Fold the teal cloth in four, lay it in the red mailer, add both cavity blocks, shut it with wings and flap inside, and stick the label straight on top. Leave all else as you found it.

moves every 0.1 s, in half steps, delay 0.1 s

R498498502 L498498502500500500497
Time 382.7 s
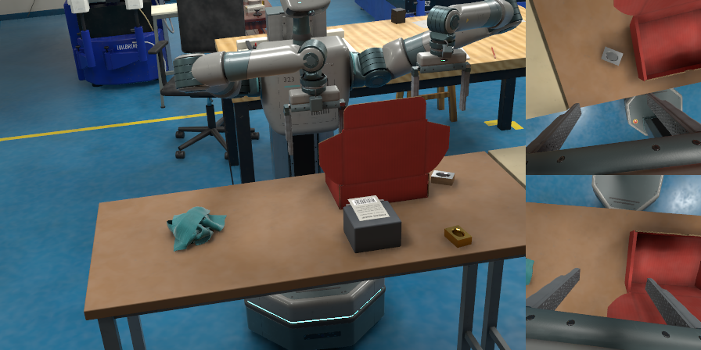C527 R522702666500600500600500507128e441648690 L614696707500600500400500493128e673643767

R494498501 L492498499
R490500500500498500500 L481500495500496500490
R477500495500494498500 L457504486500492500500
R464504489500490498500 L432510476500488500489
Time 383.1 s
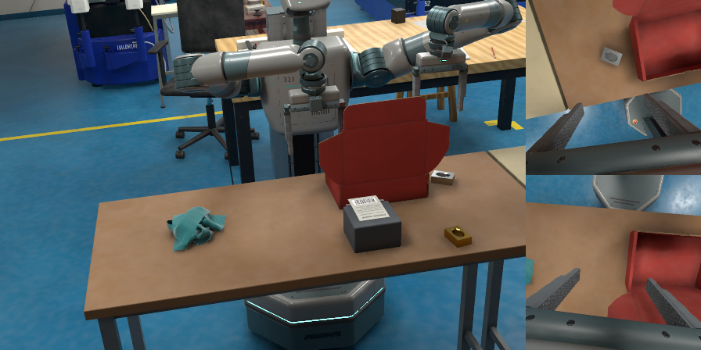C527 R521702666500600500600500508128e441648690 L613696707500600500400500492117e673643766

R449504483500486498500 L406514466500482500500
R434506478502482498500 L386518457498478500490e431444417
R421508473501480496500 L375520452498476500500e418440411
R413510471501476496500 L369520451498476502490e409442409
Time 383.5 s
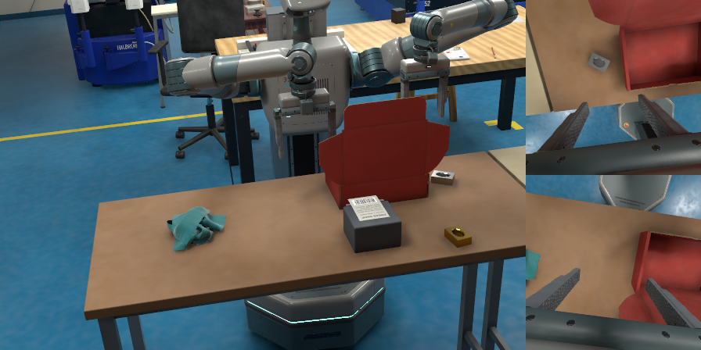C527 R514703663501600501599499515128e435650690 L599699701500600500402500482096e666637757

R410512469501474496500 L367520451498476502500e403450405
R410512465501472496493 L367522451498474502489e397456406
R415516458501470496500 L367522449498474502500e391462409
R420522451501466496467 L367522449498474502490e388468412
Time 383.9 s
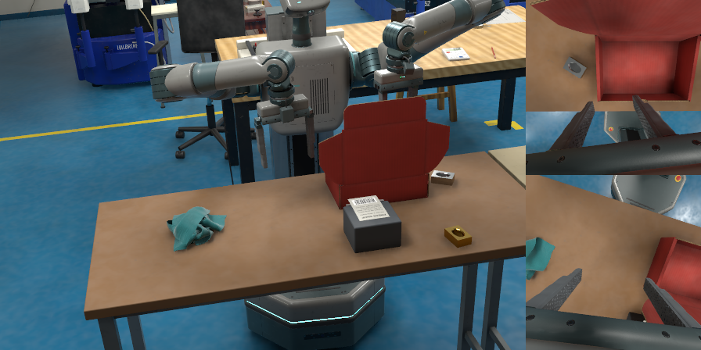C527 R500705658503600502596496529121e424654692 L579702693500600500405500469075e651628743

R441528442501464496500 L367522449498476502500e384476414
R470536434501466496471 L367522449498476502489e380482417
R499540429501468496500 L369522449498476502500e379488423
R526542431501472496486 L369522449498474502492e376492428
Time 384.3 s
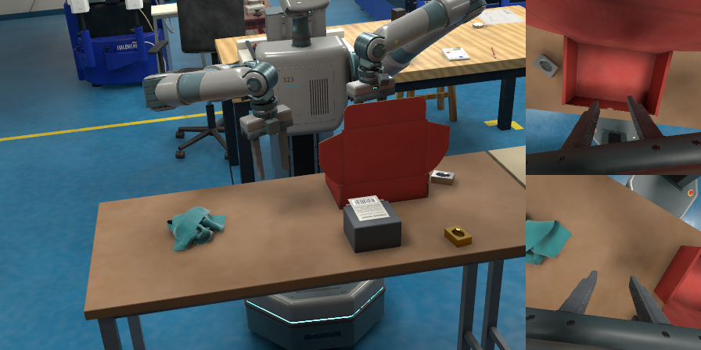C527 R492709650506600504590493544062e418660693 L562705686500600500409500459054e633623730

R537538440499476496500 L375522452498476502500e379498435
R541532451499480496495 L382520455498476502497e386502442
R533524463498484498500 L402516464498480502500e406506454
R524516474498490498500 L427510473498486502500e430508466
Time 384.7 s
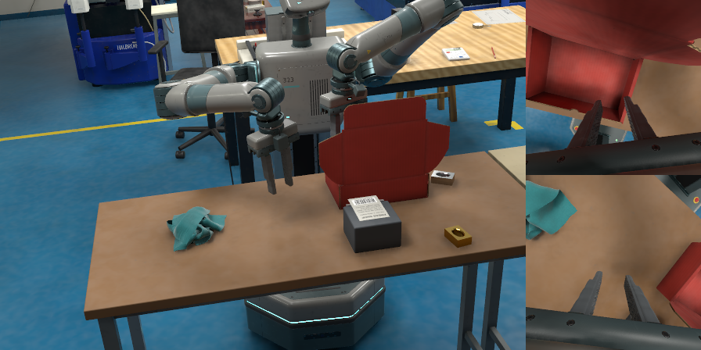C527 R497716639507600506582490557043e426665689 L540709677499600499416499446043e614621720

R516508485 L453506485498492502500
hold
R504500499500498500500
R502498502 L498498500
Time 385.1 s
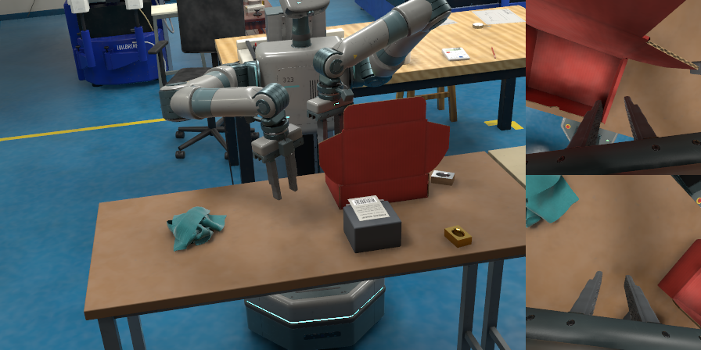C527 R499718637508600506580491560043e430666687 L533711674499600499419499442043e605622716

hold
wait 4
R501496504 L503496504
hold
hold
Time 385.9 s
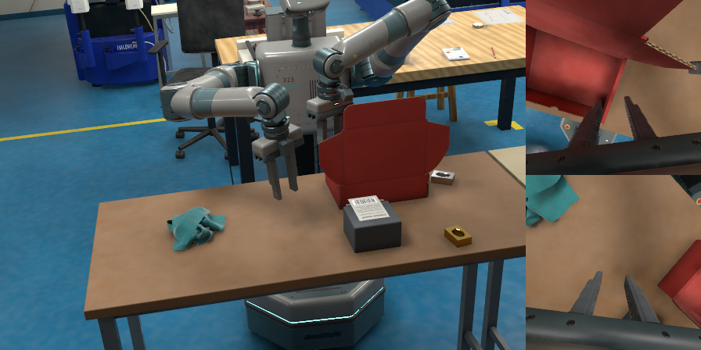C527 R499718637508600506579490560043e430666687 L532711674498600499419498442043e605622716

R503496504
hold
hold
hold
B500499500
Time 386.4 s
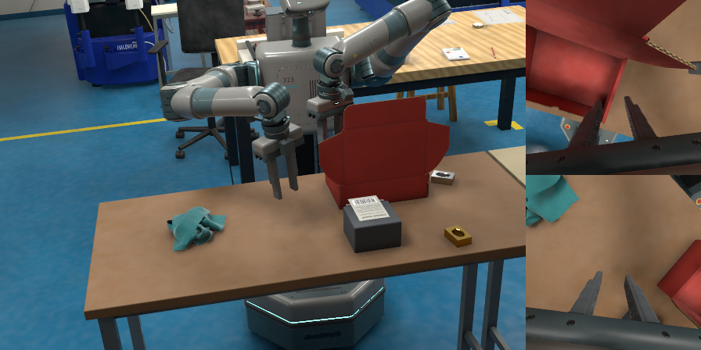C527 R499717637508600506579490560043e430666687 L532710674498600499419498442043e605622716

B501494501
B503484502
B504473504
B506462506
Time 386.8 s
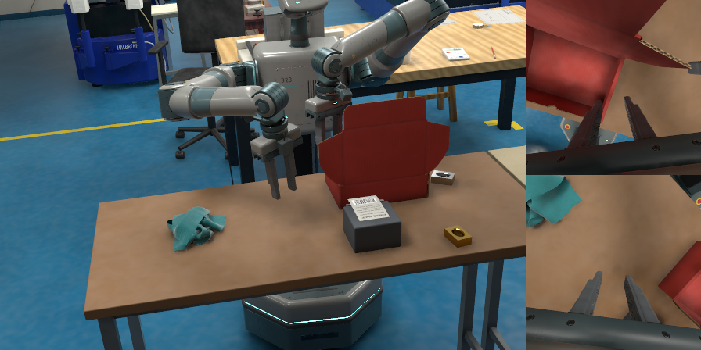C527 R497717636507600506579491560043e428666686 L530710673498600499419497441043e603622716

B508453507
B509445507
B510440508
B510435509
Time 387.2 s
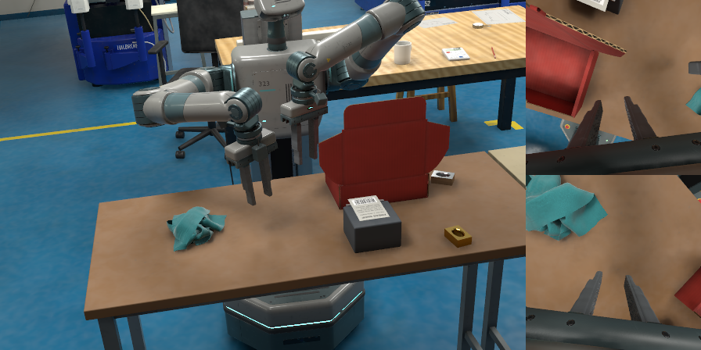C527 R482717631507600506578491562043e412666680 L514710669498600499420498440043e586622713

B511433510
R498498502 B511432510
B511433510
B511435509
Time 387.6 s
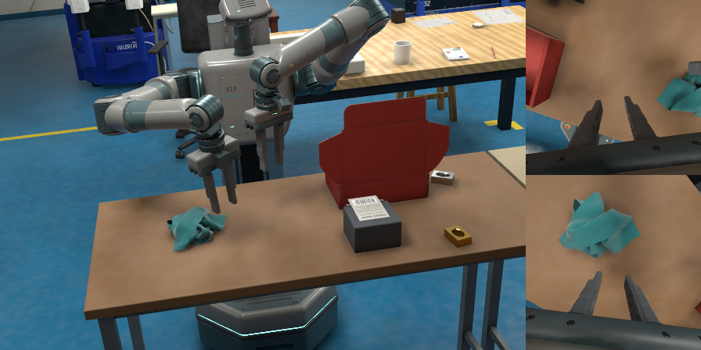C527 R460717624507600506576490564043e388666670 L491710663499600499422498438043e562622708

B510440509
L503498504 B509446508
B507454507
B506463505
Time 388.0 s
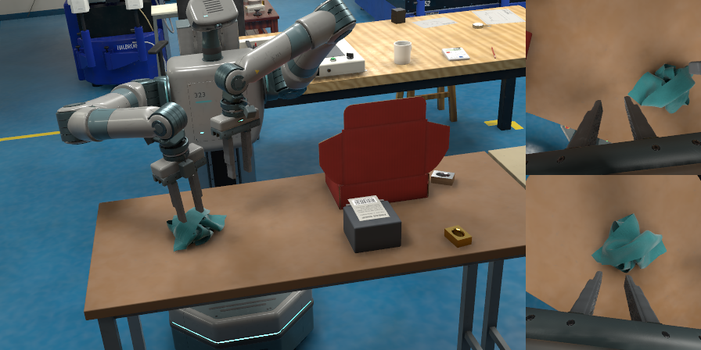C527 R437717615507600507574490566043e367666661 L467710655499600499424498435043e539622703

B504473503
B503484502
hold
hold
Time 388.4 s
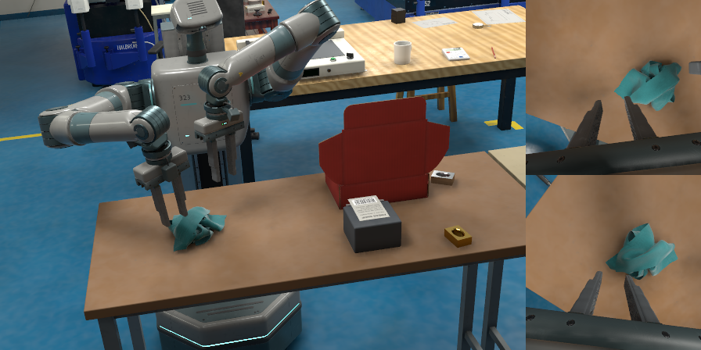C527 R429717612507600507574490567043e356666656 L458710652499600499424498435043e528622700

hold
hold
hold
hold
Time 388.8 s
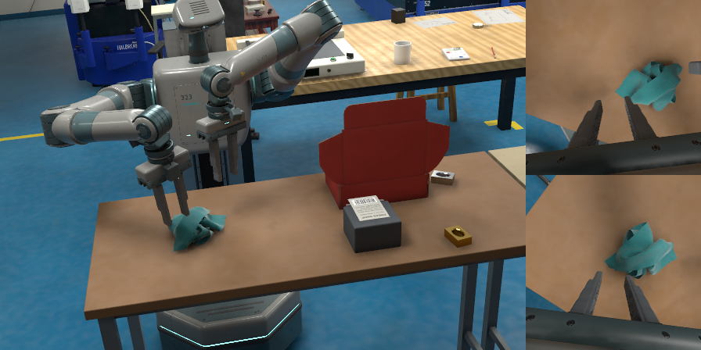C527 R430717612507600506574491567043e356666656 L460710652498600498424498435043e528622700

hold
hold
R498508502 L500508502
R496522503 L498520502
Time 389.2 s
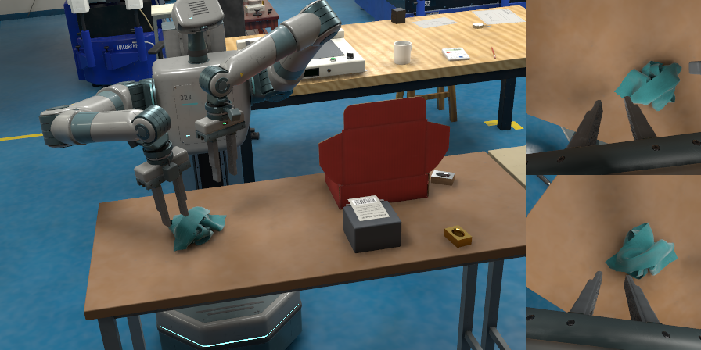C527 R429717612507600506574490567043e356666656 L459710652499600499424498435043e528622700

R490550503 L494546501
R488574504 L492568501
R484586502500502500500 L488592500e486540464
R484588502 L488608502e482546458
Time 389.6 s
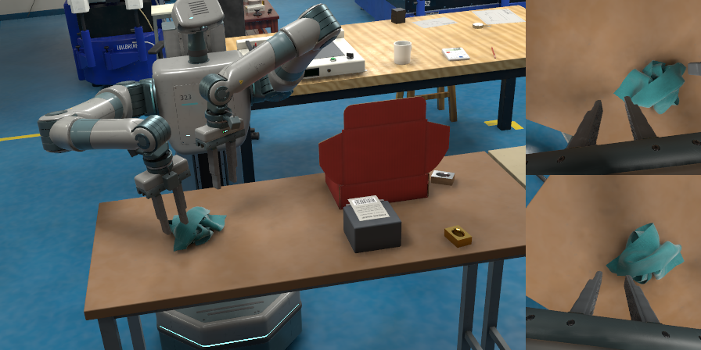C527 R428725612507600506574491567043e354669655 L458717652499600499424498435043e528624698

R488576504 L488604500e482546460
R493560505 L490592501e484544464
R496544503 L492570503e488536472
R499532504500500500491 L496554503e490530477
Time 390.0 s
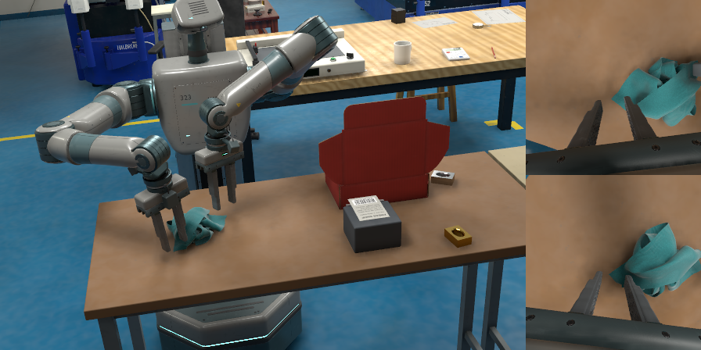C527 R426737612507600507574490566043e351676655 L456733652499600499424498435043e525630692

R503520506500500498500 L498540502e493524483
R507510507501500496490 L498532502500502502491e496520486
R509504509503500495500 L498520500e496516488
R510500511505500495491 L493510497498502502484e495512491
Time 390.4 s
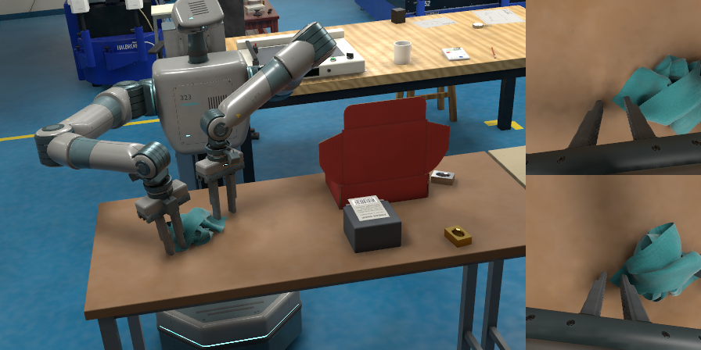C527 R426740613508599507574490566026e350679655 L456739652499600499424498435042e524634690

R512502512505500495500 L493502495
R514502512503500495491 L491502493498500500492
R514502514 L491502493
R514502512502500498495 L491502491500500500491
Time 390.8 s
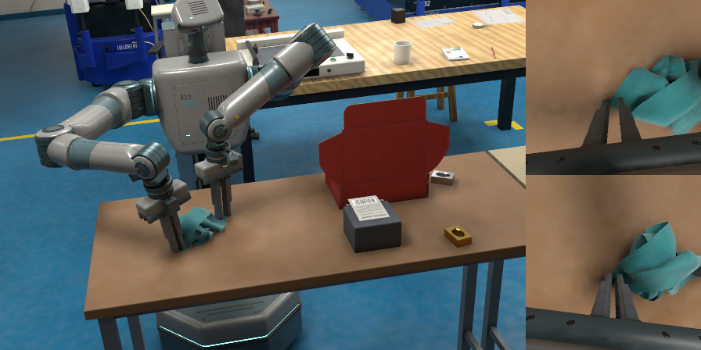C527 R428740614510599509574486566008e350680655 L455740651498600498424497435017e523634689

R512504512500500500500 L491502491
R512504510 L491504491500500500495
L491504493
R505502507 L491504493
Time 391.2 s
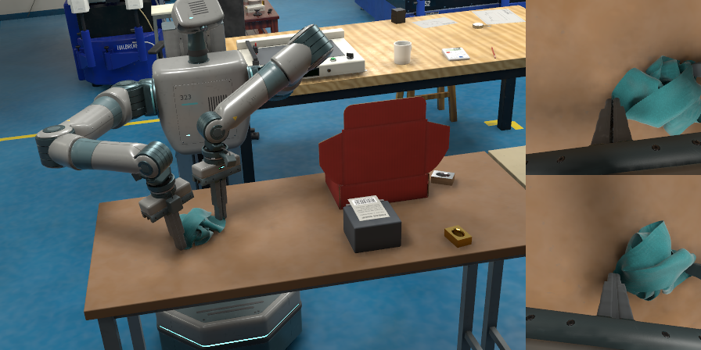C527 R430740615511599509574486566000e351680655 L453740649498600498424497435002e521635688

L493502495
hold
R500502502
hold
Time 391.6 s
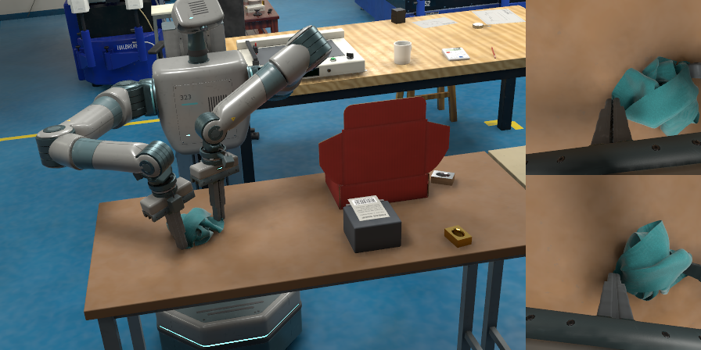C527 R430740616511599509574486566000e351680655 L452740648498600498424497435002e520636688

hold
R500496502498500502500
R498490500497500505510
R496480499493500509500
R493472495491500509520
R488466490491500509500
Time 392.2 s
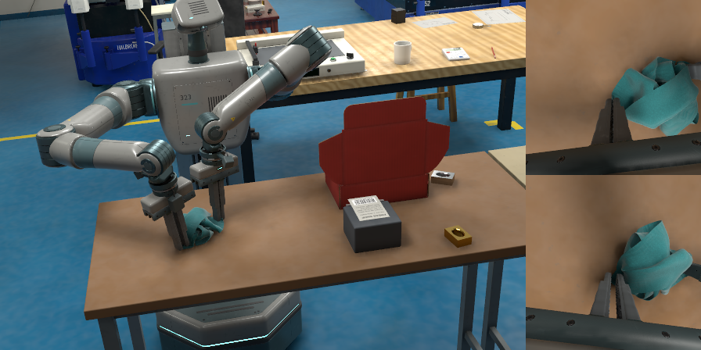C527 R430740616509599508574488566010e352679655 L452740648498600498424497436002e520636688

R484466486493500507513
R481468485
R482474487497500505500
R486482490498500502500
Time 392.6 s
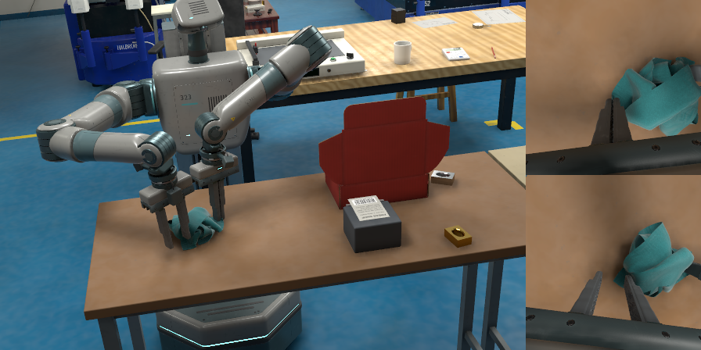C527 R428735614505600504575494566043e352675655 L452740648498600498424497436002e520635688

hold
hold
hold
hold
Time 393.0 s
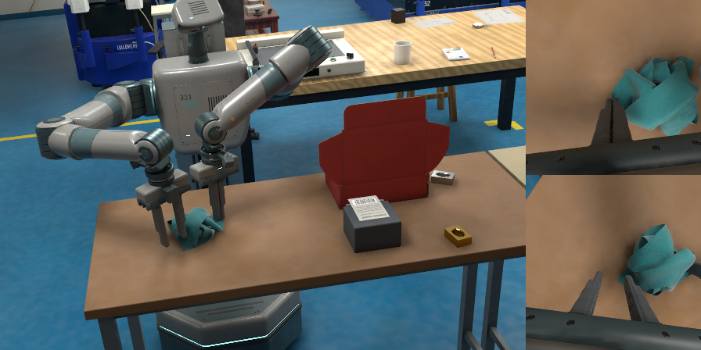C527 R426733612504600503575495566043e352674655 L452740648498600498424497436002e520635688

R507502503500496500500
R513506504500490500497
R523514505500480500500
R529520504498472500500
R529524504498474500500
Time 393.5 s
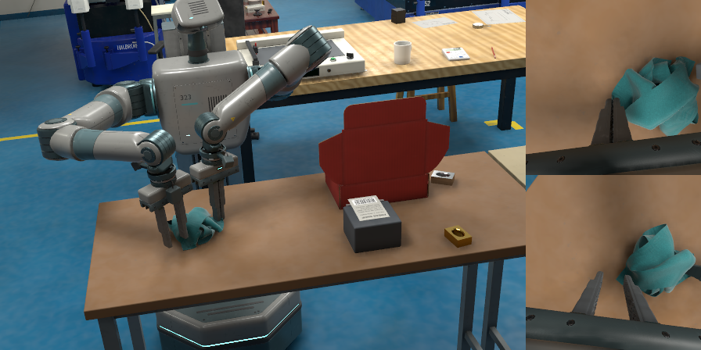C527 R428734612503600504571495571040e353674655 L452740648498600498424497436002e520635688

R525528504498480500500
R515530504500488500500
R509530503500494500492
R505522505
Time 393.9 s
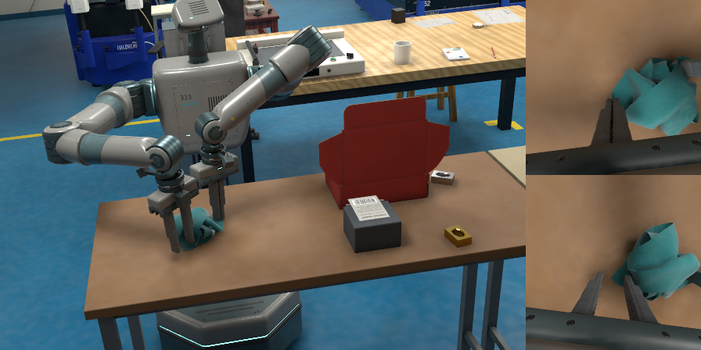C527 R431739613503600503563496578040e356677654 L452740648498600498424497436002e520635688

R507512507502500500485
R508504511502500498500
R508504511504500497492
R508504513
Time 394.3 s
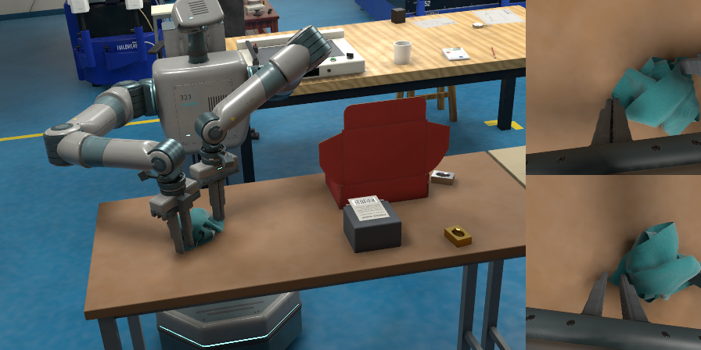C527 R432740614504600504562495578016e357678654 L452740648498600498424497436002e520635688

R508504513502500500492
R510504513
R510504513
R510504513
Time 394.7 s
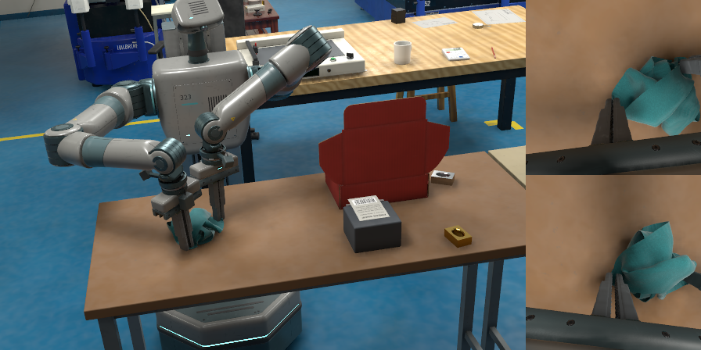C527 R433740615504600505562494578007e357679654 L452740648498600498424497436002e520635688

R508504513
hold
R503504508
hold
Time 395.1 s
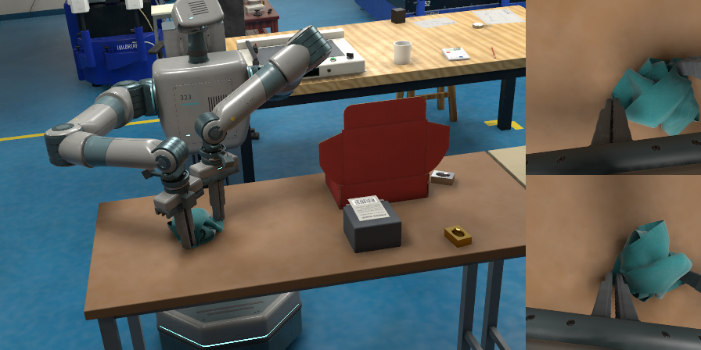C527 R434740616504600505562494578007e357678654 L452740648498600498424497436002e520636688

hold
hold
R501504504500500500509
hold
hold
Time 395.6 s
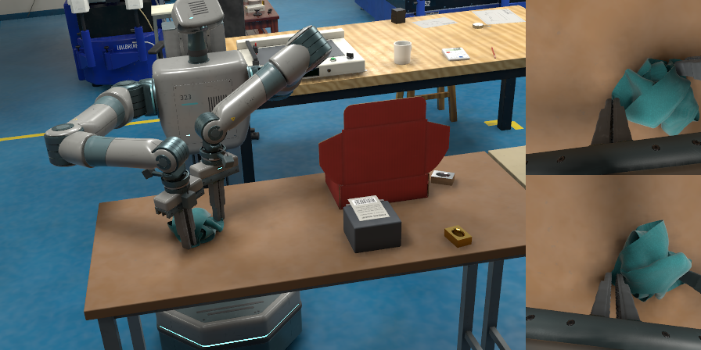C527 R435740617504600505562494578016e357679654 L452740648498600498424497436002e520636688

hold
R500496500498500500503
R497486496498500502500
R493470493496500503509e506476501 L500496502
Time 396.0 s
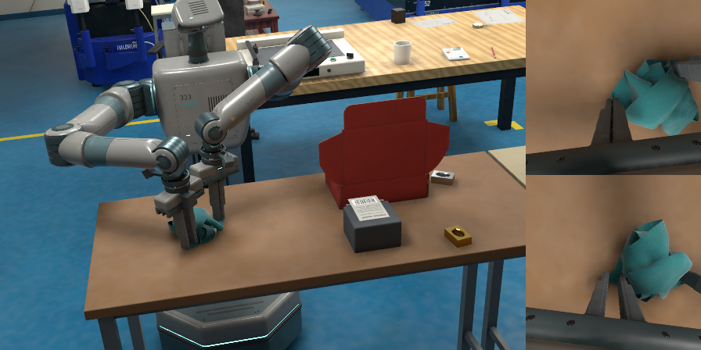C527 R435740617504600505562494578018e357678654 L452740648498600498424497436002e520636688

R491450491497500505500 L500486502
R490436489494500503510 L500468502
R490430489496500503500 L502444502
R491432491498500502506 L509430503500502500500
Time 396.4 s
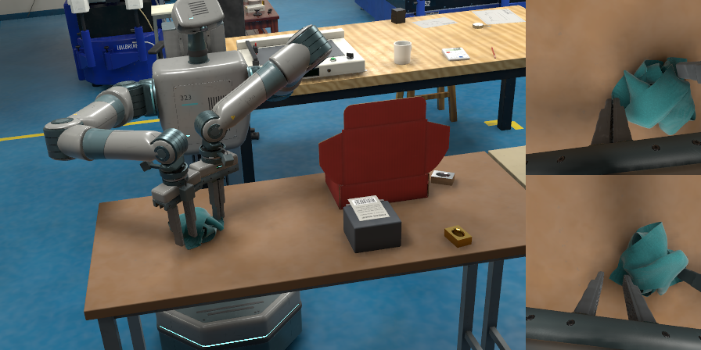C527 R434735615502600503562496578037e357674654 L452739648498600498424497435002e520635688

R493442493498500502500 L519430503500506502500
R495456495 L529436506502516502500e533486519
L539444506504528501500
L548450507508538499500
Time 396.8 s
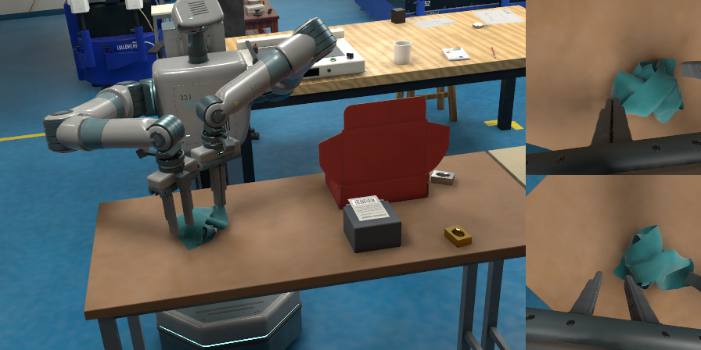C527 R432725613501600502562498578043e358669655 L455728649497600498421497439002e524631691

R498494502 L556452508508544499500
L562454509508548501500
L566454508508548501500
L564454511508546501500
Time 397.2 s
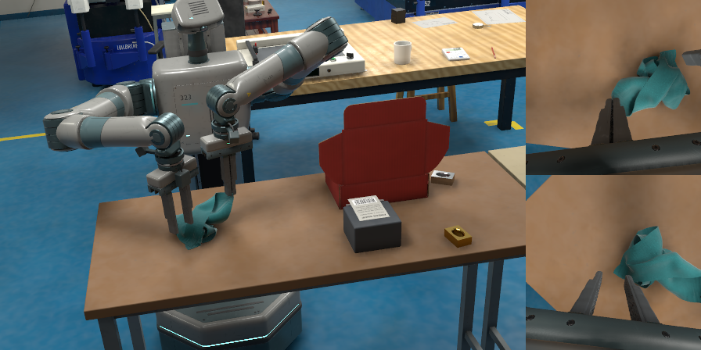C527 R432724613501600502562498578043e358668655 L463721649497600503409499459002e532632694

L560458509508542499500e538510512
L550464507506536499500e528506510
L539474504506528499500
L525482504504518499500
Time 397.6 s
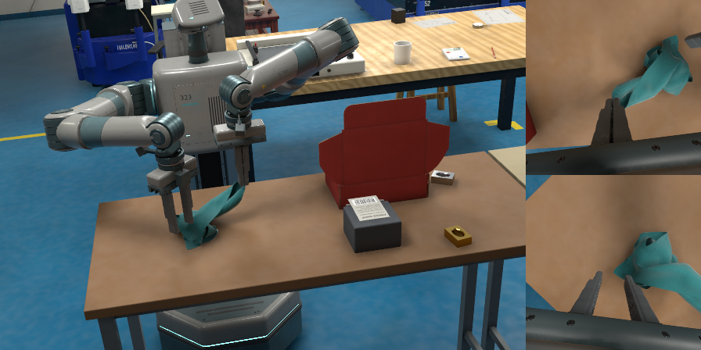C527 R432724613501600502562498578043e358668655 L472715650498600507402499479002e539633697

hold
hold
hold
hold
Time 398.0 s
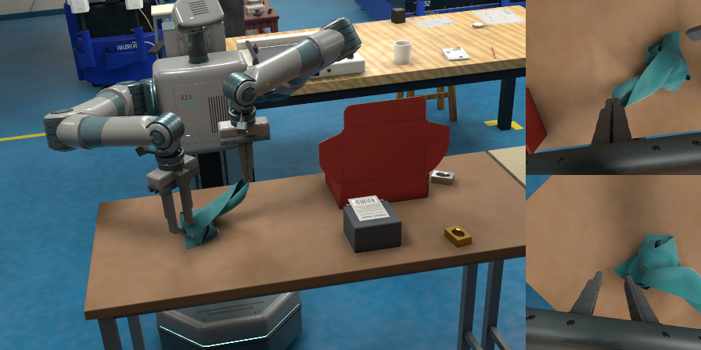C527 R432724613501600502562498578043e358668655 L474713651499600509401500485002e541634697

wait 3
L498500502
hold
hold
R503500504 L505490503
R507504507500498500500 L511480504
R514508510500496500500 L521464505
R520512515500494500500 L529454506502500500500
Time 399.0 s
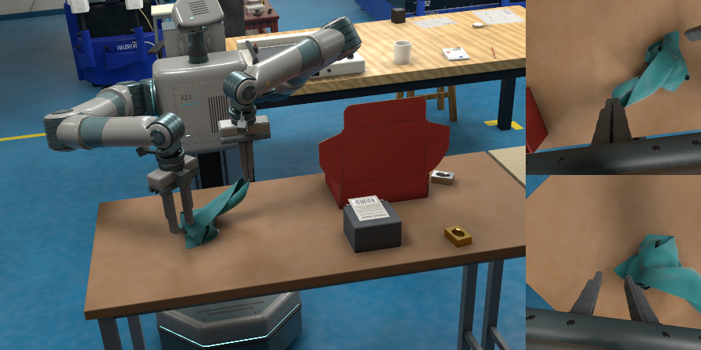C527 R432725614501600502562498579043e358668655 L475712651498600509401500485002e541633698

R520510515 L529454506
R516510512500496500500 L523462507
R509506509 L515474506502502500500
hold
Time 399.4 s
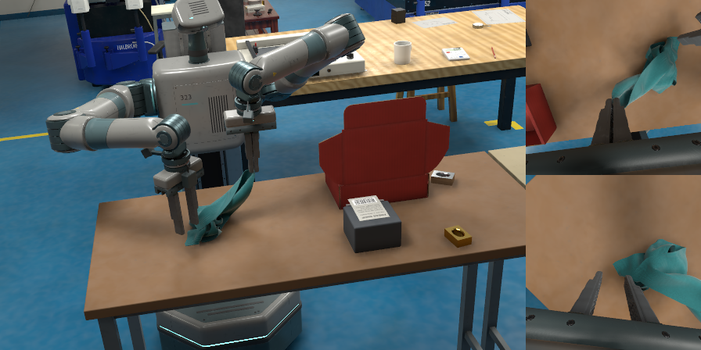C527 R435726615501600502560498580043e360669654 L479705651498600510401500485002e544632700

hold
R500498502
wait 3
R497508505500504500500
R493520509500510500500
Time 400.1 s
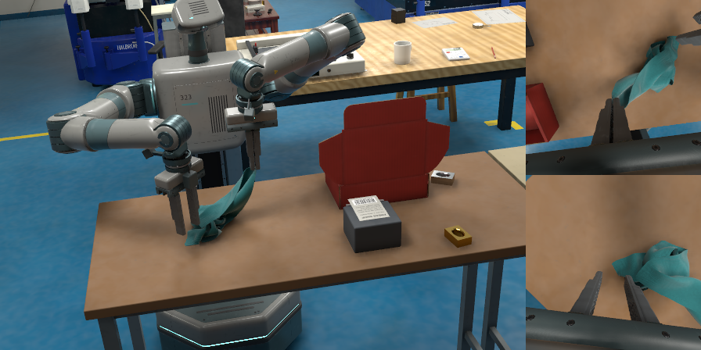C527 R436727616501600502559498580043e360669654 L480704651499599510401500486002e544631701

R490540516500518500500
R487554518500522498500
R489556518500520498500
R490552514500516500500
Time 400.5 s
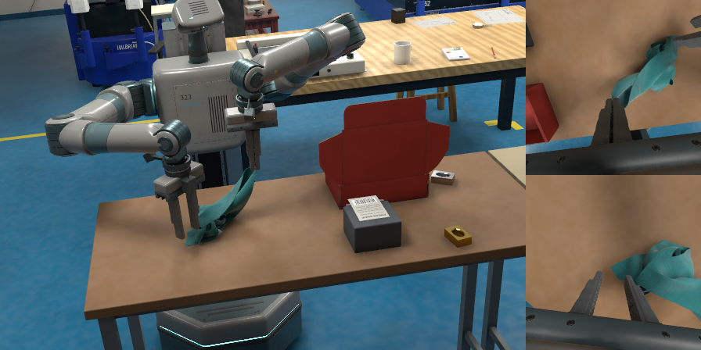C527 R435732617501600502565498576043e358672654 L480704651498599510401500486002e544631701

R495542509
R497534507500504500492
R501522508
R505512509502500498491
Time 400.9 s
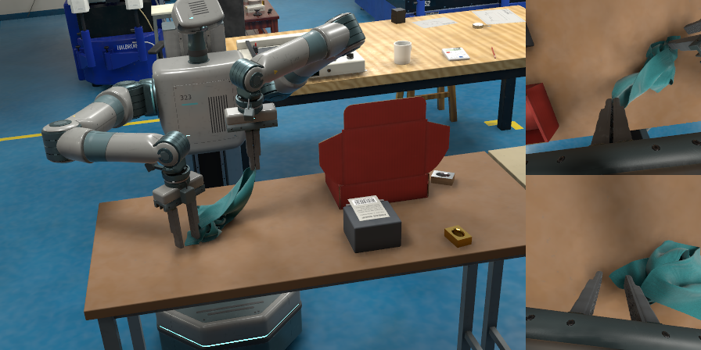C527 R433739618502600502570498571035e356676654 L480704651499599510401500486002e544631701

R508504511
R510502511502500498490
R510502513502500500490
R510502513502500500493
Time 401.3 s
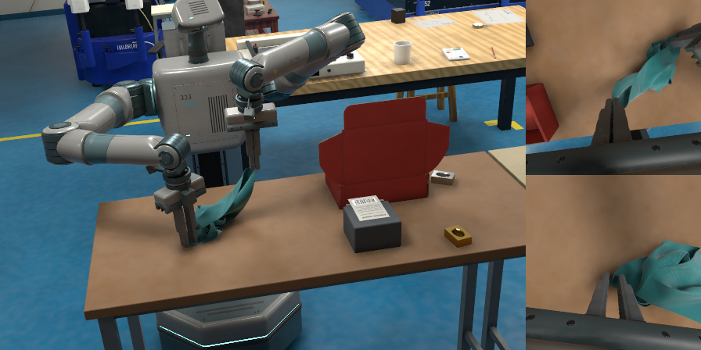C527 R434740620503600502570496571016e355677654 L480704652499599510401500486002e544631701

R510502513
R510502513500500500495
R510502513
R510502513
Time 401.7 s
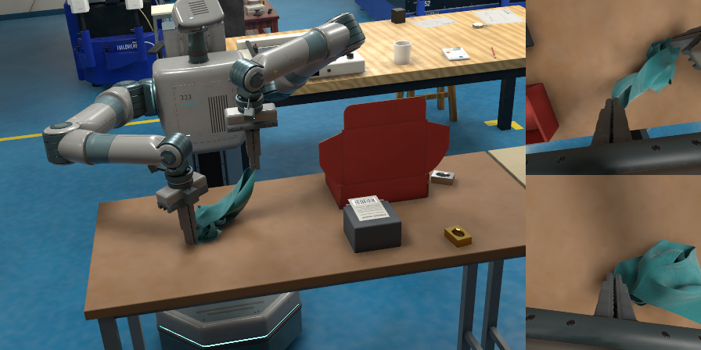C527 R436740621503600503570496571002e356677654 L480704651499599510401500486002e544631701

R508502511
hold
hold
hold
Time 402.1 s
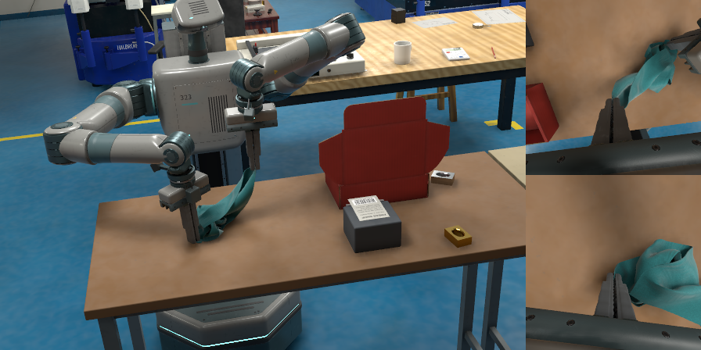C527 R437740622503600502570496571002e357677654 L480704651499599510401500486002e544631701

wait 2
R501488504 L502494498
R500472502 L501490494
R498438502e509464503 L502482486
R494406499e507444507 L503472479
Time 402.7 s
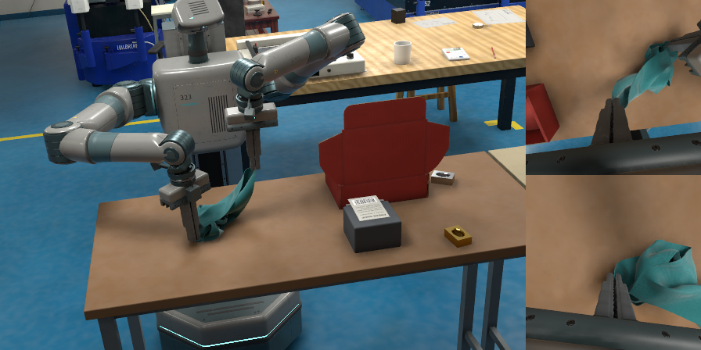C527 R437739623503600503570496571002e357677654 L480704651499599510401500486002e544631701

R479382495500508502500 L505460469e474494490
R460372490503518504500 L506450459502500500500e468494487
R436372481505528505500 L508442448e459494482
R419376476507534505500 L507438442502500500500e454498477
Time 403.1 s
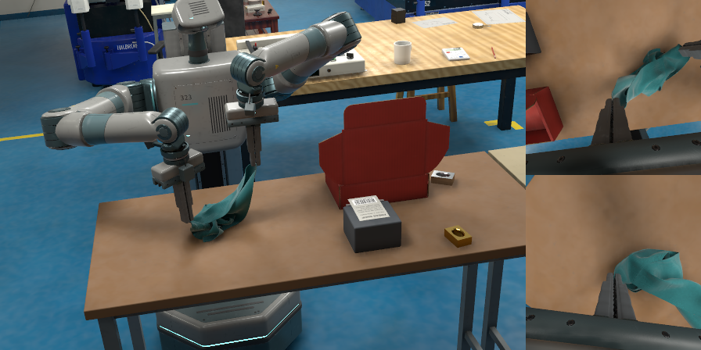C527 R435724622502600503572496569002e357667655 L480699647498599511401500486002e542630700

R409382473507538507500 L509436440e450498475
R405384472507540507500e480434525 L507434440502500500500
R403386472507542507500e482424531 L509432440
R403386472507542507500e491412536 L509432442
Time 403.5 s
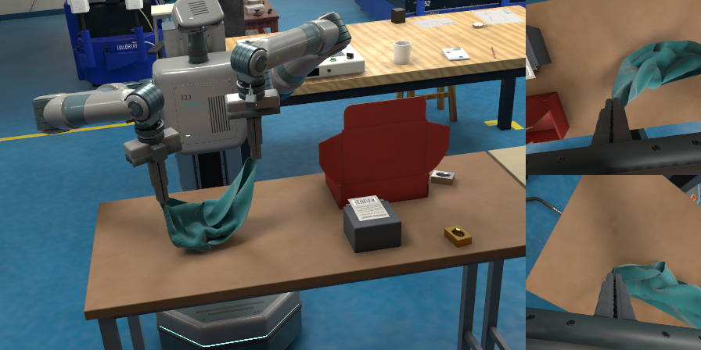C527 R420704617500600507586496552002e352657659 L482688636498599513401500486002e535629697

R403384472507542507500e501414536 L509436442500500500500
R405386472505540507500e511414535 L510440446
R409390473505538507500e523426529 L509448454500500500500
R417398474505536507500e532432527 L507456465
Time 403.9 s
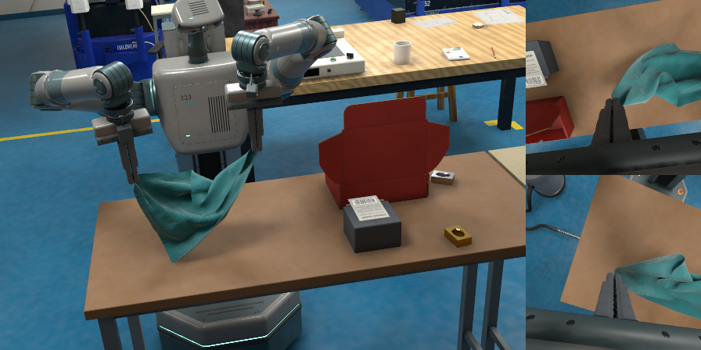C527 R405686612499599511595497531002e351644665 L483678627498599513401500485002e524630693

R435418482503528506500e535450517 L504468475
R454440487503522506500e534470511 L504478483
R473464494501512504500e523486505
L502492498
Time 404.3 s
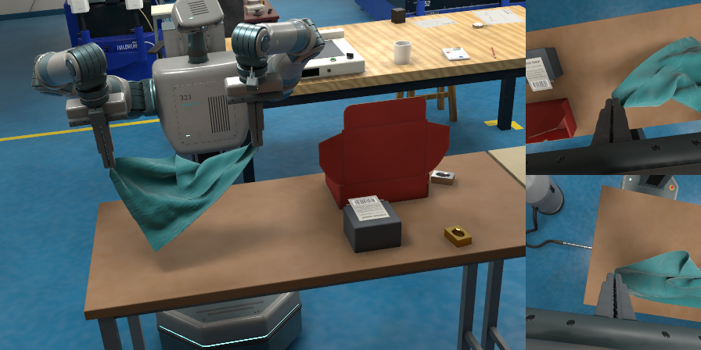C527 R395674608498599514599499517002e354635669 L484674622498599513401500485002e516630690

hold
hold
hold
R501498504
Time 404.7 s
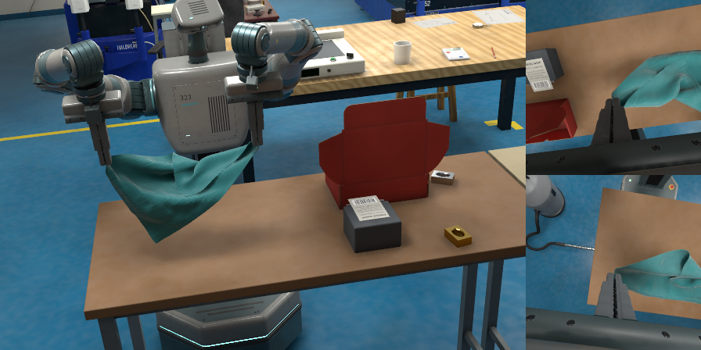C527 R394673608498599514599500515002e355634669 L484673622498599513401500485002e515630689

L501500504502500500500
hold
hold
L503498504500500500500
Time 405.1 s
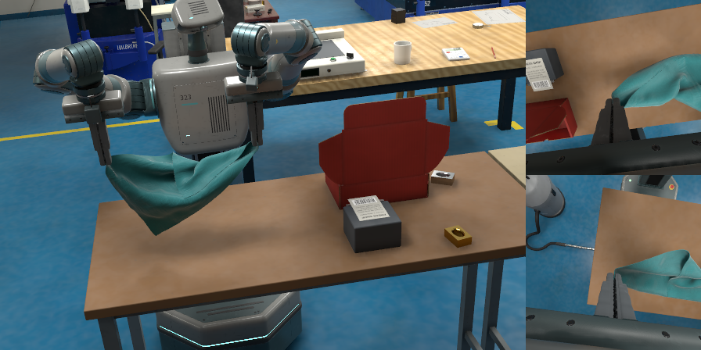C527 R394673608498599514599500515002e355634669 L484673622498599514401500485002e514631689

hold
hold
hold
hold
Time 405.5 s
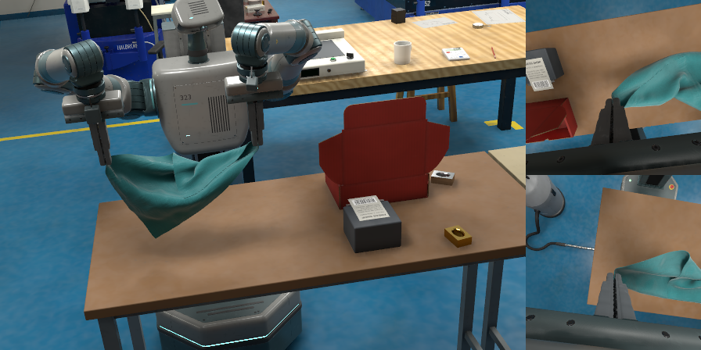C527 R394673608498599514599500515002e355634669 L484673622498599514401500485002e514631689

hold
hold
hold
hold
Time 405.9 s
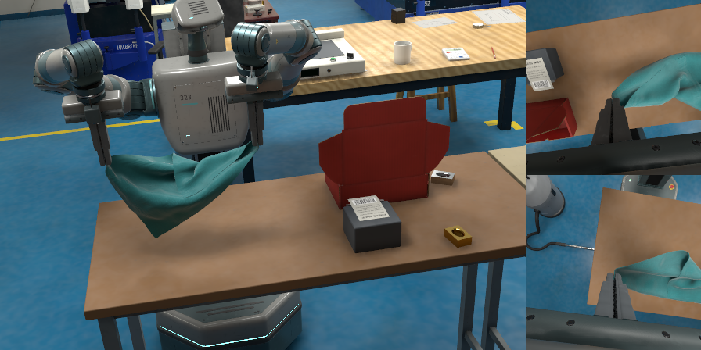C527 R394673608498599514599500515002e355634669 L484673621498599514401500485002e514631689

hold
hold
hold
hold
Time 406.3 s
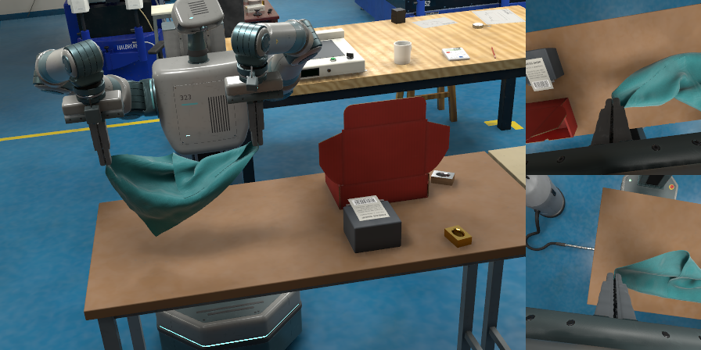C527 R394673608498599514599500515002e355634669 L484673622498599514401500485002e514631689

hold
hold
hold
R499508506500502500500 L501510508500498500500
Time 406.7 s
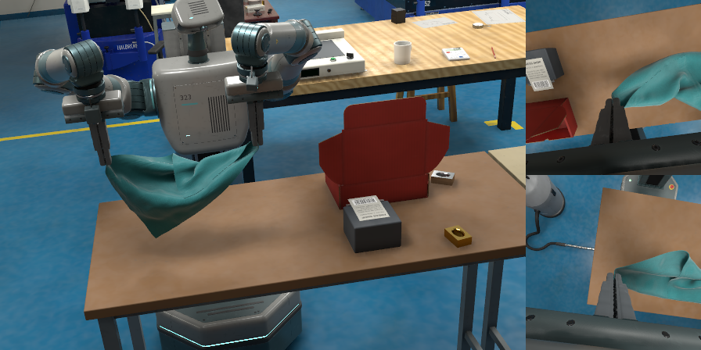C527 R394673608498599514599500515002e355634669 L484673622498599514401500485002e514631689

R498522510502504500500 L502524512502498500500
R495548519504506501500 L503548522504494499500
R492568529504508501500 L503568530506492499500
R489580548507508503500 L499582549506492501500e568516508
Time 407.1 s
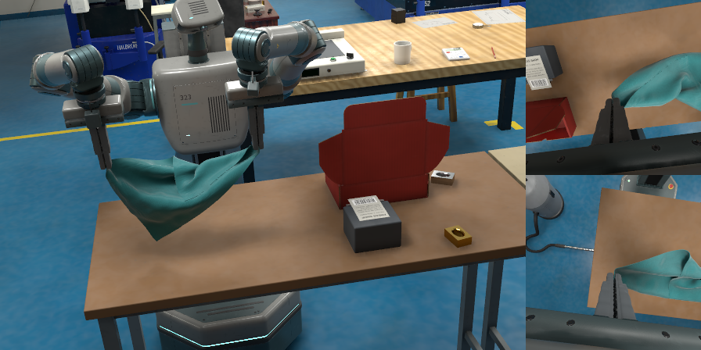C527 R393676609498599515599500514002e353635669 L484676623498599515401500484002e517631689

R488582565506508501500 L498584565506492501500
R486578581506508501500e420526518 L494578584506494501500
R485574591506506501500 L492572592504494501500
R484570595506506501500 L490570597506494501500
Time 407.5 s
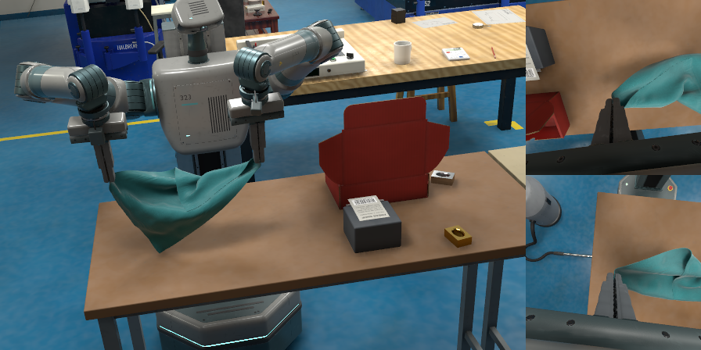C527 R391690618497598518600501509002e341639670 L483690632498598518402502480002e529633692

R484570595506506501500 L490570597506494501500e560508523
R486572593506506501500 L488572595506494501500e552508521
R485574591506506501500 L488574593506494501500
R487576589506508501500 L489578591506492499500
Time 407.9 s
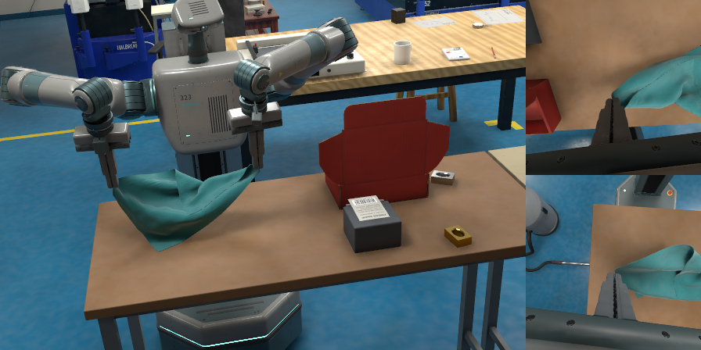C527 R389700631497598520600502506002e329643675 L482700645497598520403502477002e539633697

R487578587506508501500e450530518 L489580589506492499500
R489580585507508503500 L489582585508492499500
R489582585507508503500 L488582583508492501500
R490580580507508503500 L490580580508494501500e522524499
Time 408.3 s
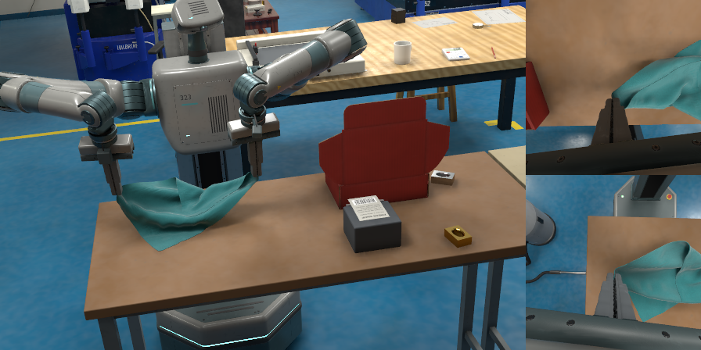C527 R387714646496597523600503502002e320647678 L480714660497597523404504473002e545635699

R491576576507506503500 L491576574506494501500e518522497
R493562562506506501500 L491562562
R497544545504504501513 L493546546504496499500
R498526527 L496526527
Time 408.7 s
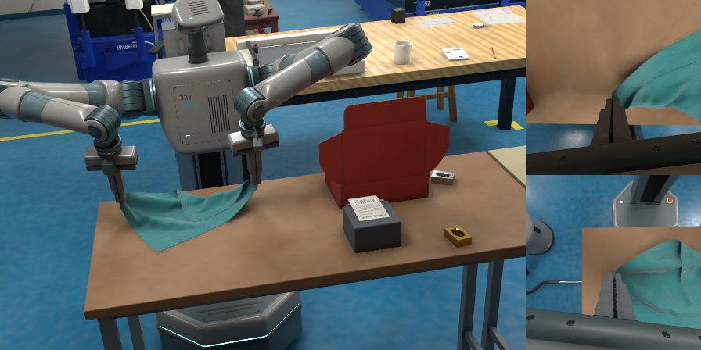C527 R385725656496596526600505499005e314652680 L478726670496596526405504470002e549638699

R500512514
hold
R501498504500500500508 L501500504
R500486498498496498500
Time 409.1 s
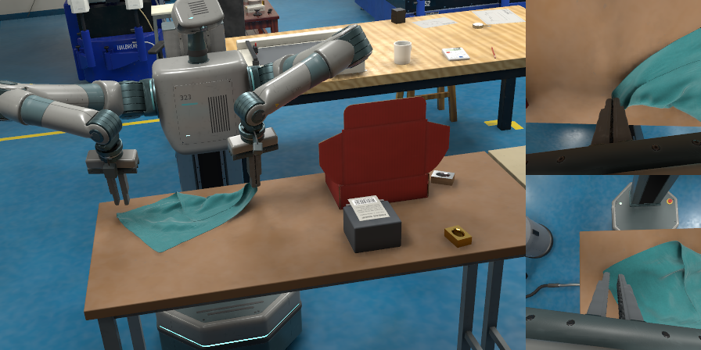C527 R385728659496596527600505498023e313654680 L478728672496596527405505469002e549639698

R498474488493494497512
R502460471490500498500
R510452458486512498500e509474505
R526460445486534502500e525468494
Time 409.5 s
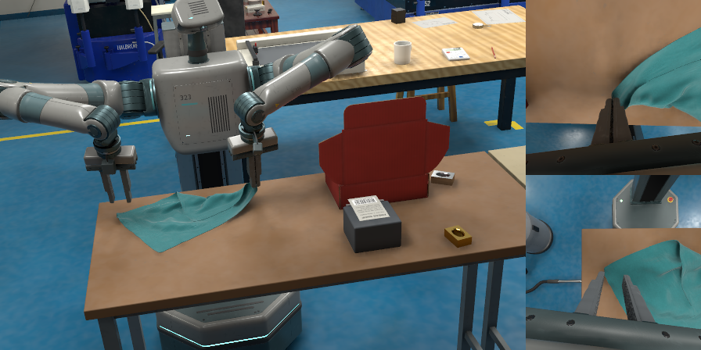C527 R385725657496597525600504500035e313653681 L478728673496596527405505469002e549639698

R539474439487558506500e538468484
R551488436489576508500e549472476
R555494435491586507503e555474474
R557498435491588507500e559474473
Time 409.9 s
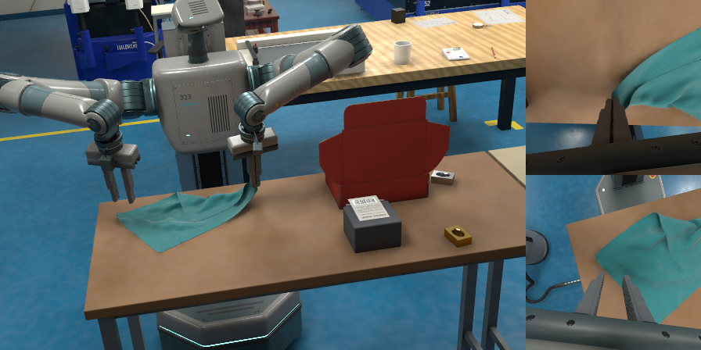C527 R390721647500598518595506470036e317649680 L478728672496596527405505469002e549639698

R557496433491588509500
R557498433489588510500
R557498433489590510500
R555498433489590508500e569476473
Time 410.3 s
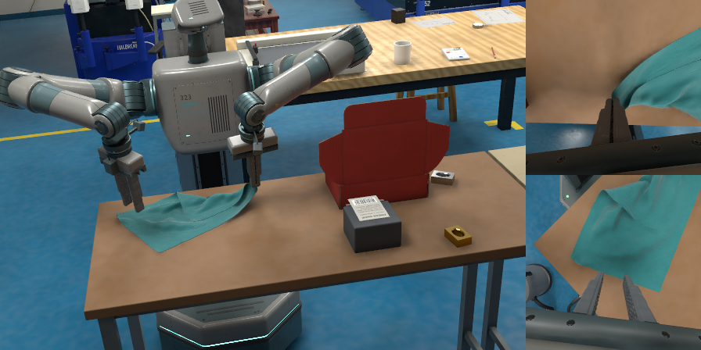C527 R399721636503599513571508430038e326644676 L478728673496596527405505469002e549639698

R555498433491590507503e573474475
R553496433491590507500e579474476
R553498433491588507500e583476475
R551498436491584507500
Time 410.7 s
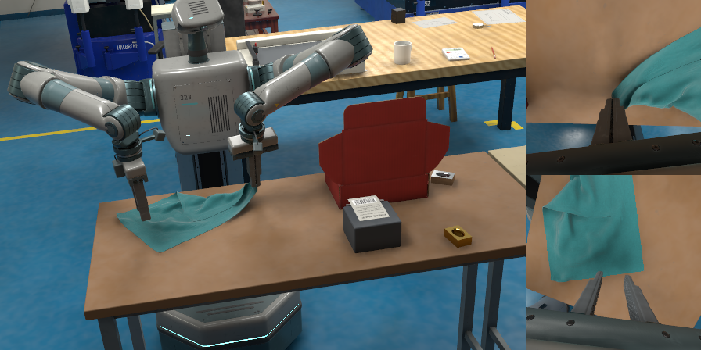C527 R407720625503600508530507405041e337640672 L478728673496596527405505469002e549639698

R548498442491578507500
R538498454493562507500
R527498468495546505500
hold
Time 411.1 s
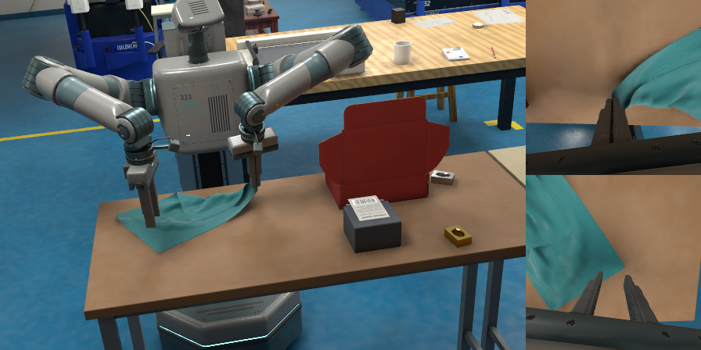C527 R414720617501600504494504400041e348637669 L478728672496596527405505469002e549639698

hold
R502498500498504500500
hold
hold
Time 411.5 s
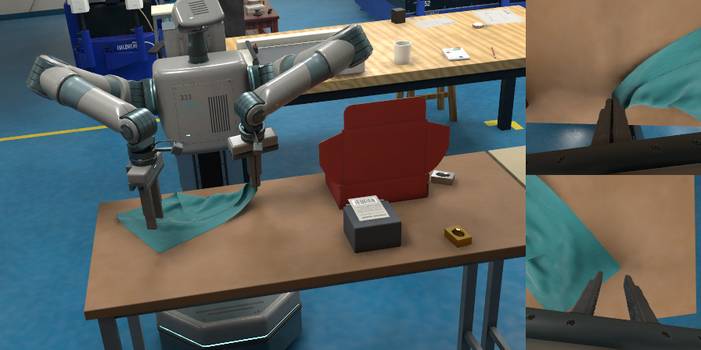C527 R416720615500600502482502402041e352637668 L478728673496596527405505469002e549639698

R500498502
hold
R500506500
R500518498500498500500
R499544494500496500500
R498564488500494500500
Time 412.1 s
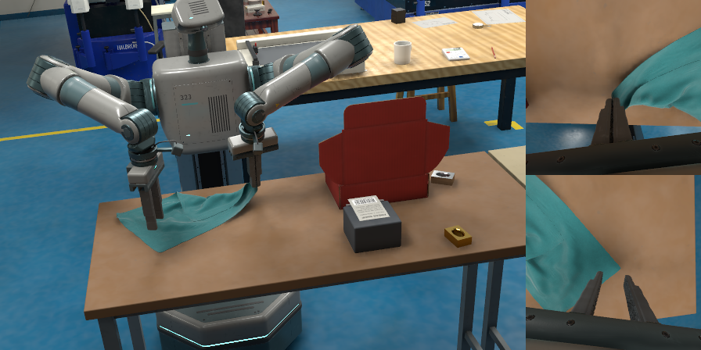C527 R416721615500600502482502402041e352637668 L478728673496596527405505469002e549639698

R498576486500494500500 L500498502
R498576486500494500500e497564470
R499564490
R499552496498496500500
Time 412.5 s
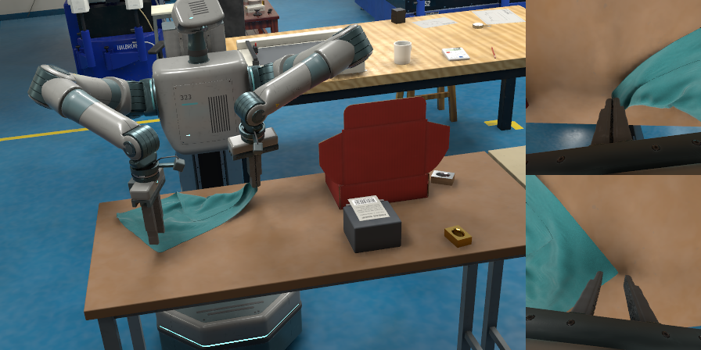C527 R416732612500600502485502401041e352643665 L478728672496596527405505469002e549639698

R500540498
R500530502500498500493
R501520506
R501510510500500500492
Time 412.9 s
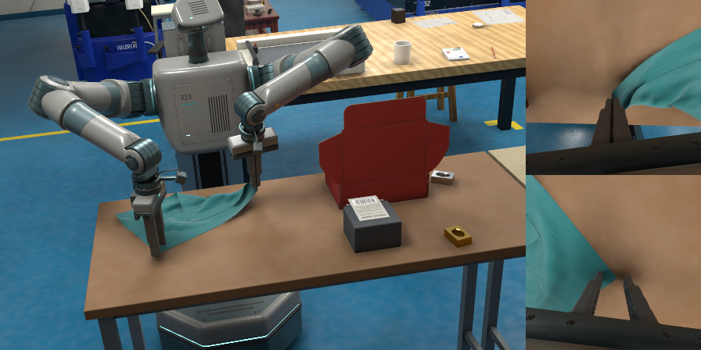C527 R415739612500600502487502401041e352649662 L478728673496596527405505469002e549639699

R502502514
R500500516502500500491
R500500516
R500502516502500500492
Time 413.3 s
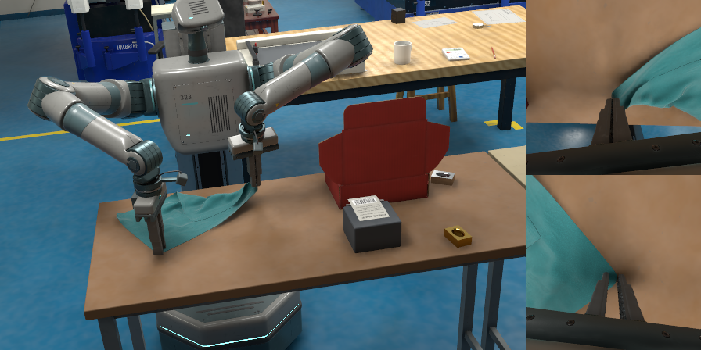C527 R416740613500600502487502401017e351649662 L478728673496596527405505469002e549639698

R502502516
R502502516500500500495
R503502518
R500502516
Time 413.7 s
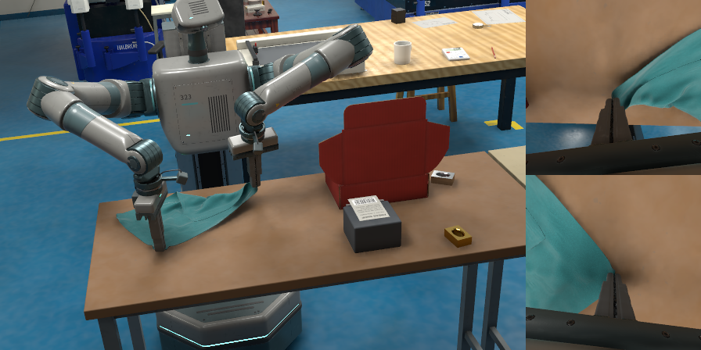C527 R416740615500600503487503401002e350649663 L478728673496596527405505469002e549639698

R500500514
hold
hold
hold
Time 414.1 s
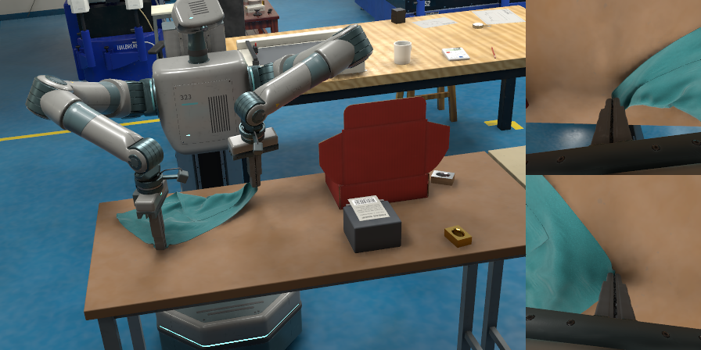C527 R416740617500600503487503401002e350648663 L478728673496596527405505469002e549639698

hold
R501488504 L500492502
R501472504 L500484502
R500438502 L500468502
R500408502 L500452502
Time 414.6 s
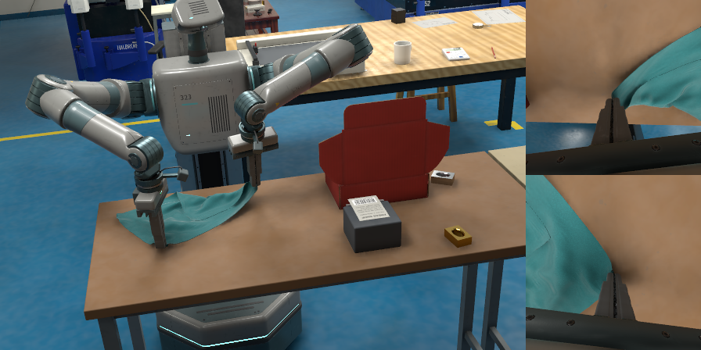C527 R416739617500600503487503401002e350648663 L478727672496596527405505469002e549639699

R496382501500502500500e504452524 L500432502
R492372501500508500500e504446526 L500416502
R490380501502520500500e506450525 L499404496
R488394502504534499500e505458521 L500400486
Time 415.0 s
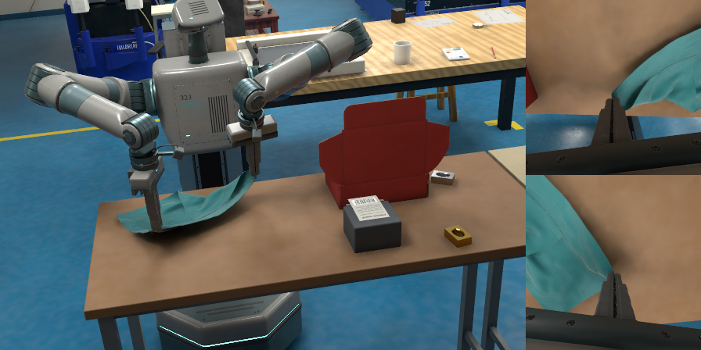C527 R415722617500600503485503401002e349641667 L478717672496596527405505469002e549635701

R484408502506544499500e505466519 L498402472496502503500
R482414501508550499500e505470517 L497406456493504505500
R480416499508552499500e505470517 L498412444491506507500
R478416499508552499500e505470517 L498418434489506508500
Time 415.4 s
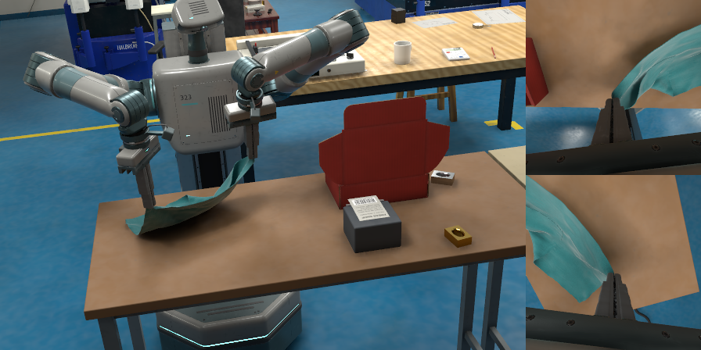C527 R413707617502600506463506407002e349634670 L478702668495597525405503470002e547630704

R478416499508552499500e507472517 L497422430489506508500
R478418499508552499500e507472519 L497424426489506508500
R478418499506552499500 L497426426487508508500
R480416499506552499500 L497424424487508508500
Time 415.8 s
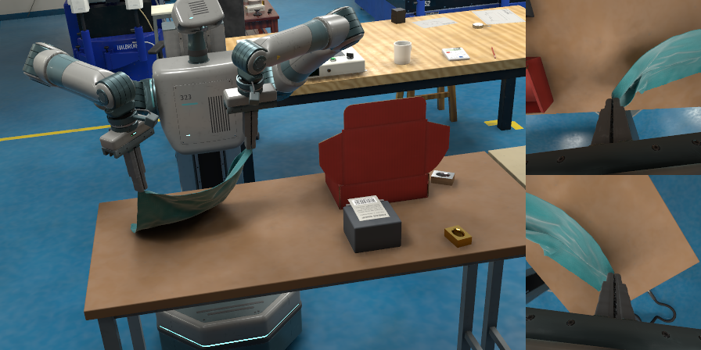C527 R410695616505599509439510421002e349629674 L477690656491598520404497473002e544628703

R480416499506552499500 L497424426487508508500e457492482
R480416499506552499500 L497424426489506508500e450492479
R478418499508552499500 L497426426487506508500e446492478
R478418499508552497500 L497426426487506508500e443496474
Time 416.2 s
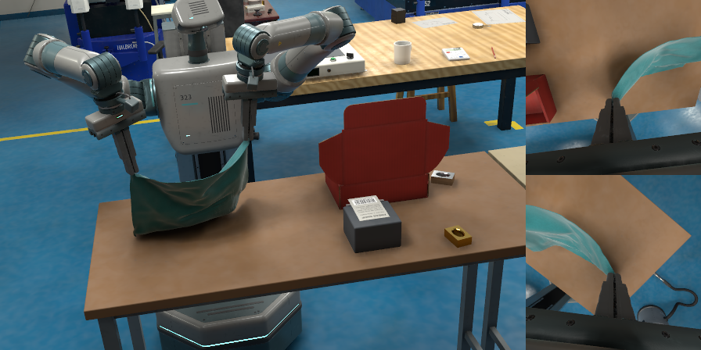C527 R406682615509599510420513441002e350625677 L477679644487598515403491477002e538626701

R480418499508552497500 L497426426487506508500e439498473
R480418499506552499500 L497428428489506508500
R482420499506548499500 L499436438489506506500
R482428499506544499500 L498446448491504505500
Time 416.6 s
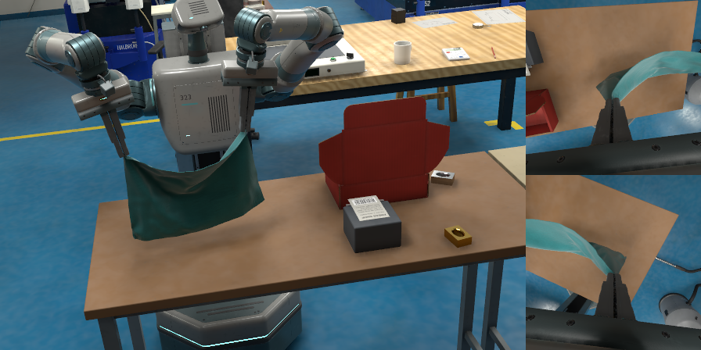C527 R403670615513599511407516466002e352621679 L476667633484598510403486481002e529625698

R486442500504536499500 L499460464492504503500
R490458501504526499500 L498472474494502503500
L500482488
R498488502
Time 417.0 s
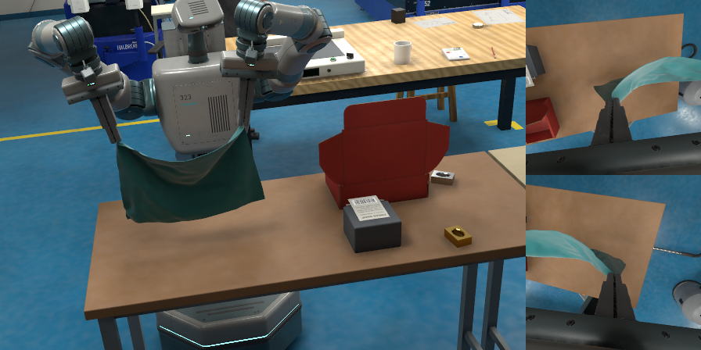C527 R401661614516598511403517485002e354618681 L476661626482598506403483484002e522626695

L502496500
hold
hold
hold
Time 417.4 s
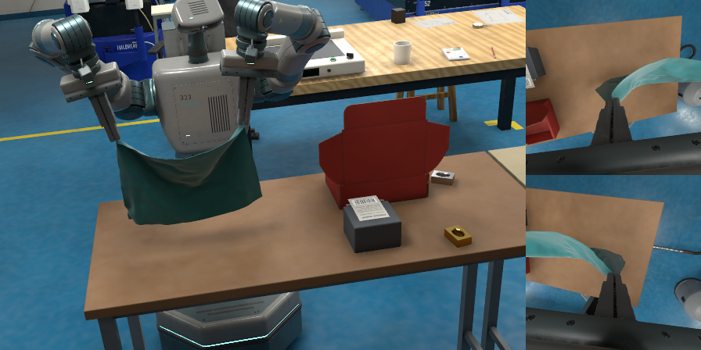C527 R401661614516598511403518486002e354618681 L476661626482598506403483484002e521625694

hold
hold
hold
hold
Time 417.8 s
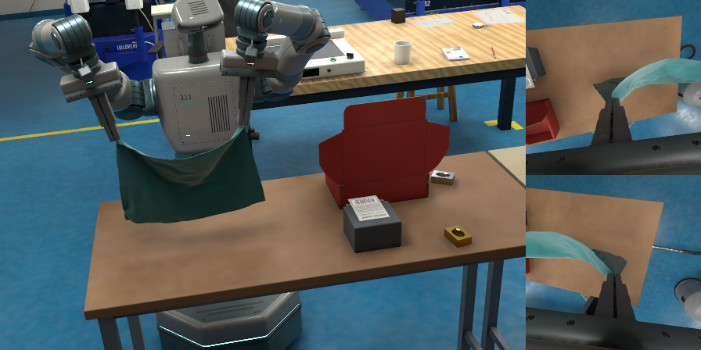C527 R400661614516598511403517486002e354618681 L476661625482598506403483484002e521626694

hold
R501498504500502500500
hold
hold
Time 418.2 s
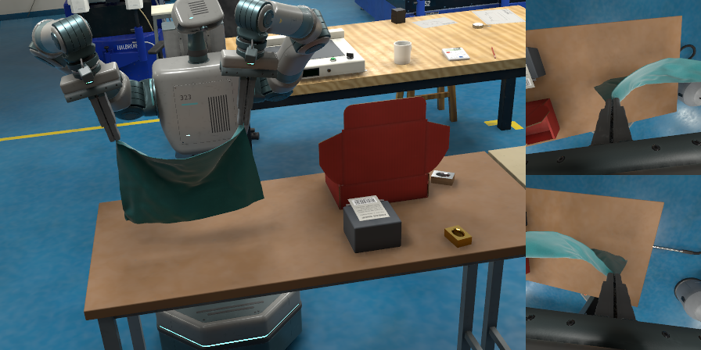C527 R400661614516598511402517487002e354618681 L476661625482598506403483484002e521626694

hold
hold
hold
hold
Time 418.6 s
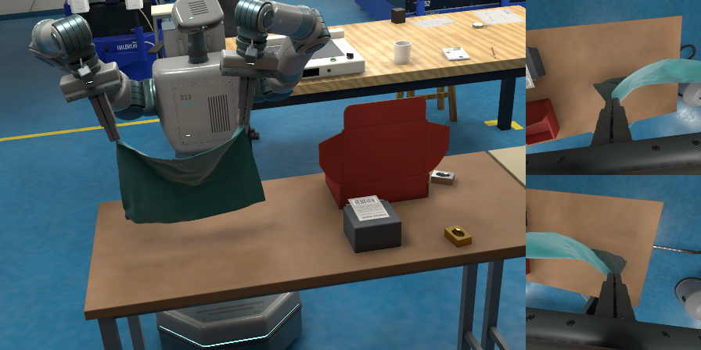C527 R400661614516598511402518487002e354618681 L476661625482598506403483484002e521626694

hold
hold
hold
hold
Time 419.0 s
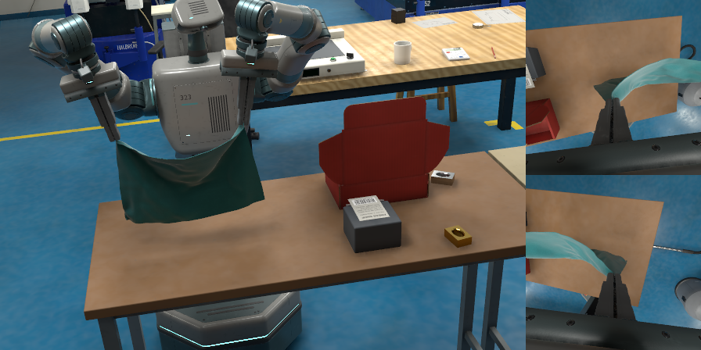C527 R400661614516598511402518487002e354618681 L476661625482598506403483484002e521626694

hold
R500502500501500506500 L502502502501500496500
R500508498501502510500 L506508499505498491500
R497522492503504522500 L509522495509498480500
R494534487504506530500 L513536490512496474500
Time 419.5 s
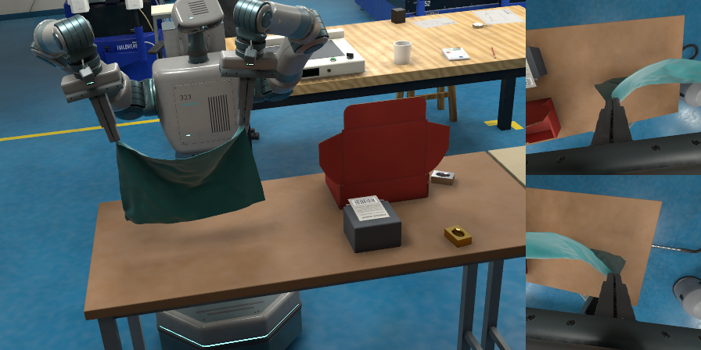C527 R400661614513598512402515487002e355618680 L476661625484598507403485483002e520626694

R494552487506506529500 L511554490514494474500
R495568491508508525500e530534469 L509568495513492480500
R495580507506510515500e494532475 L505582509512490486500e503530481
R494588525505510509500 L500588526509488493500e540522494
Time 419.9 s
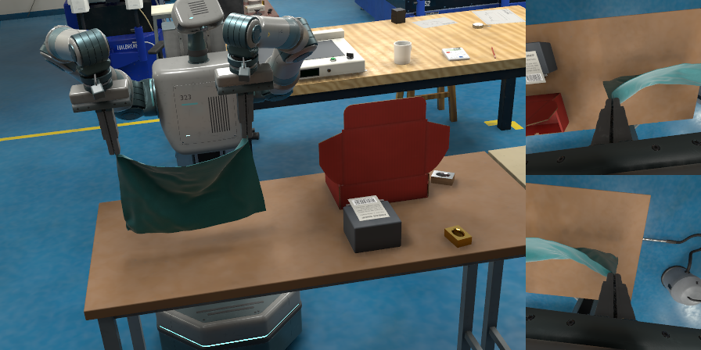C527 R399670612499599515400501491002e362620677 L478670623496599514402499479002e511629689

R491590550503514506500 L495590549505486495500e568510510
R490590570501516504500e415518511 L493588572504484497500e586504521
R489584589501516504500e404516519 L489586591502484500500e591498529
R487580601500514502500 L487582603502486500500
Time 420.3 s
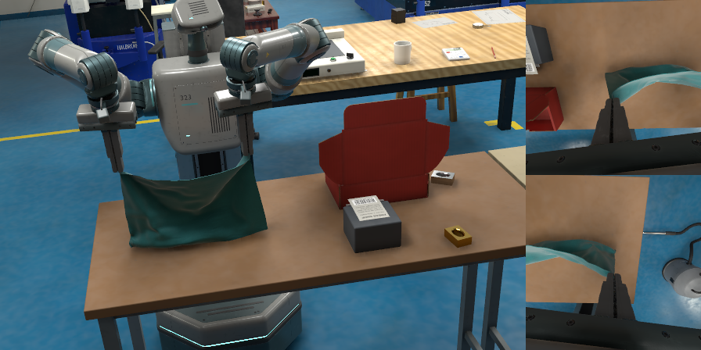C527 R398684618497598517400497499002e354623677 L477684630498599517404503472002e520631691

R484576610502512502500e402526521 L485578612504488499500
R483572616504512501500e409528524 L483574618504488499500
R484572622504510501500e414530523 L484570622506488501500
R484570622504510501500e418538518 L484570622506490501500
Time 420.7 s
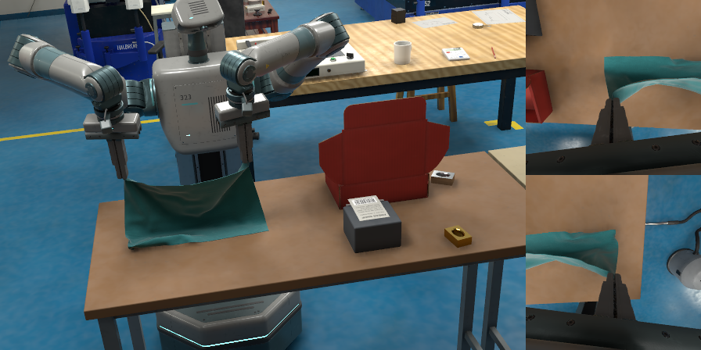C527 R395696635497598518400496505002e338625681 L474696646498598518406504466002e533629696

R484568622504510501500e424538518 L484568622506490501500
R484566620504510501500 L484568622506490499500
R483566618507510503500 L483566618506490499500
R483564616507510503500 L485564616508490499500e522502513
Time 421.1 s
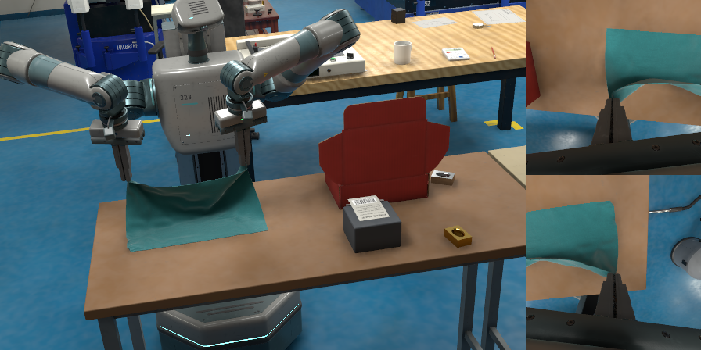C527 R393707653497598520401495510002e325630685 L472707665497598520408505461002e541629701

R485564614509510503500 L487564613508490499500e518502509
R484562608509512503500e456540507 L488562607508488499500e511502506
R488552581509512505500e471542494 L490552580510488499500
R494538543511514504500 L494538543512486498500
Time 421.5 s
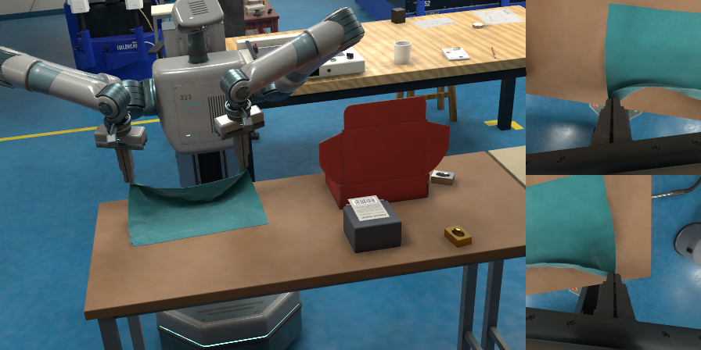C527 R390717670496597523402492516002e318634688 L470717682497597523410508456002e544629703

R502516486513514506500 L502516488514486498500
R511496438515514506500 L511498438516486498500
R516490407515514506500 L516492407516488500500
R518494394515510506500 L518496392516488500500e471542454
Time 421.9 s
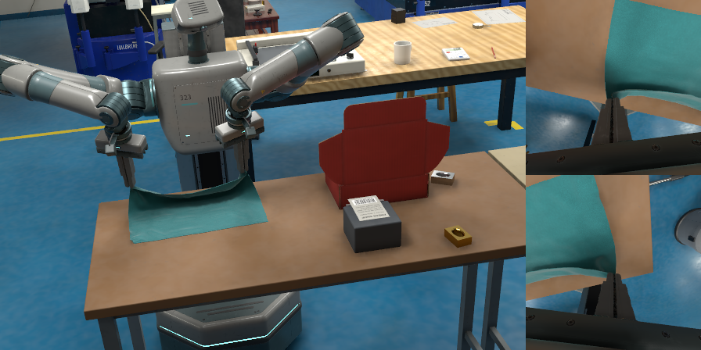C527 R390720668495595530403488522002e318638685 L469720680496595530414512450002e544631700

R518508392515508506500 L518508394514492500500
R517520396515504504500 L517520396514496500500
R517530400515502504500e581536433 L515530401514498502500
R516534407512500502500e582538437 L514534405514500502500
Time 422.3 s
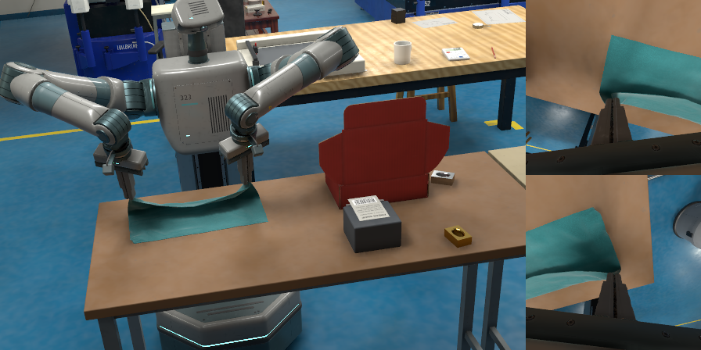C527 R393721651494592539405484525002e328641676 L472721663494592539416516448002e539639693

R512530421510500502500 L512530421510500502500
R509524442509500503500 L511524442508500501500
R505514467504500501500 L507514467
hold
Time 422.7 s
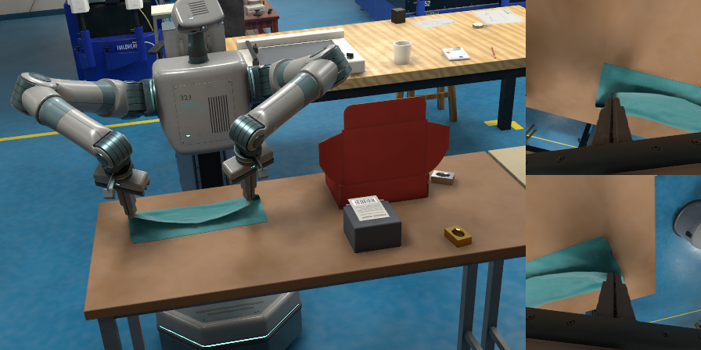C527 R395726640494589544405481524002e339647668 L474726651493589544416519449002e533648685

hold
hold
hold
hold
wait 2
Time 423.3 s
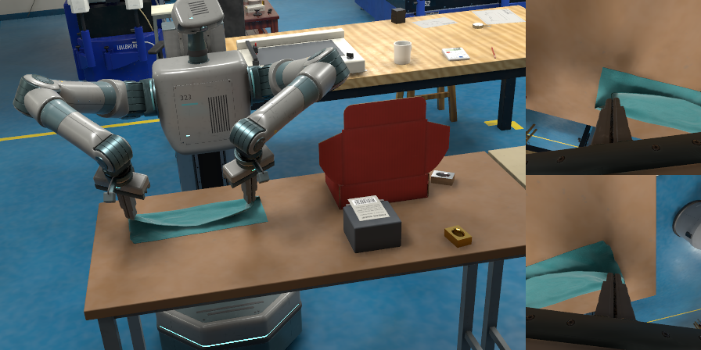C527 R395727637493589545405481524002e341648666 L474727649493589545416519449002e532650684

R505502493502498500500 L506504497502500500500
R509508482504496501500 L513510490506498501500
R519520463510494502500 L523522478512494502500
R524530448517492504500 L529532467517492504500
R524538448519492503500 L530538469519492503500
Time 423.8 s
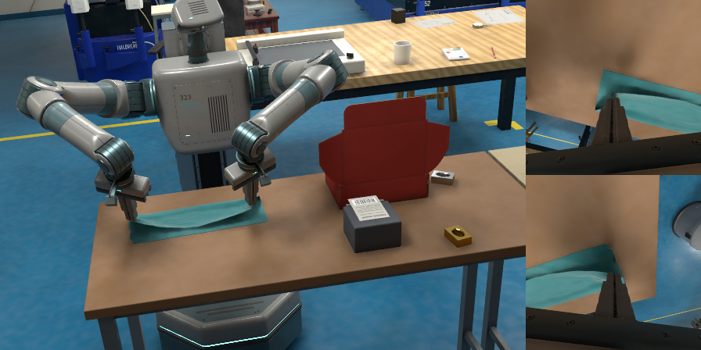C527 R396728635492588547405480522002e344650664 L475728648492588547416520449002e531652683

R520540459519494503500 L525542478517494504500e475560471
R511538476515496504500 L517538489514496502500
R503534491510498502500 L508530499510498500500
L505520503506500501500
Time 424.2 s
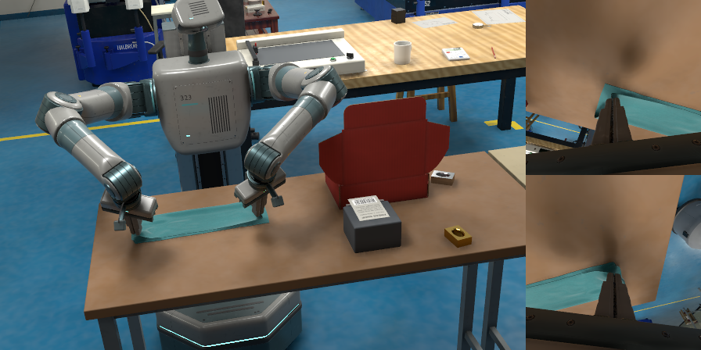C527 R399734627489583555404476517002e356659658 L479735643489583555418524448002e529661679

R498512502502500502513 L503512504502500500513
R500504502
L502500502500500500500
R500500502500500500500
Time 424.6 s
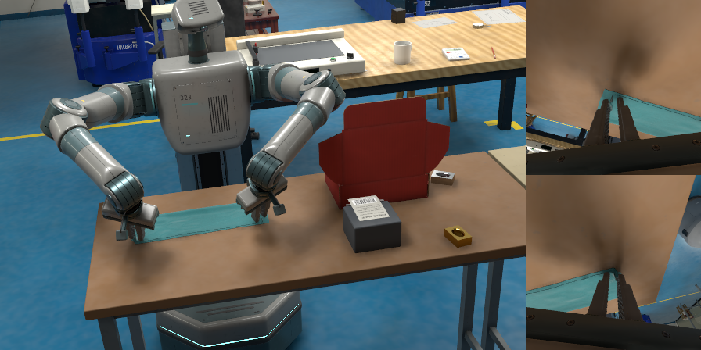C527 R399737627488581557404475515015e358662656 L480737643489581558418525449015e528664678

R500498502500500500515 L500498502500500500515
hold
R500496502 L500498502
R500490500498498498500 L502488500496502501500
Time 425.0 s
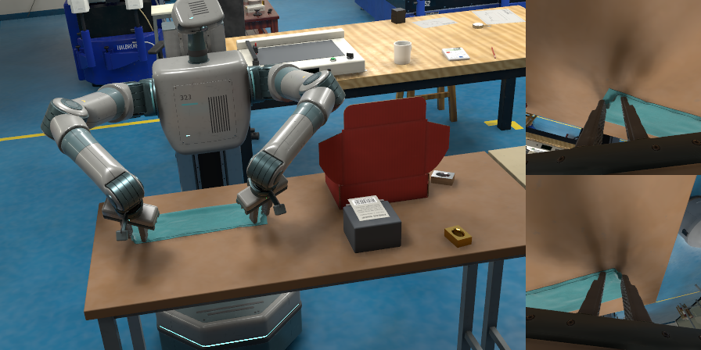C527 R399737627488581557404475515030e359662656 L480737643489581558418525449030e528664678

R498478498493496495500 L506474499490506503500
R494456499486490490500 L515452504481516505500
R488438504478482485507 L524432511473528508500
R484432517464474479500 L534428527467544511500e553426545
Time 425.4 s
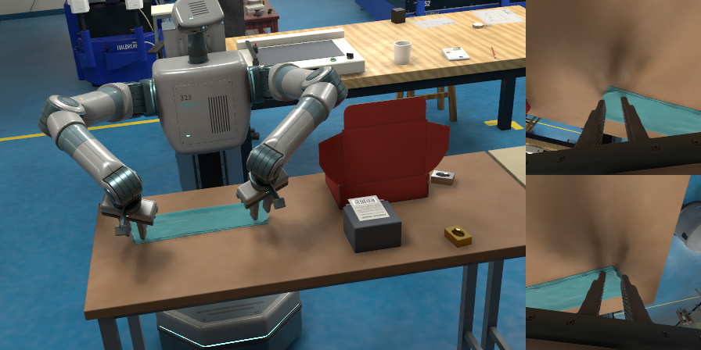C527 R399735626489583555404477514030e357660657 L481735643489583555416522450030e529661679

R482440531454468475510 L542432540466558513500
R483450545445464472500 L549442553464570514500
R484456553443462470505e364440587 L551448559464574514500
R488458554445462472500e372456588 L554452561464576514500
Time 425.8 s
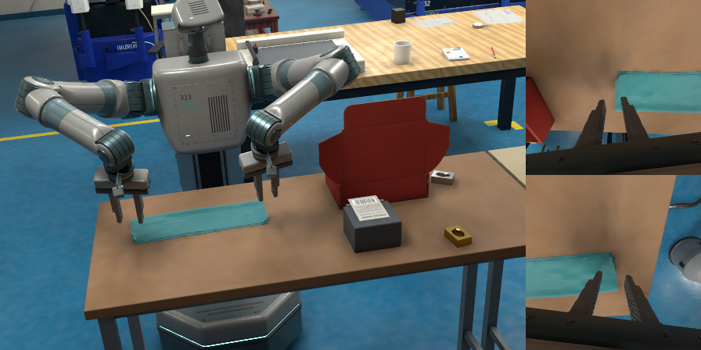C527 R396725631493595531400493500049e341649666 L487723649498592539403508476030e540649688

R490462552452466475500 L556454560466576513500
R494470541463474481500 L561458557466578513500e598476584
R497480531474482486500 L567462555466578513500e603488590
R499488518 L570468550468578515500e607504593
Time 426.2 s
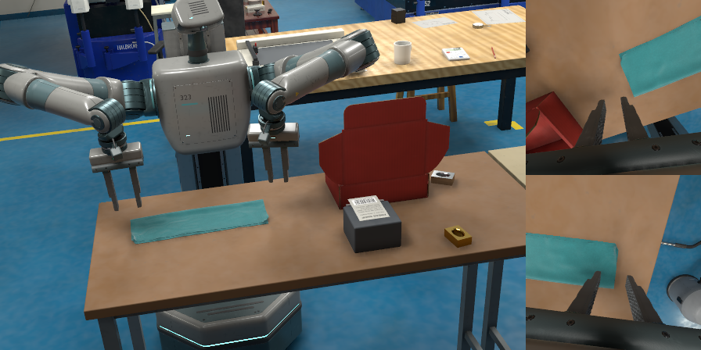C527 R394720638502600505401503483049e322643679 L496717658503598520401500516030e555643700

L572474546470578519503e607522595
L573478542475578520500
L577484539477580520504
L579488539477580520500
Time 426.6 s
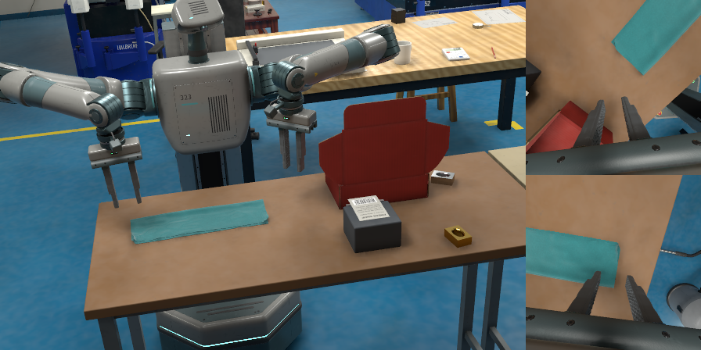C527 R394719639505600501402505480049e318643682 L507713664498600503417497555035e571644715

L583492538477580520500
L585494538477580520500
L588496535477580520503e577572610
L590498535479580519500
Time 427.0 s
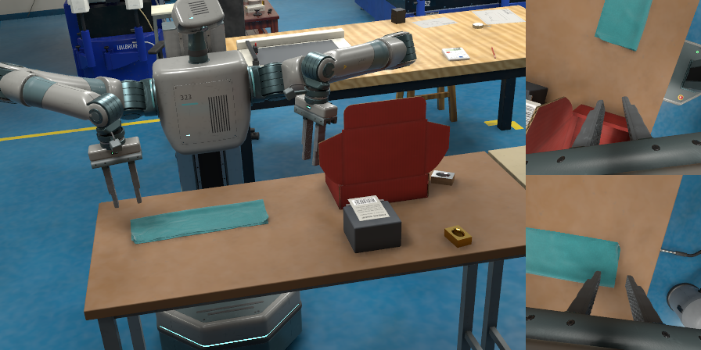C527 R394719639505600501402505480049e318643682 L518711669488599495443498582035e587655731

L590496535479580519500
L586496535479576519500
L576496533480570517500
L561498527484556515500
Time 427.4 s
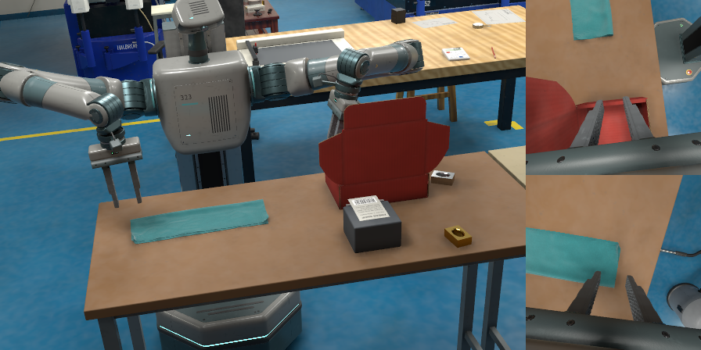C527 R394719639505600501402505480049e318643682 L534711675472596491487505599038e597666748

L541498520487540510500
L524498513493524505500
hold
hold
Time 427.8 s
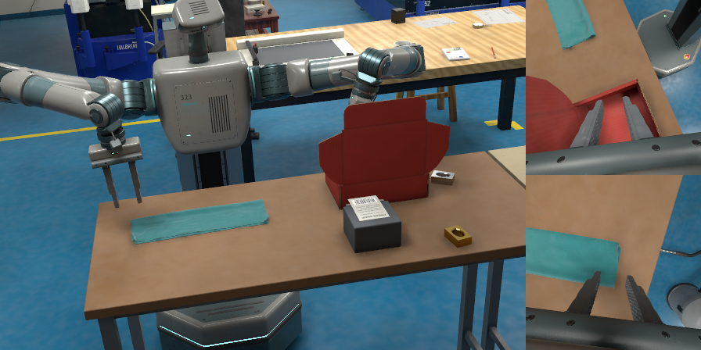C527 R394719639505600501402505480049e318643682 L540711678465593492508512599038e600672756

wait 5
R496500501 L498498500
hold
hold
R496508501
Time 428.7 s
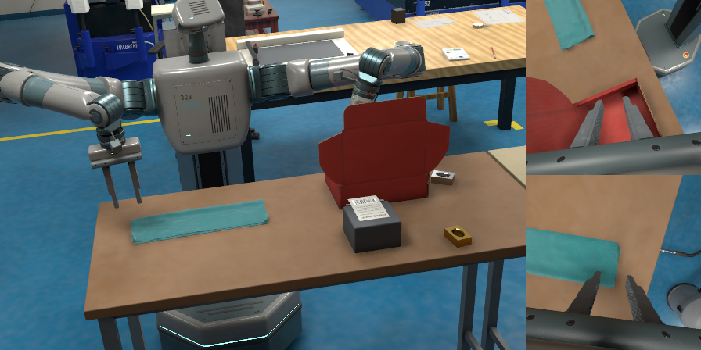C527 R394719639505600501402505480049e318643682 L541711678465593492509512599038e600672757

R498522500
R500546500500502500500
R502568500
R502582500500504500500
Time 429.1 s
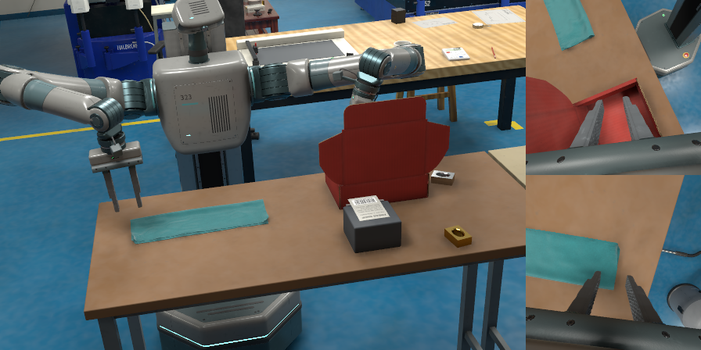C527 R394723639505600501402505481049e318644681 L541711678465593492509512599038e600672757

R502584500
R502570500
R500554502e506520485
R500542502
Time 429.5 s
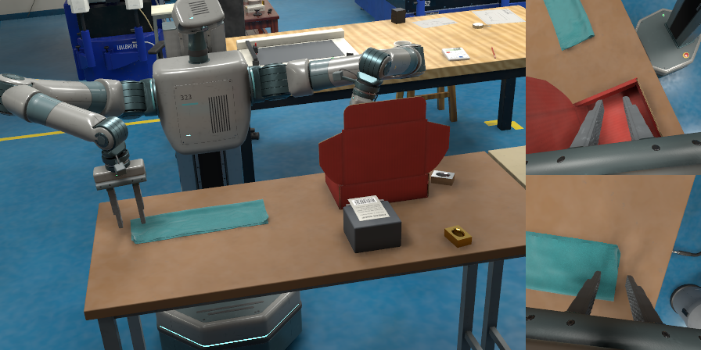C527 R394734639505600501402505482049e318650678 L541711678465593492509512599038e600672757

R500532502498500498491
R505522503 L498498502
R509510503500500498481
R511504504501500496500
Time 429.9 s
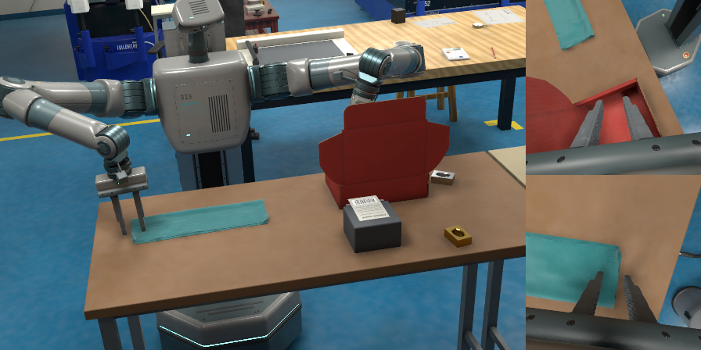C527 R395740639505600501402505482030e318652677 L541711678465593492509512599038e600672757

R515500504501500496490
R517500504501500494500
R517500504501500496490
R517502506
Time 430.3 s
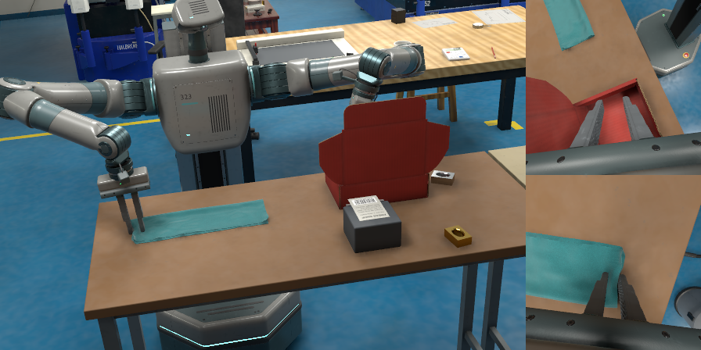C527 R397740639507600501402507482011e319652676 L541711678465593492509512599038e600672757

R515502506500500498494
R515502506500500498494
R515502504500500498495
R510502502500500500495
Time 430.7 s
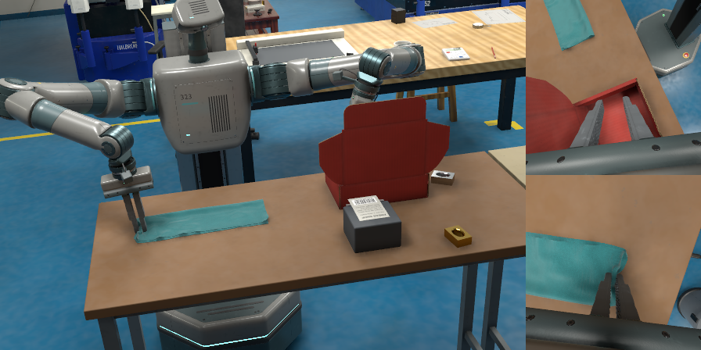C527 R400740639508600501402508482009e320652676 L541711678465593492509512599038e600672757

hold
hold
hold
R498502502
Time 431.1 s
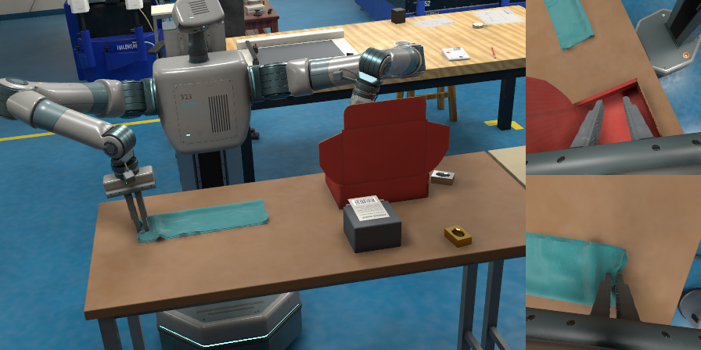C527 R401740640508600501402508482009e321652675 L541711678465593492509512599038e600672757

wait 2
R505492503500500502500
R511478504499500506500
R525454506496500515500
R538432508495500523500e580434484
R554418512496500525500e603422482
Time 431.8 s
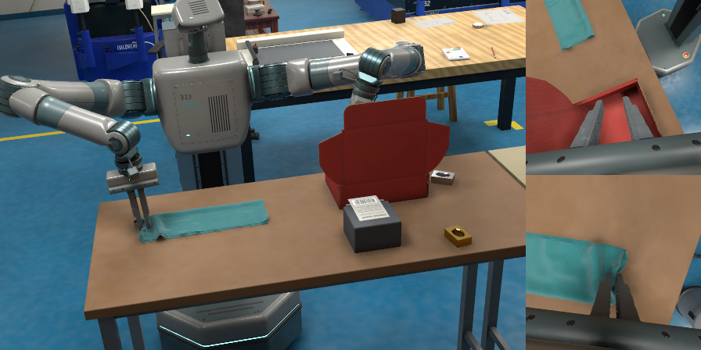C527 R402738640506600501402506482009e324650674 L541711678465593492509512599038e600672757

R567414514496500525500
R577418517495500523500
R586424517495500521500
R592434520497500521500
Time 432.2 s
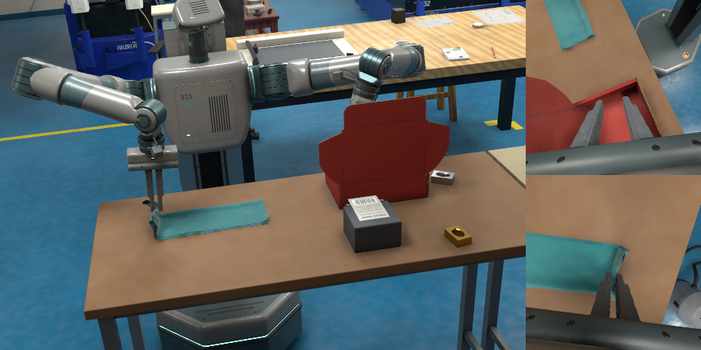C527 R412726641492600498402492482009e339638672 L541711678465593492509512599038e600672757

R598444520497500519500
R604458521497500519500
R609468522497500519500e651470497
R610482522495500519500
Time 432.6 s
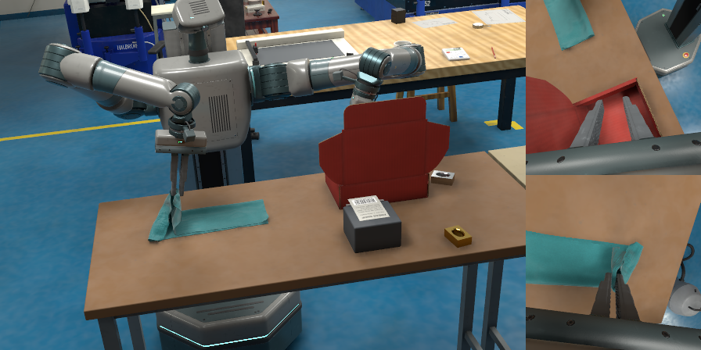C527 R429716644480598497404480483009e360630670 L541711678465593492509512599038e600672756

R611492524495500521500
R609508522495500521500
R607520522495500523500
R604532521495500523500
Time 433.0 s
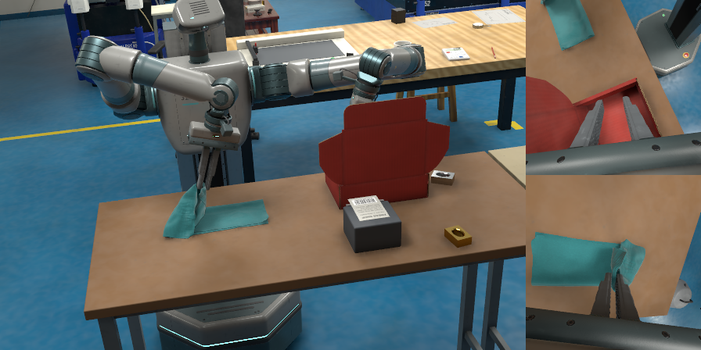C527 R446715648469595495406469484009e384627671 L541711678465593492509512599038e600672756

R602540521495500521500
R598548520495500519500
R590550519496500517500
R571544516498498514500
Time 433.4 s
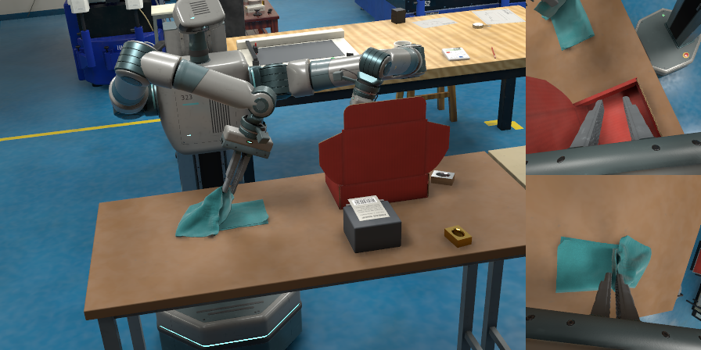C527 R460720650459591493410458484009e408633672 L541711678465593492509512599038e600672756

R550532513498498510500
R529518508
hold
hold
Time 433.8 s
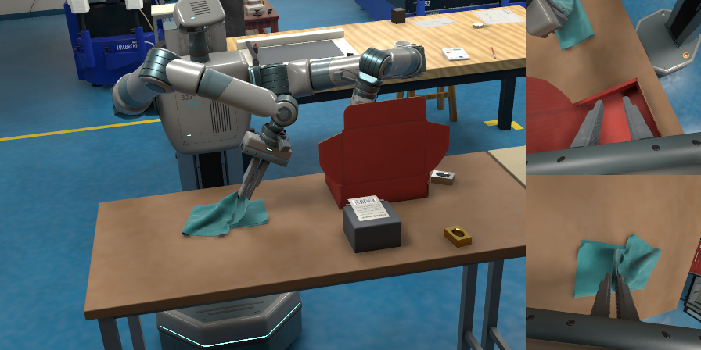C527 R470727652453588492414452484009e422639674 L541711678465593492509512599038e600672756

hold
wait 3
R505504503
R515510506
R531520507498500502500
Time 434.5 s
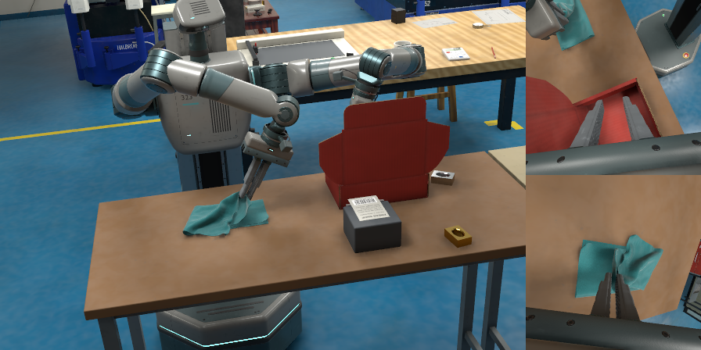C527 R471727652453588491414452484009e423640674 L541711678465593492509512599038e600672756

R544528510499500504500
R546534509
R538538508
R523536507
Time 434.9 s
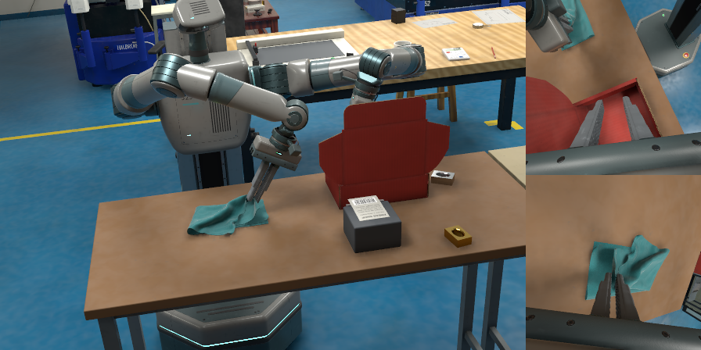C527 R477731653451587491415450485009e430645676 L541711678465593492509512599038e600672756

R509530505
R503520504
R498510502500500500510
R498504502500500500506
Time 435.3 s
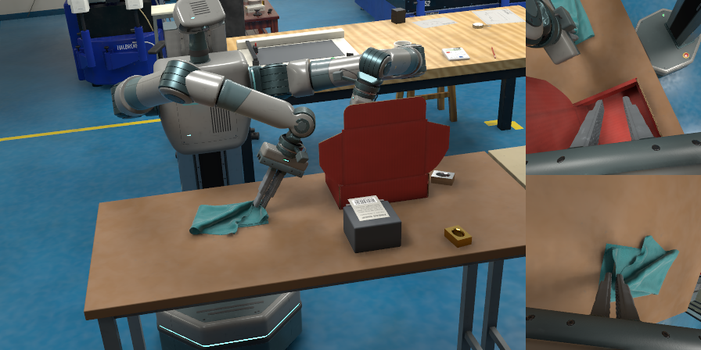C527 R480736654451587491415450485009e434649676 L541711678465593492509512599038e600672756

R498498502500500500505
R505494503
R513486504500500500510
R521476505500500498500
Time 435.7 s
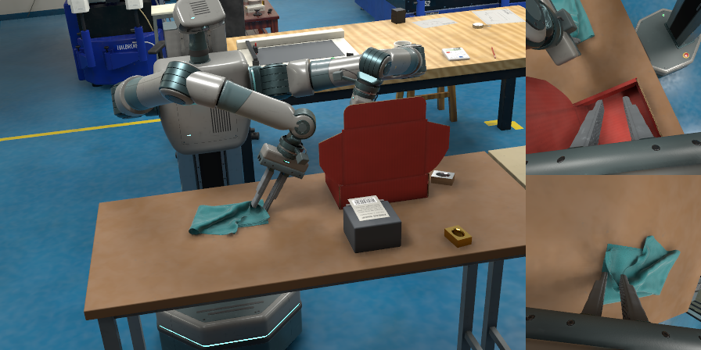C527 R480737654451587491415450485024e434649676 L541711678465593492509512599038e600672756

R525464506501500494506
R525448506500500490500
R525434506502500484500e492464511
R521436505502500484500
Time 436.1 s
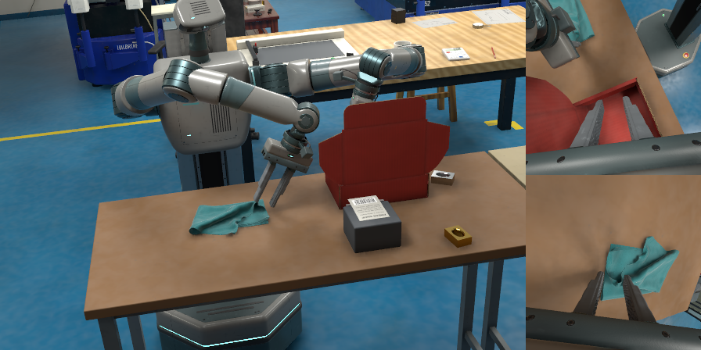C527 R484732654453588491414452484038e435648678 L541711678465593492509512599038e600672756

R515448504502502488500
R504468499500506490500
R491484493500512490503
R475492480498524486500
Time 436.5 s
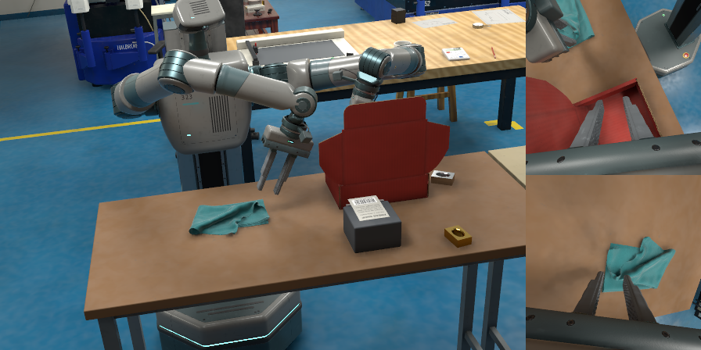C527 R487724655459591493410459485038e433642679 L541711678465593492509512599038e600672756

R459496468495536483500
R444494454495550479500
R437496447492558475500
R434494441492562473500
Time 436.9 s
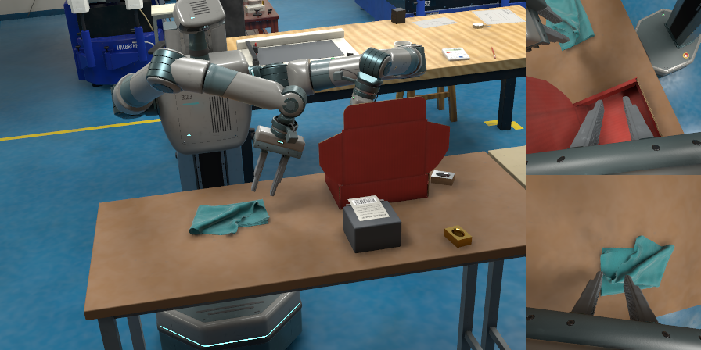C527 R482723650466594497406466500041e424640675 L541711678465593492509512599038e600672756

R432494439492564471500
R432494437492564471500
R432494437492564471503
R436494441494560473500
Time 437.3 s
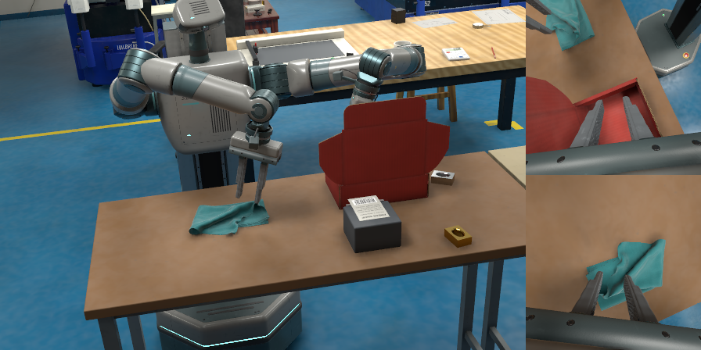C527 R472723641480598502408481533041e407637669 L541711678465593492509512599038e600672756

R441494446494556475500
R453494457495544481500
R465496469496532484500
hold
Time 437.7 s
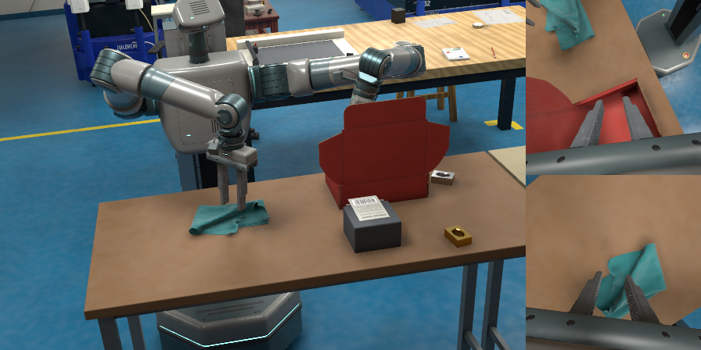C527 R463722632495600502420494560044e392635666 L541711678465593492509512599038e600672756

hold
hold
hold
hold
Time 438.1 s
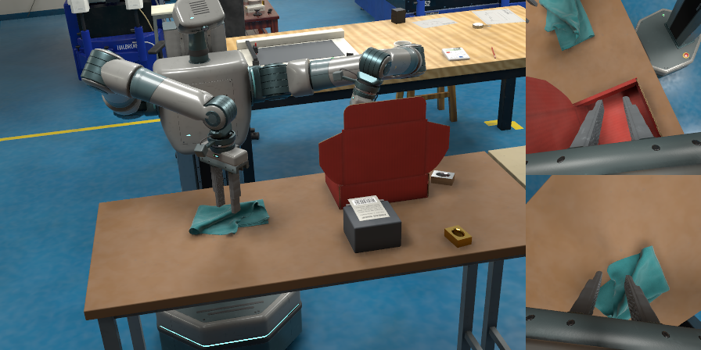C527 R461722630499600501425498566044e387635666 L541711678465593492509512599038e600672757

R498506500 L496498503500500500540
R500518500500502500497 L496498503500500500540
R504540499500504502500 L496498503500500500540
R506560497500506502500 L498498500500500500533
R508570497502508502500
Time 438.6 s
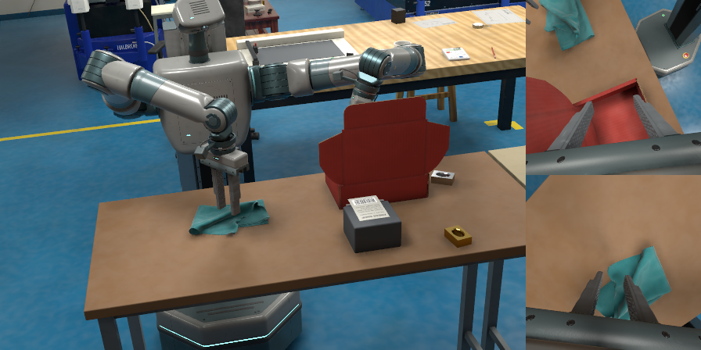C527 R461724629498600501426498567041e388636666 L541711678465593492509512599078e600672756

R508570497502508502500
R506560499
R502548500
R500536500e515518494
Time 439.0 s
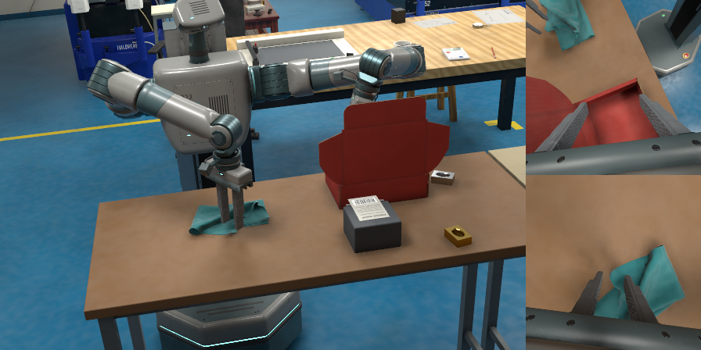C527 R463735629497600503428496569041e391641663 L541711678465593492509512599100e600672756

R498528502500500500491
R495518505
R493510507500500502492
R491504509
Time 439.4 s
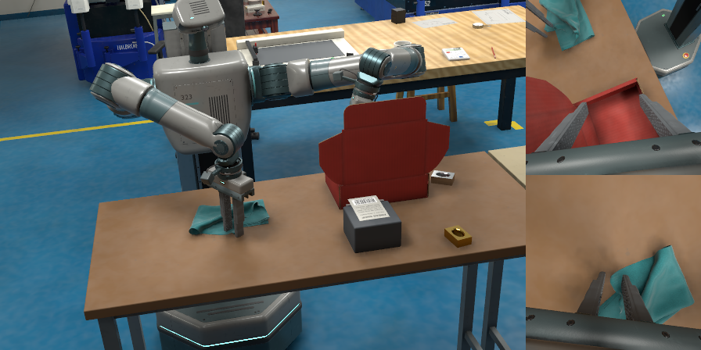C527 R463740629497600503428496570032e393643662 L541711678465593492509512599100e600672756

R489500510502500502492
R487500510
R487502510502500500492
R488502512500500500500
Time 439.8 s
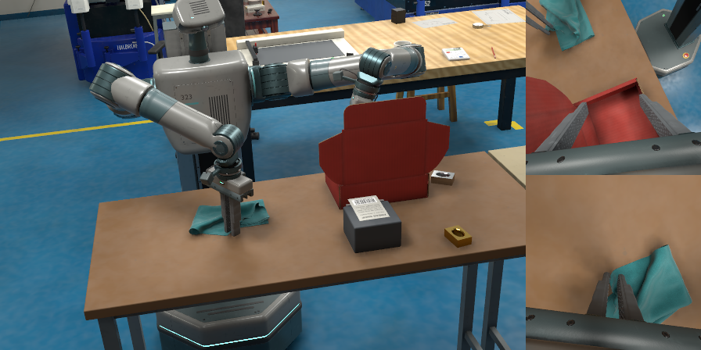C527 R462741630496600504428494570016e392643662 L541711678465593492509512599100e600672756

R488502512500500500495
R488502512
R487502510
hold
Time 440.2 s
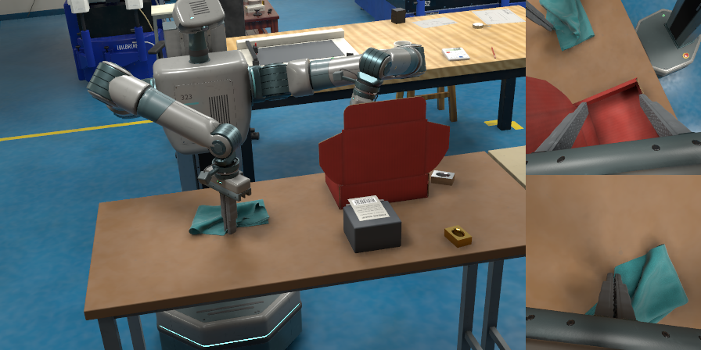C527 R460740631496600504429494570002e391642662 L541711678465593492509512599100e600672756

hold
hold
hold
R499492508
R502482514498498500500
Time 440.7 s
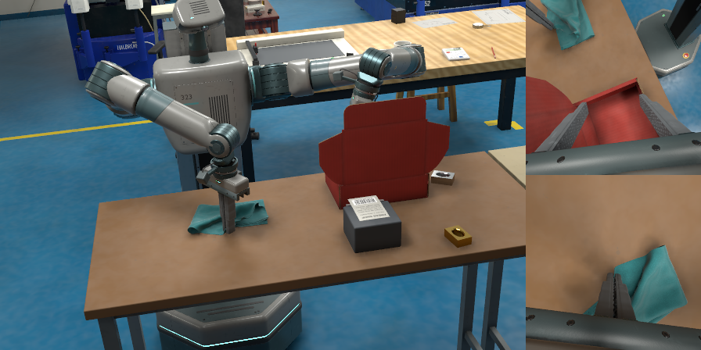C527 R460740632496600504429494570002e390642663 L541711678465593492509512599100e600672756

R507466521498494498500
R512452528498492498500
R516448538500490500500
R521450543502488502500
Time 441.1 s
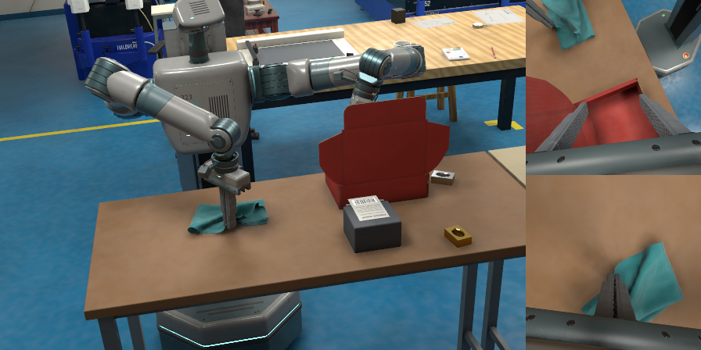C527 R461737634496600503427495568002e390639664 L541711678465593492509512599100e600672756

R528460550505486507500
R532470554510484513500
R538480553513482516500
R544488548515480518500
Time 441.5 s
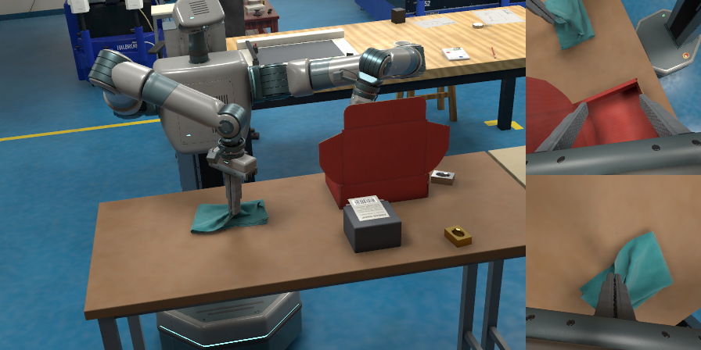C527 R465730641493600505423492563002e393635667 L541711678465593492509512599100e600672756

R547500531515480520500
R549508515513482520500
R543512502511486517500
R534510497508490511500
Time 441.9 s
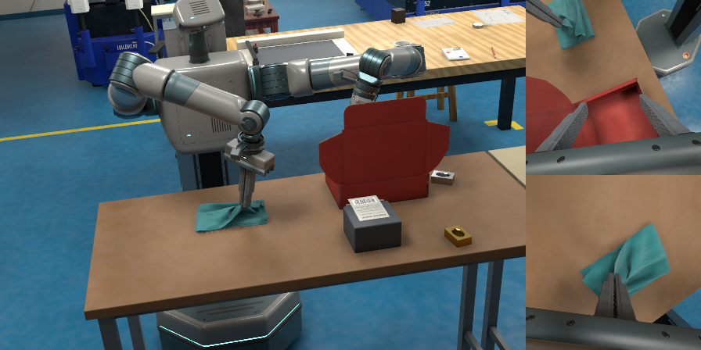C527 R472730647482598511418479554002e407640667 L541711678465593492509512599100e600672756

R520506497505494507500 L496496503
hold
hold
hold
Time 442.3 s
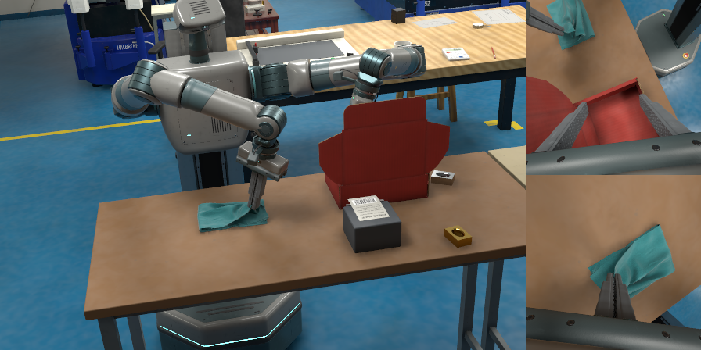C527 R476731646476596514417472549002e416645668 L541711678465593492509512599100e600672756

hold
hold
R502504498500496500500 L488496498498498498500
R505510495500494500500 L471494494495496495500
R511518492500490502500 L441490487491494491500e490476473
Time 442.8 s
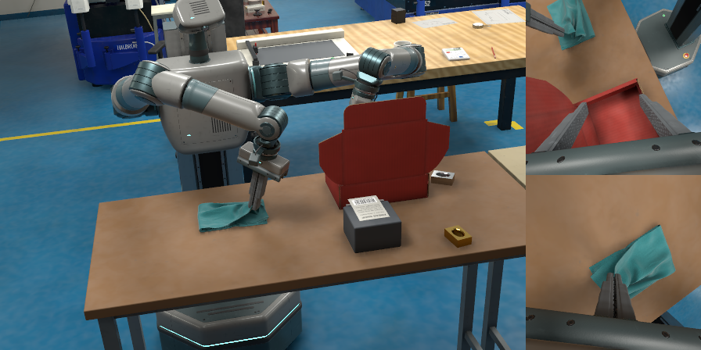C527 R477732646476596514417472548002e416645668 L540711678465593491508512599100e600672756

R512524488500488502500 L414490479486490488484e484466458
R511528490500488502500 L391502474483486484500e477460441
R507528493 L374516470479484481477e468456424
R504526497 L368530471477482479500
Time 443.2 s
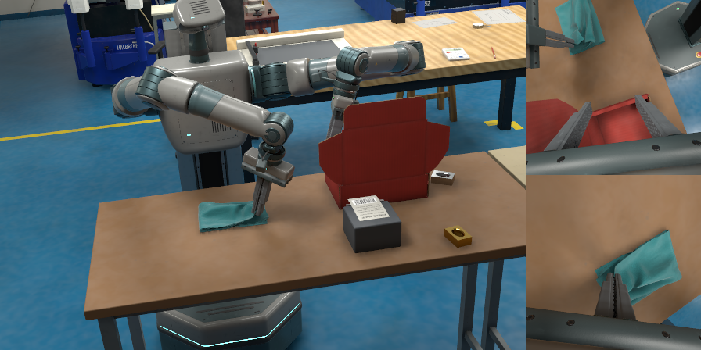C527 R479735644474596513415471543002e420649668 L528711674473595483504518598070e598667751

R500520500 L366540470475482480481
R498514500 L366546472473482480500
L366550472473482480480e417450365
L367550474475482480500e397450352
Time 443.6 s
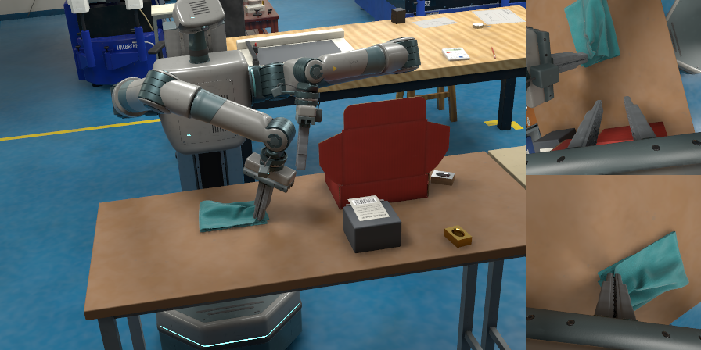C527 R479739644474596513414471542002e421651668 L508717669487594469497531595028e591660735

L369550473475482482486e373452345
L373548477477484483500
L384544479479484483494
L407534484482488487500
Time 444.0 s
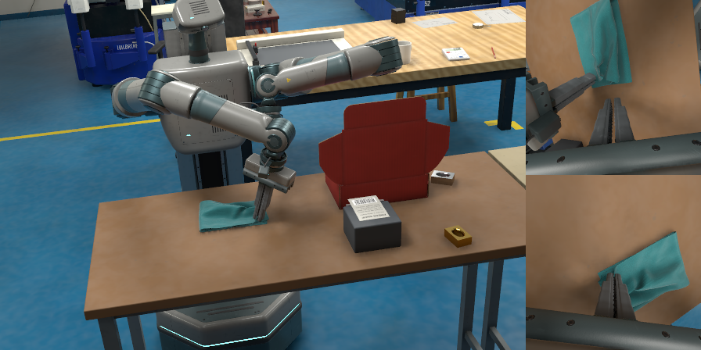C527 R479739643474596513414471542002e421652667 L488725665500590457493543590000e573652712

L433524488487492492500
L461512494491496495500
hold
hold
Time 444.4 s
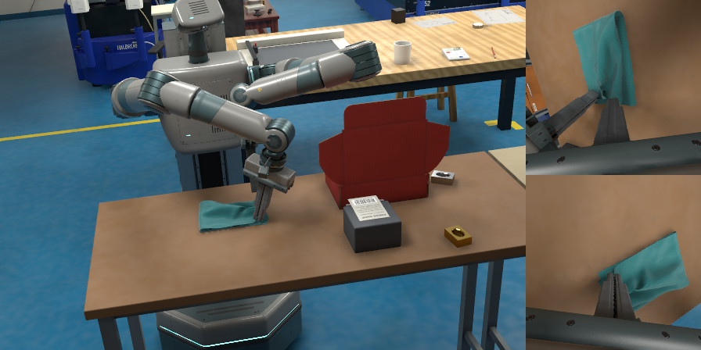C527 R479739643474596513414471542002e421652667 L478729662507587451491550586000e556650697

hold
hold
hold
R498502502 L497506492
R498504502 L496514484
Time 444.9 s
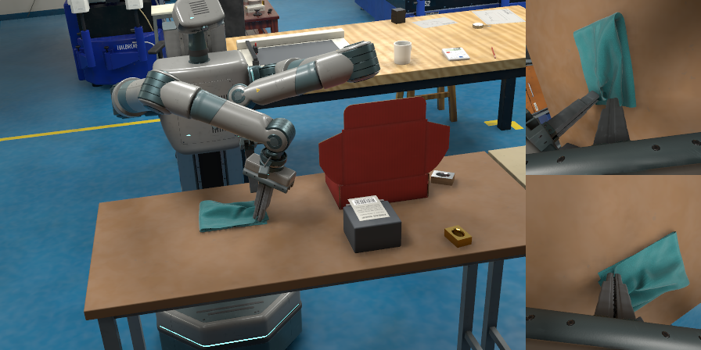C527 R479739643474596513414471542002e421652668 L478729662507586450491550586000e554650696

L494524471
L494530462
L495534466
L496532474
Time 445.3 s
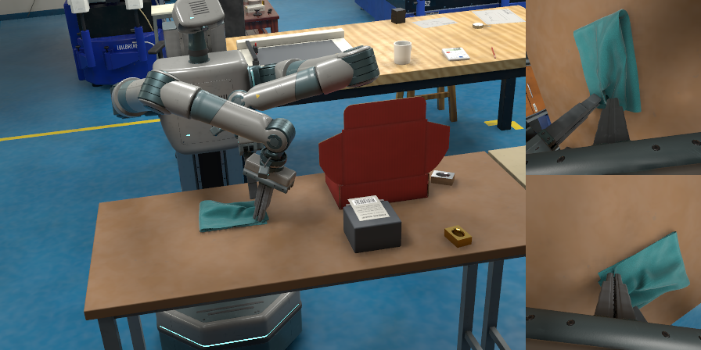C527 R479739643474596513414471542002e421652667 L477733658507587450491550586000e554652695

L496530484
L497526492
L497518505
L496510517
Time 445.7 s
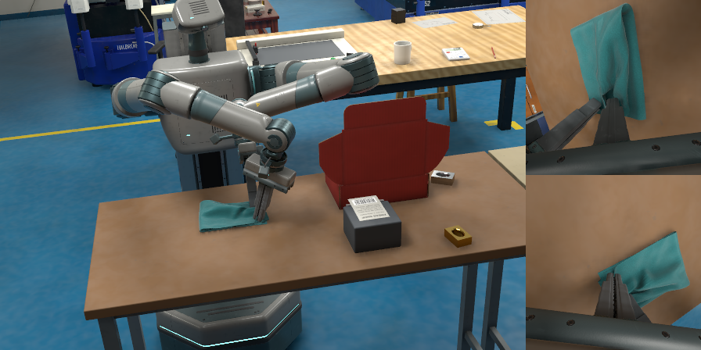C527 R479739643474596513414471542002e421652667 L477738655507587450491550586000e553656693

L496502527
L495500533e496492501
L496500539
L496500539
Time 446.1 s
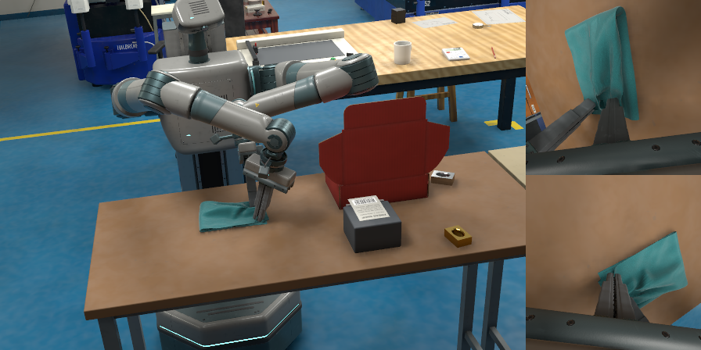C527 R479739643474596513414471542002e421652667 L476738659507586450491550586000e553657692

L494498541
L494494539
L493482535
L494470527
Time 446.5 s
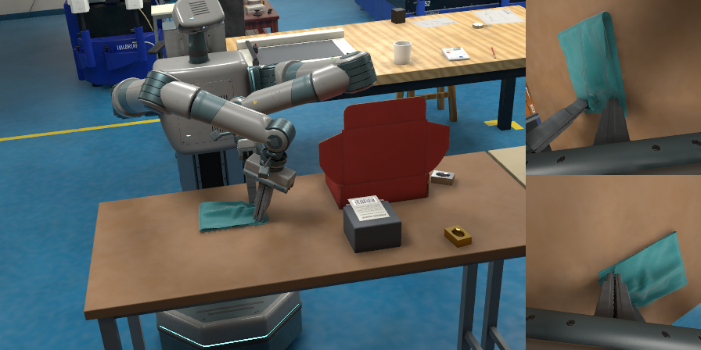C527 R479739643474596513414471542002e421652668 L476738665507586450491550586000e551655692

L495462521
L496464517
L498474510
hold
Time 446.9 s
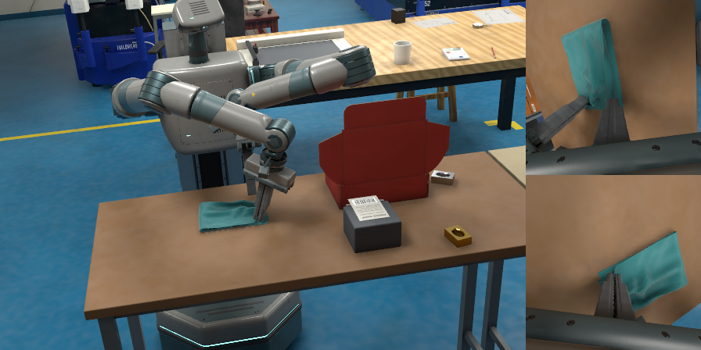C527 R479739643474596513414471542002e421652668 L475733668507586450491550586000e551652693

hold
hold
hold
L500498490
L503500477
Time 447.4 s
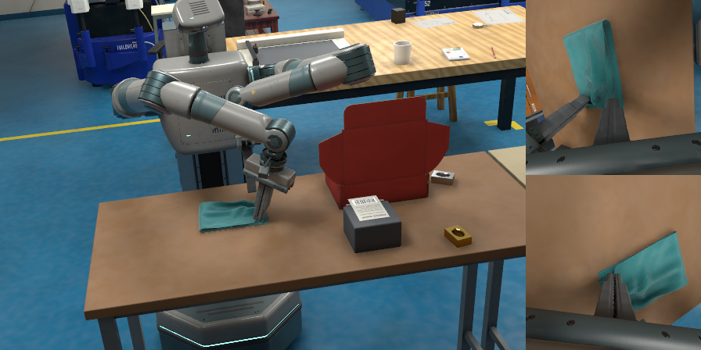C527 R479739643474596513414471542002e421652668 L475732668507586450491550586000e551650694

L506500457
L509502442
L511506438
L510512444
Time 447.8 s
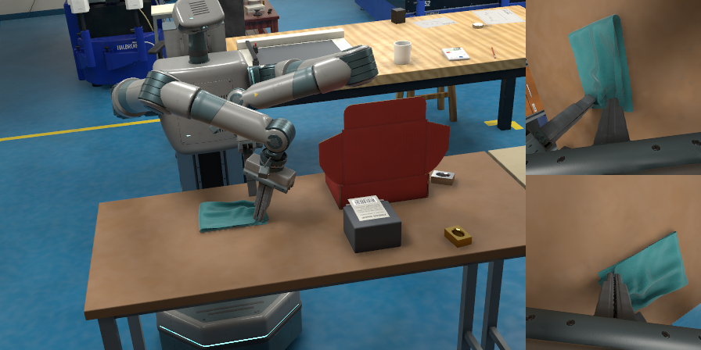C527 R479739643474596513414471542002e421652668 L476732662507587451491550586000e553652694

L506518459
L502524473
L500526486
L499524494
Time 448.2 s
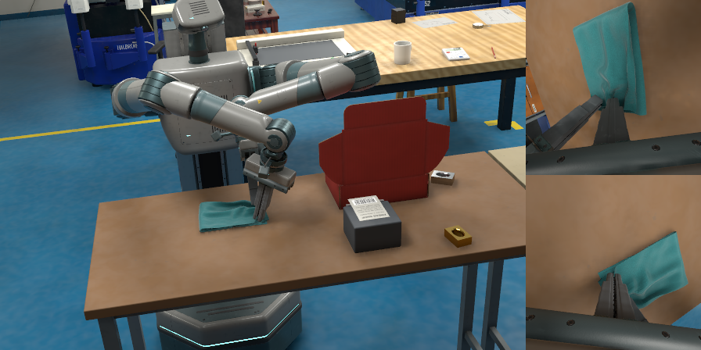C527 R479739643474596513414471542002e421652668 L478736655507587451491550586000e554655694

L499518506e497508494
L497510519
L495504531
L494500539
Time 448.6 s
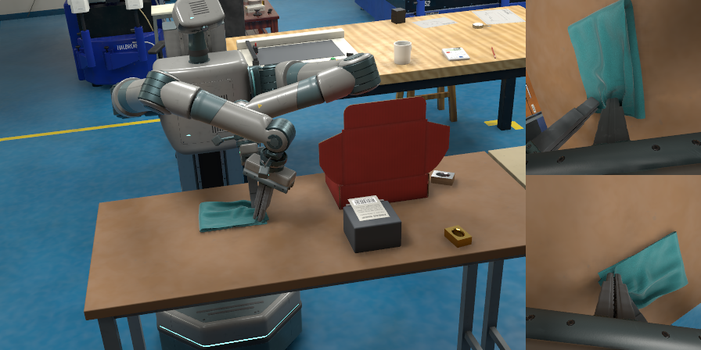C527 R479739643474596513414471542002e421652668 L478738656507586450491550586000e554657693

L495500545
L495500545
L493500546
L493498546
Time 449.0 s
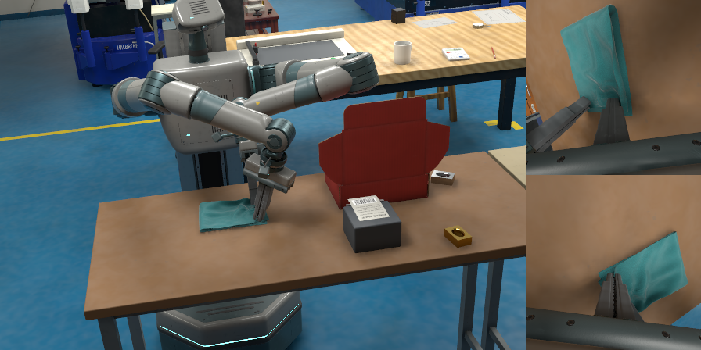C527 R479739643474596513414471542002e421652667 L477738662507586450491551586000e553656693

L494486541
L493474535
L494462527
L495460521
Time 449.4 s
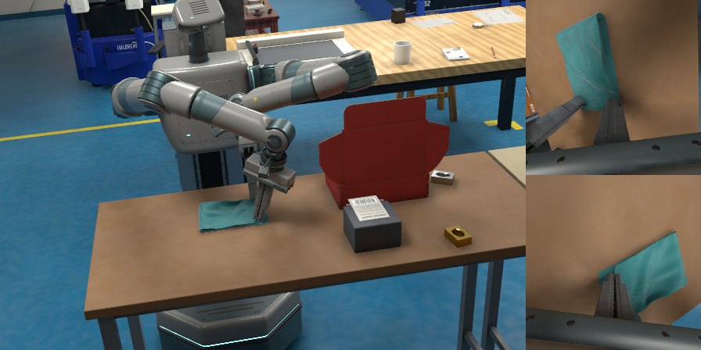C527 R479739643474596513414471542002e421652667 L476737668507586450491550586000e552655692

L496470513
hold
hold
hold
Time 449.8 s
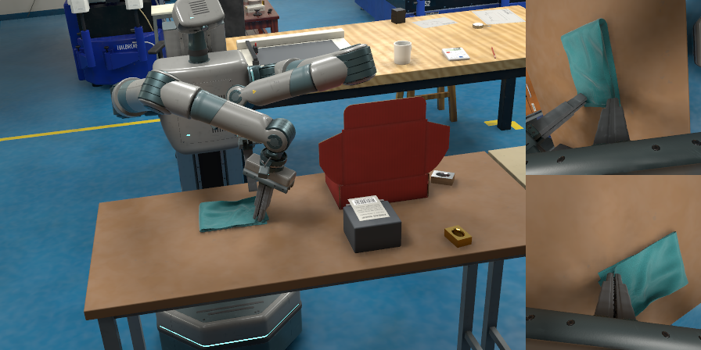C527 R479739643474596513414471542002e421652667 L476732670507586450491550586000e552651694

hold
R498496502
R498490502500500500513
R498488502
L498498502
hold
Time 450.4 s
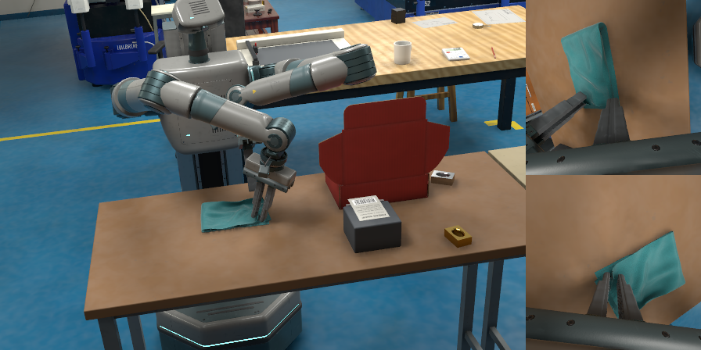C527 R479738644474596513414471542015e421651668 L476732670507586450491550586000e552650694

R498494500500500500509
R504490497
R509482495500500498510
R511468492497496496500
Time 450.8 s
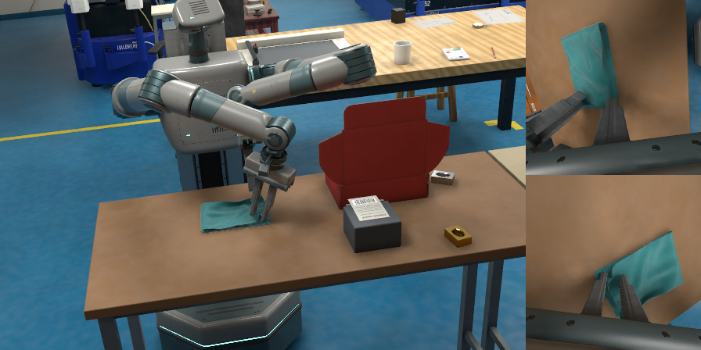C527 R480737643473596513414470542024e422651668 L476732670507586450491550586000e552650694

R506454489497490492507 L498498502500500500510
R486438486496474484500 L498496500504502501507
R459432486495454479503 L498492500509504503512
R429442486498432476500 L497488496515510506500
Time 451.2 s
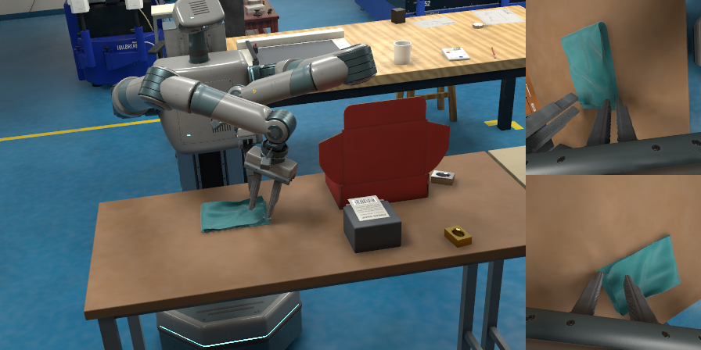C527 R481732642476596511412474539041e421648669 L476732670507587451491550586009e552650694

R408460492500414476500 L495482495522516509513
R394474496503404477500 L497476492530520512500
R391482500503398477505 L497470490537526515514
R394484508505396479500e337502480 L497466490541528516500
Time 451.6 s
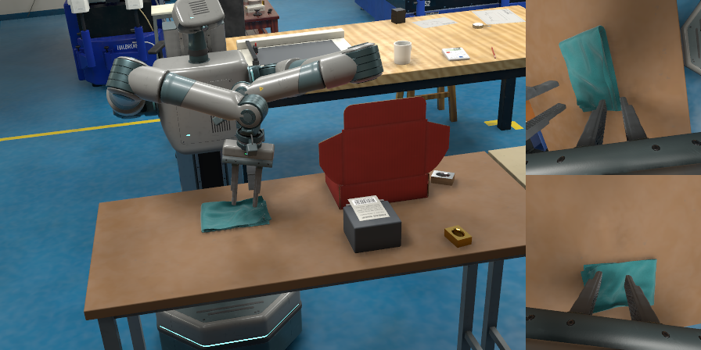C527 R471725640485599503401485507044e399640665 L476731670502591458494542590027e558651698

R401488515503396479500e344512487 L497464492541530518510
R417490525501396482500e361518493 L497464492539528516500
R434492532499396482503e378526494 L497468494533524515504
R449494538496396484500e396530495 L497474496526518512500
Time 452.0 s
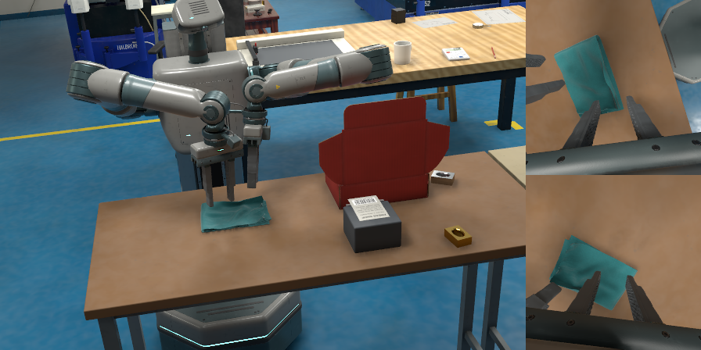C527 R454723641497600499415497448049e374640663 L476725668488598481507520598051e565655703

R462494542494396485500e409532498 L500482498518514509500
R471496549492394485500e419536498 L500490500511508504500
R476496556492394485500e425536499 L500494500
R481498562492394485500e431542498
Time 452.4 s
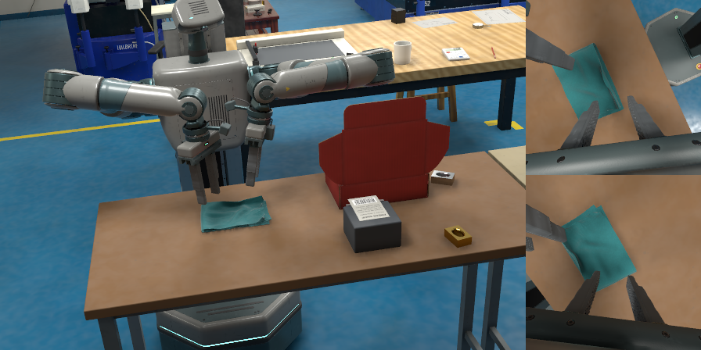C527 R447722647507600497455500411052e359644663 L476722667481598494515508599055e567657703

R485498563491396483503e437540499
R487500561492402485500
R488500556492410487500
R489498546492428489500
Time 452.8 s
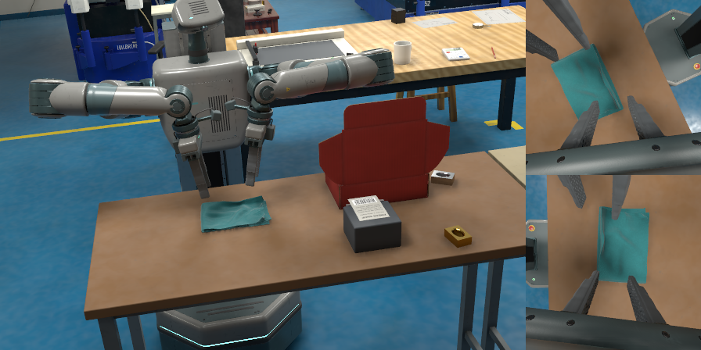C527 R444722656517599499509497400055e349649663 L476722667481598495515507599055e566657703

R493498533495448493500
R495498521497470494500
R498498512500484498500
hold
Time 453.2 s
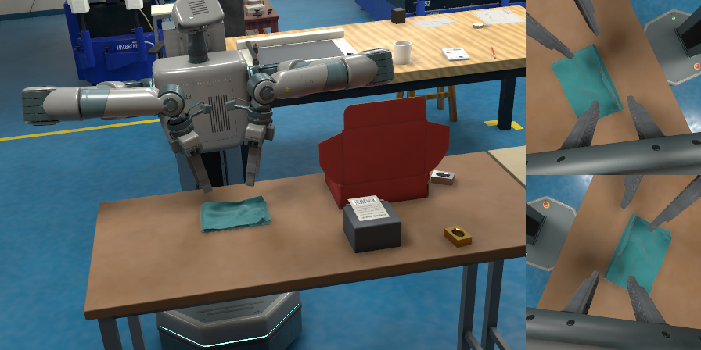C527 R443722661521598501539493408055e344653663 L476722667482598495515507599055e566657703

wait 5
L500498502
hold
hold
R500512500 L500512502
R500528500502502500500 L502528500502502500500
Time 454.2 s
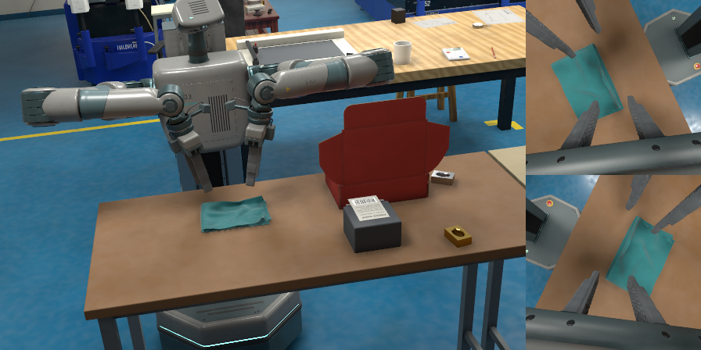C527 R443722662522598502543493410055e343654663 L476722667482598495515507599055e566657703

R502556500504502501500 L504556497504504499500
R504576499504504501500e512540484 L503576495506504499500e500542484
R504578499505502503500 L503578495504504499500
R502568500502502502500 L502568498504504499500
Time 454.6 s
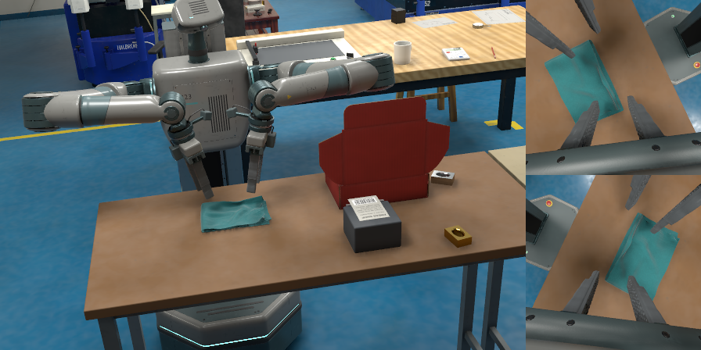C527 R443729662521598504543494410055e344658661 L476729666482598497517506598055e567661702

R500552502 L500552500
R500540502500500500489 L500540500500502500489
R502526498 L497526496
R503514493498500498489 L497514492498500500479
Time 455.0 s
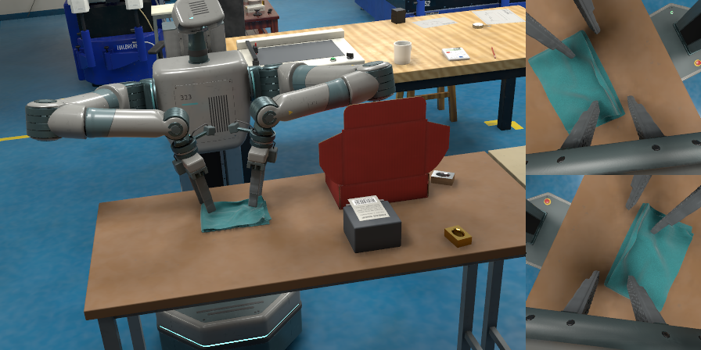C527 R444738662521598505542496409044e345663659 L477738666482598499518504598054e567666700

R506504489 L496504486496498501500
R506502487496502499490 L496502486496498501490
R507502483496502499500 L495502483496498501500
R507502483496502499490 L498504484496500501490
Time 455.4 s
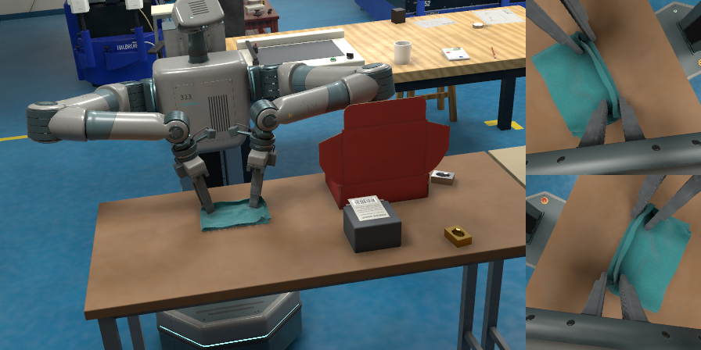C527 R444740660521598504542494409023e346664659 L476740664482598498518506598023e566667699

R507504483496502499490 L497504482496500501490
R506504485498500500493 L497504482498500500493
R506504485500500500493 L495504483498500500493
R506506485500500500500 L495504483
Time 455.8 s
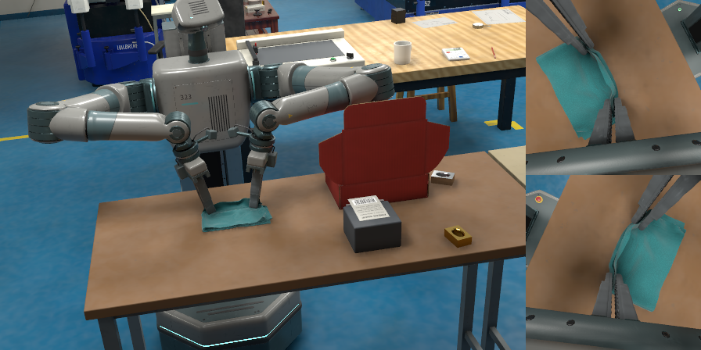C527 R446740658522597501541492409006e347664659 L476740661481598496518508598007e566668699

R504504487
hold
hold
hold
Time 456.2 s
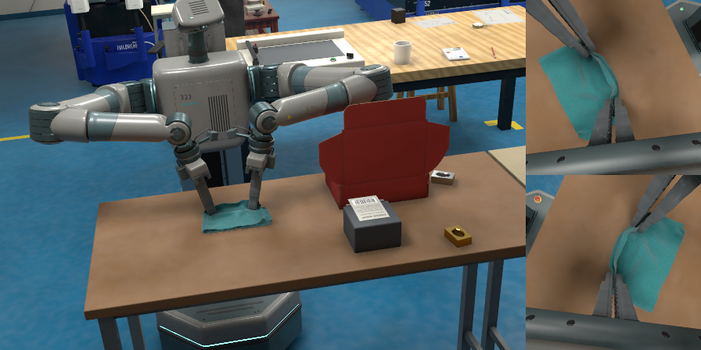C527 R447740656522597502541492409005e347664658 L475740659481598495518508598006e565668698

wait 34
R498492500 L500492500
R498478500 L500478500
R500450500 L500450500e497468507
R498418502 L500418502
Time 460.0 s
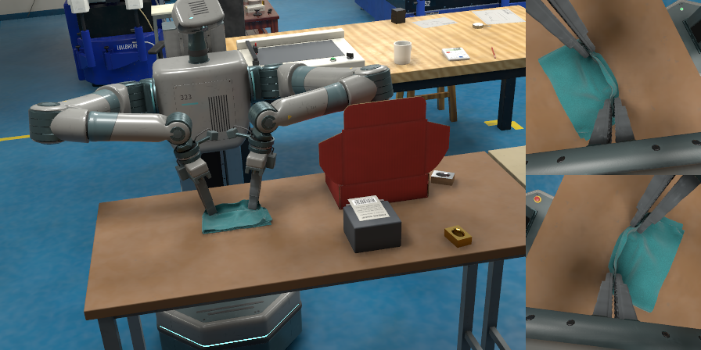C527 R447739655522597502541492409005e347664658 L475739659481598496518508598006e565667698

R499390504e499440518 L496390503
R492374503e495432523 L492372503
R484366500496496499500 L482366501496502501500
R471364496490490500500 L471364498492506501500
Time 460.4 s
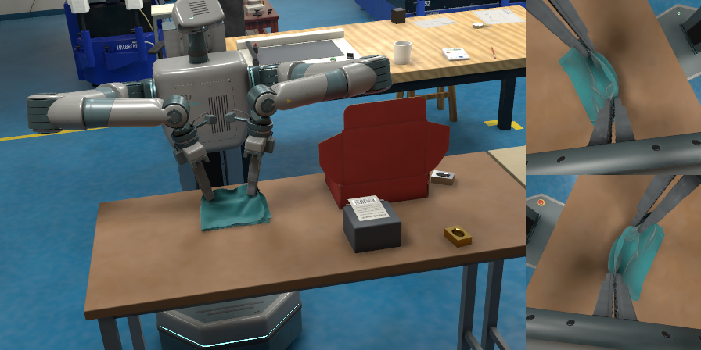C527 R447728655522597501541492409004e347656661 L475727659481598495518508598006e564659700

R457368496486484498500 L455368499486510502500
R447370496483480496500 L445370498482512503500e460432502
R443380495481480497500 L443380500482512503500e458434502
R445392496483482496500 L445392500484510502500e458440502
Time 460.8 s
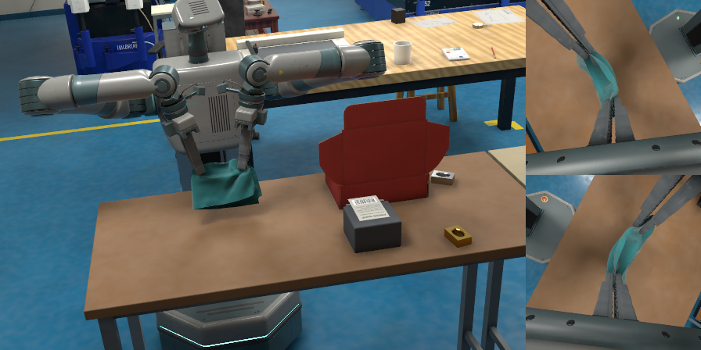C527 R441705654523597497547486413004e341647666 L470705658480597490521514597006e559649701

R457416496486486498500 L458414500486508502500
R471440498490490498500 L469440499490506501500
R484466498 L484464500
L492482501
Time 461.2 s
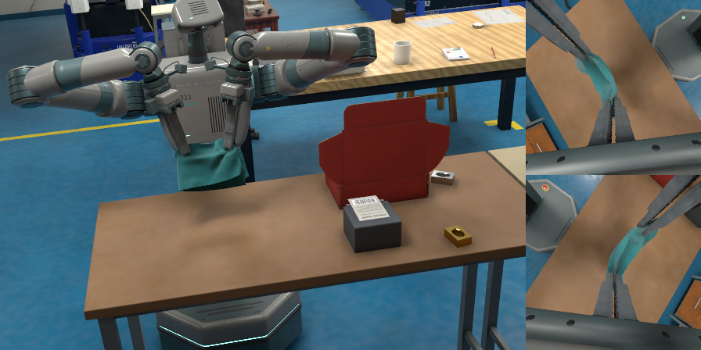C527 R434690654526596491553478418004e334643672 L462690658478596484526522594006e554640701

hold
hold
hold
hold
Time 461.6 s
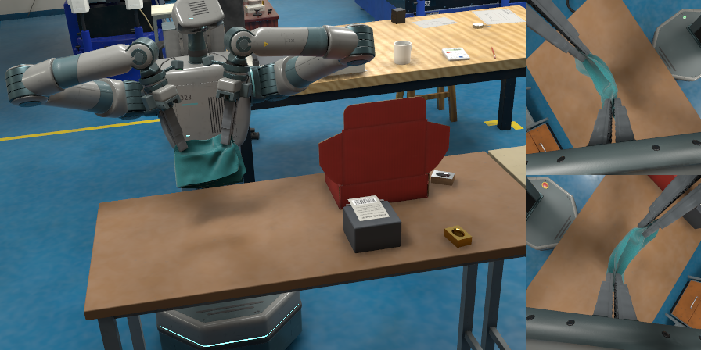C527 R433688653526596490554477419004e333642673 L461688658478596483527522594006e553639701

hold
hold
R502498502
hold
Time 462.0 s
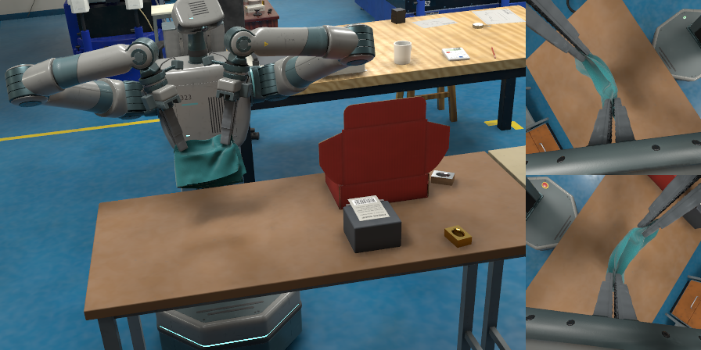C527 R433688653526596490554477419004e333642673 L461688658478596483527523594006e553639701

hold
hold
hold
B500503500
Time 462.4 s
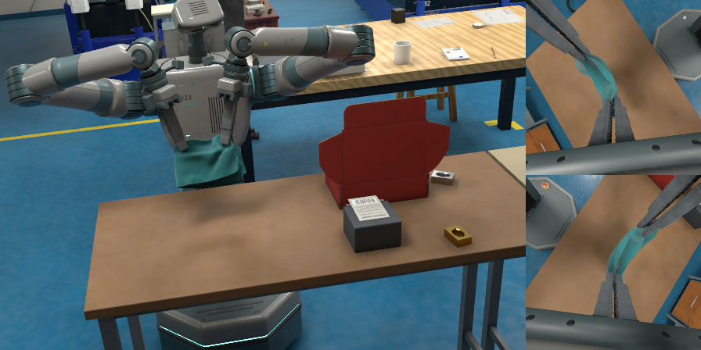C527 R433688653526596490554477419004e334642672 L461688658478596483527523594006e553639701

B500509500
B499519500
B499528500
R509498505 B499537500
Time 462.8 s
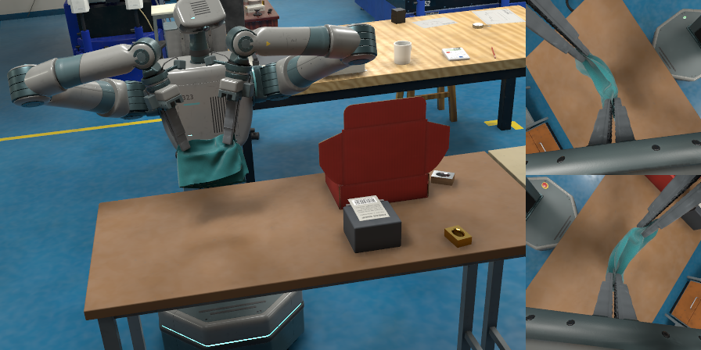C527 R434688654527596490554477419004e337642673 L463688658478596483527522594006e557639702

B499544500
B498551499
B498557499
B497562499
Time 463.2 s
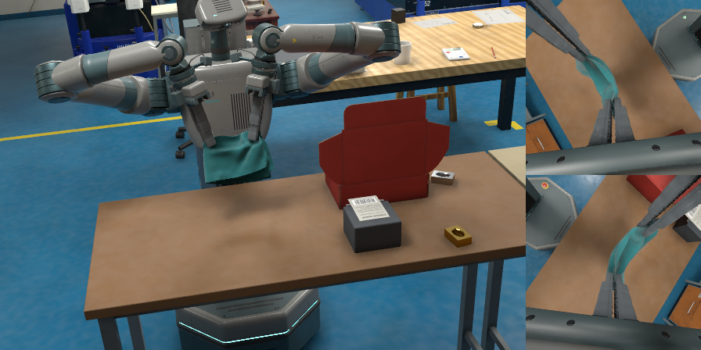C527 R454688657526596490554477419004e355642677 L482688662478596483527522594006e574639705

B497567500
B497570500
B498572500
B498573500
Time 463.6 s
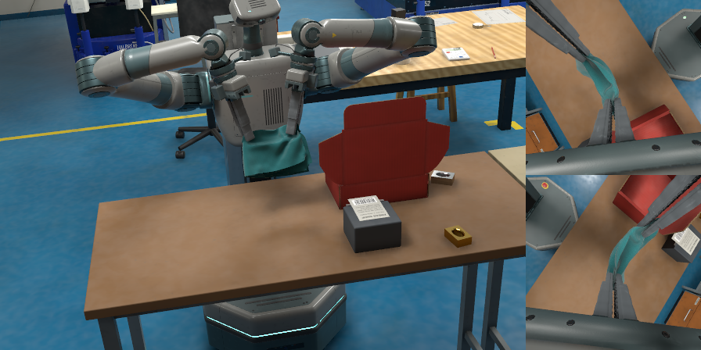C527 R477688662526596490554477419004e382642682 L505688667478596483527522594006e601639711

B497572500
B497571500
B497568500
B498565499
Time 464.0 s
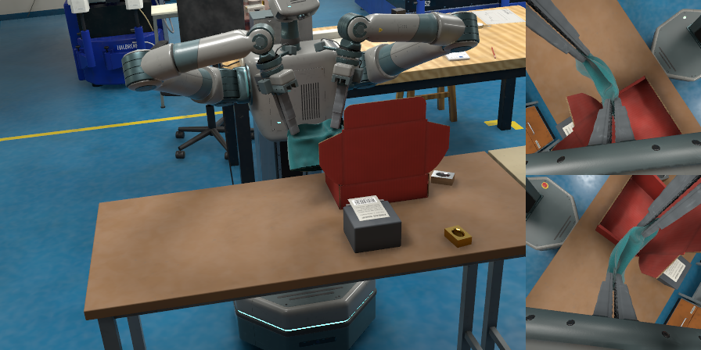C527 R511688669526596490554477419004e411642688 L539688673478596483527522594006e631639717

B498559499
B498554500
B498547500
B499540500
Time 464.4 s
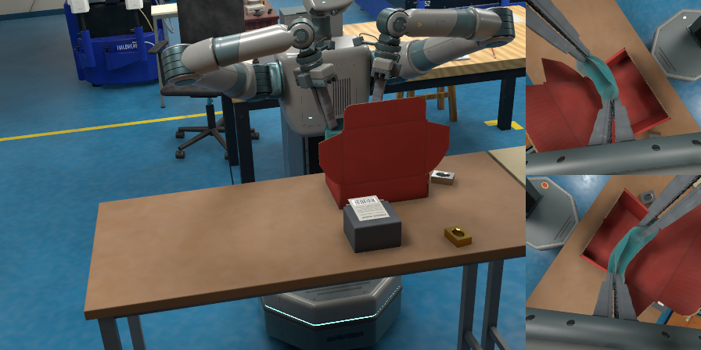C527 R536688674526596490554477419004e436642693 L564688678478596483527523594006e656639721

B499532500
B499523500
B499514500
hold
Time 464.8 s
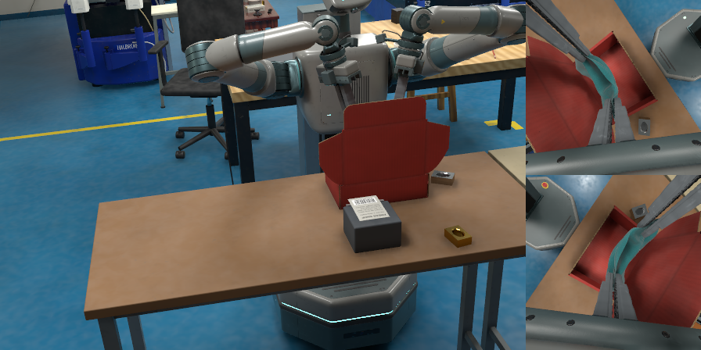C527 R550688677526596490554477419004e450642696 L578688681478596483527523594006e670639724

hold
hold
hold
hold
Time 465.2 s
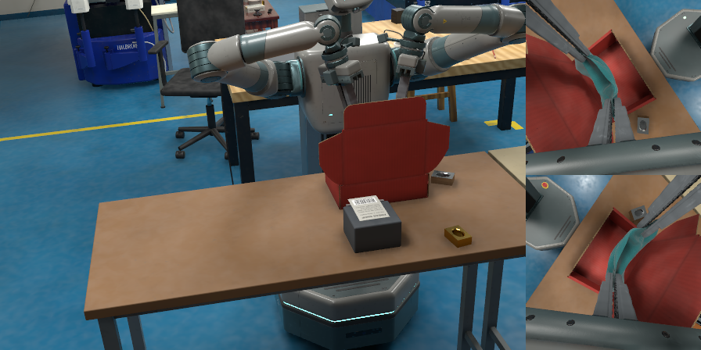C527 R550688677526596490554477419004e451642696 L579688681478596483527522594006e671639724

hold
hold
R499510496498500500500 L499510496498500500500
R500524486496500499500 L500524486494500499500
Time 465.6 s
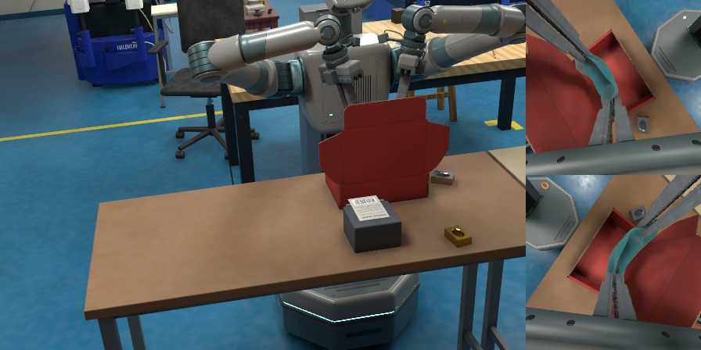C527 R551688677526596490554477419004e451642696 L579688681478596483527523594006e671639724

R500548472490500500500 L500550472490502498500
R502570459486502498500 L500570458486502498500
R501584451481502497500 L500586449481502497500
R503592451479502497500 L502592449479502497500e507546481
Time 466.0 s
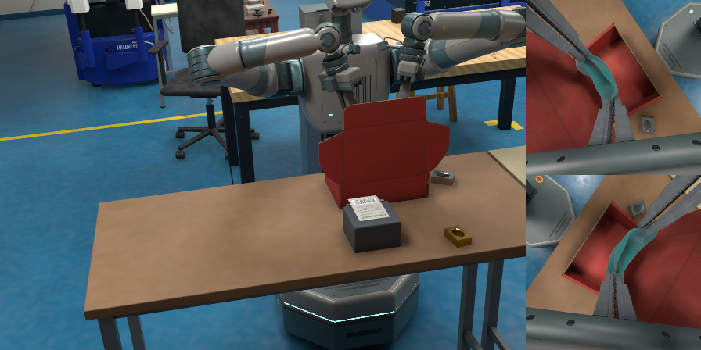C527 R551694673526595486554474420004e451645695 L579694678479596479528526593006e671642723

R504594457477500497500e488546486 L503594455477500497500e509544482
R503592467477500497500 L503592467477500497500e512544486
R501588492 L500588490e510542486
R498580514494500499500 L498582512494500499500
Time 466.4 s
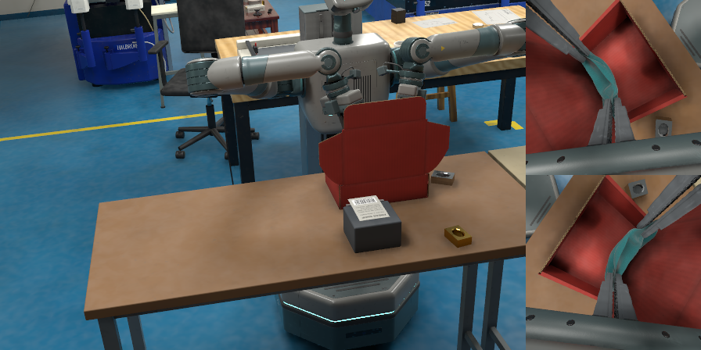C527 R551709666528593476553464423004e449653693 L579708670480593469528536589006e672649720

R495574537504500499500 L495576537502500502500
R494566552510500500500 L494568552508500501500
R491562560519500503500 L493564560517500504500
R491558562525500504500 L491558562523500505500
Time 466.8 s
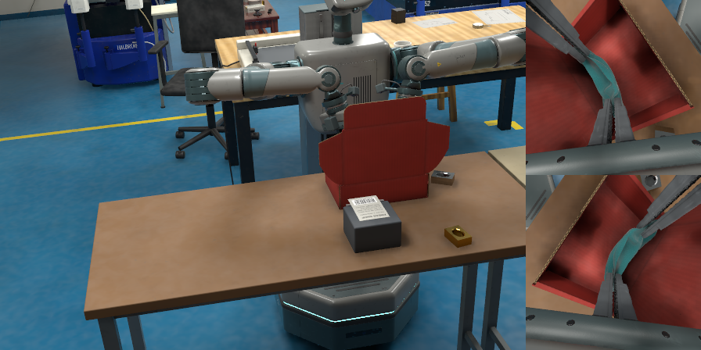C527 R551721669528593475552463423004e447658691 L579721673480593468528537589006e674655718

R491556562529500504500 L491558562529500504500
R493554560529500504500e502532490 L493554560531500503500
R494546552527500504500e503524491 L494546552527500504500
R496536541521500503500 L494534541523500503500
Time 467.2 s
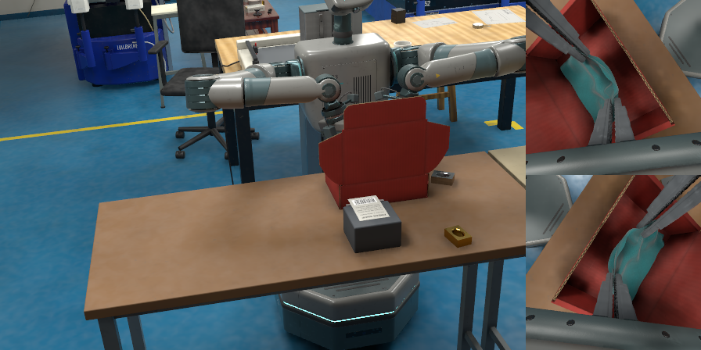C527 R549730678526596487553475419004e447663690 L578730682478596480528526593006e674660716

R498520527514500502500 L496522527
R498510514506500501511 L498510514508500501509
hold
hold
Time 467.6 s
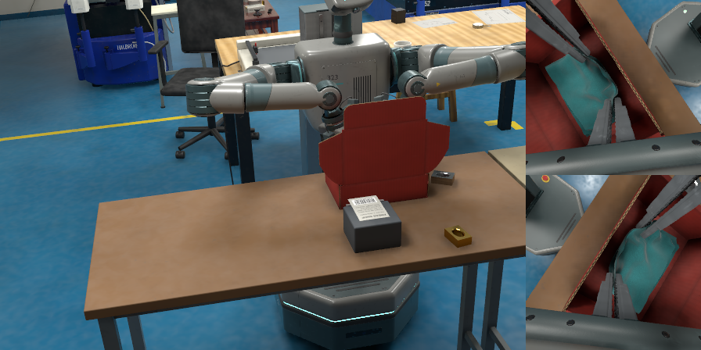C527 R549735683525597496553483417015e447665689 L577735687477597489527517595016e674664715

hold
hold
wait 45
R500498502500500500507 L500500502500500500507
hold
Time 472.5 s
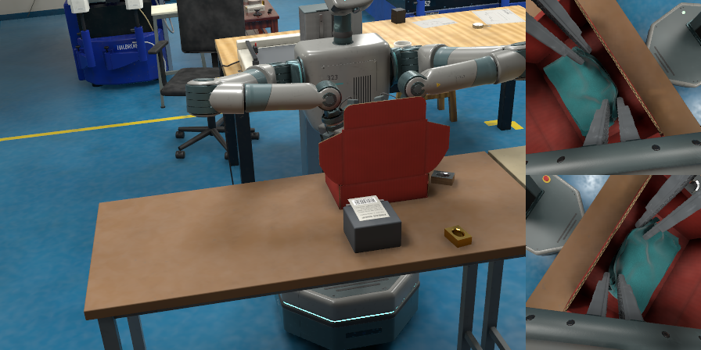C527 R549735683525597496553483417015e447665689 L577735687477597490527516595015e674664715

hold
L500498502
L500496502
R501490504 L501490504
R501480506 L501478506e503484506
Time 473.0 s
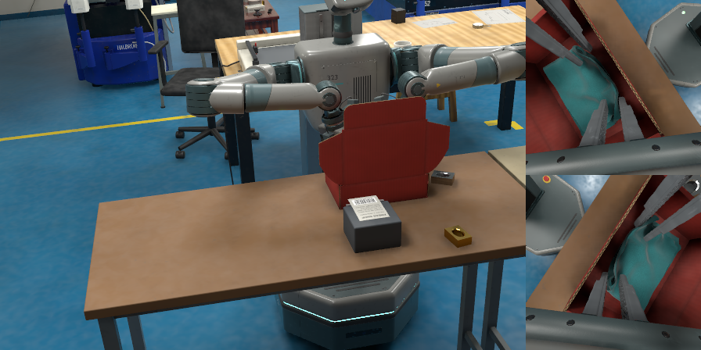C527 R549735683525597496553483417022e447665689 L577735687477597490527516595022e674664715

R499456508 L499458508
R497436509500500500505 L501434510498500500505
R493410505 L505412509
R488396502 L511396506
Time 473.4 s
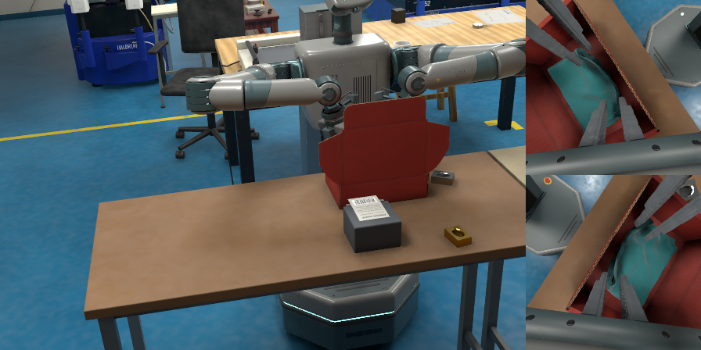C527 R548730684525597496553483417027e447663690 L577730688477597490527516595027e674660716

R486394498e491450522 L516394502e506450525
R485402496500498500503e493454521 L516402498500500500503e506454523
R489424494 L514424498e503466518
R491446495 L510446499e502478512
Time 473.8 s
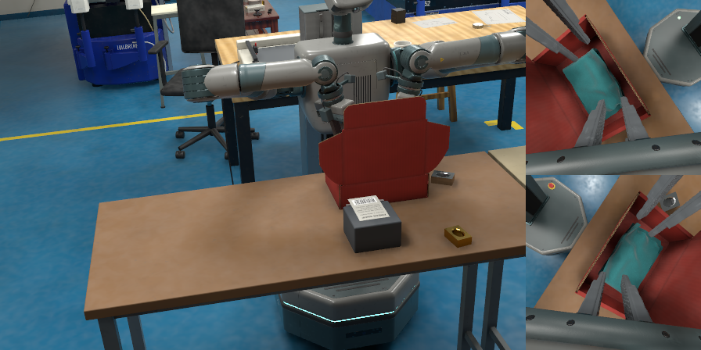C527 R547715683525597496553483417030e446655693 L579715688477597489527517595030e675653720

R495470497
R498484500 L502484502
hold
L500496502
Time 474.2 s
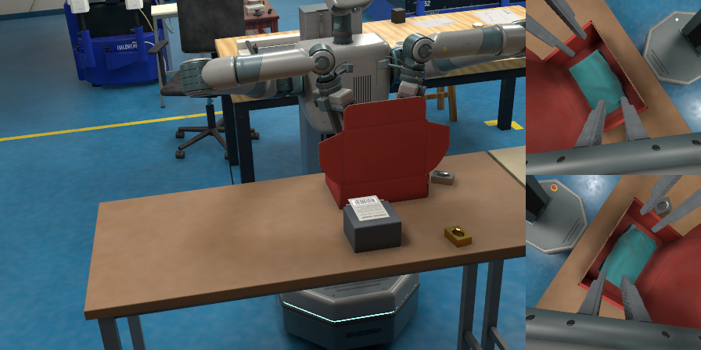C527 R545708683525597497554483417030e445652695 L580708688477597489527517595030e676649722

hold
hold
R495490497500506502500 L512502502501502496500
R488480490503514504500 L529504502500502490500
R474458476505528507500 L561510501501504480500
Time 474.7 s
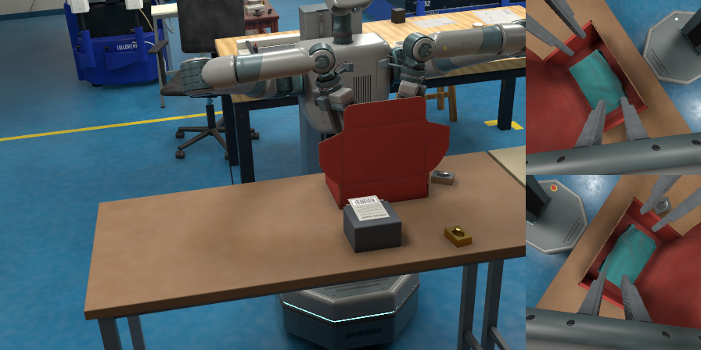C527 R545708682525597497553484417030e445652695 L581708688478597490528516595030e676649722

R460438464505540509500 L591518500499506468509
R448418451508552513500 L619528496500510458500e513490516
R441408444508560515500 L632538492500510449525e510490513
R440404440511566517500 L629548483500510449500e503496504
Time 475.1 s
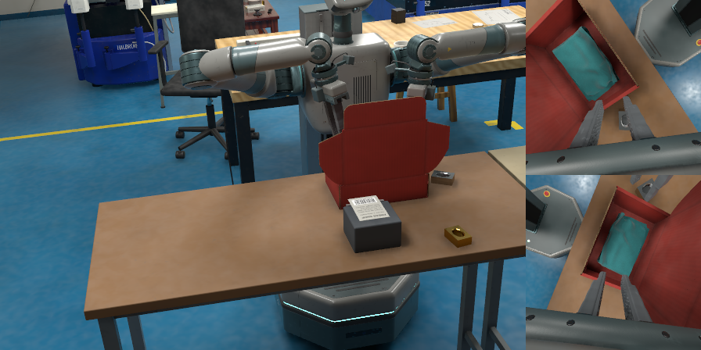C527 R539699676519598496535489407030e445648697 L594712687494599490534511594053e677649724

R444408440511568517504 L616552476501510451506
R449414433511568517500 L589546476500508462500
R458420425508564515507 L562534481500506472500
R473434415508562515500 L535520489
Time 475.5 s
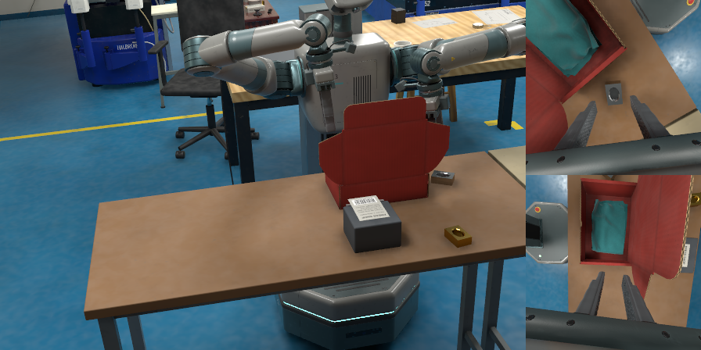C527 R531685666509600497500497400041e448639700 L611719684517598491540502592066e678648724

R489448413506556515503e580462484
R501466425506546511500e578472482 L506502501499500496500
R505478443503532510500 L502500502
R505488467501518506500
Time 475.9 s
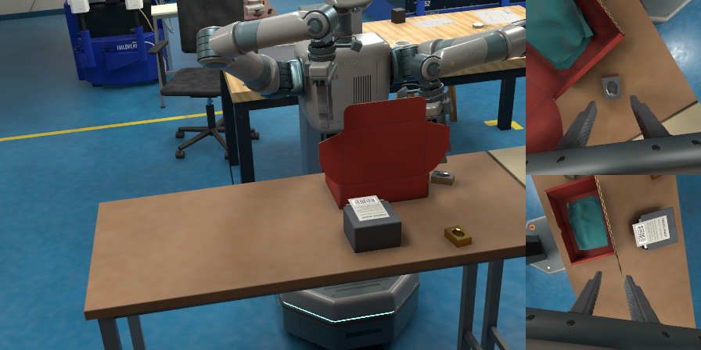C527 R529677653502600500472501404044e458633699 L615721682522597490541500591066e677649724

hold
hold
R500498500498502500500
hold
hold
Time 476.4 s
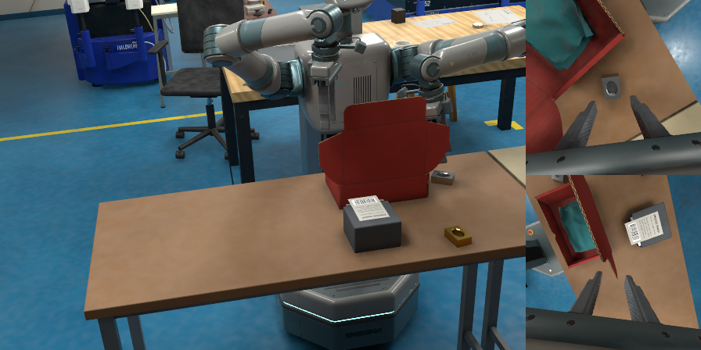C527 R529676650500600500466500406044e463632698 L614721682522597490540500591066e677649723

L500510502
L500524502
L500548502500502500500
L500566502
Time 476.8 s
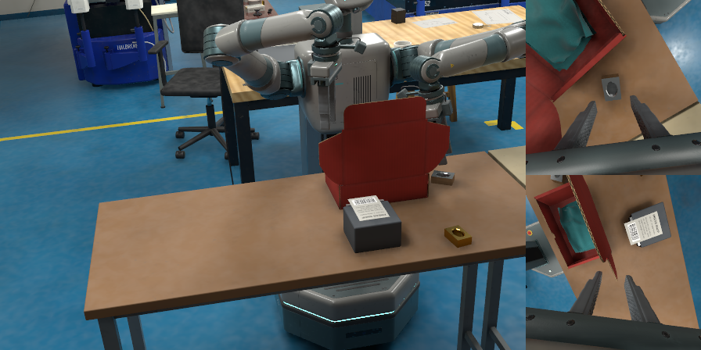C527 R529676650500600500466500406044e463632698 L615723682522597490540500591066e677650723

L500572502e502538484
L501568504
L498556502
L499544504
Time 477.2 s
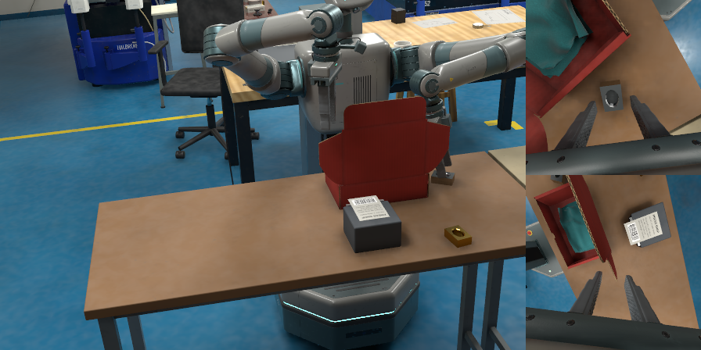C527 R529676650500600500466500406044e462632698 L615734682522597490541500591066e677655721

L498528502
L498514502500500500464
hold
L500500502
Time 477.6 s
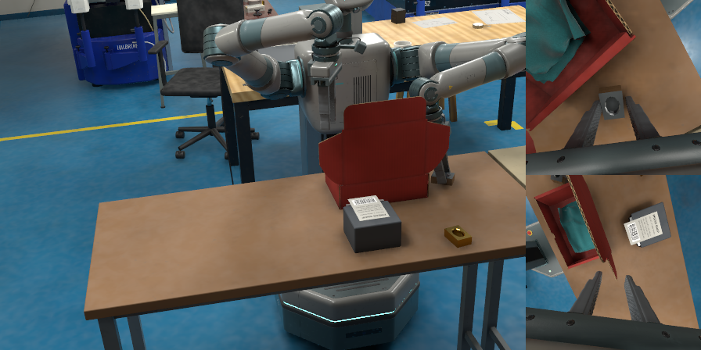C527 R529676650500600500466500406044e462632698 L614739682522597490541500591040e677658720

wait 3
L500498502
L499488504
L495474505
L487444508
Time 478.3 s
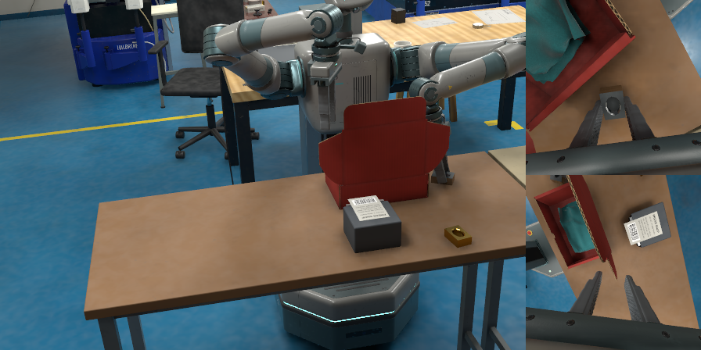C527 R529676650500600500466500406044e462632698 L614738683522597490541500591040e677658720

L479414509498498500500
L467388509498492500500e471434506
L453380507498482500500e451426499
L430396503500468500500e425430483
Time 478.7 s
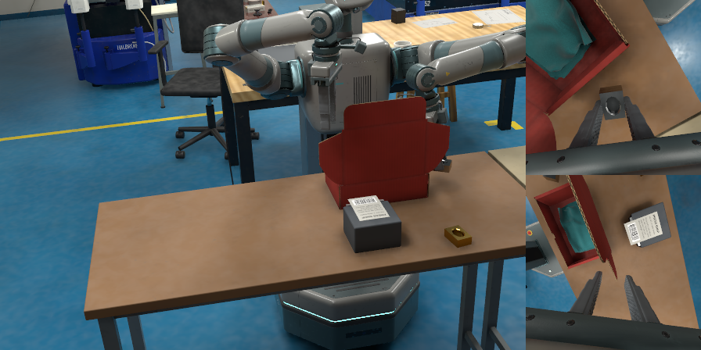C527 R529676650500600500466500406044e462632698 L611726684522597490539500592040e676653721

L405422498500458500500e398442465
L383448491500448500500e377456452
L371464487500442500500e367466449
L371476487500442500500e368474453
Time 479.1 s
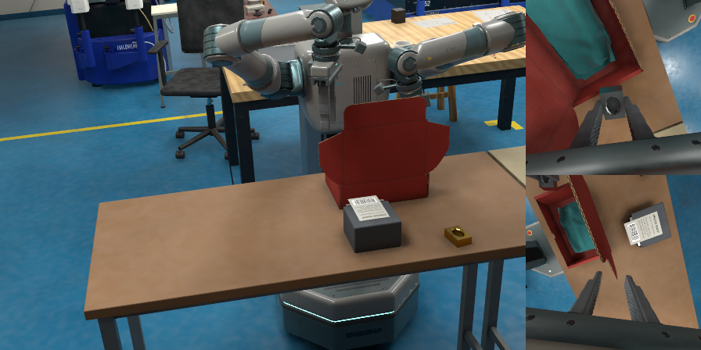C527 R529676650500600500466500406044e463632698 L597714683524597496518500598040e663642717

L381482490500448500500
L406486492498460500500
L433490496498472500500
L461494498498482500500
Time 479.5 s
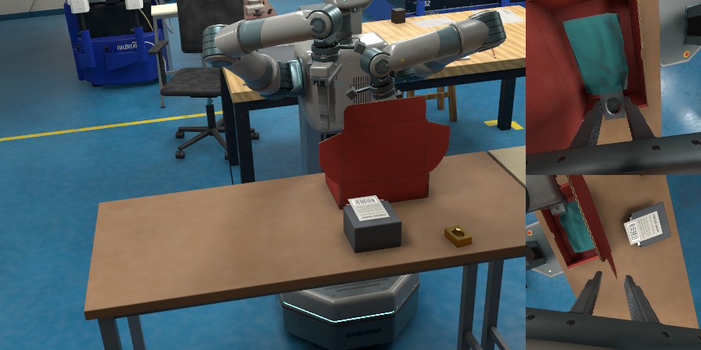C527 R529676650500600500466500406044e462632698 L579712681524597503491500600040e643639711

hold
L494496503
hold
hold
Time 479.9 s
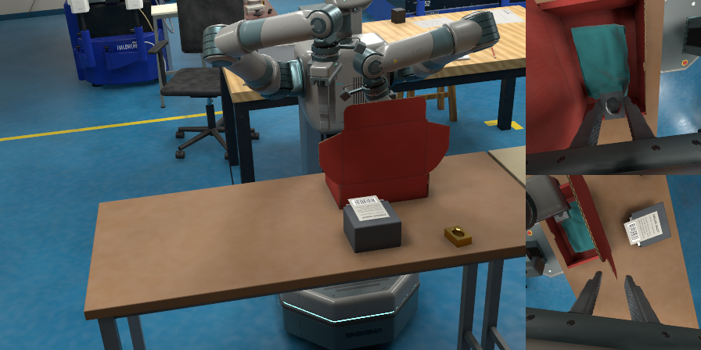C527 R529676650500600500466500406044e462632698 L576712680524597504485500599040e638638709

hold
L502508502
L502526502
L502558502
L503582504e501544478
L503590504e501546478
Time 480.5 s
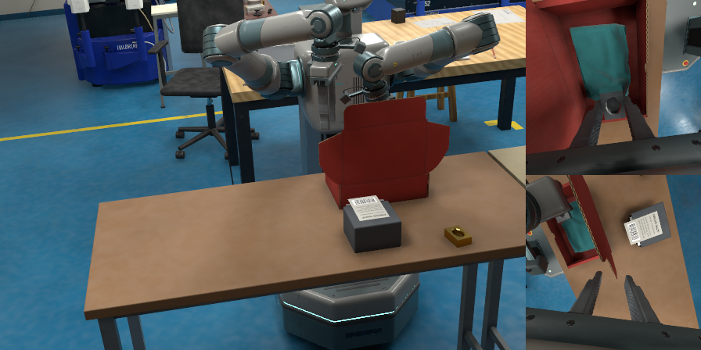C527 R529676650500600500466500406044e462632698 L576715680524597503485500599040e639640708

L503584504e499544480
L501568504e499540482
L501558504e500536484
L500546502e498530486
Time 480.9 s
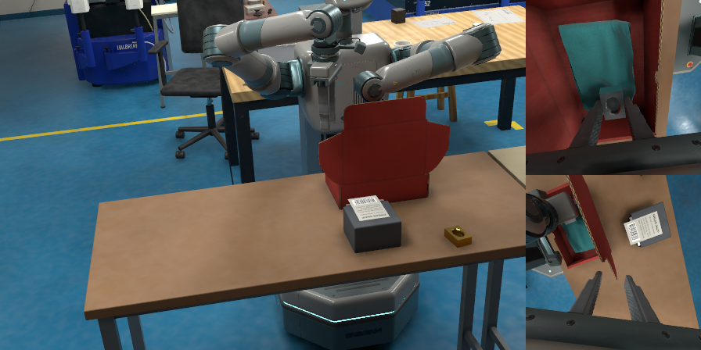C527 R529676650500600500466500406044e462632698 L576729680524597504485500599040e639647705

L500538502e498526488
L500524502e499518492
L500512502500500500514e499512496
Le500506498
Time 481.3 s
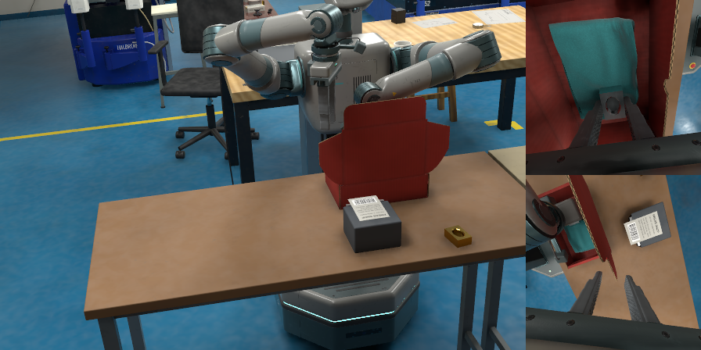C527 R529676650500600500466500406044e462632698 L576736680524597504485500599040e639651703

hold
hold
L502500502
hold
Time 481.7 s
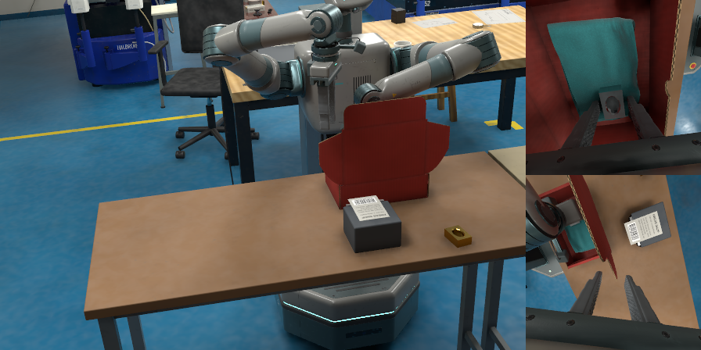C527 R529676650500600500466500406044e462632698 L576737680524597504485500599054e638651703

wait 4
L500486502
R504498501 L500468502
R504498501500498500500 L500436502
L503408504
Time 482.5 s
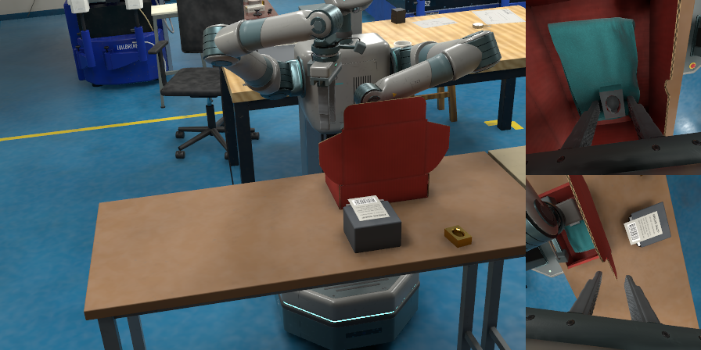C527 R529676650500600500466500406044e462632698 L576735680524597504485500599054e638650704

L509382505e508440529
L520372509500500502500e520436537
L551388519499498506500
L585414528496496513500
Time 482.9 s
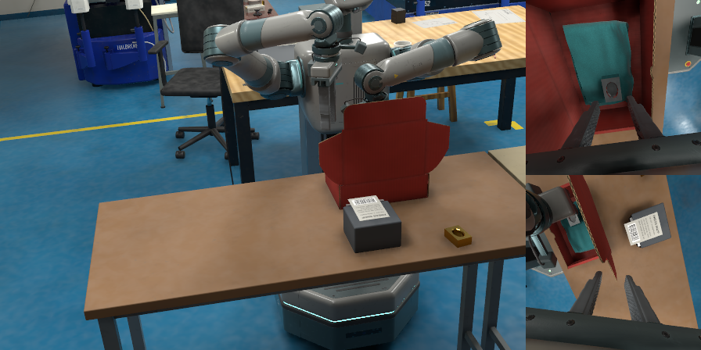C527 R529676650500600500467500406044e463632697 L577720681524597503485500599054e640642708

L615440535494494517500
L631456537495494521500e659502577
L637466526495494521500e658516581
L637474508495494523500e650532582
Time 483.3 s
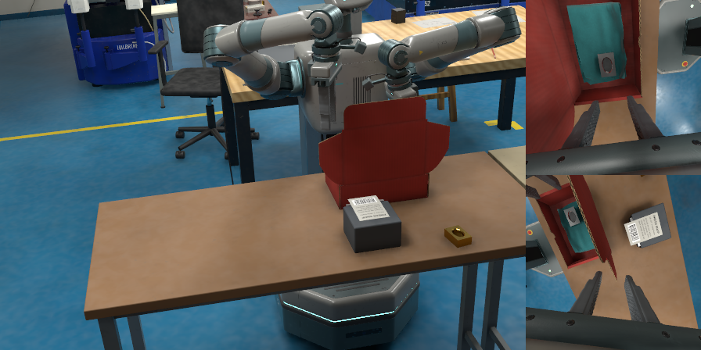C527 R530676650500600500467500406044e463632697 L591709685516599502483501599054e659638717

L628484475495494523500e628544572
L617492442496494525500
L600500410495494523500
R498498502 L584508388495494521500
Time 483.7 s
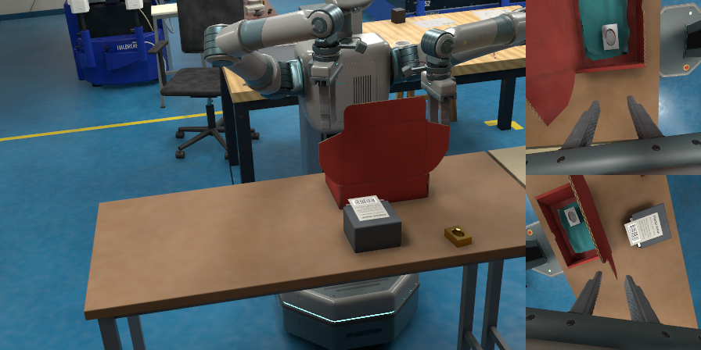C527 R530676650500600500467500406044e463632697 L611705683503600499480501598054e680643729

L568512374495494519500e516552487
L555516366493494519500e498546474
L540520361493494519500e480544459
L523524355493494519509e461544445
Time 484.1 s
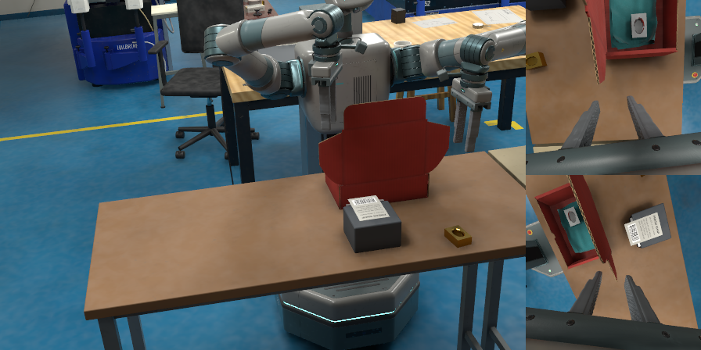C527 R530676650500600500467500406044e463632697 L623707665491600497477500597054e685652729

L502526354493492521500e445544433
L480530355493492521515e428544424
L458532359491494522500
L441534363491494520507
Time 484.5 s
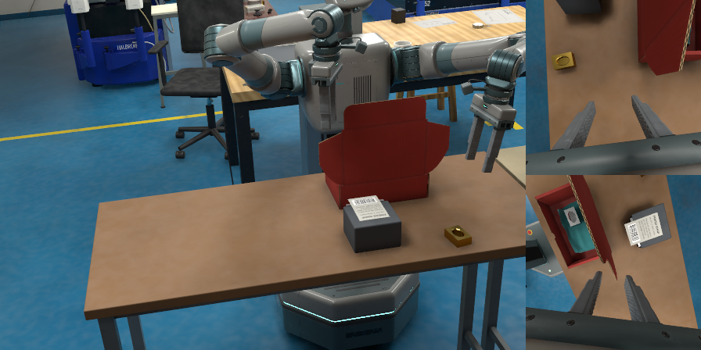C527 R530676650500600500467500406044e463632697 L626711643480598495473500596070e679658721

L429534367491494520500
L422534372493494519507
L423532380493494517500
L427530392494494515500
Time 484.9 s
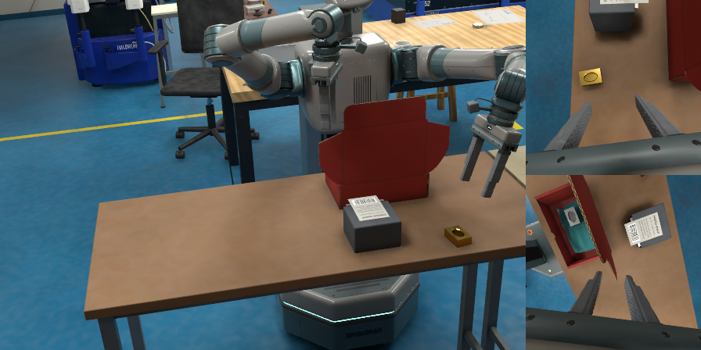C527 R530676650500600500467500406044e463632698 L617716622469595491470500595084e663665708

L438524414494496513500
L452516436495496509500
L468510462
L481504483496498503503
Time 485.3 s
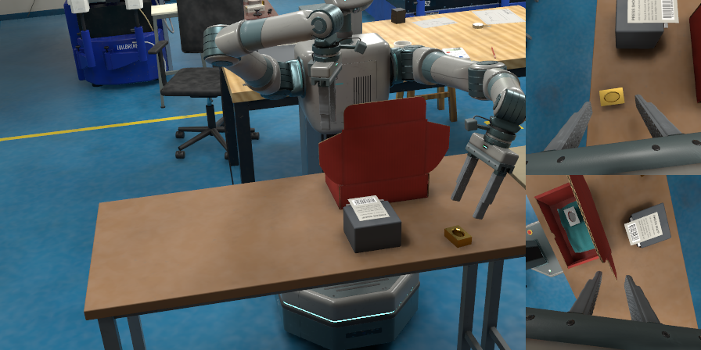C527 R529676650500600500467500406044e463632698 L608720606462592488468499595084e642671699

hold
hold
hold
hold
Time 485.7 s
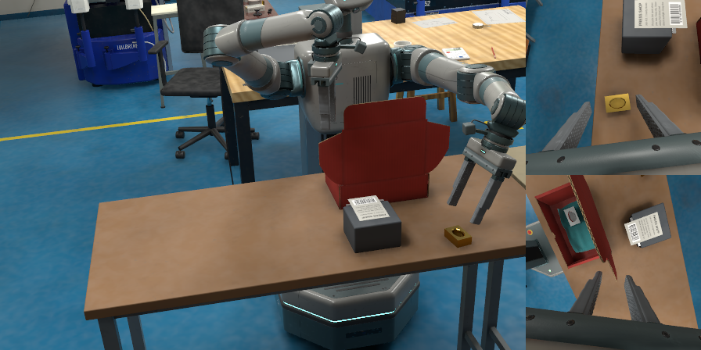C527 R529676650500600500467500406044e463632698 L606721603461591487468500595087e636672697

hold
hold
hold
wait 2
L500498510
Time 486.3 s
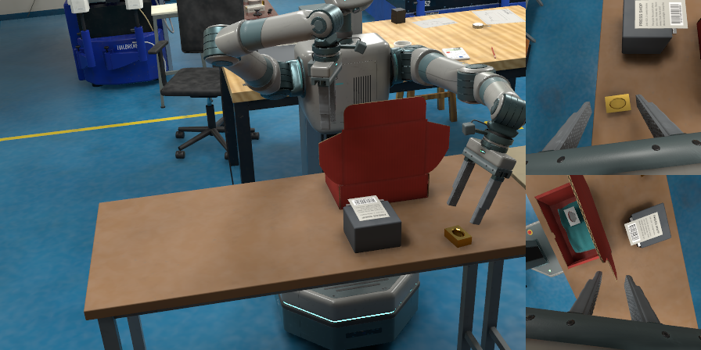C527 R529676650500600500467500406044e463632698 L606721603461591487467500595087e636672697

L500498512
hold
hold
hold
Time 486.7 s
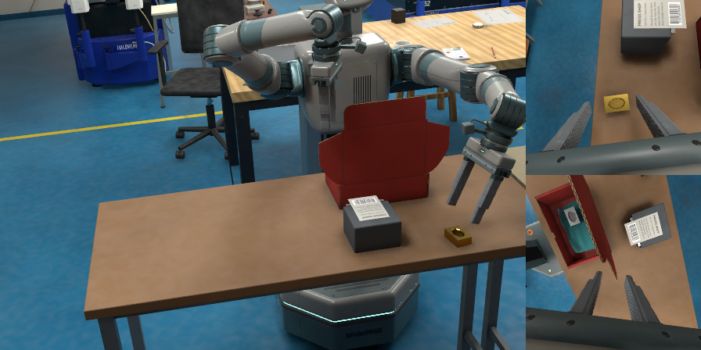C527 R529676650500600500467500406044e463632698 L606721604462591487468500595087e639672698

hold
R500498502 L499510506
L497524507
L495548509
L494564511e518534497
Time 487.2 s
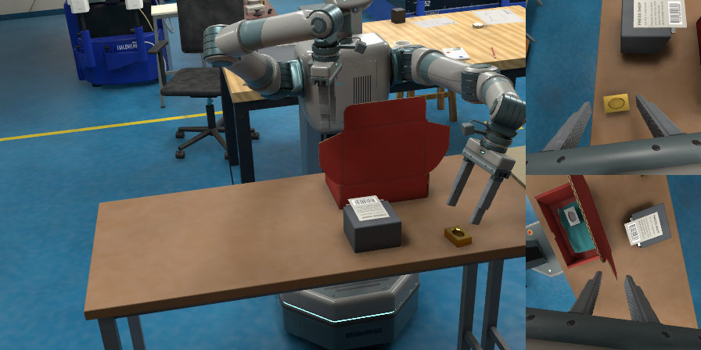C527 R529676650500600500467500406044e463632698 L605722604462591487467500595087e640673698

L495570509e516534498
L497568509
L497556507
L499544506
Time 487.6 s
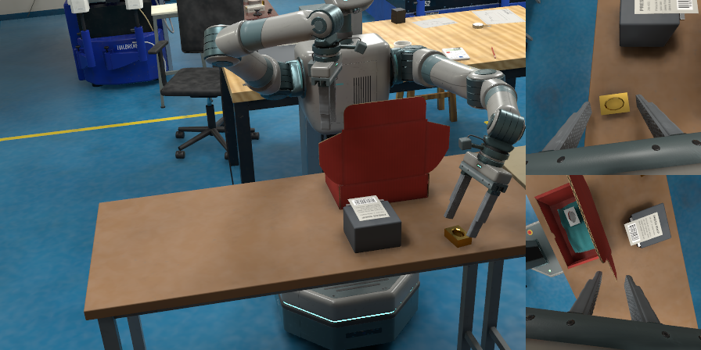C527 R530676650500600500467500406044e463632698 L605732605462591487467500595087e644677698

L501528506
hold
hold
L501498504500502500500
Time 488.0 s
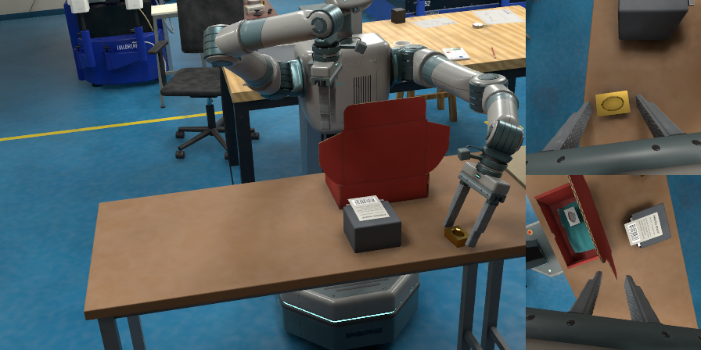C527 R529676650500600500467500406044e463632698 L605738605461591487467500595087e646680699

hold
L499498504500500500463
L499498504500500500500
hold
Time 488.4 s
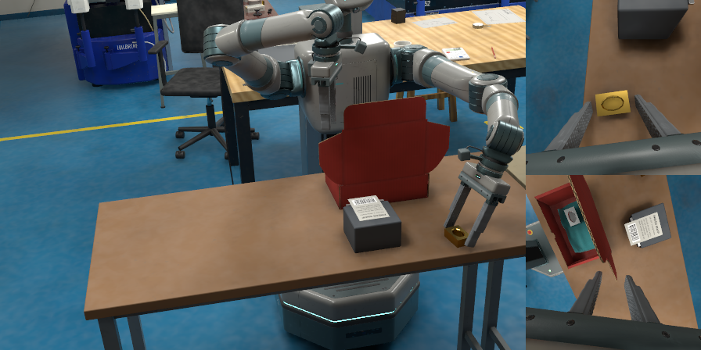C527 R529676650500600500467500406044e463632698 L605739605461591487468500595067e645680698

L501498504
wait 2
L503492504
L507482505
L518458509
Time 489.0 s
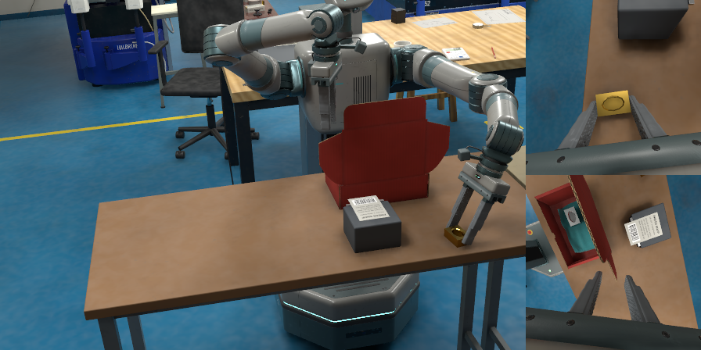C527 R529676650500600500467500406044e463632698 L604739605461591487468500595060e645680698

L529428516
L538410537
L542408564e587452541
L541422595500502500500e620456559
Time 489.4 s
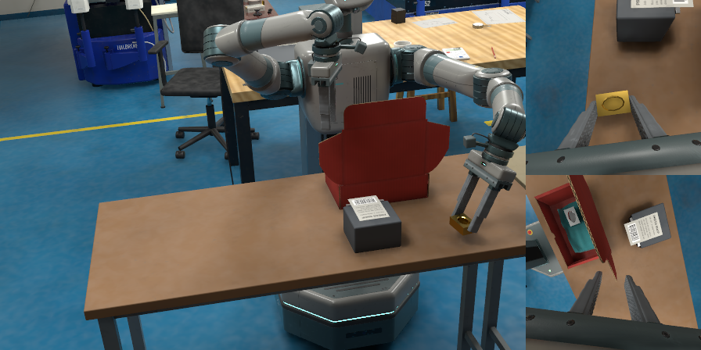C527 R529676650500600500467500406044e463632698 L609729608462591487468500595060e649676700

L537446622500504502500e639468574
L531464639500506502500e638478582
L526478648e631488587
L525482650502506502500e616492588
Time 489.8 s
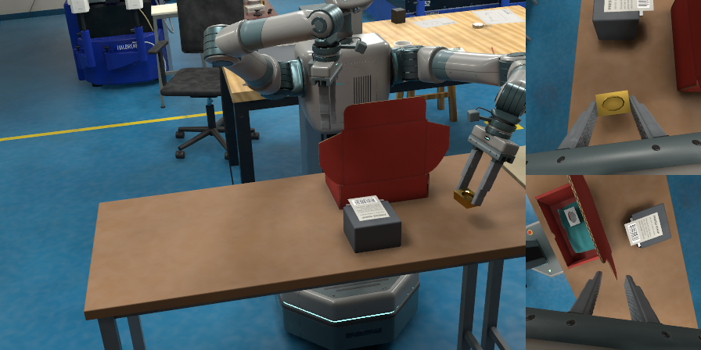C527 R530676650500600500467500406044e463632698 L614721622462591487469501595060e669670711

L523484652502506502500e607494589
L523482652502506502500e597494591
L523484652502506502500e589496592
L523482650502506500500e583498595
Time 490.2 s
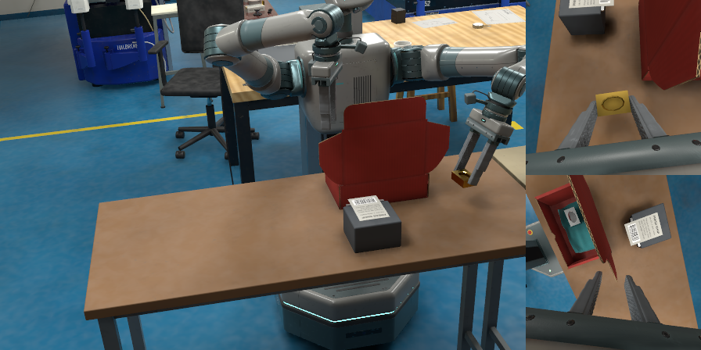C527 R530676650500600500467500406044e463632698 L618719647461591488472501596060e688668725

L523484650502506500500e575502592
L513482650502506500500e566504587
L496482646502506502500e554500579
L465482633502508502500e532490554
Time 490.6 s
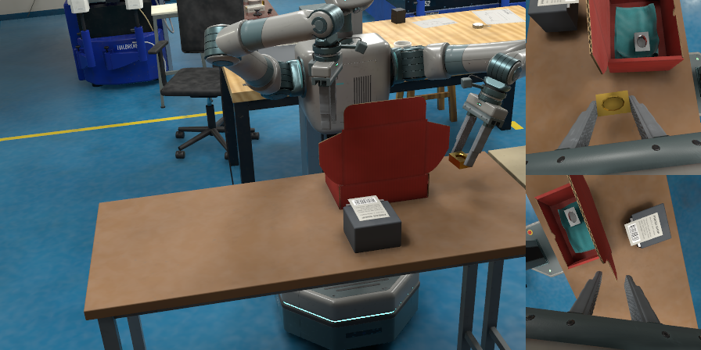C527 R530676650500600500467500406044e463632698 L621717667461591489474501597060e700668740

L427482606502508500500
L393484571502508500500
L367486532502508500500
L357488505e426468410
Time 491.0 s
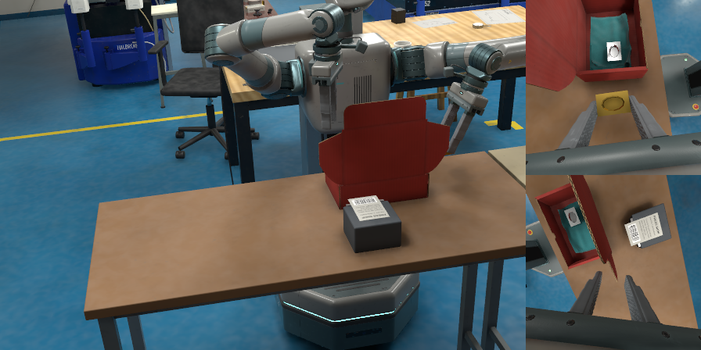C527 R530676650500600500467500406044e463632697 L611714685461591491478500598060e703665746

L353488488500506502500e412468402
L352488482e404468403
L353488480498504502500e395470405
L353490480498504502500e389474408
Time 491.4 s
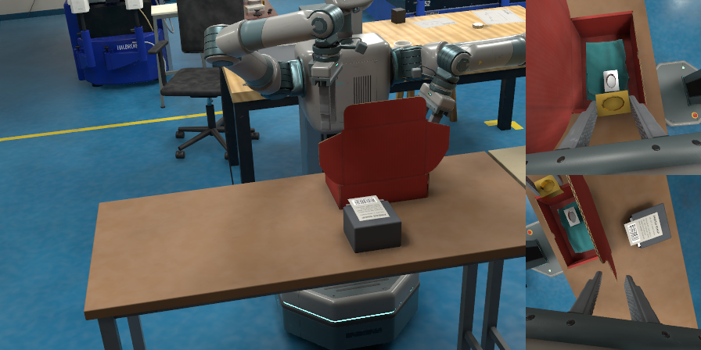C527 R530676650500600500467500406044e463632697 L589713683460591493481500598060e691660732

L353490478498506502500e384476412
L357490479e381480419
L364490480500504500500e384482429
L382492483498504500500e398488443
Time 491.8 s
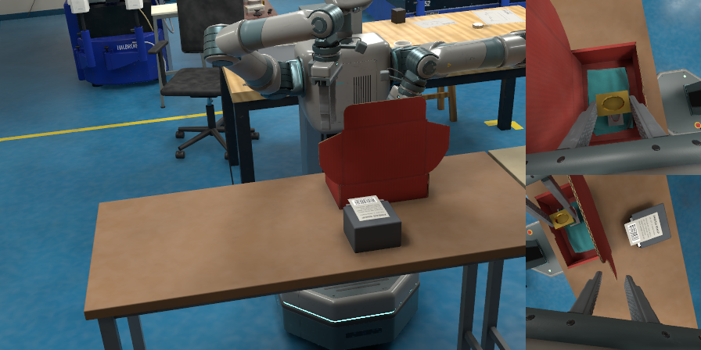C527 R530676650500600500467500406044e463632697 L566712680460591494483500599060e674655718

L411492489e419492458
L440494493e447498474
Le472500486
hold
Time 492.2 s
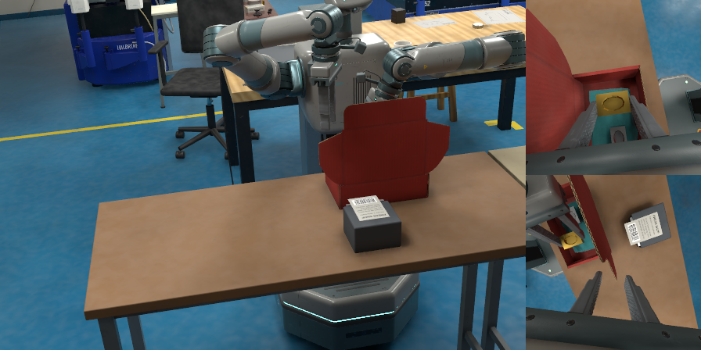C527 R529676650500600500467500406044e463632697 L552712677460592494485500599060e660653711

L496494503500500502500
L500496502
hold
hold
hold
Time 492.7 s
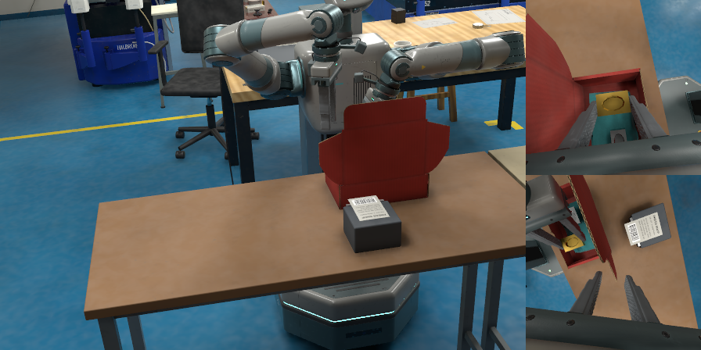C527 R529676650500600500467500406044e463632698 L551712677460591494485500599060e658653710

hold
L502496500
hold
hold
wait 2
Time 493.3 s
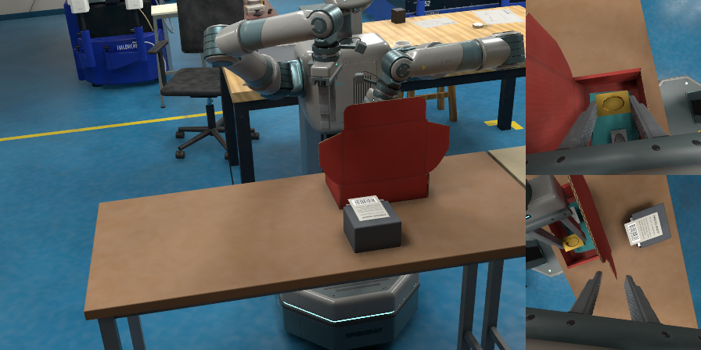C527 R529676650500600500467500406044e463632698 L551712677460591494485500599060e659653710

L500508502
L500526502
L500556502
L500582502e502544486
L502590502e502548486
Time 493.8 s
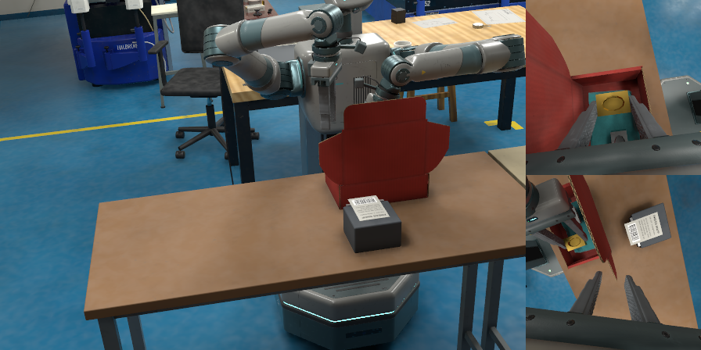C527 R529676650500600500467500406044e463632698 L551717677460591494485500599060e659655709

L501584504e500546486
L501568504e500540488
L501556504e500536490
L501546504e501530492
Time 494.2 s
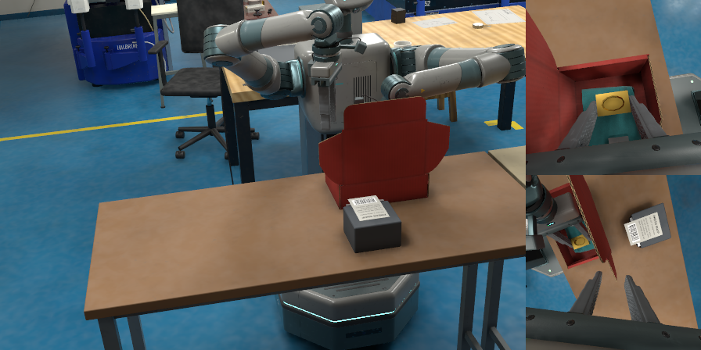C527 R529676650500600500467500406044e463632698 L551730677460591494485500599060e659662707

L503538504e499524494
L502524502
L500514502500500500514
L500504502
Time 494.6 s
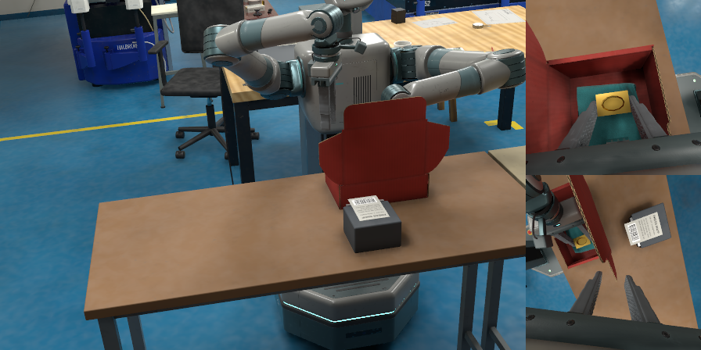C527 R529676650500600500467500406044e463632697 L551736677460591494485500599060e659665706

hold
hold
hold
hold
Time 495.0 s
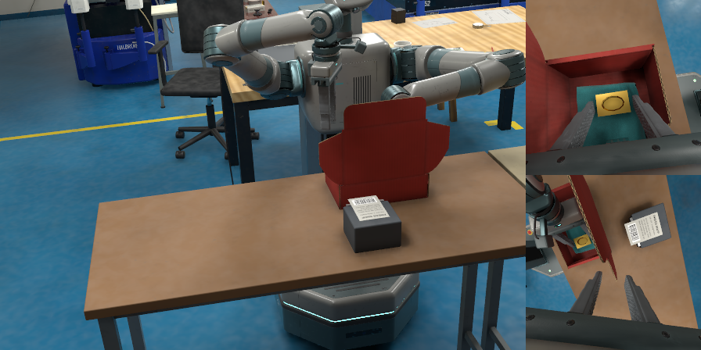C527 R529676650500600500467500406044e463632698 L551737677460591494485500599074e659666706

hold
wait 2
L500484502
L500468502
L500434502
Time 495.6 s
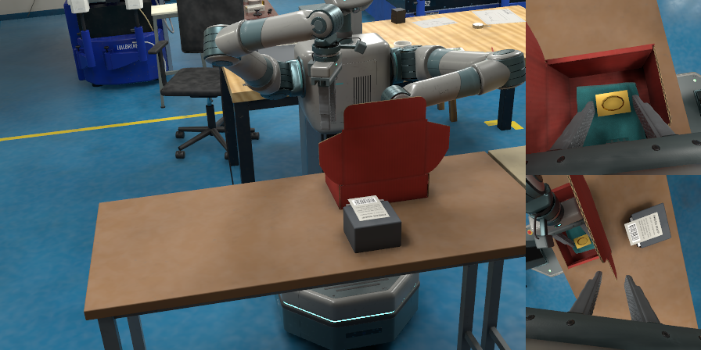C527 R529676650500600500467500406044e463632697 L551736677460591494485500599074e659666706

L502404502
L509376503e503440520
L519364505500498498500e504430526
L548368511503492491500e518424538
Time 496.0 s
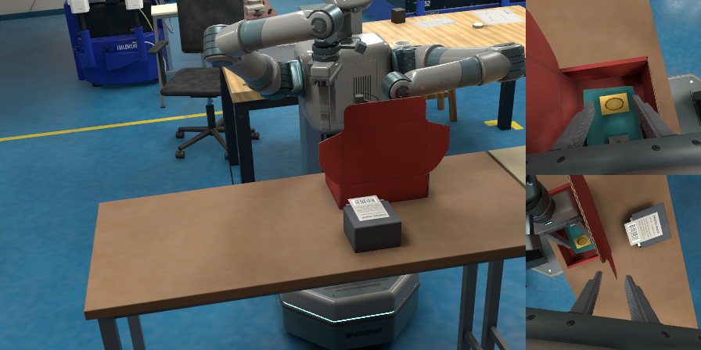C527 R529676650500600500467500406044e463632697 L552725677460591494485500599074e659660708

L581382516506484487500e532426548
L608396520507478481500
L623406522509474478500
L629410523509472478500
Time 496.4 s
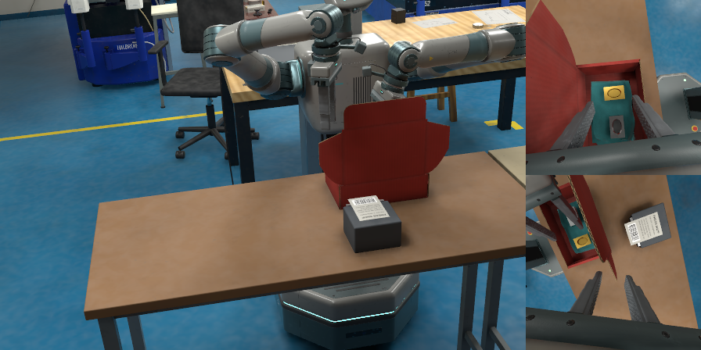C527 R529676650500600500467500406044e463632697 L561706678465594493478499598074e663648715

L633412520511472476500e544444562
R498498502 L633412512510470474500e531444558
L633412498512468472486e516444550
L625418471512468472500e497454531
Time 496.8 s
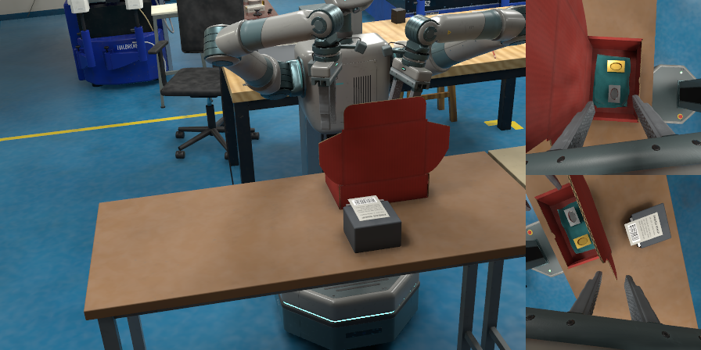C527 R530676650500600500467500406044e463632697 L581692681477597494464498593074e671639725

L611426443512470474478e475462508
L590440416511472476500e451472483
L568456401509474478496e432482466
L547470410505480481500
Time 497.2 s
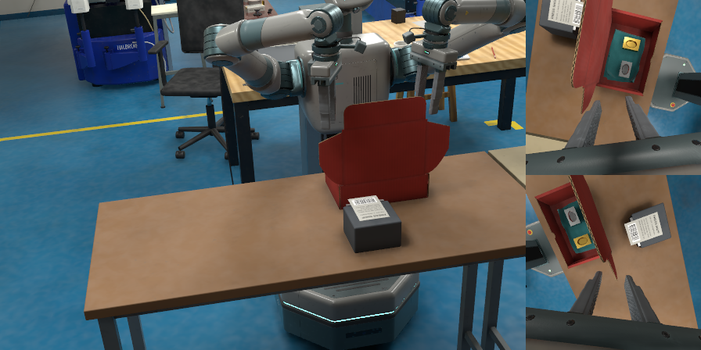C527 R529676650500600500467500406044e463632698 L599680674491600498449497586048e669632728

L530480431504486485500
L516488459
hold
L503498493498498498500
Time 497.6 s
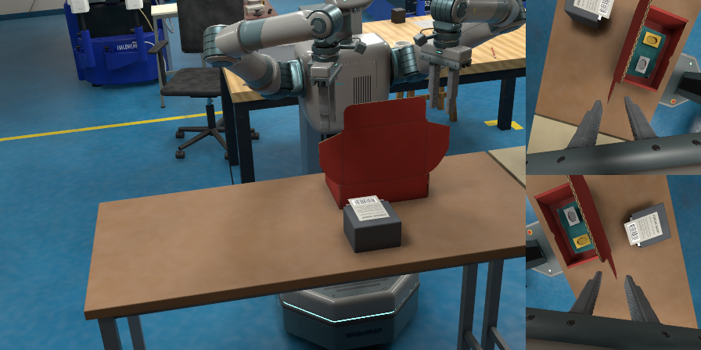C527 R529676650500600500467500406044e463632698 L605676662499600501441499581044e660631724

hold
hold
hold
hold
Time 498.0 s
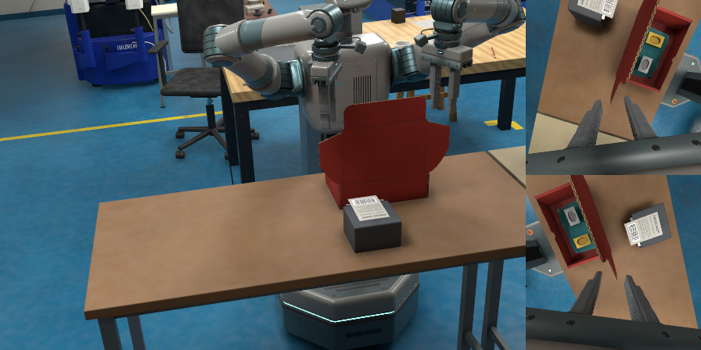C527 R529676650500600500467500406044e463632698 L605676661500600500441500581044e660631723

hold
R500508502 L500508502
R500518502 L501518504
R500536502 L501536504
R500548502 L501548504500498500500
R500558502 L501558504
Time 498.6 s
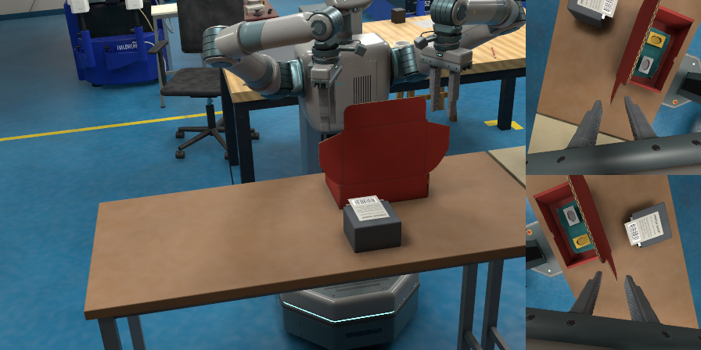C527 R529678650500600500467500406044e462633697 L605679661500600500441500581044e661632723

R500562502500500500491 L498562502500498500492e513524490
R500558502 L499556504
R499550504500502500474 L499550504500496500478
R499538506500508500500 L499538506500492500500
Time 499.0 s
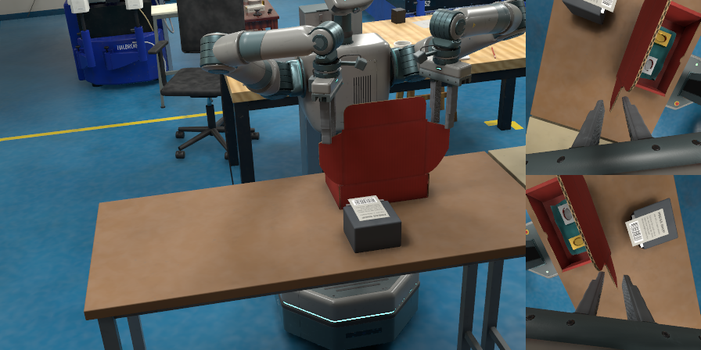C527 R529688650500600500467500406035e460637695 L605688661500600500440500580036e663635722

R499526508500514500500 L499528508502486500500
R501516510502522500500 L498516510502478500500
R500508512502530500500 L498508512504470499500
R500504514504536501500 L496502513504464499500
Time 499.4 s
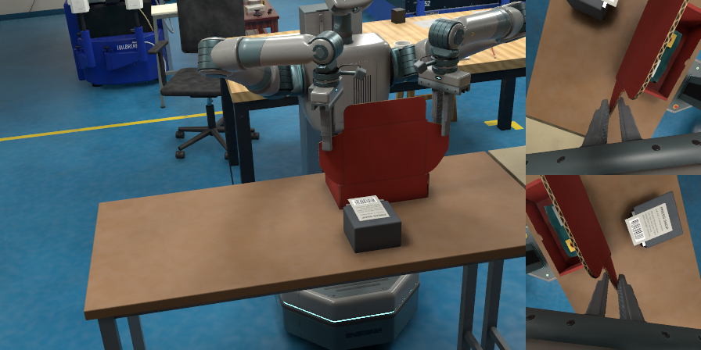C527 R529693650500600500461500408017e458639695 L605693662500600501435500576018e665637722

R500502516504540501500 L496500515504460501500
R502500516507544503500e510488502 L494500515504456501497
R503500518507546503500e511486504 L492500515506454501509
R505500517507546503500 L492500515506454499500
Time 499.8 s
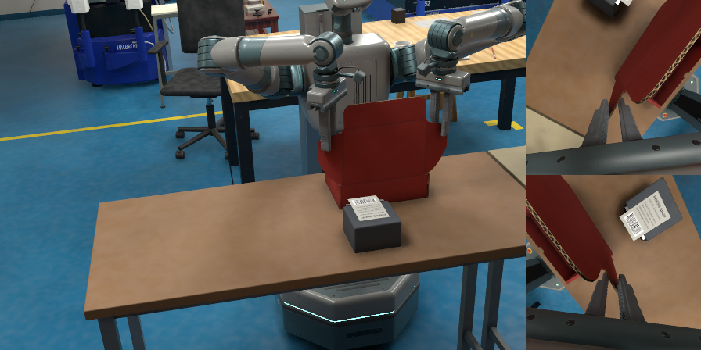C527 R529693652500600502446501416018e458638695 L605694663500600502423498564018e664636722

R505500517505546503500 L492500515508454499500e486486502
R505498517505546503500 L490500516506454499500
R507498517505546503500 L490500516506454499500
R507498517505546503500 L490498514506454497500
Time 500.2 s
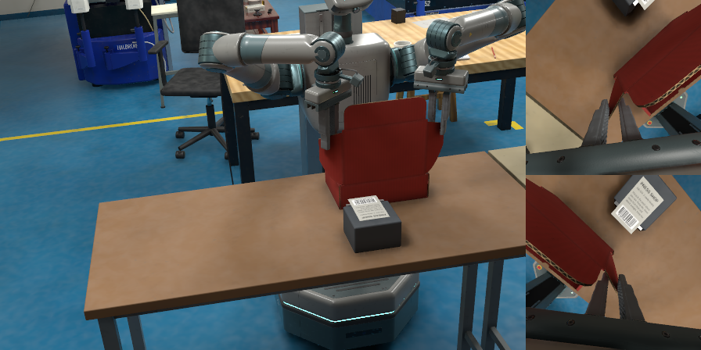C527 R530694654499600505425502433018e459636696 L603694666499600505409497541019e663634723

R509498517505546503500 L490498514508454497500
R508498515505546503500 L488498512508454497500
R508498515505546503500 L488498512508454497500
R510498515505546505500 L487498510506454497500
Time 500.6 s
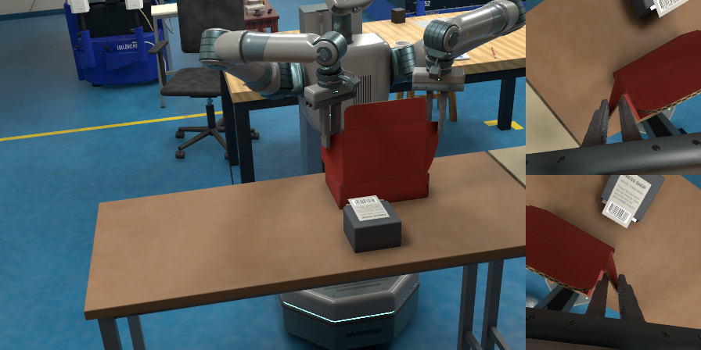C527 R531694656498600508412502453017e460634697 L601694667499600508402498518019e661632723

R510498515505546505500 L487498510506454497500e482488499
R512498514505544505500 L487498508506454497500e482488499
R512498514505542505500 L487500508506456497500e481490497
R510498513505536503500 L489500508506462497500e483494496
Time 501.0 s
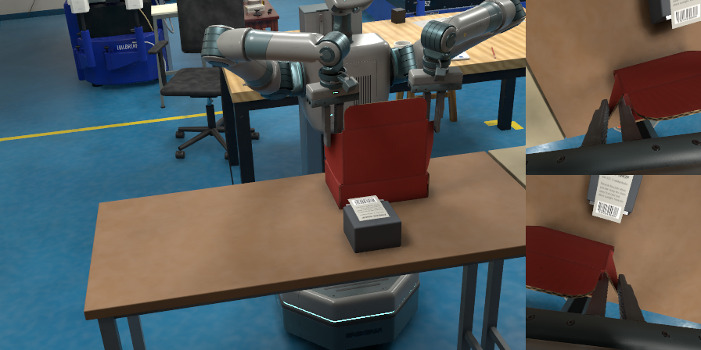C527 R532694658498599510403500476017e462632698 L599694668499599510400500494019e659629723

R510498511505530503500 L491498507506470499500
R514498510 L487498506504480499500
R518498511502510502491 L483498507504488501490
R524498513502504502483 L477498506
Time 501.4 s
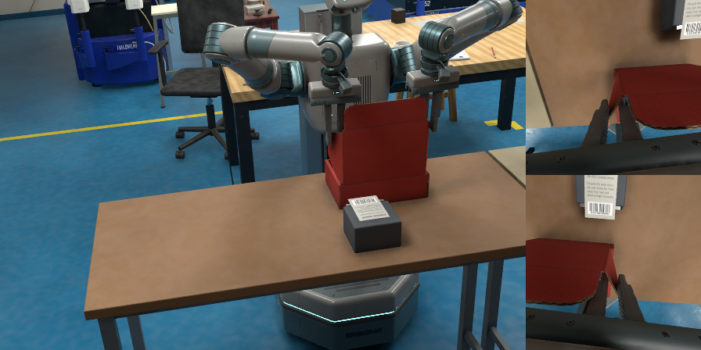C527 R534694659498599513400499493017e464631698 L598694669499599513403502477018e657628723

R524498511 L474500504500498502492
R513498506498502500500e512494498 L482500503498498500494
R509500509496502499500e507492503 L484500504494500501495
R506504515490502500500 L492504511488500500500
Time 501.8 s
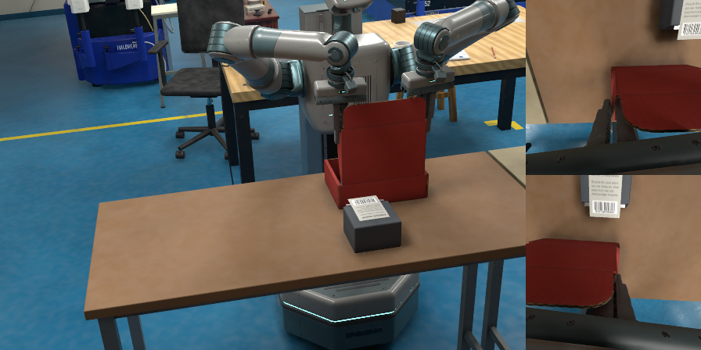C527 R537694661498599513400499495002e466630697 L594694669498599514403502475008e654628722

R503506522482500499500 L497506519482500499500
R501512532471500498500 L498512529471498496500
R500518538461500496500 L497518537461498494500e532462552
R497524545455500495500 L494524543454500493500e532454562
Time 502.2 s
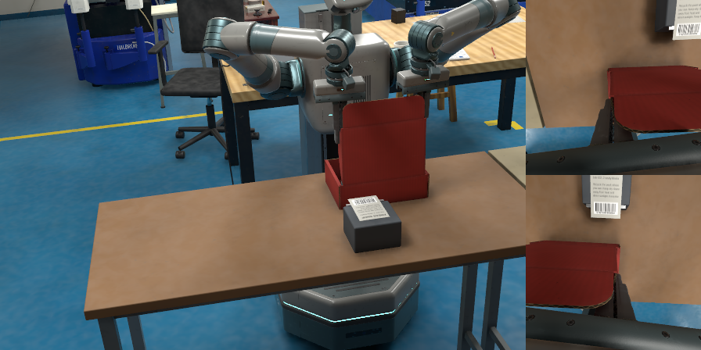C527 R537695663500600505400500495002e463627701 L592695671499600505403500475003e656626725

R497528547450500493500 L495528547450500493500
R497534545448498494500 L495532545448500494500
R496536543448500494500 L496534543448500494500
R496538539453500495500 L496534539452500493500
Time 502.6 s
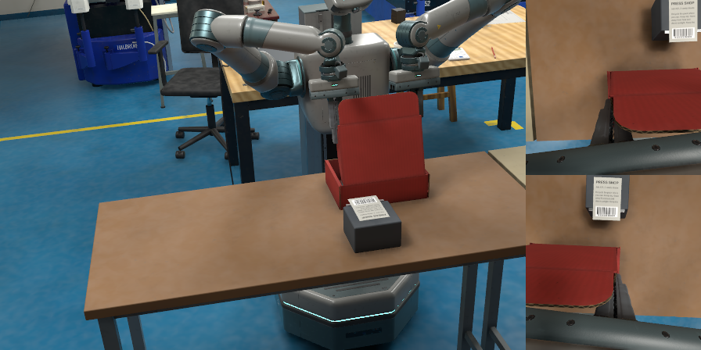C527 R537699669504598479400503495002e454623708 L592699678503598480403498475003e661618735

R495536537459500496500 L495532535456500492500
R497528531469500497500 L496526529467500495500
R497520523479500497500 L495518523475500498500
R500512516490500498500 Le485486506
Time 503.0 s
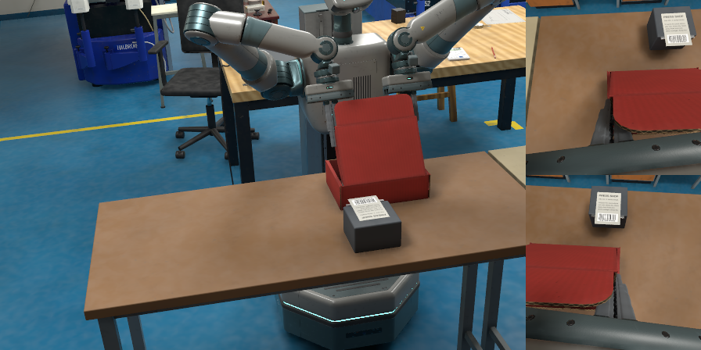C527 R536704674507589455400505494002e450620713 L591704683507589456403495476003e660612741

hold
L499500506
hold
hold
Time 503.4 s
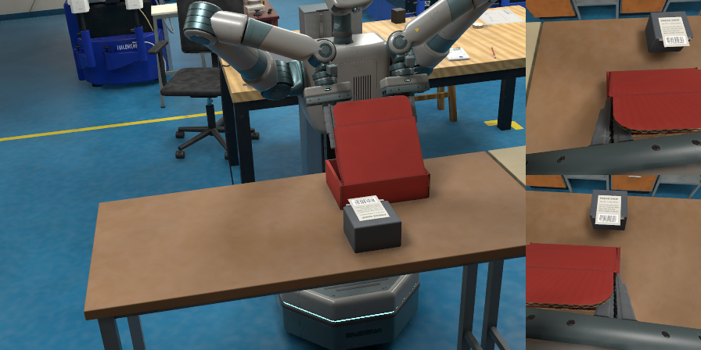C527 R536705676508586450400506493002e450620714 L591706684507587450403494476003e658610743

hold
R501498504502502502518
R499496504
R498488510e503490510
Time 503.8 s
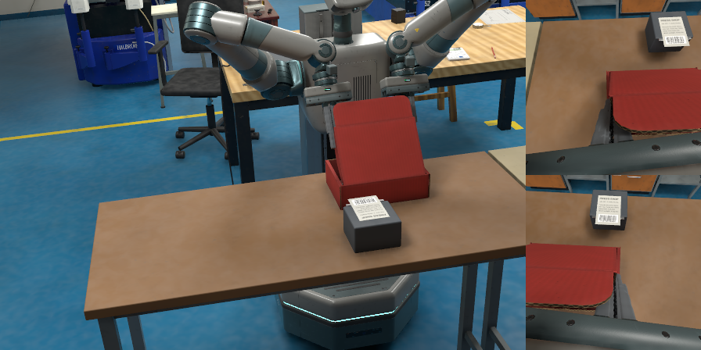C527 R536705676508586450400506493002e450620714 L591706684507587450403494476003e658610743

R494474517
R490458530
R484446539
R465442536502498498500
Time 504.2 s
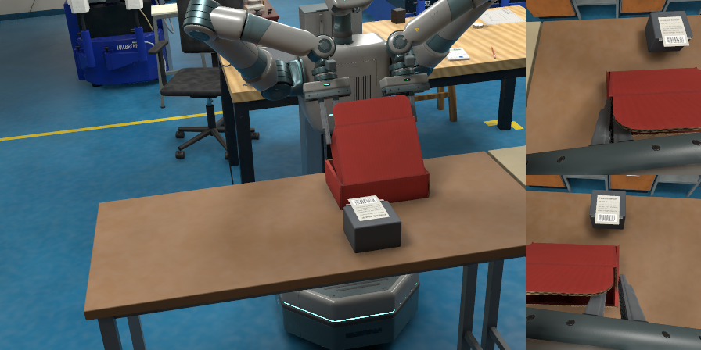C527 R535702679507587451400505494020e450618716 L591706684507587451403494476003e658610743

R449442524505494493497
R445440494514486488500
R454434464522480485497e402564521
R488430445528474484500e443556495
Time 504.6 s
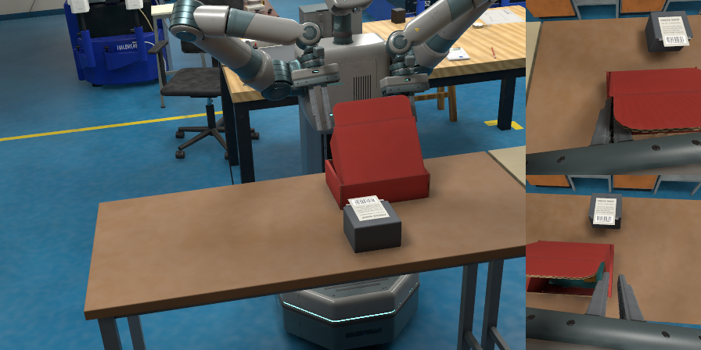C527 R528693681513588454401509490014e439620723 L591706684507587451403494476003e658610743

R526428442532472483495e492534471
R574440465532476483500e541506451
R610454493530484485492
R630468517528490486500
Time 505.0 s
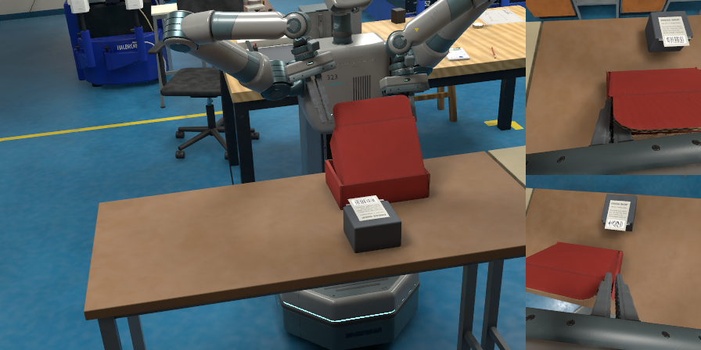C527 R530684674524592470404519481008e434626721 L591706684507587451403494476003e658610743

R634478530526494488500
R614486533521496491500
R592496533515498494500
R574502533512500496500e560484479
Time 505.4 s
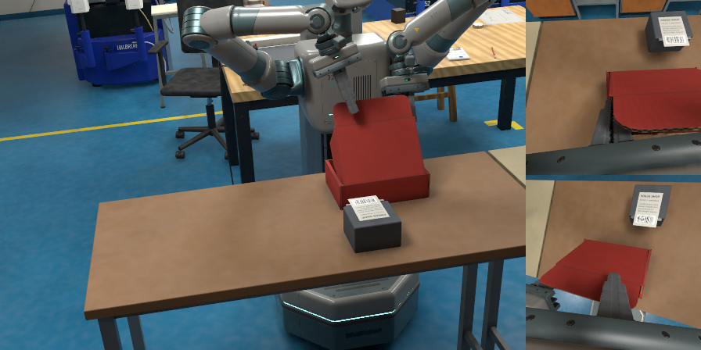C527 R549680676531594485406528480000e448623712 L591706684507587451403494476003e658610743

R562508533508500499500
R551508531506500499500
R540508526
R527506518
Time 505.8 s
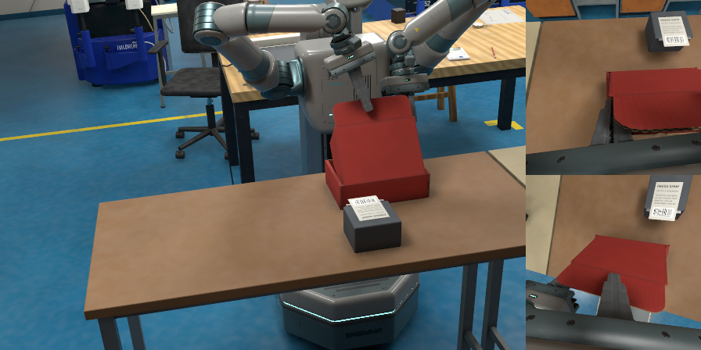C527 R560681681532594490406530481000e456620710 L591706684507587451403494476003e658610743

hold
hold
hold
hold
L504496499500498498517
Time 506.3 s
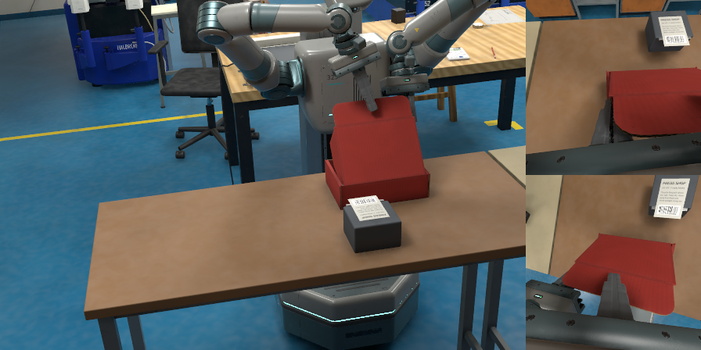C527 R563681683532594491407530481000e459619709 L591706685507587451403494476003e658610743

L506494501
L507484509
L505474519500500500500
L503458534
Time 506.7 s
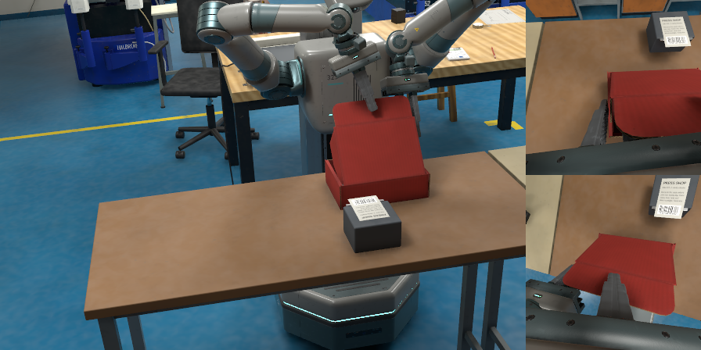C527 R563681683532594491407530481000e459619709 L591705684508587451403495476020e658610743

L507446544
L525442547501504506500
L548444539503508510505
L561452513512522510500
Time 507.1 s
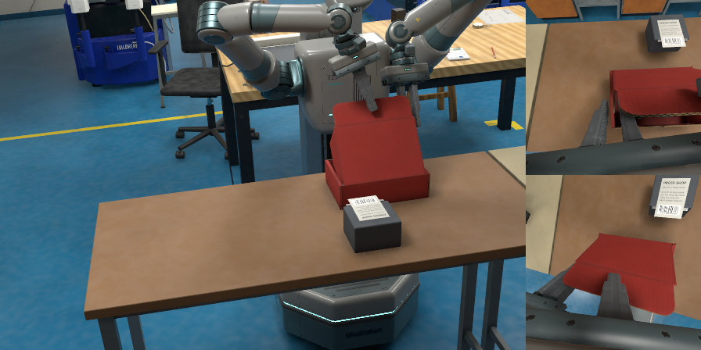C527 R563681683533594491407531481000e459619709 L592699689507587451403495476020e662607750

L557458487517540507507
R501500504 L540464460523556503500e586576495
R499504508 L526468443524566498506e556572469
R496510517502500500500 L513472437526572496500e529564449
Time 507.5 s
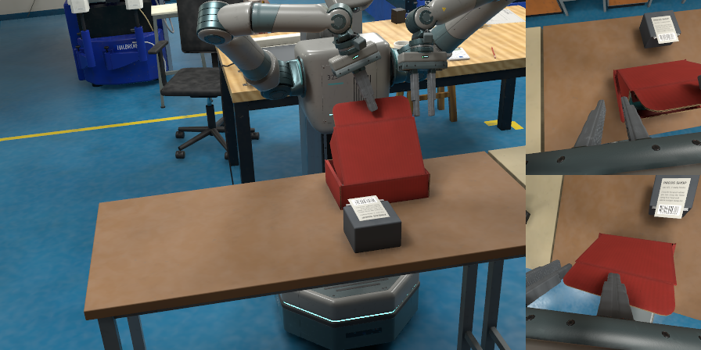C527 R563681683532594491407530481000e459619709 L601691690495590457401491492032e679616755

R494516525 L505476439526574496513e508560432
R493524535 L491488443524576500500e494560422
R492532544502500502500 L478502449521576505518e485562415
R492540552504500501500 L461520457520576511500e480568410
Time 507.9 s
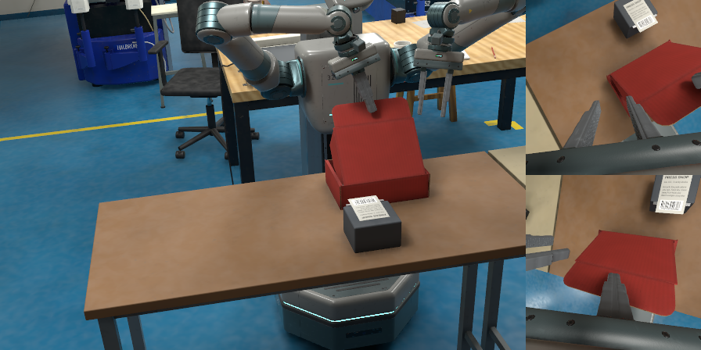C527 R563684686533594492407531482000e458619710 L602688680484595475405491528051e682626747

R491546558 L448534465519576515517e473574405
R491552558506500501500 L439546471519576517500e462580398
R489558558506500501500 L435552473519576519517e452584398
R490562554506500501500 L433554474519576521500e440584398
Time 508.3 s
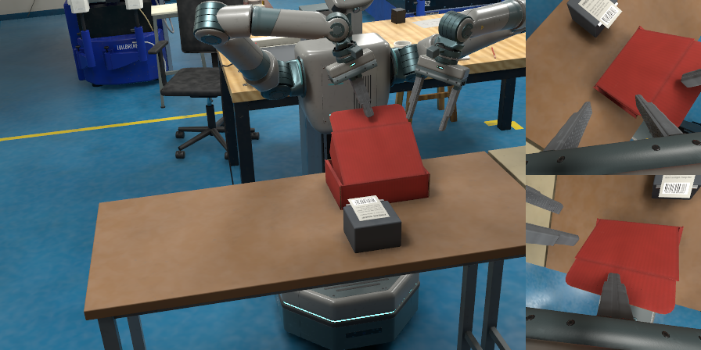C527 R562691693532594493406530482000e456619710 L596692673471596495424480562086e678636733

R490566552506500501500 L434554476519574521517
R491568548508500501500 L434554476519574521500
R493570546508498501500 L436554479517572520506
R494572539508498501500 L437554483513560516500
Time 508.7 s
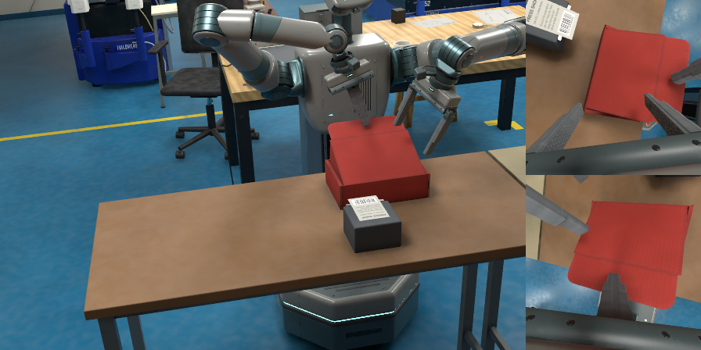C527 R560701701532595496406531483000e456621709 L586700669464591519457465583120e669649718

R495574535508500501500 L440554489504544512500
R495570531508500501500e514520474 L439558497495526505500e448536463
R496564525509500503500e516520473 L438560503486514500500e466520479
R497554521509500503500e515520476 L438562507482506499500e478512485
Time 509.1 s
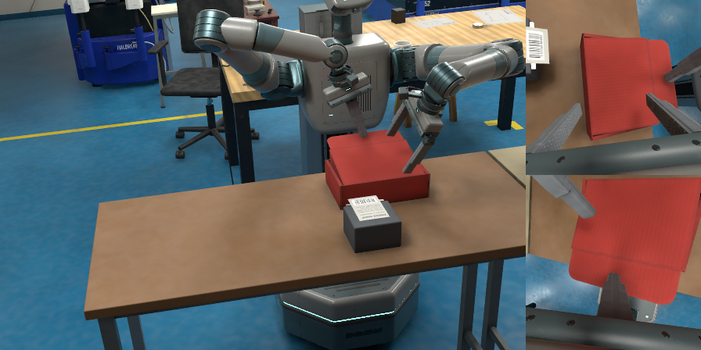C527 R560712706531595500406531484000e457624706 L576709666465587534484459590126e657659707

R498546514506500501500 L443560509482502499500
R500534510 L455550513484500498500
R499522506504500499500 L470536519
R501512506
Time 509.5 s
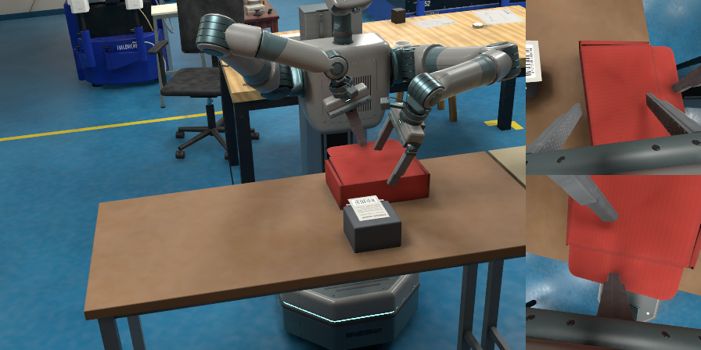C527 R559720709531595504406531485000e459626703 L567719667467590527486467593126e654660705

hold
R501502504 L499502506498500500500
hold
hold
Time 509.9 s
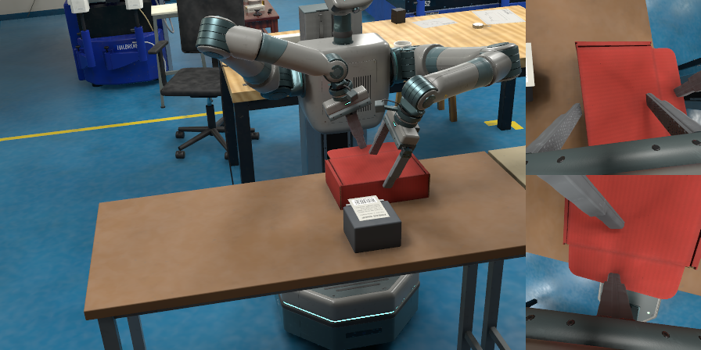C527 R559721709531595505406531486000e459627702 L565721669467591524486470594126e655660706

hold
R499508504
R497518507500498502500
R498534500
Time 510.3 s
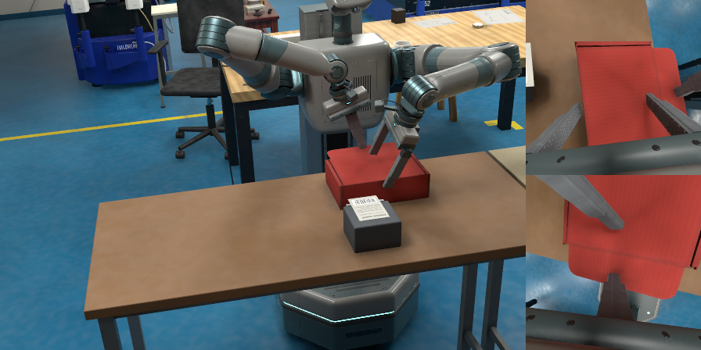C527 R559722709531595504406531486000e459627702 L565721669467591524486470594126e655660706

R499544492
R502544484 L500496502502500500500
R501536482 L500496500506500501500
R499524494 L500492498512500502500
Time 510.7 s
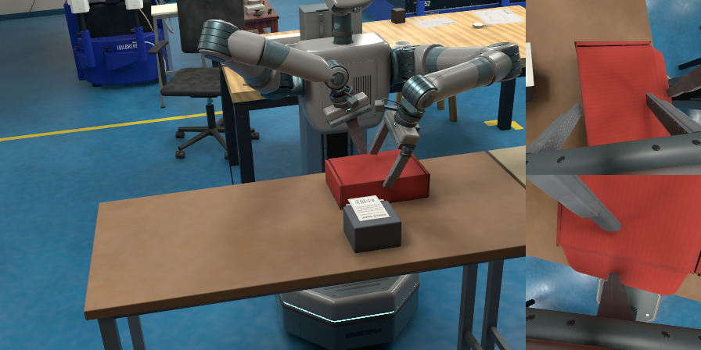C527 R559726707531595504406531485000e460629700 L566721669467591524486470594126e655660706

R496510513504500501500 L500490498519498503500
R492492538509500503500 L500486498527498504500
R489474560515500504500 L499482496533498505500
R490446568521500505500e486490512 L499480496537500506500
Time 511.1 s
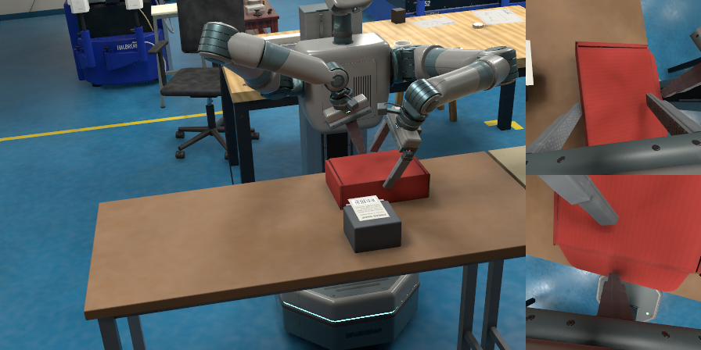C527 R559727708530595506406531485000e460631699 L566720669465588531486462591126e653663704

R491424564527500504500e480494513 L499478496539500506500
R495416545531500505500 L501480496535500507500
R498422527533500505500 L501484494531500505500
R500438512529500504500 L501488496523500505500
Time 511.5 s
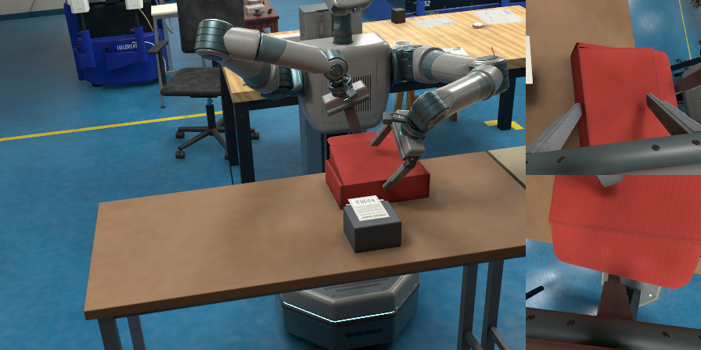C527 R557718717528594517405530489000e458629702 L566717668463579548487444582126e646668700

R501456506523500503500 L502492498516500502500
R501474506
hold
R501494504
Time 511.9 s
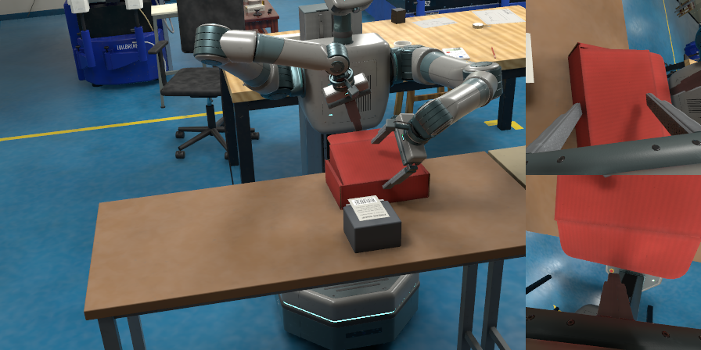C527 R557710718526592529405529493000e456631700 L566716667461573556488435575126e641671698

R500498502502500500500
hold
hold
R504502501504500501500
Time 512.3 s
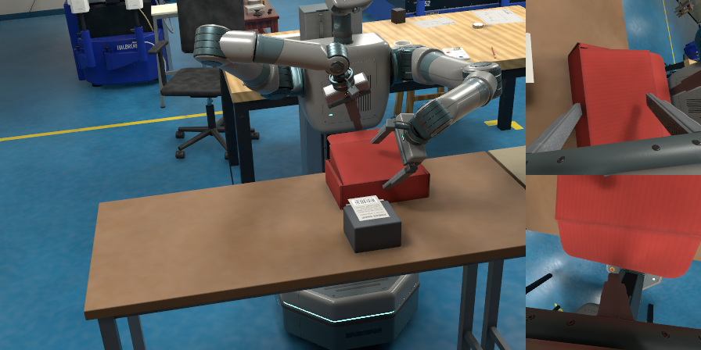C527 R557710719526591531405530494000e456632700 L566716667461573557488435575126e641671698

R508506499506500501500
R513514490508500501500
R513522478506500501500
R513526466498500500500
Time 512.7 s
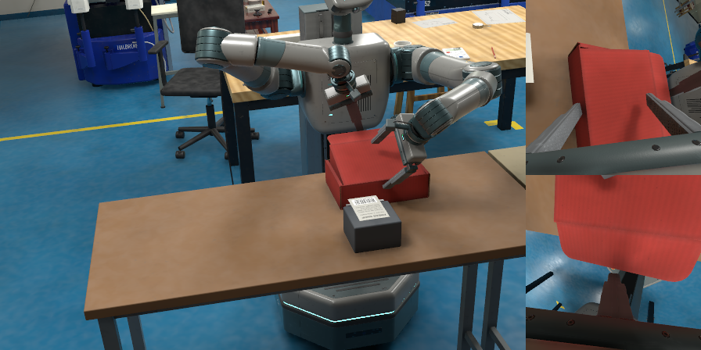C527 R558711718526590534405530495000e457633699 L566716667461573557488435575126e641671698

R512528458490500500500
R511524454479500497500
R512522446471500494500
R511522440463500494500
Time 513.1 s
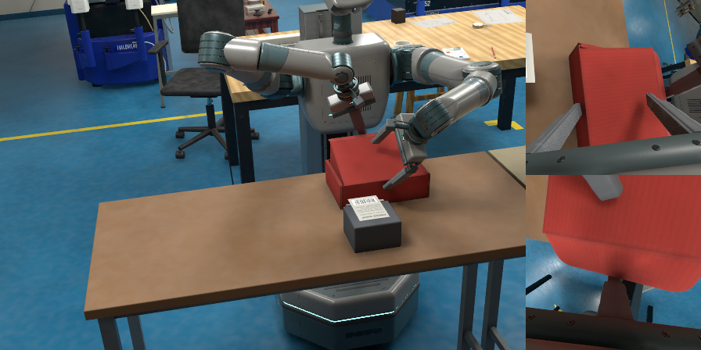C527 R560715712526592530405530493000e459636696 L566716666461573556488436576127e641671698

R513522437456500492500
R511522442454500493500e509464521
R510520448457500494500e511462521
R508516460465500495500e513470516 L499498506498500500500
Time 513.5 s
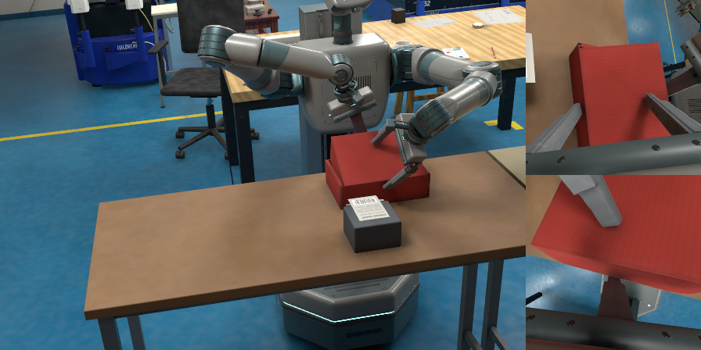C527 R561719703530595510406531487000e460632698 L566716666461573556488436576126e641671698

R506510473475500496500e510480511 L499500508494500501500e505492503
R504504485 L500504510486500498500
R503500493491500497500 L498508514477500497500
L498514516469500495500
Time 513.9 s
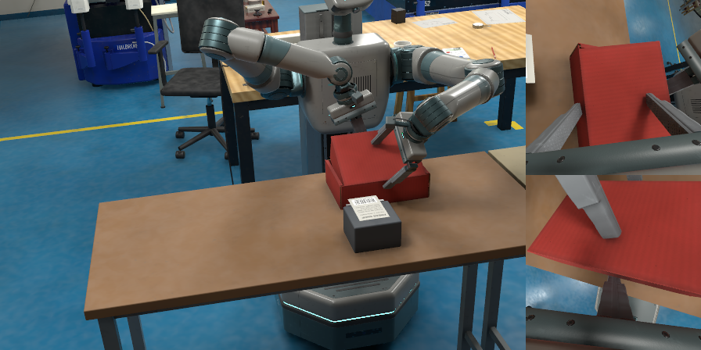C527 R562721698531595498406531483000e461628701 L566716667462576553487439578125e642669699

R502496498 L498520516467500495500
L498518512469500495500
L498514510477502495500
hold
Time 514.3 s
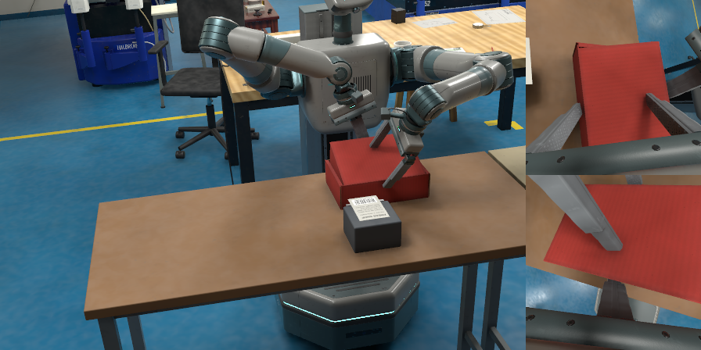C527 R562721698532595497407531482000e461628701 L565718669464584540486452587126e649665702

L501502504494500499500
hold
L500500502
hold
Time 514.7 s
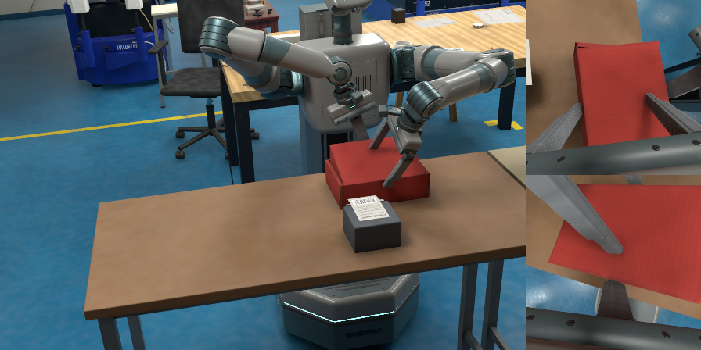C527 R562721698532595497407531482000e461628701 L565719669465586537486456589126e651664703

hold
R499488508
R497474519500500502500
R494446537502500502500
R487424548506500499500 L500500502498500500500
R469420523508500487500 L500502502496500499500
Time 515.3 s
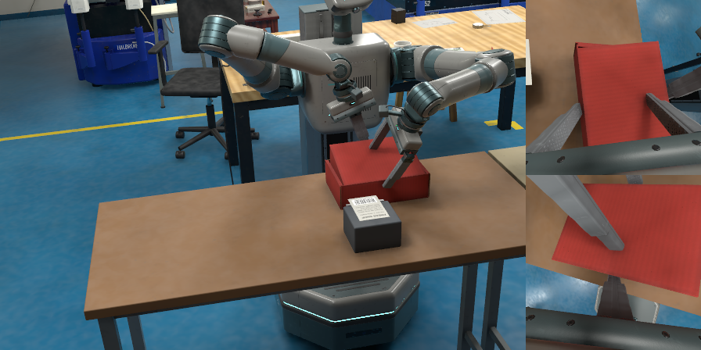C527 R562718700531595498406531482000e460626703 L565719669464586537486456589126e651664703

R449428481508500472500 L501504504492500499500
R432444436510502460500 L499508506483500496500e514482510
R423458406509502454500 L499514506475502496500
R419468393509502452500 L497516509467502495500
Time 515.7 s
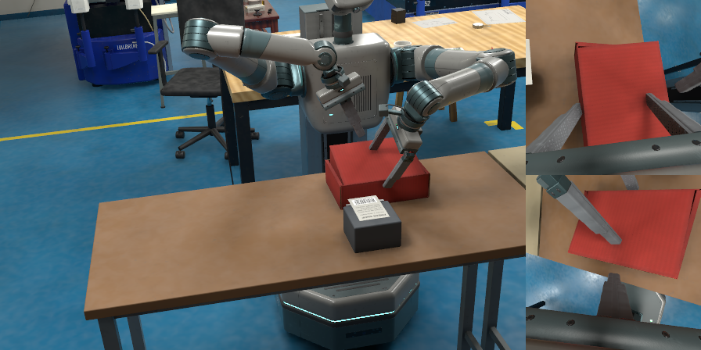C527 R557708701539592501409538484000e444631707 L565719669464587535485458589126e652663704

R418472387509500450500 L499520508461500494500
R422478382509502450500e396634532 L501518508461500494500
R427486378508502448510e419626526 L501518508463500495500
R436500370508502446507e444618515 L501512506471500496500
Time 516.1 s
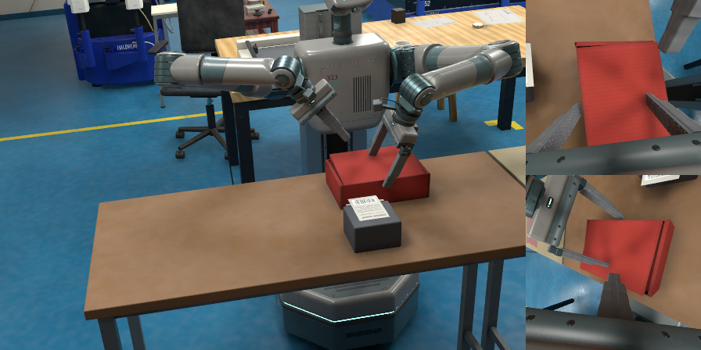C527 R544702683564577506424564487000e423654712 L565722670468593518484476596126e657659707

R445512367508502446511 L501508506480500499500
R460530367508502446500 L501506504
R472544367506502446507 L502502502
R484558369506502448500 L502496500500500500500
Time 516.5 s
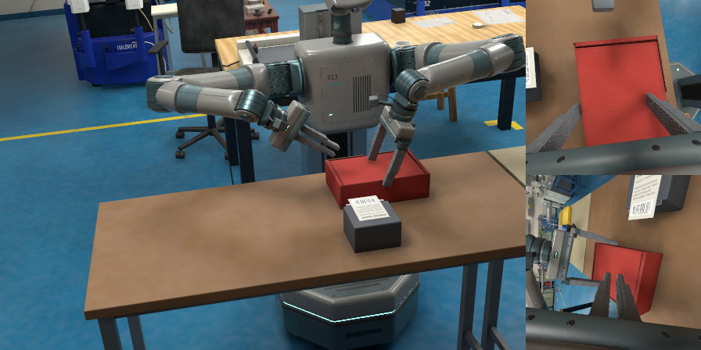C527 R534703663583556509445583492011e415671713 L565724670469595505484489598126e660656709

R491564372507504450506 L502484498504500499500
R496566381507504452500 L503460493512500500500
R500562393506504457500 L504434487516500502460e471484492
R499550415505502465500 L501410482509502495460e455460495
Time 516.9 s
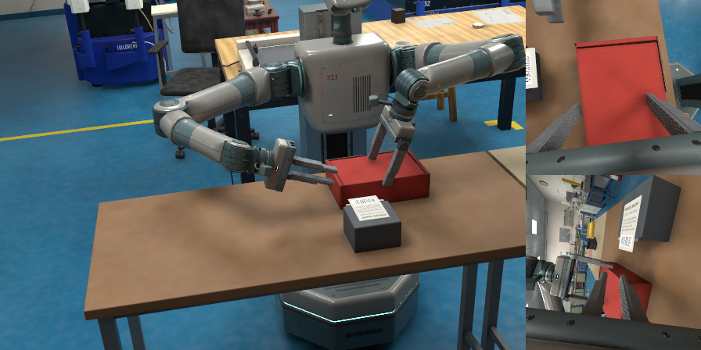C527 R532713642594531511469595496024e420688706 L565722670469595507484487598126e659655709

R501536439502502473500 L497400478498502486460e441436501
R501520465 L493400479484502476460
R502508486501502492503 L491410479476502473460
L493430483476502475460
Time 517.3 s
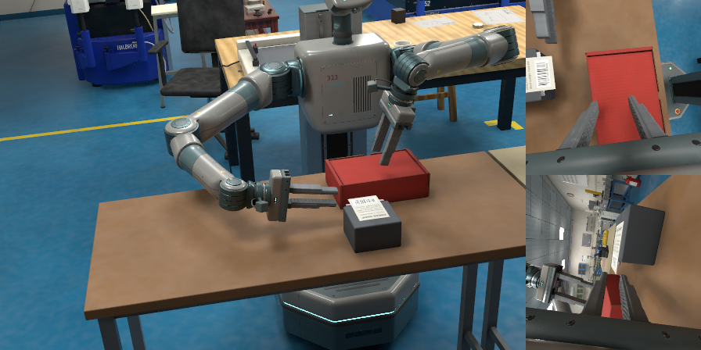C527 R532720631598515511485599498024e428700700 L565708666474596510484486598045e652647709

L496452488481502483467
L499472494488502490500
L502486498493500495500
hold
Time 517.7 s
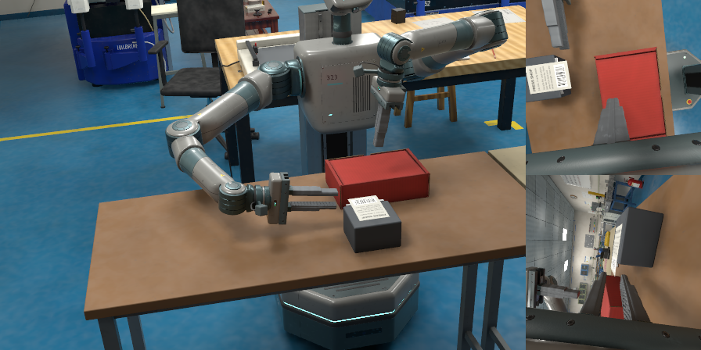C527 R532720630599514510486599499027e428701700 L563700664485599500484498599000e645638711

hold
hold
hold
hold
hold
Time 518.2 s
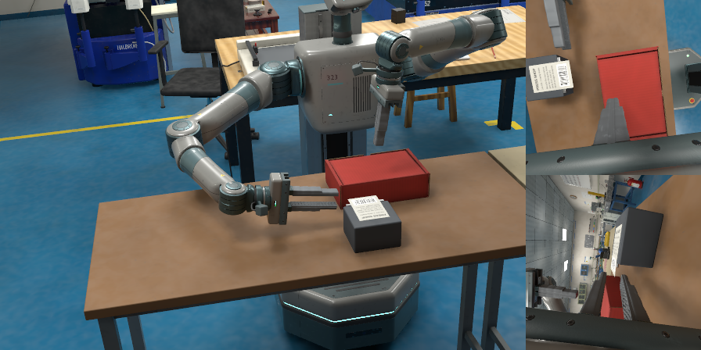C527 R532720630599514510486599499027e428701700 L563699664486599498484500599000e644638711

hold
R503496504
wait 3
R510498502
R523500505
R546504507e520502485
R562506509e525500480
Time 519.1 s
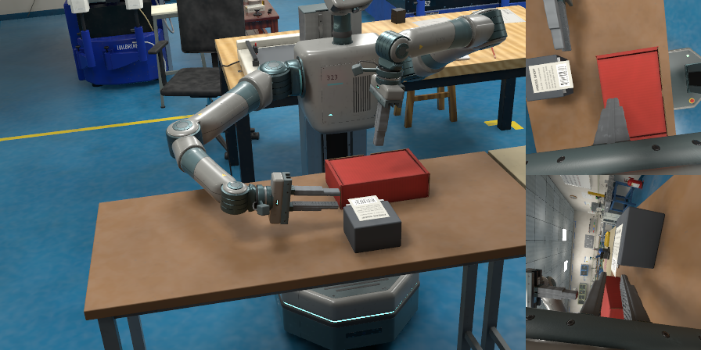C527 R534720630599514510486599499027e428701699 L563699664486599498484500599000e644638711

R566506508
R560504507
R548504507
R537502506
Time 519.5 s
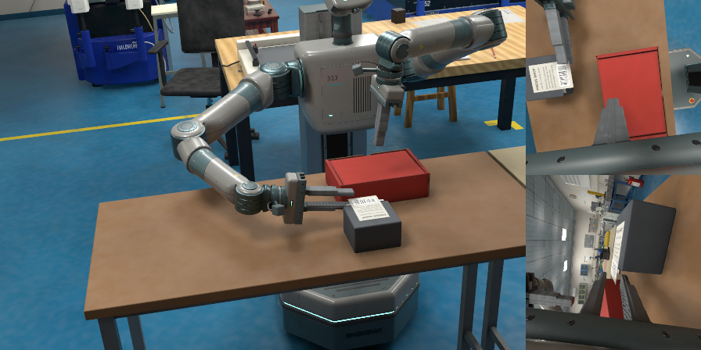C527 R543721631599514510486599499027e432700697 L564699664486599498484500599000e644638712

R525500506
hold
hold
hold
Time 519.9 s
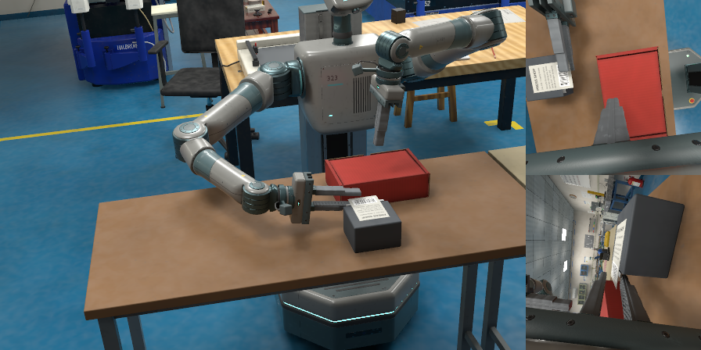C527 R547722631599514510486599499027e433701695 L563699664486599498484500599000e644638712

hold
R500498502500500500485
hold
hold
hold
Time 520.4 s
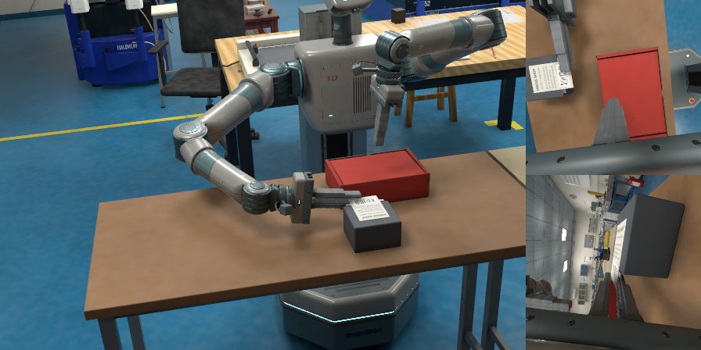C527 R547722631599514510486599499012e433701695 L563699664486599498484500599000e644638712

R503498504498500500488
hold
hold
hold
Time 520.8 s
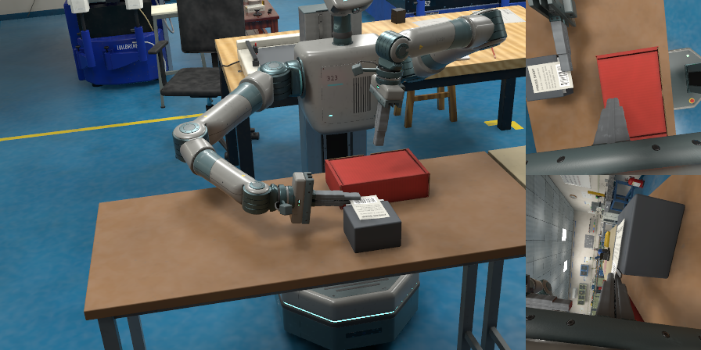C527 R547722631599514510486599498000e433701696 L563699664486599498484500599000e644638712

L502498502
hold
R503492504
R501482506
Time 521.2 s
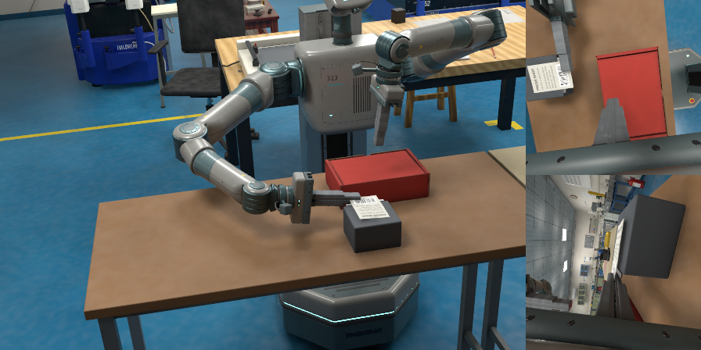C527 R547722631599513510487599498000e433701696 L563699663486599498484500599000e644638712

R501458510
R500428516
R504416538
R511422571500500498500
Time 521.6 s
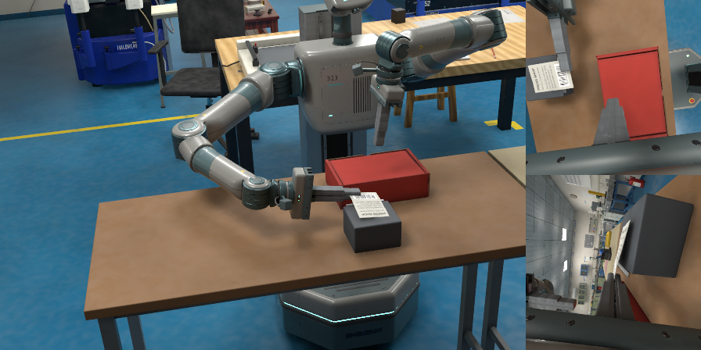C527 R547717632599514510486599498000e432699696 L564699663486599498484500599000e644638712

R520446604
R525468626501500496500
R529484637501498496500e447500549
R532492643501498494500e452502546
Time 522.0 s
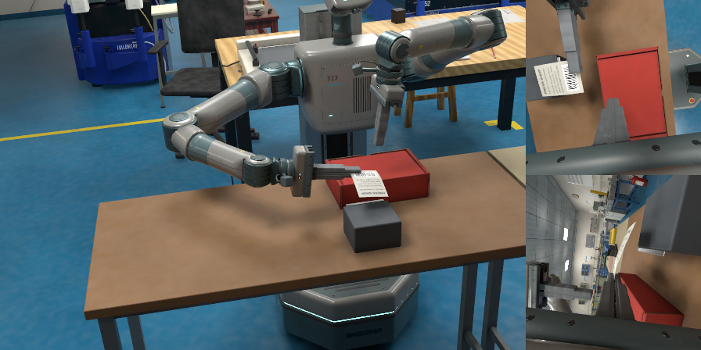C527 R549708645599513509487599498000e425695702 L563699664486599498484500599000e644638712

R532496645501498494500
R532498647
R529498641501498494500
R528496633
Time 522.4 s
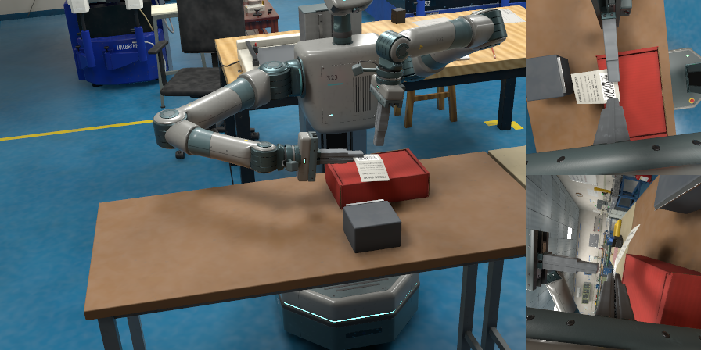C527 R554707666599510510490599499000e417695709 L564699663486599498484500599000e644638711

R523496614
R519496586
R513498559500498498500
hold
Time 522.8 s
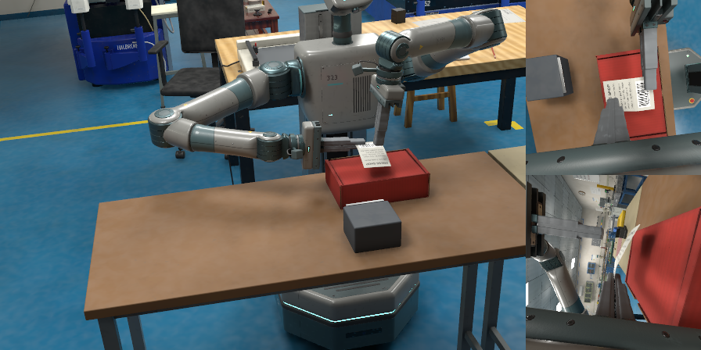C527 R557707685599508510492600499000e413696714 L564699664486599498484500599000e644638711

hold
hold
hold
R503510504500500500500
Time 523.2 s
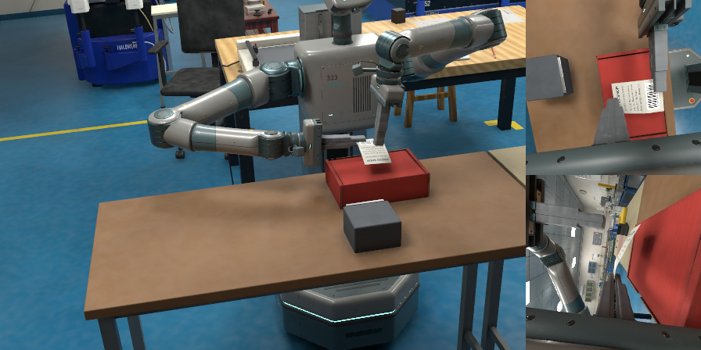C527 R558707688599507511493600499000e413697714 L563699663486599498484500599000e644638711

R503522504 L503500504
R502538502 L503510506
R502546502 L501524508e503508495
R502546502 L502552512e507518491
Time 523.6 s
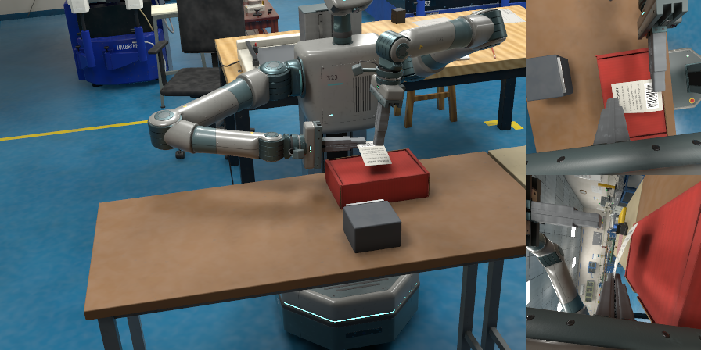C527 R558709688599507511493600499000e413698714 L564699664486599498484500599000e644638711

R502540502 L502574516e512528488
R500526502 L503586518e516538485
L502584516e512538484
L502570512
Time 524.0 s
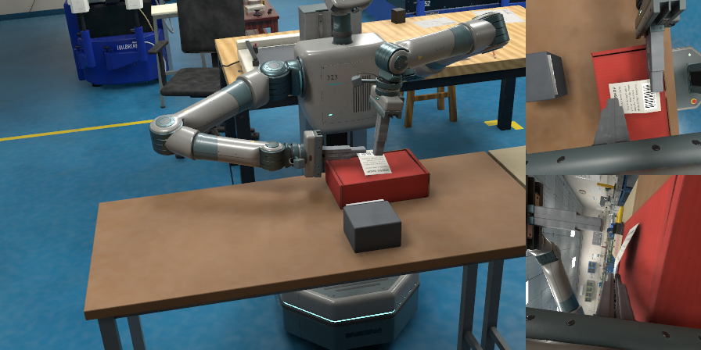C527 R558716688599507511493600499000e414703714 L564709665486599498484500599000e646641710

L501556508
L501542506
R503498504 L503534504
R503496504 L503522504
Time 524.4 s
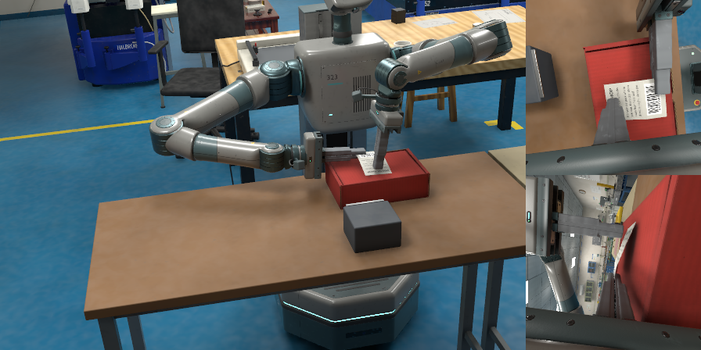C527 R558717688599507511493600499000e413703715 L564719666486599498484500599000e648645708

R503492504500500500513
R501490508
R500490512
R498494527
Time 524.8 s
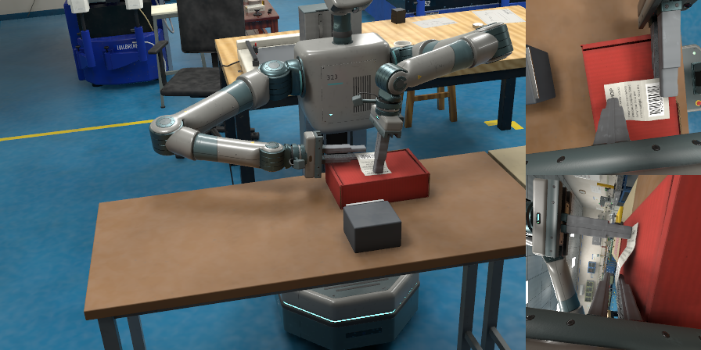C527 R558716689599507511493600499013e413702715 L564722666486599498484500599000e648647708

R494496539
R482494543
R473490538
R476490526500500502500
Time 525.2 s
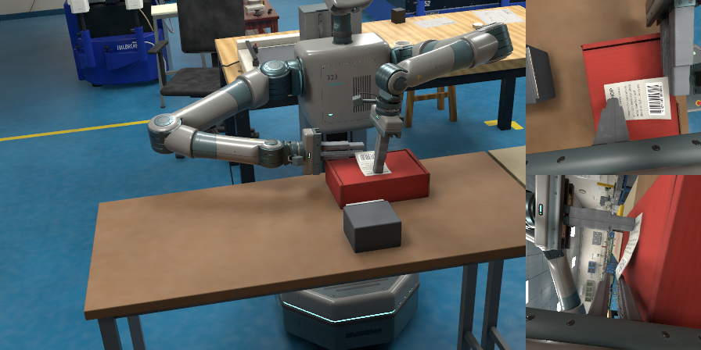C527 R557715693599507510493600499013e411702717 L564722667486599498484500599000e648647708

hold
hold
hold
hold
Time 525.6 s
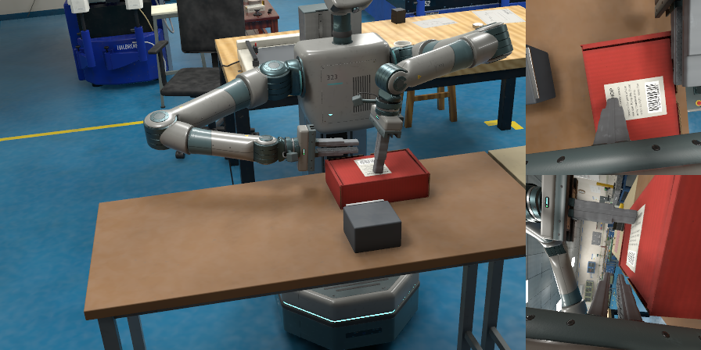C527 R554714696599508510492600499013e409700721 L564722667486599498484500599000e648647708

hold
hold
R500500502
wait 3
R465486497498500502503 L500502502
R428474491499500504504
R391462486499500506500 L501494504
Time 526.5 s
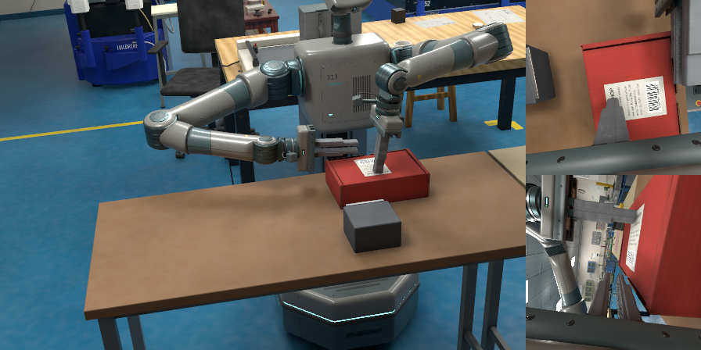C527 R553714696599508511492600500016e408700721 L564722667486599498484500599000e648647708

R376458484499500506500 L501484508
R376458484499500506500 L498476529
R385462487499500506500 L495476549e504476514
R410468491499500506503 L493488560
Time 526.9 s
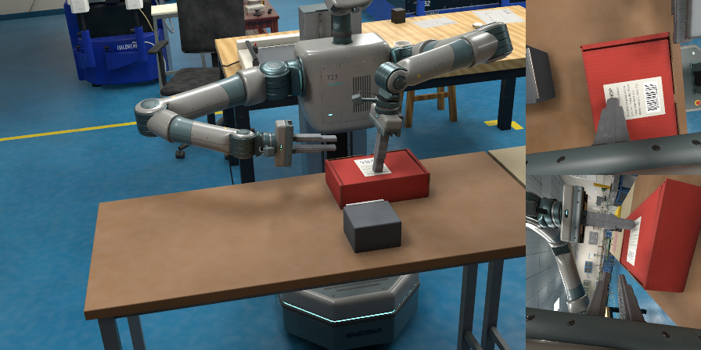C527 R535709693599511510489599499017e399694735 L563720667486599498484500599000e648646708

R435476496499498504523 L492504556
R463486497 L496518539
R484492498 L499524520
L501520510
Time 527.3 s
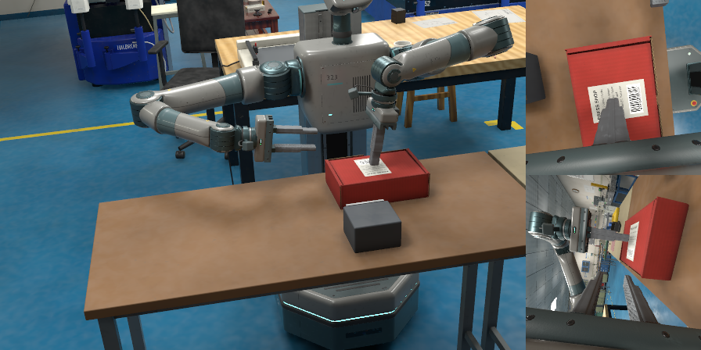C527 R523705692599514510486599498040e395692744 L562720675486599497484500599000e649643710

hold
L501494504
L501484508
L498478527
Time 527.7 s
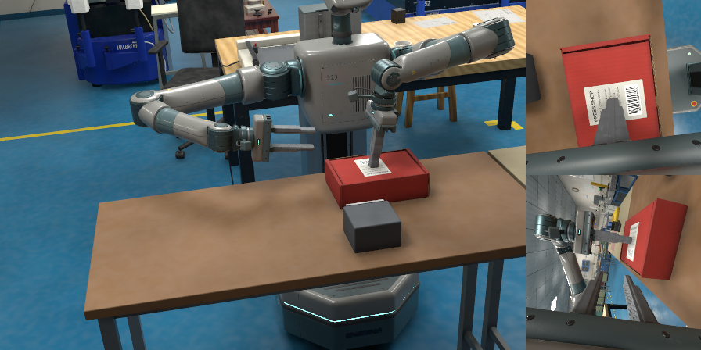C527 R522704691598514511486599498040e395692744 L562722676486599498484500599000e650644710

L495476547e502476512
L493488558
L494504554
L495520537
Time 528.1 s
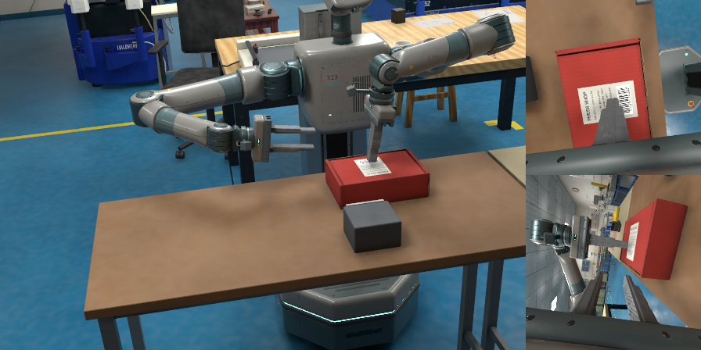C527 R522704691598514511486599498040e395691744 L561719681486599498484500599000e650641712

L499526520
hold
hold
L501494504
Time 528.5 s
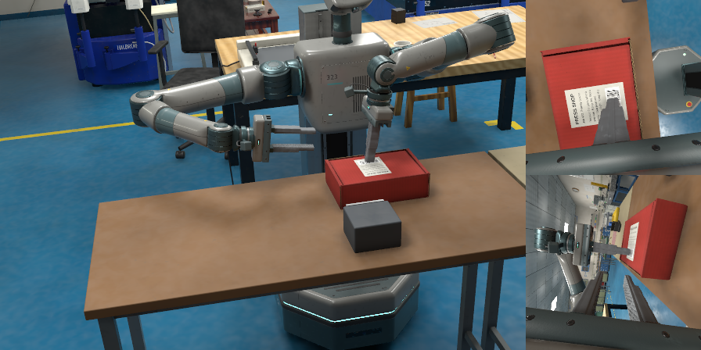C527 R522705691598514511486599498040e395691744 L561722686486599498484500599000e650642711

L501480504500500500510
L501454504500500500507
L502426500500500500522e496468517
L504400497e496456525
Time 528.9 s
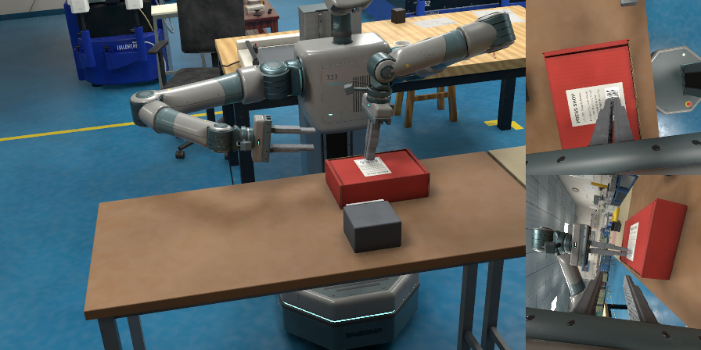C527 R522705691598514511486599498040e395691744 L560720686486599498484500599004e650641712

L503384495500500500529e492452528
L503380493e490454526
L503390493500500500506e489460522
L501412496
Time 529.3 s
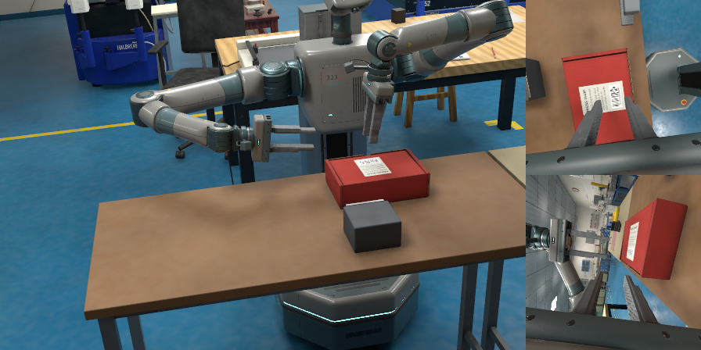C527 R522704692598514511486599498040e395692744 L561702685486599498484500599050e650634716

L502438498
L502462500
L502482502
hold
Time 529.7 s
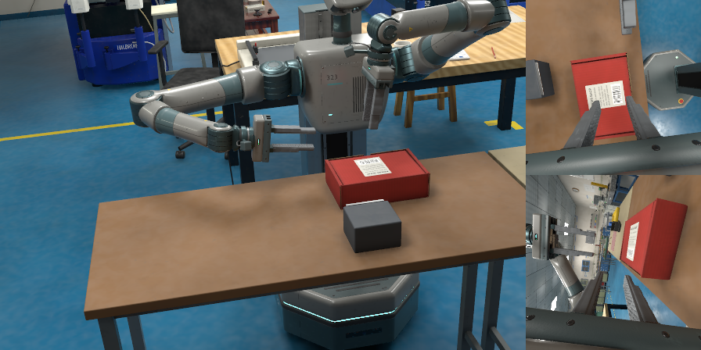C527 R522704691598514511486599498040e395692744 L561692684486599498484500599050e649629718

hold
hold
hold
hold
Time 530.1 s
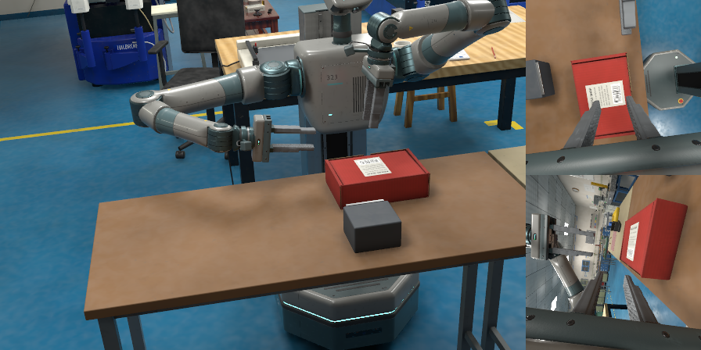C527 R522705691598514511486599498040e395692744 L561692684486599498484500599050e649629719

hold
hold
hold
hold
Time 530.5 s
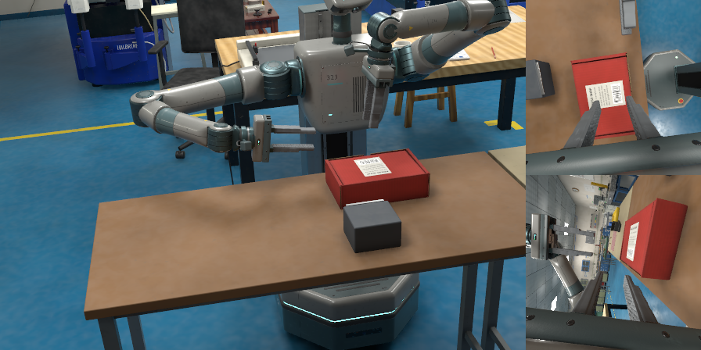C527 R522705691598514511486599498040e395692744 L561692684486599498484500599050e649629719

done
